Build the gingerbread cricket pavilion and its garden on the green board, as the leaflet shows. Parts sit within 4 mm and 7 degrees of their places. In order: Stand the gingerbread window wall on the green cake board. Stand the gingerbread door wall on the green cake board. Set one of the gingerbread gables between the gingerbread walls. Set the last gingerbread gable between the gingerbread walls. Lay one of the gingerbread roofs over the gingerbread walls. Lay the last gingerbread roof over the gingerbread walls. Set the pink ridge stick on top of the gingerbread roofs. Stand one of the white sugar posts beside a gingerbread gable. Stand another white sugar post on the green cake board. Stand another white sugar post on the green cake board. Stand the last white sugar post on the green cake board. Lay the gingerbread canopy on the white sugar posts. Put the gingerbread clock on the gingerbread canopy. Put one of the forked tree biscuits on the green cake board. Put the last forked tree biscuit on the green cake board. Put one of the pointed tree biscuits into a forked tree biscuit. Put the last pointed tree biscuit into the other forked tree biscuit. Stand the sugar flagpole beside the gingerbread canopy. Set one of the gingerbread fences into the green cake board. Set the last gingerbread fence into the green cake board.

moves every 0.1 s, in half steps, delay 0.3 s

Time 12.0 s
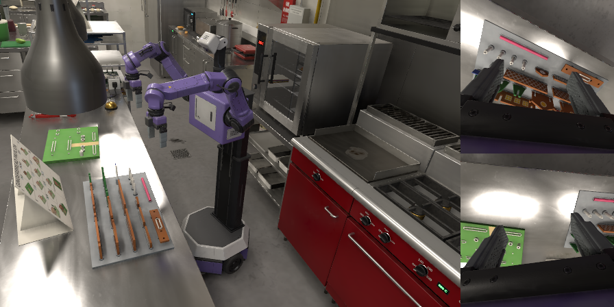C530 R392669660500600500563500422094e412620742 L435680583500600500563500422094e510617620

hold
R500494500 L500494500
R500480500e500482500 L500480500e500482500
R500460500e500464500 L500460500e500464500
R502446501e503448500 L500444500e500448500
R502440501e503444500 L502440501e500444500
R502444501e500444500 L502444501e500444500
R500458500e497452500 L502460501e500450500
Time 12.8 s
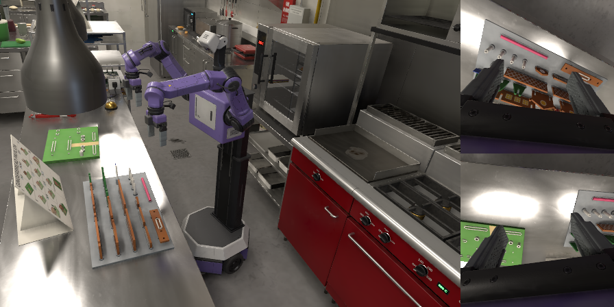C530 R392666660500600500563500422094e412617742 L435677583500600500563500422094e510615620

L500478500
hold
hold
hold
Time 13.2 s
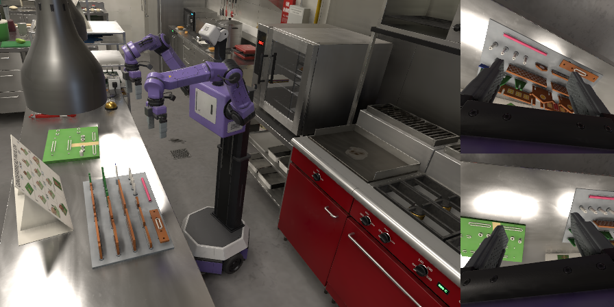C530 R392656660500600500563500422094e412607742 L435667583500600500563500422094e510604620

hold
hold
B501500504
B503500512
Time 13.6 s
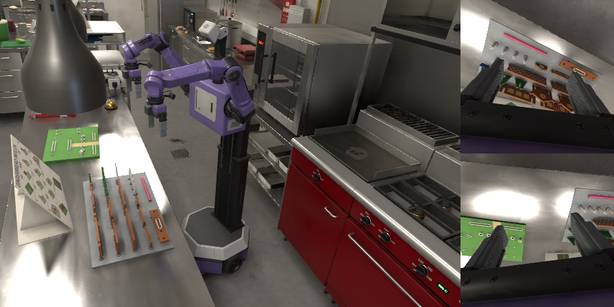C530 R392656660500600500563500422094e412607742 L435667583500600500563500422094e510604620

B506500523
R501500496 L501502496 B509500534
B512500543
B514501552
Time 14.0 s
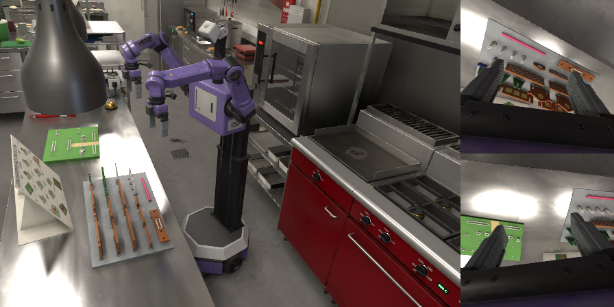C530 R393656656500600499565500424094e410607738 L438667580500600500565500424094e512604619

R501500496 L503500497 B516501559
B518501565
B519501571
L502500499 B520501576
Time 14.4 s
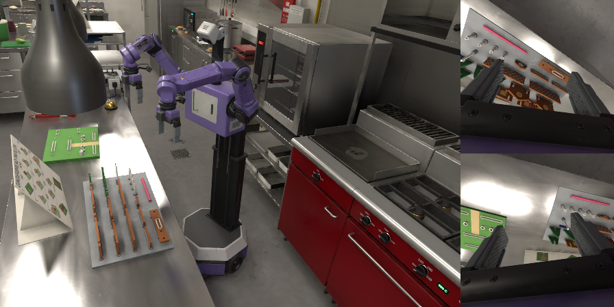C530 R398656635500600500576500435094e403607719 L455667567500600500576500435094e522604617

R503500498 B522502579
B522502580
B522502580
L503500501 B522502578
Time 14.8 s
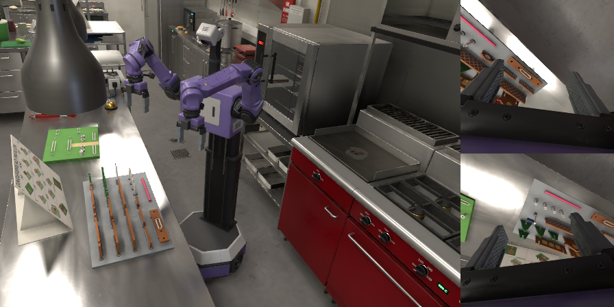C530 R412656607500600500589500454094e398607689 L482667553500600500589500454094e536604616

B521502576
B519502572
B518501567
B517501560
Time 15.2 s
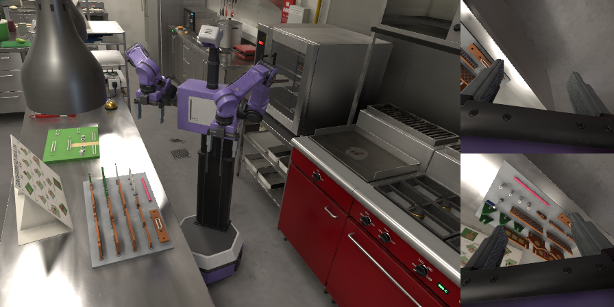C530 R433656580500600500597500476094e400607657 L514667544500600500597500476094e551604619

R498500502 B515501553
B512501546
L496498502 B510501536
R496498504 L496498502 B507501526
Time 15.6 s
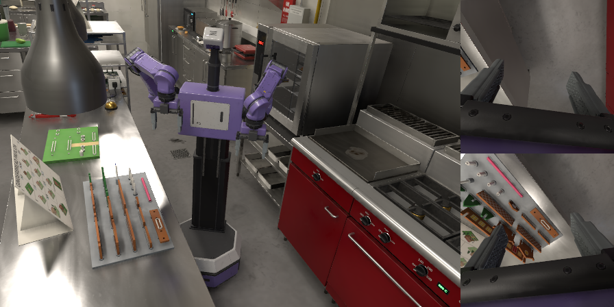C530 R453656564500600500600500494094e406607633 L540667544500600500600500494094e562604624

B504500516
L494498500
hold
hold
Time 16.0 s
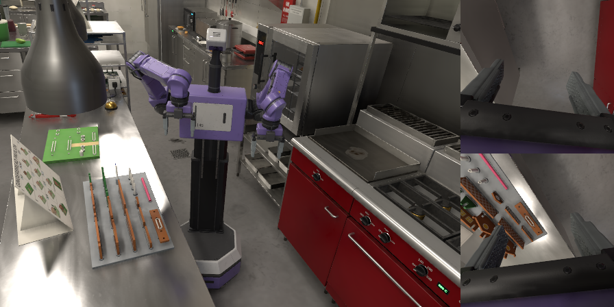C530 R463656557500600500600500503094e410607623 L551667545500600500600500503094e567604627

hold
R500500500
hold
hold
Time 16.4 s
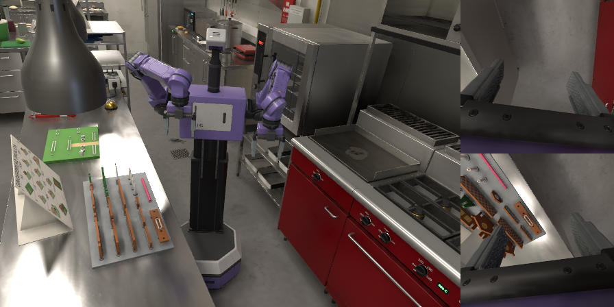C530 R463656558500600500600500503094e410607623 L550667545500600500600500503094e567604627

L500500502
hold
hold
hold
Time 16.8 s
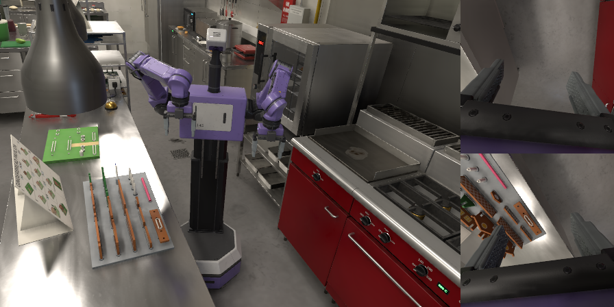C530 R463656558500600500600500503094e410607623 L551667545500600500600500503094e567604627

E498500
E482500
E455501
E422501
E391501
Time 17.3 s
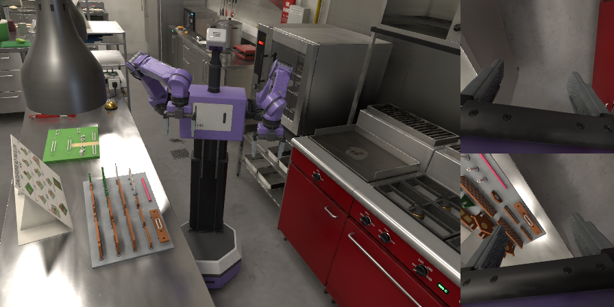C530 R463656558500600500600500503094e410607623 L551667545500600500600500503094e567604627

E367502
E354502
E351502
E361502
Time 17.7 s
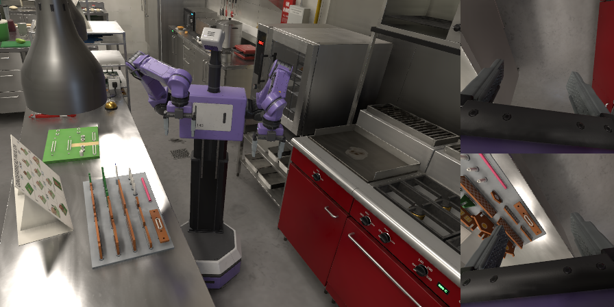C530 R463656558500600500600500503094e410607623 L551667545500600500600500503094e567604627

E382501
E412501
E447501
hold
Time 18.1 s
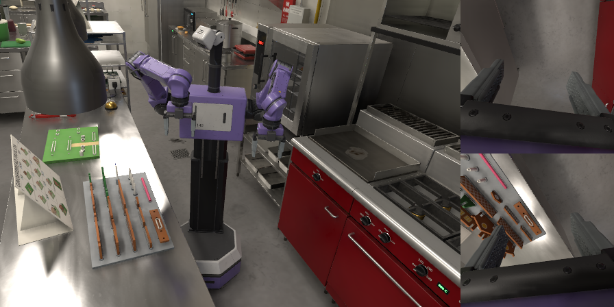C530 R463656558500600500600500503094e410607623 L551667545500600500600500503094e567604627

hold
hold
hold
hold
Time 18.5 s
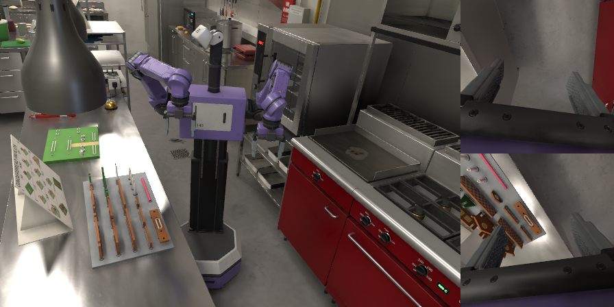C530 R463656558500600500600500503094e410607623 L551667545500600500600500503094e567604627

hold
R477502498502498501460 L500484500
R453506495504496501460 L500468500
R419516493506492500460 L500452500
R394526492508490501465e441526503 L498446499
R378534490510490502500e433534503 L498446499
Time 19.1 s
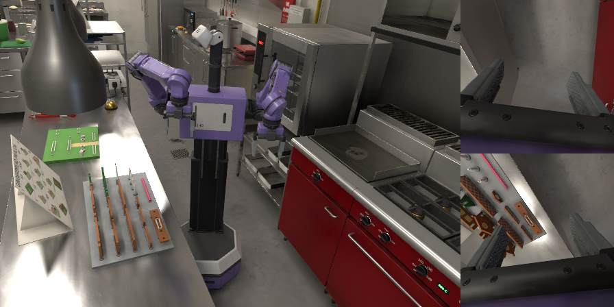C530 R460656557500600500600500504061e409607623 L551665545500600500600500503094e567604627

R369542489512488502500e434538501 L498454499
R370546487512488502500e436540499 L500470500
R370550487511488504500e441542499
R372554488511488504500e445544499
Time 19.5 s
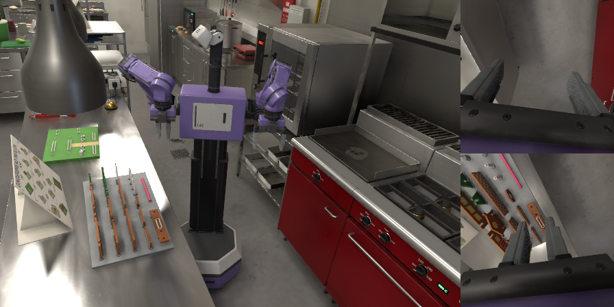C530 R442661556499600505600500510026e398612624 L551656545500600500600500503094e565604628

R372558488511488504500e449546498
R374562489511488504500e455546496
R374566489511486504500e457548495
R378570490511486504500e462550492
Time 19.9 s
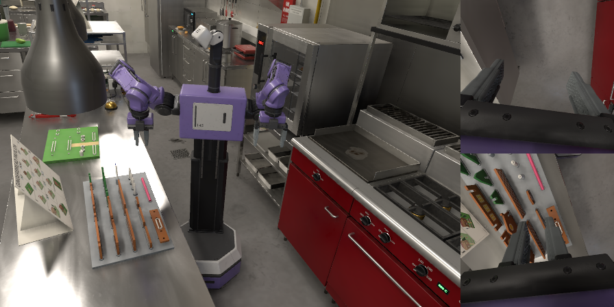C530 R420670553497599512599501517026e388619624 L551655545500600500600500503094e565604628

R379574491512488502500e466550489
R386578491512488502500e471552487
R388584490511488504500e476552485
R395592490511488504500e482554480
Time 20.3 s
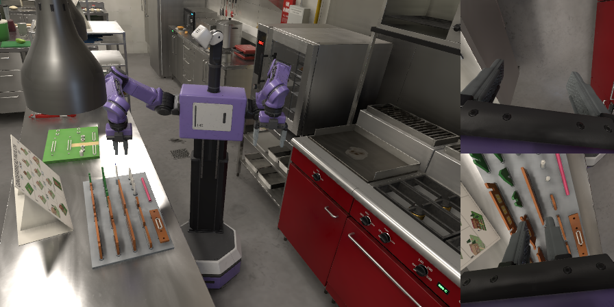C530 R400681552494598518597501524026e382628623 L551655545500600500600500503094e565604628

R403600491511488504500e485556477
R413608493511488504500
R425612495509488504500
R444608496507488503500
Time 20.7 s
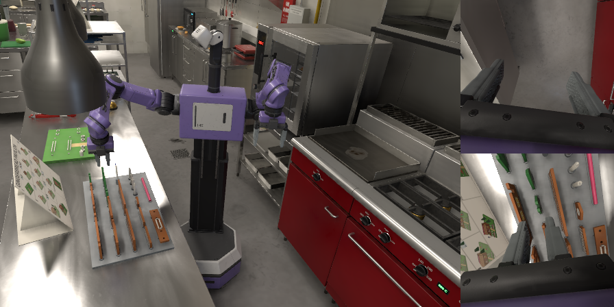C530 R382696550492596525595500531026e378636619 L551655545500600500600500503094e565604628

R463598497507490503500
R479580499506492502500
R490564498503494503500
R496540499501496503500
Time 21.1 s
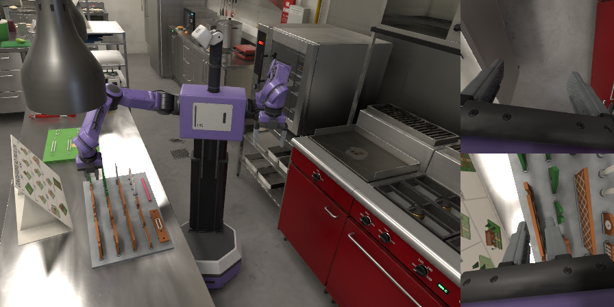C530 R372712549489595530593499536026e378643616 L551655545500600500600500503094e565603628

hold
hold
hold
hold
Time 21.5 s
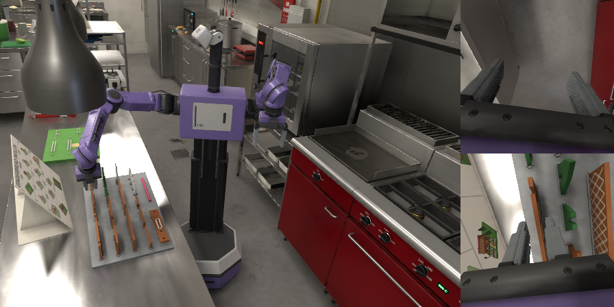C530 R370723549486594532592500540026e379648612 L551655545500600500600500503094e565603628

R496530509e488518508
R493556519
R492566522
R493552519
R496530511
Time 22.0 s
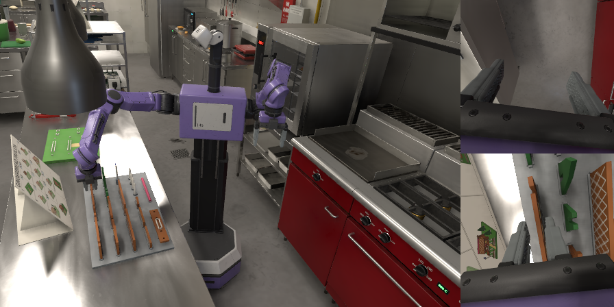C530 R369725550486594532592500540026e378650613 L551655545500600500600500503094e565603628

hold
hold
hold
hold
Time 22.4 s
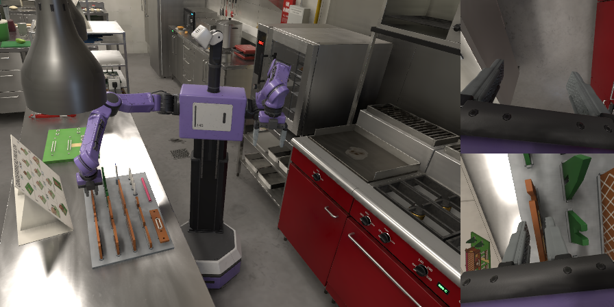C530 R368733553486594532592500540026e376652614 L551655545500600500600500503094e565604628

hold
R500500500500500500494
hold
hold
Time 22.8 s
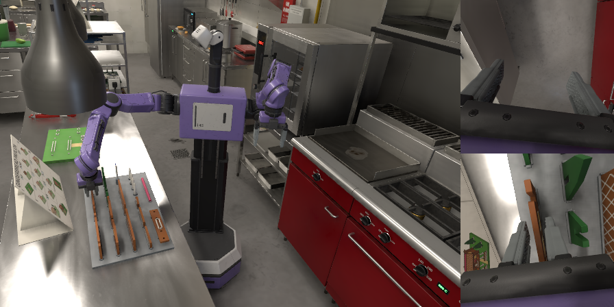C530 R368733553486594532592500540026e376652614 L551655545500600500600500503094e565604628

R500500500500500500494
hold
R500500500500500500496
hold
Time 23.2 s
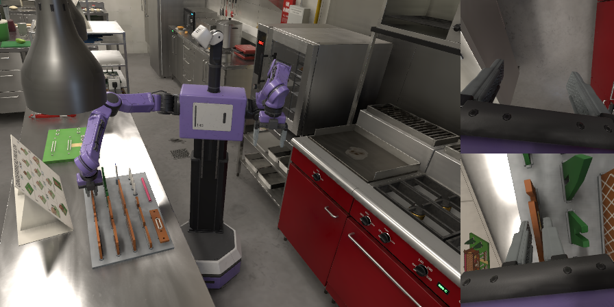C530 R368733553486594532592500540014e376652614 L551655545500600500600500503094e565604628

R500500500500500500497
hold
hold
R499486502
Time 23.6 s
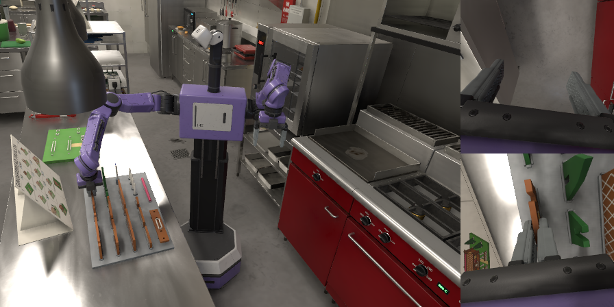C530 R368733553486594532592500540007e376652614 L551655545500600500600500503094e565604628

R499464502500500500497
R486438510
R463420525
R434416544
R411426561e455494573
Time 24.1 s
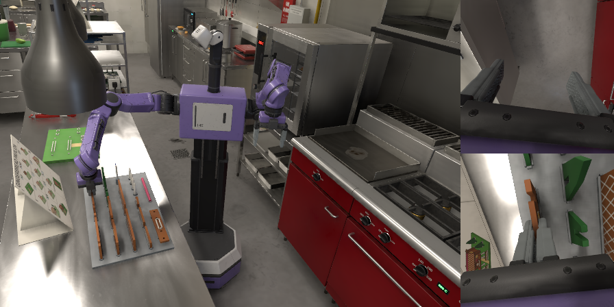C530 R368732553486594532592500540007e376652614 L551655545500600500600500503094e565604628

R396440572e452508582
R390456583501502498500e451522584
R388464586e456532584
R391472591
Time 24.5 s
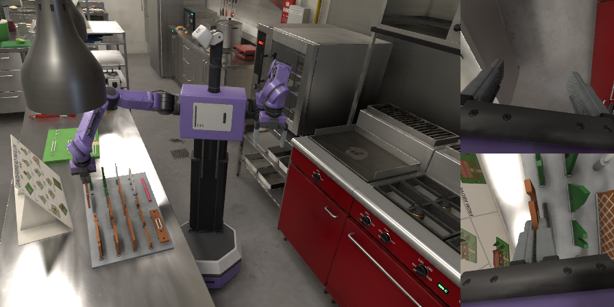C530 R357717560486594531592500540007e369648626 L551655545500600500600500503094e565604628

R391478596502502501500
R392482598
R395488602
R397490604
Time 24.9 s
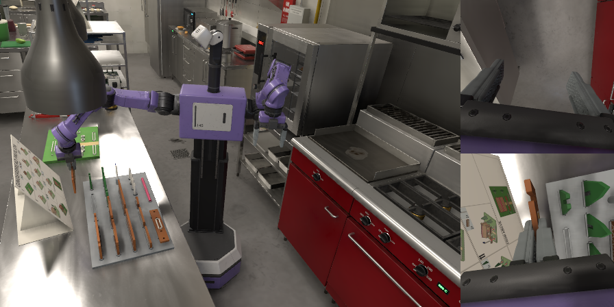C530 R339711574488594531592499539007e362654641 L551655545500600500600500503094e565604627

R402494608501502503500e489580562
R403496611e496564556
R405498616e499550553
R407498621e501540549
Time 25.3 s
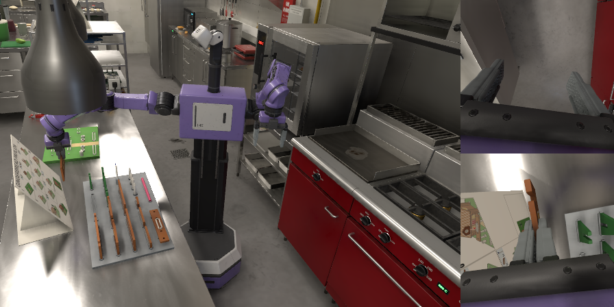C530 R321709590488594531592499538007e359667652 L551655545500600500600500503094e565604628

R411502623502502501500e503530548
R415504624502504501500e503520544
R417506625e506520541
R421508626
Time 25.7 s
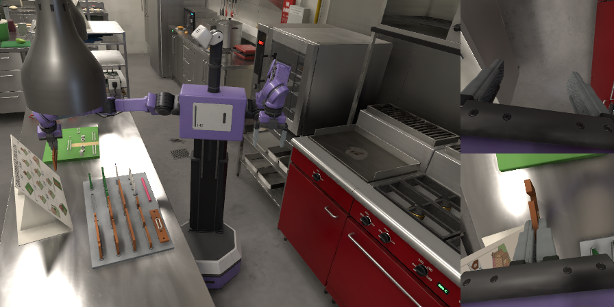C530 R308709606488594531593500538007e359674659 L551655545500600500600500503094e565604628

R426510628
R430514630502502501500
R433520633
R437524632
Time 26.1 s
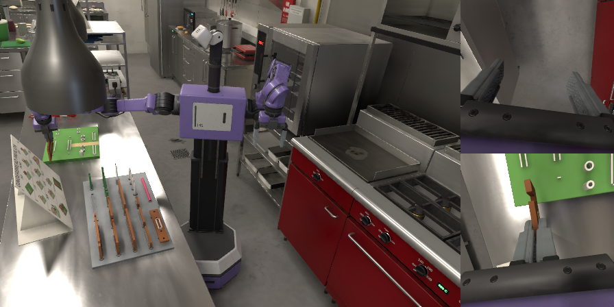C530 R292710629488594531593500536007e360678667 L551655545500600500600500503094e565604628

R441530634
R446536632503502503500
R454544624
R462550607
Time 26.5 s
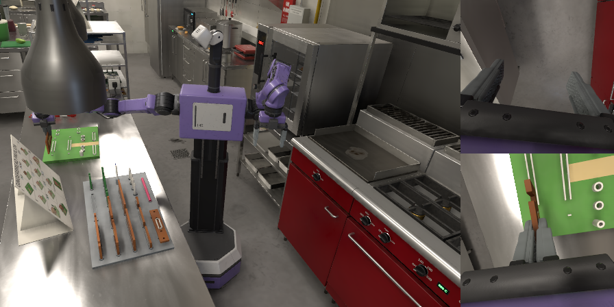C530 R281713650489594531594499535007e360680670 L551655545500600500600500503094e565604628

R471554583501500503500
R480554554e500504500
R489544530e501512496
R495526513e501510498
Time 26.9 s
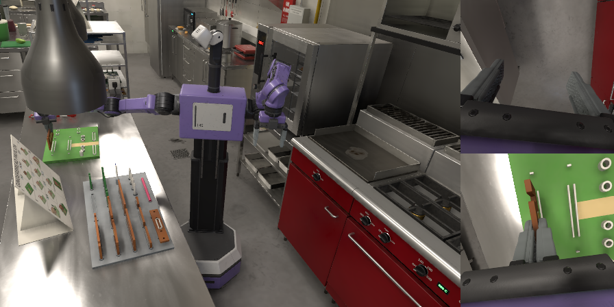C530 R274720667489594532594499534007e361680672 L551655545500600500600500503094e565604628

R499512504
hold
hold
hold
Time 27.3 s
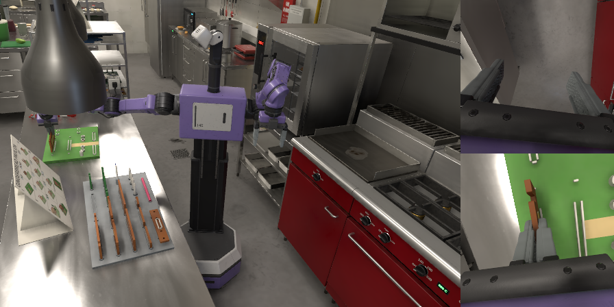C530 R272728674489594532594500534007e361681672 L551655545500600500600500503094e565603628

R500500500
R503504499
R503514499500502500500
R503522499
R500518500
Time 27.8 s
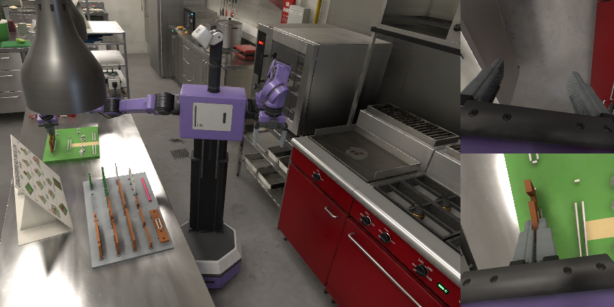C530 R272728674488594532594500534007e361681672 L551655545500600500600500503094e565603628

R500510500
hold
hold
R502500501500500500517
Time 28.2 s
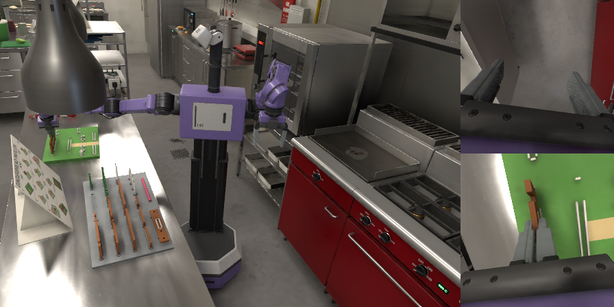C530 R272731674488594533594500533007e361681672 L551655545500600500600500503094e565603628

hold
hold
hold
R501496498
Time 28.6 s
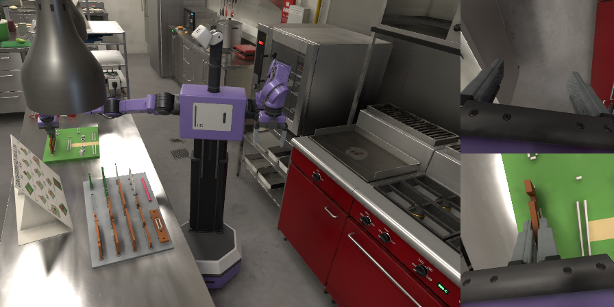C530 R272731674488594532594500533024e361682672 L551655545500600500600500503094e565603628

R503478493
R507458481
R523446457496500499500
R542448433494498498500
R562460410491498496500e513540516
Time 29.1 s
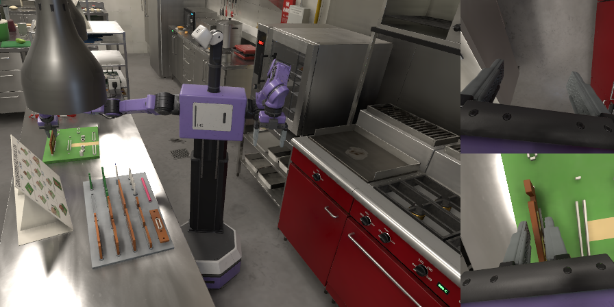C530 R272730674489594532594500533024e361681672 L551655545500600500600500503094e565603628

R574474395489498496500e515546510
R580486385488500493500
R581492381486500492500e507512511
R584494380486498492500e500486522
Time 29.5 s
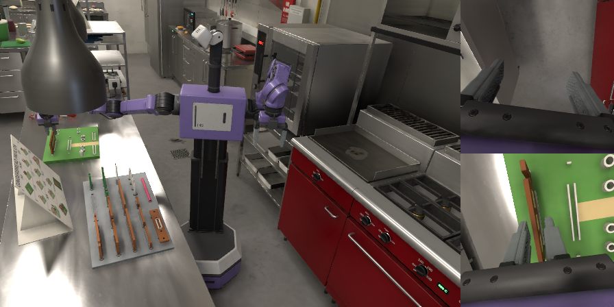C530 R279722662489595529594501534024e363687675 L551655545500600500600500503094e565603628

R586496380486498492500
R588498379486498491500
R588500379485500490500
R586500379485500490500
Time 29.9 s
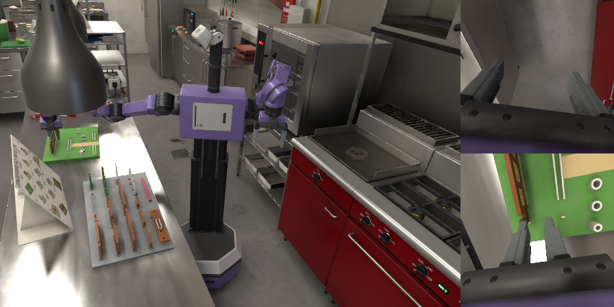C530 R292720643491597522594501535024e364687678 L551655545500600500600500503094e565603628

R586500379484500492500
R586500379486498492500e489484472
R586498379486498492500e489486466
R586498379486498492500
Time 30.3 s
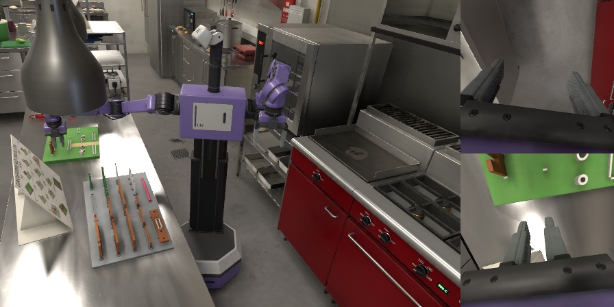C530 R306720623495599514594500535024e363684677 L551655545500600500600500503094e565603628

R584498378485500494500
R585500376485500494500
R584500378483500494500
R586500379484498492500
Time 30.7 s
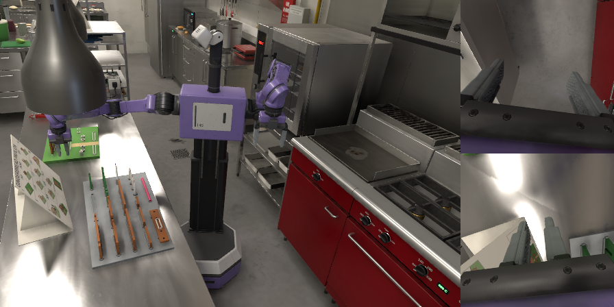C530 R320720603498600507593500536024e361681671 L551655545500600500600500503094e565603628

R586500379484498492500
R584500378485498494500
R584500378485498494500
R584502378485500494500
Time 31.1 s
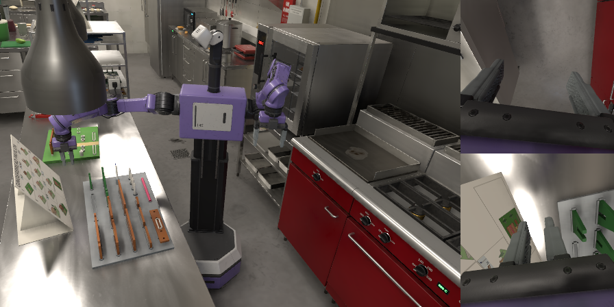C530 R334720583501600499593499537024e359674662 L551655545500600500600500503094e565603628

R584502378485500494500
R584502380483500494500
R584502378483498494500
R584504380483498494500
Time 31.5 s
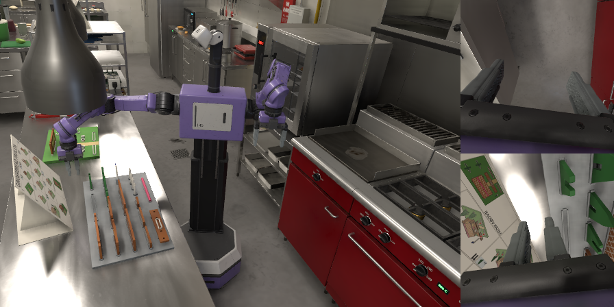C530 R346720566504600492593499538024e359667653 L551655545500600500600500503094e565603628

R583504377485498494500
R583504377485500494500
R584504378482500496500
R584506378482500496500
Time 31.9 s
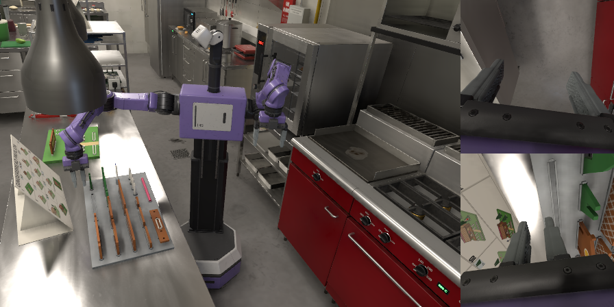C530 R362720544508598484592499539024e364656634 L551655545500600500600500503094e565603628

R583508382482498496500
R575510391485498494500
R566510403487498495500
R552514424489500496500
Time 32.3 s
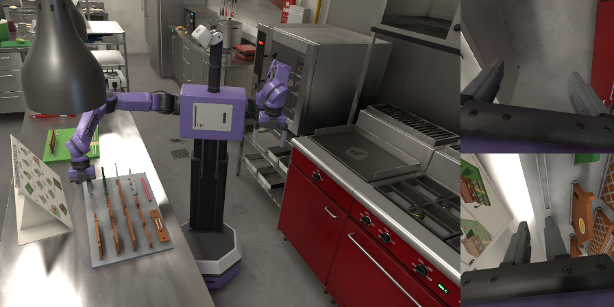C530 R375722524510597476592500539024e373653618 L551655545500600500600500503094e565603628

R540516440
R524512464
R511506481496500500500
hold
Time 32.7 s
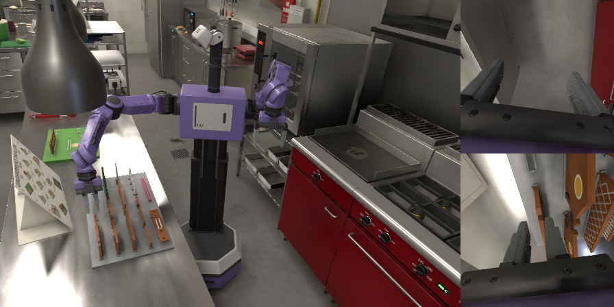C530 R385723510513595471592499540024e381654609 L551655545500600500600500503094e565603628

hold
hold
hold
R503520493500500500503
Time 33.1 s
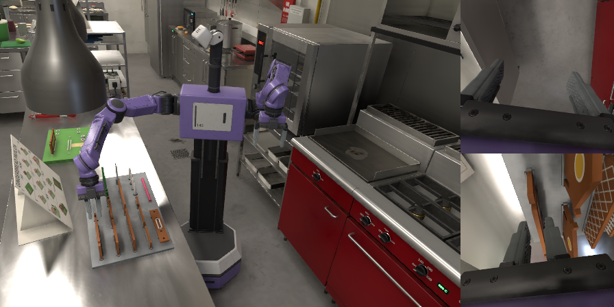C530 R388725506514594469592500540024e384656605 L551655545500600500600500503094e565603628

R506540485
R506548483
R506542483
R504526491
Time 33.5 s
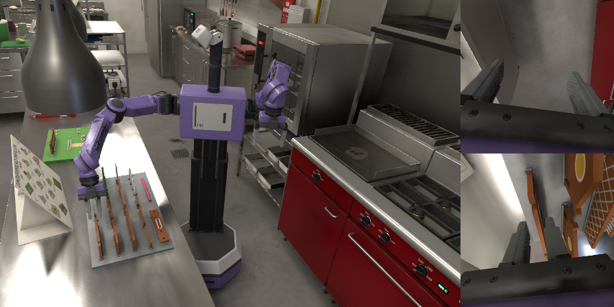C530 R388725505514594468592500540027e385656605 L551655545500600500600500503094e565603628

hold
hold
hold
hold
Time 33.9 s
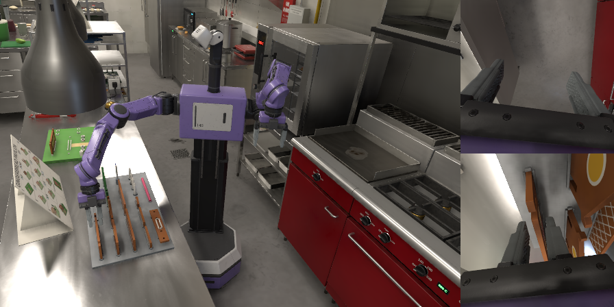C530 R389733503514594469592500540027e388661601 L551655545500600500600500503094e565603628

hold
R500500500500500500494
hold
hold
R500500500500500500494
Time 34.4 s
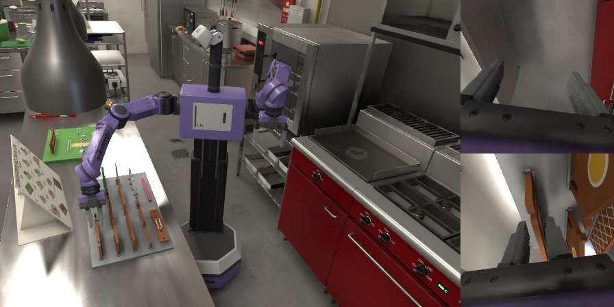C530 R389733503514594469592500540027e388661601 L551655545500600500600500503094e565603628

hold
R500500500500500500495
hold
R500500500500500500497
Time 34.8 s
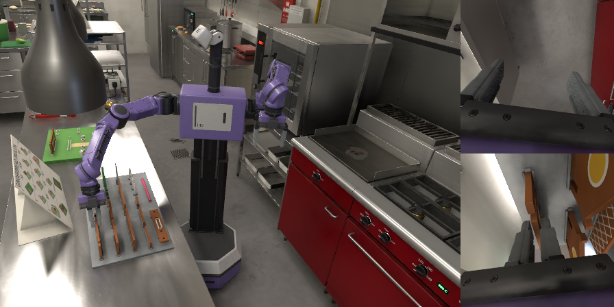C530 R389733503514594469592500540015e389661601 L551655545500600500600500503094e565603628

hold
hold
R500490500
R500476500500500500497
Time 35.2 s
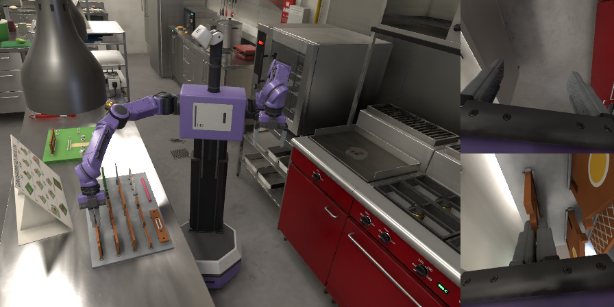C530 R389733503514594469592500540007e389661601 L551655545500600500600500503094e565603628

R490464515
R474460548
R454464583e415466583
R439472610500502500500
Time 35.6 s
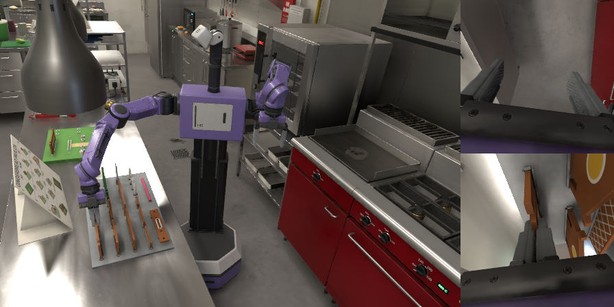C530 R389730503514594469592500540007e388659602 L551655545500600500600500503094e565603628

R435478623
R432484628
R434490631
R434492631501500498500
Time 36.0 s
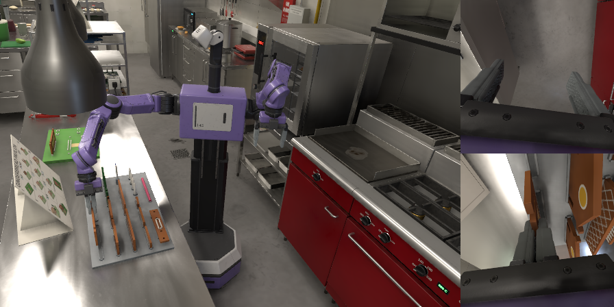C530 R380725518513594468592501539007e373654618 L551655545500600500600500503094e565604627

R434494629
R432496628
R432496630
R432498630502502501500e495600626
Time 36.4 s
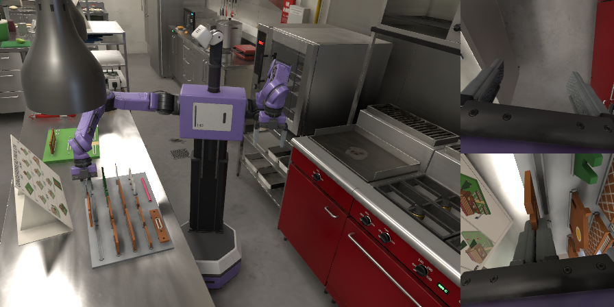C530 R370723537513594468592500539007e363656635 L551655545500600500600500503094e565604627

R430498630
R427498631502502501500
R427496631
R427498633
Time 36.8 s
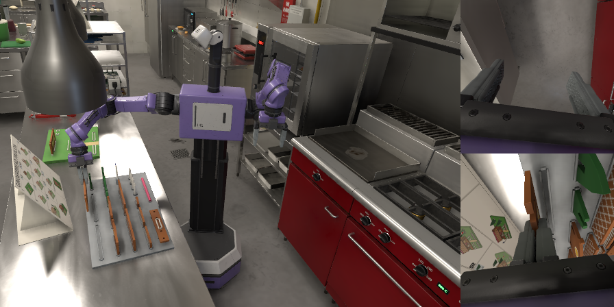C530 R357723561513594468592500538007e359676662 L551655545500600500600500503094e565603628

R427498633502502501500
R427500633
R428500633e539536572
R429500631e537528565
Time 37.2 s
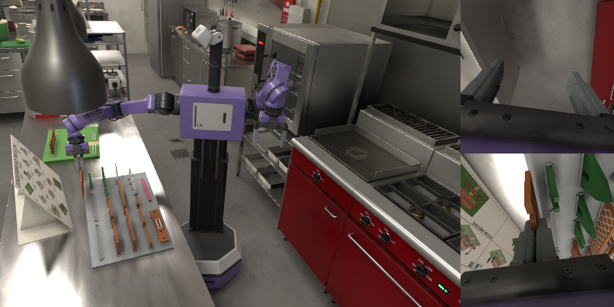C530 R345722582513594467593500537007e364687679 L551655545500600500600500503094e565603628

R429500631e536522558
R427500631502502501500e534516551
R427500633e530510545
R427500633e528508540
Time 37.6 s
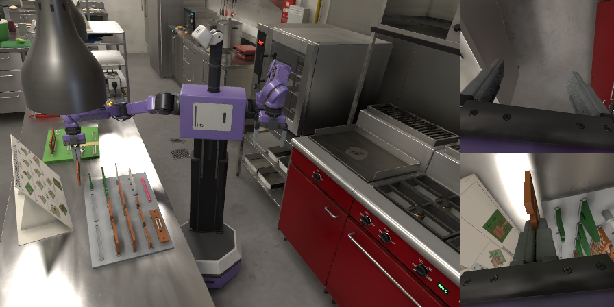C530 R335722601513594467593500537007e369691688 L551655545500600500600500503094e565603628

R428502633e522502534
R429500631500502500500e518500526
R429502631e512496519
R428502633e506492513
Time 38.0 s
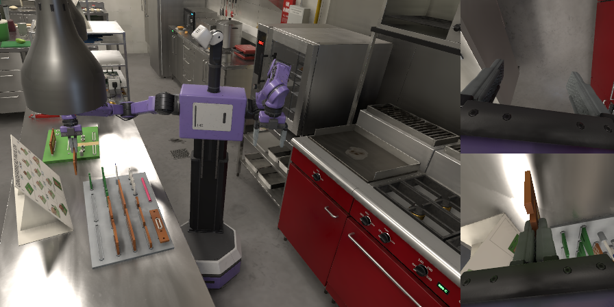C530 R323722622512594468593500536007e374693696 L551655545500600500600500503094e565604628

R428504633e500490506
R429504631502502501500e492484499
R429506631e484480492
R427506631e475474480
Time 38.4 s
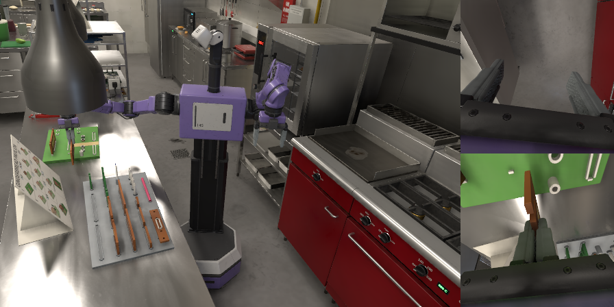C530 R310723646512594467594500535007e376693700 L551655545500600500600500503094e565603628

R432508624
R439508612
R453514591
R466518568
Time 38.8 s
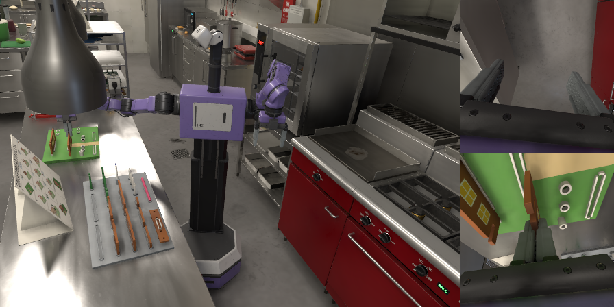C530 R299724665512594467594500534007e374690698 L551655545500600500600500503094e565604628

R477518545501502503500
R486512525
hold
hold
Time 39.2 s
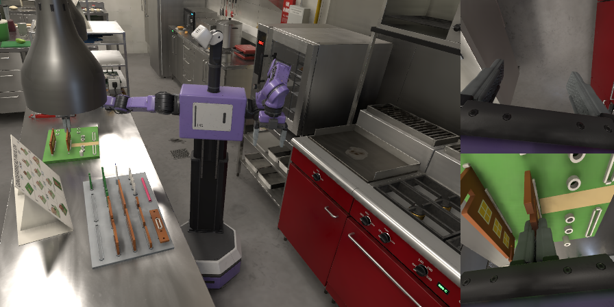C530 R291727681512594467594499534007e368683692 L551655545500600500600500503094e565603628

hold
hold
R503502499
R503504499
R503514499
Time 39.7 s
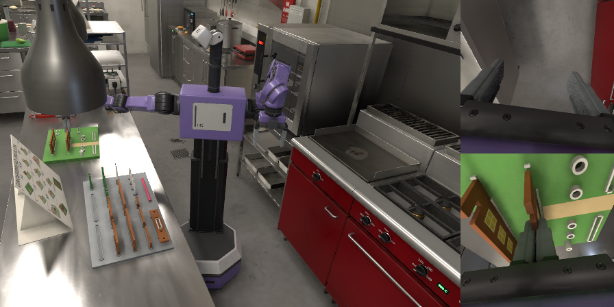C530 R290728682511594468594500534007e367682691 L551655545500600500600500503094e565603628

R500522500
hold
R500510500
hold
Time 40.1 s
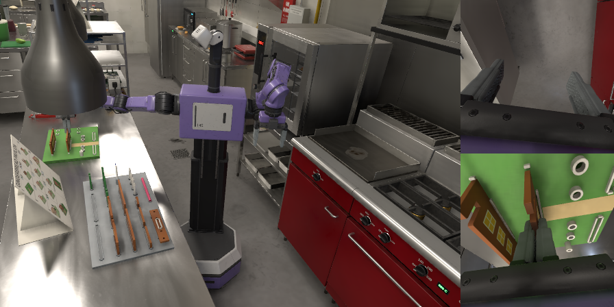C530 R291730682511594468594500534007e368683692 L551655545500600500600500503094e565603628

hold
hold
R502500501500500500517
hold
hold
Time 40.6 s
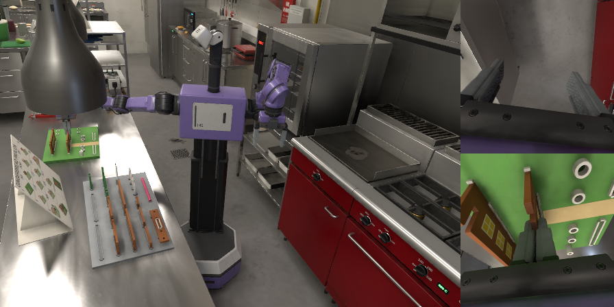C530 R291731682511594468594500534007e368684691 L551655545500600500600500503094e565603628

hold
R499488504
R496466511
R504446501e500488506
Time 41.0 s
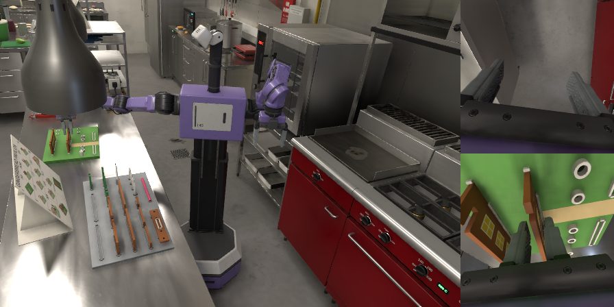C530 R291731682511594468594500534024e368684691 L551655545500600500600500503094e565603628

R522440476502500501500
R544448440504500501500
R564462411506500502500
R576476390508498501500e543536546
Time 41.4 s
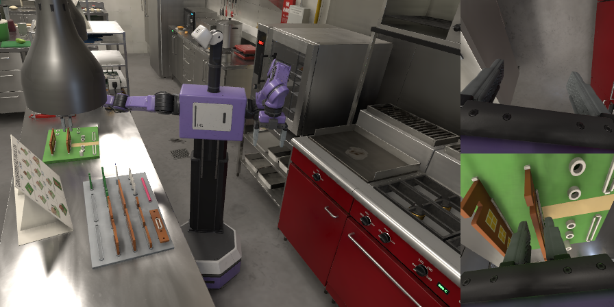C530 R291724681511594468594500534024e368683693 L551655545500600500600500503094e565603628

R584486380506498500500e535528537
R585492376506498500500e527520525
R585494376504498500500e519510518
R585494376504496500500e509502510
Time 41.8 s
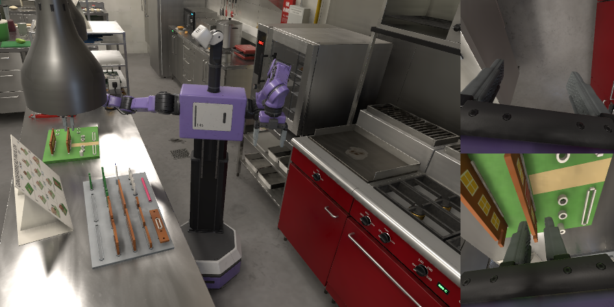C530 R302719666509596472594501534024e375689701 L551655545500600500600500503094e565604628

R584494378504498500500e499496502
R584494378506498500500e491492495
R584496378506498500500e484488485
R585496376506498500500e476482478
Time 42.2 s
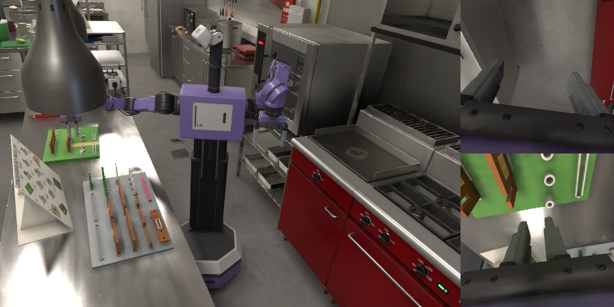C530 R315718646508597476594501535024e378690703 L551655545500600500600500503094e565604628

R583498377506498502500e471480470
R583498377506498502500e464478459
R583498377506498502500e460474448
R584498378506498502500e455468438
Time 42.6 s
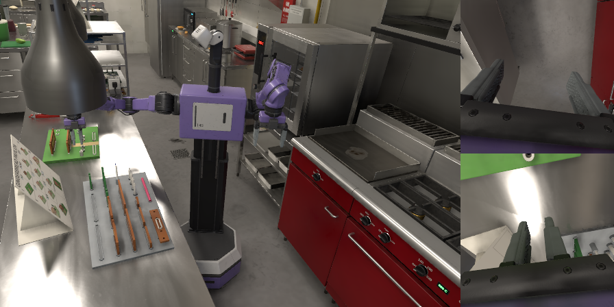C530 R327717628507598480593500535024e376688701 L551655545500600500600500503094e565603628

R584498378506498502500e454466429
R584498378506498502500e455464421
R582498379506498502500e456460407
R582498379506498502500
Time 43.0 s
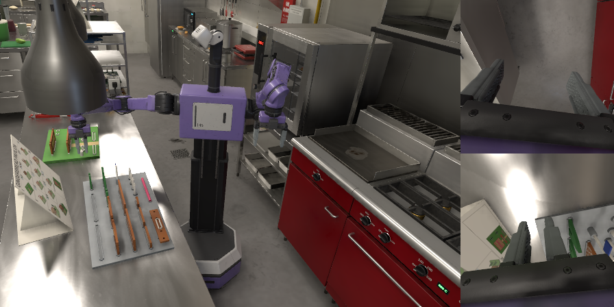C530 R343717605506599484593501537024e367682691 L551655545500600500600500503094e565604628

R582500379506498502500
R583500377506498502500
R583500377506498502500
R583500377506498502500
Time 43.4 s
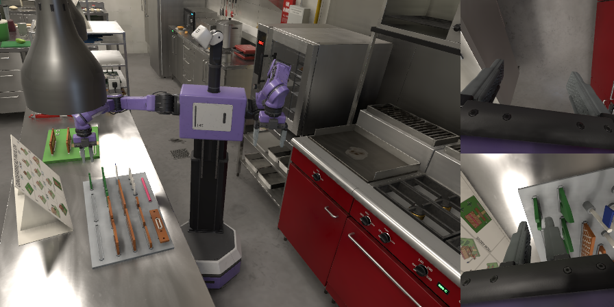C530 R356716586504599488593500538024e360675675 L551655545500600500600500503094e565604628

R582500379506500502500
R582500379505500504500
R582500379505500504500
R583500377505498504500
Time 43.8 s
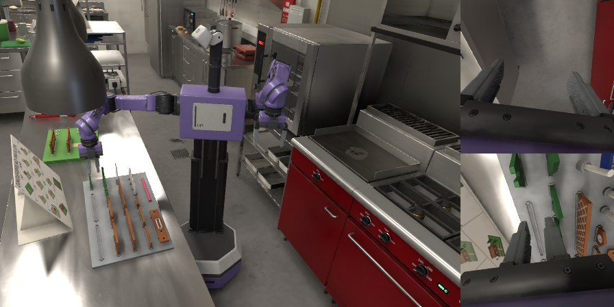C530 R369716565503600492592500538024e359666653 L551655545500600500600500503094e565604628

R583502377506498502500
R579502382506498502500
R572504395
R559504411503498503500
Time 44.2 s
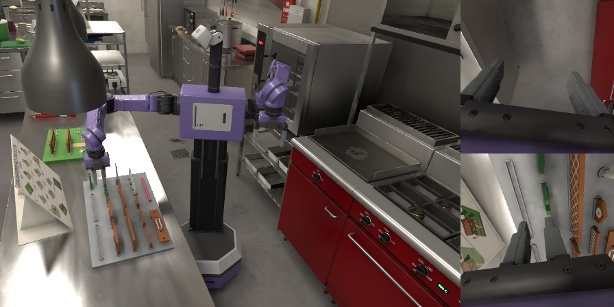C530 R383716546502600497592500539024e365659630 L551655545500600500600500503094e565604628

R548506430
R534504451
hold
R507500488
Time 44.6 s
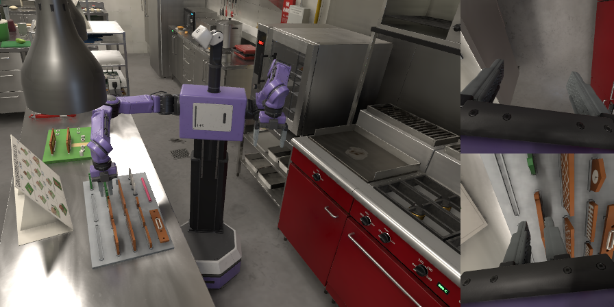C530 R393717531500600500592500540024e374656615 L551655545500600500600500503094e565604628

hold
hold
hold
R500526500500500500503e499514497
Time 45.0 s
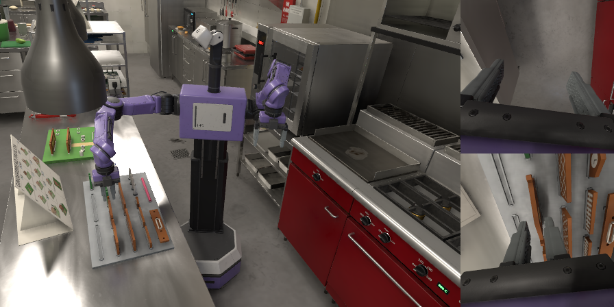C530 R396718527500600500592500540024e380655609 L551655545500600500600500503094e565604628

R498550499e500524496
R498560499e500530494
R498550499
R500530500
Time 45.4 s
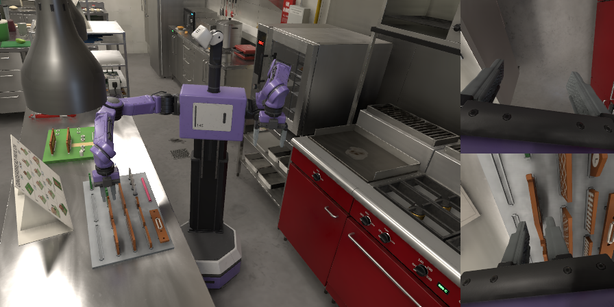C530 R396721527500600500592500540027e380657609 L551655545500600500600500503094e565604628

hold
hold
hold
hold
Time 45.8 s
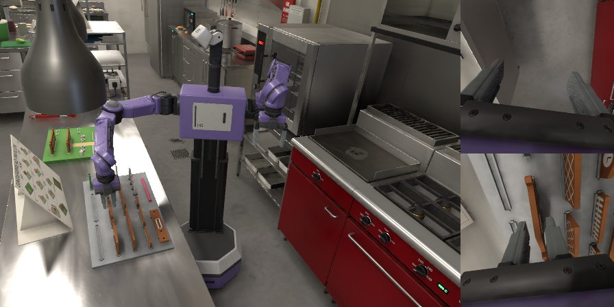C530 R396727526500600500592500540027e380660608 L551655545500600500600500503094e565603628

hold
R500500500500500500494
hold
R500498500500500500494
hold
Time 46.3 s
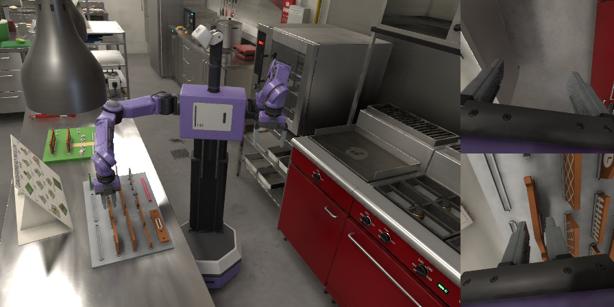C530 R396728526500600500592500540021e380660608 L551655545500600500600500503094e565603628

R500500500500500500495
hold
R500500500500500500497
hold
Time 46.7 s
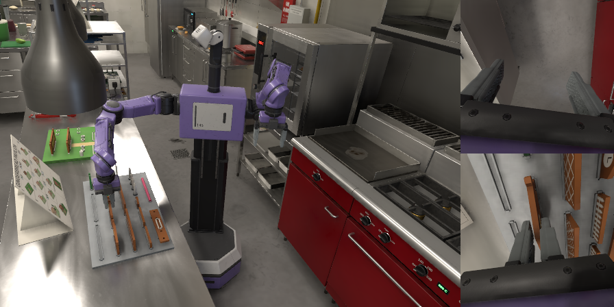C530 R396727526500600500592500540009e380660608 L551655545500600500600500503094e565603628

hold
hold
R500492500500500500497
R500476500
R486458510500496500500
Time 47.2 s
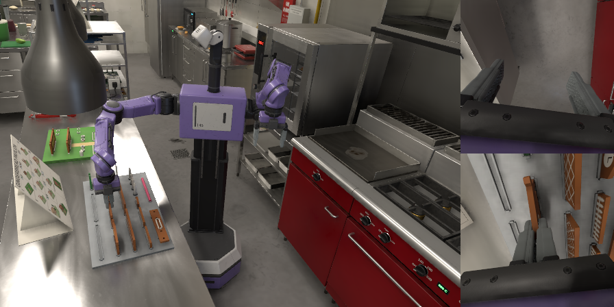C530 R396728526500600500592500540007e380660608 L551655545500600500600500503094e565603628

R461444524500486500500
R431442542500476500500
R404446558500468500500
R388458571502464501500
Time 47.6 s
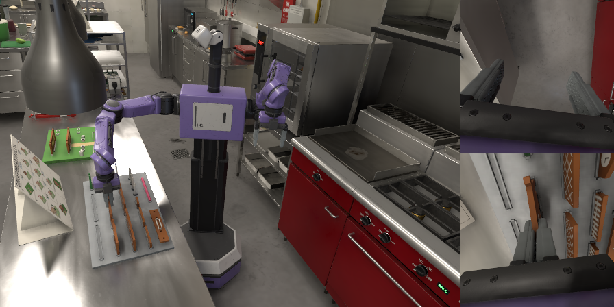C530 R394723527500600500591500541007e379658610 L551655545500600500600500503094e565603628

R381466579502462501500
R381474583502462501500e449518585
R382476586500462500500
R385480591500462500500
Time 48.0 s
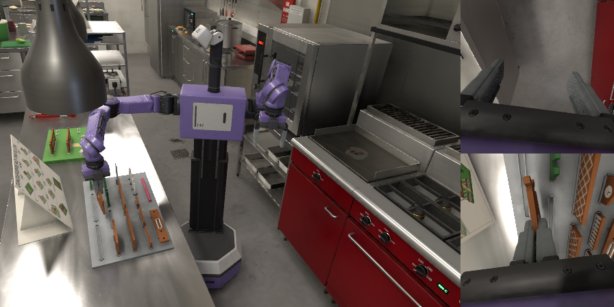C530 R379715536500600499582500557007e370657622 L551655545500600500600500503094e565603628

R387482596502462501500
R390484600502462501500
R391486602502462501500
R394486605502462501500
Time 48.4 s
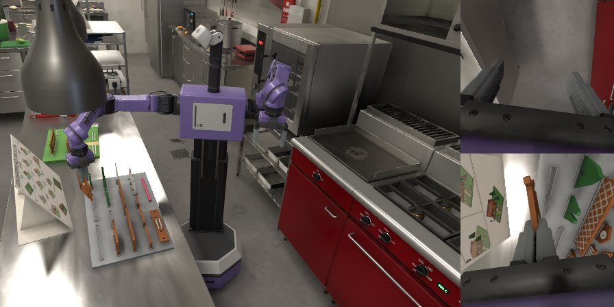C530 R360711550500600499568501573007e362660637 L551655545500600500600500503094e565604628

R397488609502462501500
R401488610502462501500
R402490613502462501500
R405492616500462500500
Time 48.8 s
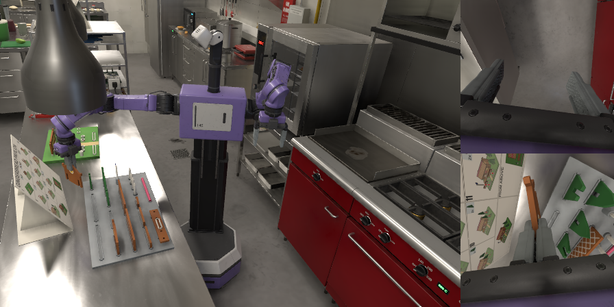C530 R342709567500600499551500586007e359665651 L551655545500600500600500503094e565604628

R408492619500462500500
R413492623502462501500
R417492625502462501500
R421492626502462501500
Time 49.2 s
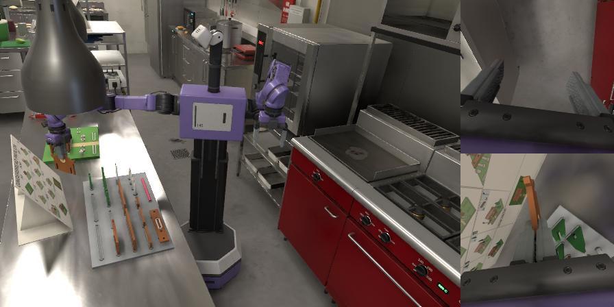C530 R325707586500600499531500595007e358670663 L551655545500600500600500503094e565604628

R422494629502462501500
R425494630502462501500
R431496632502462501500e512518543
R434496635502462501500e512508543
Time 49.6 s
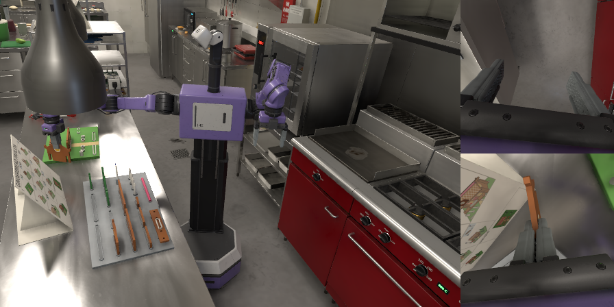C530 R312706606500600499510500600007e360675672 L551655545500600500600500503094e565604628

R438498637502462501500e512500543
R444498631500464500500e510494540
R452498621502468501500e509486538
R464502602502472501500
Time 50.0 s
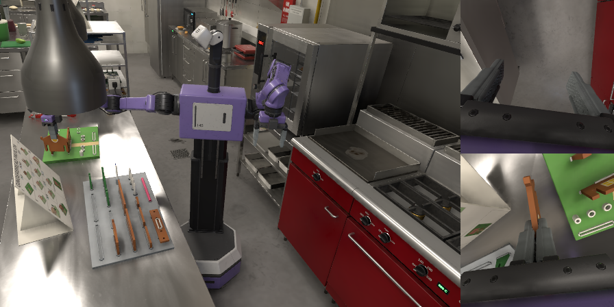C530 R300705628500600500488500599007e362678679 L551655545500600500600500503094e565603628

R473506577502478501500
R482510553
hold
R496502511499498502500
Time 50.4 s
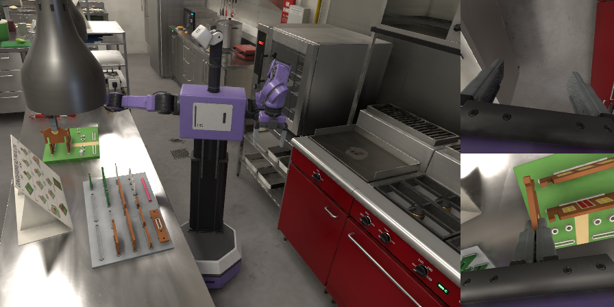C530 R293705645500600500472500596007e363676683 L551655545500600500600500503094e565603628

hold
hold
hold
R502502501
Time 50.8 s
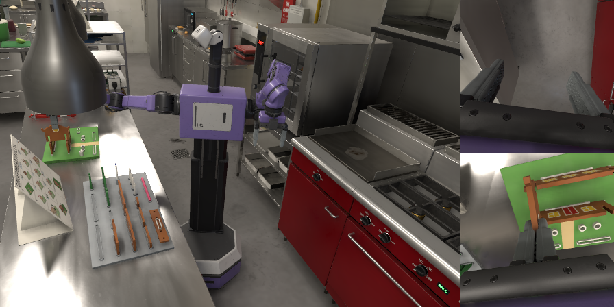C530 R291707652500600500466500594007e363677684 L551655545500600500600500503094e565603628

R502508501
R502526501501498498500
R502544501
R502558501
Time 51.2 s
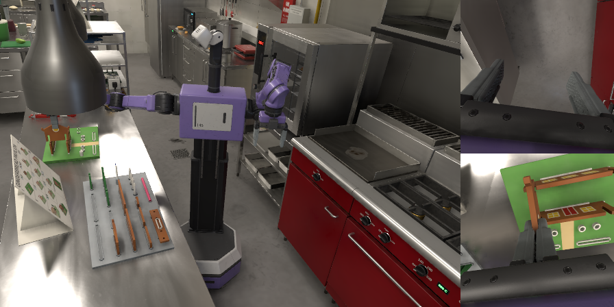C530 R291707652500600500466500594007e364678685 L551655545500600500600500503094e565603628

R500560500
R500542500
hold
R502506501
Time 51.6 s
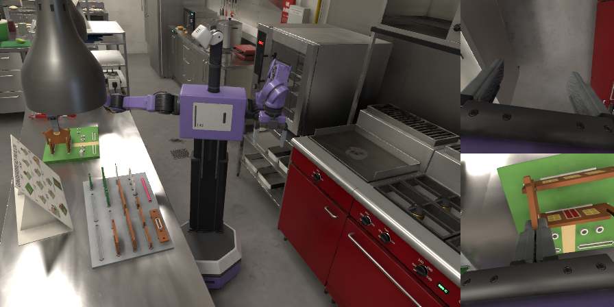C530 R291714652501600500465500594007e365681685 L551655545500600500600500503094e565603628

hold
hold
hold
R500514500
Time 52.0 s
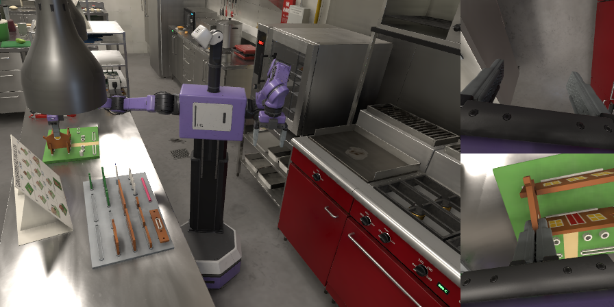C530 R291718652501600500465500594007e365682686 L551655545500600500600500503094e565603628

R500528500
R500540500e505522498
R500540500
R500530500
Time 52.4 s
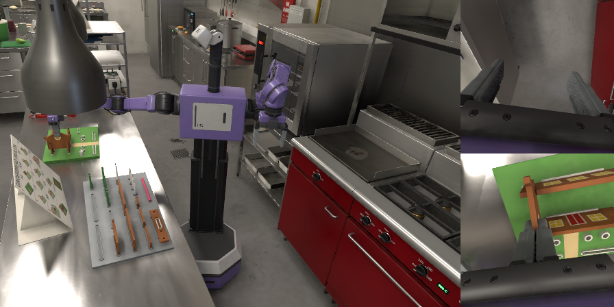C530 R291720652501600500465500594007e365683686 L551655545500600500600500503094e565603628

hold
hold
hold
R502500501500502500517
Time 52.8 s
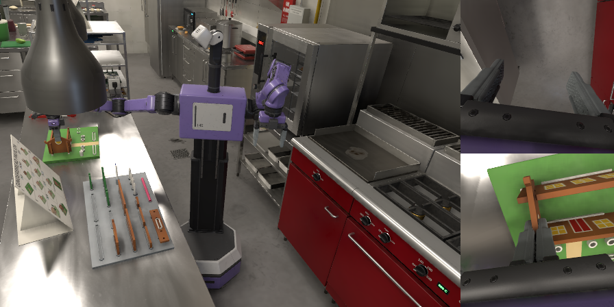C530 R291726652501600500465500594007e366686686 L551655545500600500600500503094e565604628

hold
hold
hold
R500494500
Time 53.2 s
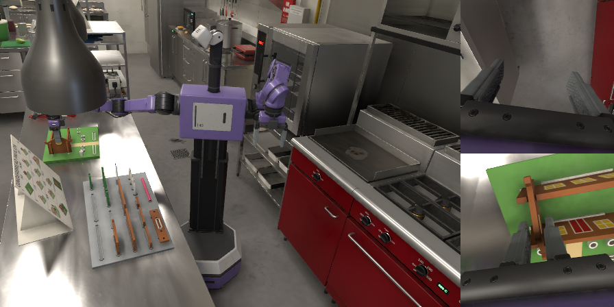C530 R291726652501600500466500594024e366686686 L551655545500600500600500503094e565604628

R500466500
R505436493
R529436464497508497500
R556456429496518492500
R578480401496528488500
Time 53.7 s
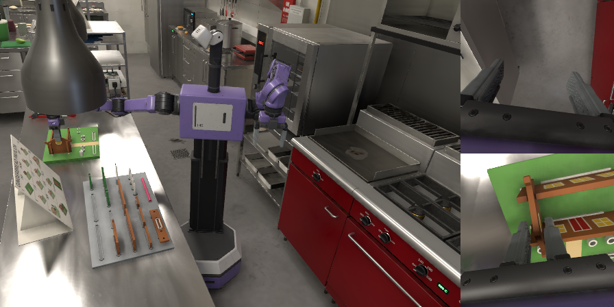C530 R291721652501600500466500594024e365684686 L551655545500600500600500503094e565604628

R586492389494530487500e496486500
R590496384495532485500e497488497
R590498384493532485500
R592498385493532485500
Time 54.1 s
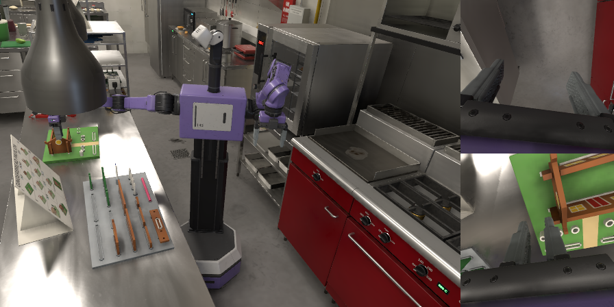C530 R301716638505600498478503598024e365680687 L551655545500600500600500503094e565604628

R592498385493532485500
R592498385495532485500
R591498383495532485500
R591500383495532485500
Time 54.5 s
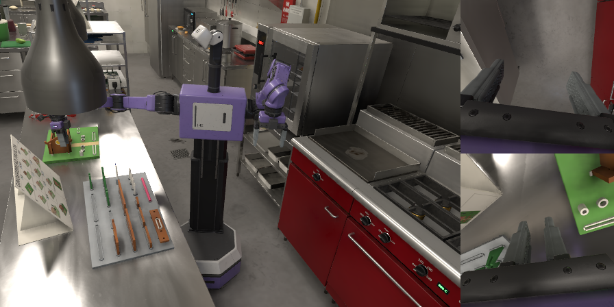C530 R314715622511599493494507600024e364678686 L551655545500600500600500503094e565604628

R591500383492532486500
R591498383492532486500
R591498383492532486500
R591498383492532486500
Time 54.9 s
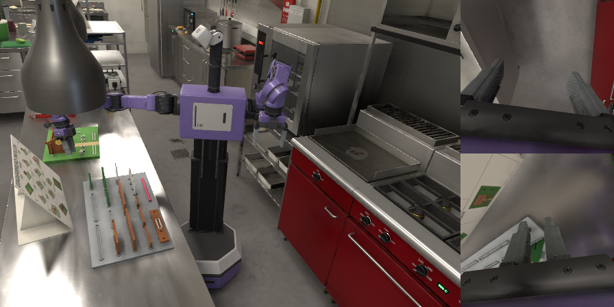C530 R329715603517598488513510599024e362675681 L551655545500600500600500503094e565604628

R590500384492532486500
R589498382492532486500
R589498384492532486500
R589498382492532486500
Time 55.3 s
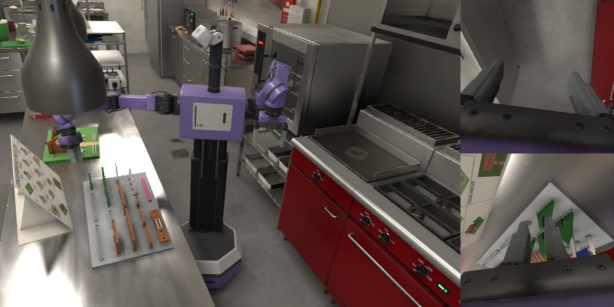C530 R346715581521596480534512593024e359672671 L551655545500600500600500503094e565604628

R589500384494532487500
R587500381494532487500
R587500381494532487500
R587500381492532486500
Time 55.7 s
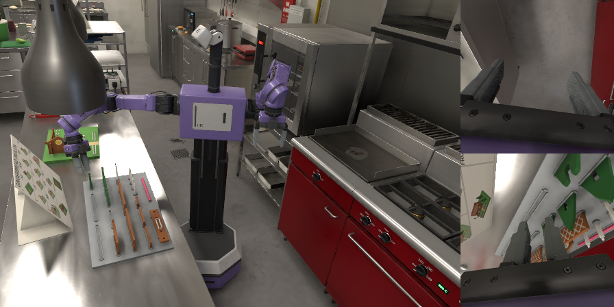C530 R361715562524593473551511585024e358668660 L551655545500600500600500503094e565604628

R587500383492532486500
R587498383492534488500
R587498383492534488500
R587500381492532488500
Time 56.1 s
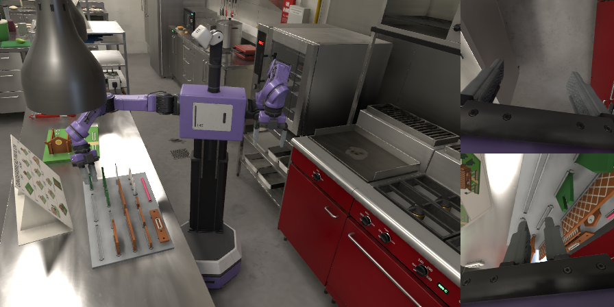C530 R375715543526590466566509575024e360664645 L551655545500600500600500503094e565604628

R586500380492532488500
R585502382492532486500
R584500384492532488500
R576500394492530488500
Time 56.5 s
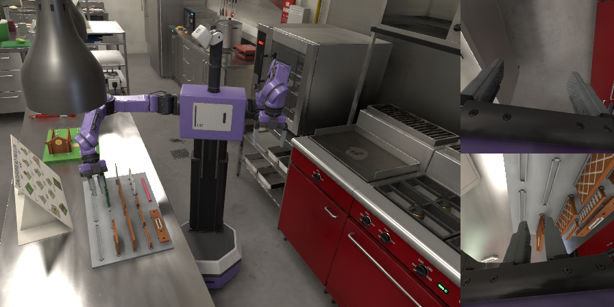C530 R388715526526588459578506563024e363661633 L551655545500600500600500503094e565604628

R567502408493526491500e556500425
R553504426494522493500
R541504443496516494500
R525504462
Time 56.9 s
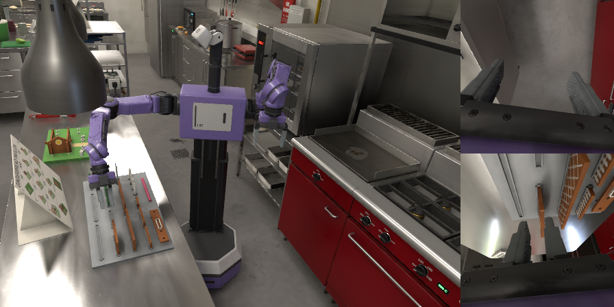C530 R403715506524584452588502547024e375658614 L551655545500600500600500503094e565604628

R511502481496506499500
hold
hold
hold
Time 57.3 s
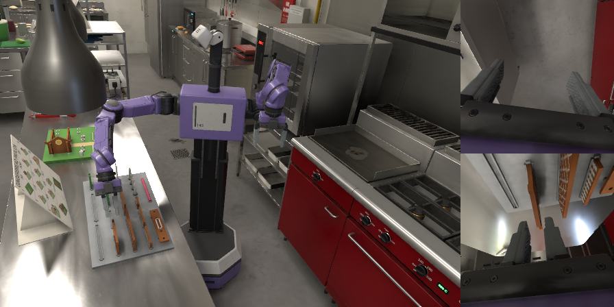C530 R408716498523583449591500540024e380659608 L551655545500600500600500503094e565603628

R500498500500500500500
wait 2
R504516489500500500503
R508534479
R511548470
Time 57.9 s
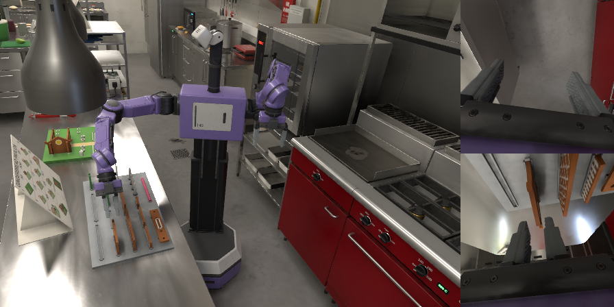C530 R408716498522583448592500540024e380659608 L551655545500600500600500503094e565603628

R515550467
R513544471
R510536478
R505522487
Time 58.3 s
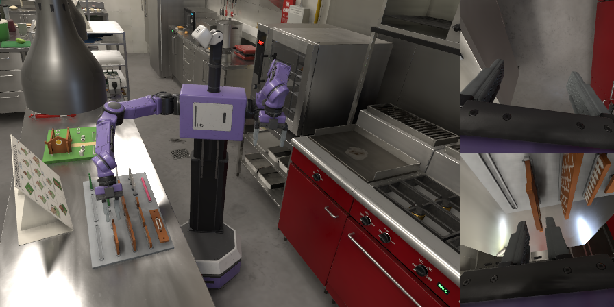C530 R409721495522583448592500540027e385662604 L551655545500600500600500503094e565603628

hold
hold
hold
hold
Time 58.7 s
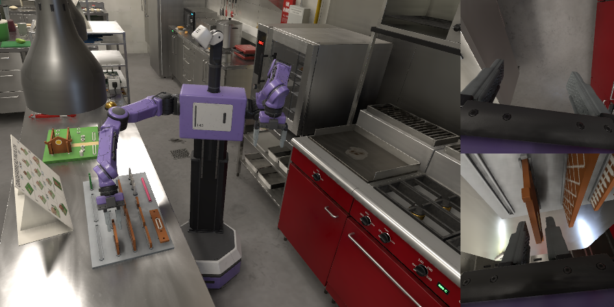C530 R411727491522583448592500540027e388664601 L551655545500600500600500503094e565603628

R502500501500500500494
hold
R500500500500500500494
hold
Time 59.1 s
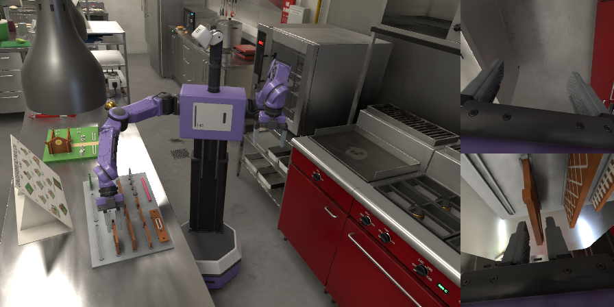C530 R411727491522583448592500540021e388665601 L551655545500600500600500503094e565603628

R500500500500500500495
hold
R500500500500500500497
hold
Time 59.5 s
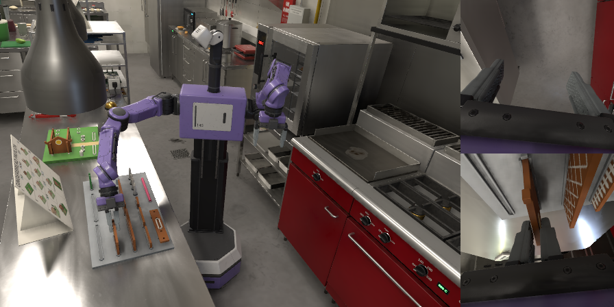C530 R411727491522583448592500540009e389665601 L551655545500600500600500503094e565603628

hold
hold
R500486500500500500497
R500462500
R502434511
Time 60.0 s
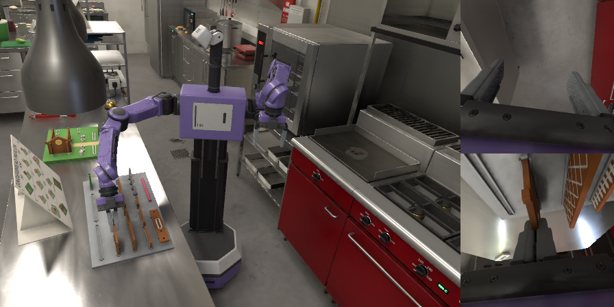C530 R411727491522583448592500540007e389665601 L551655545500600500600500503094e565603628

R508408531e465460532
R514402554
R516410572
R518432577
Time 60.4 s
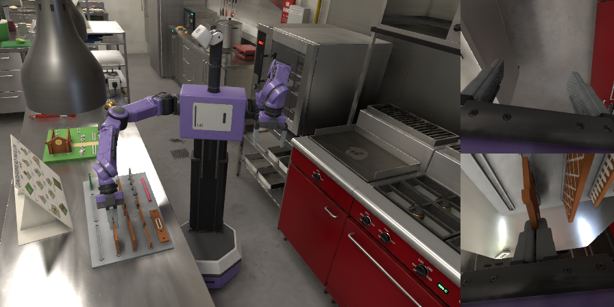C530 R411721492522583448592500540007e386660603 L551655545500600500600500503094e565604628

R516454572
R514474554
R508486531
hold
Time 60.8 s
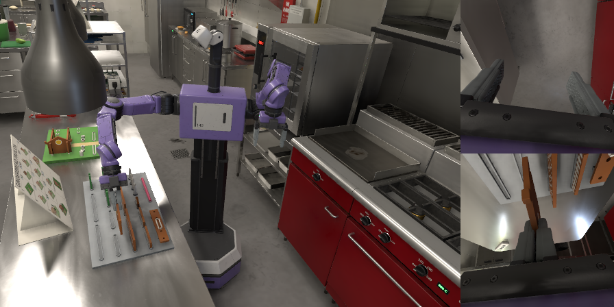C530 R414707503522582448592501540007e377654613 L551655545500600500600500503094e565604628

hold
hold
hold
B500500499
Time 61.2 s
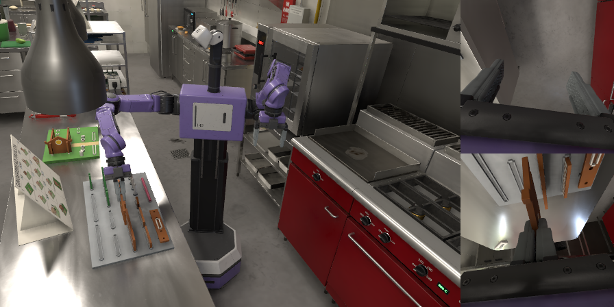C530 R415704508522582448592500540007e375653615 L551655545500600500600500503094e565604628

B500500493
B500500481
R497500501 B500500467
R495500502 L494498500 B500500455
B500500444
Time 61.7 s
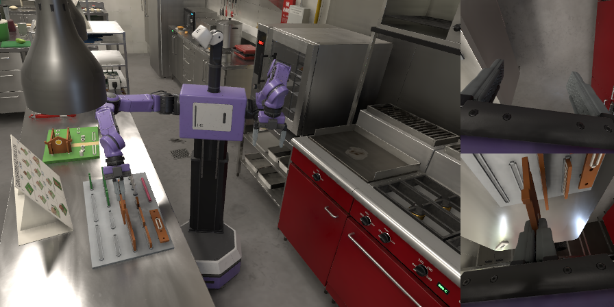C530 R413704509522583448592500539007e375653616 L549655544500600500600500502094e565604627

R495500503 B500500435
L498500501 B499500429
R499498504 B499500426
B500500424
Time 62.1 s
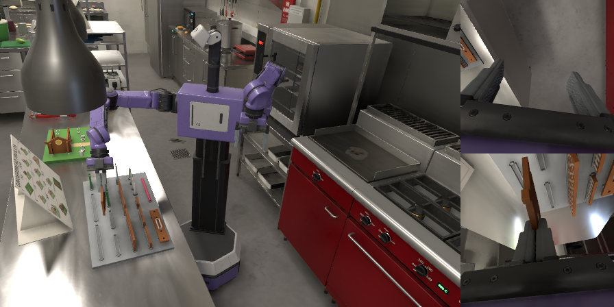C530 R384705525512583445597500522007e365653638 L525655536500600500599500485094e554604615

B500500425
B500500430
B500500436
B500500444
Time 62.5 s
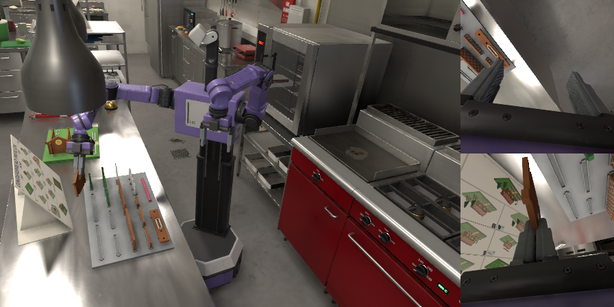C530 R353704554500583444600500500007e359653668 L492655533500600500593500463094e538604603

R504498497 B499500455
B499500468
L506500499 B500500481
B500500492
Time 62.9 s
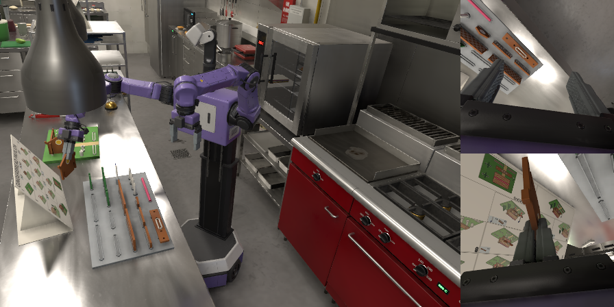C530 R333705580490583444599500483007e359653691 L467655535500600500585500448094e524604596

R503500495
R503500495 L503500497
hold
hold
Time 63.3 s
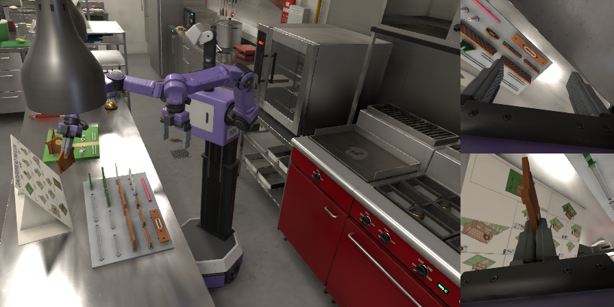C530 R330705585488583445598500479007e360653696 L462655536500600500583500444094e522604595

hold
hold
hold
E505500
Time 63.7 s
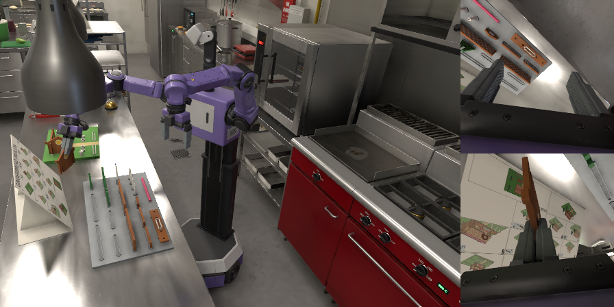C530 R330705585488583445598500479007e360653695 L462654536500600500583500445094e522604595

E524501
E555502
E588504
E611505
E616506
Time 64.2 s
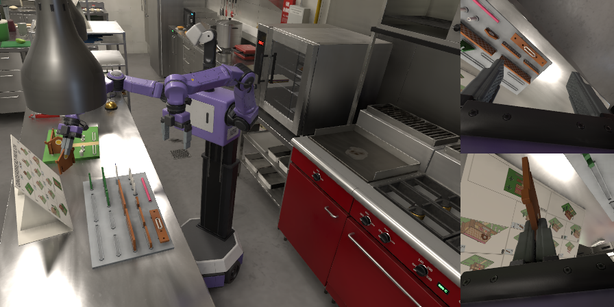C530 R330705585488583445598500479007e360653695 L462655536500600500583500445094e522604595

E601505
E569503
hold
hold
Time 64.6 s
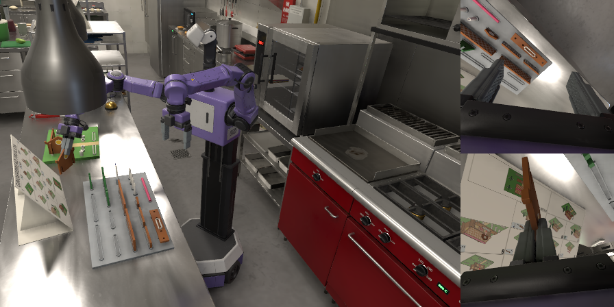C530 R330705585488583445598500479007e360653695 L462655536500600500583500445094e522604595

hold
hold
hold
hold
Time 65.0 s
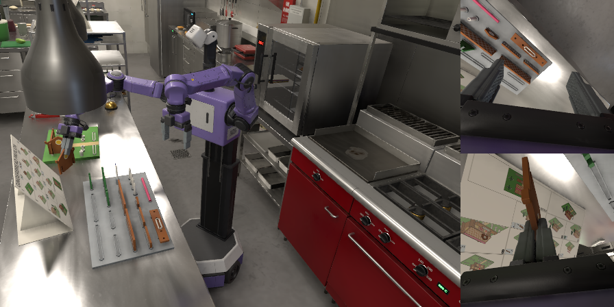C530 R330705585488583445598500479007e360653695 L462655536500600500583500445094e522604595

R495482511
R488464525500504500500
R473450554500512500500
R459450580500522500500
R447456601500530500500
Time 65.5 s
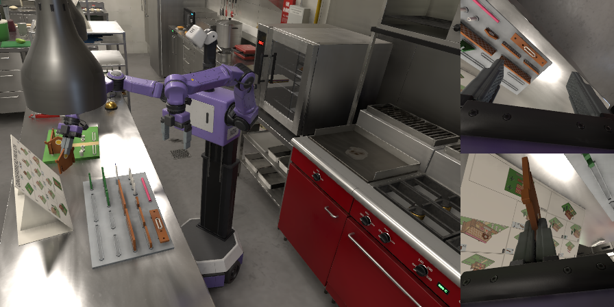C530 R329702586488583445598500479007e360652697 L462655536500600500583500445094e522604595

R441466616500534500500
R438474621500536500500
R437480625500538500500
R436486627500538500500
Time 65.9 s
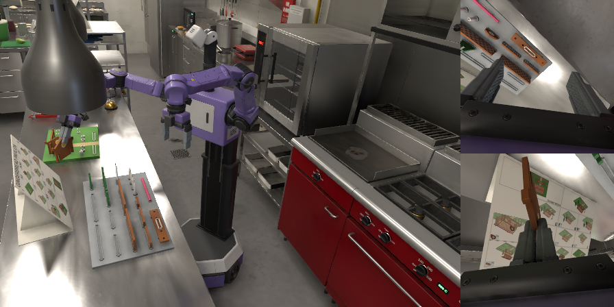C530 R323695598481582447595500467007e360651705 L462655536500600500583500445094e522604595

R436490627501538498500
R435494629503538499500
R435498629503538499500
R435502629502538501500
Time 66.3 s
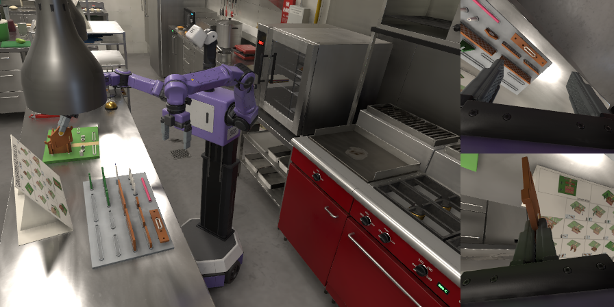C530 R311692621469582452584500446007e363657723 L462655536500600500583500445094e522604595

R435504629500538500500
R437506629500538500500
R437510629500538500500
R437514629502538501500
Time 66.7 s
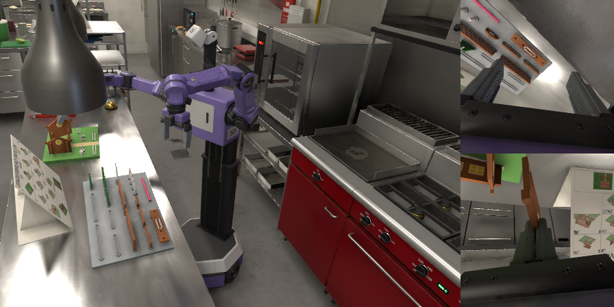C530 R300692642460582460571500429007e367664733 L462655536500600500583500445094e522604595

R437520629502538501500e524526535
R438526628502538501500e524522530
R441532625502536501500
R449538608500532500500
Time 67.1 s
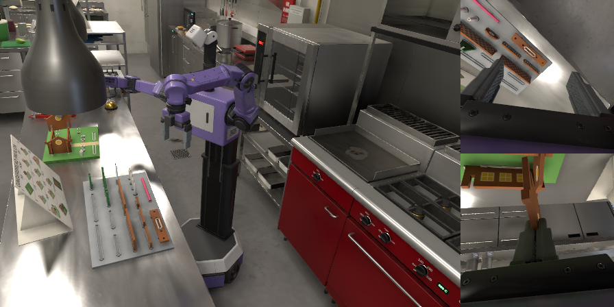C530 R290694664453582469554499416007e371671740 L462655536500600500583500445094e522604595

R457544590500526500500
R472548562
R483548536502508501500
R492534518
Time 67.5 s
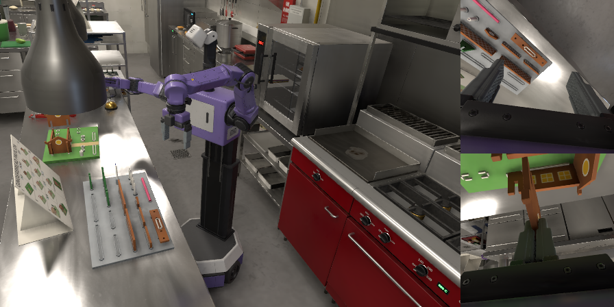C530 R282699680448582477539499408007e374673743 L462654536500600500583500445094e522603595

R497518507
hold
hold
hold
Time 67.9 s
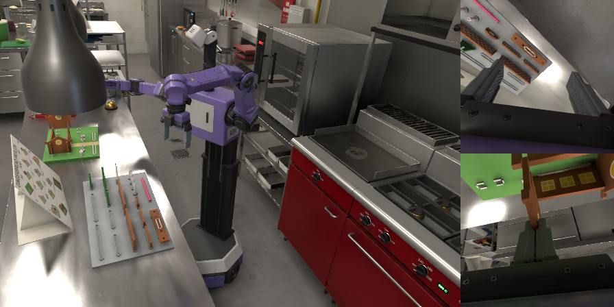C530 R278706687447583480535500406007e375675745 L462655536500600500583500445094e522603595

R500500500500502500500
R497506501
R497522501
R500542500
R500556500
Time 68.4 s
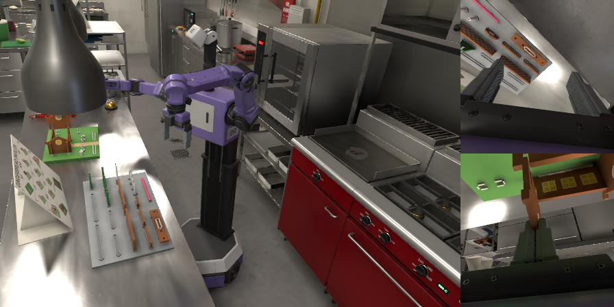C530 R278707687447583481534500406007e375675745 L462655536500600500583500445094e522603595

R502560501
R502544501
hold
hold
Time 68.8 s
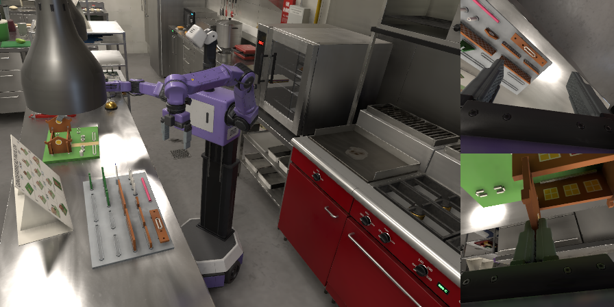C530 R278714687447582481534500406007e376676745 L462655536500600500583500445094e522603595

hold
hold
R500514500
R500530500
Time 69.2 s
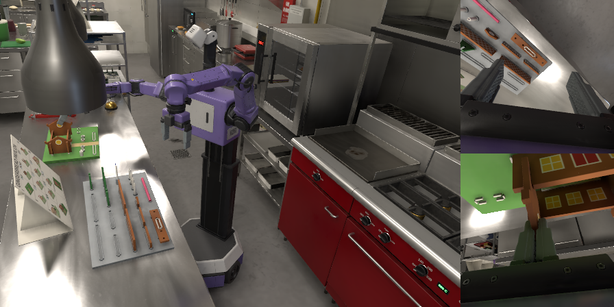C530 R278718687447582481534500406007e376676746 L462655536500600500583500445094e522603595

R500542500
R500542500
R502530501
hold
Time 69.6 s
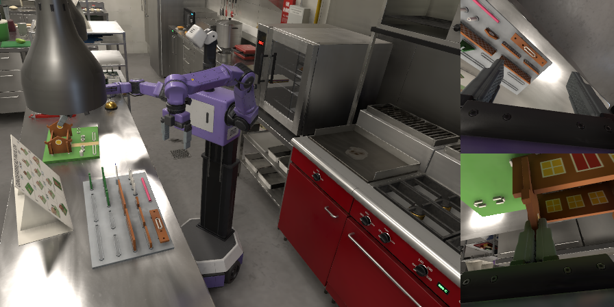C530 R278720687447583481534500406007e376676746 L462655536500600500583500445094e522603595

hold
hold
hold
R500500500502500501517
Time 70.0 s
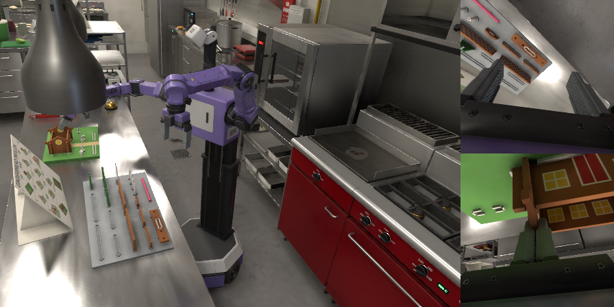C530 R278725687447582481534500406007e376676746 L462655536500600500583500445094e522603595

hold
hold
hold
R505490502
R515476505
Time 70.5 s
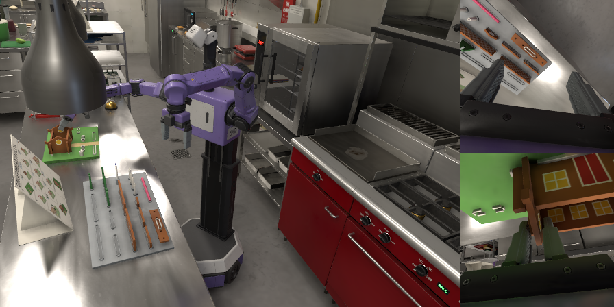C530 R278725687446582482534501406024e376676746 L462655536500600500583500445094e522603595

R528458511
R540440514
R554432496501496498500
R567436458505486498500
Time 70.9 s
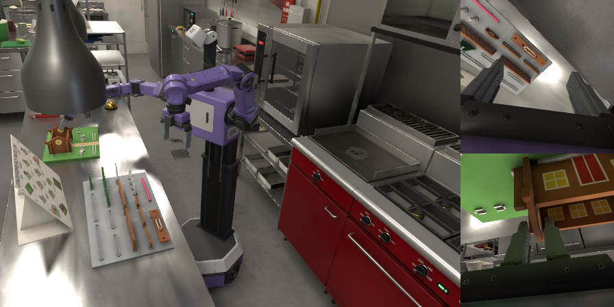C530 R280722688446582482534501406024e378677747 L462655536500600500583500445094e522603595

R581448423511474496500
R589464400514466493500
R594478389515462491500
R598488386515460491500
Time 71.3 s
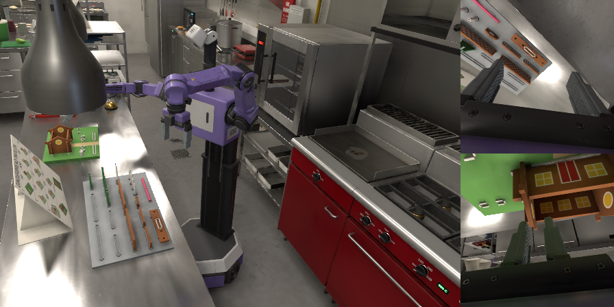C530 R290712684448583480540503408024e380678750 L462654536500600500583500445094e522603595

R600492387515460491500
R600494387517458492500
R600496387517458492500
R600500385517458492500
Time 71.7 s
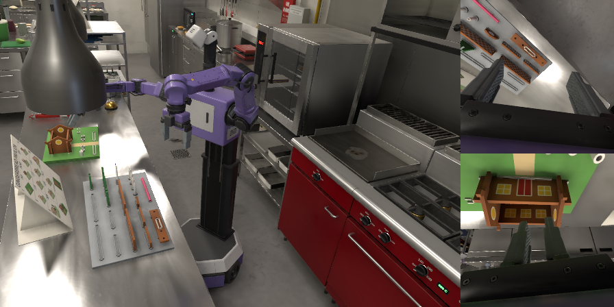C530 R304709668455586477556508418024e378676748 L462655536500600500583500445094e522603595

R600502387515460491500
R600502387515460491500
R601502390515460491500
R600504392515460491500
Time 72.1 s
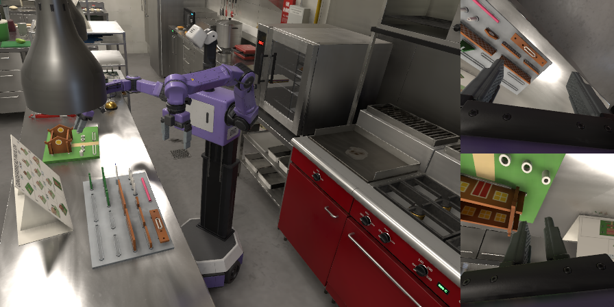C530 R320708649464590476574512434024e372670741 L462655536500600500583500445094e522603595

R600506392515460491500
R598506391515460491500
R599508389515460491500
R598510391514460493500
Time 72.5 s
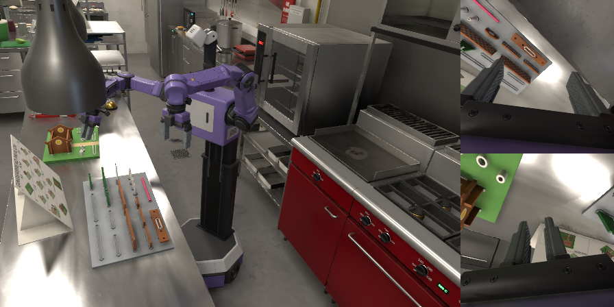C530 R339709628475594478589514456024e363659724 L462654536500600500583500445094e522603595

R598512391514460493500
R598512391514460493500e503470372
R598512391515460491500e513478365
R598516391515460491500e522488365
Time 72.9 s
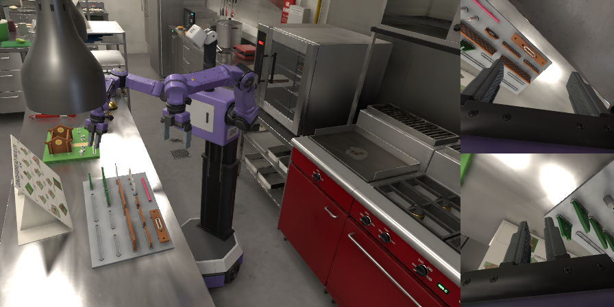C530 R355711610483597482597513479024e360650704 L462655536500600500583500445094e522603595

R598518391515460491500e531498365
R598522391512460492500
R597524393512460492500
R594530394512460492500
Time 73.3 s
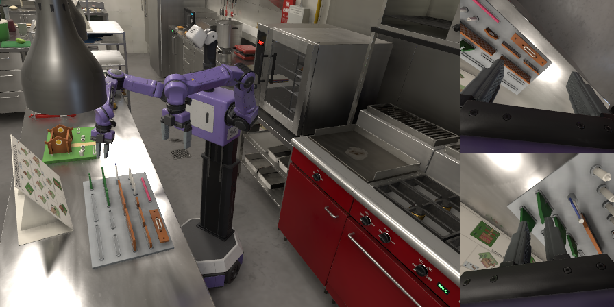C530 R369713595490599488599510500024e362648687 L462655536500600500583500445094e522604595

R589536402512462492500e566534378
R577540412511464494500e567542396
R562544431509472495500e560542417
R542546451506480496500e545542444
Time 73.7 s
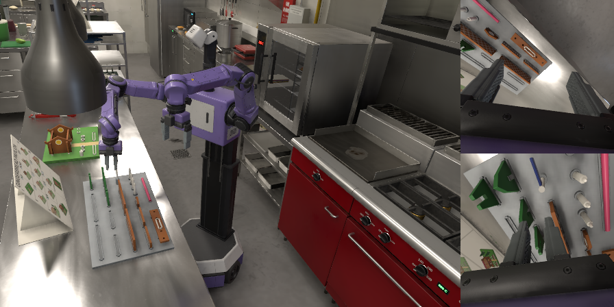C530 R387718575497600496597504526024e373650659 L462655536500600500583500445094e522603595

R524538471e530528463
R508524486e513516486
R502510495498498499500e502510495
Re499502502
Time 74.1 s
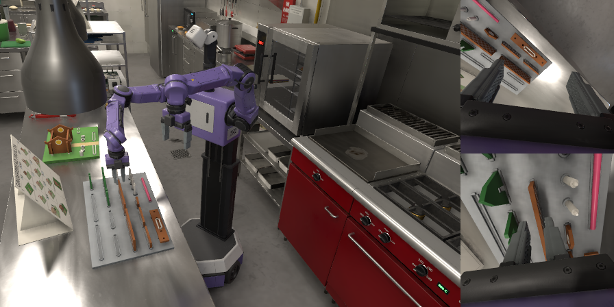C530 R396725565500600501592500539024e382657647 L462655536500600500583500445094e522604595

hold
hold
hold
R497524501500500500503
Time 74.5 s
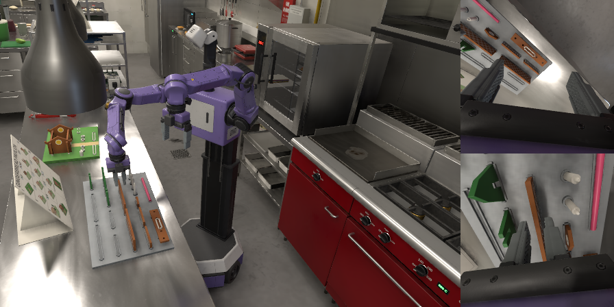C530 R396727565500600500592500540024e382658646 L462655536500600500583500445094e522604595

R497548501
R497558501
R498548499
R500530500
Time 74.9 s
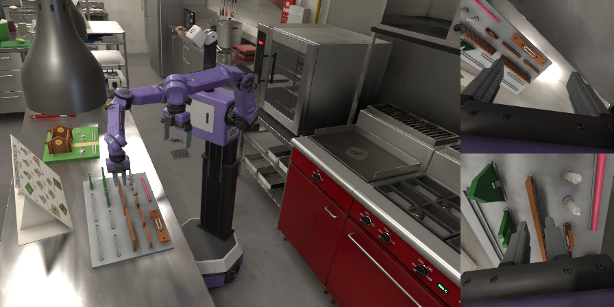C530 R396730565500600500592500540027e382659646 L462654536500600500583500445094e522604595

hold
hold
hold
hold
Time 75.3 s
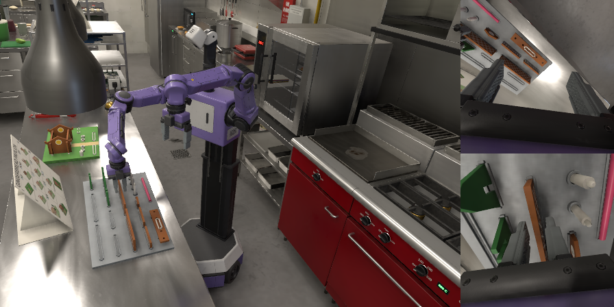C530 R396736565500600500592500540027e383662645 L462655536500600500583500445094e522604595

R498500499500500500494
hold
R500500500500500500494
hold
R500500500500500500494
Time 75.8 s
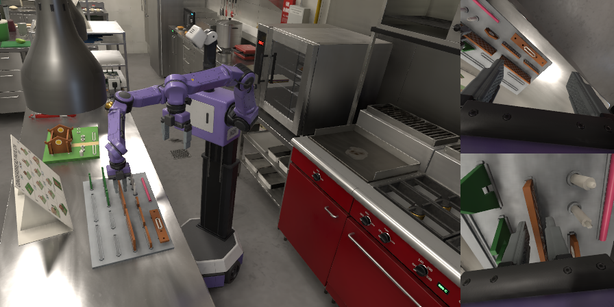C530 R395736565500600500592500540021e383662645 L462655536500600500583500445094e522604595

hold
R500500500500500500497
hold
R500496500
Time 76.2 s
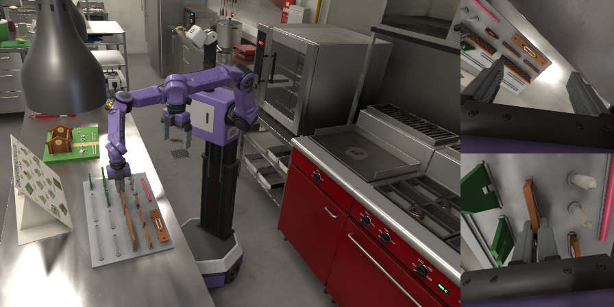C530 R395736565500600500592500540010e383662645 L462655536500600500583500445094e522604595

R500474500e497494503
R499446502500500500497e492478512
R492414507e487460518
R485390518e482448525
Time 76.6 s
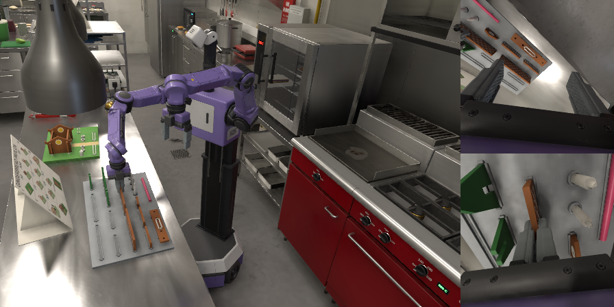C530 R395736565500600500592500540007e383661645 L462655536500600500583500445094e522604595

R472378533
R458378549501502498500
R445386563502502496500
R436396574502502495500e456454577
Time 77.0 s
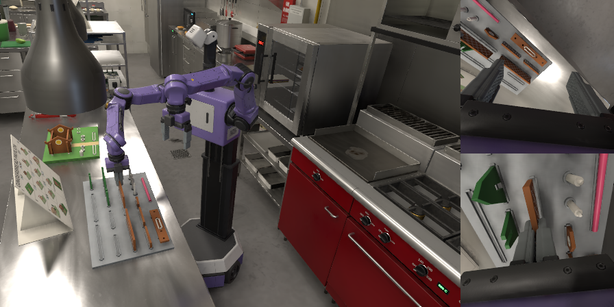C530 R394722566500600500592500540007e380654649 L462655536500600500583500445094e522603595

R429408584502502495500e456464583
R422418590502502495500e458472588
R417428596502502495500e460476592
R415438600505502494500e465484592
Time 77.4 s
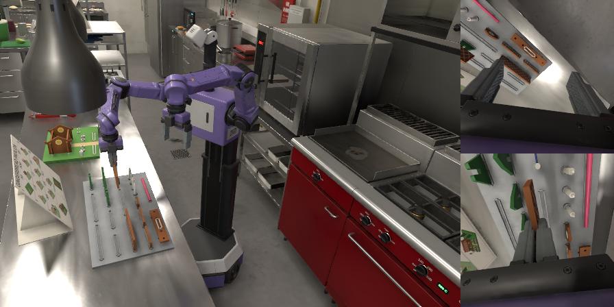C530 R385704576502600500592498539007e373645661 L462655536500600500583500445094e522603595

R412446603e469490593
R411454604505502494500e474494591
R408460605e477500589
R408466605502502495500e481506586
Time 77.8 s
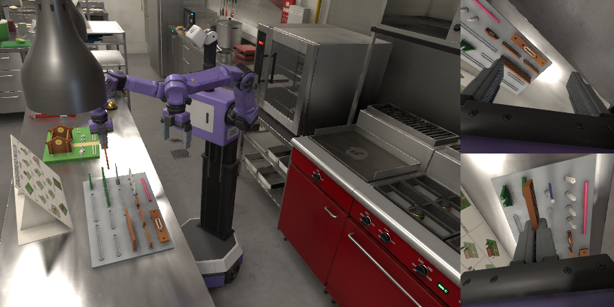C530 R373693590504600501592496538007e367642673 L462655536500600500583500445094e522604595

R407472607502502495500e484510583
R407476609503502493500e489514578
R405480608
R405486608504502495500
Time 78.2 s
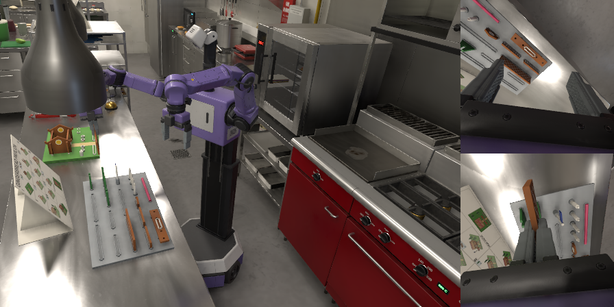C530 R356685609508600502593492537007e363643692 L462655536500600500583500445094e522604595

R405490608504502495500
R404496610504502495500
R406500611502502495500
R406506611502502495500e499524541
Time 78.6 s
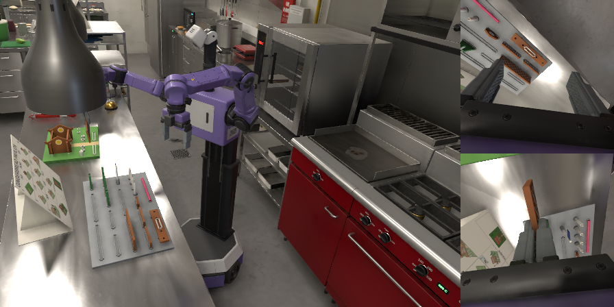C530 R340682627511599503593489536007e362645703 L462655536500600500583500445094e522604595

R406512611502502495500e497526531
R405520608502502495500
R405526608504502495500
R407534607504502495500
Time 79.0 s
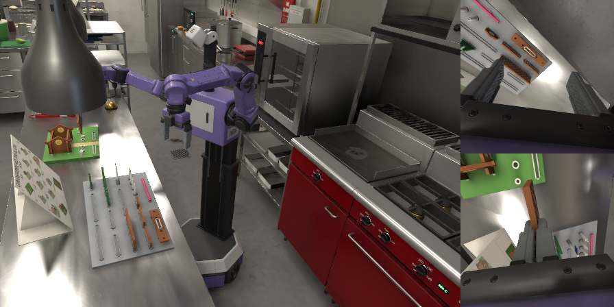C530 R325682644514599504593485534007e361649711 L462655536500600500583500445094e522604595

R410542606
R414552602502502496500
R419568595502502496500
R426582585
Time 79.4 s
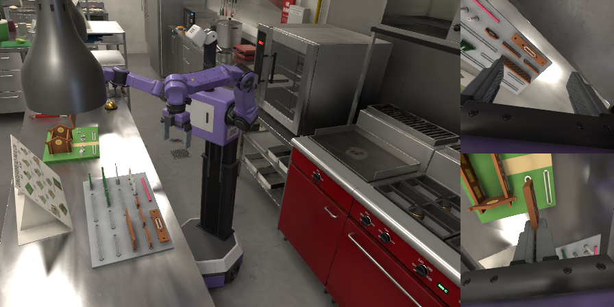C530 R309686662517598506593482533007e361651713 L462655536500600500583500445094e522604595

R441590568
R459592547
R477582527
R489568515
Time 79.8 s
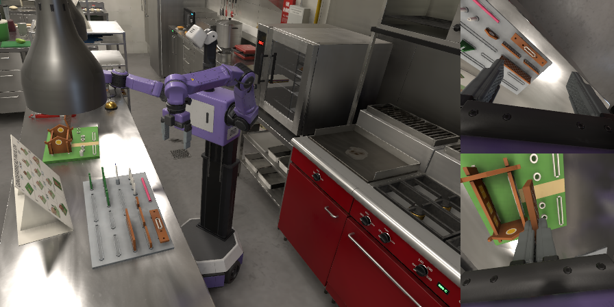C530 R297696675520598506592479532007e360654710 L462654536500600500583500445094e522604595

R495542506
hold
R500506500
hold
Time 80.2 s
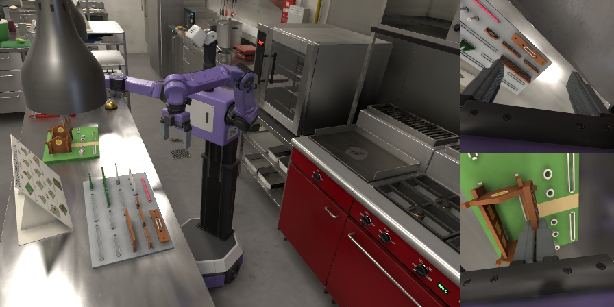C530 R292711682520598506592479532007e359659709 L462655536500600500583500445094e522604595

hold
hold
R503502499
R503506499
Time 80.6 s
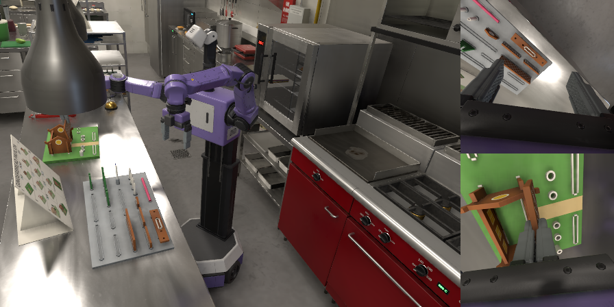C530 R292713682519598507592480532007e359659709 L462655536500600500583500445094e522604595

R503510499
R502514501
R500514500
R500512500
hold
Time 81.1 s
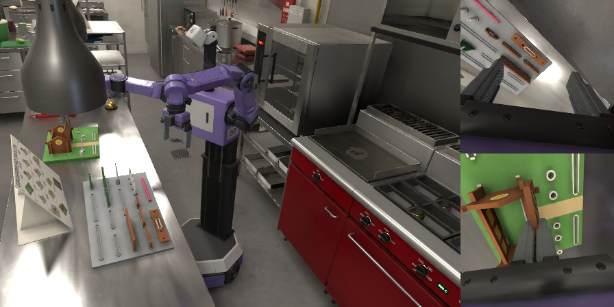C530 R292714682519598507592480532007e359660709 L462655536500600500583500445094e522604595

hold
hold
hold
R500498500498500505527
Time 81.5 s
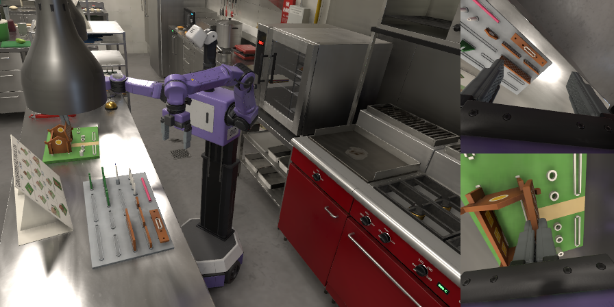C530 R292716681519598507592480532007e359660709 L462655536500600500583500445094e522604595

R496496498495500511500
R490498498494500517500
R483502494493500521500
R479508493493500521500
R480510491492500518500
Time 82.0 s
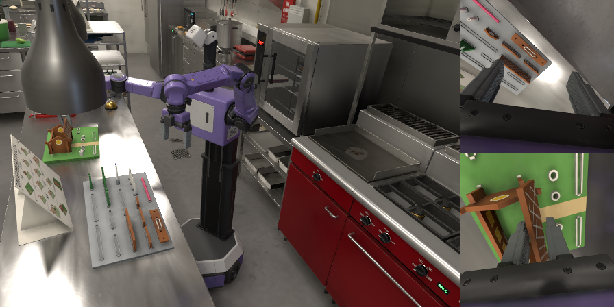C530 R292716681516599505593483532034e360660713 L462655536500600500583500445094e522604595

R482512492493500515500
R485512493494500513500
R488512497
R490512498e498512499
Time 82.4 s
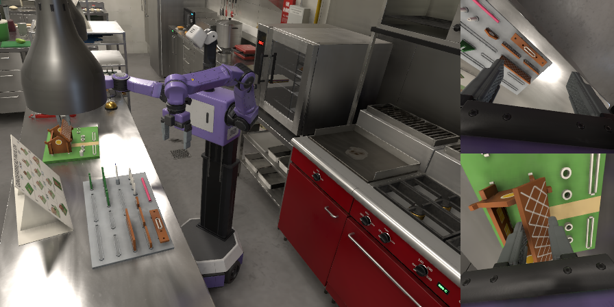C530 R288717680505600501594495533034e361661718 L462655536500600500583500445094e522604595

R492514499e499510493
R493514497
hold
hold
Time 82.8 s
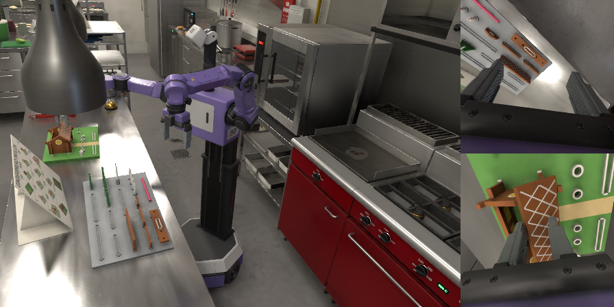C530 R286719680500600499594500533034e361662718 L462655536500600500583500445094e522604595

R500500500
hold
hold
hold
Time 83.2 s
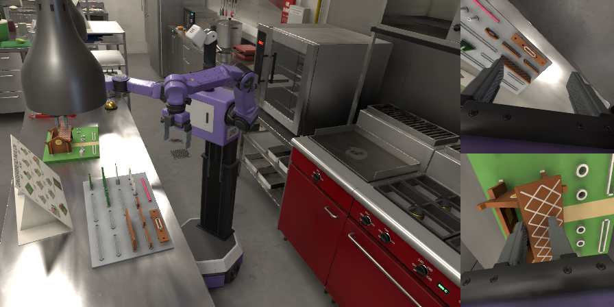C530 R285720679500600499594500533034e361663717 L462655536500600500583500445094e522604595

R504478495
R509458489501502498500
R530452468503514493500
R550460448507528485500
R567474429508538482500
R572482423510542478500
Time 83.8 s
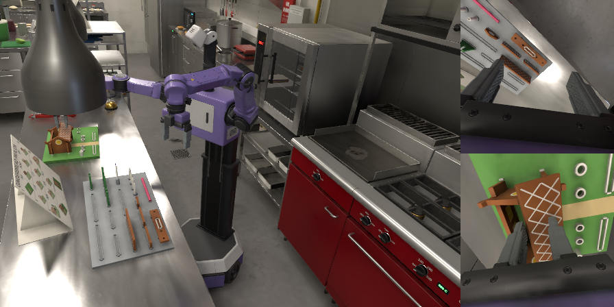C530 R286718679500600499595500533034e361662717 L462655536500600500583500445094e522604595

R576488420511544476500
R577490418509544475500
R578492419509544476500
R578494419509544475500e497494463
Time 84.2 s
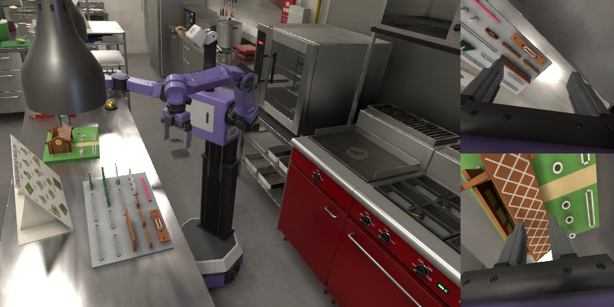C530 R297712667511599502599489512034e360659712 L462655536500600500583500445094e522604595

R579494417509544475500
R577498417509544475500
R577498417508544477500
R577498418508544477500
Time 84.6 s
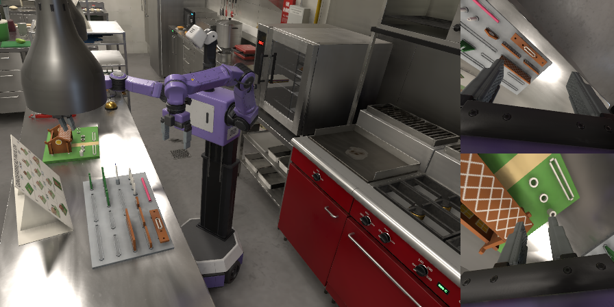C530 R309711654525597503596476486034e359657706 L462654536500600500583500445094e522603595

R577498417508544477500
R576498416509544475500
R576498416509546475500e500502467
R574500415508546477500
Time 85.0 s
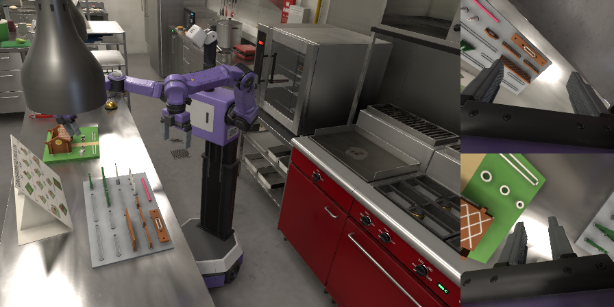C530 R322710640537593500586466461034e359656701 L462655536500600500583500445094e522603595

R574500415508544477500
R574502415506544476500
R575502413506544476500
R574502415508544477500
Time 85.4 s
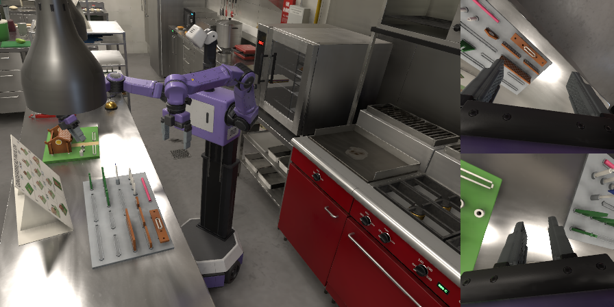C530 R335710626548587494568458439034e359655695 L462655536500600500583500445094e522603595

R575504413508544477500
R572504414508546477500e501508478
R572506414508546477500
R572504414506546476500
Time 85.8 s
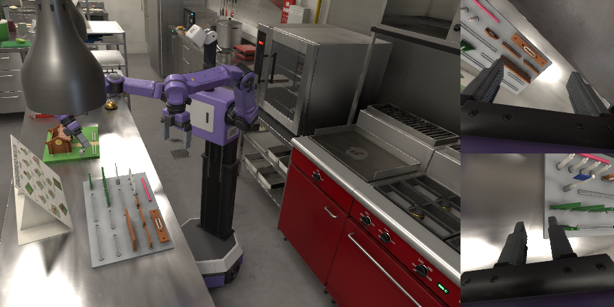C530 R347711612557581484544454423034e360655690 L462655536500600500583500445094e522603595

R572506414506544476500
R570506413506544476500
R568508412508544477500
R568510412508546477500e504508476
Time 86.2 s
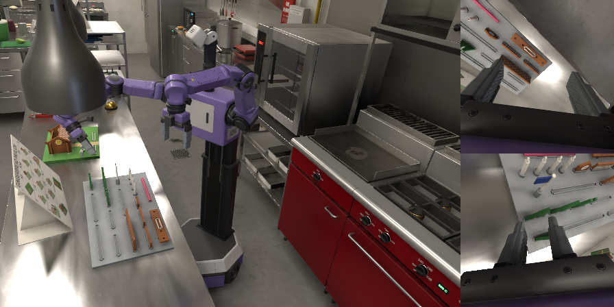C530 R358712599561575475520454413034e360656688 L462655536500600500583500445094e522604595

R568510412507546479500
R567512414507546479500
R568510414507546479500
R568514414508544477500
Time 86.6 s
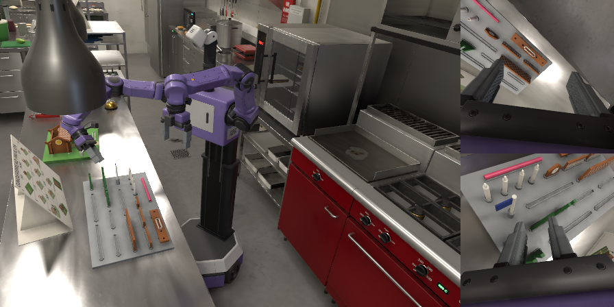C530 R371713583563568461488459410034e361657682 L462655536500600500583500445094e522604595

R566516413508544477500
R566518413507546479500
R565520415507546479500
R564520417507546479500e521508450
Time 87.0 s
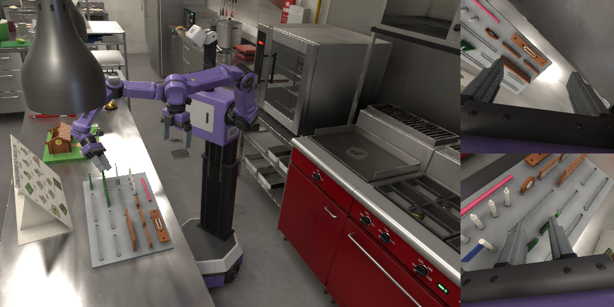C530 R381714571560563450464466413034e363656677 L462654536500600500583500445094e522604595

R562524416505546478500e525510445
R562526416505546478500e530508443
R561530418507546479500e537504438
R561536420507544479500
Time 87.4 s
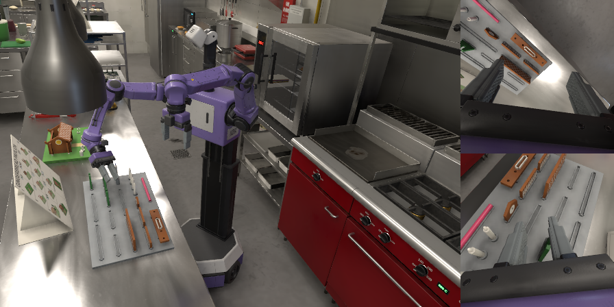C530 R392718556554559439440476424034e366657669 L462655536500600500583500445094e522604595

R555542426507544479500
R548548434506542481500
R536552450505534485500
R522550466504524491500
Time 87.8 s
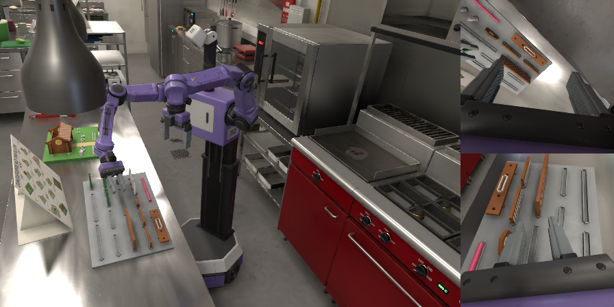C530 R403723541543555428418490443034e374659655 L462655536500600500583500445094e522603595

R510536483
hold
hold
R500502500
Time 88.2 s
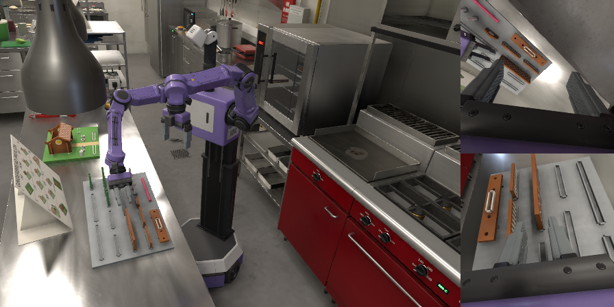C530 R410731533535554423409500459034e379663648 L462655536500600500583500445094e522603595

hold
hold
R507510485498500499494
R512520473
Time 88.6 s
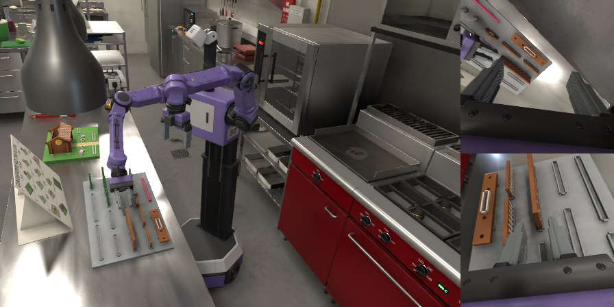C530 R410733533533554423408500460034e380663648 L462655536500600500583500445094e522604595

R515524467
R513522471
R509514480
hold
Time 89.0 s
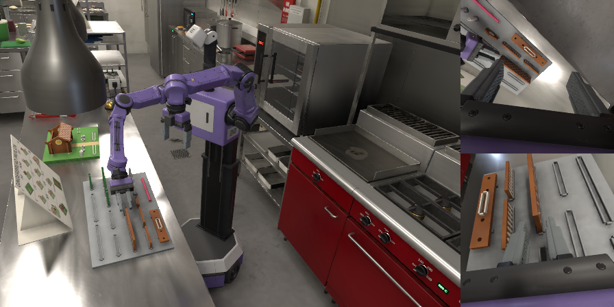C530 R411735529534554423408500460028e382667645 L462654536500600500583500445094e522604595

hold
hold
hold
hold
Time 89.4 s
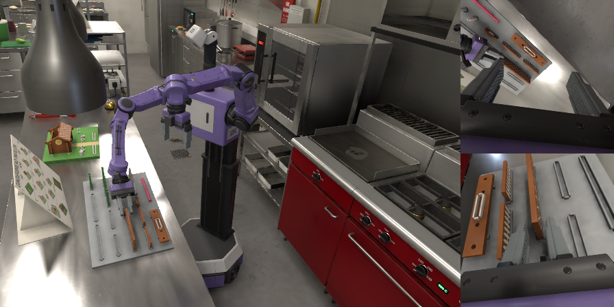C530 R412737527534554423408500460028e385669643 L462655536500600500583500445094e522603595

R502500501500500500494
hold
R500500500500502500494
hold
R500500500500500500494
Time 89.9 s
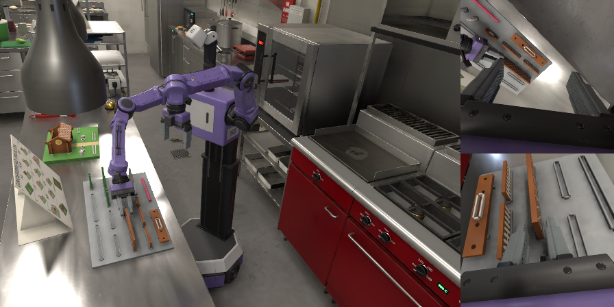C530 R412737527534554422408500460022e385669644 L462655536500600500583500445094e522604595

hold
R500500500500500500497
hold
R500500500500500500497
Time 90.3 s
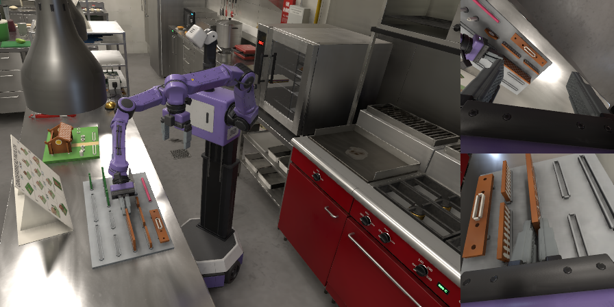C530 R412737527533553422408500461011e385669643 L462655536500600500583500445094e522604595

hold
R499486502
R499464502
R490436507498504499500
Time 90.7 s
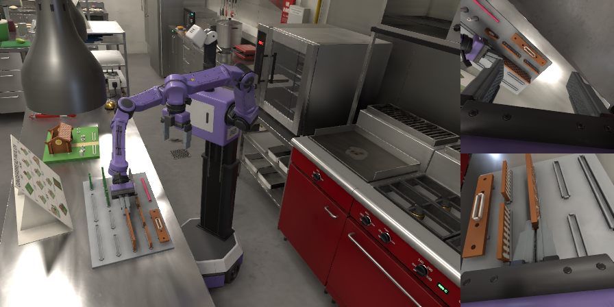C530 R412737527533553422408500461007e385669643 L462655536500600500583500445094e522604595

R477416518494510499500
R463412529488520497500
R450420537484530493500
R442434542480538491500
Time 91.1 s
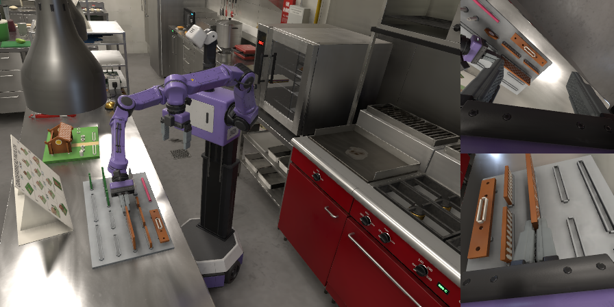C530 R411731527532553422408500462007e383662645 L462655536500600500583500445094e522604595

R436442544477542492500
R435450547475542491500e448508571
R434454549475542491500e453514569
R430460552475542491500e459518567
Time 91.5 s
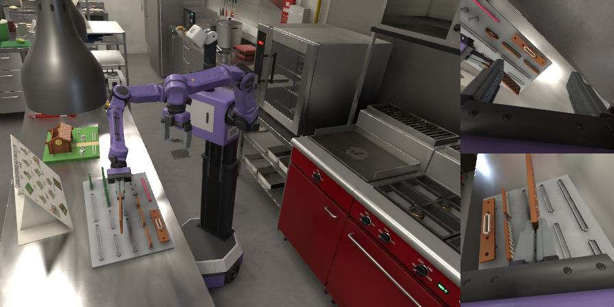C530 R403718533520545413402500478007e374656656 L462655536500600500583500445094e522604595

R430464554475544491500
R427468555475544491500
R426470556475544491500
R425472558475544491500
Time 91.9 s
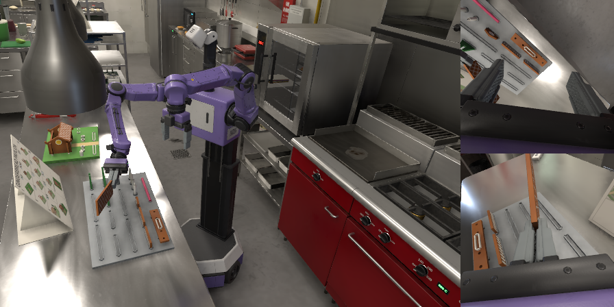C530 R392711542499532405400504503007e367658667 L462655536500600500583500445094e522604595

R427474559475544491500
R426476561475544491500
R426478561475544491500
R425480563475544491500
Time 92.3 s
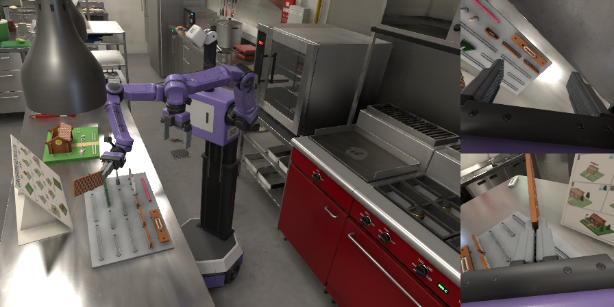C530 R379706551476519405404511527007e363662675 L462655536500600500583500445094e522604595

R424482562475544491500
R425484563475544491500
R425486565475544491500
R426488565475546491500
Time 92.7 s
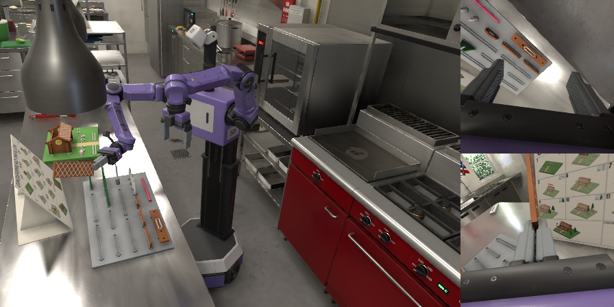C530 R367702561453508412415522548007e361664680 L462655536500600500583500445094e522604595

R424488566475546493500
R426490567475546493500
R426492567477544492500
R427494568477544492500
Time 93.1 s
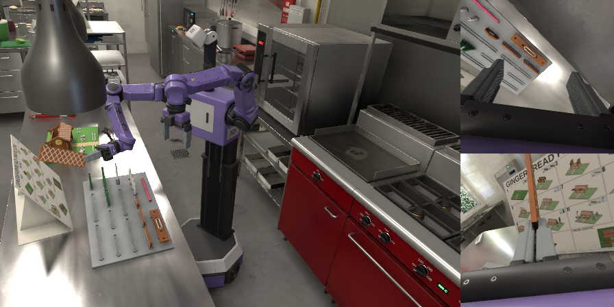C530 R356700571435501424428532562007e360665683 L462655536500600500583500445094e522604595

R427494568477544492500
R428496571475546491500
R428498571475546491500
R429498569475546491500
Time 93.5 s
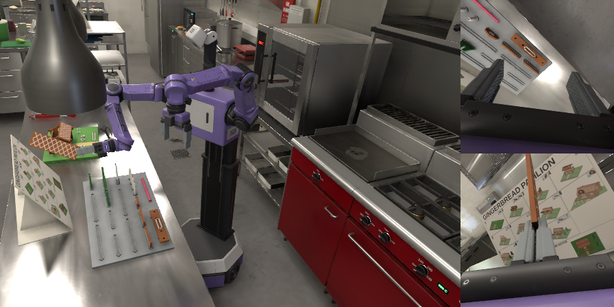C530 R342698584416495446450546573007e360666685 L462655536500600500583500445094e522604595

R429500569477544492500
R431500570477544492500
R431502570477544492500
R433504571477546492500
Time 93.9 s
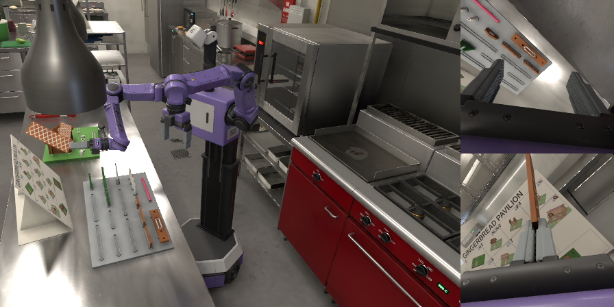C530 R330698595405495470473559576007e360666685 L462655536500600500583500445094e522604595

R435506571477546492500
R435508571477546492500
R435508570476544494500
R437510570475544491500e500512504
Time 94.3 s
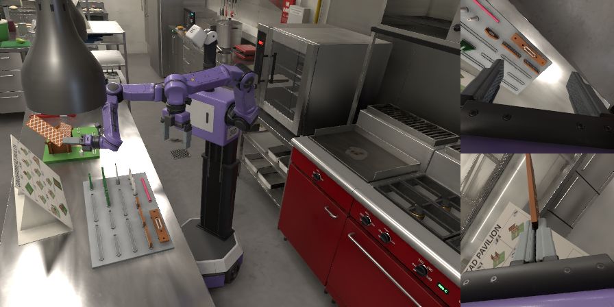C530 R320698606400497492492569572007e360666685 L462655536500600500583500445094e522604595

R439512571475544491500
R439514571475544491500
R440516569477544492500
R441518568477544492500
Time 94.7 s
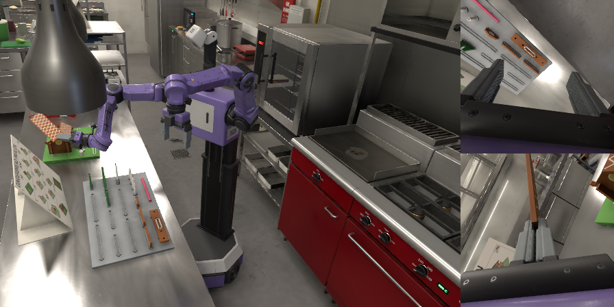C530 R308700619402504521516579559007e360667685 L462655536500600500583500445094e522604595

R443524568477544492500
R443528567477544492500
R446532566475544491500
R456528553479536493500
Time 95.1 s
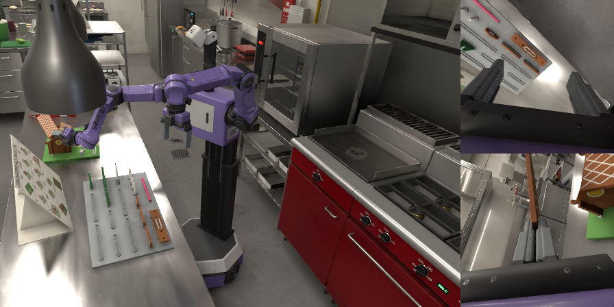C530 R298703630411513544534584542007e360669684 L462655536500600500583500445094e522604595

R474518532
hold
hold
hold
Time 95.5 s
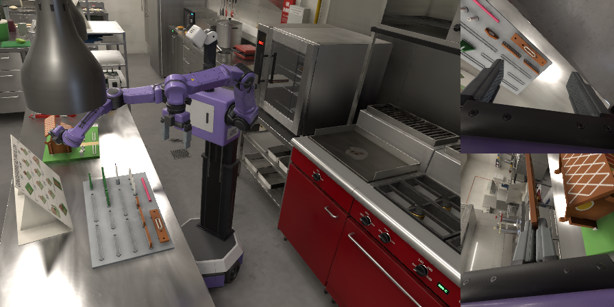C530 R290707640424523560544587523007e361672682 L462655536500600500583500445094e522604595

hold
R484520517500504500500
R471542531498508499500
R473556531
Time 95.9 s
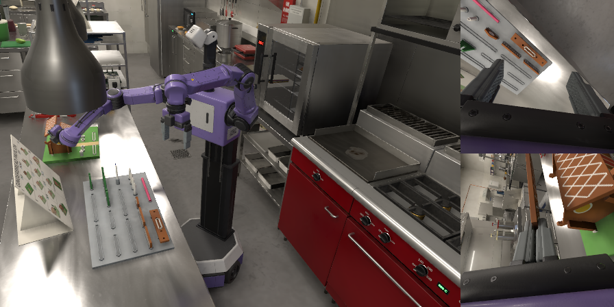C530 R289708641426525562546587519007e361673682 L462655536500600500583500445094e522604595

R486556522498504499500
R498540510
hold
hold
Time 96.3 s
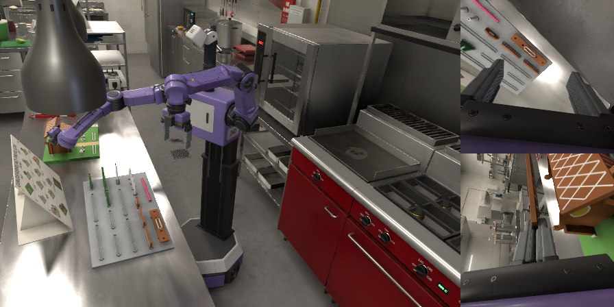C530 R285715645429526565547587517007e362677681 L462655536500600500583500445094e522604595

hold
hold
hold
R504506502
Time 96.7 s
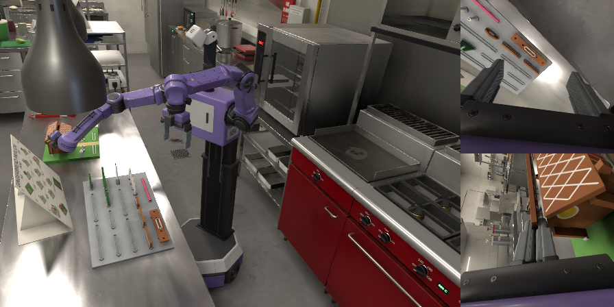C530 R285718646429527565547587516007e362678681 L462655536500600500583500445094e522604595

R507512503498498499500
R507514503
R505512502
hold
hold
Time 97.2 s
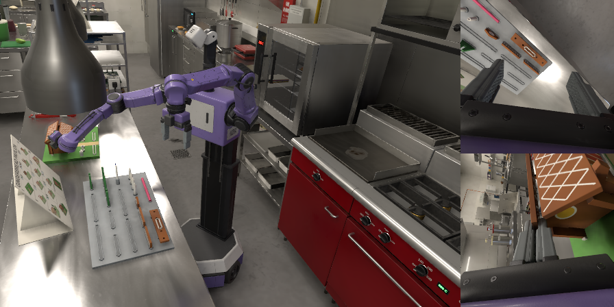C530 R285720646428527564547587516007e362679682 L462655536500600500583500445094e522604595

hold
hold
R500500500500500500515
hold
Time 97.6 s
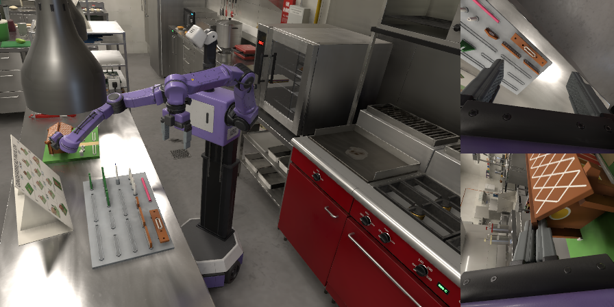C530 R286721647428527564547587516007e362679682 L462655536500600500583500445094e522604595

hold
hold
R510496492
R526490477
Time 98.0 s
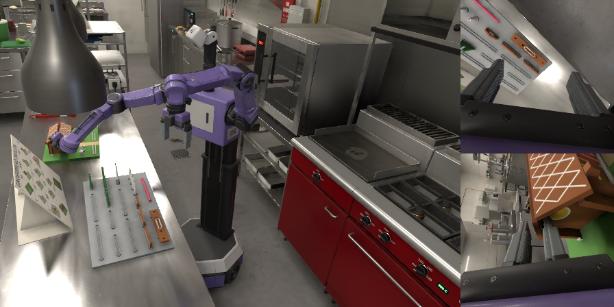C530 R286721647428527564547587516022e362679682 L462655536500600500583500445094e522604595

R541470459498500499500
R549444445
R558430430495496491500
R570436413491492481500
R582452401489486471500
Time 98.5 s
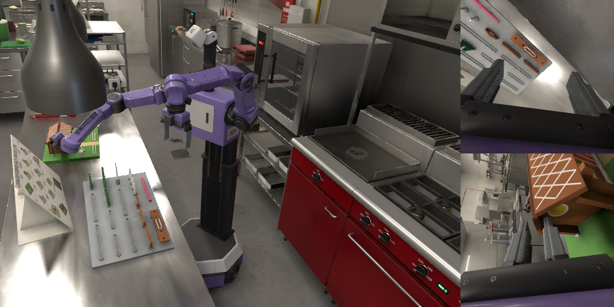C530 R290718642428528564547587516022e362676680 L462655536500600500583500445094e522604595

R594466395487484466500
R600478396486482463500
R607484399486482463500e514482460
R612490404486482463500
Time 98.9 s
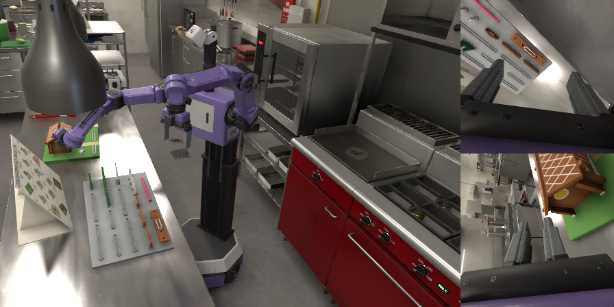C530 R302709628428539558556582514022e363669674 L462655536500600500583500445094e522604595

R618496409484482462500
R623500413484484462500
R629504420484484462500e519488463
R634508427486484463500e518484466 Le500494500
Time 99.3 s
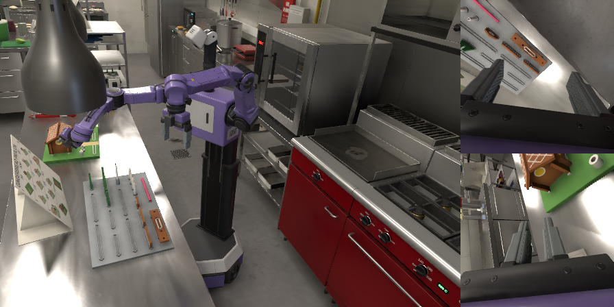C530 R317706613432555548569571515022e365666670 L462655536500600500583500445094e522604595

R637510435486482463500e516490474
R640514443484482462500e514500474
R644518449484482462500e513510482
R646524459484484462500
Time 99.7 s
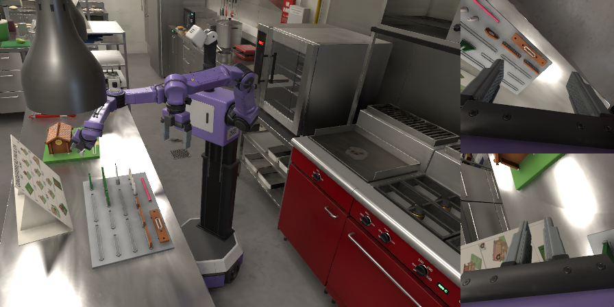C530 R338707600442573537581556517022e368664663 L462654536500600500583500445094e522604595

R647528466484484462500
R648532475484482462500
R648536484484482462500
R646544492486482463500
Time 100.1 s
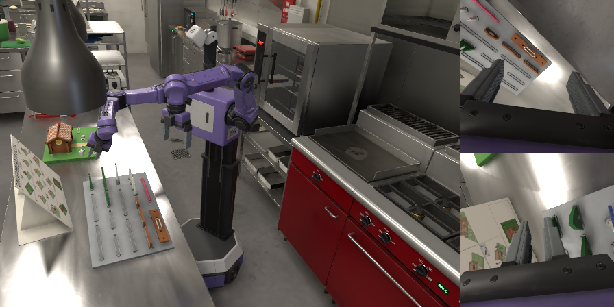C530 R362709591455586524589540522022e370665660 L462655536500600500583500445094e522604595

R645552500486484463500
R639564508486484463500
R632574514485484460500
R613582518485486465500
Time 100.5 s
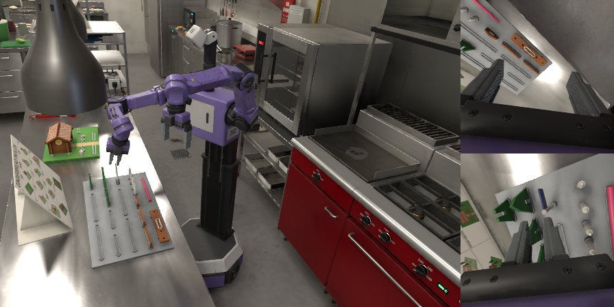C530 R386715587473595513593523529022e372674658 L462655536500600500583500445094e522604595

R587586517488488473500
R560582514493492481500
R535572509
R518554504
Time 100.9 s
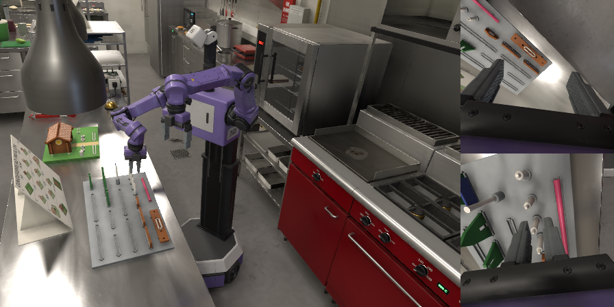C530 R408726589492600503593506537022e375690660 L462655536500600500583500445094e522604595

hold
R502514501
R499504502
hold
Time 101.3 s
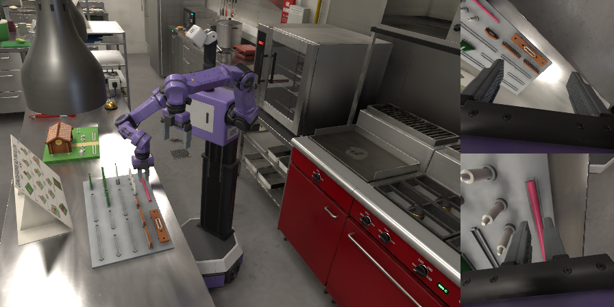C530 R416739591500600500592500540022e379701663 L462655536500600500583500445094e522604595

hold
R500508500500500500495
R500516500
R500526500
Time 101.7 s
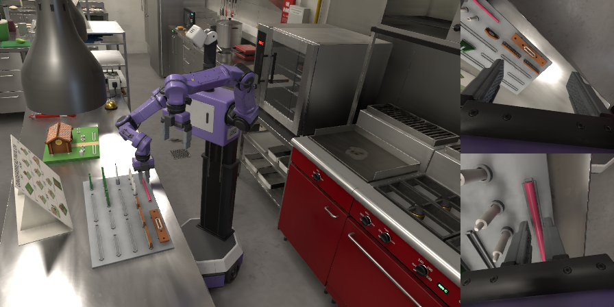C530 R416740591500600500592500540022e379702664 L462655536500600500583500445094e522604595

R498530499
R500524500
hold
R500504500497500501500
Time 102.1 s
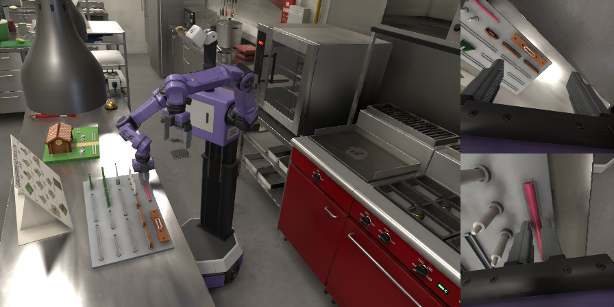C530 R416742591500600500592500540017e379703664 L462655536500600500583500445094e522604595

hold
hold
hold
R500504500500500500494
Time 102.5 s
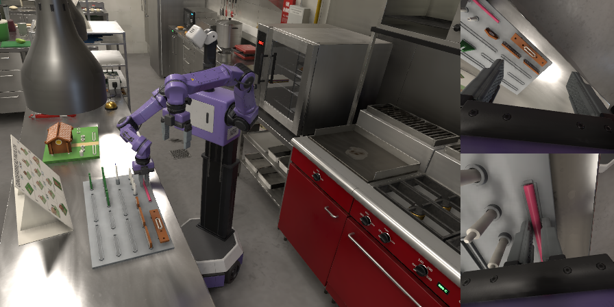C530 R416745591500600500592500540017e380704665 L462654536500600500583500445094e522604595

hold
R498504499500500500497
hold
R498490499500500500497
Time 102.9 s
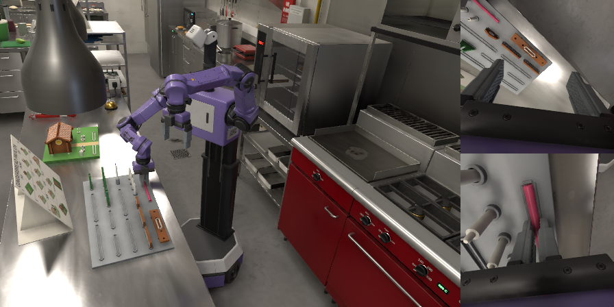C530 R416745591500600500592500540011e380704665 L462654536500600500583500445094e522604595

R496466500
R485436509500500500497
R465410524
R442402540
R418406555500502500500
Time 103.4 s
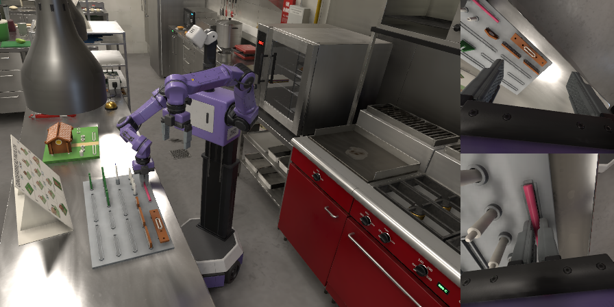C530 R416742591500600500592500540010e378702665 L462655536500600500583500445094e522604595

R402418565
R391428571
R387438574502502501500
R384446577e457446599
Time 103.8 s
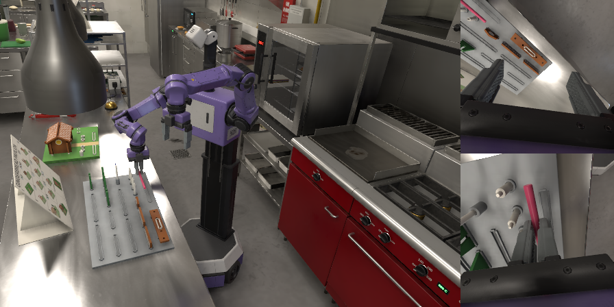C530 R408729596500600499592501540010e372695669 L463655536500600500583500445094e522604595

R383454579502502501500e464444602
R380458580e472440606
R380464581501504498500e482442604
R378468581e490450603
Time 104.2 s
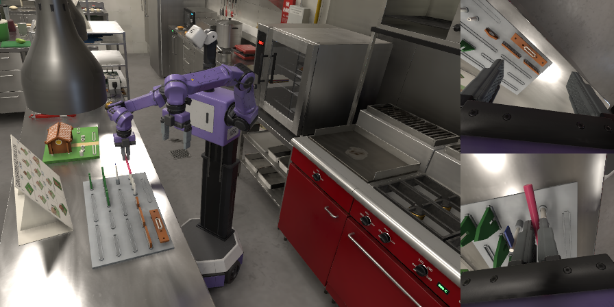C530 R387717609500600499592501539010e362685688 L462655536500600500583500445094e522604595

R378472581e499460594
R378474581502502501500e503458585
R378478581501502503500e507458576
R378480581
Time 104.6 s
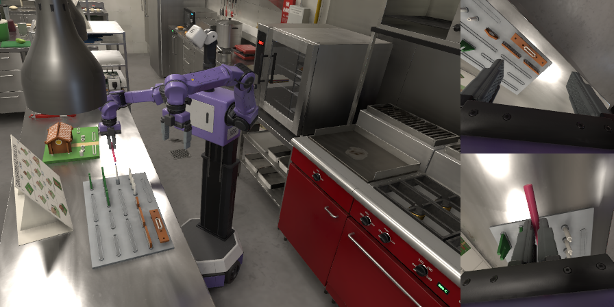C530 R367711622501600499593500537010e360676705 L462655536500600500583500445094e522604595

R378482581499502502500
R377484582500502500500
R377486582500504500500
R377490582
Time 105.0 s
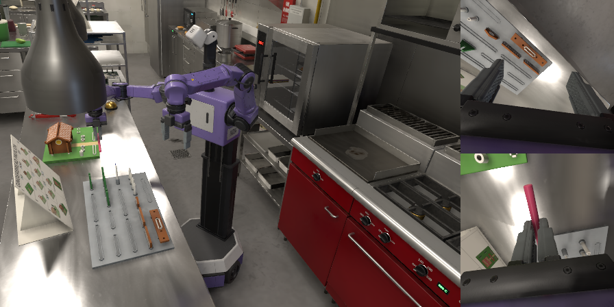C530 R349708634500600500593500536010e360671715 L462655536500600500583500445094e522604595

R378494581
R378496581
R378498581501502503500
R377502582
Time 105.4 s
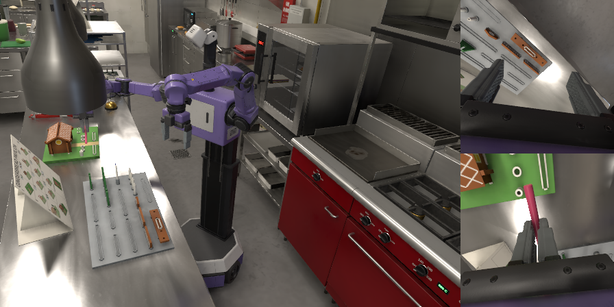C530 R326705649501600499594500535010e363667723 L462655536500600500583500445094e522603595

R378508581501502503500
R378514581502502501500e488506455
R385520575e485508445
R397528567501502503500
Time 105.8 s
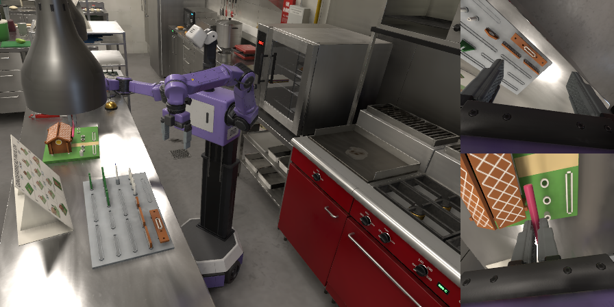C530 R306705662501600499594500534010e362667722 L462654536500600500583500445094e522603595

R420536551501502503500
R444542536
R469538519
R485524509
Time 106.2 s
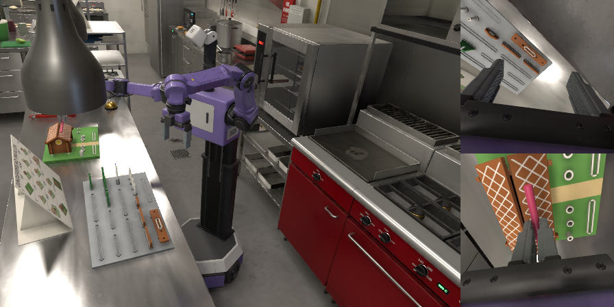C530 R287709675501600499594499533010e360668713 L462655536500600500583500445094e522604595

hold
hold
hold
R501500498
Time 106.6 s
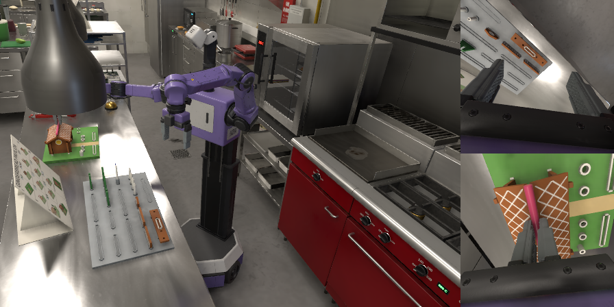C530 R281714678500600500595500533010e359669709 L462655536500600500583500445094e522604595

hold
R501502498
R501506498
R503512499
R503516499
hold
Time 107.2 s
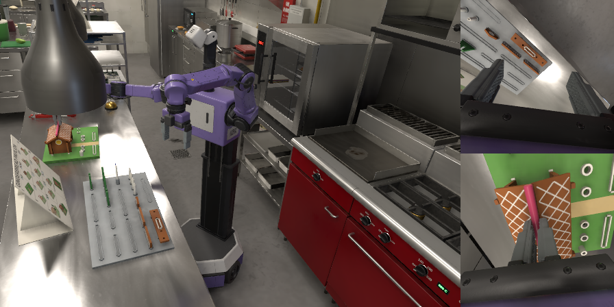C530 R281715678500600500595500533010e359669709 L462655536500600500583500445094e522604595

R500508500
hold
hold
hold
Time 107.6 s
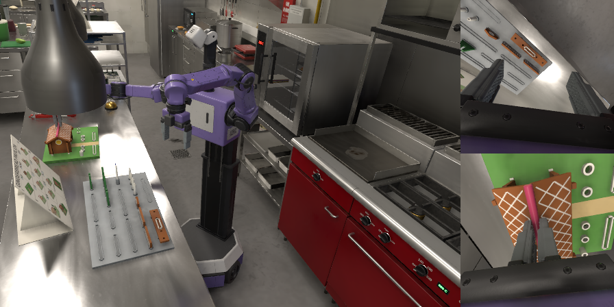C530 R282717678500600500595500533010e359670709 L462655536500600500583500445094e522604595

R500500500500500500514
hold
hold
hold
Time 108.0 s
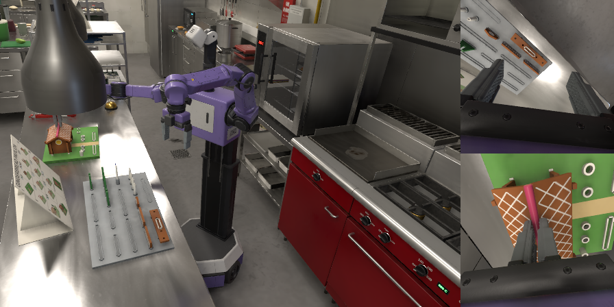C530 R282717678500600500594500533015e359670709 L462655536500600500583500445094e522604595

R503488499
R507468494
R525456478500496500500
R554462454500490500500
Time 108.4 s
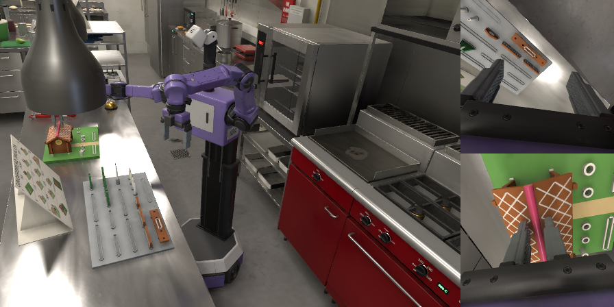C530 R282717678500600500594500533024e359670709 L462655536500600500583500445094e522604595

R582474432500484500500
R603486419501480498500
R610490412501478498500
R614496409501478498500
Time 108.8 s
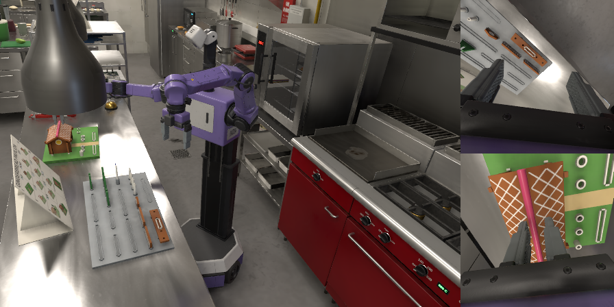C530 R288711672499600500593501537024e360668715 L462655536500600500583500445094e522604595

R615498407499480497500
R615500405499480497500e500508496
R615502407499478497500e498516486
R615502407499478497500e494516475
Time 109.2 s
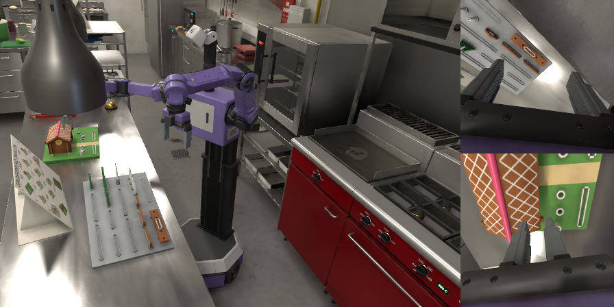C530 R306709657499600500588501548024e361668720 L462655536500600500583500445094e522604595

R613504406499478497500
R613504406500480500500
R613504406500478500500
R613504406500478500500
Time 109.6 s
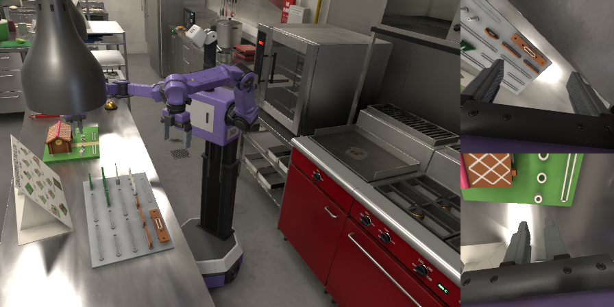C530 R325710642500600500581500558024e361670717 L462655536500600500583500445094e522604595

R613506406499478497500
R612508408499480497500
R612508408498480499500e499520420
R612510408500480500500e503522416
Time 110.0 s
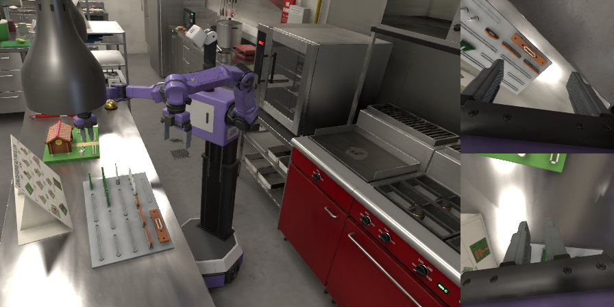C530 R344711627500600500574500568024e359672707 L462655536500600500583500445094e522604595

R612510408500478500500e508522409
R612512408500478500500
R612512408498478499500
R612514408498478499500
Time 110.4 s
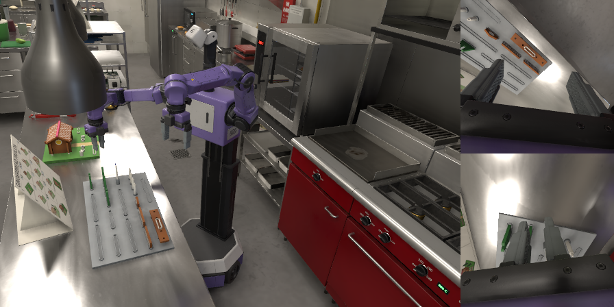C530 R362712611500600500565500576024e359676693 L462654536500600500583500445094e522604595

R611516410498478499500
R609518409498480499500
R609522409498480499500
R609526409500480500500
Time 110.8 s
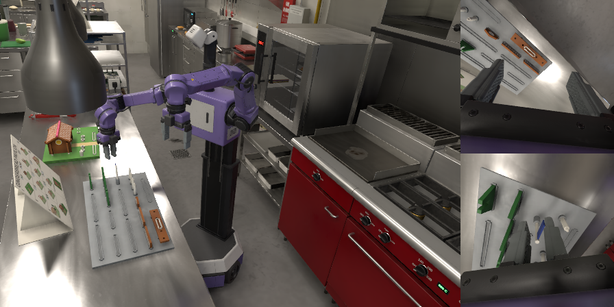C530 R381715596500600500555500584024e363678676 L462655536500600500583500445094e522603595

R604532416500480500500
R591536425497482501500
R573538441497484501500
R550540457498488499500
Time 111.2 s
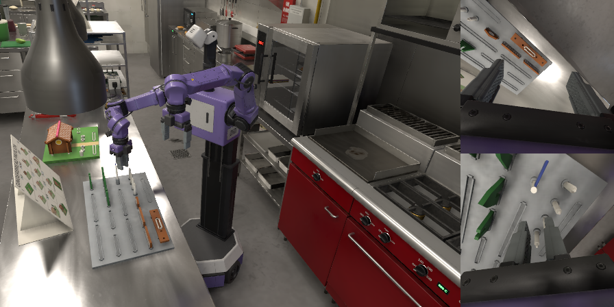C530 R399719581500600501545499589024e372679659 L462655536500600500583500445094e522603595

R531536475498492499500e528526477
hold
hold
hold
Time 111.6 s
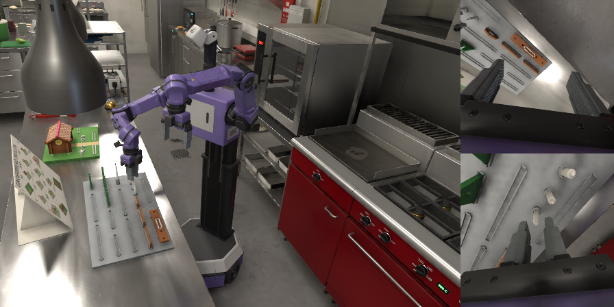C530 R409724573500600501538500592024e379681651 L462655536500600500583500445094e522603595

hold
hold
R500518500500500500504
R500538500
R500552500
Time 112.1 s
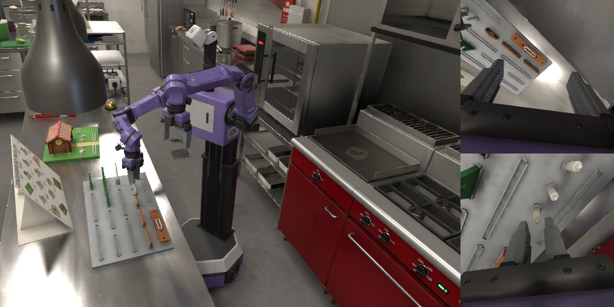C530 R410726572500600500537500593024e380683650 L462655536500600500583500445094e522604595

R498554499
R500550500
R500542500
R500528500
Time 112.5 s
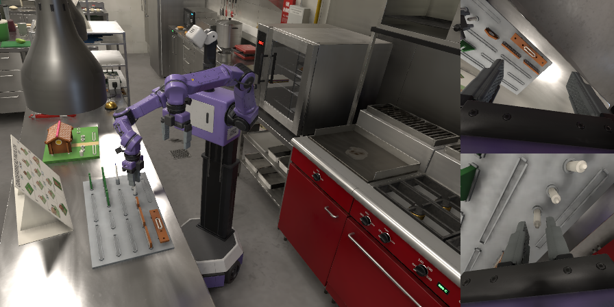C530 R410732572500600500537500593028e381687651 L462655536500600500583500445094e522604595

hold
hold
hold
hold
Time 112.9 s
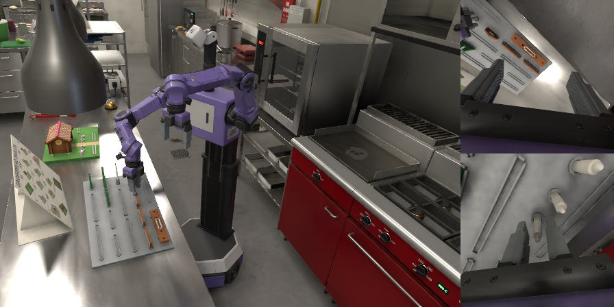C530 R410739572500600500537500593028e382690651 L462655536500600500583500445094e522604595

R499500502500500500494
hold
R500500500500500500494
hold
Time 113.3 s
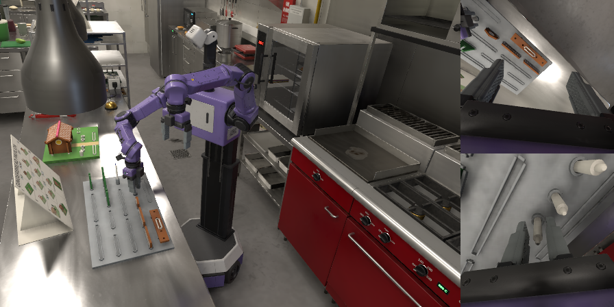C530 R410739572500600500537500593022e382690652 L462655536500600500583500445094e522604595

R502500501500500500495
hold
R500498500500500500497
R500498500
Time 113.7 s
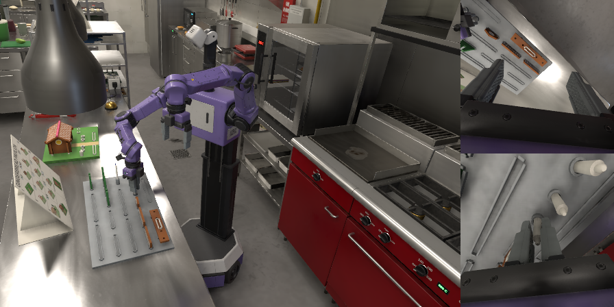C530 R409739572500600500537500593011e382690652 L462655536500600500583500445094e522604595

R500486500500500500497
R500464500500500500497
R496434505500500500497
R490404513500500500497
R479386528500498500497
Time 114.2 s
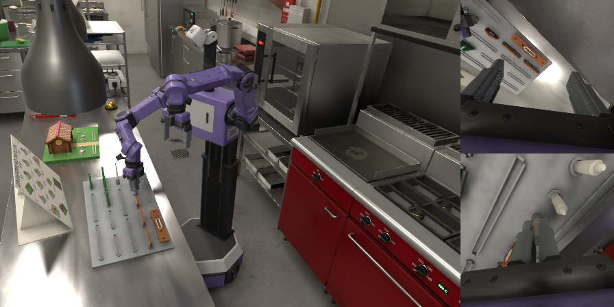C530 R410738572500600500537500593011e382689651 L462655536500600500583500445094e522604595

R465380543500494500497
R450386561502488501497
R437396575503478499497
R431410585503468499497
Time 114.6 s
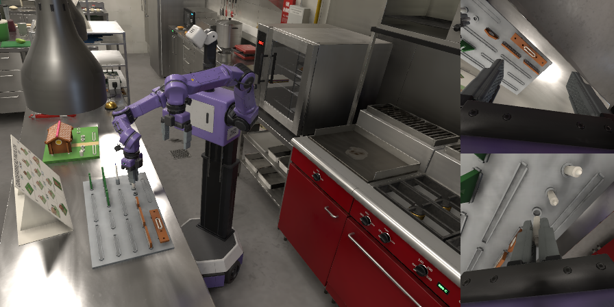C530 R407723575500600499537501593011e377680653 L462655536500600500583500445094e522604595

R423422592503462499497
R418434599502460501497
R416442602502460501497
R414452606501460498497e462472612
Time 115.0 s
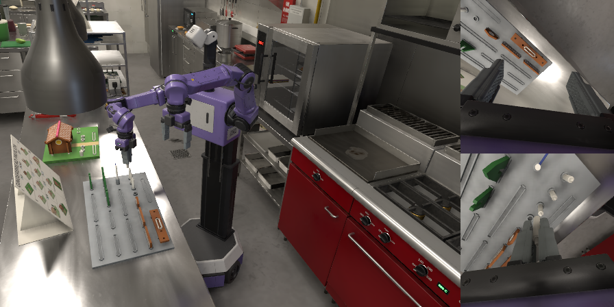C530 R399707585500600499527501596011e370672661 L462655536500600500583500445094e522604595

R412458607501462498497
R411466609503462499497
R410472611502460501497
R409478613502460501497
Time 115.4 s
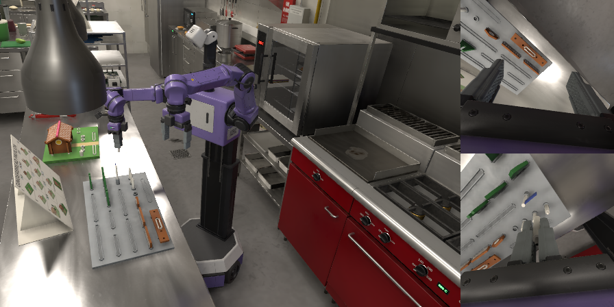C530 R383696603500600499502501600011e360665684 L462655536500600500583500445094e522604595

R408482612502460501497
R408488612503460499497
R408494612501460498504
R408500612500460500500
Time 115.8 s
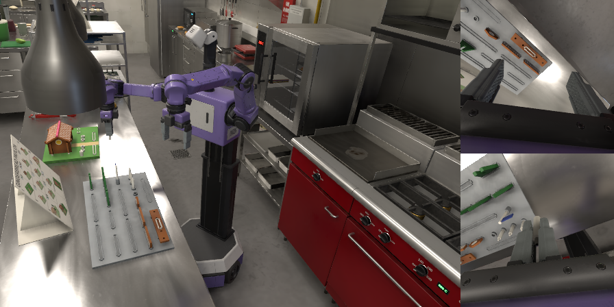C530 R370692619500600499482501598011e359662699 L462655536500600500583500445094e522604595

R408504612500462500500
R408508612502462501500
R408512612502462501500
R408518612502460501500
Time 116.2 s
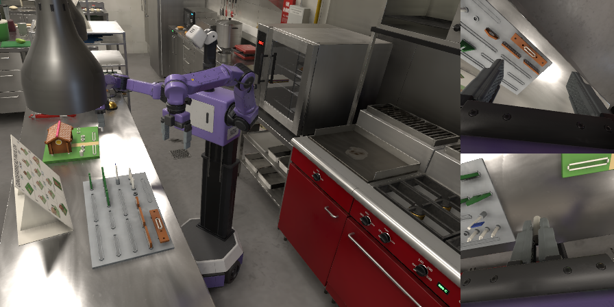C530 R353691639501600499458501591011e362661721 L462655536500600500583500445094e522604595

R408524612502460501500
R410530611500460500500
R411536609500462500500
R413542605500462500500
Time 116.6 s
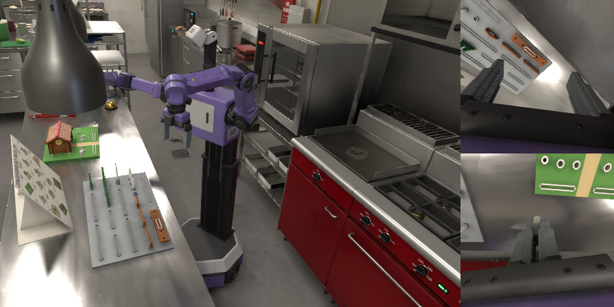C530 R338693658501600500439501579011e367663734 L462655536500600500583500445094e522604595

R413550603501462503500e524504535
R417560601501460503500e519502531
R421570596501460503500e517502525
R427584588501466503500e511506518
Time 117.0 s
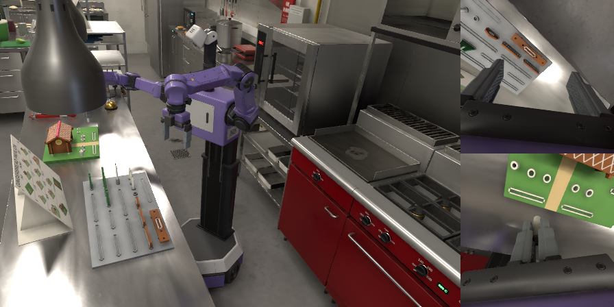C530 R325698673501600500425501566011e371665740 L462654536500600500583500445094e522604595

R433596579499478502500e506506511
R447602564499488502500
R461600546
R476590529
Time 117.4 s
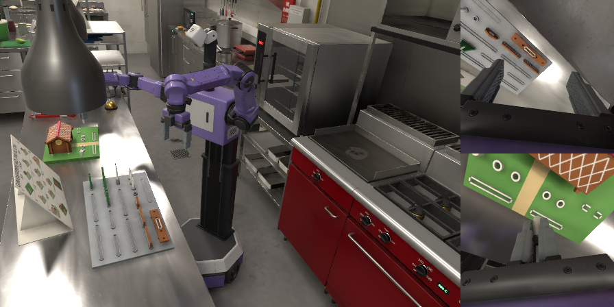C530 R310711691501600500411501546011e374666744 L462655536500600500583500445094e522603595

R489576515
R496554505
R500530500
R500512500
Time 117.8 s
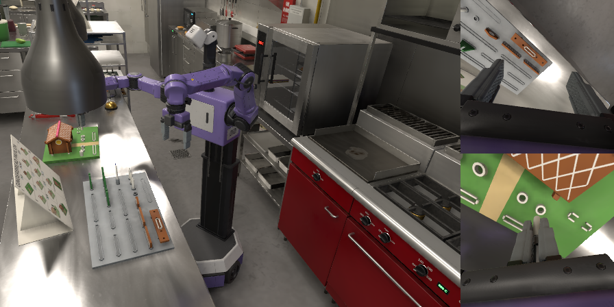C530 R303727699501600500409501542011e374667744 L462654536500600500583500445094e522604595

hold
hold
hold
R500502500
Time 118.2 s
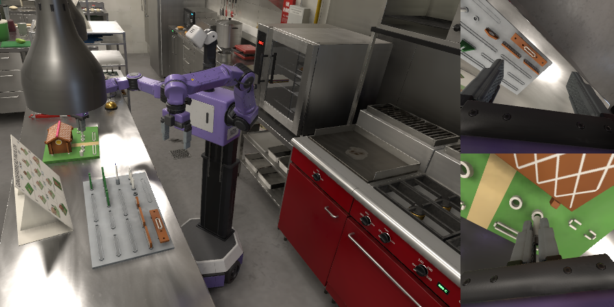C530 R303732699500600500409500543011e373667744 L462655536500600500583500445094e522604595

R499504502
R499512502
R500518500
R500522500
R502522501
R500516500
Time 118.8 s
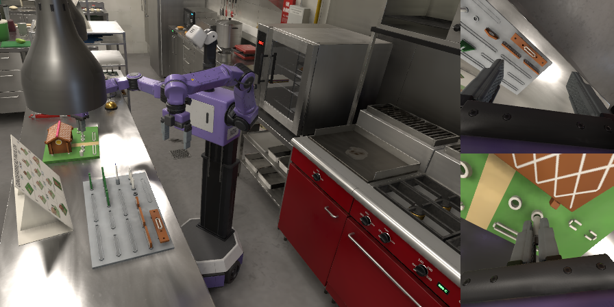C530 R303734699500600500410500543011e373667743 L462655536500600500583500445094e522604595

hold
hold
hold
hold
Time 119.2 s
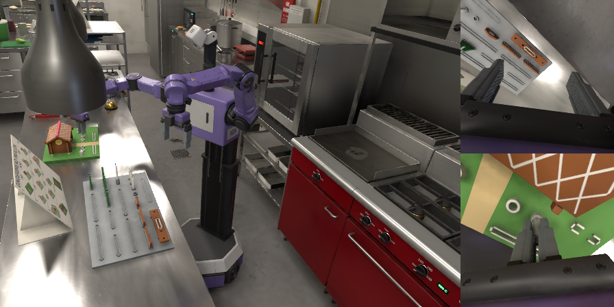C530 R303737699500600500410500543011e373668743 L462655536500600500583500445094e522604595

R500498500502500501515
hold
hold
hold
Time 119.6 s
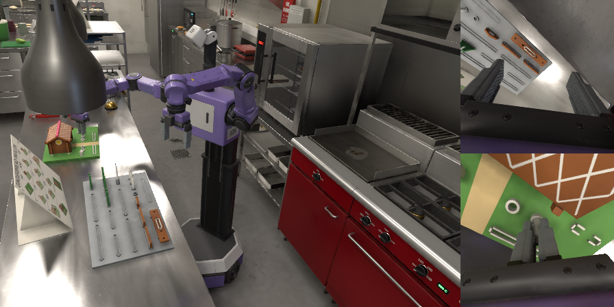C530 R303737699500600500410500543026e373668743 L462655536500600500583500445094e522604595

R501492498
R501476498
R500454500
R502434501
R516426483500504500500
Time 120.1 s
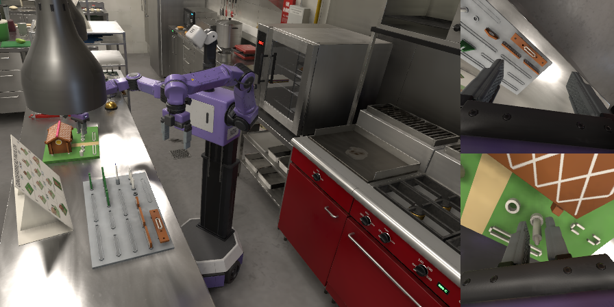C530 R303736699500600501410499543026e373668743 L462655536500600500583500445094e522604595

R541430453500508500500
R568444423500514500500
R583460404501516498500
R592474395501518498500
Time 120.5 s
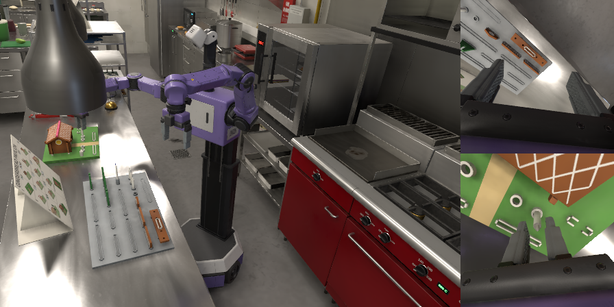C530 R303728699500600501410499543026e374667744 L462655536500600500583500445094e522604595

R595482392499520497500
R596488390498520499500
R598490391498520499500
R599492389500520500500
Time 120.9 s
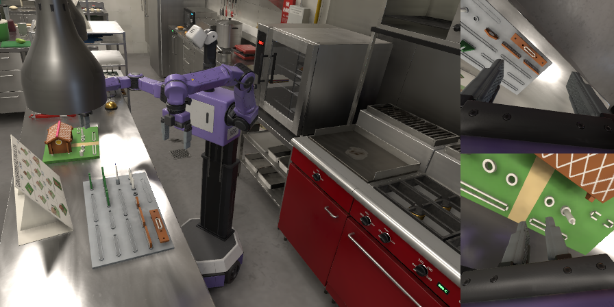C530 R317719682500600501414499552026e374667744 L462655536500600500583500445094e522604595

R599494389501520498500
R599496389501518498500
R598498391499518497500
R597498393498518499500
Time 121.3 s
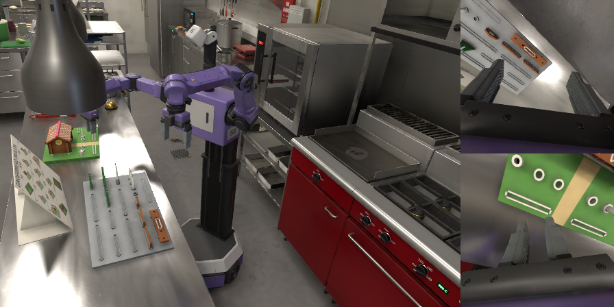C530 R333718664499600501421499561026e370666738 L462654536500600500583500445094e522604595

R597500393498520499500e464490420
R596500390498520499500e464494409
R596502390498520499500e469500400
R596502390498520499500e474498392
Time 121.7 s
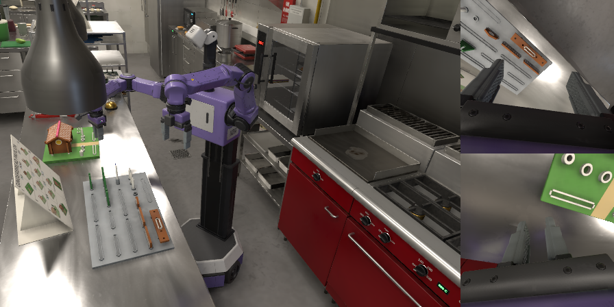C530 R347717648500600501427499569026e365665730 L462655536500600500583500445094e522604595

R598504391498520499500
R598506391498518499500
R598508391498518499500
R596510390498518499500
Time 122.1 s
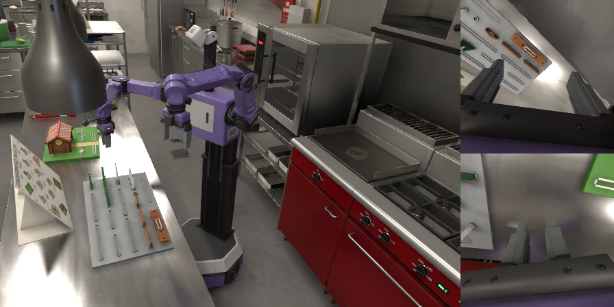C530 R365717628500600501437499577026e359664709 L462655536500600500583500445094e522603595

R596510390498520499500
R596512390498520499500
R596516390500520500500e535518371
R589520396500518500500
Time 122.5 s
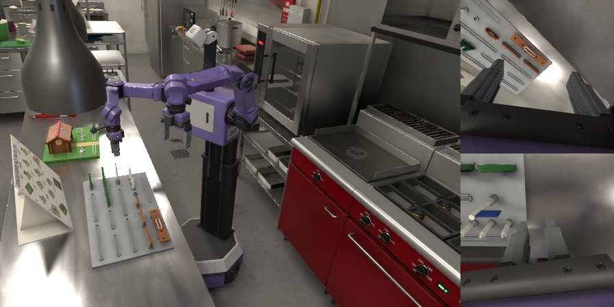C530 R381719610500600500445500584026e359664688 L462655536500600500583500445094e522603595

R582524407498516499500
R565526424498514499500
R548532443
R530528463497506501500
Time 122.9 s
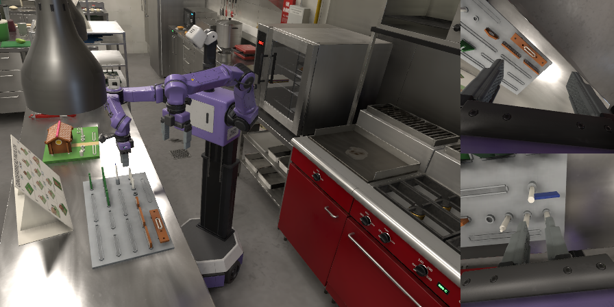C530 R397721593500600501455499589026e366666668 L462655536500600500583500445094e522604595

R515520481
hold
hold
hold
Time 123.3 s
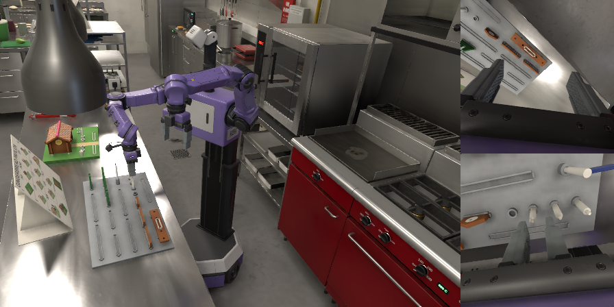C530 R404725584500600501460499591026e370669660 L462655536500600500583500445094e522604595

hold
R500516500500500500503
R500534500
R500550500
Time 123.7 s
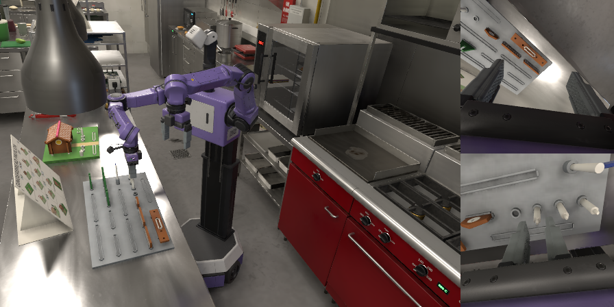C530 R405727583500600500460500592026e371669659 L462655536500600500583500445094e522604595

R500554500
R500548500
R500540500
R500526500
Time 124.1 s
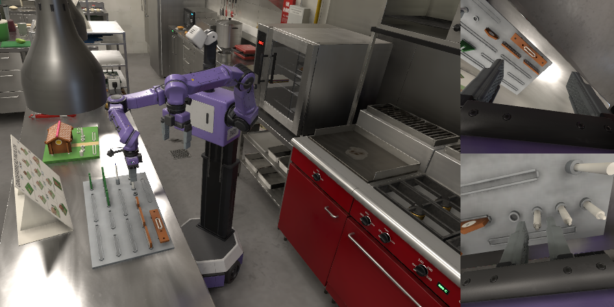C530 R405733583500600500460500592029e371673659 L462655536500600500583500445094e522604595

hold
hold
hold
hold
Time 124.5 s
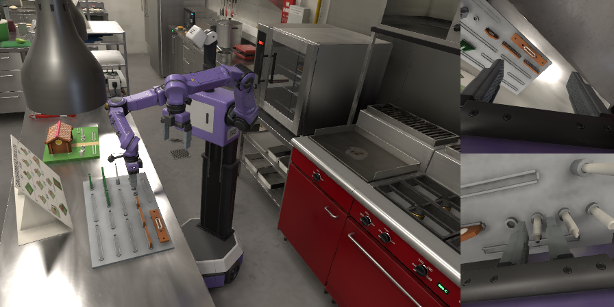C530 R405739583500600500460500592029e371675659 L462655536500600500583500445094e522604595

R500500500500500500494
hold
R500500500501500498494
hold
R500500500500500500494
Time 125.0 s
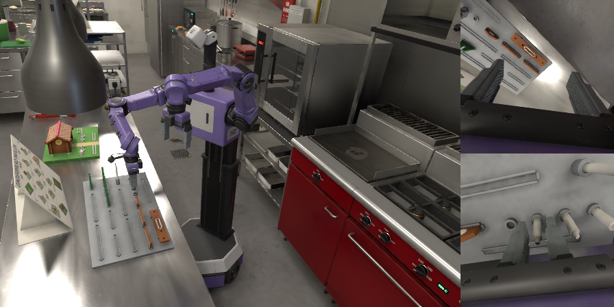C530 R405739583500600500460500592023e371675659 L462655536500600500583500445094e522604595

hold
R500500500500500500497
hold
R499484502500500500497
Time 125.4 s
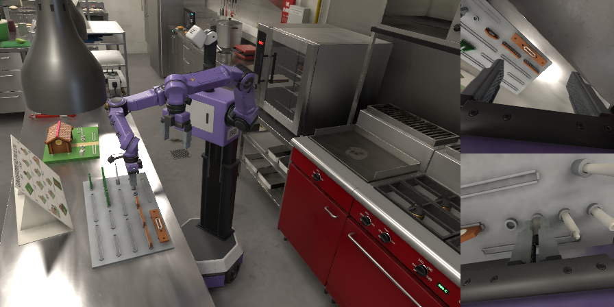C530 R405739583500600500460500592012e371675659 L462655536500600500583500445094e522604595

R499460502500500500497
R495426506500500500497
R485400518500500500497
R469386534500500500497
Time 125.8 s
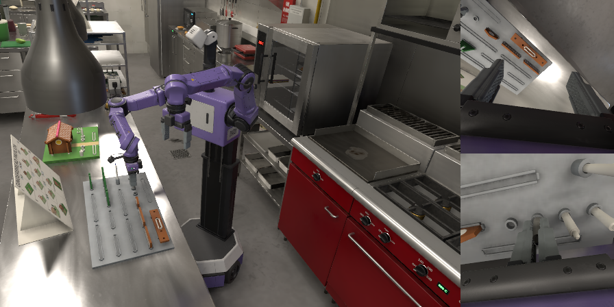C530 R405738583500600500460500592011e371674659 L462655536500600500583500445094e522604595

R451388555500500500497
R434398573500500500497
R421412587500502500497e460462598
R413428595501502498497e463470611
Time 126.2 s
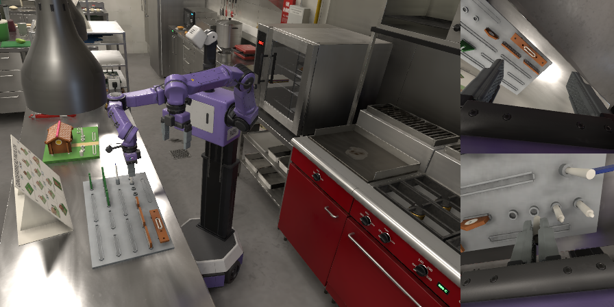C530 R403724585500600500460500592011e369668662 L462655536500600500583500445094e522604595

R408440601503502499497e469476616
R405452604503502499497e477482619
R403460607e484492622
R402468609502502501497
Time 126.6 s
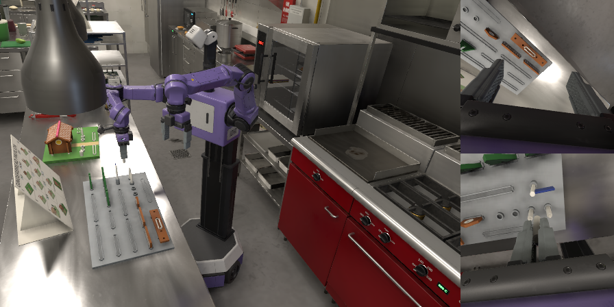C530 R391709598500600499461501592011e362660677 L462655536500600500583500445094e522604595

R402476609502502501497
R401482611
R399488610502502501497
R399494610502502501500
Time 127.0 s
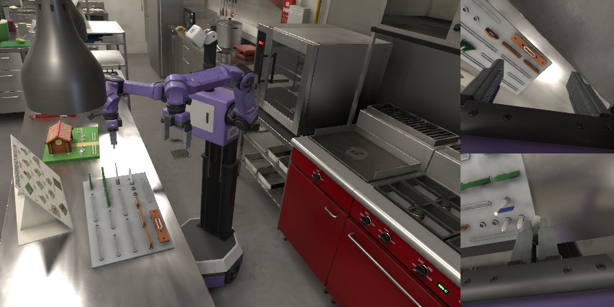C530 R373701617500600499462501592011e359658702 L462655536500600500583500445094e522604595

R399500610
R399504610502502501497
R397508611
R399516612502502501497
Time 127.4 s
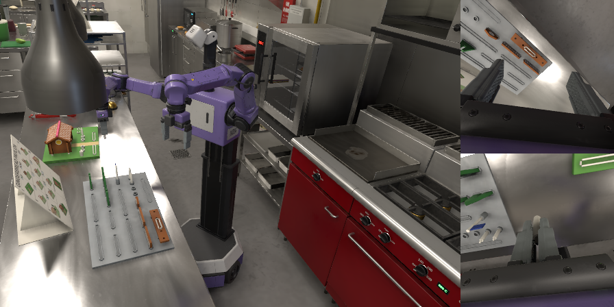C530 R357699635500600499463501593011e362660720 L462655536500600500583500445094e522604595

R399522610502502501500
R399530610502502501497
R400534608502502501497
R403544607502502501497
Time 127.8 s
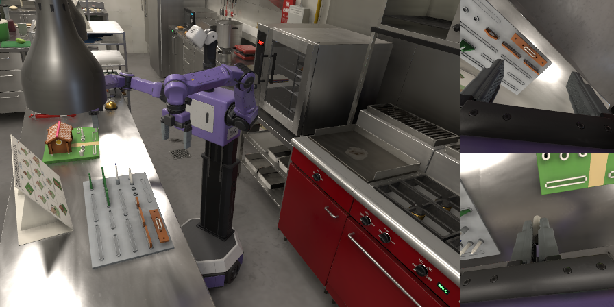C530 R340700653500600499464501593011e366664732 L462655536500600500583500445094e522604595

R406554605502502501497
R411568600502502501497
R416580594
R429590580
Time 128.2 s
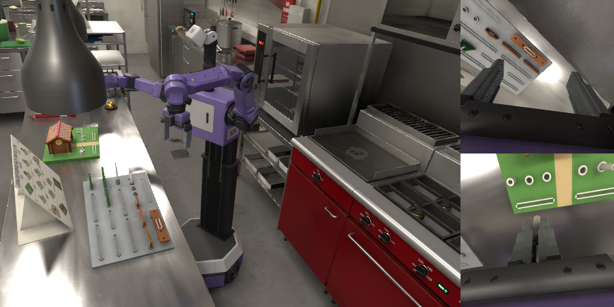C530 R326705668501600499465501593011e370666738 L462655536500600500583500445094e522604595

R445596563501502503500
R463590543
R480578524499502502497
R491558511499500502497
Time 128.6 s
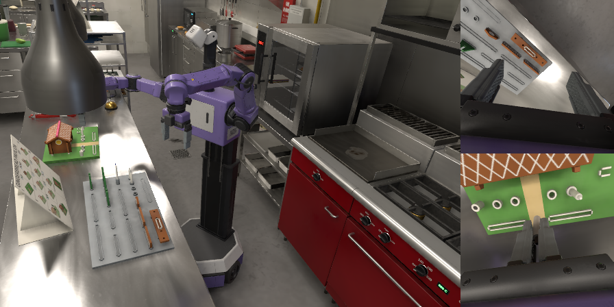C530 R310719685501600500465500594011e372668741 L462654536500600500583500445094e522604595

hold
R499514502
hold
hold
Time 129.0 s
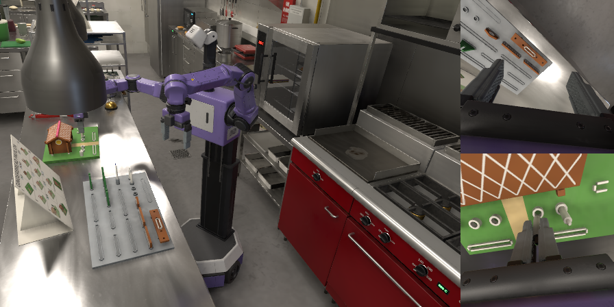C530 R307731689500600500466500594011e372669741 L462655536500600500583500445094e522604595

hold
R500510500
R500518500
R502526501
R502526501
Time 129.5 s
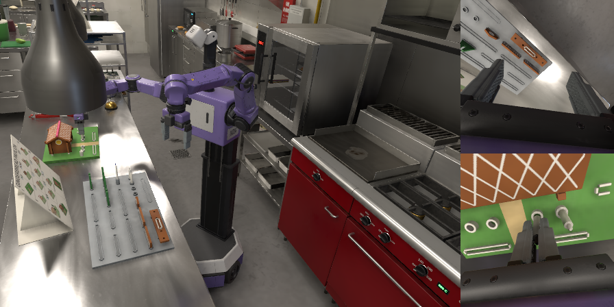C530 R307732689500600500466500594011e372669741 L462655536500600500583500445094e522604595

R500520500502502501500
hold
hold
R500500500500500500500
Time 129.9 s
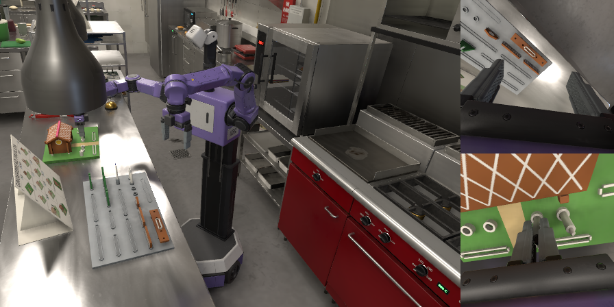C530 R307736689500600500466500594011e372669741 L462655536500600500583500445094e522604595

hold
hold
R500500500500500500515
hold
hold
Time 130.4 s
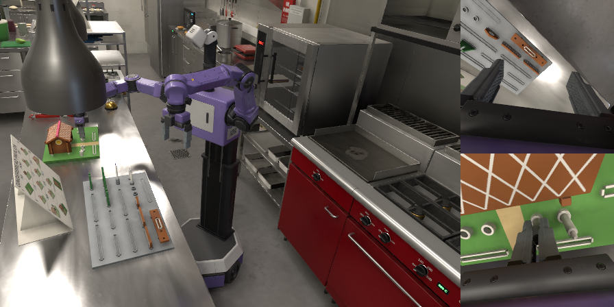C530 R307737689500600501466499594011e371669741 L462655536500600500583500445094e522604595

hold
R500490500
R500474500
R500454500
R502434501
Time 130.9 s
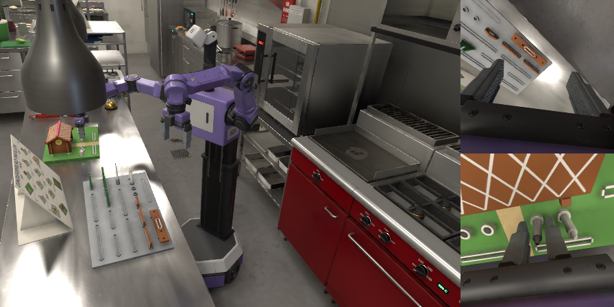C530 R307737689500600501466499594026e372669741 L462655536500600500583500445094e522604595

R519434482e499490506
R549450450
R578472419501498498500
R595486402
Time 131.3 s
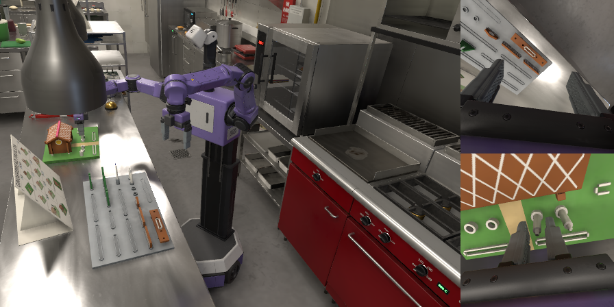C530 R307729689500600500466500594026e372669742 L462655536500600500583500445094e522604595

R602494397
R603496395500498500500
R604498396
R604498396498498499500
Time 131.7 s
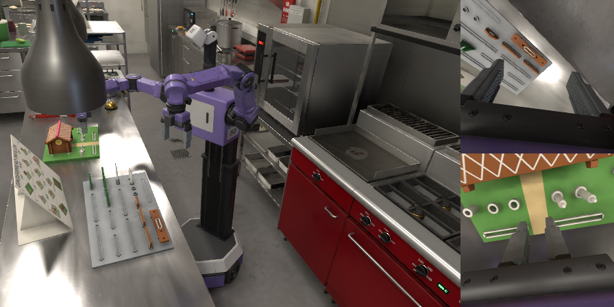C530 R319724676500600501466499594026e372668741 L462655536500600500583500445094e522604595

R604500396
R603500395499496497500
R603500395
R603500395
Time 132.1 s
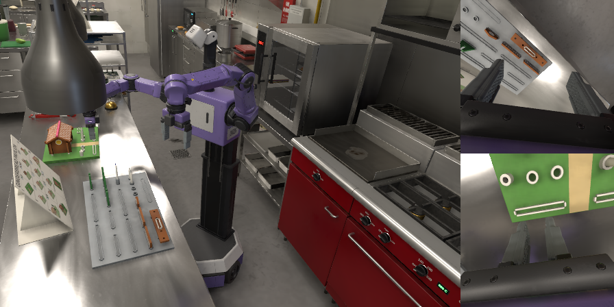C530 R336724659499600501465499594026e368667735 L462654536500600500583500445094e522604595

R603500395
R604500396498498499500e470488405
R604502396e476490399
R604502396498498499500
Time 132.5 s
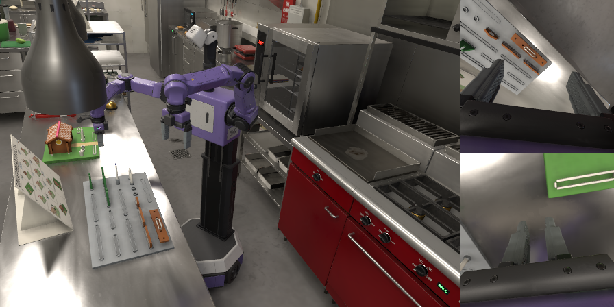C530 R353724642500600501463499593026e362663723 L462655536500600500583500445094e522604595

R603502395
R603502395498498499500
R603504395
R603506395498498499500
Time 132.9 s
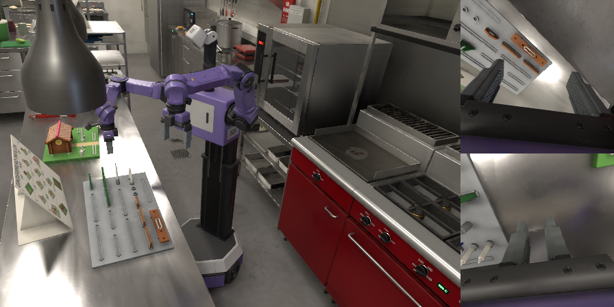C530 R368724627500600501463499593026e359662710 L462655536500600500583500445094e522604595

R598506400
R590506409498498499500
R575508422
R559510439e525516426
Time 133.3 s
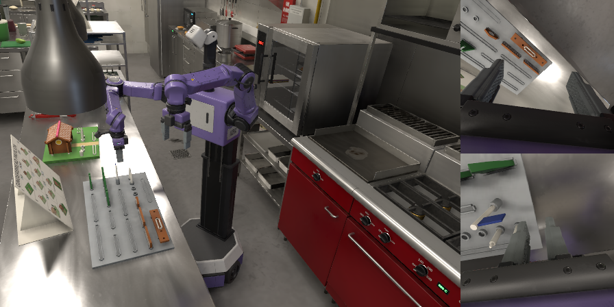C530 R387725608500600501462499592026e360660684 L462655536500600500583500445094e522604595

R540510456e519514449 Le501500498
R522506477
hold
hold
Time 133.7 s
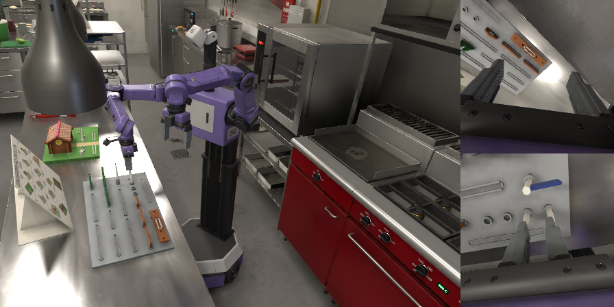C530 R398726596500600501461499592026e364661672 L462655536500600500583500445094e522603595

R500500500500498500500
R500500500
hold
hold
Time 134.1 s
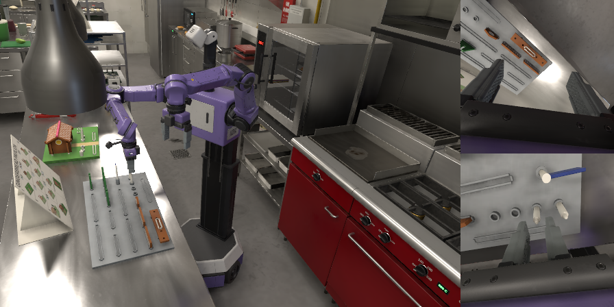C530 R401727593500600500461500592026e365662669 L462655536500600500583500445094e522604595

R500518500500500500503
R498534499
R500550500
R500552500
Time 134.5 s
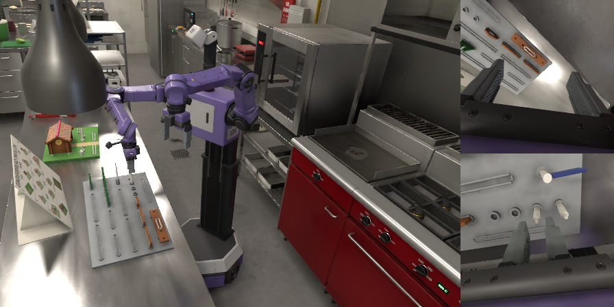C530 R401727593500600500460500592029e365662669 L462655536500600500583500445094e522604595

R500548500
R500540500
R500526500
R500514500
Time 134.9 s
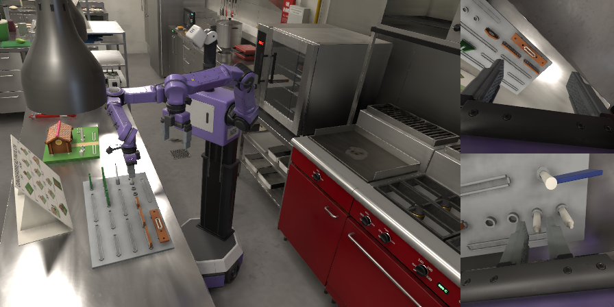C530 R401735593500600501460500592029e366666668 L462655536500600500583500445094e522604595

hold
hold
hold
R500500500499500502494
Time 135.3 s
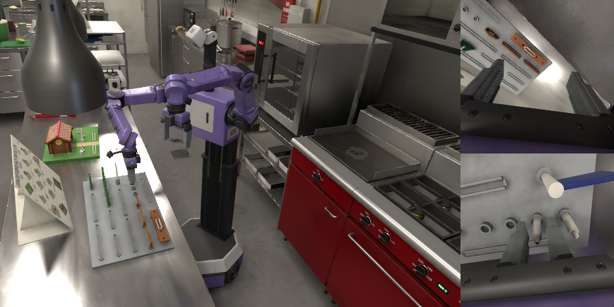C530 R401739593500600500460500592029e366668668 L462655536500600500583500445094e522604595

hold
hold
R500500500500500500494
hold
R500500500500500500494
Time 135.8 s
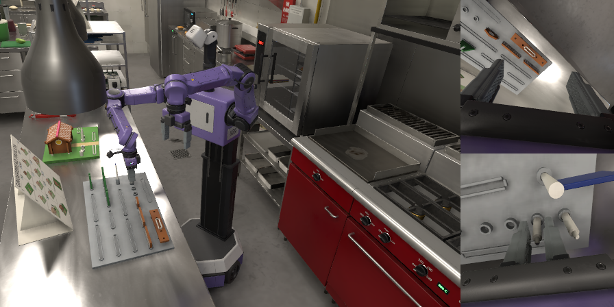C530 R401739593499600500460500592023e366667668 L462655536500600500583500445094e522604595

hold
R500500500500500500497
hold
R500500500500500500497
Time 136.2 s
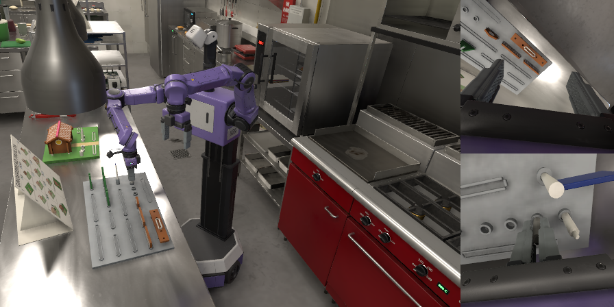C530 R401739593499600500460500592011e366667668 L462655536500600500583500445094e522604595

R500496500500500500497
R500478500500500500497
R499452502500500500497
R489424510500500500497
R477404522500502500497
R455400541500510500497
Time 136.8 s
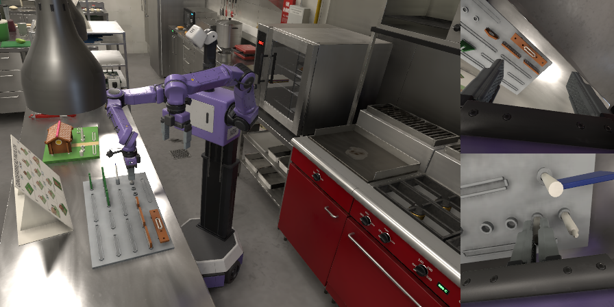C530 R400736593499600500460500592011e366666668 L462655536500600500583500445094e522604595

R437404557501518498497
R421420572501524498497
R412432578501528498497
R407448585502530501497
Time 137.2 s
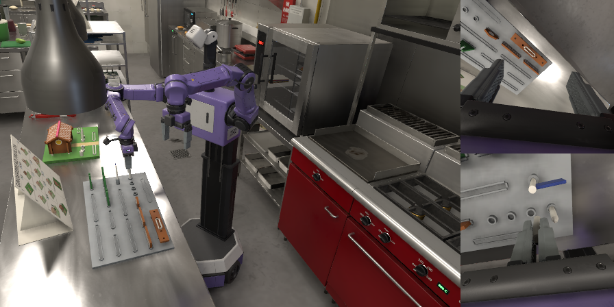C530 R394720598499600499464500593011e363658676 L462655536500600500583500445094e522604595

R401458587502530501497
R400468591502530501497
R397474592503530499497
R396482593503530499497
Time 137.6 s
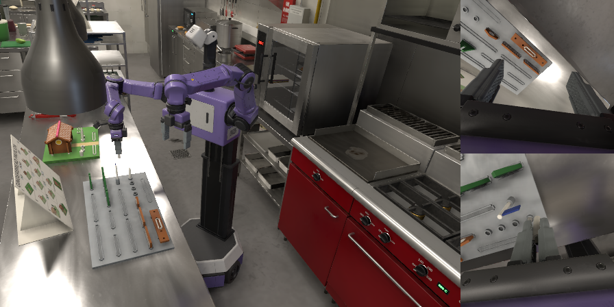C530 R379710612500600499480501598011e359655694 L462655536500600500583500445094e522604595

R396488593502530501500
R396496593502530501497
R396500593502530501497
R394506593502532501497
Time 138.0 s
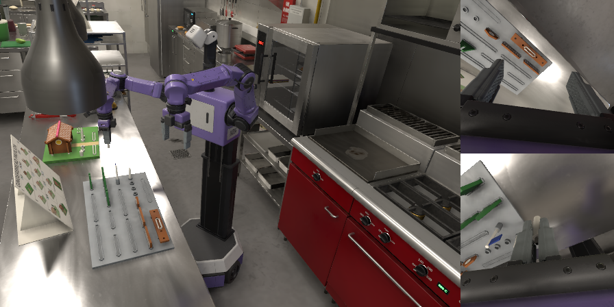C530 R362706627500600500497500600011e360656711 L462655536500600500583500445094e522604595

R396512593502532501497
R394520593500530500497
R396528593500530500497
R399536592502530501497
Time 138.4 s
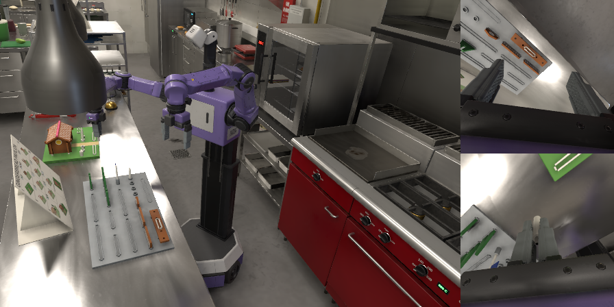C530 R345707641500600499514500599011e363660723 L462655536500600500583500445094e522604595

R402544590502530501497
R407558583502530501500
R414568578502526501497
R432578563502518501497
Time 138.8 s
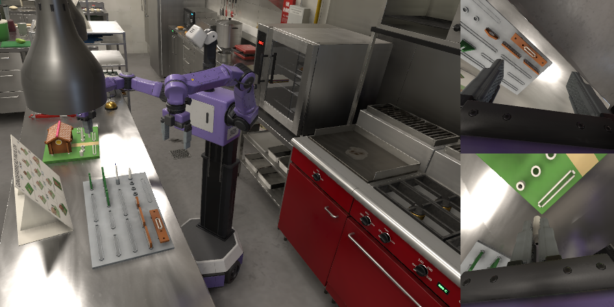C530 R330711655501600499529500596011e365663730 L462655536500600500583500445094e522604595

R448578547
R470572528499504502497
R484562515499502502497
R493540506
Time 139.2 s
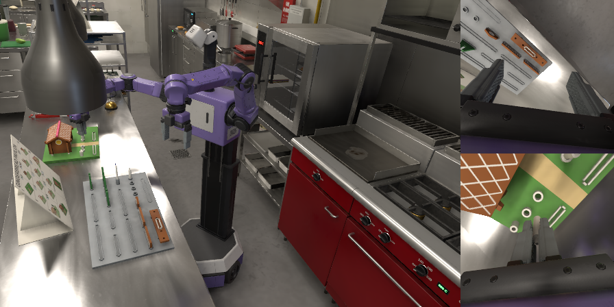C530 R316724667501600500542500591011e367666734 L462654536500600500583500445094e522604595

hold
R500506500
hold
hold
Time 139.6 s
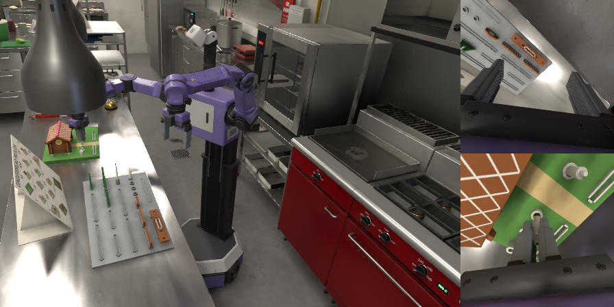C530 R314732669501600500543500591011e367667733 L462655536500600500583500445094e522604595

R501502498
R501504498
R501512498
R500518500
R502522501
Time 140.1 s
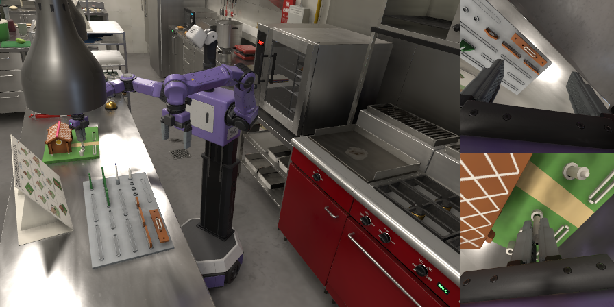C530 R314733669500600500542500591011e367667733 L462655536500600500583500445094e522604595

R502522501500500500497
R502516501500500500497
hold
R500502500500500500497
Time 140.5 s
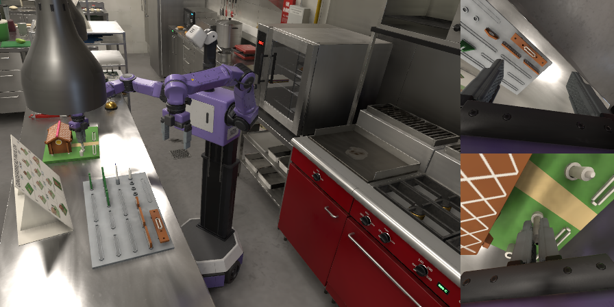C530 R314736669500600500542500591011e367667733 L462655536500600500583500445094e522604595

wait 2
R500500500500500500497
R500500500500500500497
R500500500500500500497
R500500500500500500497
R500500500500500500497
R500500500500500500497
R500500500500500500515
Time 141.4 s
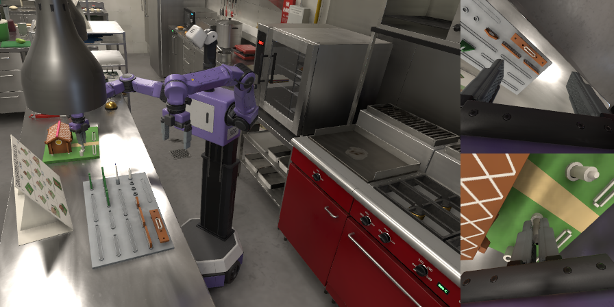C530 R314737669500600500542500591011e367667733 L462655536500600500583500445094e522604595

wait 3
R500498500
R500484500
R500464500
R500442500
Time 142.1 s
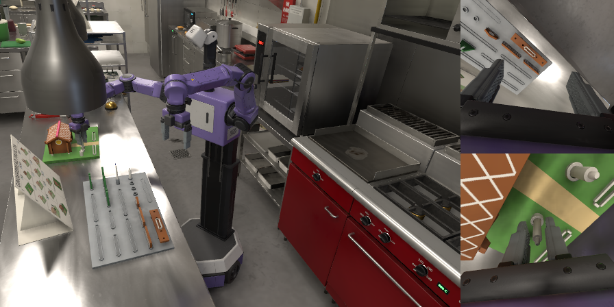C530 R314737669500600500542500591026e367667733 L462655536500600500583500445094e522604595

R506428496
R529426474504506502500
R557434451506514505500
R583450428511520509500
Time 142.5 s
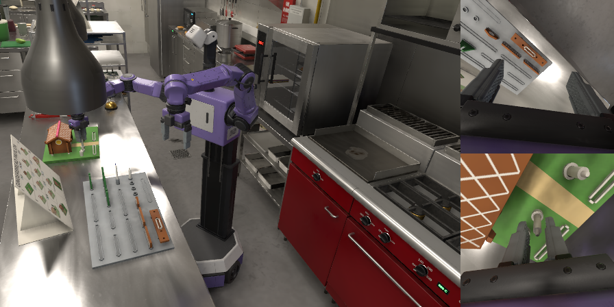C530 R314729669500600500543500590026e367667734 L462655536500600500583500445094e522604595

R594464418513522510500
R601476412513524510500
R603484413513524510500e474482442
R604488411512526512500e473482429
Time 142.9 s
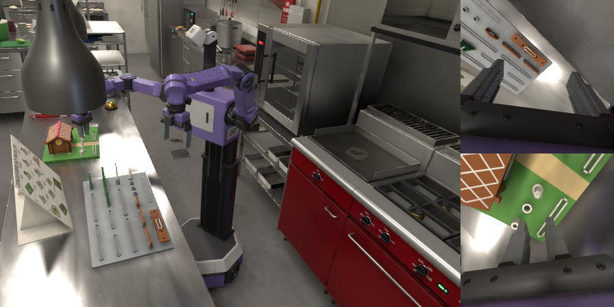C530 R325720659496600504551498586026e366665731 L462654536500600500583500445094e522604595

R606492412512526512500
R606494412511526509500
R606498412511524509500
R606498412511524509500
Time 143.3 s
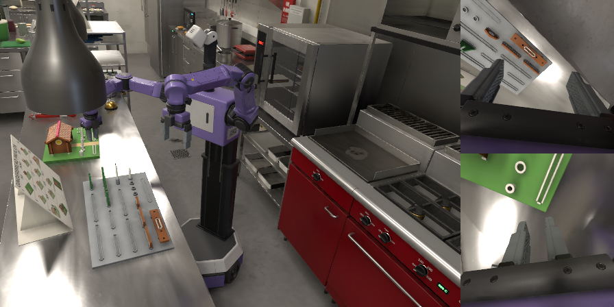C530 R342717645490599513563496577026e362661720 L462654536500600500583500445094e522604595

R606500412510524511500
R606502412512526512500
R606504412512526512500
R606506412510526511500
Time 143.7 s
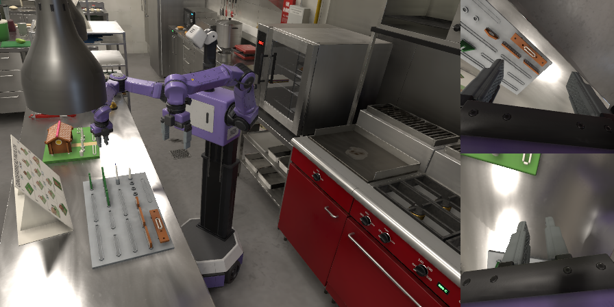C530 R358717632487597520573495569026e359658707 L462655536500600500583500445094e522604595

R606508412510524511500
R606512412511524509500
R604516416511524509500
R595522422509522509500
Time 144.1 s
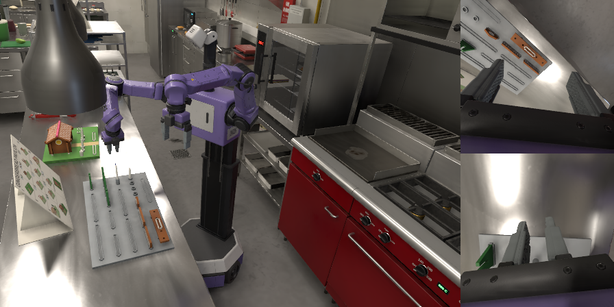C530 R377718615483594530583497555026e362656679 L462655536500600500583500445094e522604595

R581524433507520508500
R561530448506514507500
R543532464503510503500
R523524479501504503500
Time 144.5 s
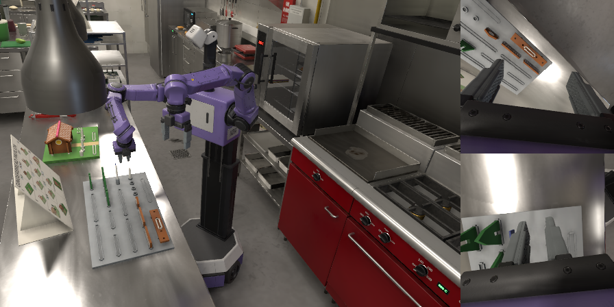C530 R392720603483591538589498545026e369657662 L462655536500600500583500445094e522604595

R509514491
hold
hold
hold
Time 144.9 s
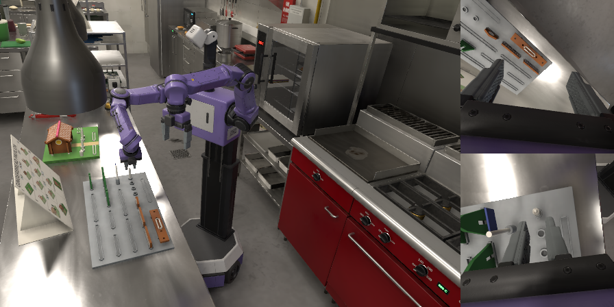C530 R399725597482590541592500540026e377661651 L462655536500600500583500445094e522604595

R497516507500500500503
R493532515
R490546522
R489548524e483536519
R490546522
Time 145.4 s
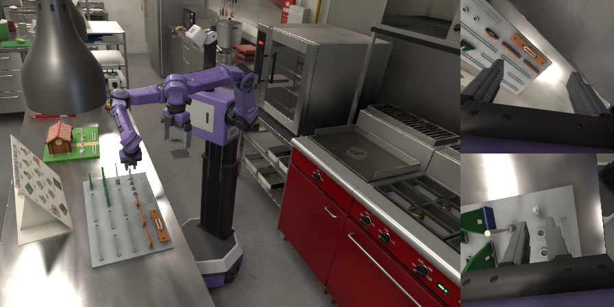C530 R399726598482590541592500540029e376662652 L462655536500600500583500445094e522604595

R492536518
R495524511
hold
hold
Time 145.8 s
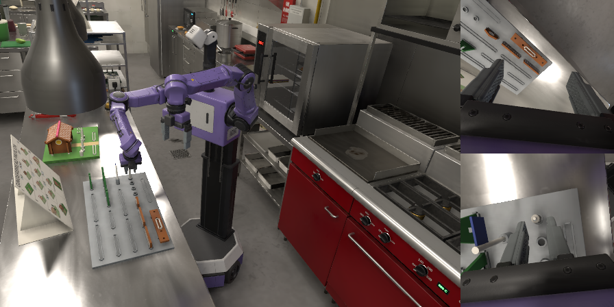C530 R397734601482590541592500540029e374667654 L462655536500600500583500445094e522604595

hold
hold
R500500500500500500494
hold
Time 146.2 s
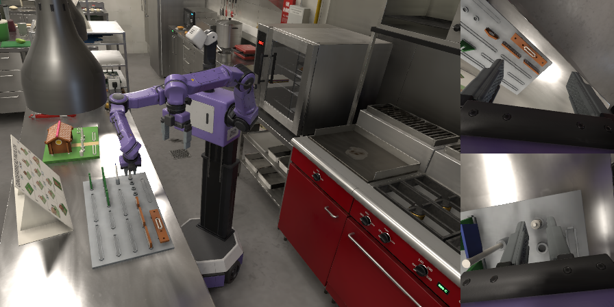C530 R397736602482590541592500540029e374668655 L462655536500600500583500445094e522604595

R500500500500500500494
hold
R500500500500500500494
hold
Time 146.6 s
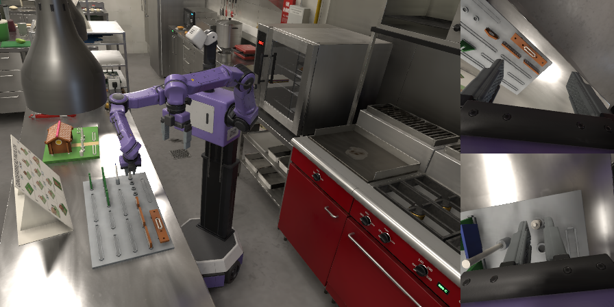C530 R397736602482590541592500540017e374668655 L462655536500600500583500445094e522604595

R500500500500500500497
hold
R500486500500500500497
R499462502500500500497
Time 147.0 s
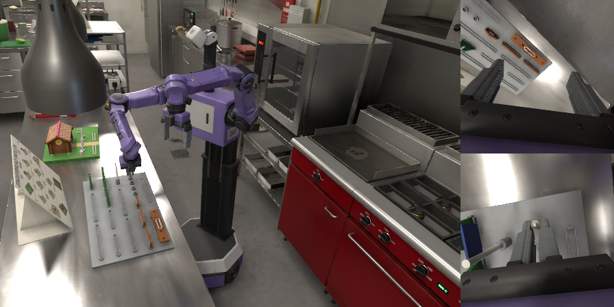C530 R397736602482590541592500540011e374668655 L462655536500600500583500445094e522604595

R483442512500506500497
R457434531500514500500
R430440552500522500500
R408454566500528500500
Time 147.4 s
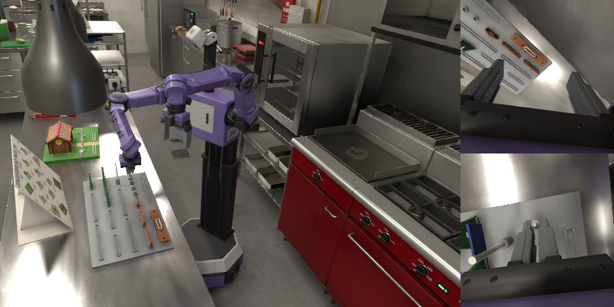C530 R396732603482590541592500539011e373665656 L462655536500600500583500445094e522604595

R395468576500532500500
R390478578500534500500
R389482579500534500500
R391486580500534500500
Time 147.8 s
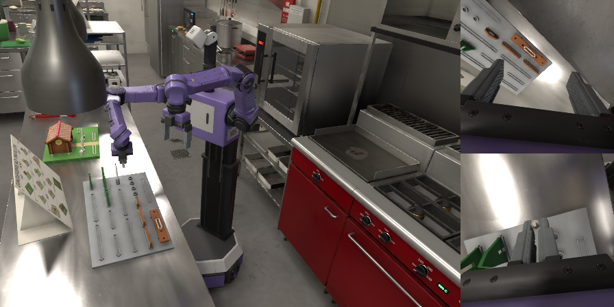C530 R383723612488590542597500526011e366660668 L462655536500600500583500445094e522604595

R391490580502534501500
R389494579502534501500
R387498578502534501500
R387502578500534500500
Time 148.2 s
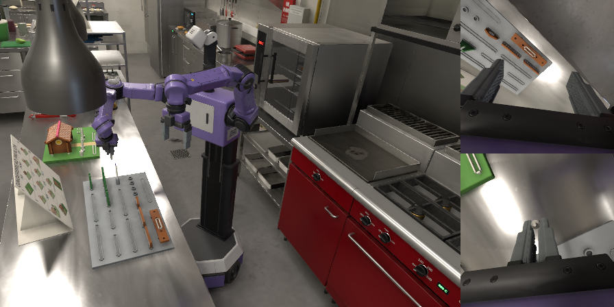C530 R364721625497590543600500506011e360659684 L462655536500600500583500445094e522604595

R387504578500534500500
R390506578500534500500
R390510578502534501500
R390514578502534501500
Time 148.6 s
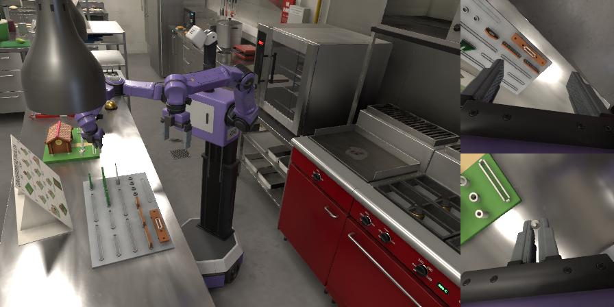C530 R348721636505590543599500489011e359659693 L462655536500600500583500445094e522604595

R397520572501532503500
R409526564499528502500
R429532551499522502500
R449536534500514500500
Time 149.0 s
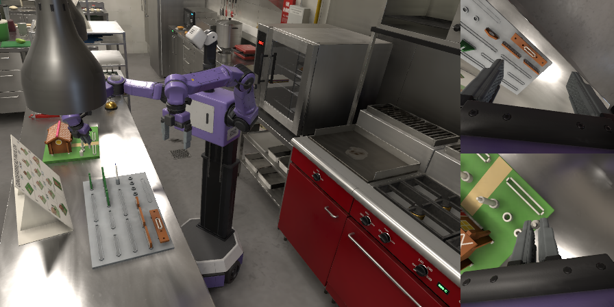C530 R330722649514590542595499470011e359660700 L462654536500600500583500445094e522604595

R471532520
R486522507
hold
hold
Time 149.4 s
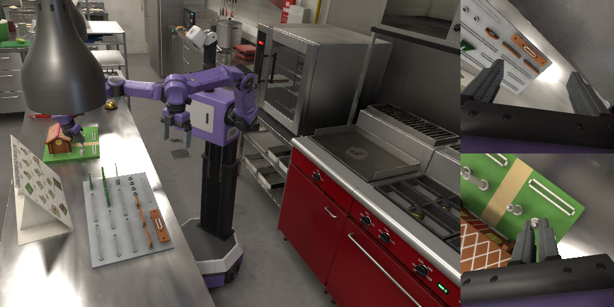C530 R318728658519590539591499458011e359663700 L462654536500600500583500445094e522604595

R500500500499500502500
hold
hold
R500508500
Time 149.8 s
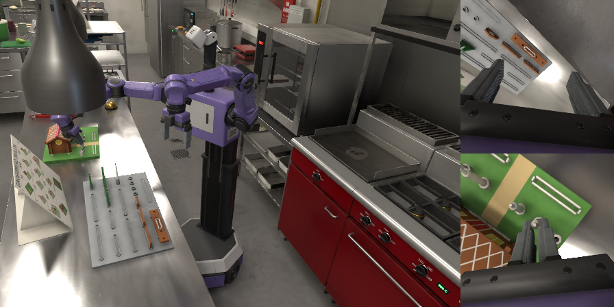C530 R317730658519590539591499458011e359664700 L462655536500600500583500445094e522604595

R502518501
R502524501502500501500
R502526501
R500518500
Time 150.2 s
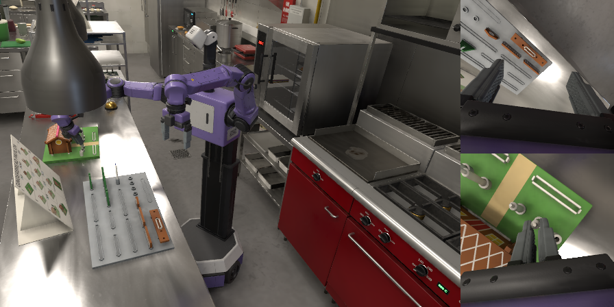C530 R317731658519590539591500458011e359664700 L462655536500600500583500445094e522604595

hold
hold
hold
hold
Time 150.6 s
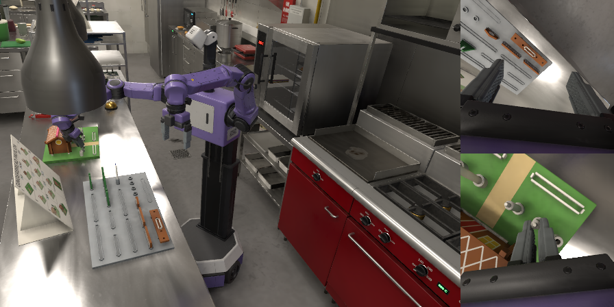C530 R317734658518590540591500457011e358666699 L462655536500600500583500445094e522604595

R500500500500500500515
hold
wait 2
R497488497
R494466489
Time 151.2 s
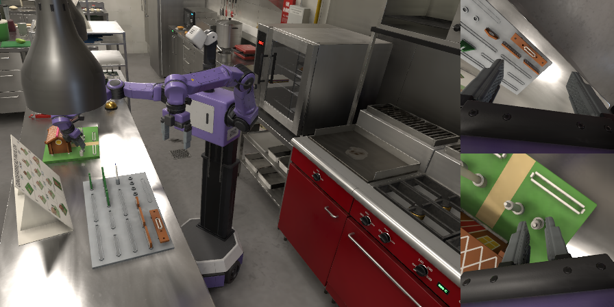C530 R317734658518590540591500457026e358666699 L462655536500600500583500445094e522604595

R491444481
R490432474
R489430475
R494436484
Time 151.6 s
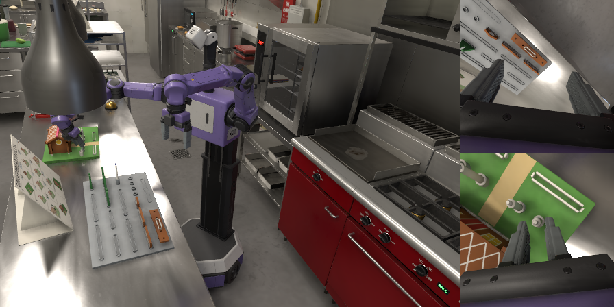C530 R316730656518590540591500458026e359664698 L462655536500600500583500445094e522604595

R497450492
hold
hold
R500496500
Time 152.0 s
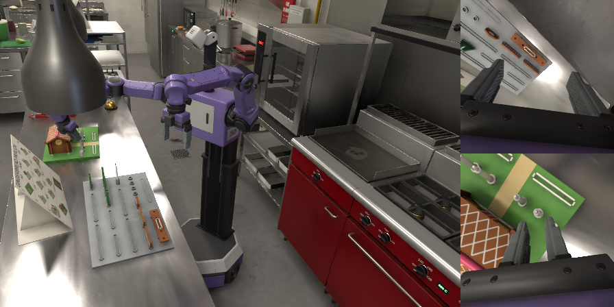C530 R315719653518590540591500457026e359659695 L462655536500600500583500445094e522604595

hold
hold
B500500504
B500500516
B500500533
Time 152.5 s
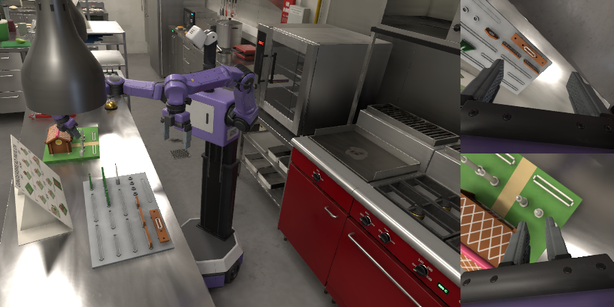C530 R315718653518590540590500457026e359659695 L462655536500600500583500445094e522604595

R504498495 L505500498 B500500548
R505498494 B500500559
B500500566
R502498497 L506500499 B500500568
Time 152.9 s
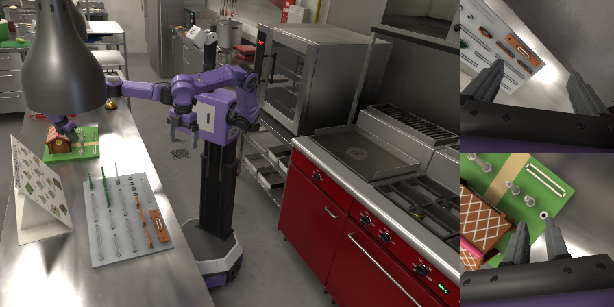C530 R317718638515590541594500465026e358659683 L474654534500600500588500452094e529604598

B500500564
R499500502 B500500555
B500500543
L496500502 B500500527
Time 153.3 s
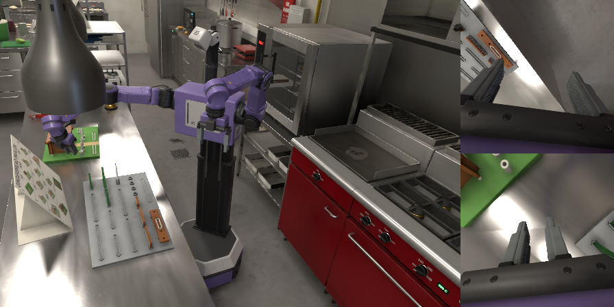C530 R330718604506590543599500485026e360659656 L505655533500600500595500470094e545604607

R496500504 B500500512
R494500506 L493498501 B497500508
B494500518
R501500501 L500498503 B490500533
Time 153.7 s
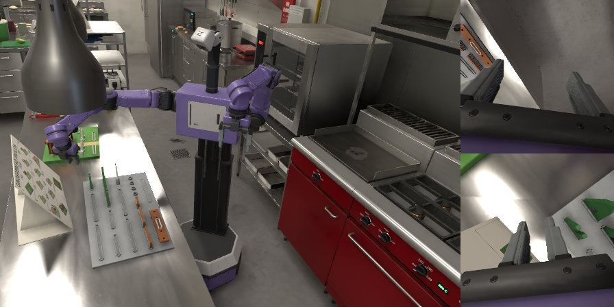C530 R337718589502590544600501494026e363659644 L518655535500600500598500479094e551604612

B486500546
L511500501 B483499556
R506496501 L508500504 B481499565
R503498500 B479499571
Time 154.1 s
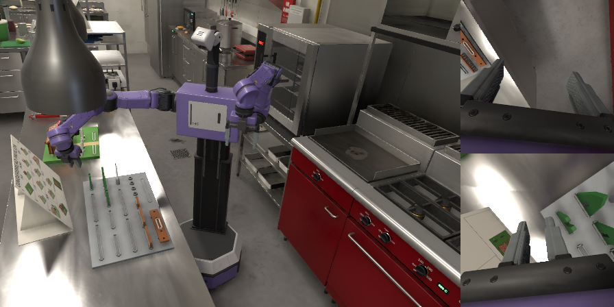C530 R343718583500590544600500500026e365659641 L526654540500600500599500486094e554604617

B477499574
L499498503 B476498576
B477498576
B478498572
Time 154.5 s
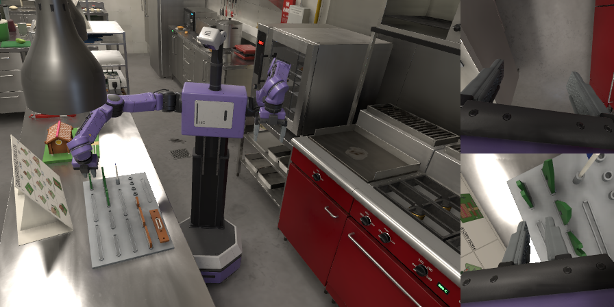C530 R371718561490590543597500523026e380659622 L559655561500600500600500508094e569604645

B480499565
B482499557
B485499548
R496502499 L495500497 B489499536
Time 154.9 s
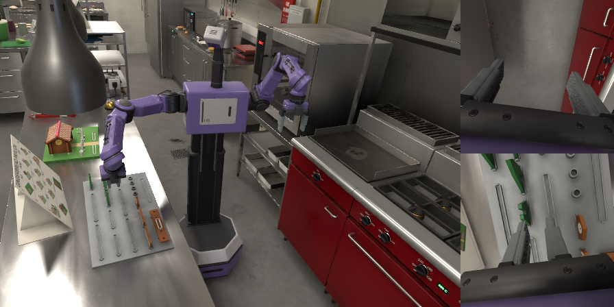C530 R397718549482590540591501541026e392659611 L582655585500600500596500527094e575604666

L497500496 B493500523
R498502498 B497500510
R496502499 L497500494
hold
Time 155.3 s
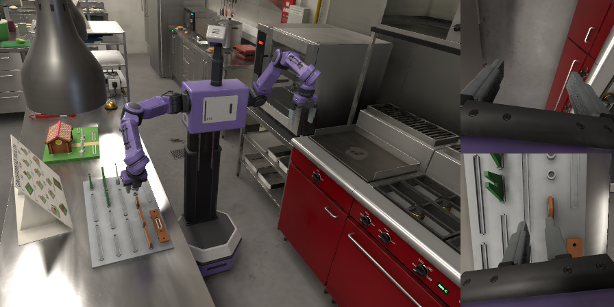C530 R417717543476590537585501553026e406659603 L595654605500600500592500540094e577604686

L498500498
hold
hold
hold
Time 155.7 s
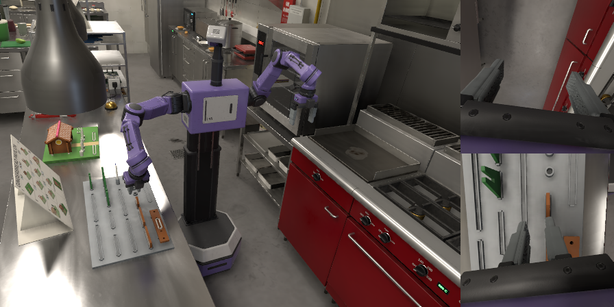C530 R417718543476590537584500554026e406659603 L595654604500600500591500540094e577604686

hold
hold
E494500
E473498
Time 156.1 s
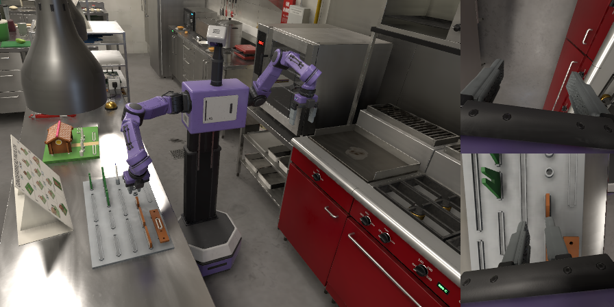C530 R417718543476590537584500554026e406659603 L595655605500600500591500540094e577604686

E441495
E407492
E381490
E366489
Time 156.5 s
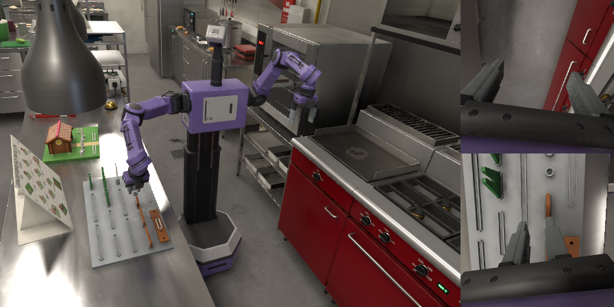C530 R417718543476590537584500553026e406659603 L595655605500600500591500540094e577604686

E367488
E382490
E411492
E447495
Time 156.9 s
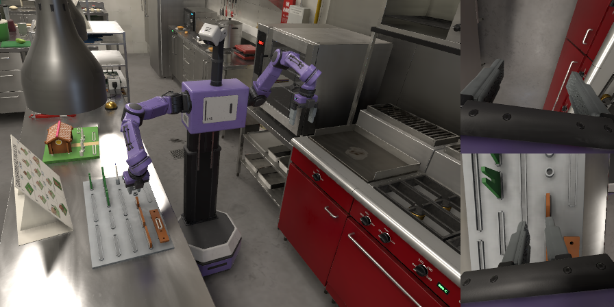C530 R417718543476590537584500554026e406659603 L595655604500600500591500540094e577604686

hold
hold
hold
hold
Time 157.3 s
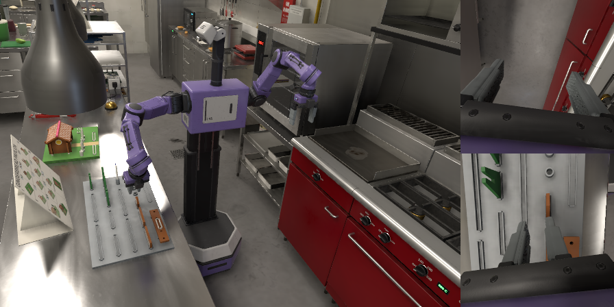C530 R417718543476590537584500554026e406659603 L595655605500600500591500540094e577604686

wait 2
R519500485493502496500
R542502468486506493500
R572510445477508488500
R594524429472512485500
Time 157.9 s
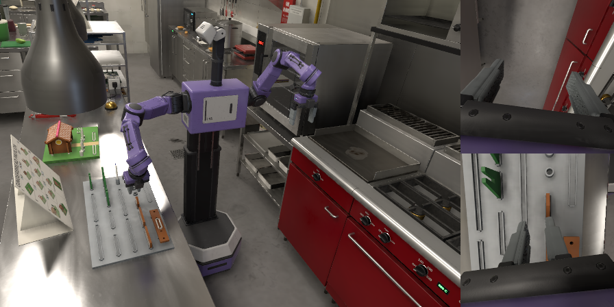C530 R417718543477590536585500553026e406659602 L595655605500600500591500540094e577604686

R607542421466512482500
R609556417463514480500
R595568426463514480500
R577576439467512481500
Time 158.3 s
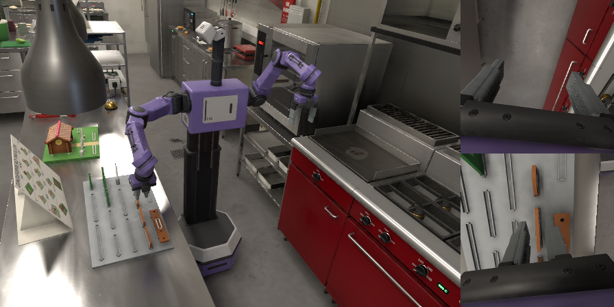C530 R431721532485596524587501548026e413662599 L595655605500600500591500540094e577604686

R552572457473510483500
R532562474477508488500
R516542486484506492500
hold
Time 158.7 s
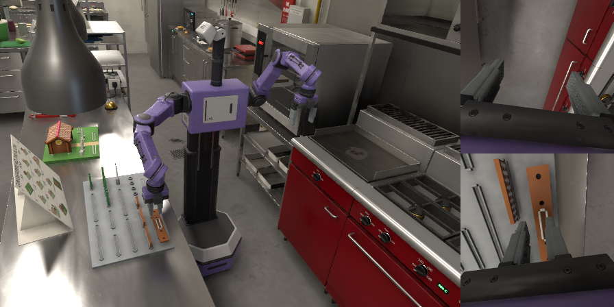C530 R444733522496600507591501542026e419669597 L595655604500600500591500540094e577604686

hold
hold
hold
R500500500500500500524
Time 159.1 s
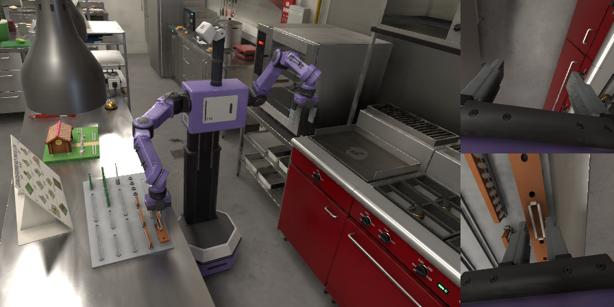C530 R446738520500600501592500540026e417672597 L595654604500600500591500540094e577604686

hold
hold
hold
R500502500
R500514500
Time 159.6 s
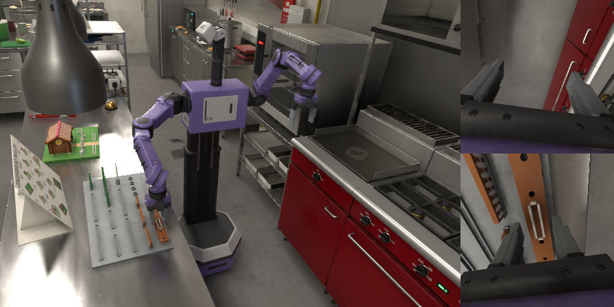C530 R446738520500600500592500540050e417672597 L595655604500600500591500540094e577604686

R499528502
R501536503
R501536503
R500526500
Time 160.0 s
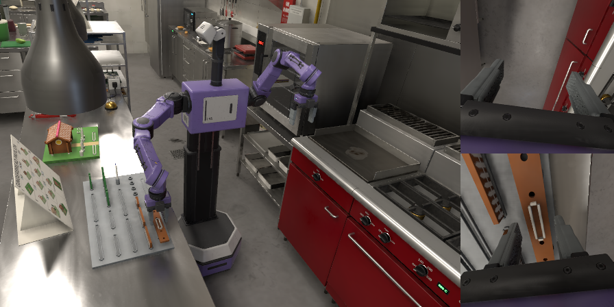C530 R446739520500600500592500540050e417673597 L595655605500600500591500540094e577604686

hold
hold
hold
hold
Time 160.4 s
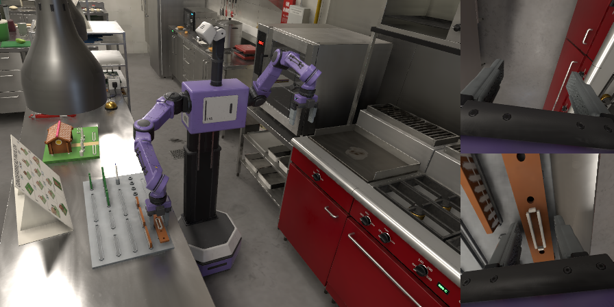C530 R446745520500600500592500540050e418675597 L595655604500600500591500540094e577604686

R500500500498500499494
hold
hold
R500498500500500500494
hold
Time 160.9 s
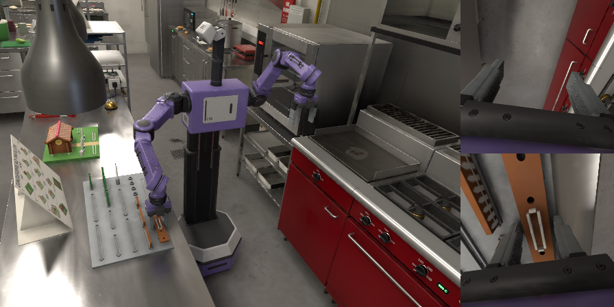C530 R446745520500600500592500540044e417675598 L595655604500600500591500540094e577604686

R500498500500500500494
hold
R499500502500500500494
hold
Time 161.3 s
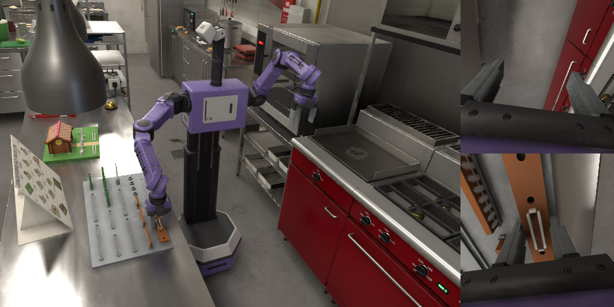C530 R446745520500600500592500540035e417675598 L595655604500600500591500540094e577604686

hold
R502490501500500500504
R502470501
R501444503
R501420507
R501402516
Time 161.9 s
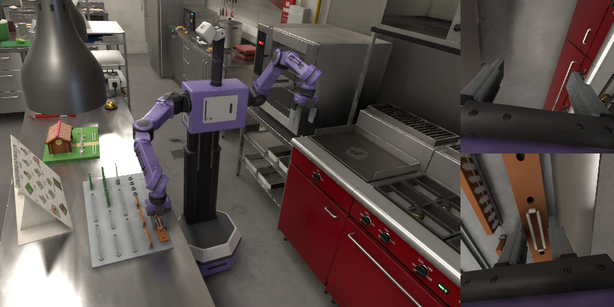C530 R446743520500600500592500540034e417675598 L595655604500600500591500540094e577604686

R499390529
R497386539
R498388551
R497400557
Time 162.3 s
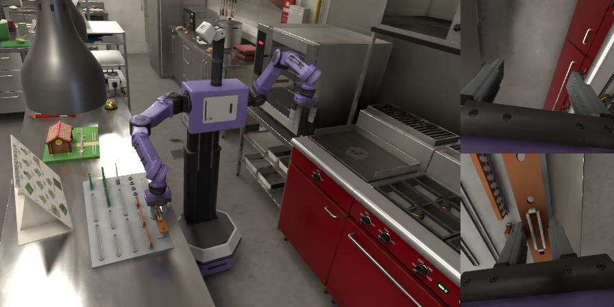C530 R446731521500600499592500540034e414670598 L595655604500600500591500540094e577604686

R498418560
R498434555
R499450549
R499466536
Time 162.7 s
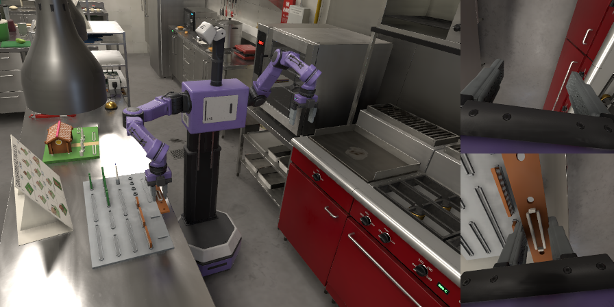C530 R446712531500600499592500540034e403661604 L595655605500600500591500540094e577605686

hold
hold
R501498503
hold
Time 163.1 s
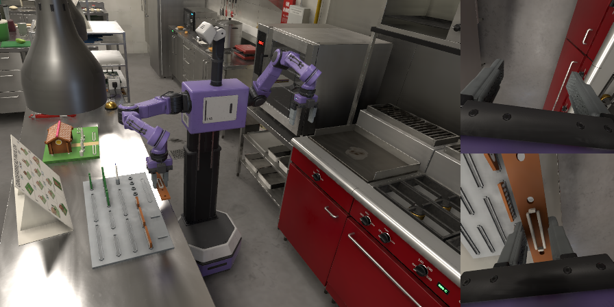C530 R446705537500600499592500540034e399659607 L595655605500600500591500540094e577605686

hold
B500500499
B500500490
B500500473
R496500500 L496500498 B500500455
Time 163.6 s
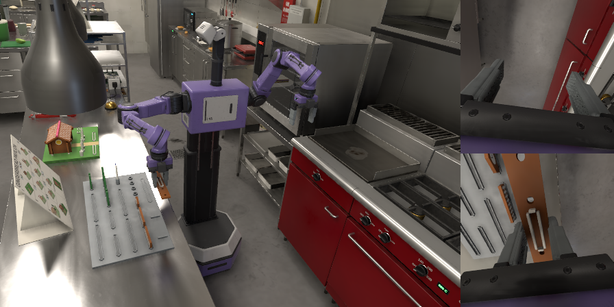C530 R446705538500600500592500540034e399659607 L595655604500600500591500540094e577604686

B500500443
R491500500 B500500438
L496498500 B500500440
B500500450
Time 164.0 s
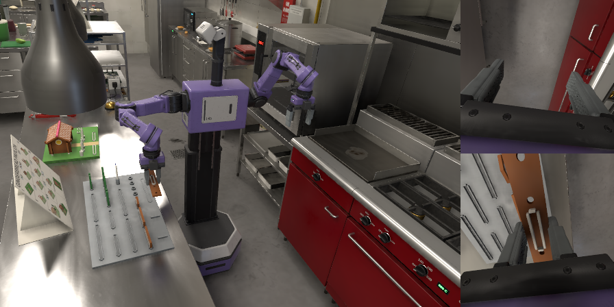C530 R434705541500600500594500533034e392659614 L588655597500600500594500534094e575604680

B500500466
R506498499 B500500484
B502500492
R507500497 L506502501 B505500486
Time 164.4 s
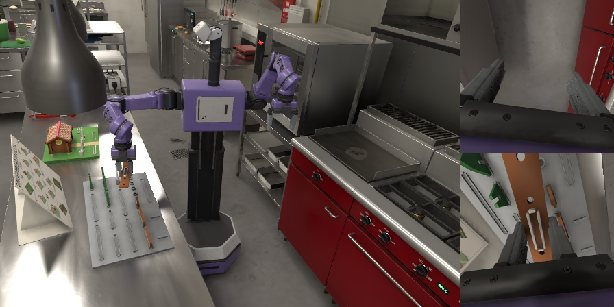C530 R403705555501600500599500515034e375659635 L564654581500600500599500516094e568605664

B508500473
R496502499 L496500497 B512500460
B515499449
R494502501 B518499440
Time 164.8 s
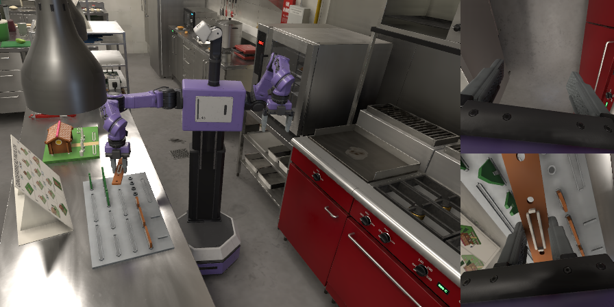C530 R398704557500600500599500511034e372659638 L560655577500600500599500511094e566604658

L496500498 B520499434
B522499429
R500500502 B523498424
R498500502 L498500500 B523498422
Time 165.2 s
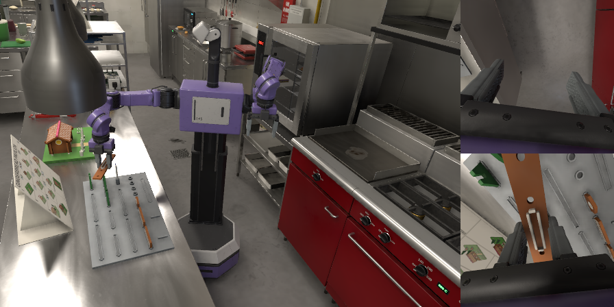C530 R378705565500600500600500497034e365659648 L542655562500600500600500498094e560605644

B523498423
B523498426
B522498430
B520499436
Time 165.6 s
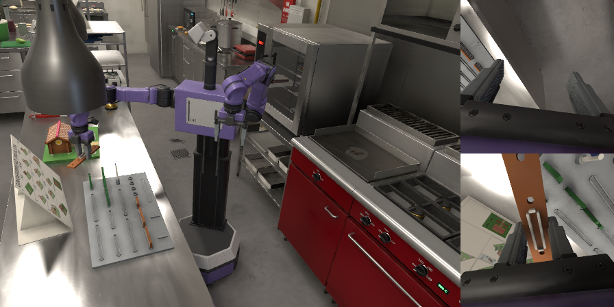C530 R346705587500600500596500472034e354659673 L504655543500600500596500473094e540605615

B517499444
R502498499 B514499452
L503498503 B512499462
B508499474
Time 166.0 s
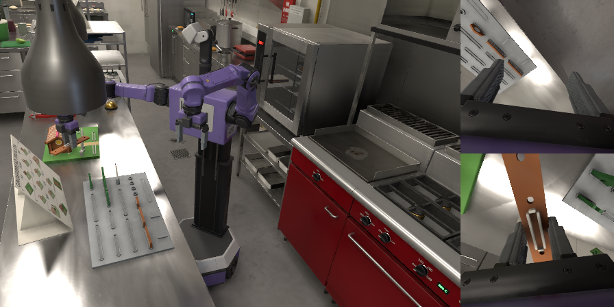C530 R327705607500600500589500455034e350659688 L473655535500600500590500456094e525605601

R504498498 L506500499 B504500486
R507496496 L509500500
R507496496
hold
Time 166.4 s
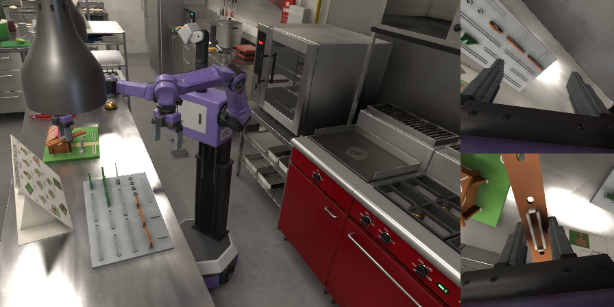C530 R316705622500600500583500445034e349659699 L453655533500600500584500445094e513605592

hold
L497500499
hold
hold
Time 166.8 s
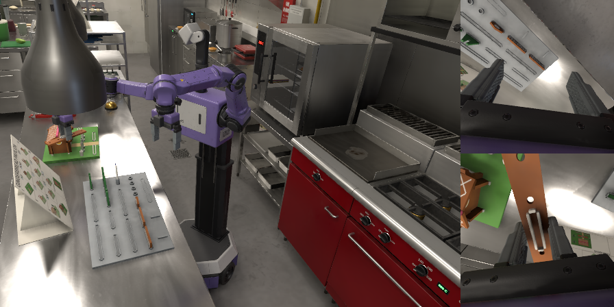C530 R317705622500600500583500444034e349659699 L453655533500600500583500445094e512604592

hold
E502501
E517502
E545505
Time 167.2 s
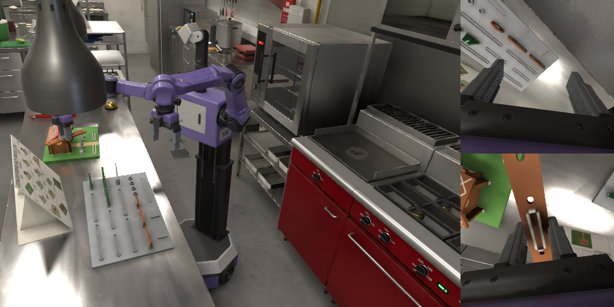C530 R316705622500600500583500444034e349659699 L453655533500600500583500445094e512604592

E579509
E610512
E630515
E636515
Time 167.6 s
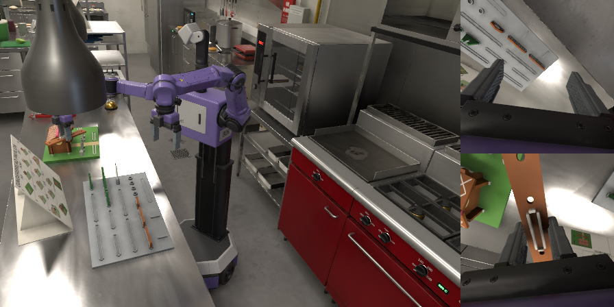C530 R316705623500600500583500444034e349659699 L453655533500600500583500445094e512604592

E627514
E604511
E570508
hold
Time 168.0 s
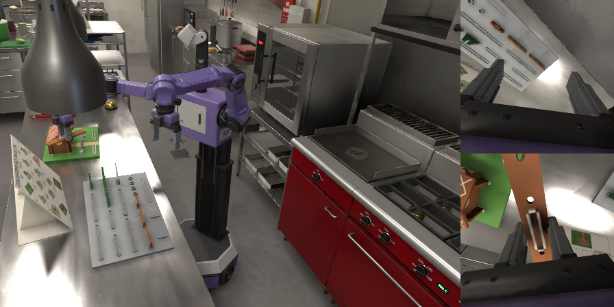C530 R316705623500600500583500444034e349659699 L453655533500600500583500445094e512604592

hold
hold
hold
hold
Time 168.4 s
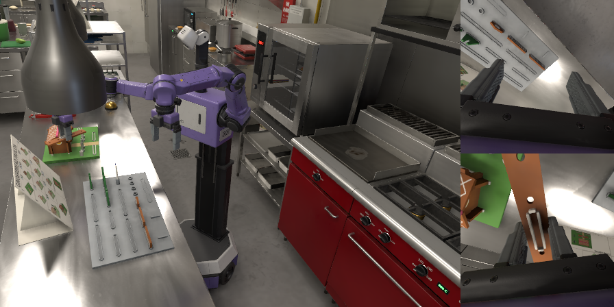C530 R316705623500600500583500444034e349659699 L453655533500600500583500445094e512604592

hold
R500498504500498500500
R499498522500490500500
R497496545500480500500
R493500572500470500500
R492504593500462500500
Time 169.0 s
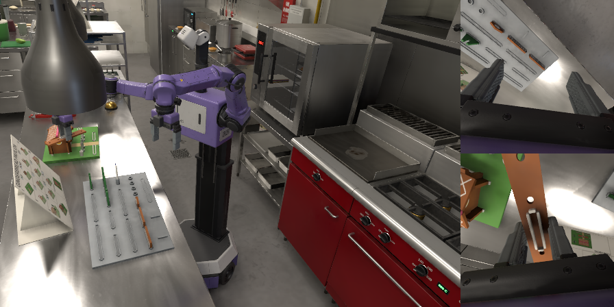C530 R316705623500600500583500444034e350659700 L453655533500600500583500445094e512604592

R490510606501456498500
R490514610503452499500
R490520610503452499500
R488522609502452501500
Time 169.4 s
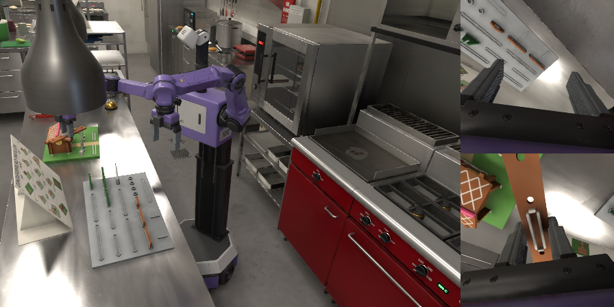C530 R315705632499600499590500457034e350660709 L453655533500600500583500445094e512605592

R490528610500452500500
R489532608500452500500
R490538606502452501500
R490546601503454499500
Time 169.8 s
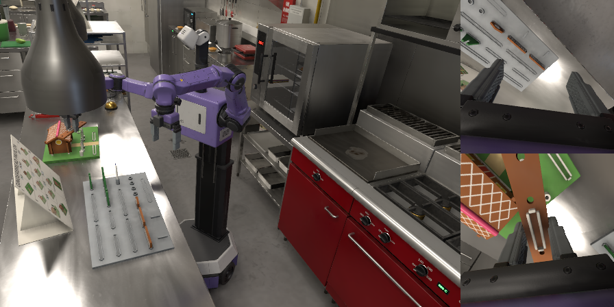C530 R313708653500600500599500486034e356664727 L453655533500600500583500445094e512605592

R491554589503456499500
R494560574503458499500
R496560551500466500500
R499554530500474500500
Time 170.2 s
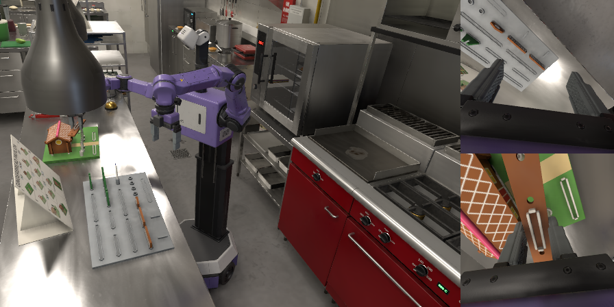C530 R311714668500600500599500511034e361668736 L453654533500600500583500445094e512605592

R500536513
R500520504
hold
hold
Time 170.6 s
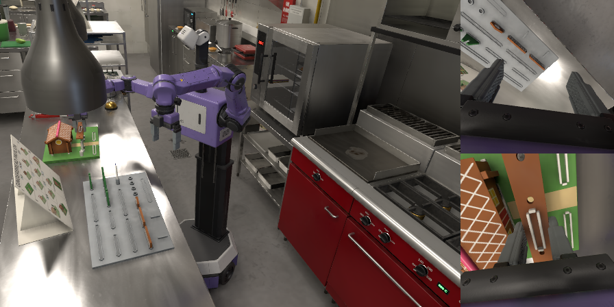C530 R310725679500600500595500533034e365671742 L453654533500600500583500445094e512604592

hold
R500508500
R500516500
R500524500499500502500
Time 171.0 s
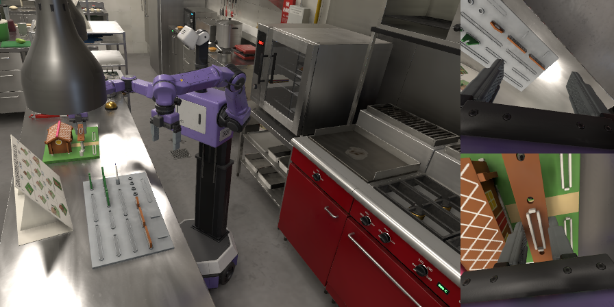C530 R310726679500600500594500534034e365671742 L453655533500600500583500445094e512604592

R500524500
R502516501
R502508501
hold
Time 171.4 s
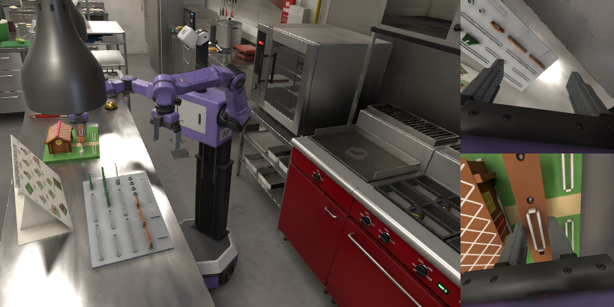C530 R310730679500600500594500534034e366671742 L453655533500600500583500445094e512604592

hold
hold
R500500500502500501514
hold
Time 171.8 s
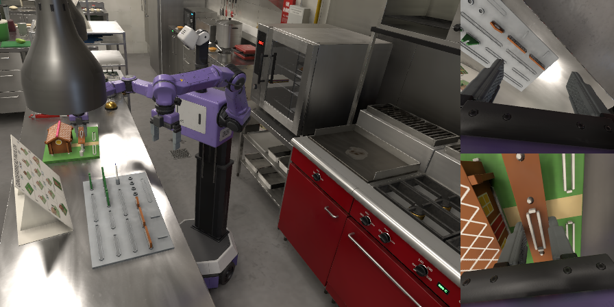C530 R311731679499600500594501534034e366671742 L453655533500600500583500445094e512604592

hold
hold
R501488498
R501464498
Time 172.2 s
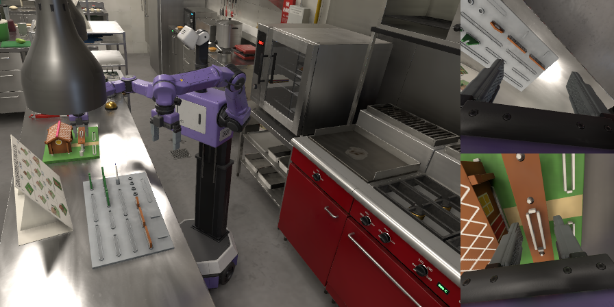C530 R310731679499600500594501534048e366671742 L453655533500600500583500445094e512604592

R512448484
R536442457500498500500
R563450428
R580462405
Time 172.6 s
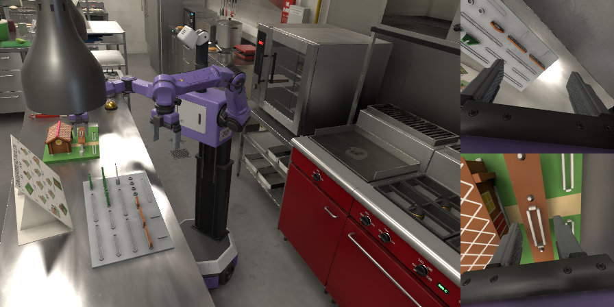C530 R311728679499600500594501534048e366671742 L453655533500600500583500445094e512604592

R589474396
R593482391501498498500
R594488389
R596490390499498497500
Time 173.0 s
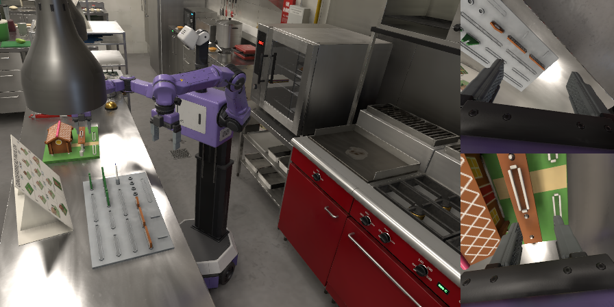C530 R322719665499600501594501535048e363669738 L453655533500600500583500445094e512604592

R596494390
R596494390498498499500
R597496388e464478408
R595498388498498499500
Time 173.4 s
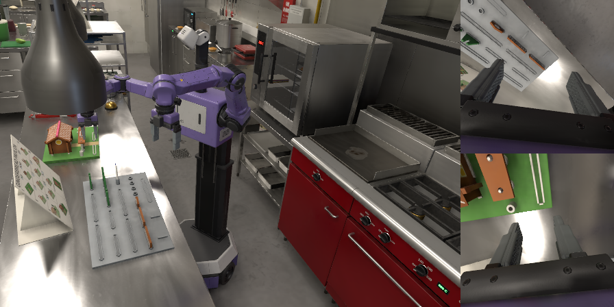C530 R338717647499600501593501536048e356665728 L453655533500600500583500445094e512604592

R595502388
R595502388
R597504388498498499500
R595502388
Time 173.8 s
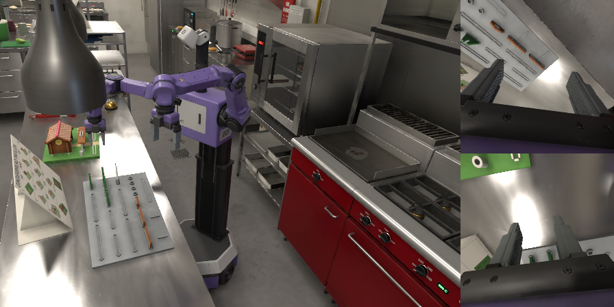C530 R353717628499600501593501536048e351662712 L453655533500600500583500445094e512604592

R597504388498498499500
R595506388
R596508386498498499500
R595510388
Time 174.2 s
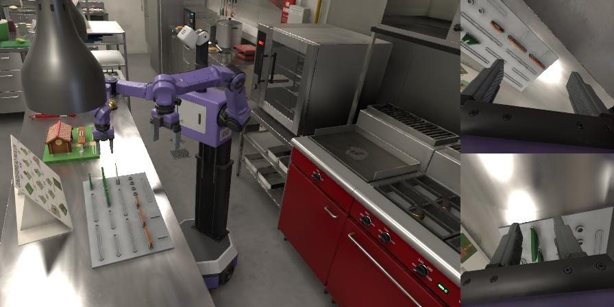C530 R369717610499600501593501537048e350659691 L453655533500600500583500445094e512604592

R595510388498498499500
R595512388
R595514388
R595518388498498499500
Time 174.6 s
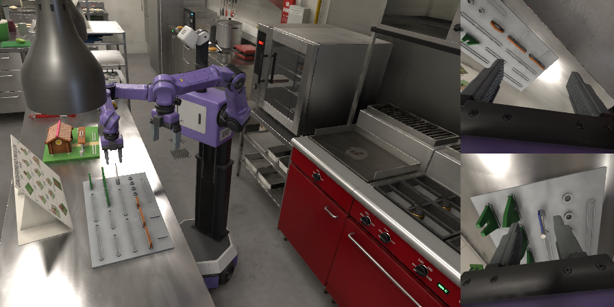C530 R384719592499600501592501538048e355659669 L453655533500600500583500445094e512604592

R595522388
R594526389496498498500
R588532398496498498500
R578536409
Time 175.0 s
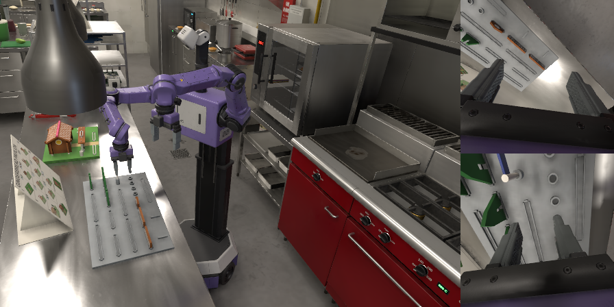C530 R400721573499600501592500539048e367660649 L453655533500600500583500445094e512604592

R561540427
R543542447
R524536467
R512524484
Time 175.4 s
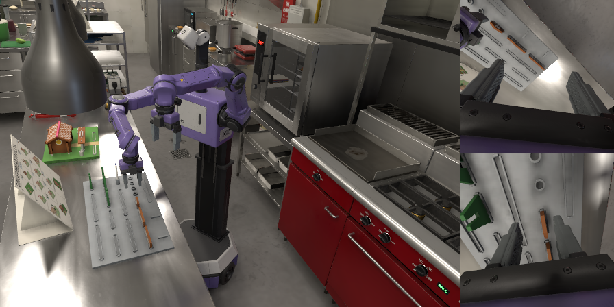C530 R414727558500600501592500540048e382664635 L453655533500600500583500445094e512604592

hold
hold
hold
hold
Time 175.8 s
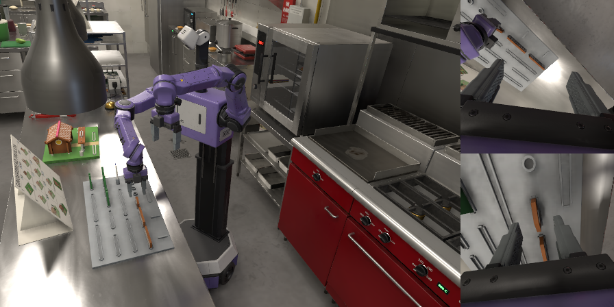C530 R417731554500600500592500540048e388667632 L453655533500600500583500445094e512604592

R498528499500498500494
R499552497
R498560499502500501494
R498548499
R498530499500500500494
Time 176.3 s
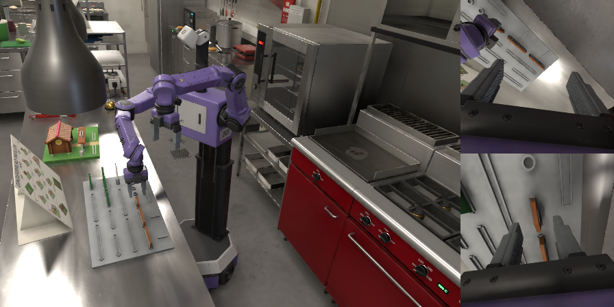C530 R417734554500600500592500540042e388669632 L453655533500600500583500445094e512604592

hold
R500504500500500500497
hold
hold
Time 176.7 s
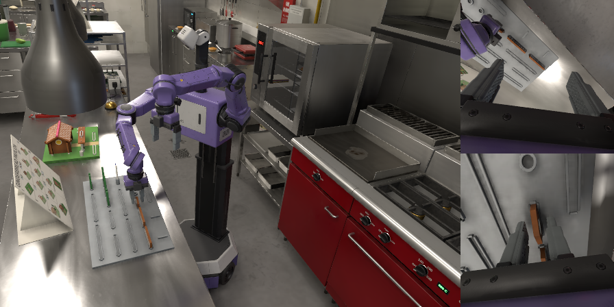C530 R417741553500600501592500540030e389673631 L453655533500600500583500445094e512604592

hold
R500500500500500500494
hold
R500500500500500500494
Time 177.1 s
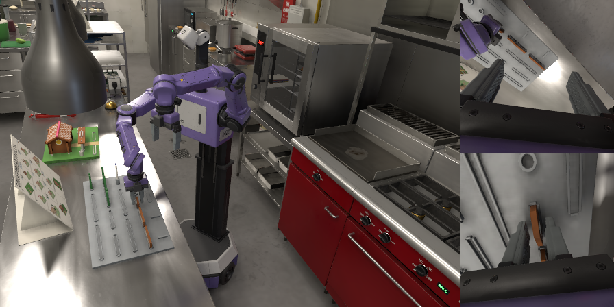C530 R417742553500600501592500540027e390673631 L453655533500600500583500445094e512604592

hold
R502500501500500500495
hold
R500500500500500500497
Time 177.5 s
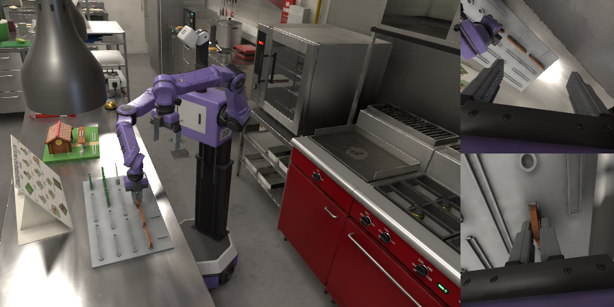C530 R417742553500600501592500540015e390673631 L453655533500600500583500445094e512604592

hold
hold
hold
R499486502497500501497
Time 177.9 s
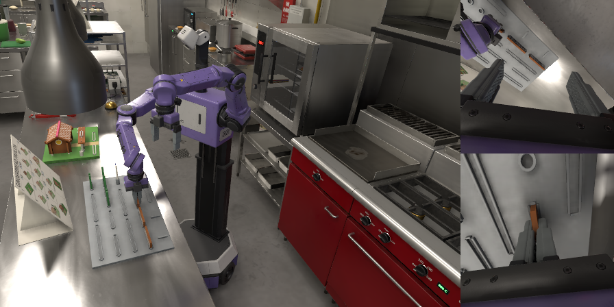C530 R417742553500600501592500540007e390673631 L453655533500600500583500445094e512604592

R499464502
R491436509
R479412526500500500500
R463402547
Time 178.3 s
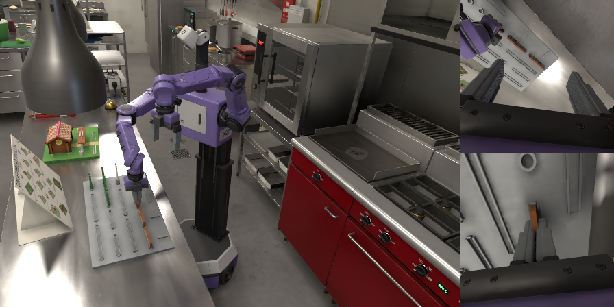C530 R417740553499600500592501540007e389672632 L453655533500600500583500445094e512604592

R444404569
R430416584503502499500
R420428595
R417440602
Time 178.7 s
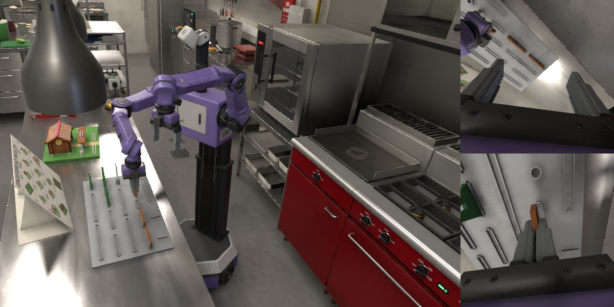C530 R413727558499600499592501540007e383666635 L453655532500600500583500445094e512604592

R413450605
R411456609502502501500
R411462611
R409468610
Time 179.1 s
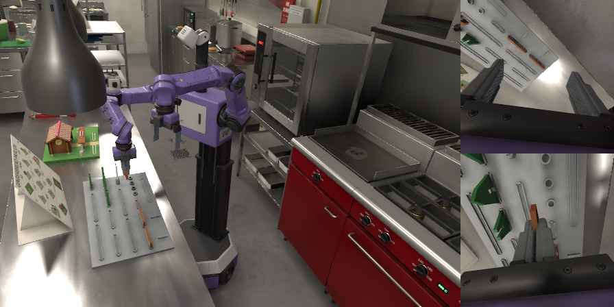C530 R398714575499600499592501539007e365657652 L453655533500600500583500445094e512604592

R409472610503502499500
R408476611
R408480611503502499500
R408484611
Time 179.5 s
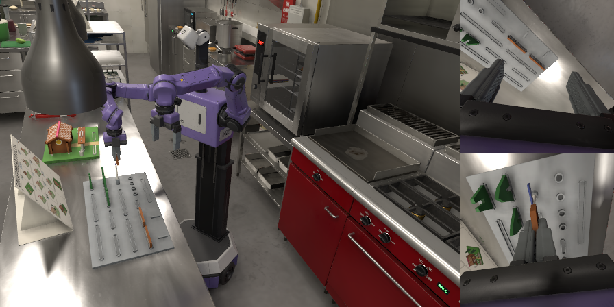C530 R383708593499600499592501538007e354654672 L453655533500600500583500445094e512604592

R408486611
R407490613502502501500
R407492613
R407494613
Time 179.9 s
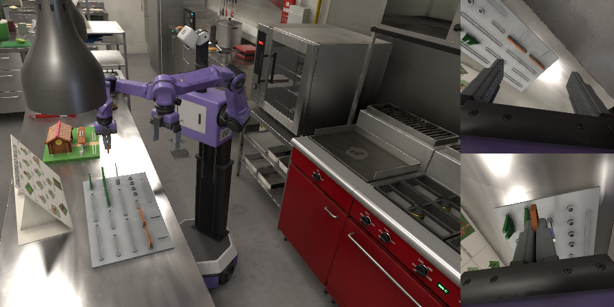C530 R368705611499600499593501538007e350654693 L453655533500600500583500445094e512604592

R407498613503502499500
R407500613
R407504613
R406506611502502501500
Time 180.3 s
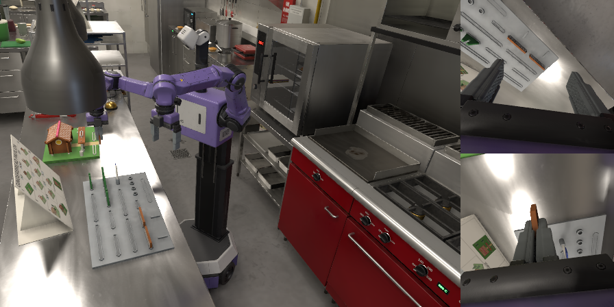C530 R352704629499600499593501537007e352657713 L453655533500600500583500445094e512604592

R406510611
R405514612502502501500
R407520613502502501500
R408526611
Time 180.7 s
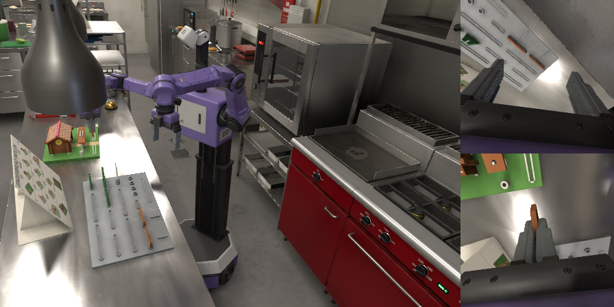C530 R337704648500600499593501536007e357664728 L453655533500600500583500445094e512604592

R409534610502502501500
R417542602e525516536
R428552588502502501500
R446556568
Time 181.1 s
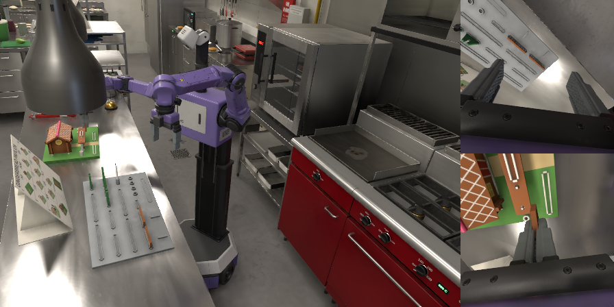C530 R322708666500600499594501535007e362670738 L453655533500600500583500445094e512604592

R464556543
R482546525
R492528512
hold
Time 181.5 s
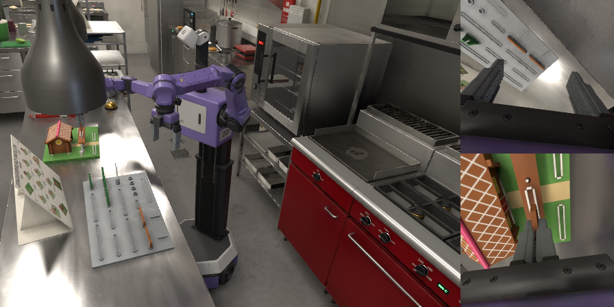C530 R312717678500600500594500535007e365672742 L453654533500600500583500445094e512605592

hold
hold
R500508500
R500514500
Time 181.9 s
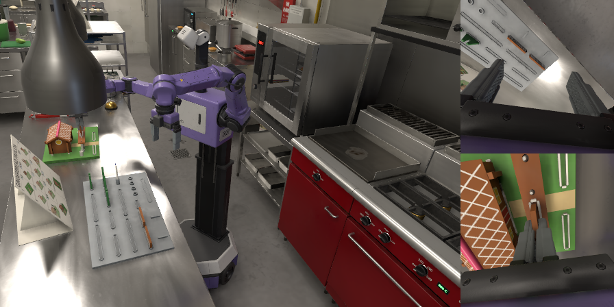C530 R310720679499600500594500534007e366672742 L453655533500600500583500445094e512605592

R500520500
R500520500
hold
hold
hold
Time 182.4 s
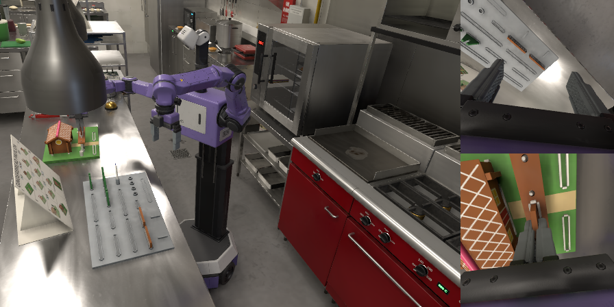C530 R310722679499600500594500534007e366672742 L453655533500600500583500445094e512605592

hold
R500500500500500500517
hold
hold
hold
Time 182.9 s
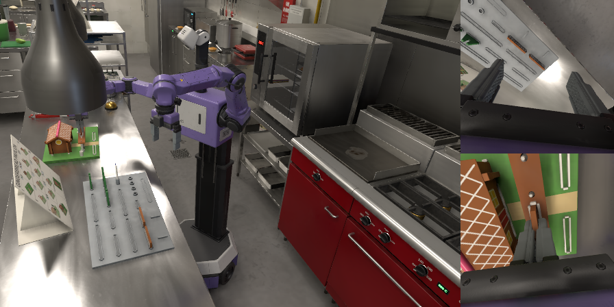C530 R310724679499600500594501534007e366673742 L453655533500600500583500445094e512605592

R503482499
R503448499
R513430477
R534436441
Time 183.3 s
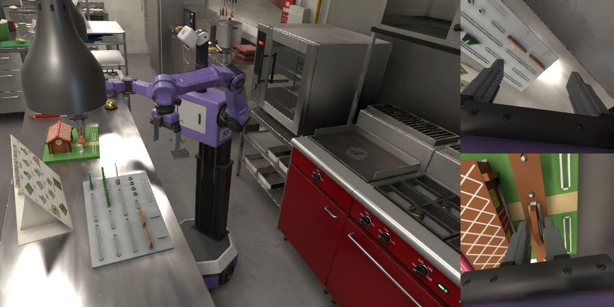C530 R310724679500600500594500534024e366673742 L453655533500600500583500445094e512605592

R555456406
R568476384
R574488376501498498500
R575494374
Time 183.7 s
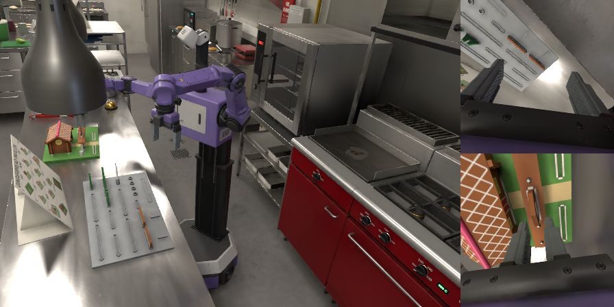C530 R315713672499600500594501534024e363671739 L453654533500600500583500445094e512605592

R575496374
R575498374500498500500
R577500373
R577502373498498499500
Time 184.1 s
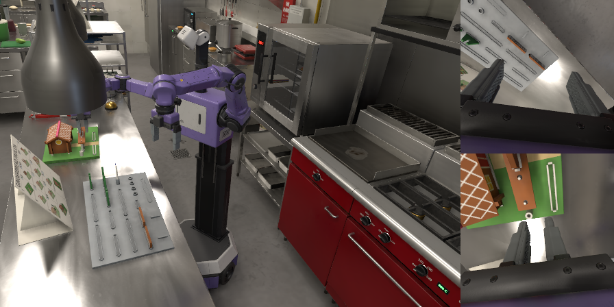C530 R327711651499600501594500535024e357665729 L453655533500600500583500445094e512605592

R578504371498498499500
R576504370e480480387
R576506372498498499500
R576508372
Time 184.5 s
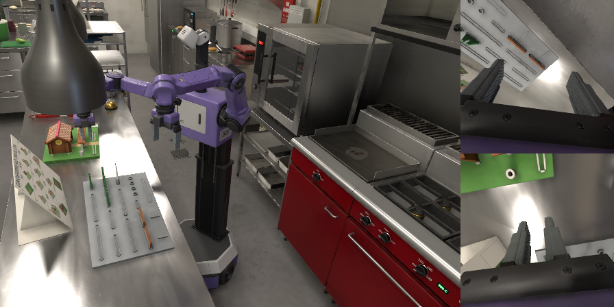C530 R339711630499600501593500536024e351658712 L453655533500600500583500445094e512605592

R576510372
R576510370498498499500
R576512370
R576512370
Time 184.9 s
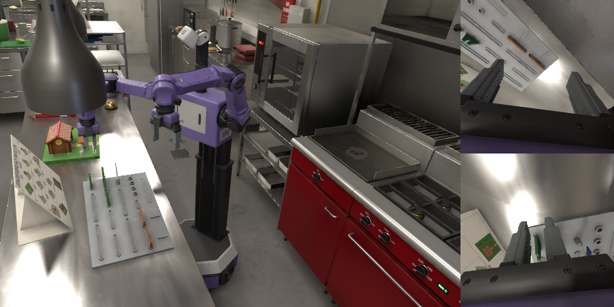C530 R352713609499600502593500537024e350656692 L453655533500600500583500445094e512605592

R576516372496498500500
R574518371
R573522373498498499500
R573524373498498499500
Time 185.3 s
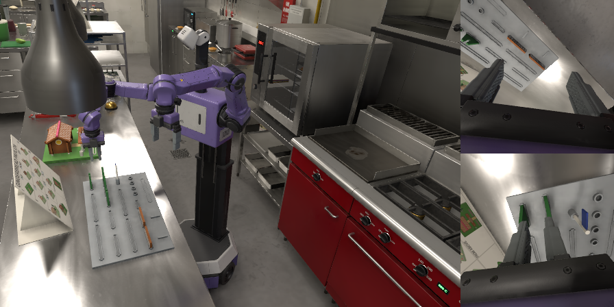C530 R364714588499600502593500538024e355655670 L453655533500600500583500445094e512605592

R569530380
R564532393497498501500
R552536414
R536540437497498501500
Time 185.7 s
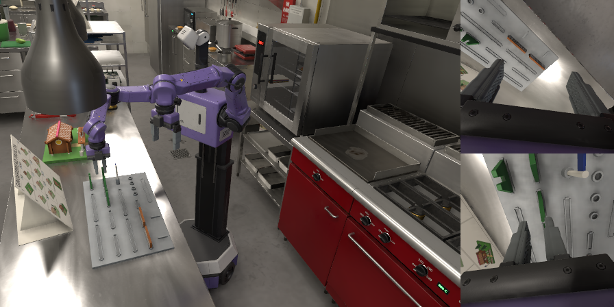C530 R376718567500600502592499539024e367658650 L453655533500600500583500445094e512605592

R520536461
hold
R502510492
hold
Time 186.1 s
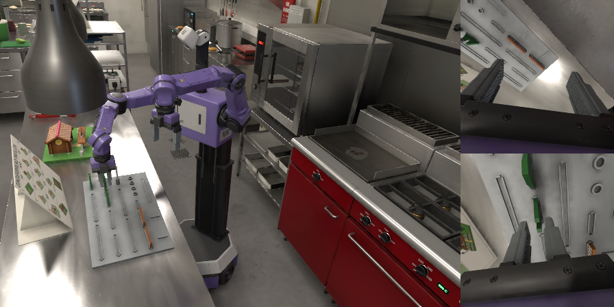C530 R383724556500600501592500540024e376661640 L453655532500600500583500445094e512605592

hold
hold
R498522499498500499503
R498542499
R499552502
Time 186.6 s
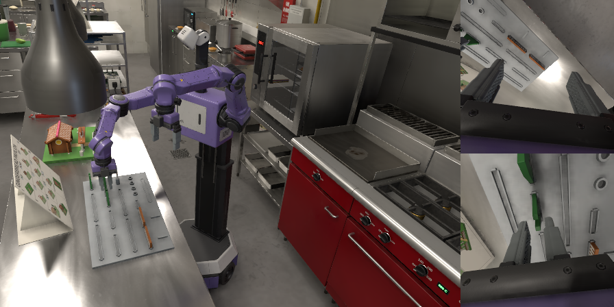C530 R384726554499600501592500540024e379663637 L453655533500600500583500445094e512605592

R500544500
R500528500
hold
hold
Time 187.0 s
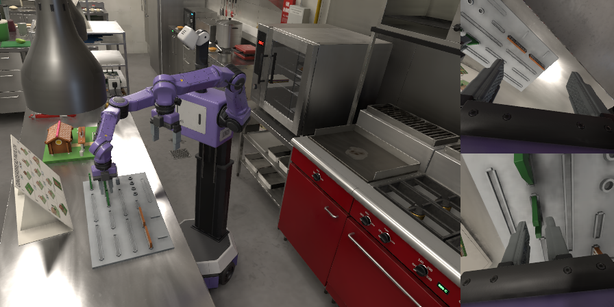C530 R384732554500600500592500540027e379666637 L453655533500600500583500445094e512605592

hold
hold
R500500500500500500494
hold
R500500500500500500494
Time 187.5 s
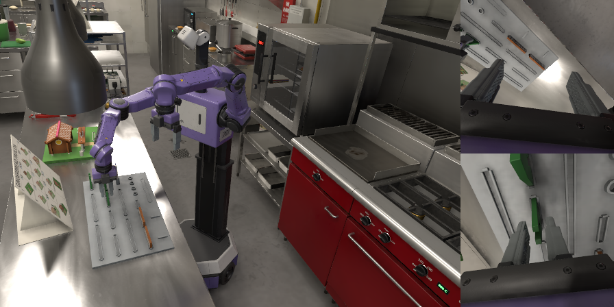C530 R384734554500600500592500540027e379668637 L453655533500600500583500445094e512605592

hold
R499500502500500500495
hold
R500500500500500500497
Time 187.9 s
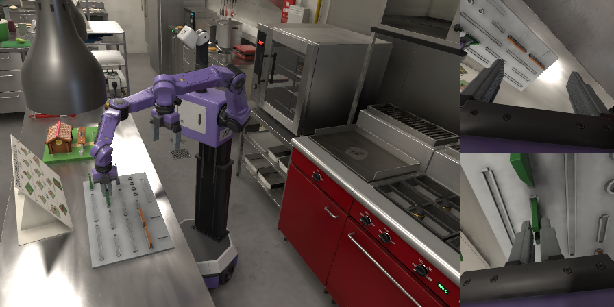C530 R384734554500600500592500540015e379668637 L453655533500600500583500445094e512605592

hold
R502496501
R500474500
R496448503500500500497
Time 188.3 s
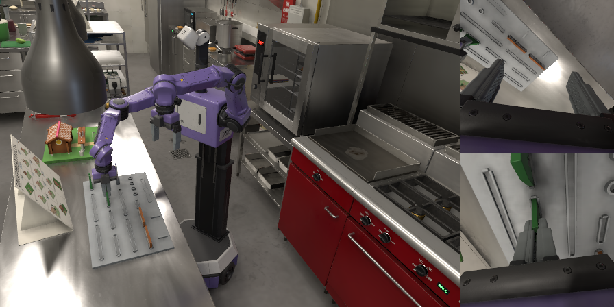C530 R384734554500600500592500540007e379668637 L453655533500600500583500445094e512605592

R488414507500500500504
R475392519
R456384532
R439388546
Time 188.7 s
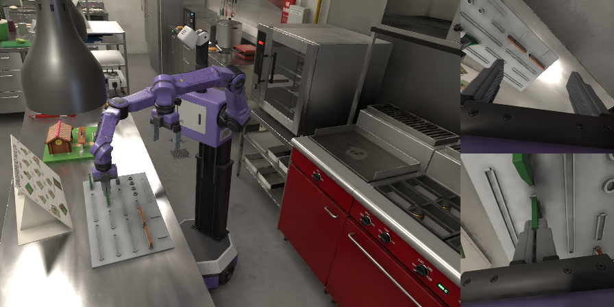C530 R383730554500600500592500540007e378664638 L453655533500600500583500445094e512605592

R421400560
R411412571
R404424578
R402434587500502500500
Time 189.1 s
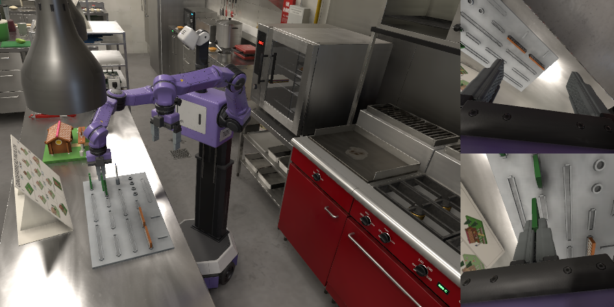C530 R376711560500600499592501540007e371654645 L453655533500600500583500445094e512605592

R402444591
R400452596
R400460601
R402466604503502499500
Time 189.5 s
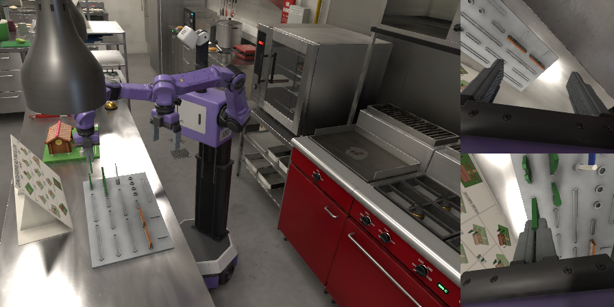C530 R360699572500600499592501539007e362648659 L453655533500600500583500445094e512605592

R405472608
R408474611
R411478615502502501500
R413482616
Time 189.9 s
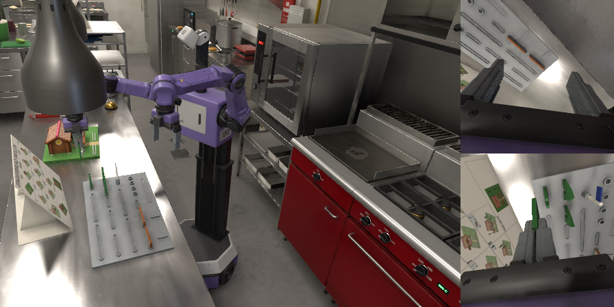C530 R344692589500600499592501539007e356645674 L453655533500600500583500445094e512605592

R415488619
R418490623
R424494625500502500500
R424498628
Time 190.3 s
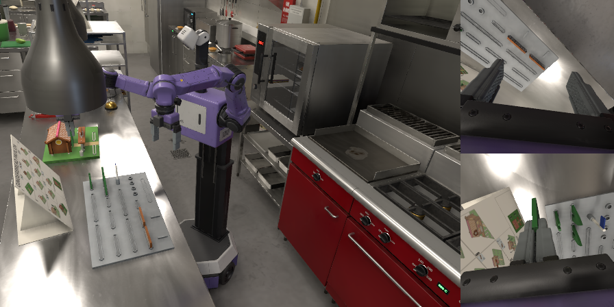C530 R329688607500600499593501538007e353645689 L453655533500600500583500445094e512605592

R430502631
R432504631503502499500
R438508632
R440512633
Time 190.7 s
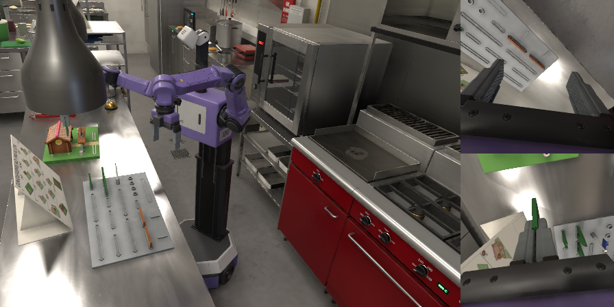C530 R316687628500600498593501537007e352648705 L453655533500600500583500445094e512605592

R445516636502502501500
R447520636
R453524637
R455528638
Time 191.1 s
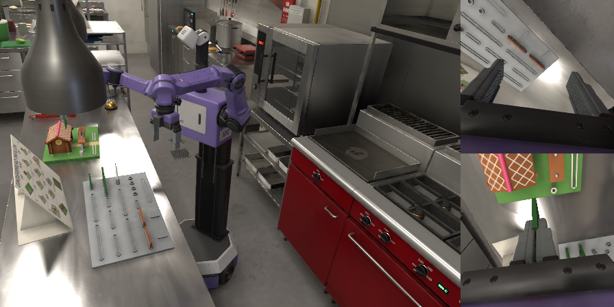C530 R306688649500600499593500536007e354653718 L453655533500600500583500445094e512605592

R460534638
R464540638503502499500
R469548636
R475554634e530558545
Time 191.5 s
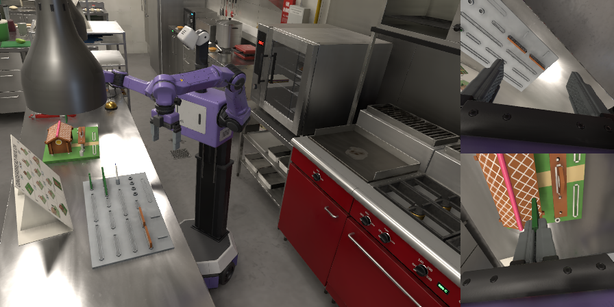C530 R298692672500600499593501536007e357662729 L453655533500600500583500445094e512605592

R478564631502502501500
R483574627
R485588617
R489598603
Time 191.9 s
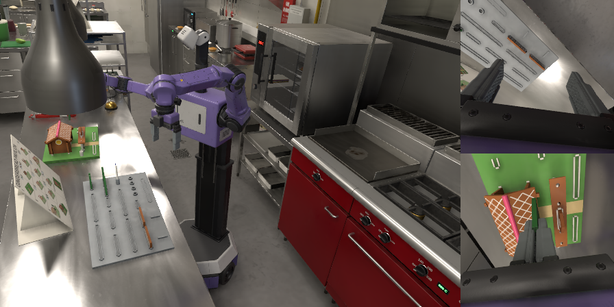C530 R293700694500600499594501535007e362673736 L453655533500600500583500445094e512604592

R492600578
R496596556
R499584530
R499568515
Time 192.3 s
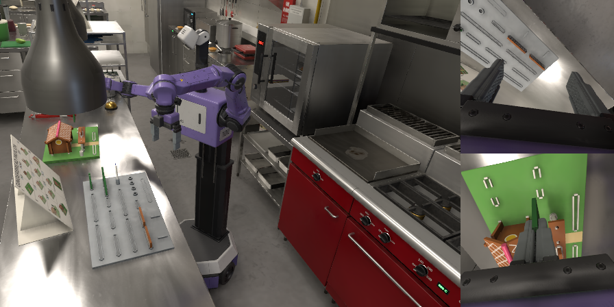C530 R290714712500600499594501534007e367681742 L453655533500600500583500445094e512604592

R500542504
hold
R502506501
hold
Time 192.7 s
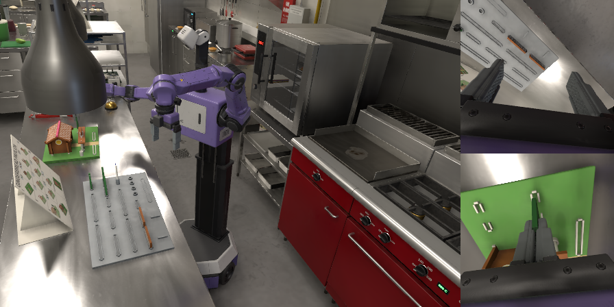C530 R290728718500600500594500534007e369687742 L453655533500600500583500445094e512604592

hold
hold
R500506500
R500512500
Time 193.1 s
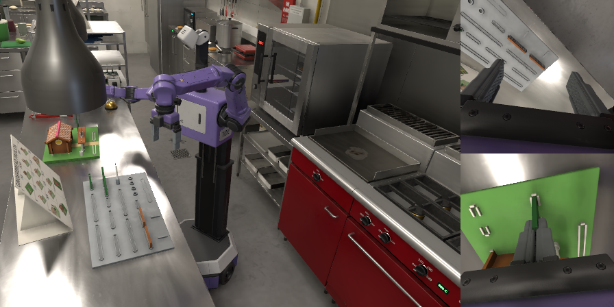C530 R290729718499600499594501534007e369687742 L453655533500600500583500445094e512604592

R500518500
R500518500
hold
R500506500
R500502500
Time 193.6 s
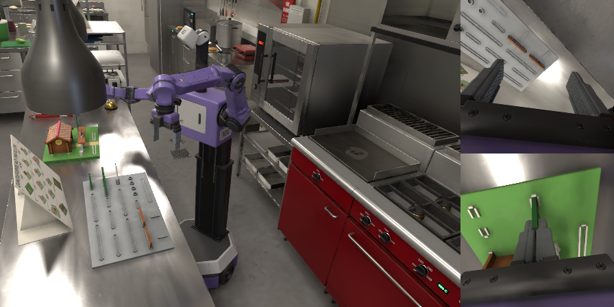C530 R290731718500600499594501534007e370688742 L453655533500600500583500445094e512604592

hold
hold
hold
R500500500501502498517
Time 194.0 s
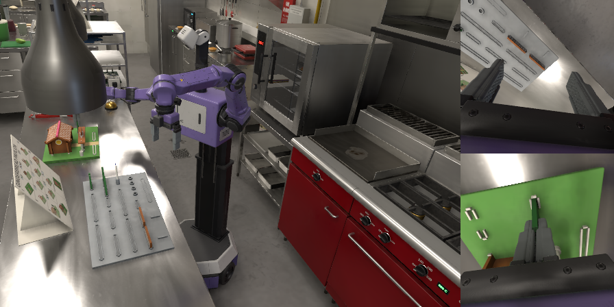C530 R290733718499600499594501534007e370688742 L453655533500600500583500445094e512604592

hold
R500500500500500500500
hold
R502486501
R502464501
R505438489
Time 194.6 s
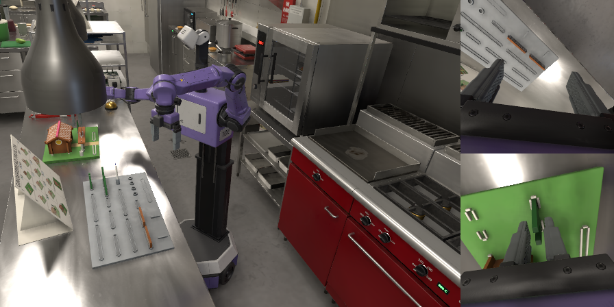C530 R290733718500600500594500534024e370688742 L453655533500600500583500445094e512604592

R514416471
R527410442503500499500
R542418416506500501500
R552436394508498502500
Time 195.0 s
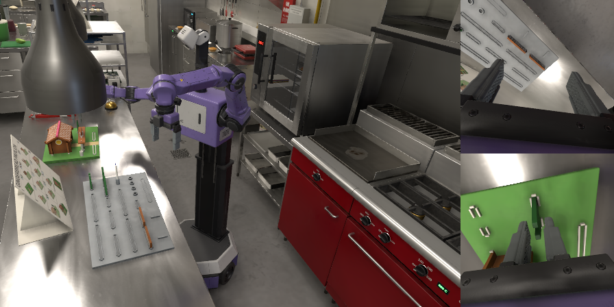C530 R290726717500600499594501534024e369685743 L453654533500600500583500445094e512604592

R558452381508498502500
R560464376508498502500
R562472372508498502500
R562476372508498502500
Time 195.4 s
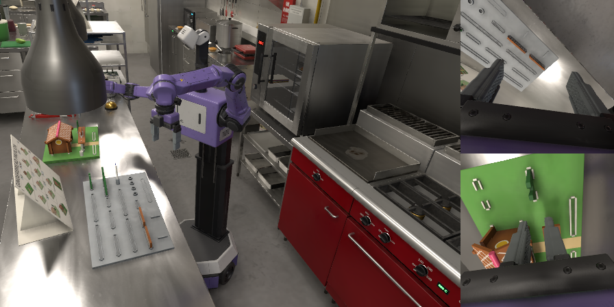C530 R296713704498600503594501535024e367681742 L453655533500600500583500445094e512604592

R565480371508498502500
R565484371507498503500
R565488371507500503500
R563492370507500503500
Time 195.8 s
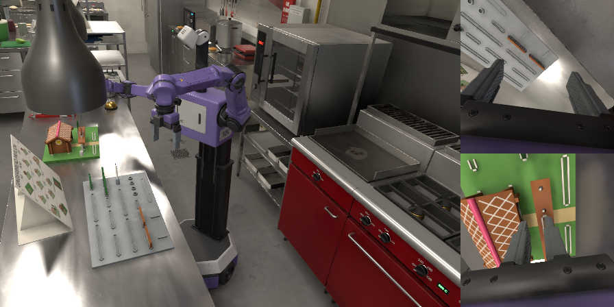C530 R306709683497600508593500536024e362675737 L453655533500600500583500445094e512604592

R562494372507500503500
R562498372507498503500
R565500371508498502500
R566502370508498502500e481432385
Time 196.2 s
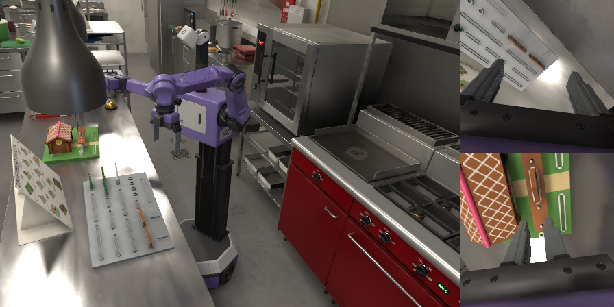C530 R317706661494599513593501536024e356661727 L453655533500600500583500445094e512604592

R565504367505498503500
R565508367505498503500
R565510367505498503500
R566514370507498503500
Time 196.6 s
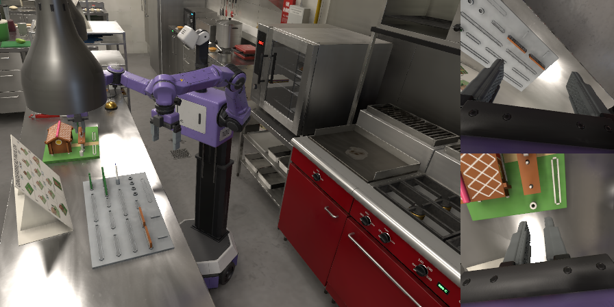C530 R327706641492598519593500537024e353647708 L453655533500600500583500445094e512604592

R564516369507498503500
R563520370507500503500
R563524370507500503500
R562532372507498503500
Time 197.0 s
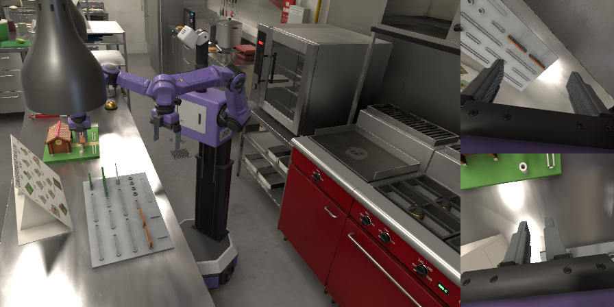C530 R337708619490597524592500538024e354643685 L453655533500600500583500445094e512604592

R561538374507498503500
R557546383505498503500
R549552399504498502500
R538554423
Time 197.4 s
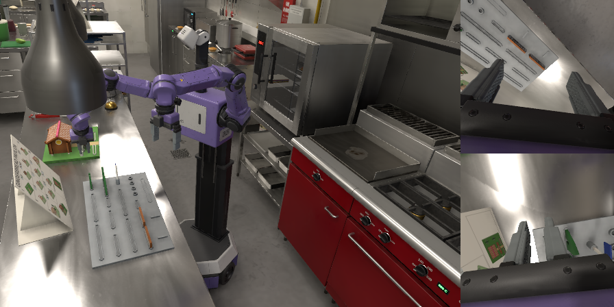C530 R347712598488595529592500539024e362645661 L453655533500600500583500445094e512604592

R524554449
R514544471
R504528486
hold
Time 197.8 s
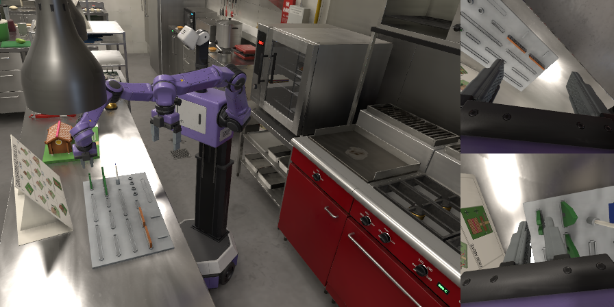C530 R355719583487594532592499540024e370651648 L453655532500600500583500445094e512604592

R501504498499500502500
R500500500
hold
R499502502500500500503
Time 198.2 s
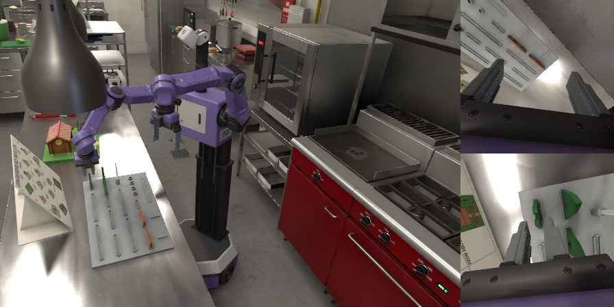C530 R357725580487594532592499540024e373655644 L453655533500600500583500445094e512604592

R496524509
R492548516
R492556518
R492546516
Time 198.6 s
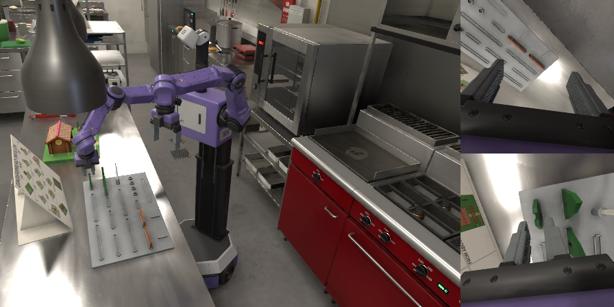C530 R357725580486594532592500540027e372655644 L453655533500600500583500445094e512604592

R496528509
hold
hold
hold
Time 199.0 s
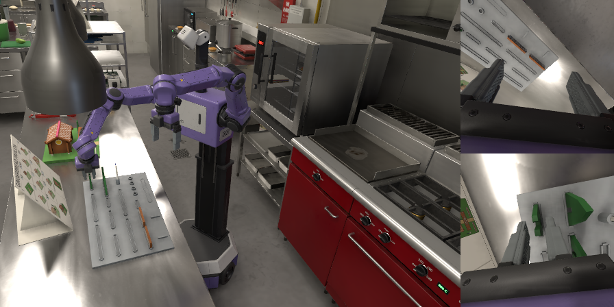C530 R355733582487594532592500540027e370659646 L453655533500600500583500445094e512604592

hold
hold
R500500500500500500494
hold
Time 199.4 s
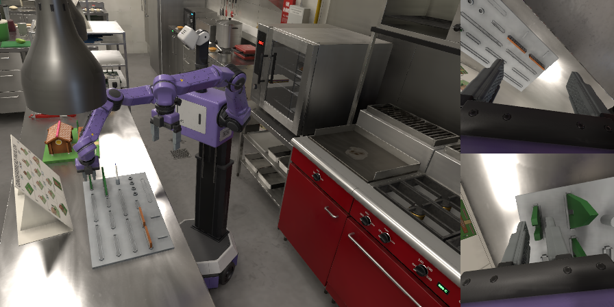C530 R355734583487594532592500540027e370659646 L453655533500600500583500445094e512604592

R502500501500500500494
hold
R500500500500500500495
hold
R500500500500500500497
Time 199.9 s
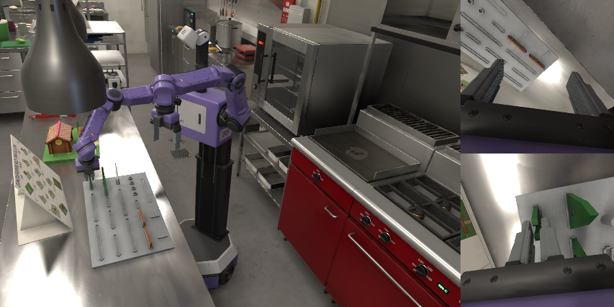C530 R355734583487594532592500540014e370659646 L453655533500600500583500445094e512604592

hold
hold
hold
R499488502
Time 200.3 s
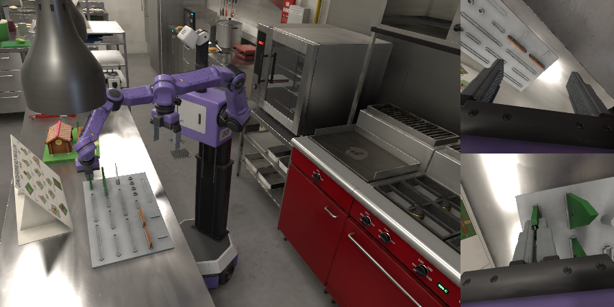C530 R355734583487594532592500540007e370659646 L453655533500600500583500445094e512604592

R499470502
R500448500
R500430500
R502426501
R500432500
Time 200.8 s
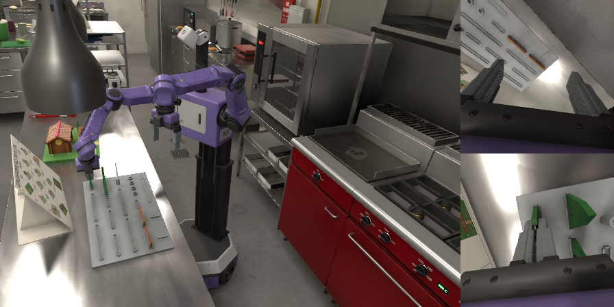C530 R355732583487594532592500540007e370657646 L453655533500600500583500445094e512604592

R500450500
hold
R500488500
hold
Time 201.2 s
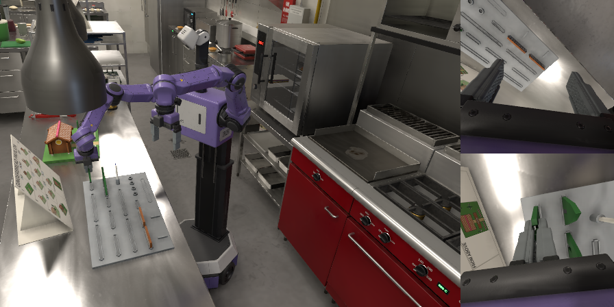C530 R355721583486594531592500540007e370652647 L453655533500600500583500445094e512604592

hold
hold
R495498502
R471490511
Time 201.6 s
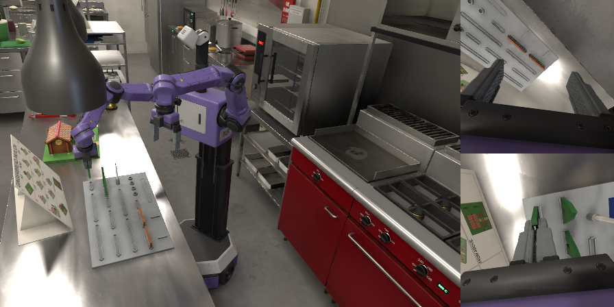C530 R355718583487594532592500540007e370650648 L453655533500600500583500445094e512604592

R424476531500502500500
R364458560e474476541
R306438599500504500500e466466559
R262418645499506502500e458462575
R239406698499508502500e452464592
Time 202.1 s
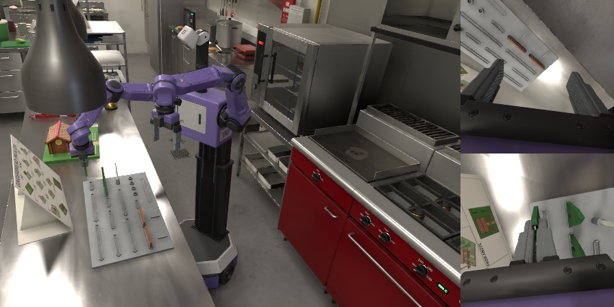C530 R345715587487594532592500539007e368649651 L453655532500600500583500445094e512604592

R232402756499508502500e452468612
R245410813500508500500e452478630
R277432857e456484650
R327466869502506501500e465494660
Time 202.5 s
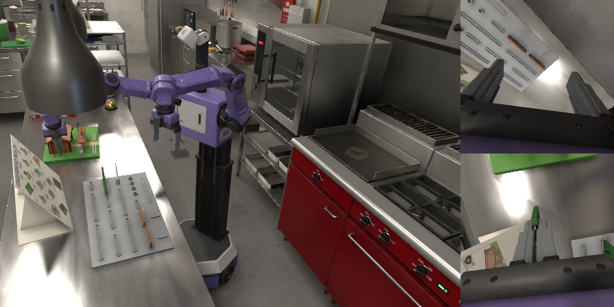C530 R304701615488594532593500536007e361643665 L453655532500600500583500445094e512605592

R382502847e478500664
R429528793502500501500e492508649
R465542726e503510625
R485542659
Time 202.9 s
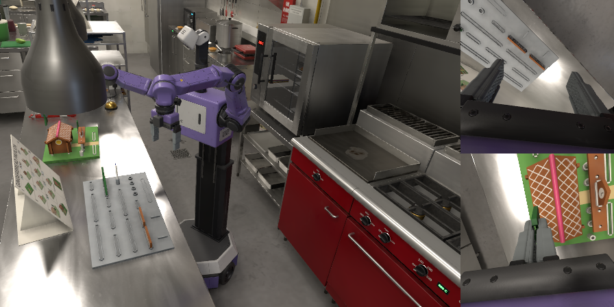C530 R271693673489594531595500532007e354641690 L453654533500600500583500445094e512604592

R496534602502498501500
R500522557
R501512527
hold
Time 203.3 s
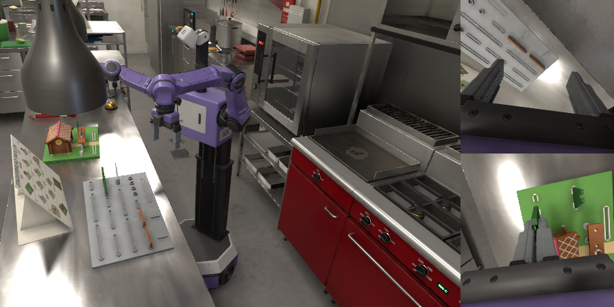C530 R267698703489594531594500533007e354642705 L453654533500600500583500445094e512604592

R501500503502500501500
hold
R500498500
hold
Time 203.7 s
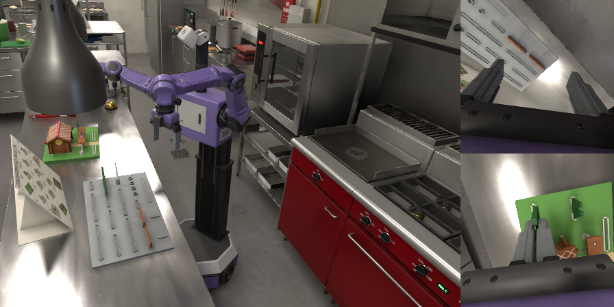C530 R267701708489594532594500534007e354643711 L453655533500600500583500445094e512604592

R496512500
R489528499
R482558500
R480588500
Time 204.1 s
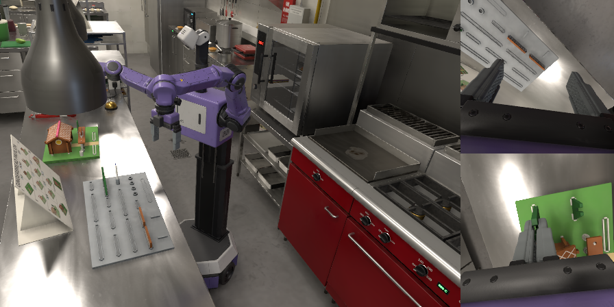C530 R266701708488594532594500534007e354644710 L453655533500600500583500445094e512604592

R482608500
R487610500
R493598501
R497580501
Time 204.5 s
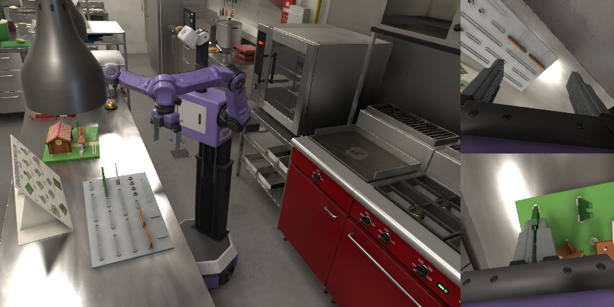C530 R264713708489594532594499534007e352651706 L453655533500600500583500445094e512604592

R500554500
R500528500
hold
hold
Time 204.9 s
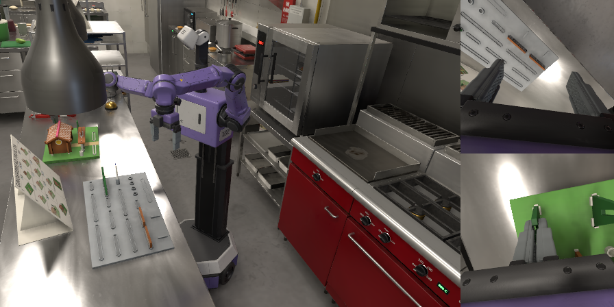C530 R263728708489594532594499534007e350658704 L453655533500600500583500445094e512604592

R500500500
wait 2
R501506498500498500500
R501514498
R500518500
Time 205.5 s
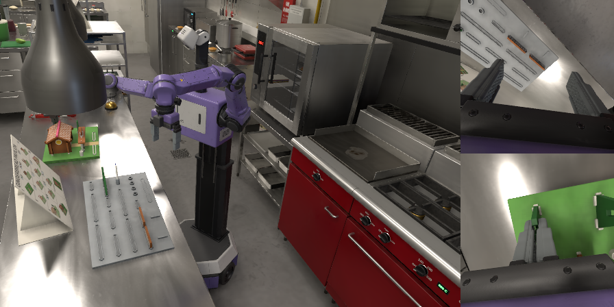C530 R263729708489594532594500534007e350659704 L453655533500600500583500445094e512604592

R500520500
hold
hold
hold
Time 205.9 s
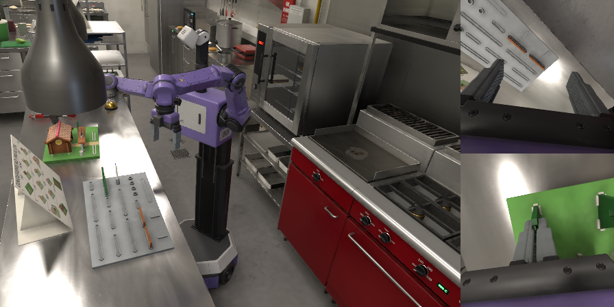C530 R263731708488594532594500534007e350660704 L453655533500600500583500445094e512604592

hold
R500502500500500500517
hold
hold
hold
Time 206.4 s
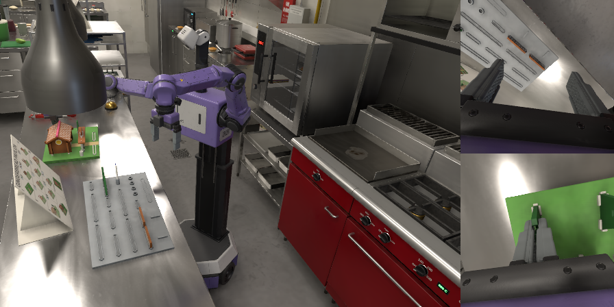C530 R263732708488594532594500534007e350661703 L453655533500600500583500445094e512604592

R502486496
R505464489
R513434477
R522406468
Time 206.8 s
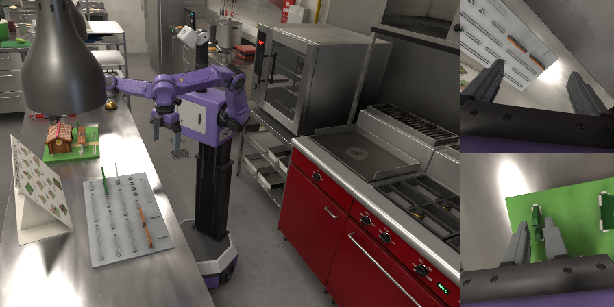C530 R263733708488594532594500534024e350661703 L453655533500600500583500445094e512604592

R538396452e520420532
R558402432e528416535
R577418417498500499500e530420534
R589434405
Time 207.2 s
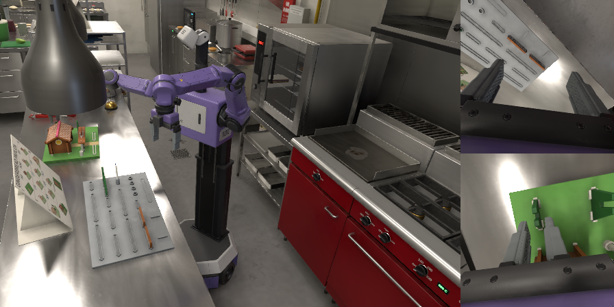C530 R265719703488594532594500535024e352651707 L453655533500600500583500445094e512604592

R594448398499498497500
R598458396
R598468394
R601474393499498497500
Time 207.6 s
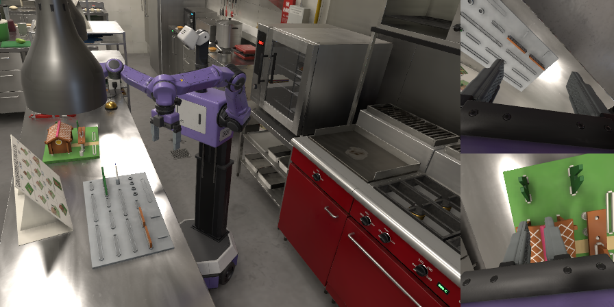C530 R278707688487594531594501535024e357639713 L453655533500600500583500445094e512605592

R603478389
R601482388
R601488388
R601492388499498497500
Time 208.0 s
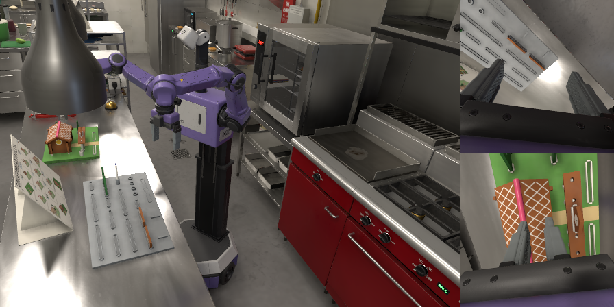C530 R295702671487594531593501536024e360632712 L453655533500600500583500445094e512605592

R604494387
R604496387496498498500
R604500387
R604502387
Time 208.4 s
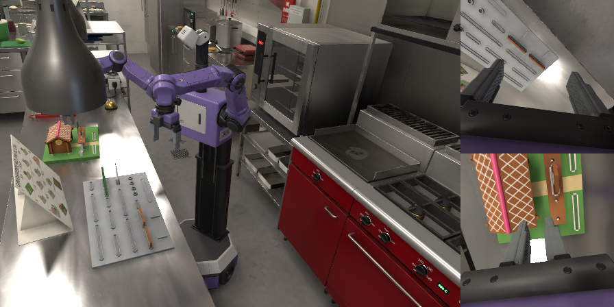C530 R309701655487594531593500537024e361629707 L453655533500600500583500445094e512605592

R601506388499498497500
R602510386
R602514387497498496500e516494410
R604516387
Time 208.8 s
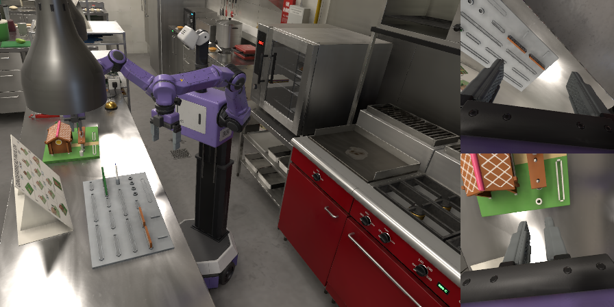C530 R328700634487595530593501538024e362625694 L453654533500600500583500445094e512604592

R604520387496498498500
R603524389
R602532391
R600540390497498496500
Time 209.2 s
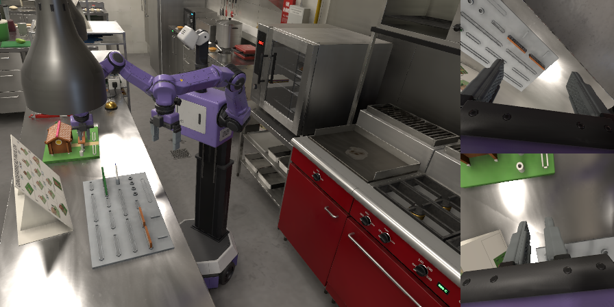C530 R342702618487595529592500539024e364624682 L453655533500600500583500445094e512604592

R594548398
R582554410
R563558432
R544558454498498499500
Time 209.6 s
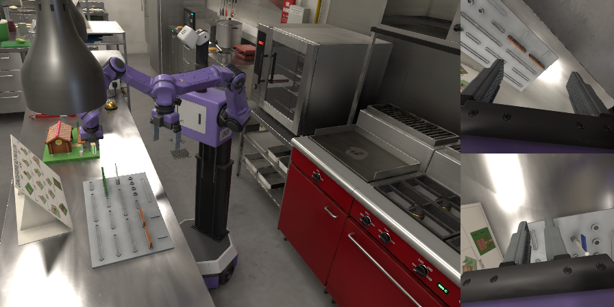C530 R358707600487595528592501539024e369627666 L453655533500600500583500445094e512604592

R527548475
R515532487
hold
R503506499498500499500
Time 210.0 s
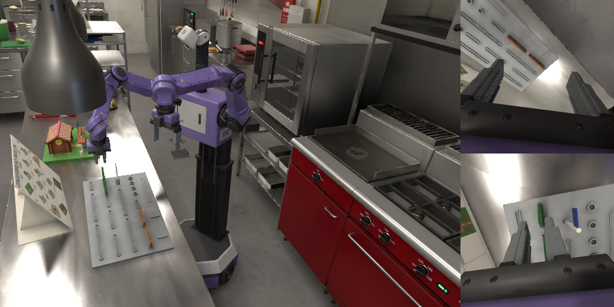C530 R368717589487595528592500540024e374634652 L453655533500600500583500445094e512604592

hold
hold
R497522507500500500503
R494542513
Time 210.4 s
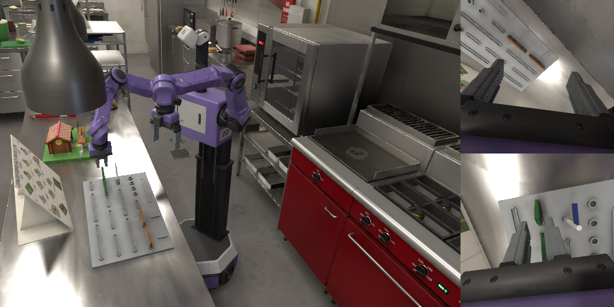C530 R369718589488595527592500540024e374635652 L453655533500600500583500445094e512604592

R495552515
R494544513
R497528507
hold
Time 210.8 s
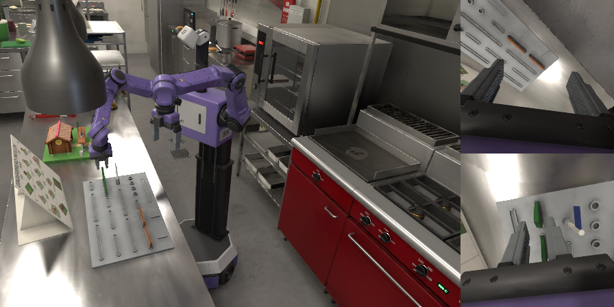C530 R368724590488595528592500540027e372637652 L453655533500600500583500445094e512604592

hold
hold
hold
hold
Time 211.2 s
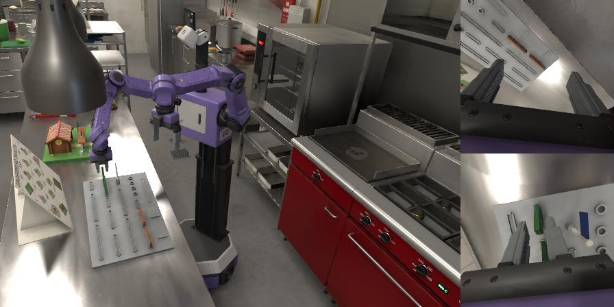C530 R368727591488595527592500540027e371639652 L453655533500600500583500445094e512604592

R499500502500500500494
hold
R502500501500500500494
hold
R500500500500500500495
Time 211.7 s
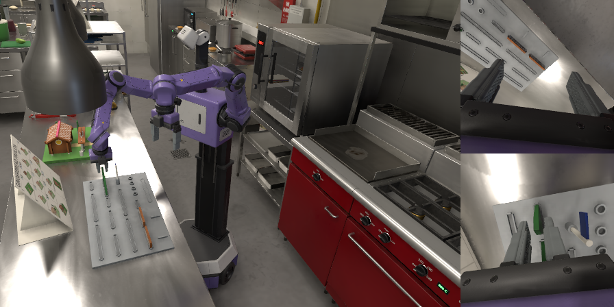C530 R368727591488595527592500540021e371639652 L453655533500600500583500445094e512604592

R500500500
R500500500500500500497
hold
R500498500500500500497
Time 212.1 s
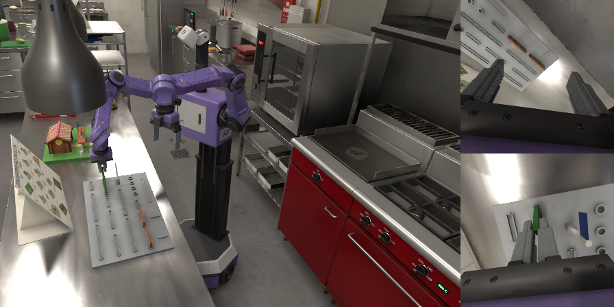C530 R368727591488595527592500540010e371639652 L453655533500600500583500445094e512604592

hold
R500486500
R500464500
R494434508500500500504
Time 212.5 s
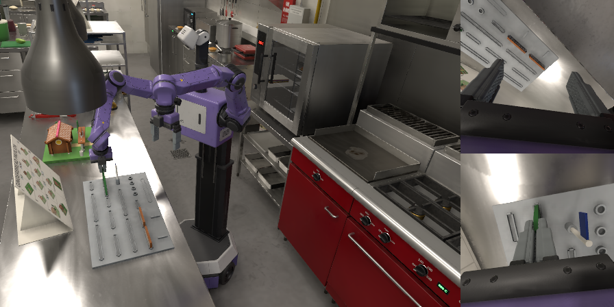C530 R368727591488595527592500540006e371639652 L453655533500600500583500445094e512604592

R484406519
R467392538500492500500
R451390557500480500500
R435398573500468500500
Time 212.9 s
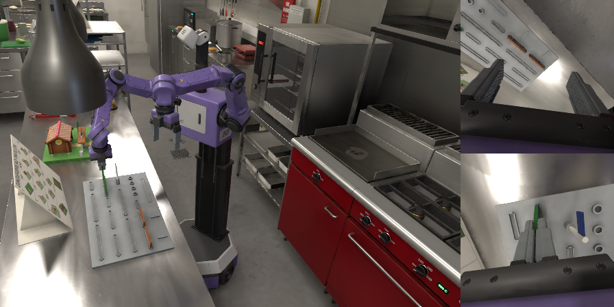C530 R367720591488595527592500540006e371634655 L453655533500600500583500445094e512604592

R425412584501462498500e488444601
R416424593503460499500e487456607
R412436598502460501500e488466611
R410446602502460501500
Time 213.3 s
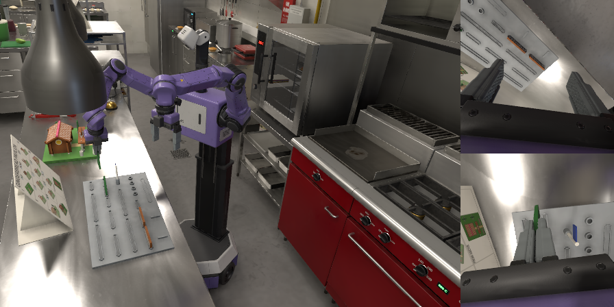C530 R359703601485596525586501551006e369624669 L453655533500600500583500445094e512604592

R410454603502460501500
R407460604502460501500
R406466606502460501500
R403470607502460501500
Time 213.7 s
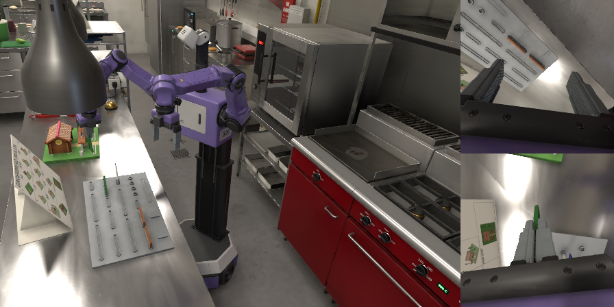C530 R345692616479596520572501569006e367620688 L453655533500600500583500445094e512604592

R405476608502460501500
R407480604502460501500e494542603
R411484600504462502500e468596602
R413488596504464502500e452646597
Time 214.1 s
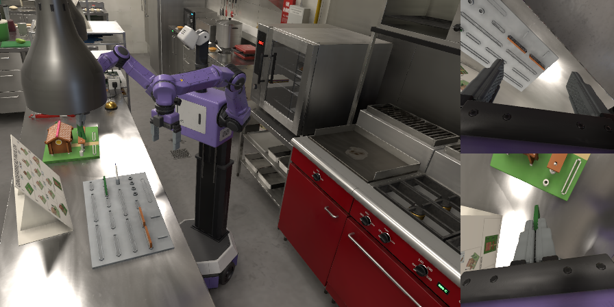C530 R329686634475596515555501584006e365622707 L453655533500600500583500445094e512604592

R410494597502464501500e453674582
R405498603502464501500e468672563
R404502610502464501500
R405506612502462501500
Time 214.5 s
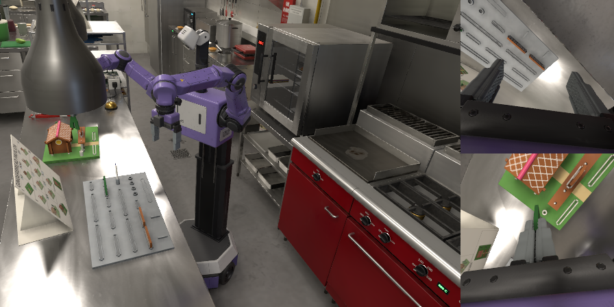C530 R315683650472596510534501594006e359642724 L453654533500600500583500445094e512604592

R405508612502462501500
R405512612504462502500e509564519 Le501500498
R405518612504462502500e509538519
R403524612504462502500e508520515
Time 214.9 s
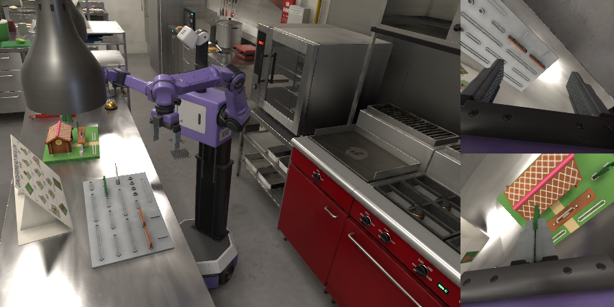C530 R299683667471596502513501599006e358664731 L453655533500600500583500445094e512605592

R404528610502460501500e506508511
R407534609502460501500e504500506
R410546606501460503500
R417556598501464503500
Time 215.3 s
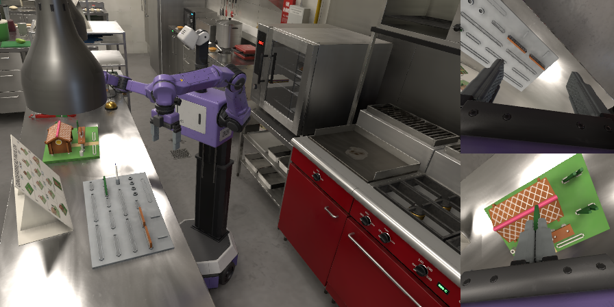C530 R285685682471596498494501600006e359669733 L453655533500600500583500445094e512605592

R430566582501474503500
R445572565
R465568541
R480560524
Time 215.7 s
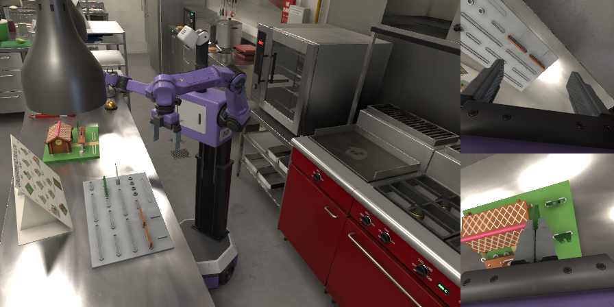C530 R269694701473596490469501595006e359667732 L453655533500600500583500445094e513605592

R492538512
R497520505
hold
hold
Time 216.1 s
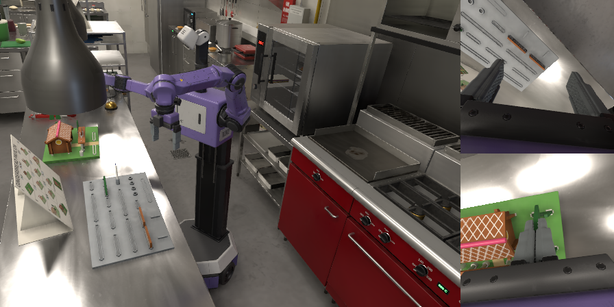C530 R263704708473596490466500594006e358667732 L453655533500600500583500445094e513605592

hold
R500502500
R502508501
R502526501
R502546501
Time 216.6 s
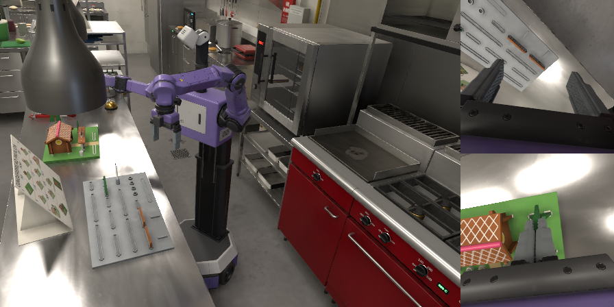C530 R263706708472596490466500594006e359668732 L453655533500600500583500445094e512605592

R500558500
R499560502
R500544500
hold
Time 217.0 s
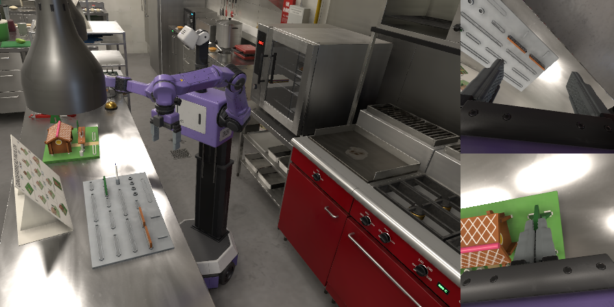C530 R263710708472596490466500594006e359669733 L453655533500600500583500445094e512605592

hold
hold
hold
R500514500
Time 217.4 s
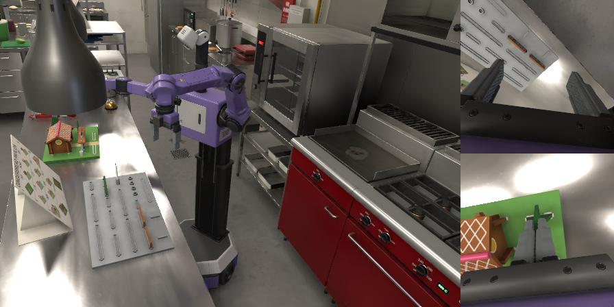C530 R263718708472596490466500594006e359671733 L453655533500600500583500445094e512605592

R500530500
R500540500
R500542500
R502530501
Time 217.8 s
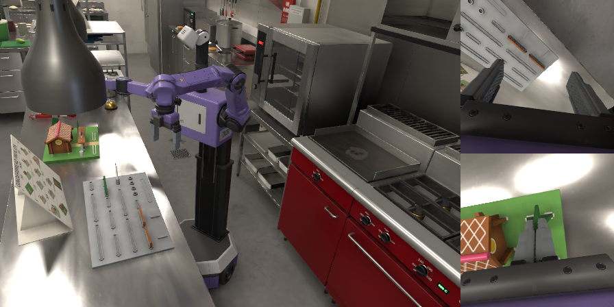C530 R263719708472596490466500594006e359671733 L453655533500600500583500445094e512605592

hold
hold
hold
R500500500
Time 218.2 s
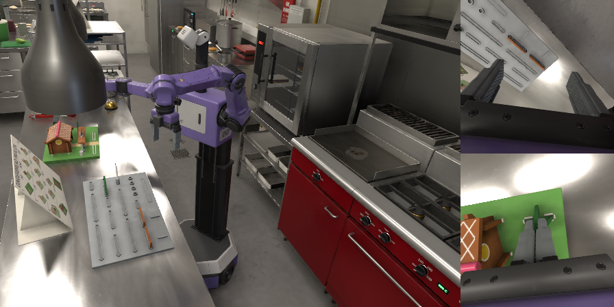C530 R263725708472596490466500594006e360672734 L453655533500600500583500445094e512605592

hold
hold
R500500500500500500518
hold
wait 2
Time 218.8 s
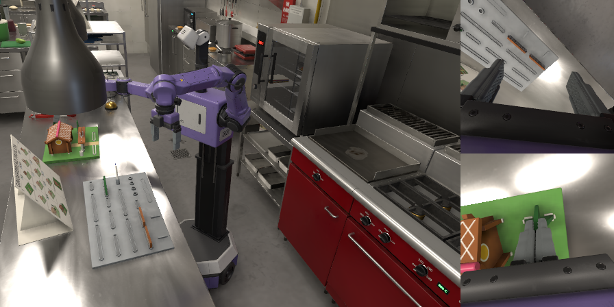C530 R263725708472596490466500594006e360672734 L453655533500600500583500445094e512605592

R504488500
R510466502
R523442493498502499500
R539424474499506497500
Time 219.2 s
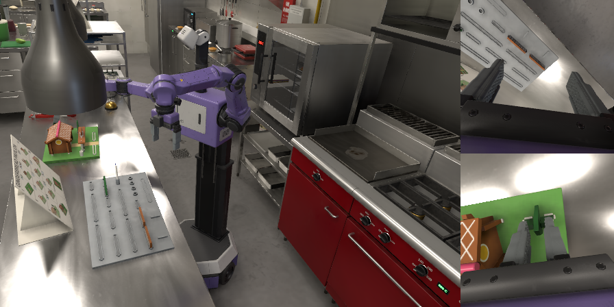C530 R263725708472596490466500594024e360672734 L453655533500600500583500445094e512605592

R557424445499514497500
R571436419500524496500
R584454400499532493500
R590468392497536492500
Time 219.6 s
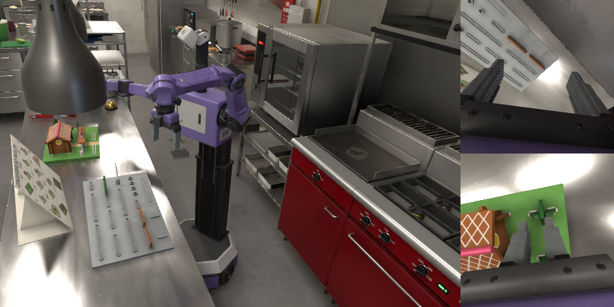C530 R268715705473596490468501595024e362675737 L453654533500600500583500445094e512605592

R593478387495538491500
R593482387495538491500
R594486385495538491500
R596488384496536489500
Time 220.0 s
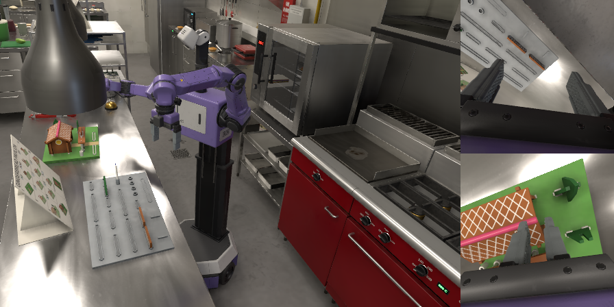C530 R280708690474596493484502599024e363677738 L453655533500600500583500445094e512605592

R596492384498536490500
R596494384498536490500
R596496384497538492500
R596498384495538491500
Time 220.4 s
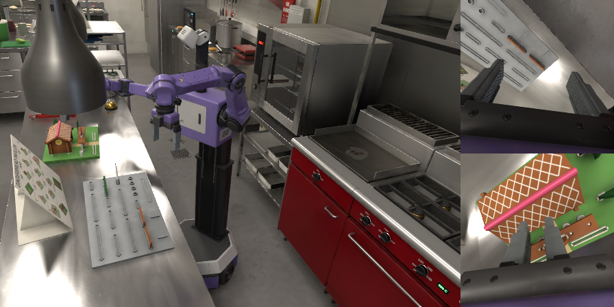C530 R297706669477597497508505600024e360672735 L453655533500600500583500445094e512605592

R597500387495538491500
R597500387495538491500
R596502384495538491500
R596504384495536491500
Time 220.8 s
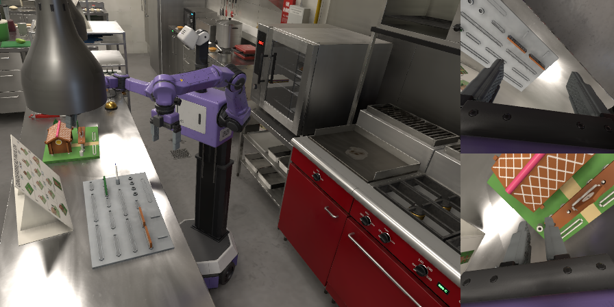C530 R313705650481598500530506595024e356661727 L453655533500600500583500445094e512605592

R597506382495536491500
R597506382495536491500
R597508382495538491500
R597510382494538489500
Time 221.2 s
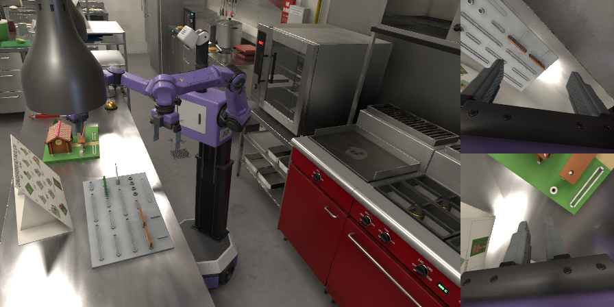C530 R328705632485599502549506587024e353650713 L453655533500600500583500445094e512605592

R596512384493538490500
R596514384495538491500
R596516384495538491500
R597520382495536491500
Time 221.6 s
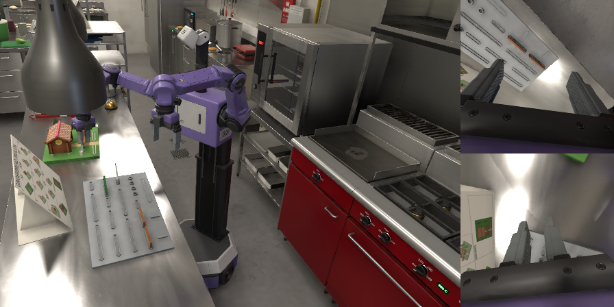C530 R344706612490599502567505574024e353644695 L453655533500600500583500445094e512605592

R596524384495536491500
R596528384495536491500
R589532391495536491500
R581538403494532493500
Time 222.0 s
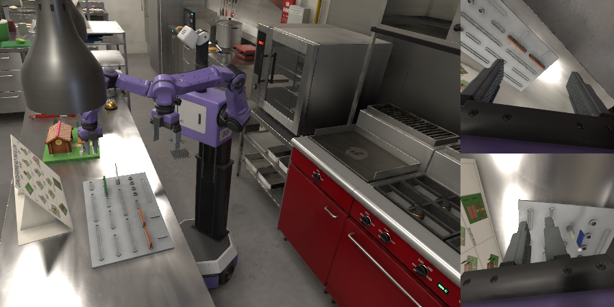C530 R359709593495600502581503558024e356644675 L453655533500600500583500445094e512605592

R562542423496526494500
R545546446
R529538467
R515526483
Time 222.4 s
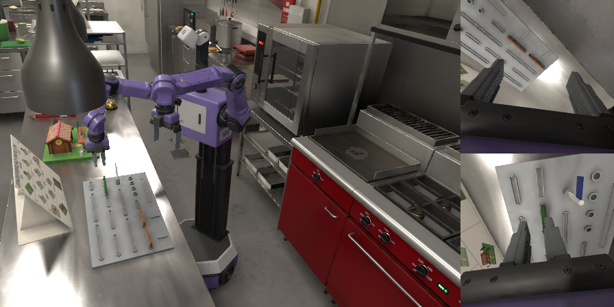C530 R371714579499600501590501544024e361646662 L453655533500600500583500445094e512605592

hold
hold
hold
hold
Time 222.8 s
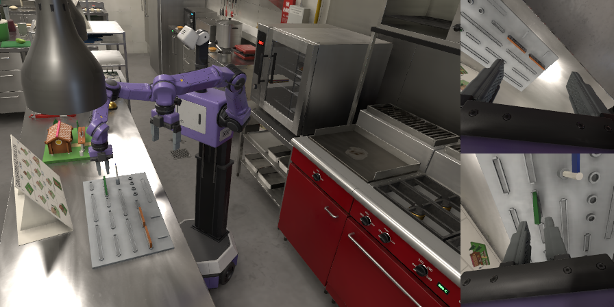C530 R376720573500600501592500540024e364651655 L453655533500600500583500445094e512605592

R500520500499500502503
R500540500
R500548500497500501500
R500544500
hold
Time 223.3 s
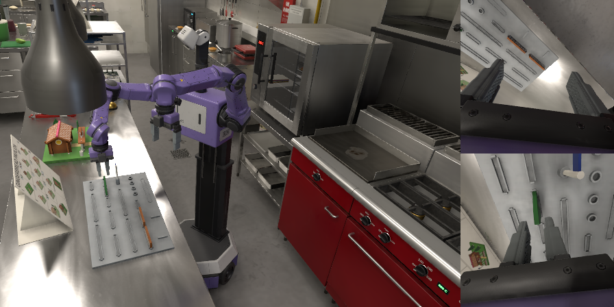C530 R376721573500600500592500540027e364651654 L453655533500600500583500445094e512605592

R499514502
hold
hold
hold
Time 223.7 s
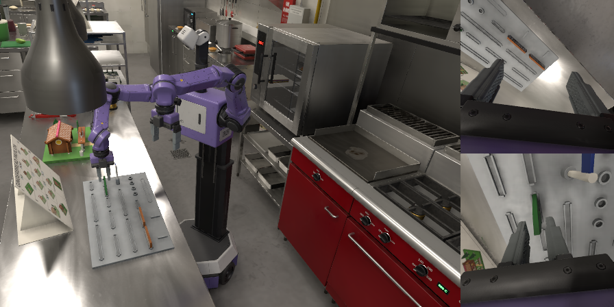C530 R376728573499600499592501540027e364655654 L453655533500600500583500445094e512605592

R500500500500500500494
hold
R502498501500500500494
hold
R500498500500500500495
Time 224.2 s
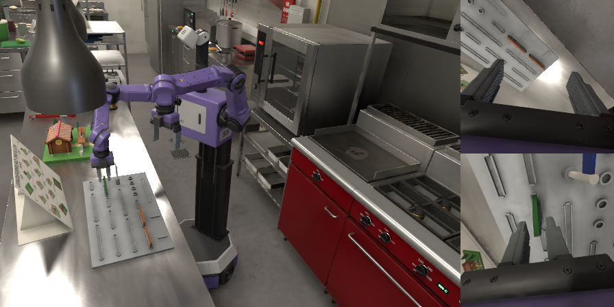C530 R376728573499600499592501540021e364655654 L453655533500600500583500445094e512605592

R500500500
R500500500500500500497
hold
R500496500
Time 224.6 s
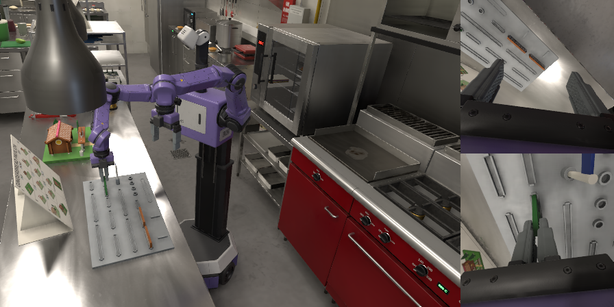C530 R376728573499600499592501540009e364655654 L453655533500600500583500445094e512605592

R500476500
R494452504500498500497
R476426518500492500500
R452412537500484500500
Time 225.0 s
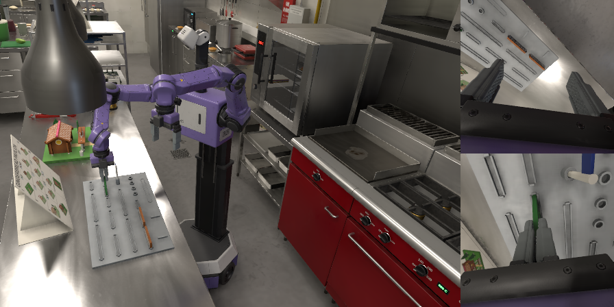C530 R376728573499600499592501540007e364655654 L453655533500600500583500445094e512605592

R427414556500474500504
R409426572501468498500
R401440584503464499500
R398450591503464499500
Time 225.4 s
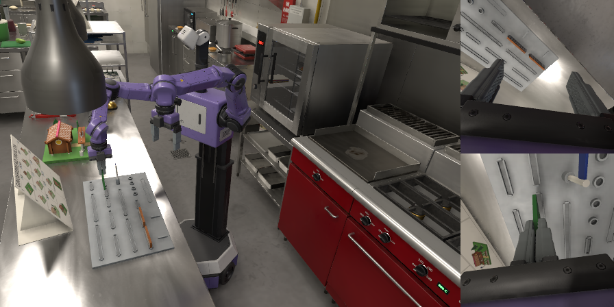C530 R371716576499600499589501545006e361648661 L453655532500600500583500445094e512605592

R397458597502464501500
R398466600502464501500
R400470605502464501500
R403474609502462501500
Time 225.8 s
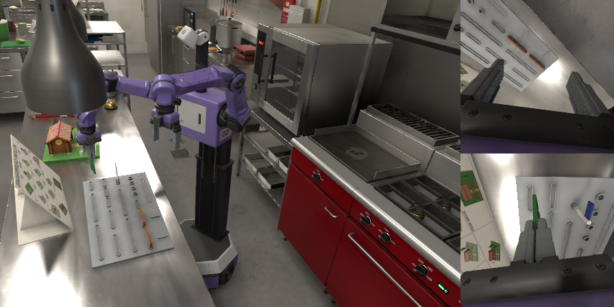C530 R355706590500600499579501561006e356644676 L453655533500600500583500445094e512605592

R405478612503462499500
R408482616501462498500
R412484618500464500500
R414486621502464501500
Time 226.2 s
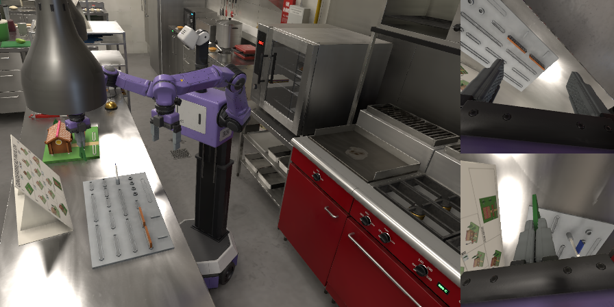C530 R338700607500600499564501577006e353643692 L453655533500600500583500445094e513605592

R418488623502464501500
R421490626502462501500
R424492628502462501500
R428494630502464501500
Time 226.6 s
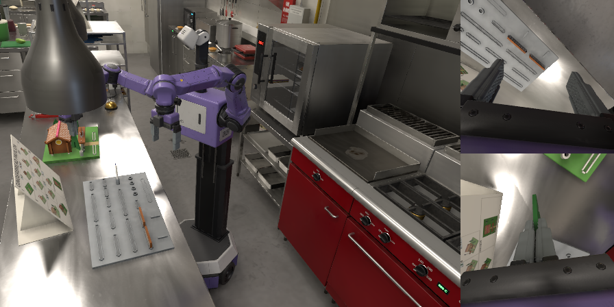C530 R325698623500600498549501587006e353645704 L453655533500600500583500445094e512605592

R434496632503464499500
R437496634503464499500
R441498636502462501500
R444502637502462501500
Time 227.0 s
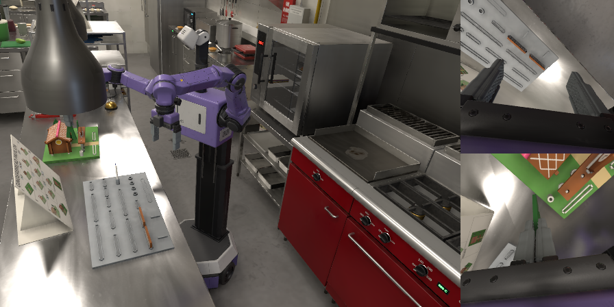C530 R311696647500600498527501596006e355652720 L453655533500600500583500445094e512605592

R450506640503462499500
R453508642503464499500e518566537 Le500500500
R458510642504464500500
R463512646504464500500
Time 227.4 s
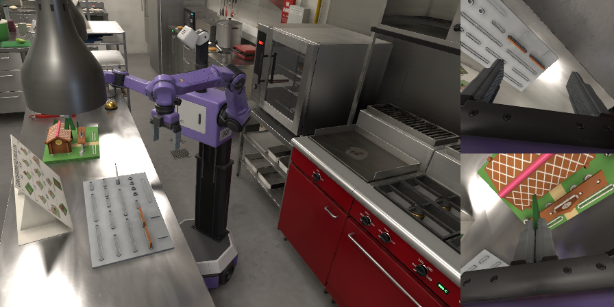C530 R301696669500600498506502600006e357663730 L453655533500600500583500445094e512605592

R466516648504464502500
R471520646503464499500
R477528633503468499500
R482534613503474499500
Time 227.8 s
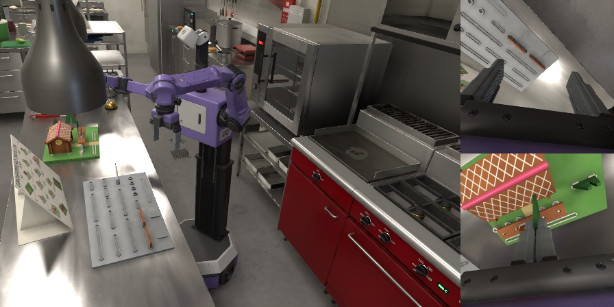C530 R294697692501600499485501599006e361672735 L453655533500600500583500445094e513605592

R488542583502482501500
R492542554
R498532528
hold
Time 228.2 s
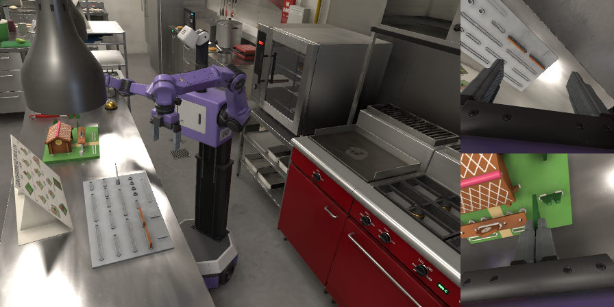C530 R290702713501600499468501595006e364677740 L453654533500600500583500445094e513605592

hold
hold
hold
R500522500
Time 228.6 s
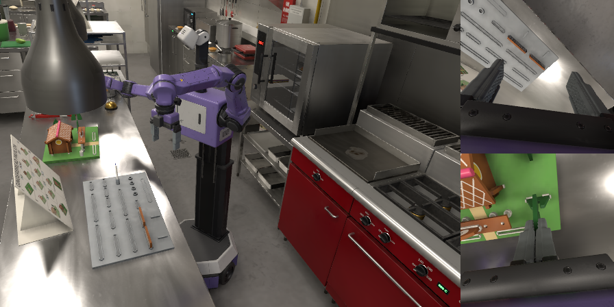C530 R290707718501600500465500594006e366679741 L453655533500600500583500445094e513605592

R500546500
R500564500
R500564500
R500546500
R500524500
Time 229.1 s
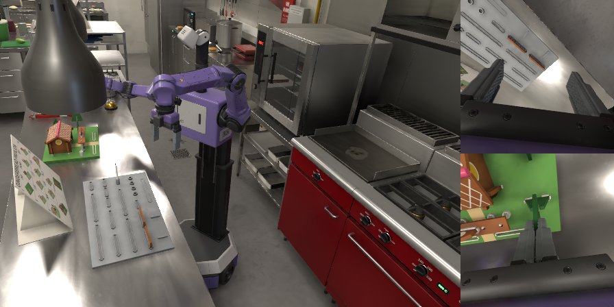C530 R290711718501600500465500594006e366681741 L453655533500600500583500445094e513605592

hold
hold
hold
R500514500
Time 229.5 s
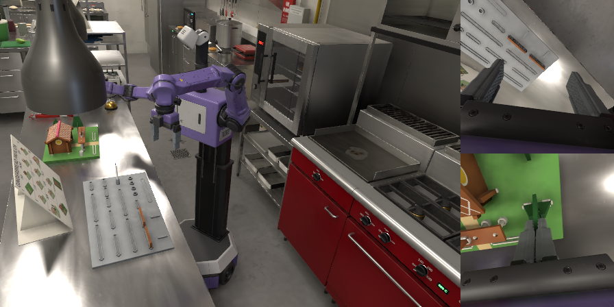C530 R290719718501600500465500594006e367684741 L453655533500600500583500445094e513605592

R500528500
R500540500
R500542500
R500532500
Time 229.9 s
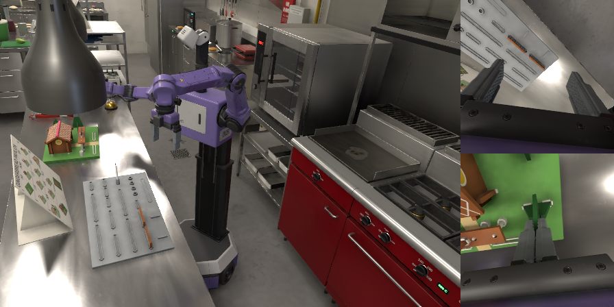C530 R289720718501600500465500594006e367685741 L453655533500600500583500445094e513605592

hold
hold
hold
hold
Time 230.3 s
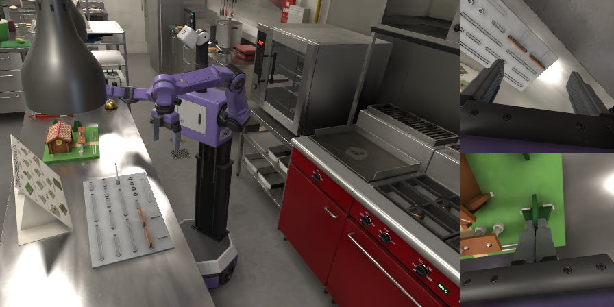C530 R289726718501600500465500594006e368687741 L453655533500600500583500445094e512605592

R502502501500502500518
hold
hold
R500500500500500500500
R500496500
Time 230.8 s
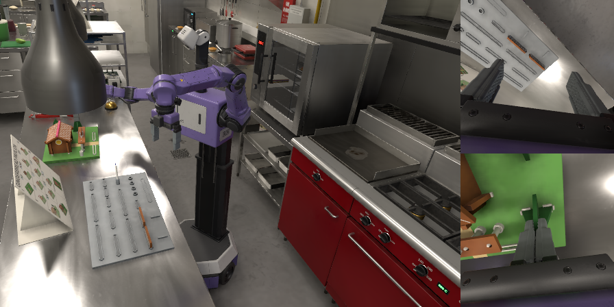C530 R290726718501600500466500594024e368688741 L453655533500600500583500445094e513605592

R500476500
R502454496
R517436477500506500500
R535430453500514500500
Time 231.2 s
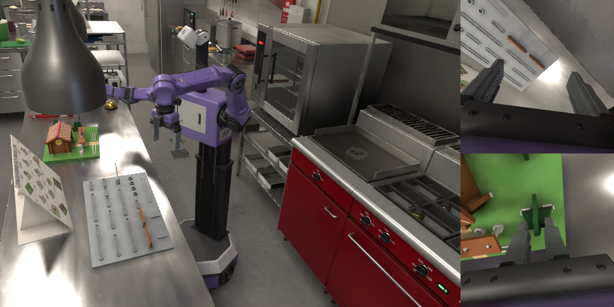C530 R290725718501600500466500594024e368687741 L453655533500600500583500445094e513605592

R557442425500524500500
R570456407501532498500
R579472393501538498500
R583480389499540497500
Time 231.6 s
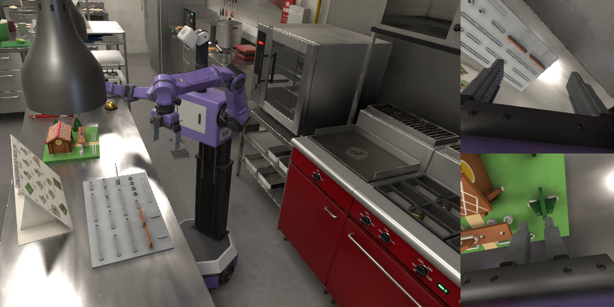C530 R293716714500600500470500595024e368685742 L453654533500600500583500445094e512605592

R584484387498540499500e500500500
R586486388498540499500e494494495
R587490386499538497500e488486492
R587492386499538497500e481480484
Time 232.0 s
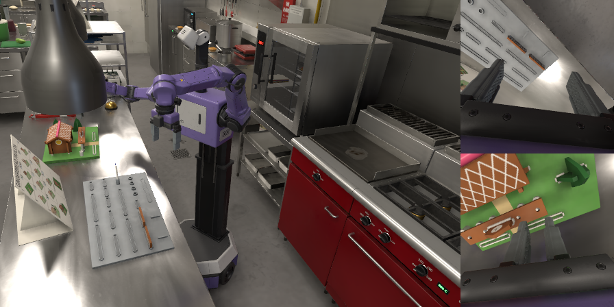C530 R307711694500600500494500600024e369686742 L453655533500600500583500445094e512605592

R587494386499538497500e476476480
R587494386498540499500e472466476
R587496386498540499500e467452471
R587498386498540499500e463436465
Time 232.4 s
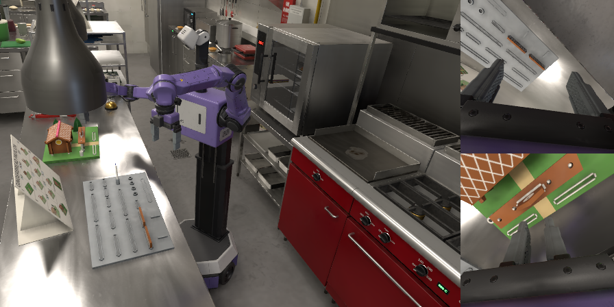C530 R321709676500600500515499599024e366683740 L453654533500600500583500445094e513604592

R587498384496540498500
R587500384496540498500
R587500386496540498500
R586502388496540498500
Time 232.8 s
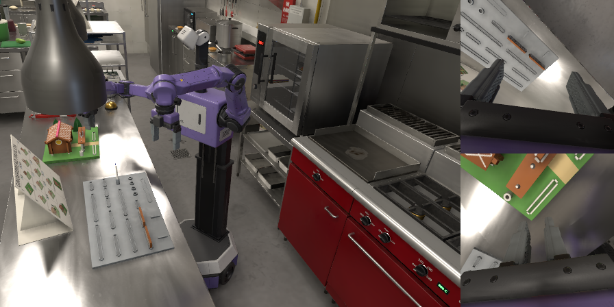C530 R333709660500600501535499594024e362676736 L453655533500600500583500445094e512605592

R587502386497540496500
R587504386497540496500
R587506384497540496500
R587508384496540498500
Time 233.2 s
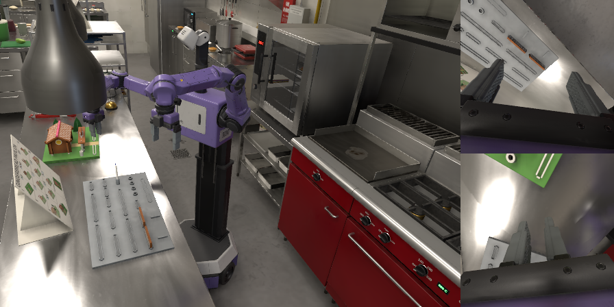C530 R349709639500600500557500582024e355655722 L453655533500600500583500445094e512605592

R587510384496540498500
R587512384496540498500
R587514386496540498500
R586516388498538499500
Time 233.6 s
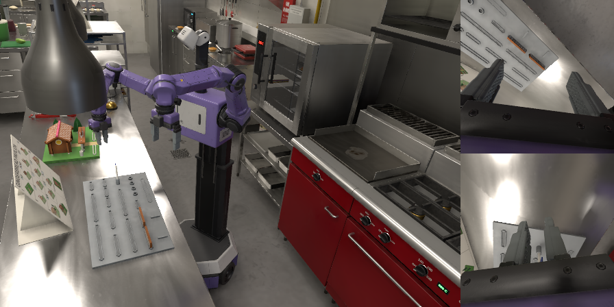C530 R363710620500600500574500567024e353643703 L453655533500600500583500445094e512605592

R578518400498536499500
R568522412498530499500
R552526432496524498500
R536528451496516498500
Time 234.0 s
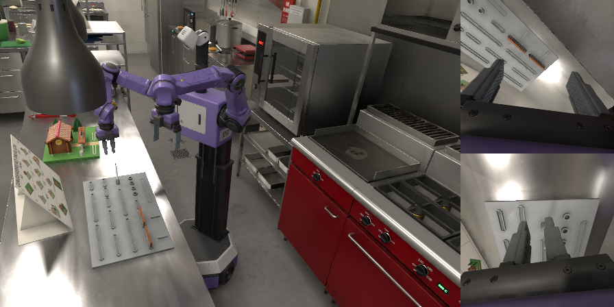C530 R376712602500600500587500550024e356639681 L453655533500600500583500445094e512605592

R521520470
hold
hold
hold
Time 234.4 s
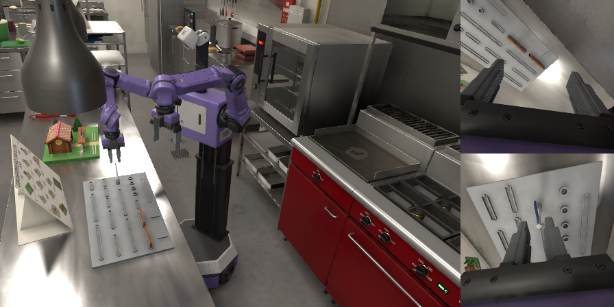C530 R384716593500600499592500540024e359641671 L453655533500600500583500445094e512605592

hold
R501526498500500500503
R501550498
R501558498
R501548498
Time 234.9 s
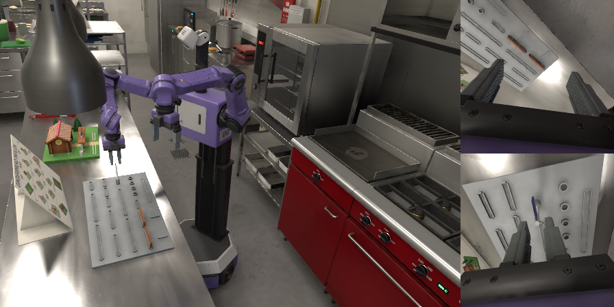C530 R384717592501600498592500540024e359641670 L453655533500600500583500445094e512605592

R501530498
hold
hold
hold
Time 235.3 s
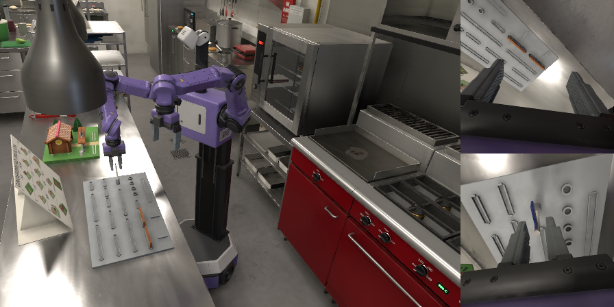C530 R384725591501600499592500540027e359644668 L453655533500600500583500445094e512605592

hold
R500500500500500500494
hold
R499498502500500500494
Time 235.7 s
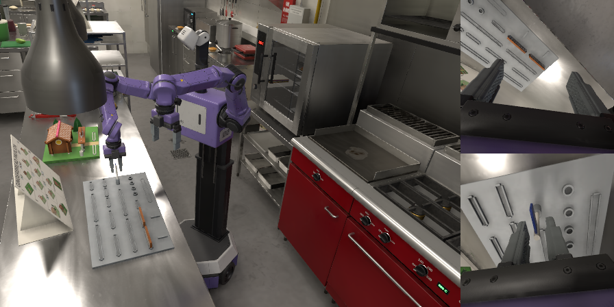C530 R384727591501600499592500540027e359645668 L453655533500600500583500445094e512605592

hold
R500500500500500500495
R500500500
R500500500500500500497
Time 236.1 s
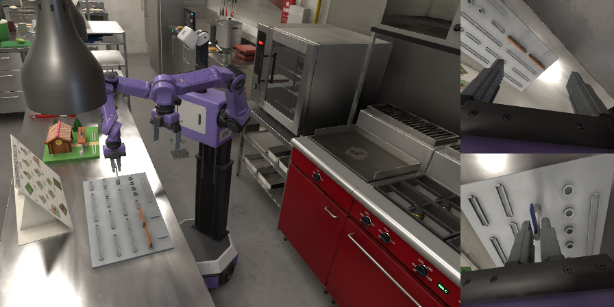C530 R384727591501600499592500540015e359645668 L453655533500600500583500445094e512605592

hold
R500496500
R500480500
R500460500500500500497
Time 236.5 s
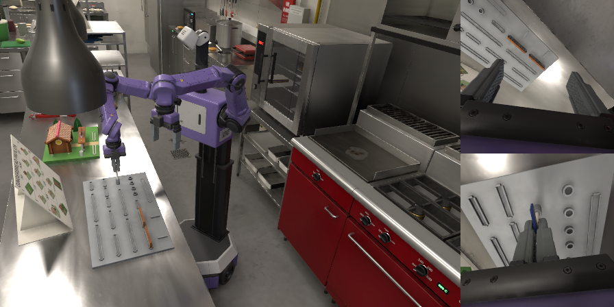C530 R384727591501600499592500540007e359645668 L453655533500600500583500445094e512605592

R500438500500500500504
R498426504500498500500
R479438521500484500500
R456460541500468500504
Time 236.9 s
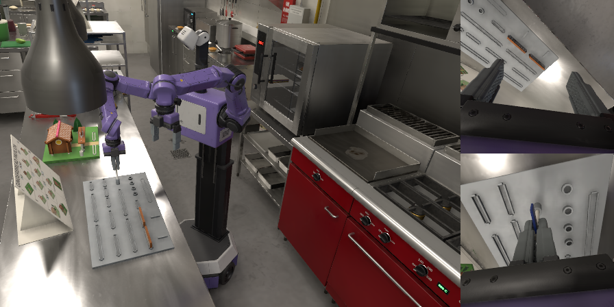C530 R384723591501600498592500540008e359644668 L453655533500600500583500445094e512605592

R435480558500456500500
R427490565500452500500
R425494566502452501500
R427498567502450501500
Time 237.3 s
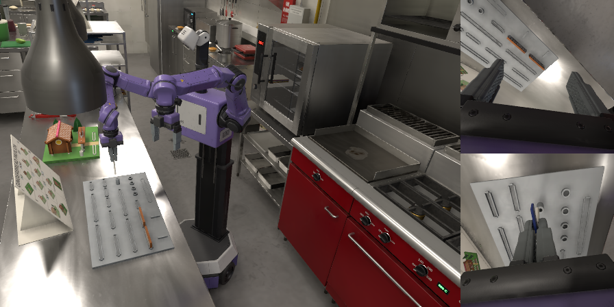C530 R378713596501600498585500552007e357640677 L453655533500600500583500445094e512605592

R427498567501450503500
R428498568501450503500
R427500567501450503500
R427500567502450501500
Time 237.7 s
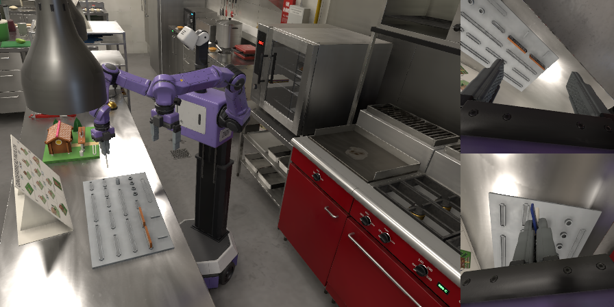C530 R366712608501600498567500574007e354641690 L453655533500600500583500445094e512605592

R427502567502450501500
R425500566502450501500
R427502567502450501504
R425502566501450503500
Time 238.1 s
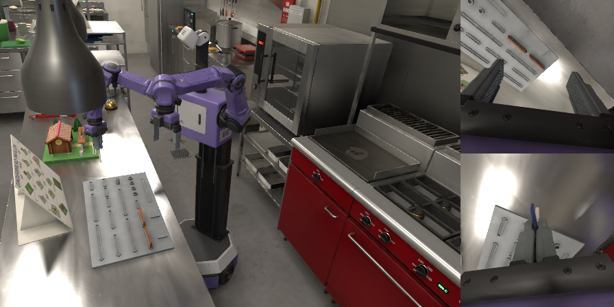C530 R354712619501600499543501590007e353644702 L453655533500600500583500445094e512605592

R427502567501450503500
R425502566501450503500
R425504566502450501500
R425506566502450501500
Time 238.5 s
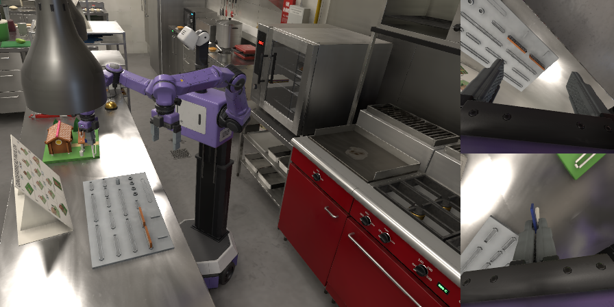C530 R343712628501600499519501598007e353647710 L453655533500600500583500445094e512605592

R427508567502450501500
R430510564501452503500
R440514553501460503500
R454518541501470503500
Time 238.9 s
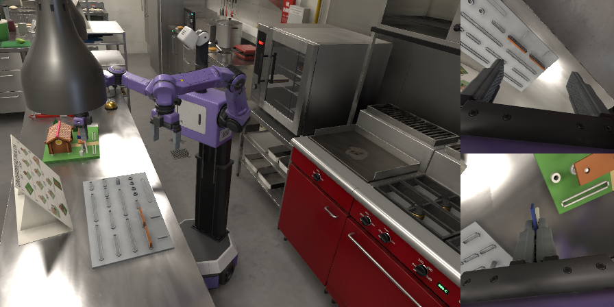C530 R331713639501600499490501600007e354652719 L453655533500600500583500445094e512605592

R471514524502482501500
R486508511502490501500
hold
R499500502
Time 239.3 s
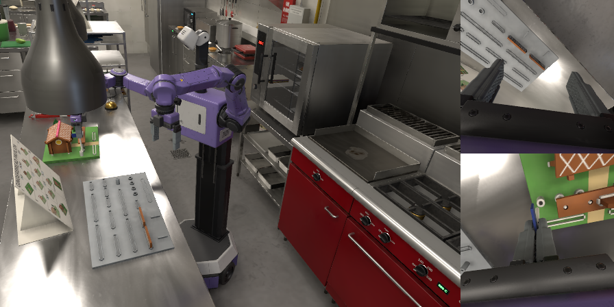C530 R321716648500600500468500595007e355658724 L453654533500600500583500445094e512605592

hold
hold
R500502500499498502500
R500506500497498505500
R500512500
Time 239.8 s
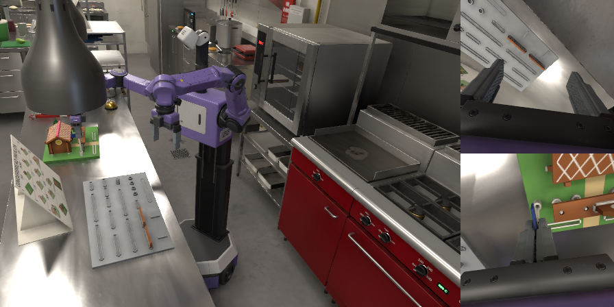C530 R320716649500600500466500594007e355658725 L453655533500600500583500445094e512605592

R502518501
R502516501
hold
R500502500500498500500
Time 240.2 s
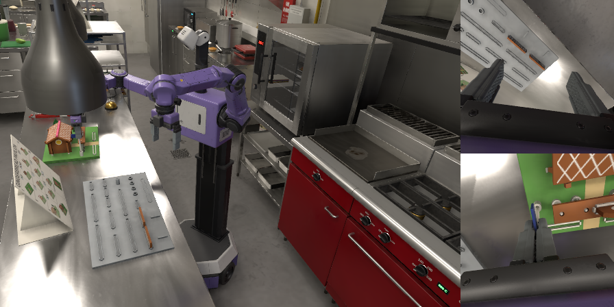C530 R320717649498600499465500594007e356659726 L453655533500600500583500445094e512605592

R500500500
hold
hold
R500510500
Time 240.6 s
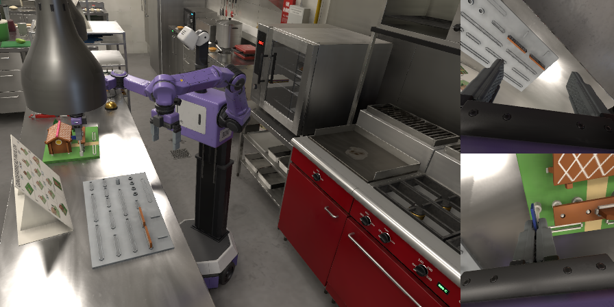C530 R320719649498600499465500594007e356660726 L453655533500600500583500445094e512605592

R500522500
R500530500
R500532500
R500522500
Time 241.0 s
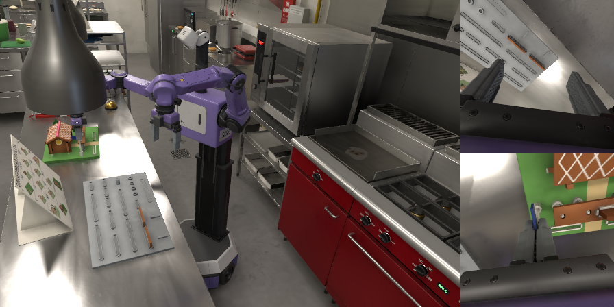C530 R320720649498600499464500593007e356660725 L453655533500600500583500445094e512605592

hold
hold
hold
hold
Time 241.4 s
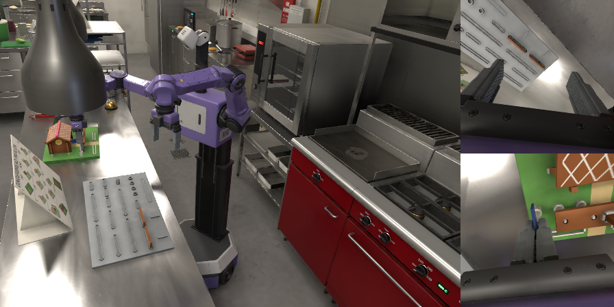C530 R320724649498600499464500593007e355660725 L453655533500600500583500445094e512605592

R502502501500500500517
hold
hold
hold
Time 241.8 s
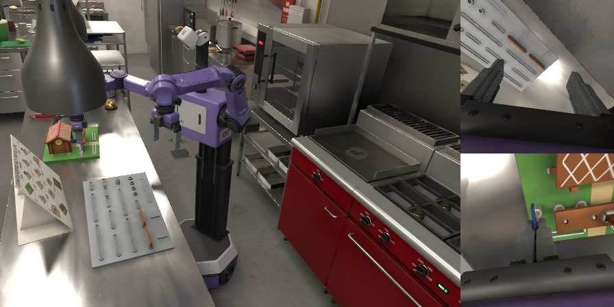C530 R320724649498600499464500593016e355660725 L453655533500600500583500445094e512605592

R500492500
R500464500
R505434503
R531438514
R558462527
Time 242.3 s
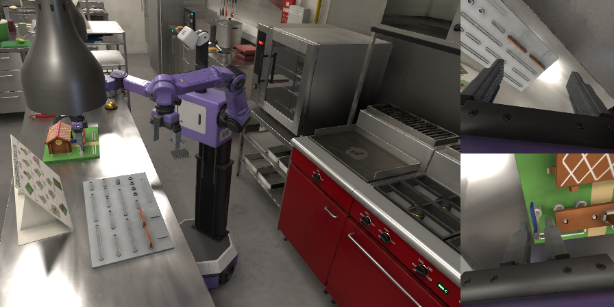C530 R320724649498600499464500593024e356660726 L453655533500600500583500445094e512605592

R571486533e520574542
R569496532e524572538
R557500529e522558528
R547500522e518542522
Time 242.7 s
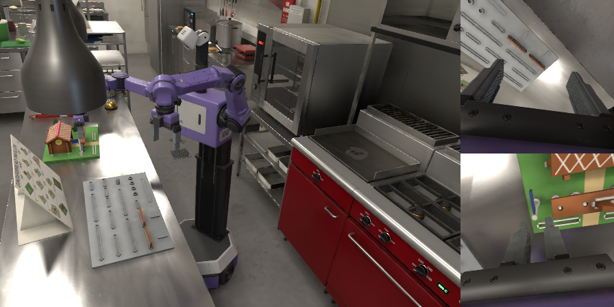C530 R324716651497600499464500593024e357665729 L453655533500600500583500445094e512605592

R530500512e512528512
R516502508e506508507
R505500503e502504501
hold
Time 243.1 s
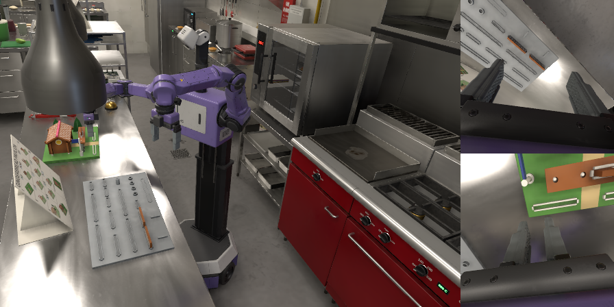C530 R334715655497600498464501593024e361676735 L453655533500600500583500445094e512605592

hold
hold
hold
B500500502
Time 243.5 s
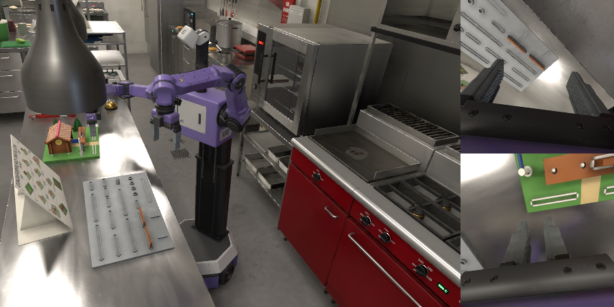C530 R336715656497600499464500593024e361677735 L453655533500600500583500445094e513604592

B500500509
B500500519
B500500529
L504500497 B500500538
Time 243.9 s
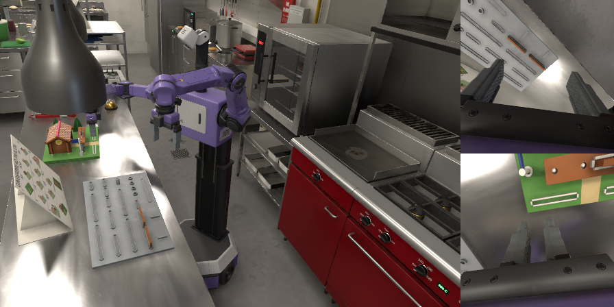C530 R336715655498600499464500593024e361677734 L454654533500600500584500445094e513604592

R502498496 L505500498 B500500547
B500500555
R502500497 B500500561
L503500499 B500500567
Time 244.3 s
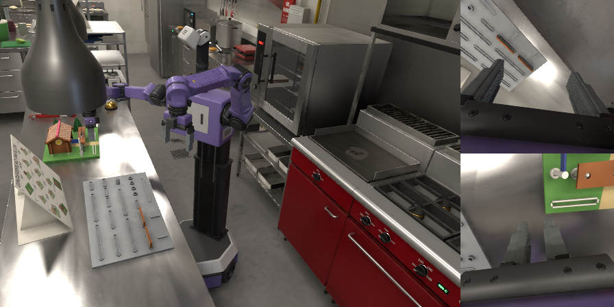C530 R339715639498600499454500589024e355677721 L470654530500600500589500455094e522604596

B500500572
B500500577
L503500500 B500500580
B500500581
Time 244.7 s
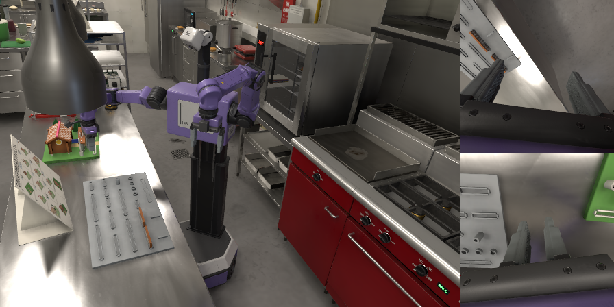C530 R348715615498600498439500579024e350677702 L495654530500600500596500471094e534604602

B499500581
B499500581
B500500580
B500500576
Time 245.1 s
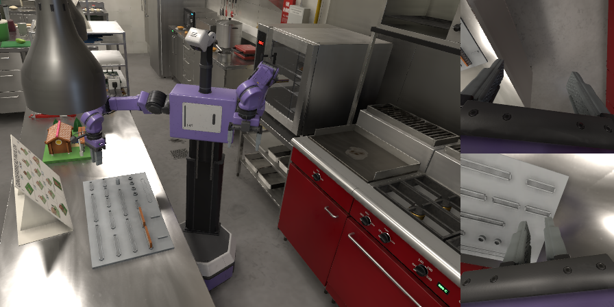C530 R370715581498600498420500560024e349677662 L535655539500600500600500497094e553604621

B500500571
B500500566
B500500559
B500500552
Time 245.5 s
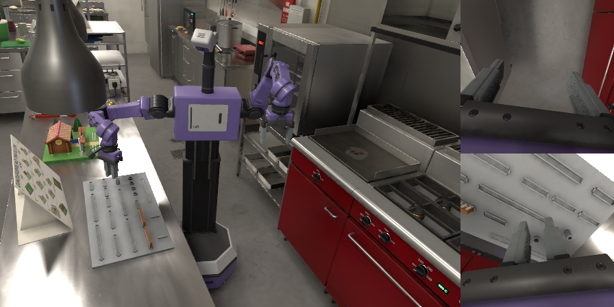C530 R395715558499600498409500541024e356677631 L565655554500600500598500520094e564604638

L498500500 B500500544
R498500500 B500500535
L498500498 B500500525
R496500501 B500500516
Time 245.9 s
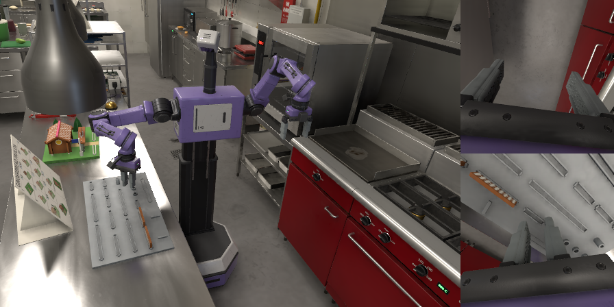C530 R415715545499600497403500525024e365676611 L583655569500600500593500536094e569604652

R496500503 L496498499
R496500502 B506500501
B518500499
B532500499
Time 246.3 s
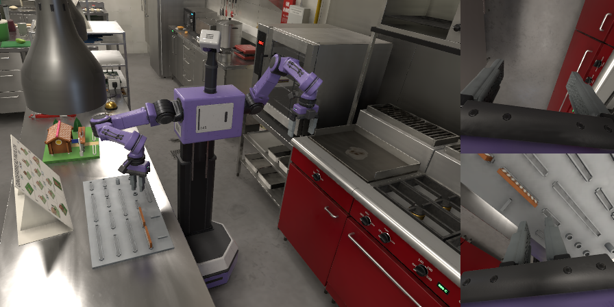C530 R422715541499600497402500520024e368677606 L589655575500600500591500541094e571604656

L506508487 B543500499
B552500499
B559500499
B563500499
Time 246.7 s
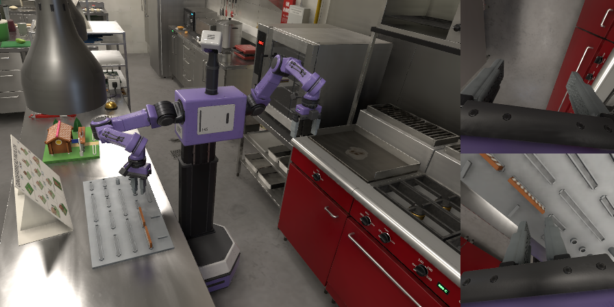C530 R426715531500600497402500520024e373677594 L593654564500600499591500541094e575604645

B563500500
B561500500
B556500500
B548500500
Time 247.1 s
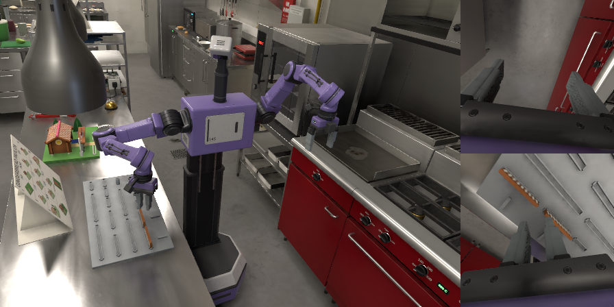C530 R436715510500600497402500520024e381677577 L603655542500600500591500541094e583604627

B538500500
B526500500
B513500500
B503500497
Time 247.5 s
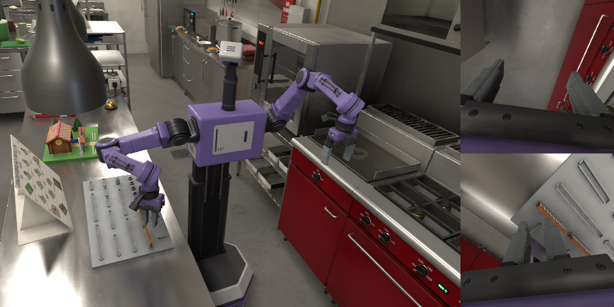C530 R446716486499600498402500520024e393677551 L613655519500600500591500541094e595604602

B500500491
B499500481
B500500470
R497502496 L499502494 B500500460
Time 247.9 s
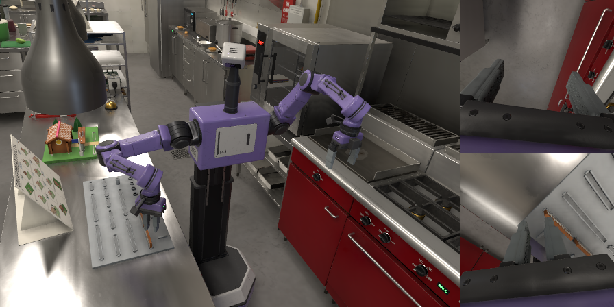C530 R446715485499600497402500521024e393677549 L613654516500600500592500540094e596604598

B500500452
L496498499 B500500445
B500500438
R499500502500502500500 B500500431
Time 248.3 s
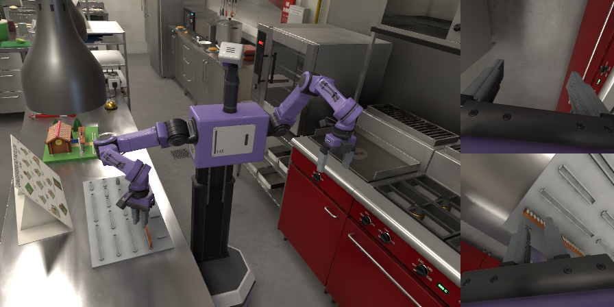C530 R431715493499600498405500532024e386677563 L601655504500600500596500529094e593604588

R498500501 B500500426
R498500501 B500500423
L497500499 B500500420
B500500419
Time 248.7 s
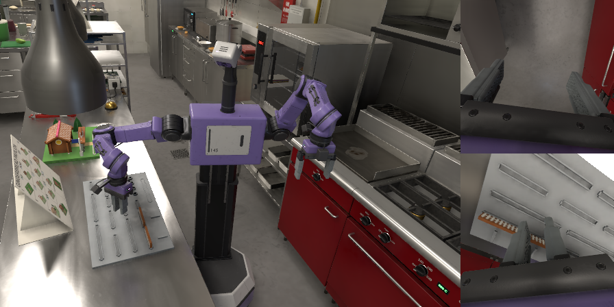C530 R407715511499600498414500551024e377677589 L575654488500600500600500509094e585604571

B500500419
B500500420
B500500421
B500500425
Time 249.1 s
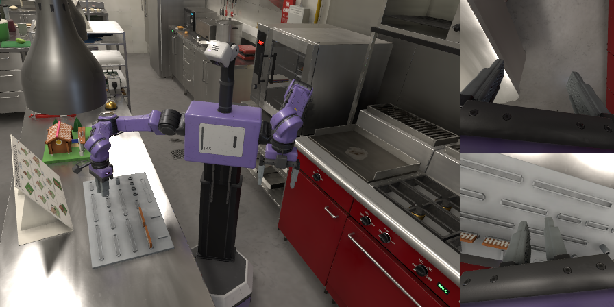C530 R384715539498600498429500570024e374678622 L541654476500600500599500485094e571604554

B500500430
B500500436
L504500501 B500500442
B500500449
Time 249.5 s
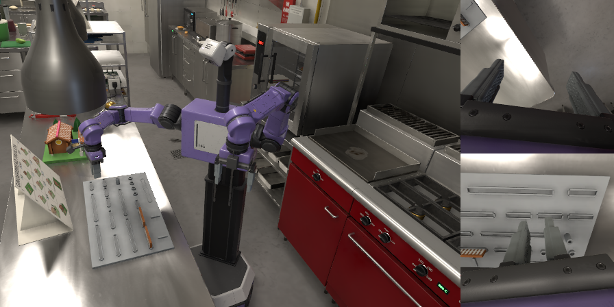C530 R370715566498600499445500583024e376678645 L512655472500600500594500465094e558604544

R501500498 B500500458
R502500497 B500500467
B500500476
L504500497 B500500486
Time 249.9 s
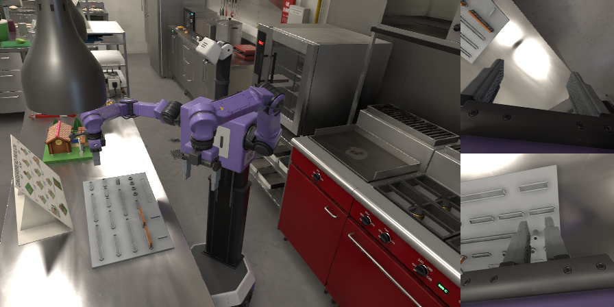C530 R363715592498600499461500592024e385678672 L486654474500600500586500449094e542604536

R502498496500498500500 L505500498
hold
hold
hold
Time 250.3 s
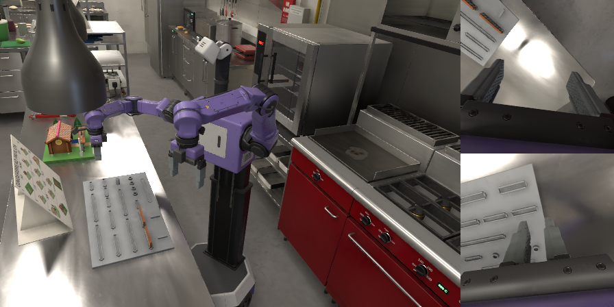C530 R362715599498600499465500594024e387677678 L479654475500600500583500445094e538604534

hold
hold
E487499
E462497
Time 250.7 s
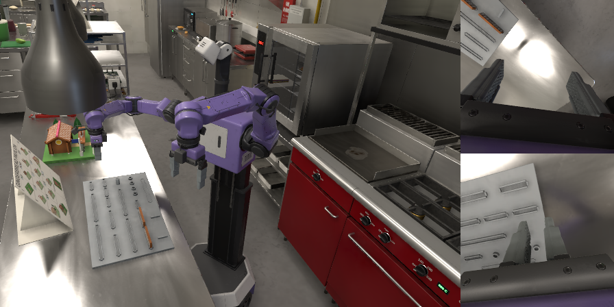C530 R362715598498600499464500593024e387677677 L479655475500600500583500445094e539604534

E434495
E420494
E428495
E453497
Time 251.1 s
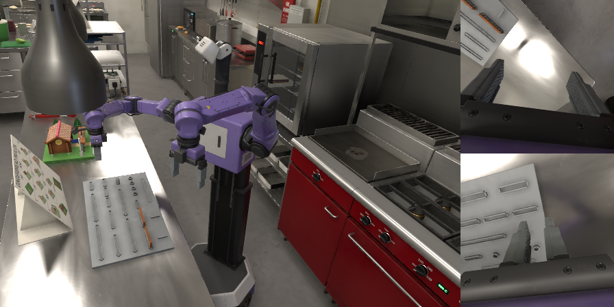C530 R362715598498600499464500593024e387677677 L479654475500600500583500445094e539604534

hold
hold
hold
hold
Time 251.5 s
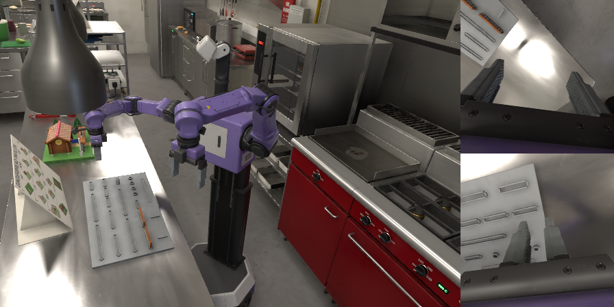C530 R362715598498600499464500593024e387677677 L479654475500600500583500445094e539604534

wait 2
R513498483500492500500
R530496464500482500500
R550496437500470500500
R565498418500464500500
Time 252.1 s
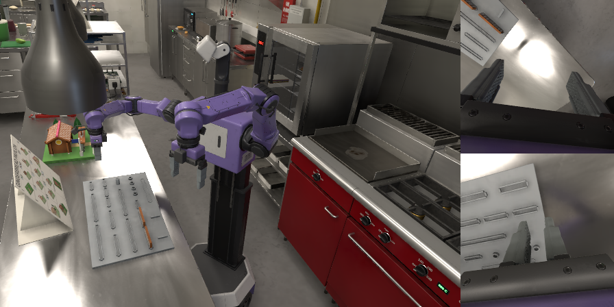C530 R362715598498600499463500593024e387676677 L479654475500600500583500445094e539604534

R576500404500458500500e468378428
R582502399500454498500
R586506395500452498500
R587508391498452498500
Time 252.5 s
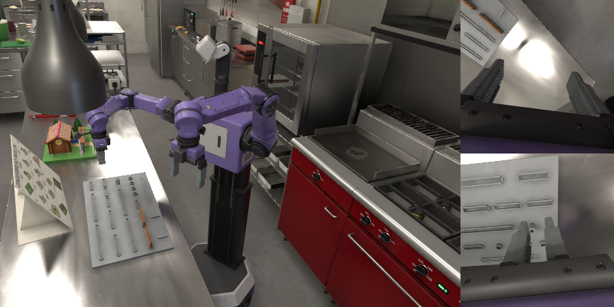C530 R371715586497600500446499584024e382661669 L479654475500600500583500445094e539604534

R587510391498452498500
R589510391498452498500
R589512393498450496500
R589512393498450498500
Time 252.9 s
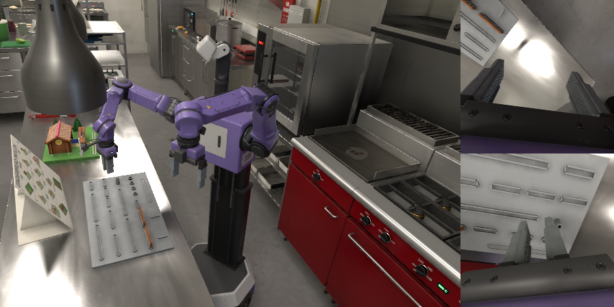C530 R383716571497600500428498569024e379648656 L479654475500600500583500445094e539604534

R589514393498450498500
R589514393498450498500
R587516393498452498500
R587516393498452498500
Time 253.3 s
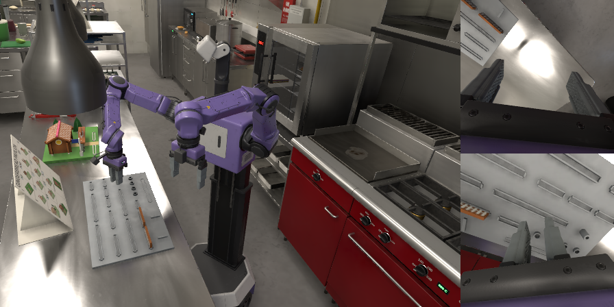C530 R397718553498600500412498547024e380640634 L479655475500600500583500445094e539604534

R586518395498450498500
R586520395498450498500
R584522395498450498500
R584526395498452498500
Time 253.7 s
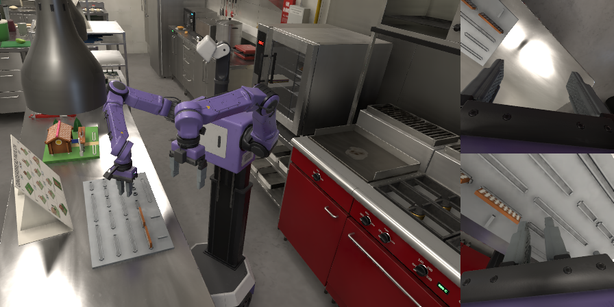C530 R413721534499600500402499517024e387639609 L479655475500600500583500445094e539604534

R584530397498452498500
R582534399498452498500
R575538410498456498500
R565542424498460500500
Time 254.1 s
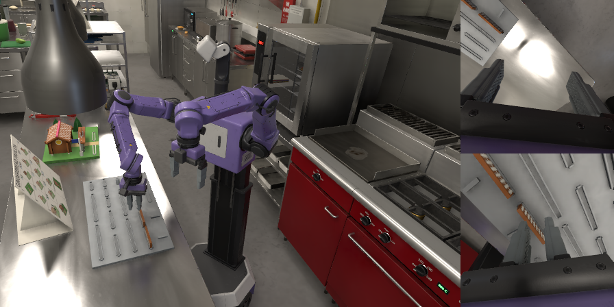C530 R426725517500600501401500490024e398643591 L479654475500600500583500445094e539604534

R545546443498468500500
R530544462498474500500
R515532479
R507516490498492500500
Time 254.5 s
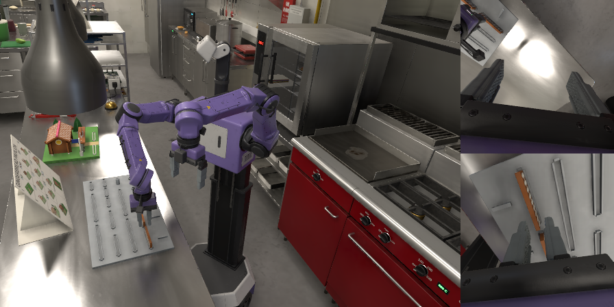C530 R438731503500600501406500467024e410651578 L480655475500600500583500445094e539604534

hold
hold
hold
R500498500500500494497
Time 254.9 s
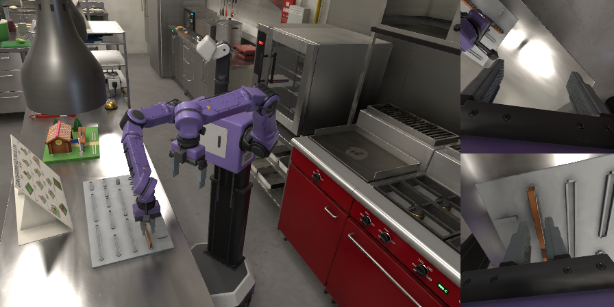C530 R439735501500600500408500460024e413654576 L479655475500600500583500445094e539604534

R498496502503500490500
R498496502
hold
hold
hold
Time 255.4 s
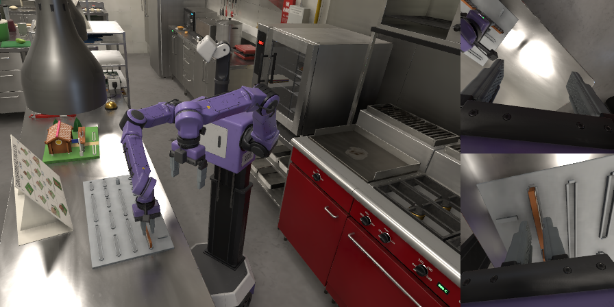C530 R440735501502600501408502460021e412655576 L480655475500600500583500445094e539604534

hold
hold
hold
R500520502502500498500
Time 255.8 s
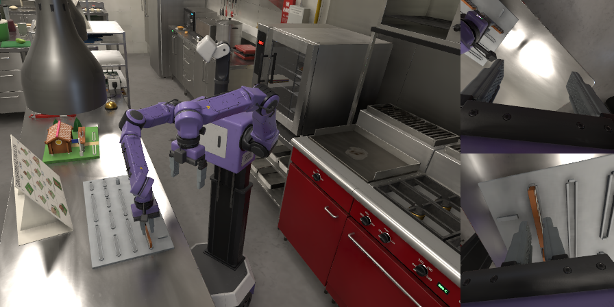C530 R439735501504600501408505460021e411655576 L480655475500600500583500445094e539604534

R502538502502500496500
R504548502502500496500
R502542502502500496500
R502526502
R500512502
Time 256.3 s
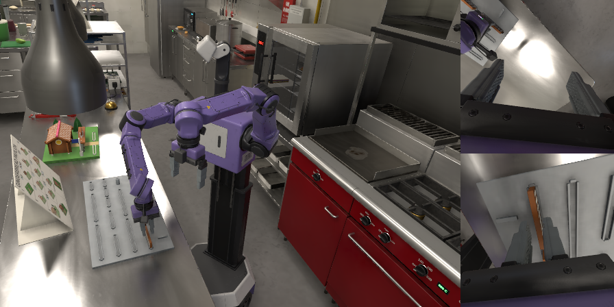C530 R440739501506600502408506460021e412658576 L479654475500600500583500445094e539604534

hold
hold
hold
R500500500500500500494
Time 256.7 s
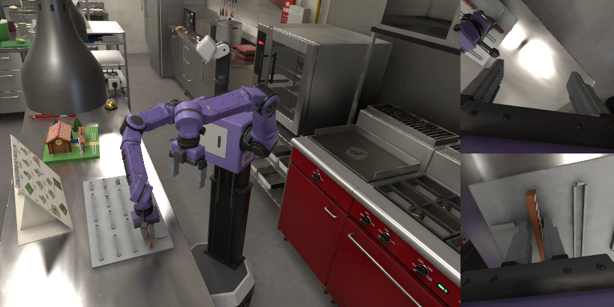C530 R440743501507600503409508460021e412660575 L479655475500600500583500445094e539604534

hold
R500500500500500500495
hold
R500500500500500500497
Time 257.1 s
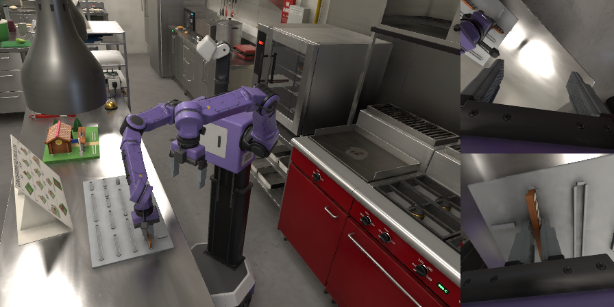C530 R440743501507600503408508460015e412661575 L479655475500600500583500445094e539604534

hold
R502496500500500500497
R500476500
R498452506
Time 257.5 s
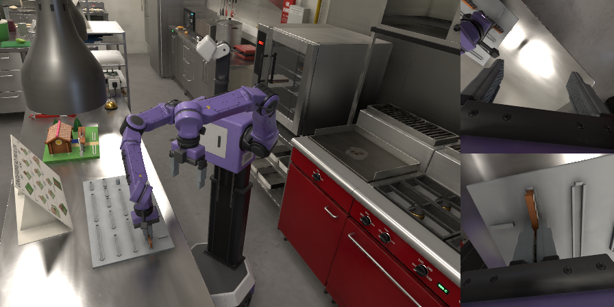C530 R440743501507600503409508460007e412661575 L479655475500600500583500445094e539604534

R482430527
R465420554
R445426583
R434438602500500502500
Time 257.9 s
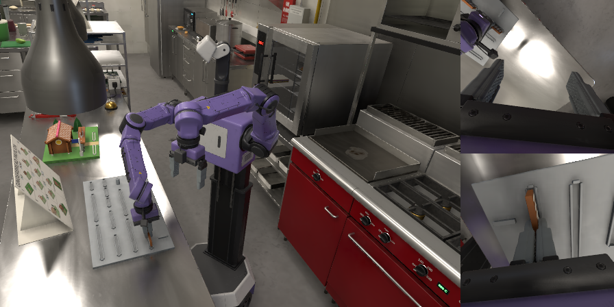C530 R439737502507600503409508460007e410657577 L480655475500600500583500445094e539604534

R425452614500502502500
R423462620
R423468622
R423474624
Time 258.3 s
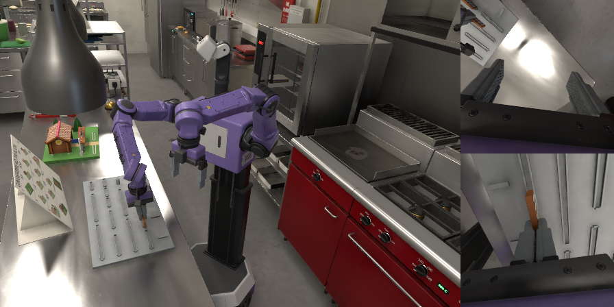C530 R431727515506600502408507460007e400648586 L479655475500600500583500445094e539604534

R421480623502502502500
R421482623
R421486623
R421488623
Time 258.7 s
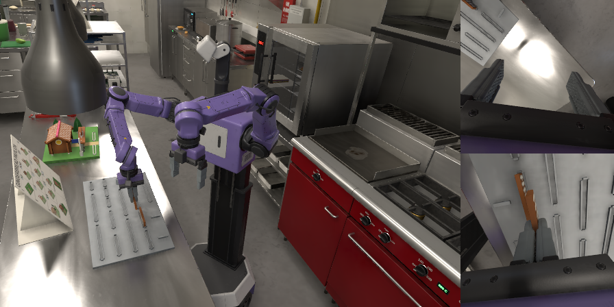C530 R418721534506600501408506461007e387642606 L479655475500600500583500445094e539604534

R420490625
R421492623502502502500
R421494623
R421496623
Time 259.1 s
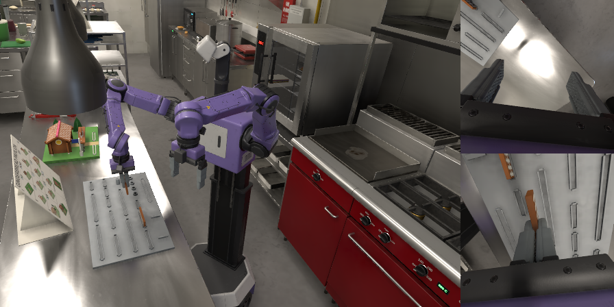C530 R402719557505600501408505462007e379642635 L479655475500600500583500445094e539604534

R420498625502500502500
R421500623502500502500
R423502622
R425506620502500502500
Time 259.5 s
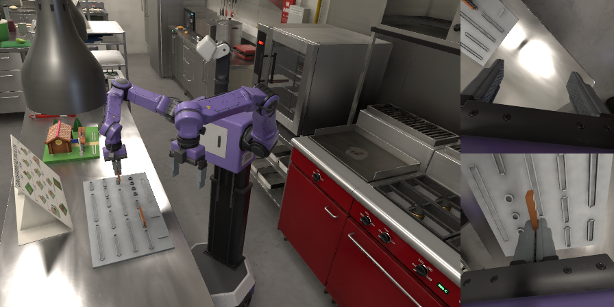C530 R390718575504600501407504463007e379648654 L479655475500600500583500445094e539604534

R425508622
R423510624504502502500
R420510627504504502500
R420510629
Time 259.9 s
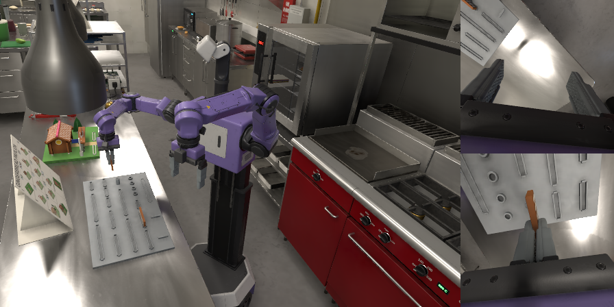C530 R376718597503600499407503463007e388679679 L479654475500600500583500445094e539604534

R418512629
R418514627504502502500
R418516627
R418518625502502502500
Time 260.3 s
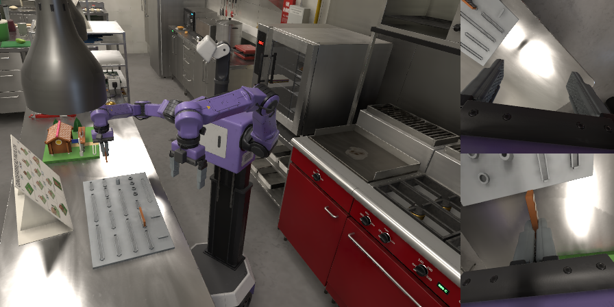C530 R363719617503600499407502464007e399687689 L480654475500600500584500445094e539604534

R418522625
R418526625502502504500
R421532623
R423538620
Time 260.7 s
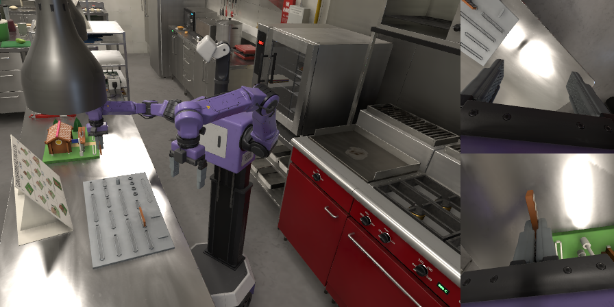C530 R349722637502600499406502465007e406688695 L479655475500600500583500445094e539604534

R434546606e506510500
R445552589
R462556562
R476554539
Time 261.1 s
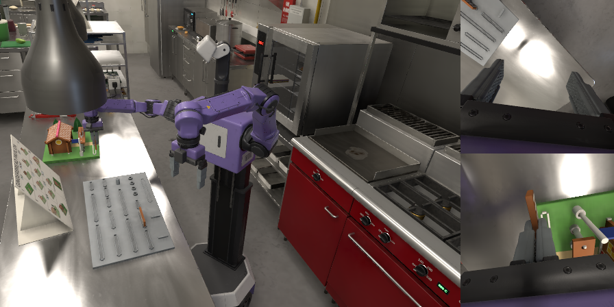C530 R338727654501600499406501466007e409687696 L479654475500600500583500445094e539604534

R489538519
R495520510500500502500
R498506504
hold
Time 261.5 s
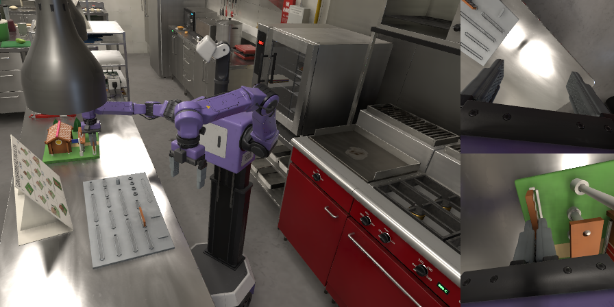C530 R331737664501600500406501465007e409690695 L479654475500600500583500445094e539604534

hold
R500504500502502502500
R502508500
R502514500
R502518502
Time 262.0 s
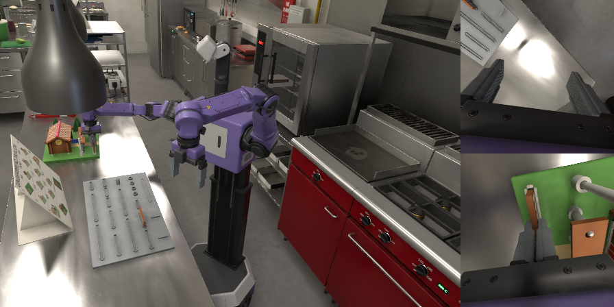C530 R331737665500600499406500466007e409691695 L479654475500600500583500445094e539604534

hold
R500508500
hold
hold
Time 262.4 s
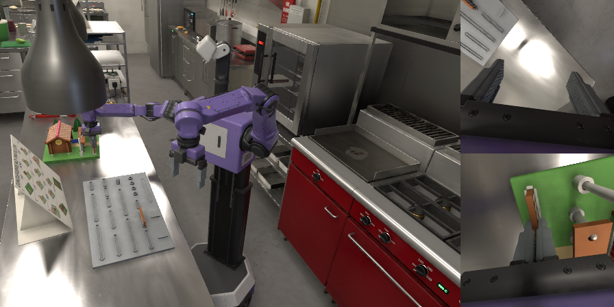C530 R331739665500600500406500466007e410692695 L479654475500600500583500445094e539604534

hold
R500502500
R500504500
hold
R500502500
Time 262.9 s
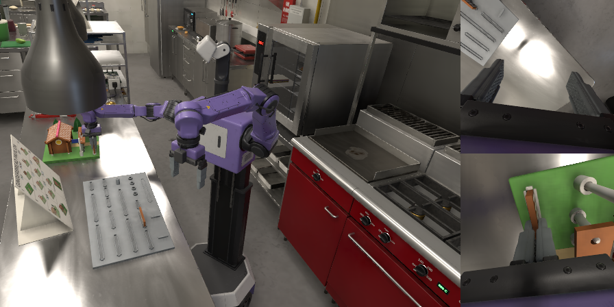C530 R331741665500600500406500466007e410692695 L479654475500600500583500445094e539604534

hold
hold
R500502500
R500504500
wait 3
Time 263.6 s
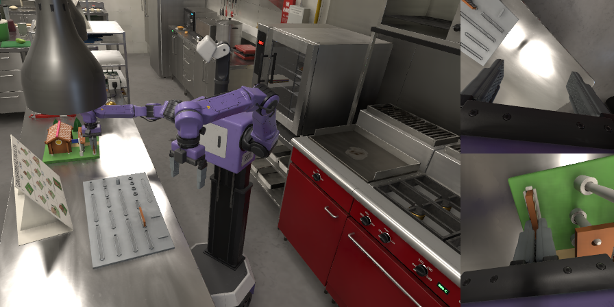C530 R331741665500600500406500466007e410692695 L479654475500600500583500445094e539604534

R500504500502500500518
hold
hold
R500500500500500500500
R502486500
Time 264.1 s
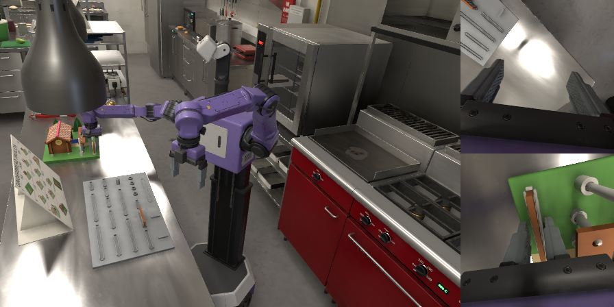C530 R331742665500600501406500466025e410692695 L479655475500600500583500445094e539604534

R502464500
R511448485
R531446456
R553456425
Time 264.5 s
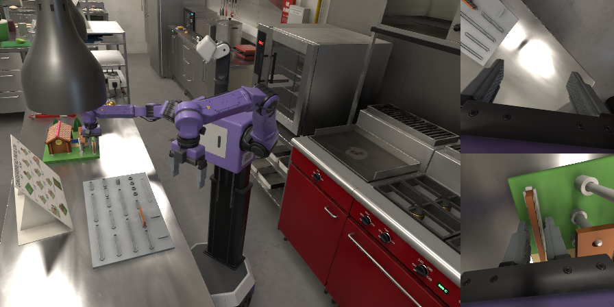C530 R331740665500600501406500466025e410692695 L479654475500600500583500445094e539604534

R570470402500498498500
R579482390e504512498
R583488385e498516492
R585492381498498498500
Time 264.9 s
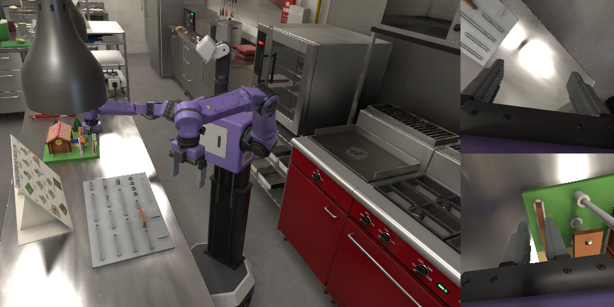C530 R338732655499600501406500466025e410690696 L479654475500600500583500445094e539604534

R585494381
R585496381
R585496381498498500500
R585496381
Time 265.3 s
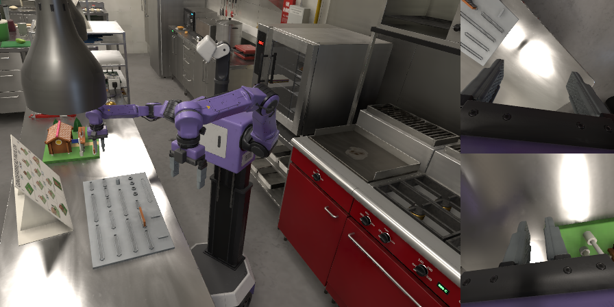C530 R350730638500600501406500465025e410691695 L479654475500600500583500445094e539604534

R585498381e449500455
R585498381498498498500e439494444
R585498381e434486438
R581498387498498498500e430468436
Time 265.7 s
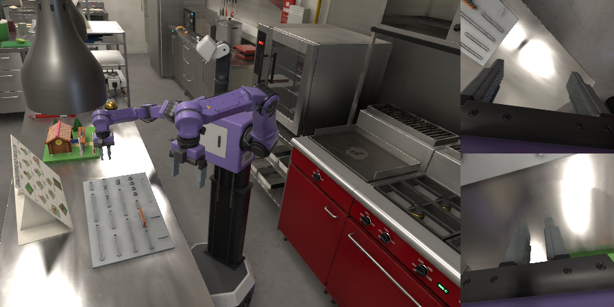C530 R364730619499600501407500464025e405692691 L479654475500600500583500445094e539604534

R572500398498498500500e430440438
R566500408498498500500e427396440
R550500429498498500500e438326438
R539500446e456280431
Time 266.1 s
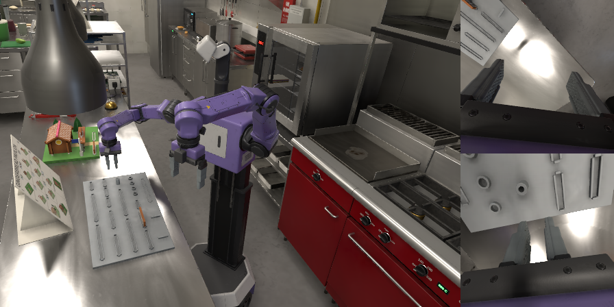C530 R379730597500600501407500463025e391687679 L479655475500600500583500445094e539604534

R529500458498504498500e478308433
R531502458e488376431
R529500458e492432439
R527500457
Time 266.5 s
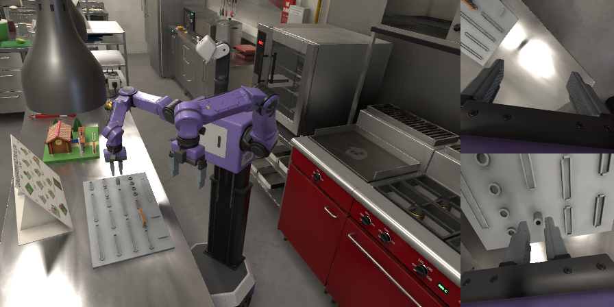C530 R386730588499600502408499461025e382655668 L479655475500600500583500445094e539604534

R531500452
R546502431
R564502406498498500500
R579504386
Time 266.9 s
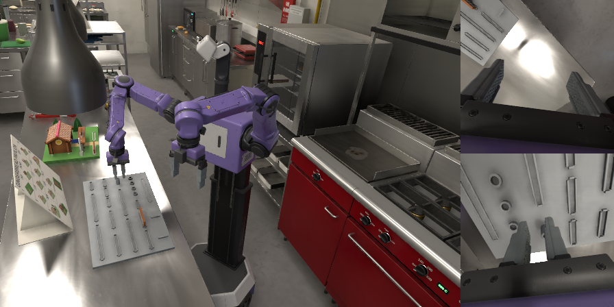C530 R391730582500600501407500462025e381646660 L479654475500600500583500445094e539604534

R585506377
R587506377496498498500
R587508379
R587508381496498498500
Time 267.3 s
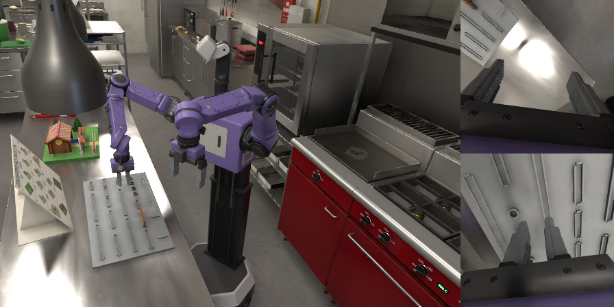C530 R402730564499600502408500462025e381638635 L479655475500600500583500445094e539604534

R585510383
R579512392
R568514406
R552516427498498498500
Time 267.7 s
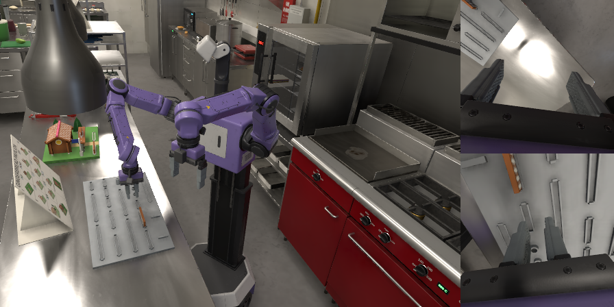C530 R416732545499600501408500461025e386638612 L479654475500600500583500445094e539604534

R535518446
R520512469
hold
hold
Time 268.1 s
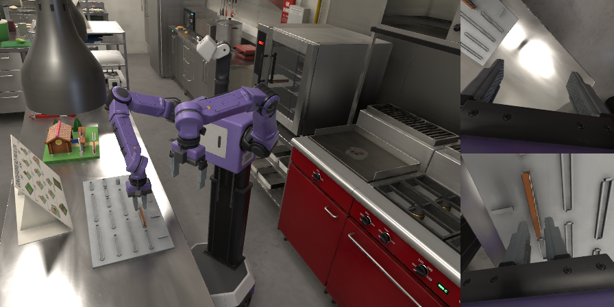C530 R425734533500600501408500460025e391640600 L480655475500600500583500445094e539604534

hold
hold
R500518498
R500536498
R502546500
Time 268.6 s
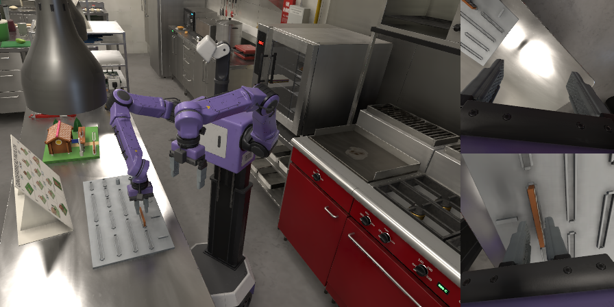C530 R427735530500600500408501460025e393642596 L479654475500600500583500445094e539604534

R502540500498500500500
R502526500
R500514500
hold
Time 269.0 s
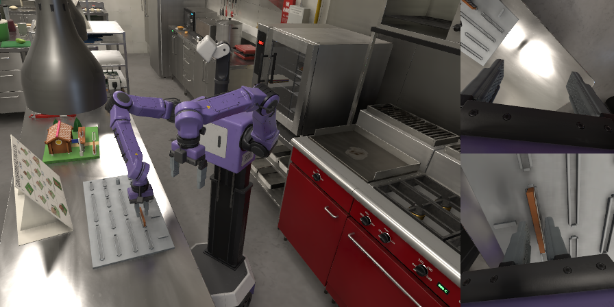C530 R427740530500600500408501460025e393644595 L479654475500600500583500445094e539604534

hold
hold
R500500500500500500494
hold
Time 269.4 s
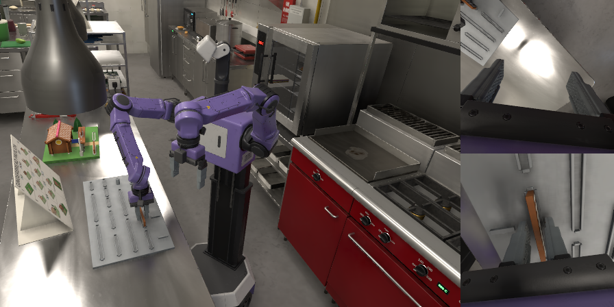C530 R427743530500600500408500460025e393646594 L479654475500600500583500445094e539604534

R500500500500500500494
hold
R500500500500500500496
hold
R500500500500500500497
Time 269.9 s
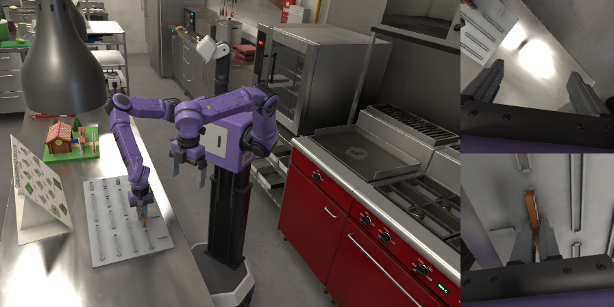C530 R427743530500600500408500460012e393646594 L479655475500600500583500445094e539604534

hold
R502496502
R500484500
R498468504
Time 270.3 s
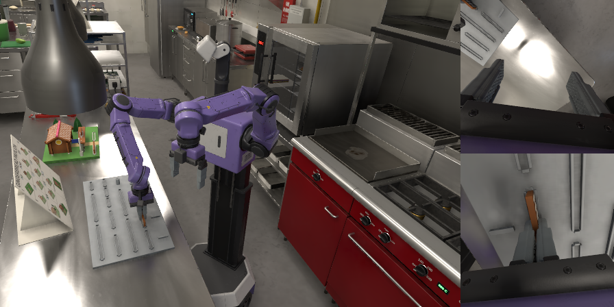C530 R427743530500600500408500460007e393646594 L479655475500600500583500445094e539604534

R485450523
R471440548
R451442579
R438452600
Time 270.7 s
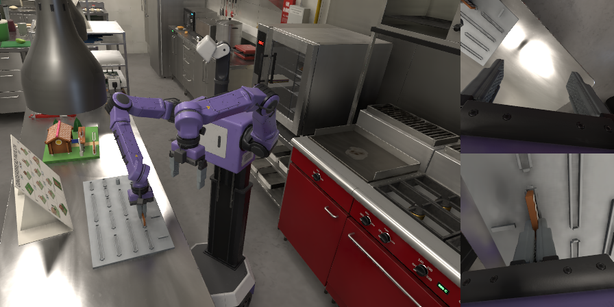C530 R427739531500600500408500460007e393644596 L479655475500600500583500445094e539604534

R429462614502502500500
R427470618e464478634
R425476620
R427482622502502500500
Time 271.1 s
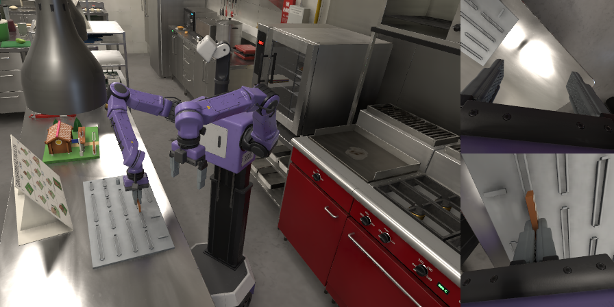C530 R419731543500600499408500460007e387639608 L480655475500600500583500445094e539604534

R427484622
R427488624
R427488622
R429492618502502502500e510610667
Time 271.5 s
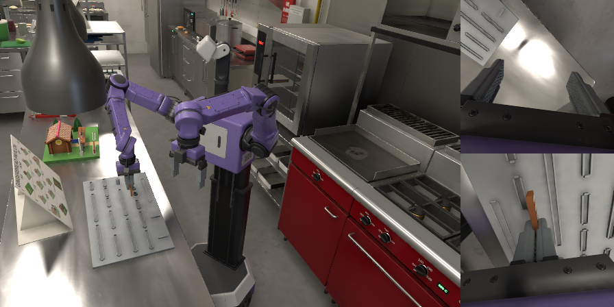C530 R406727562500600499408500461007e381636632 L479655475500600500583500445094e539604534

R442494599502500502500e515660645
R457498578e524710606
R468500560e536704570
R469500558
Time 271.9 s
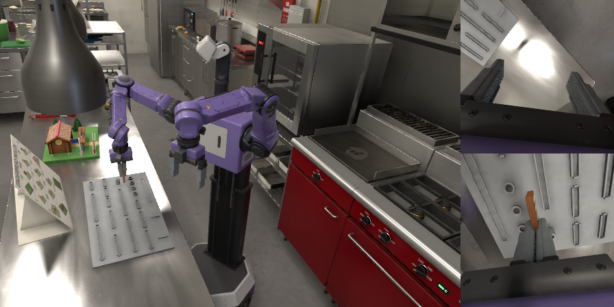C530 R393725582500600499407499462007e381646660 L479655475500600500583500445094e539604534

R460500572504502500500
R444498593
R431498614504504500500
R422498626
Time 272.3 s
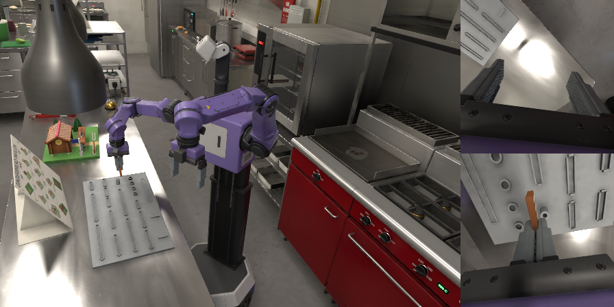C530 R386724594500600498408500461007e388683678 L479655475500600500584500445094e539604534

R422500630
R422500630504502502500
R422500626
R422500626504502502500e556498539
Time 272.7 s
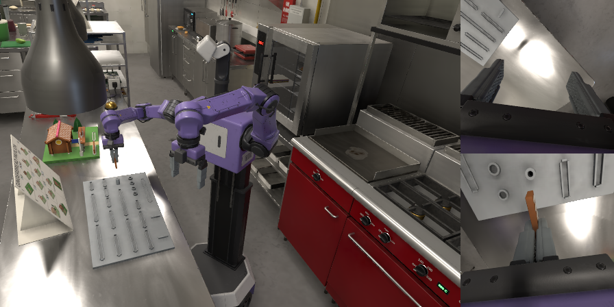C530 R375724612501600498407500463007e402691690 L479654475500600500583500445094e539604534

R422502626
R422502626
R422504626502502500500
R422504626
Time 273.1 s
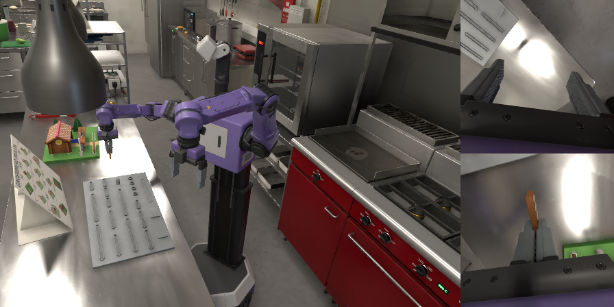C530 R362724632500600499407500463007e412691697 L480655475500600500583500445094e539604534

R422506626502502500500
R423508624
R425510624502502502500e496488502
R425512624e488490497
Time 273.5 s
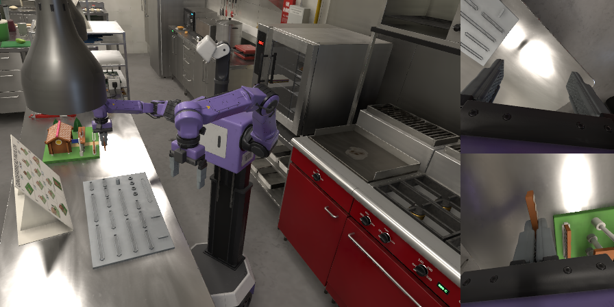C530 R349725653501600499407500464007e416689700 L479654475500600500583500445094e539604534

R423512624502502502500
R423514624
R425518624
R425524622
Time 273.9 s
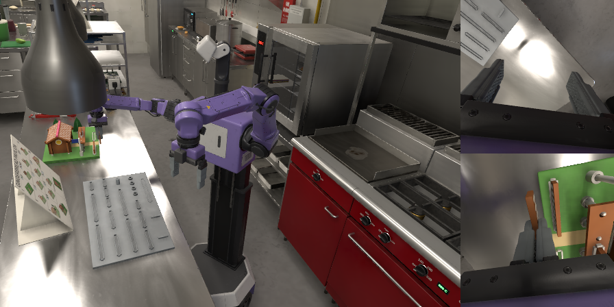C530 R337727673500600499406500465007e415686700 L479654475500600500583500445094e539604534

R431528614502502502500
R438532600
R453536579
R467540554
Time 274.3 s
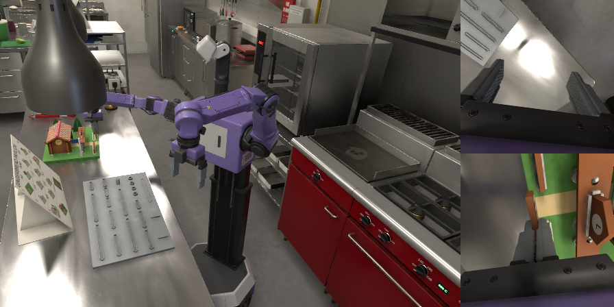C530 R326730690501600499406500465007e410684698 L479654475500600500583500445094e539604534

R482534533
hold
hold
hold
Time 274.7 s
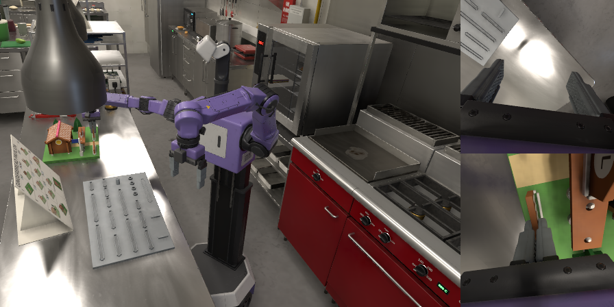C530 R318737702500600499406500466007e401682692 L479654475500600500583500445094e539604534

hold
R500506500
R500514500
R500520500
R500520500
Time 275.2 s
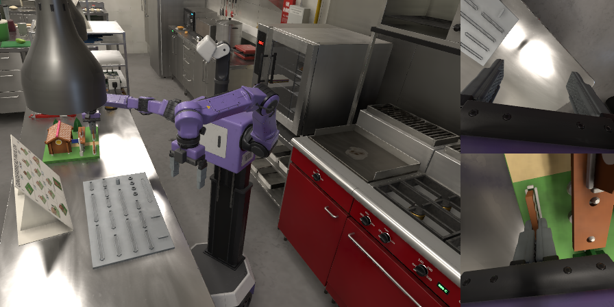C530 R318738703500600500406500466007e401682692 L479654475500600500583500445094e539604534

R500514500
hold
hold
hold
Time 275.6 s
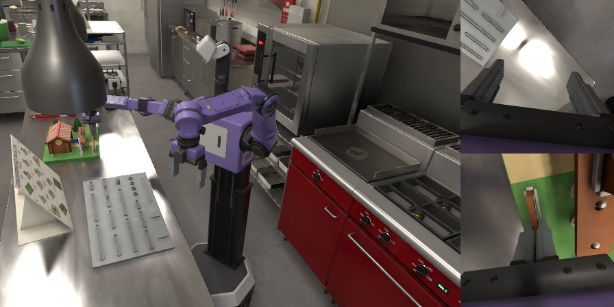C530 R317741703500600500406500466007e401683692 L479654475500600500583500445094e539604534

R500500500500500500517
hold
hold
hold
R500486500
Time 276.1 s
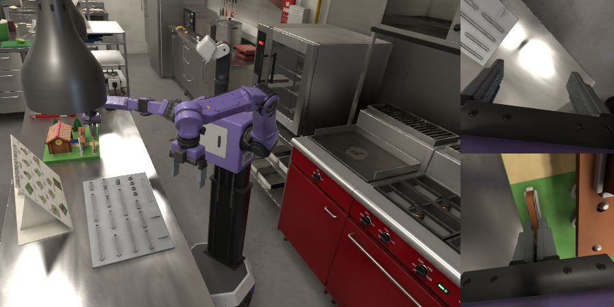C530 R318741703500600499406500466024e401683691 L479655475500600500583500445094e539604534

R500466500
R506436498
R514410493
R533396484e530478530
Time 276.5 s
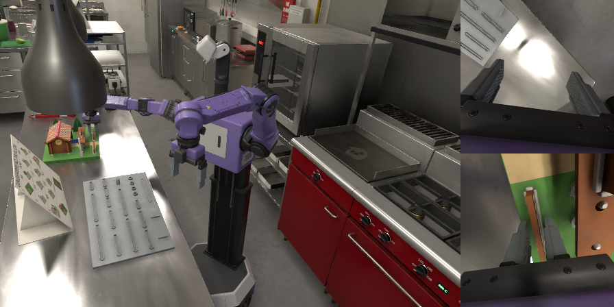C530 R317740703500600499406500466024e401683691 L479654475500600500583500445094e539604534

R558394475e550484541
R576406468
R584424465
R578444467
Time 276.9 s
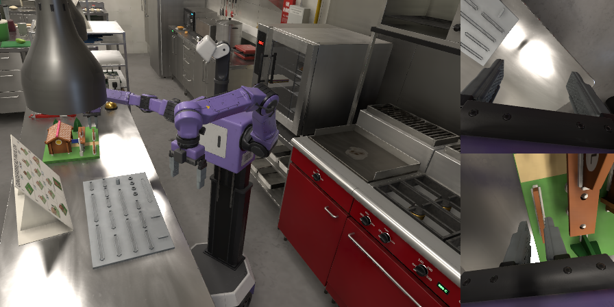C530 R322724701499600499406499466024e405679696 L479654475500600500583500445094e539604534

R568462470500500496500
R549478477
R529490486
hold
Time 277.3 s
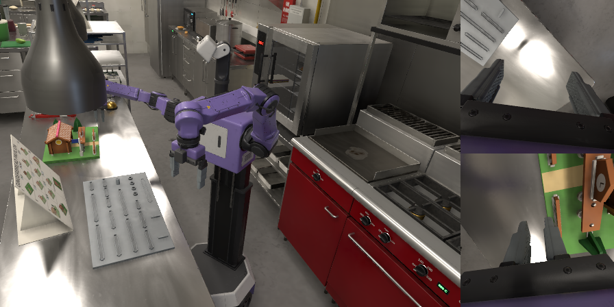C530 R333714697499600500406499466024e414678702 L480654475500600500583500445094e539604534

hold
R502500500
hold
hold
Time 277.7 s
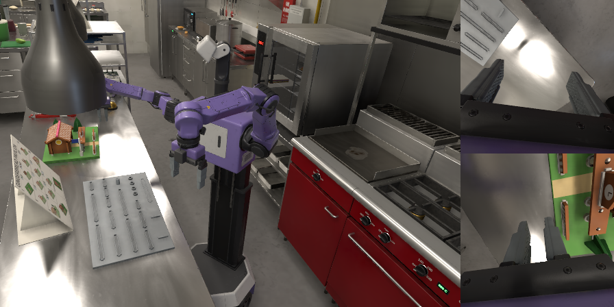C530 R338712694500600500406500466024e419678704 L479654475500600500583500445094e539604534

hold
hold
hold
hold
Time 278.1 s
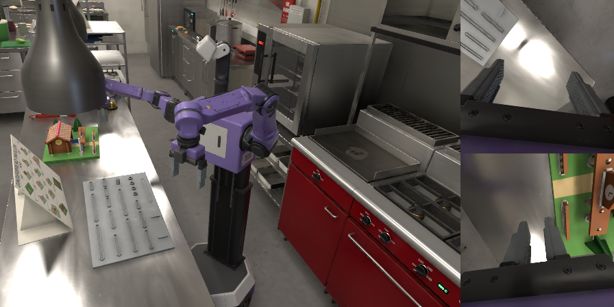C530 R338712694501600500406500466024e419678704 L479654475500600500583500445094e539604534

hold
hold
hold
hold
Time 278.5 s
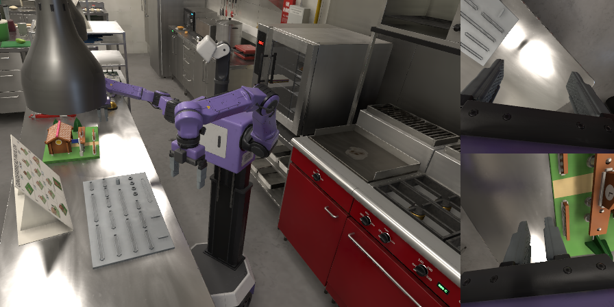C530 R338712694501600500406500466024e419678704 L479654475500600500583500445094e539604534

done
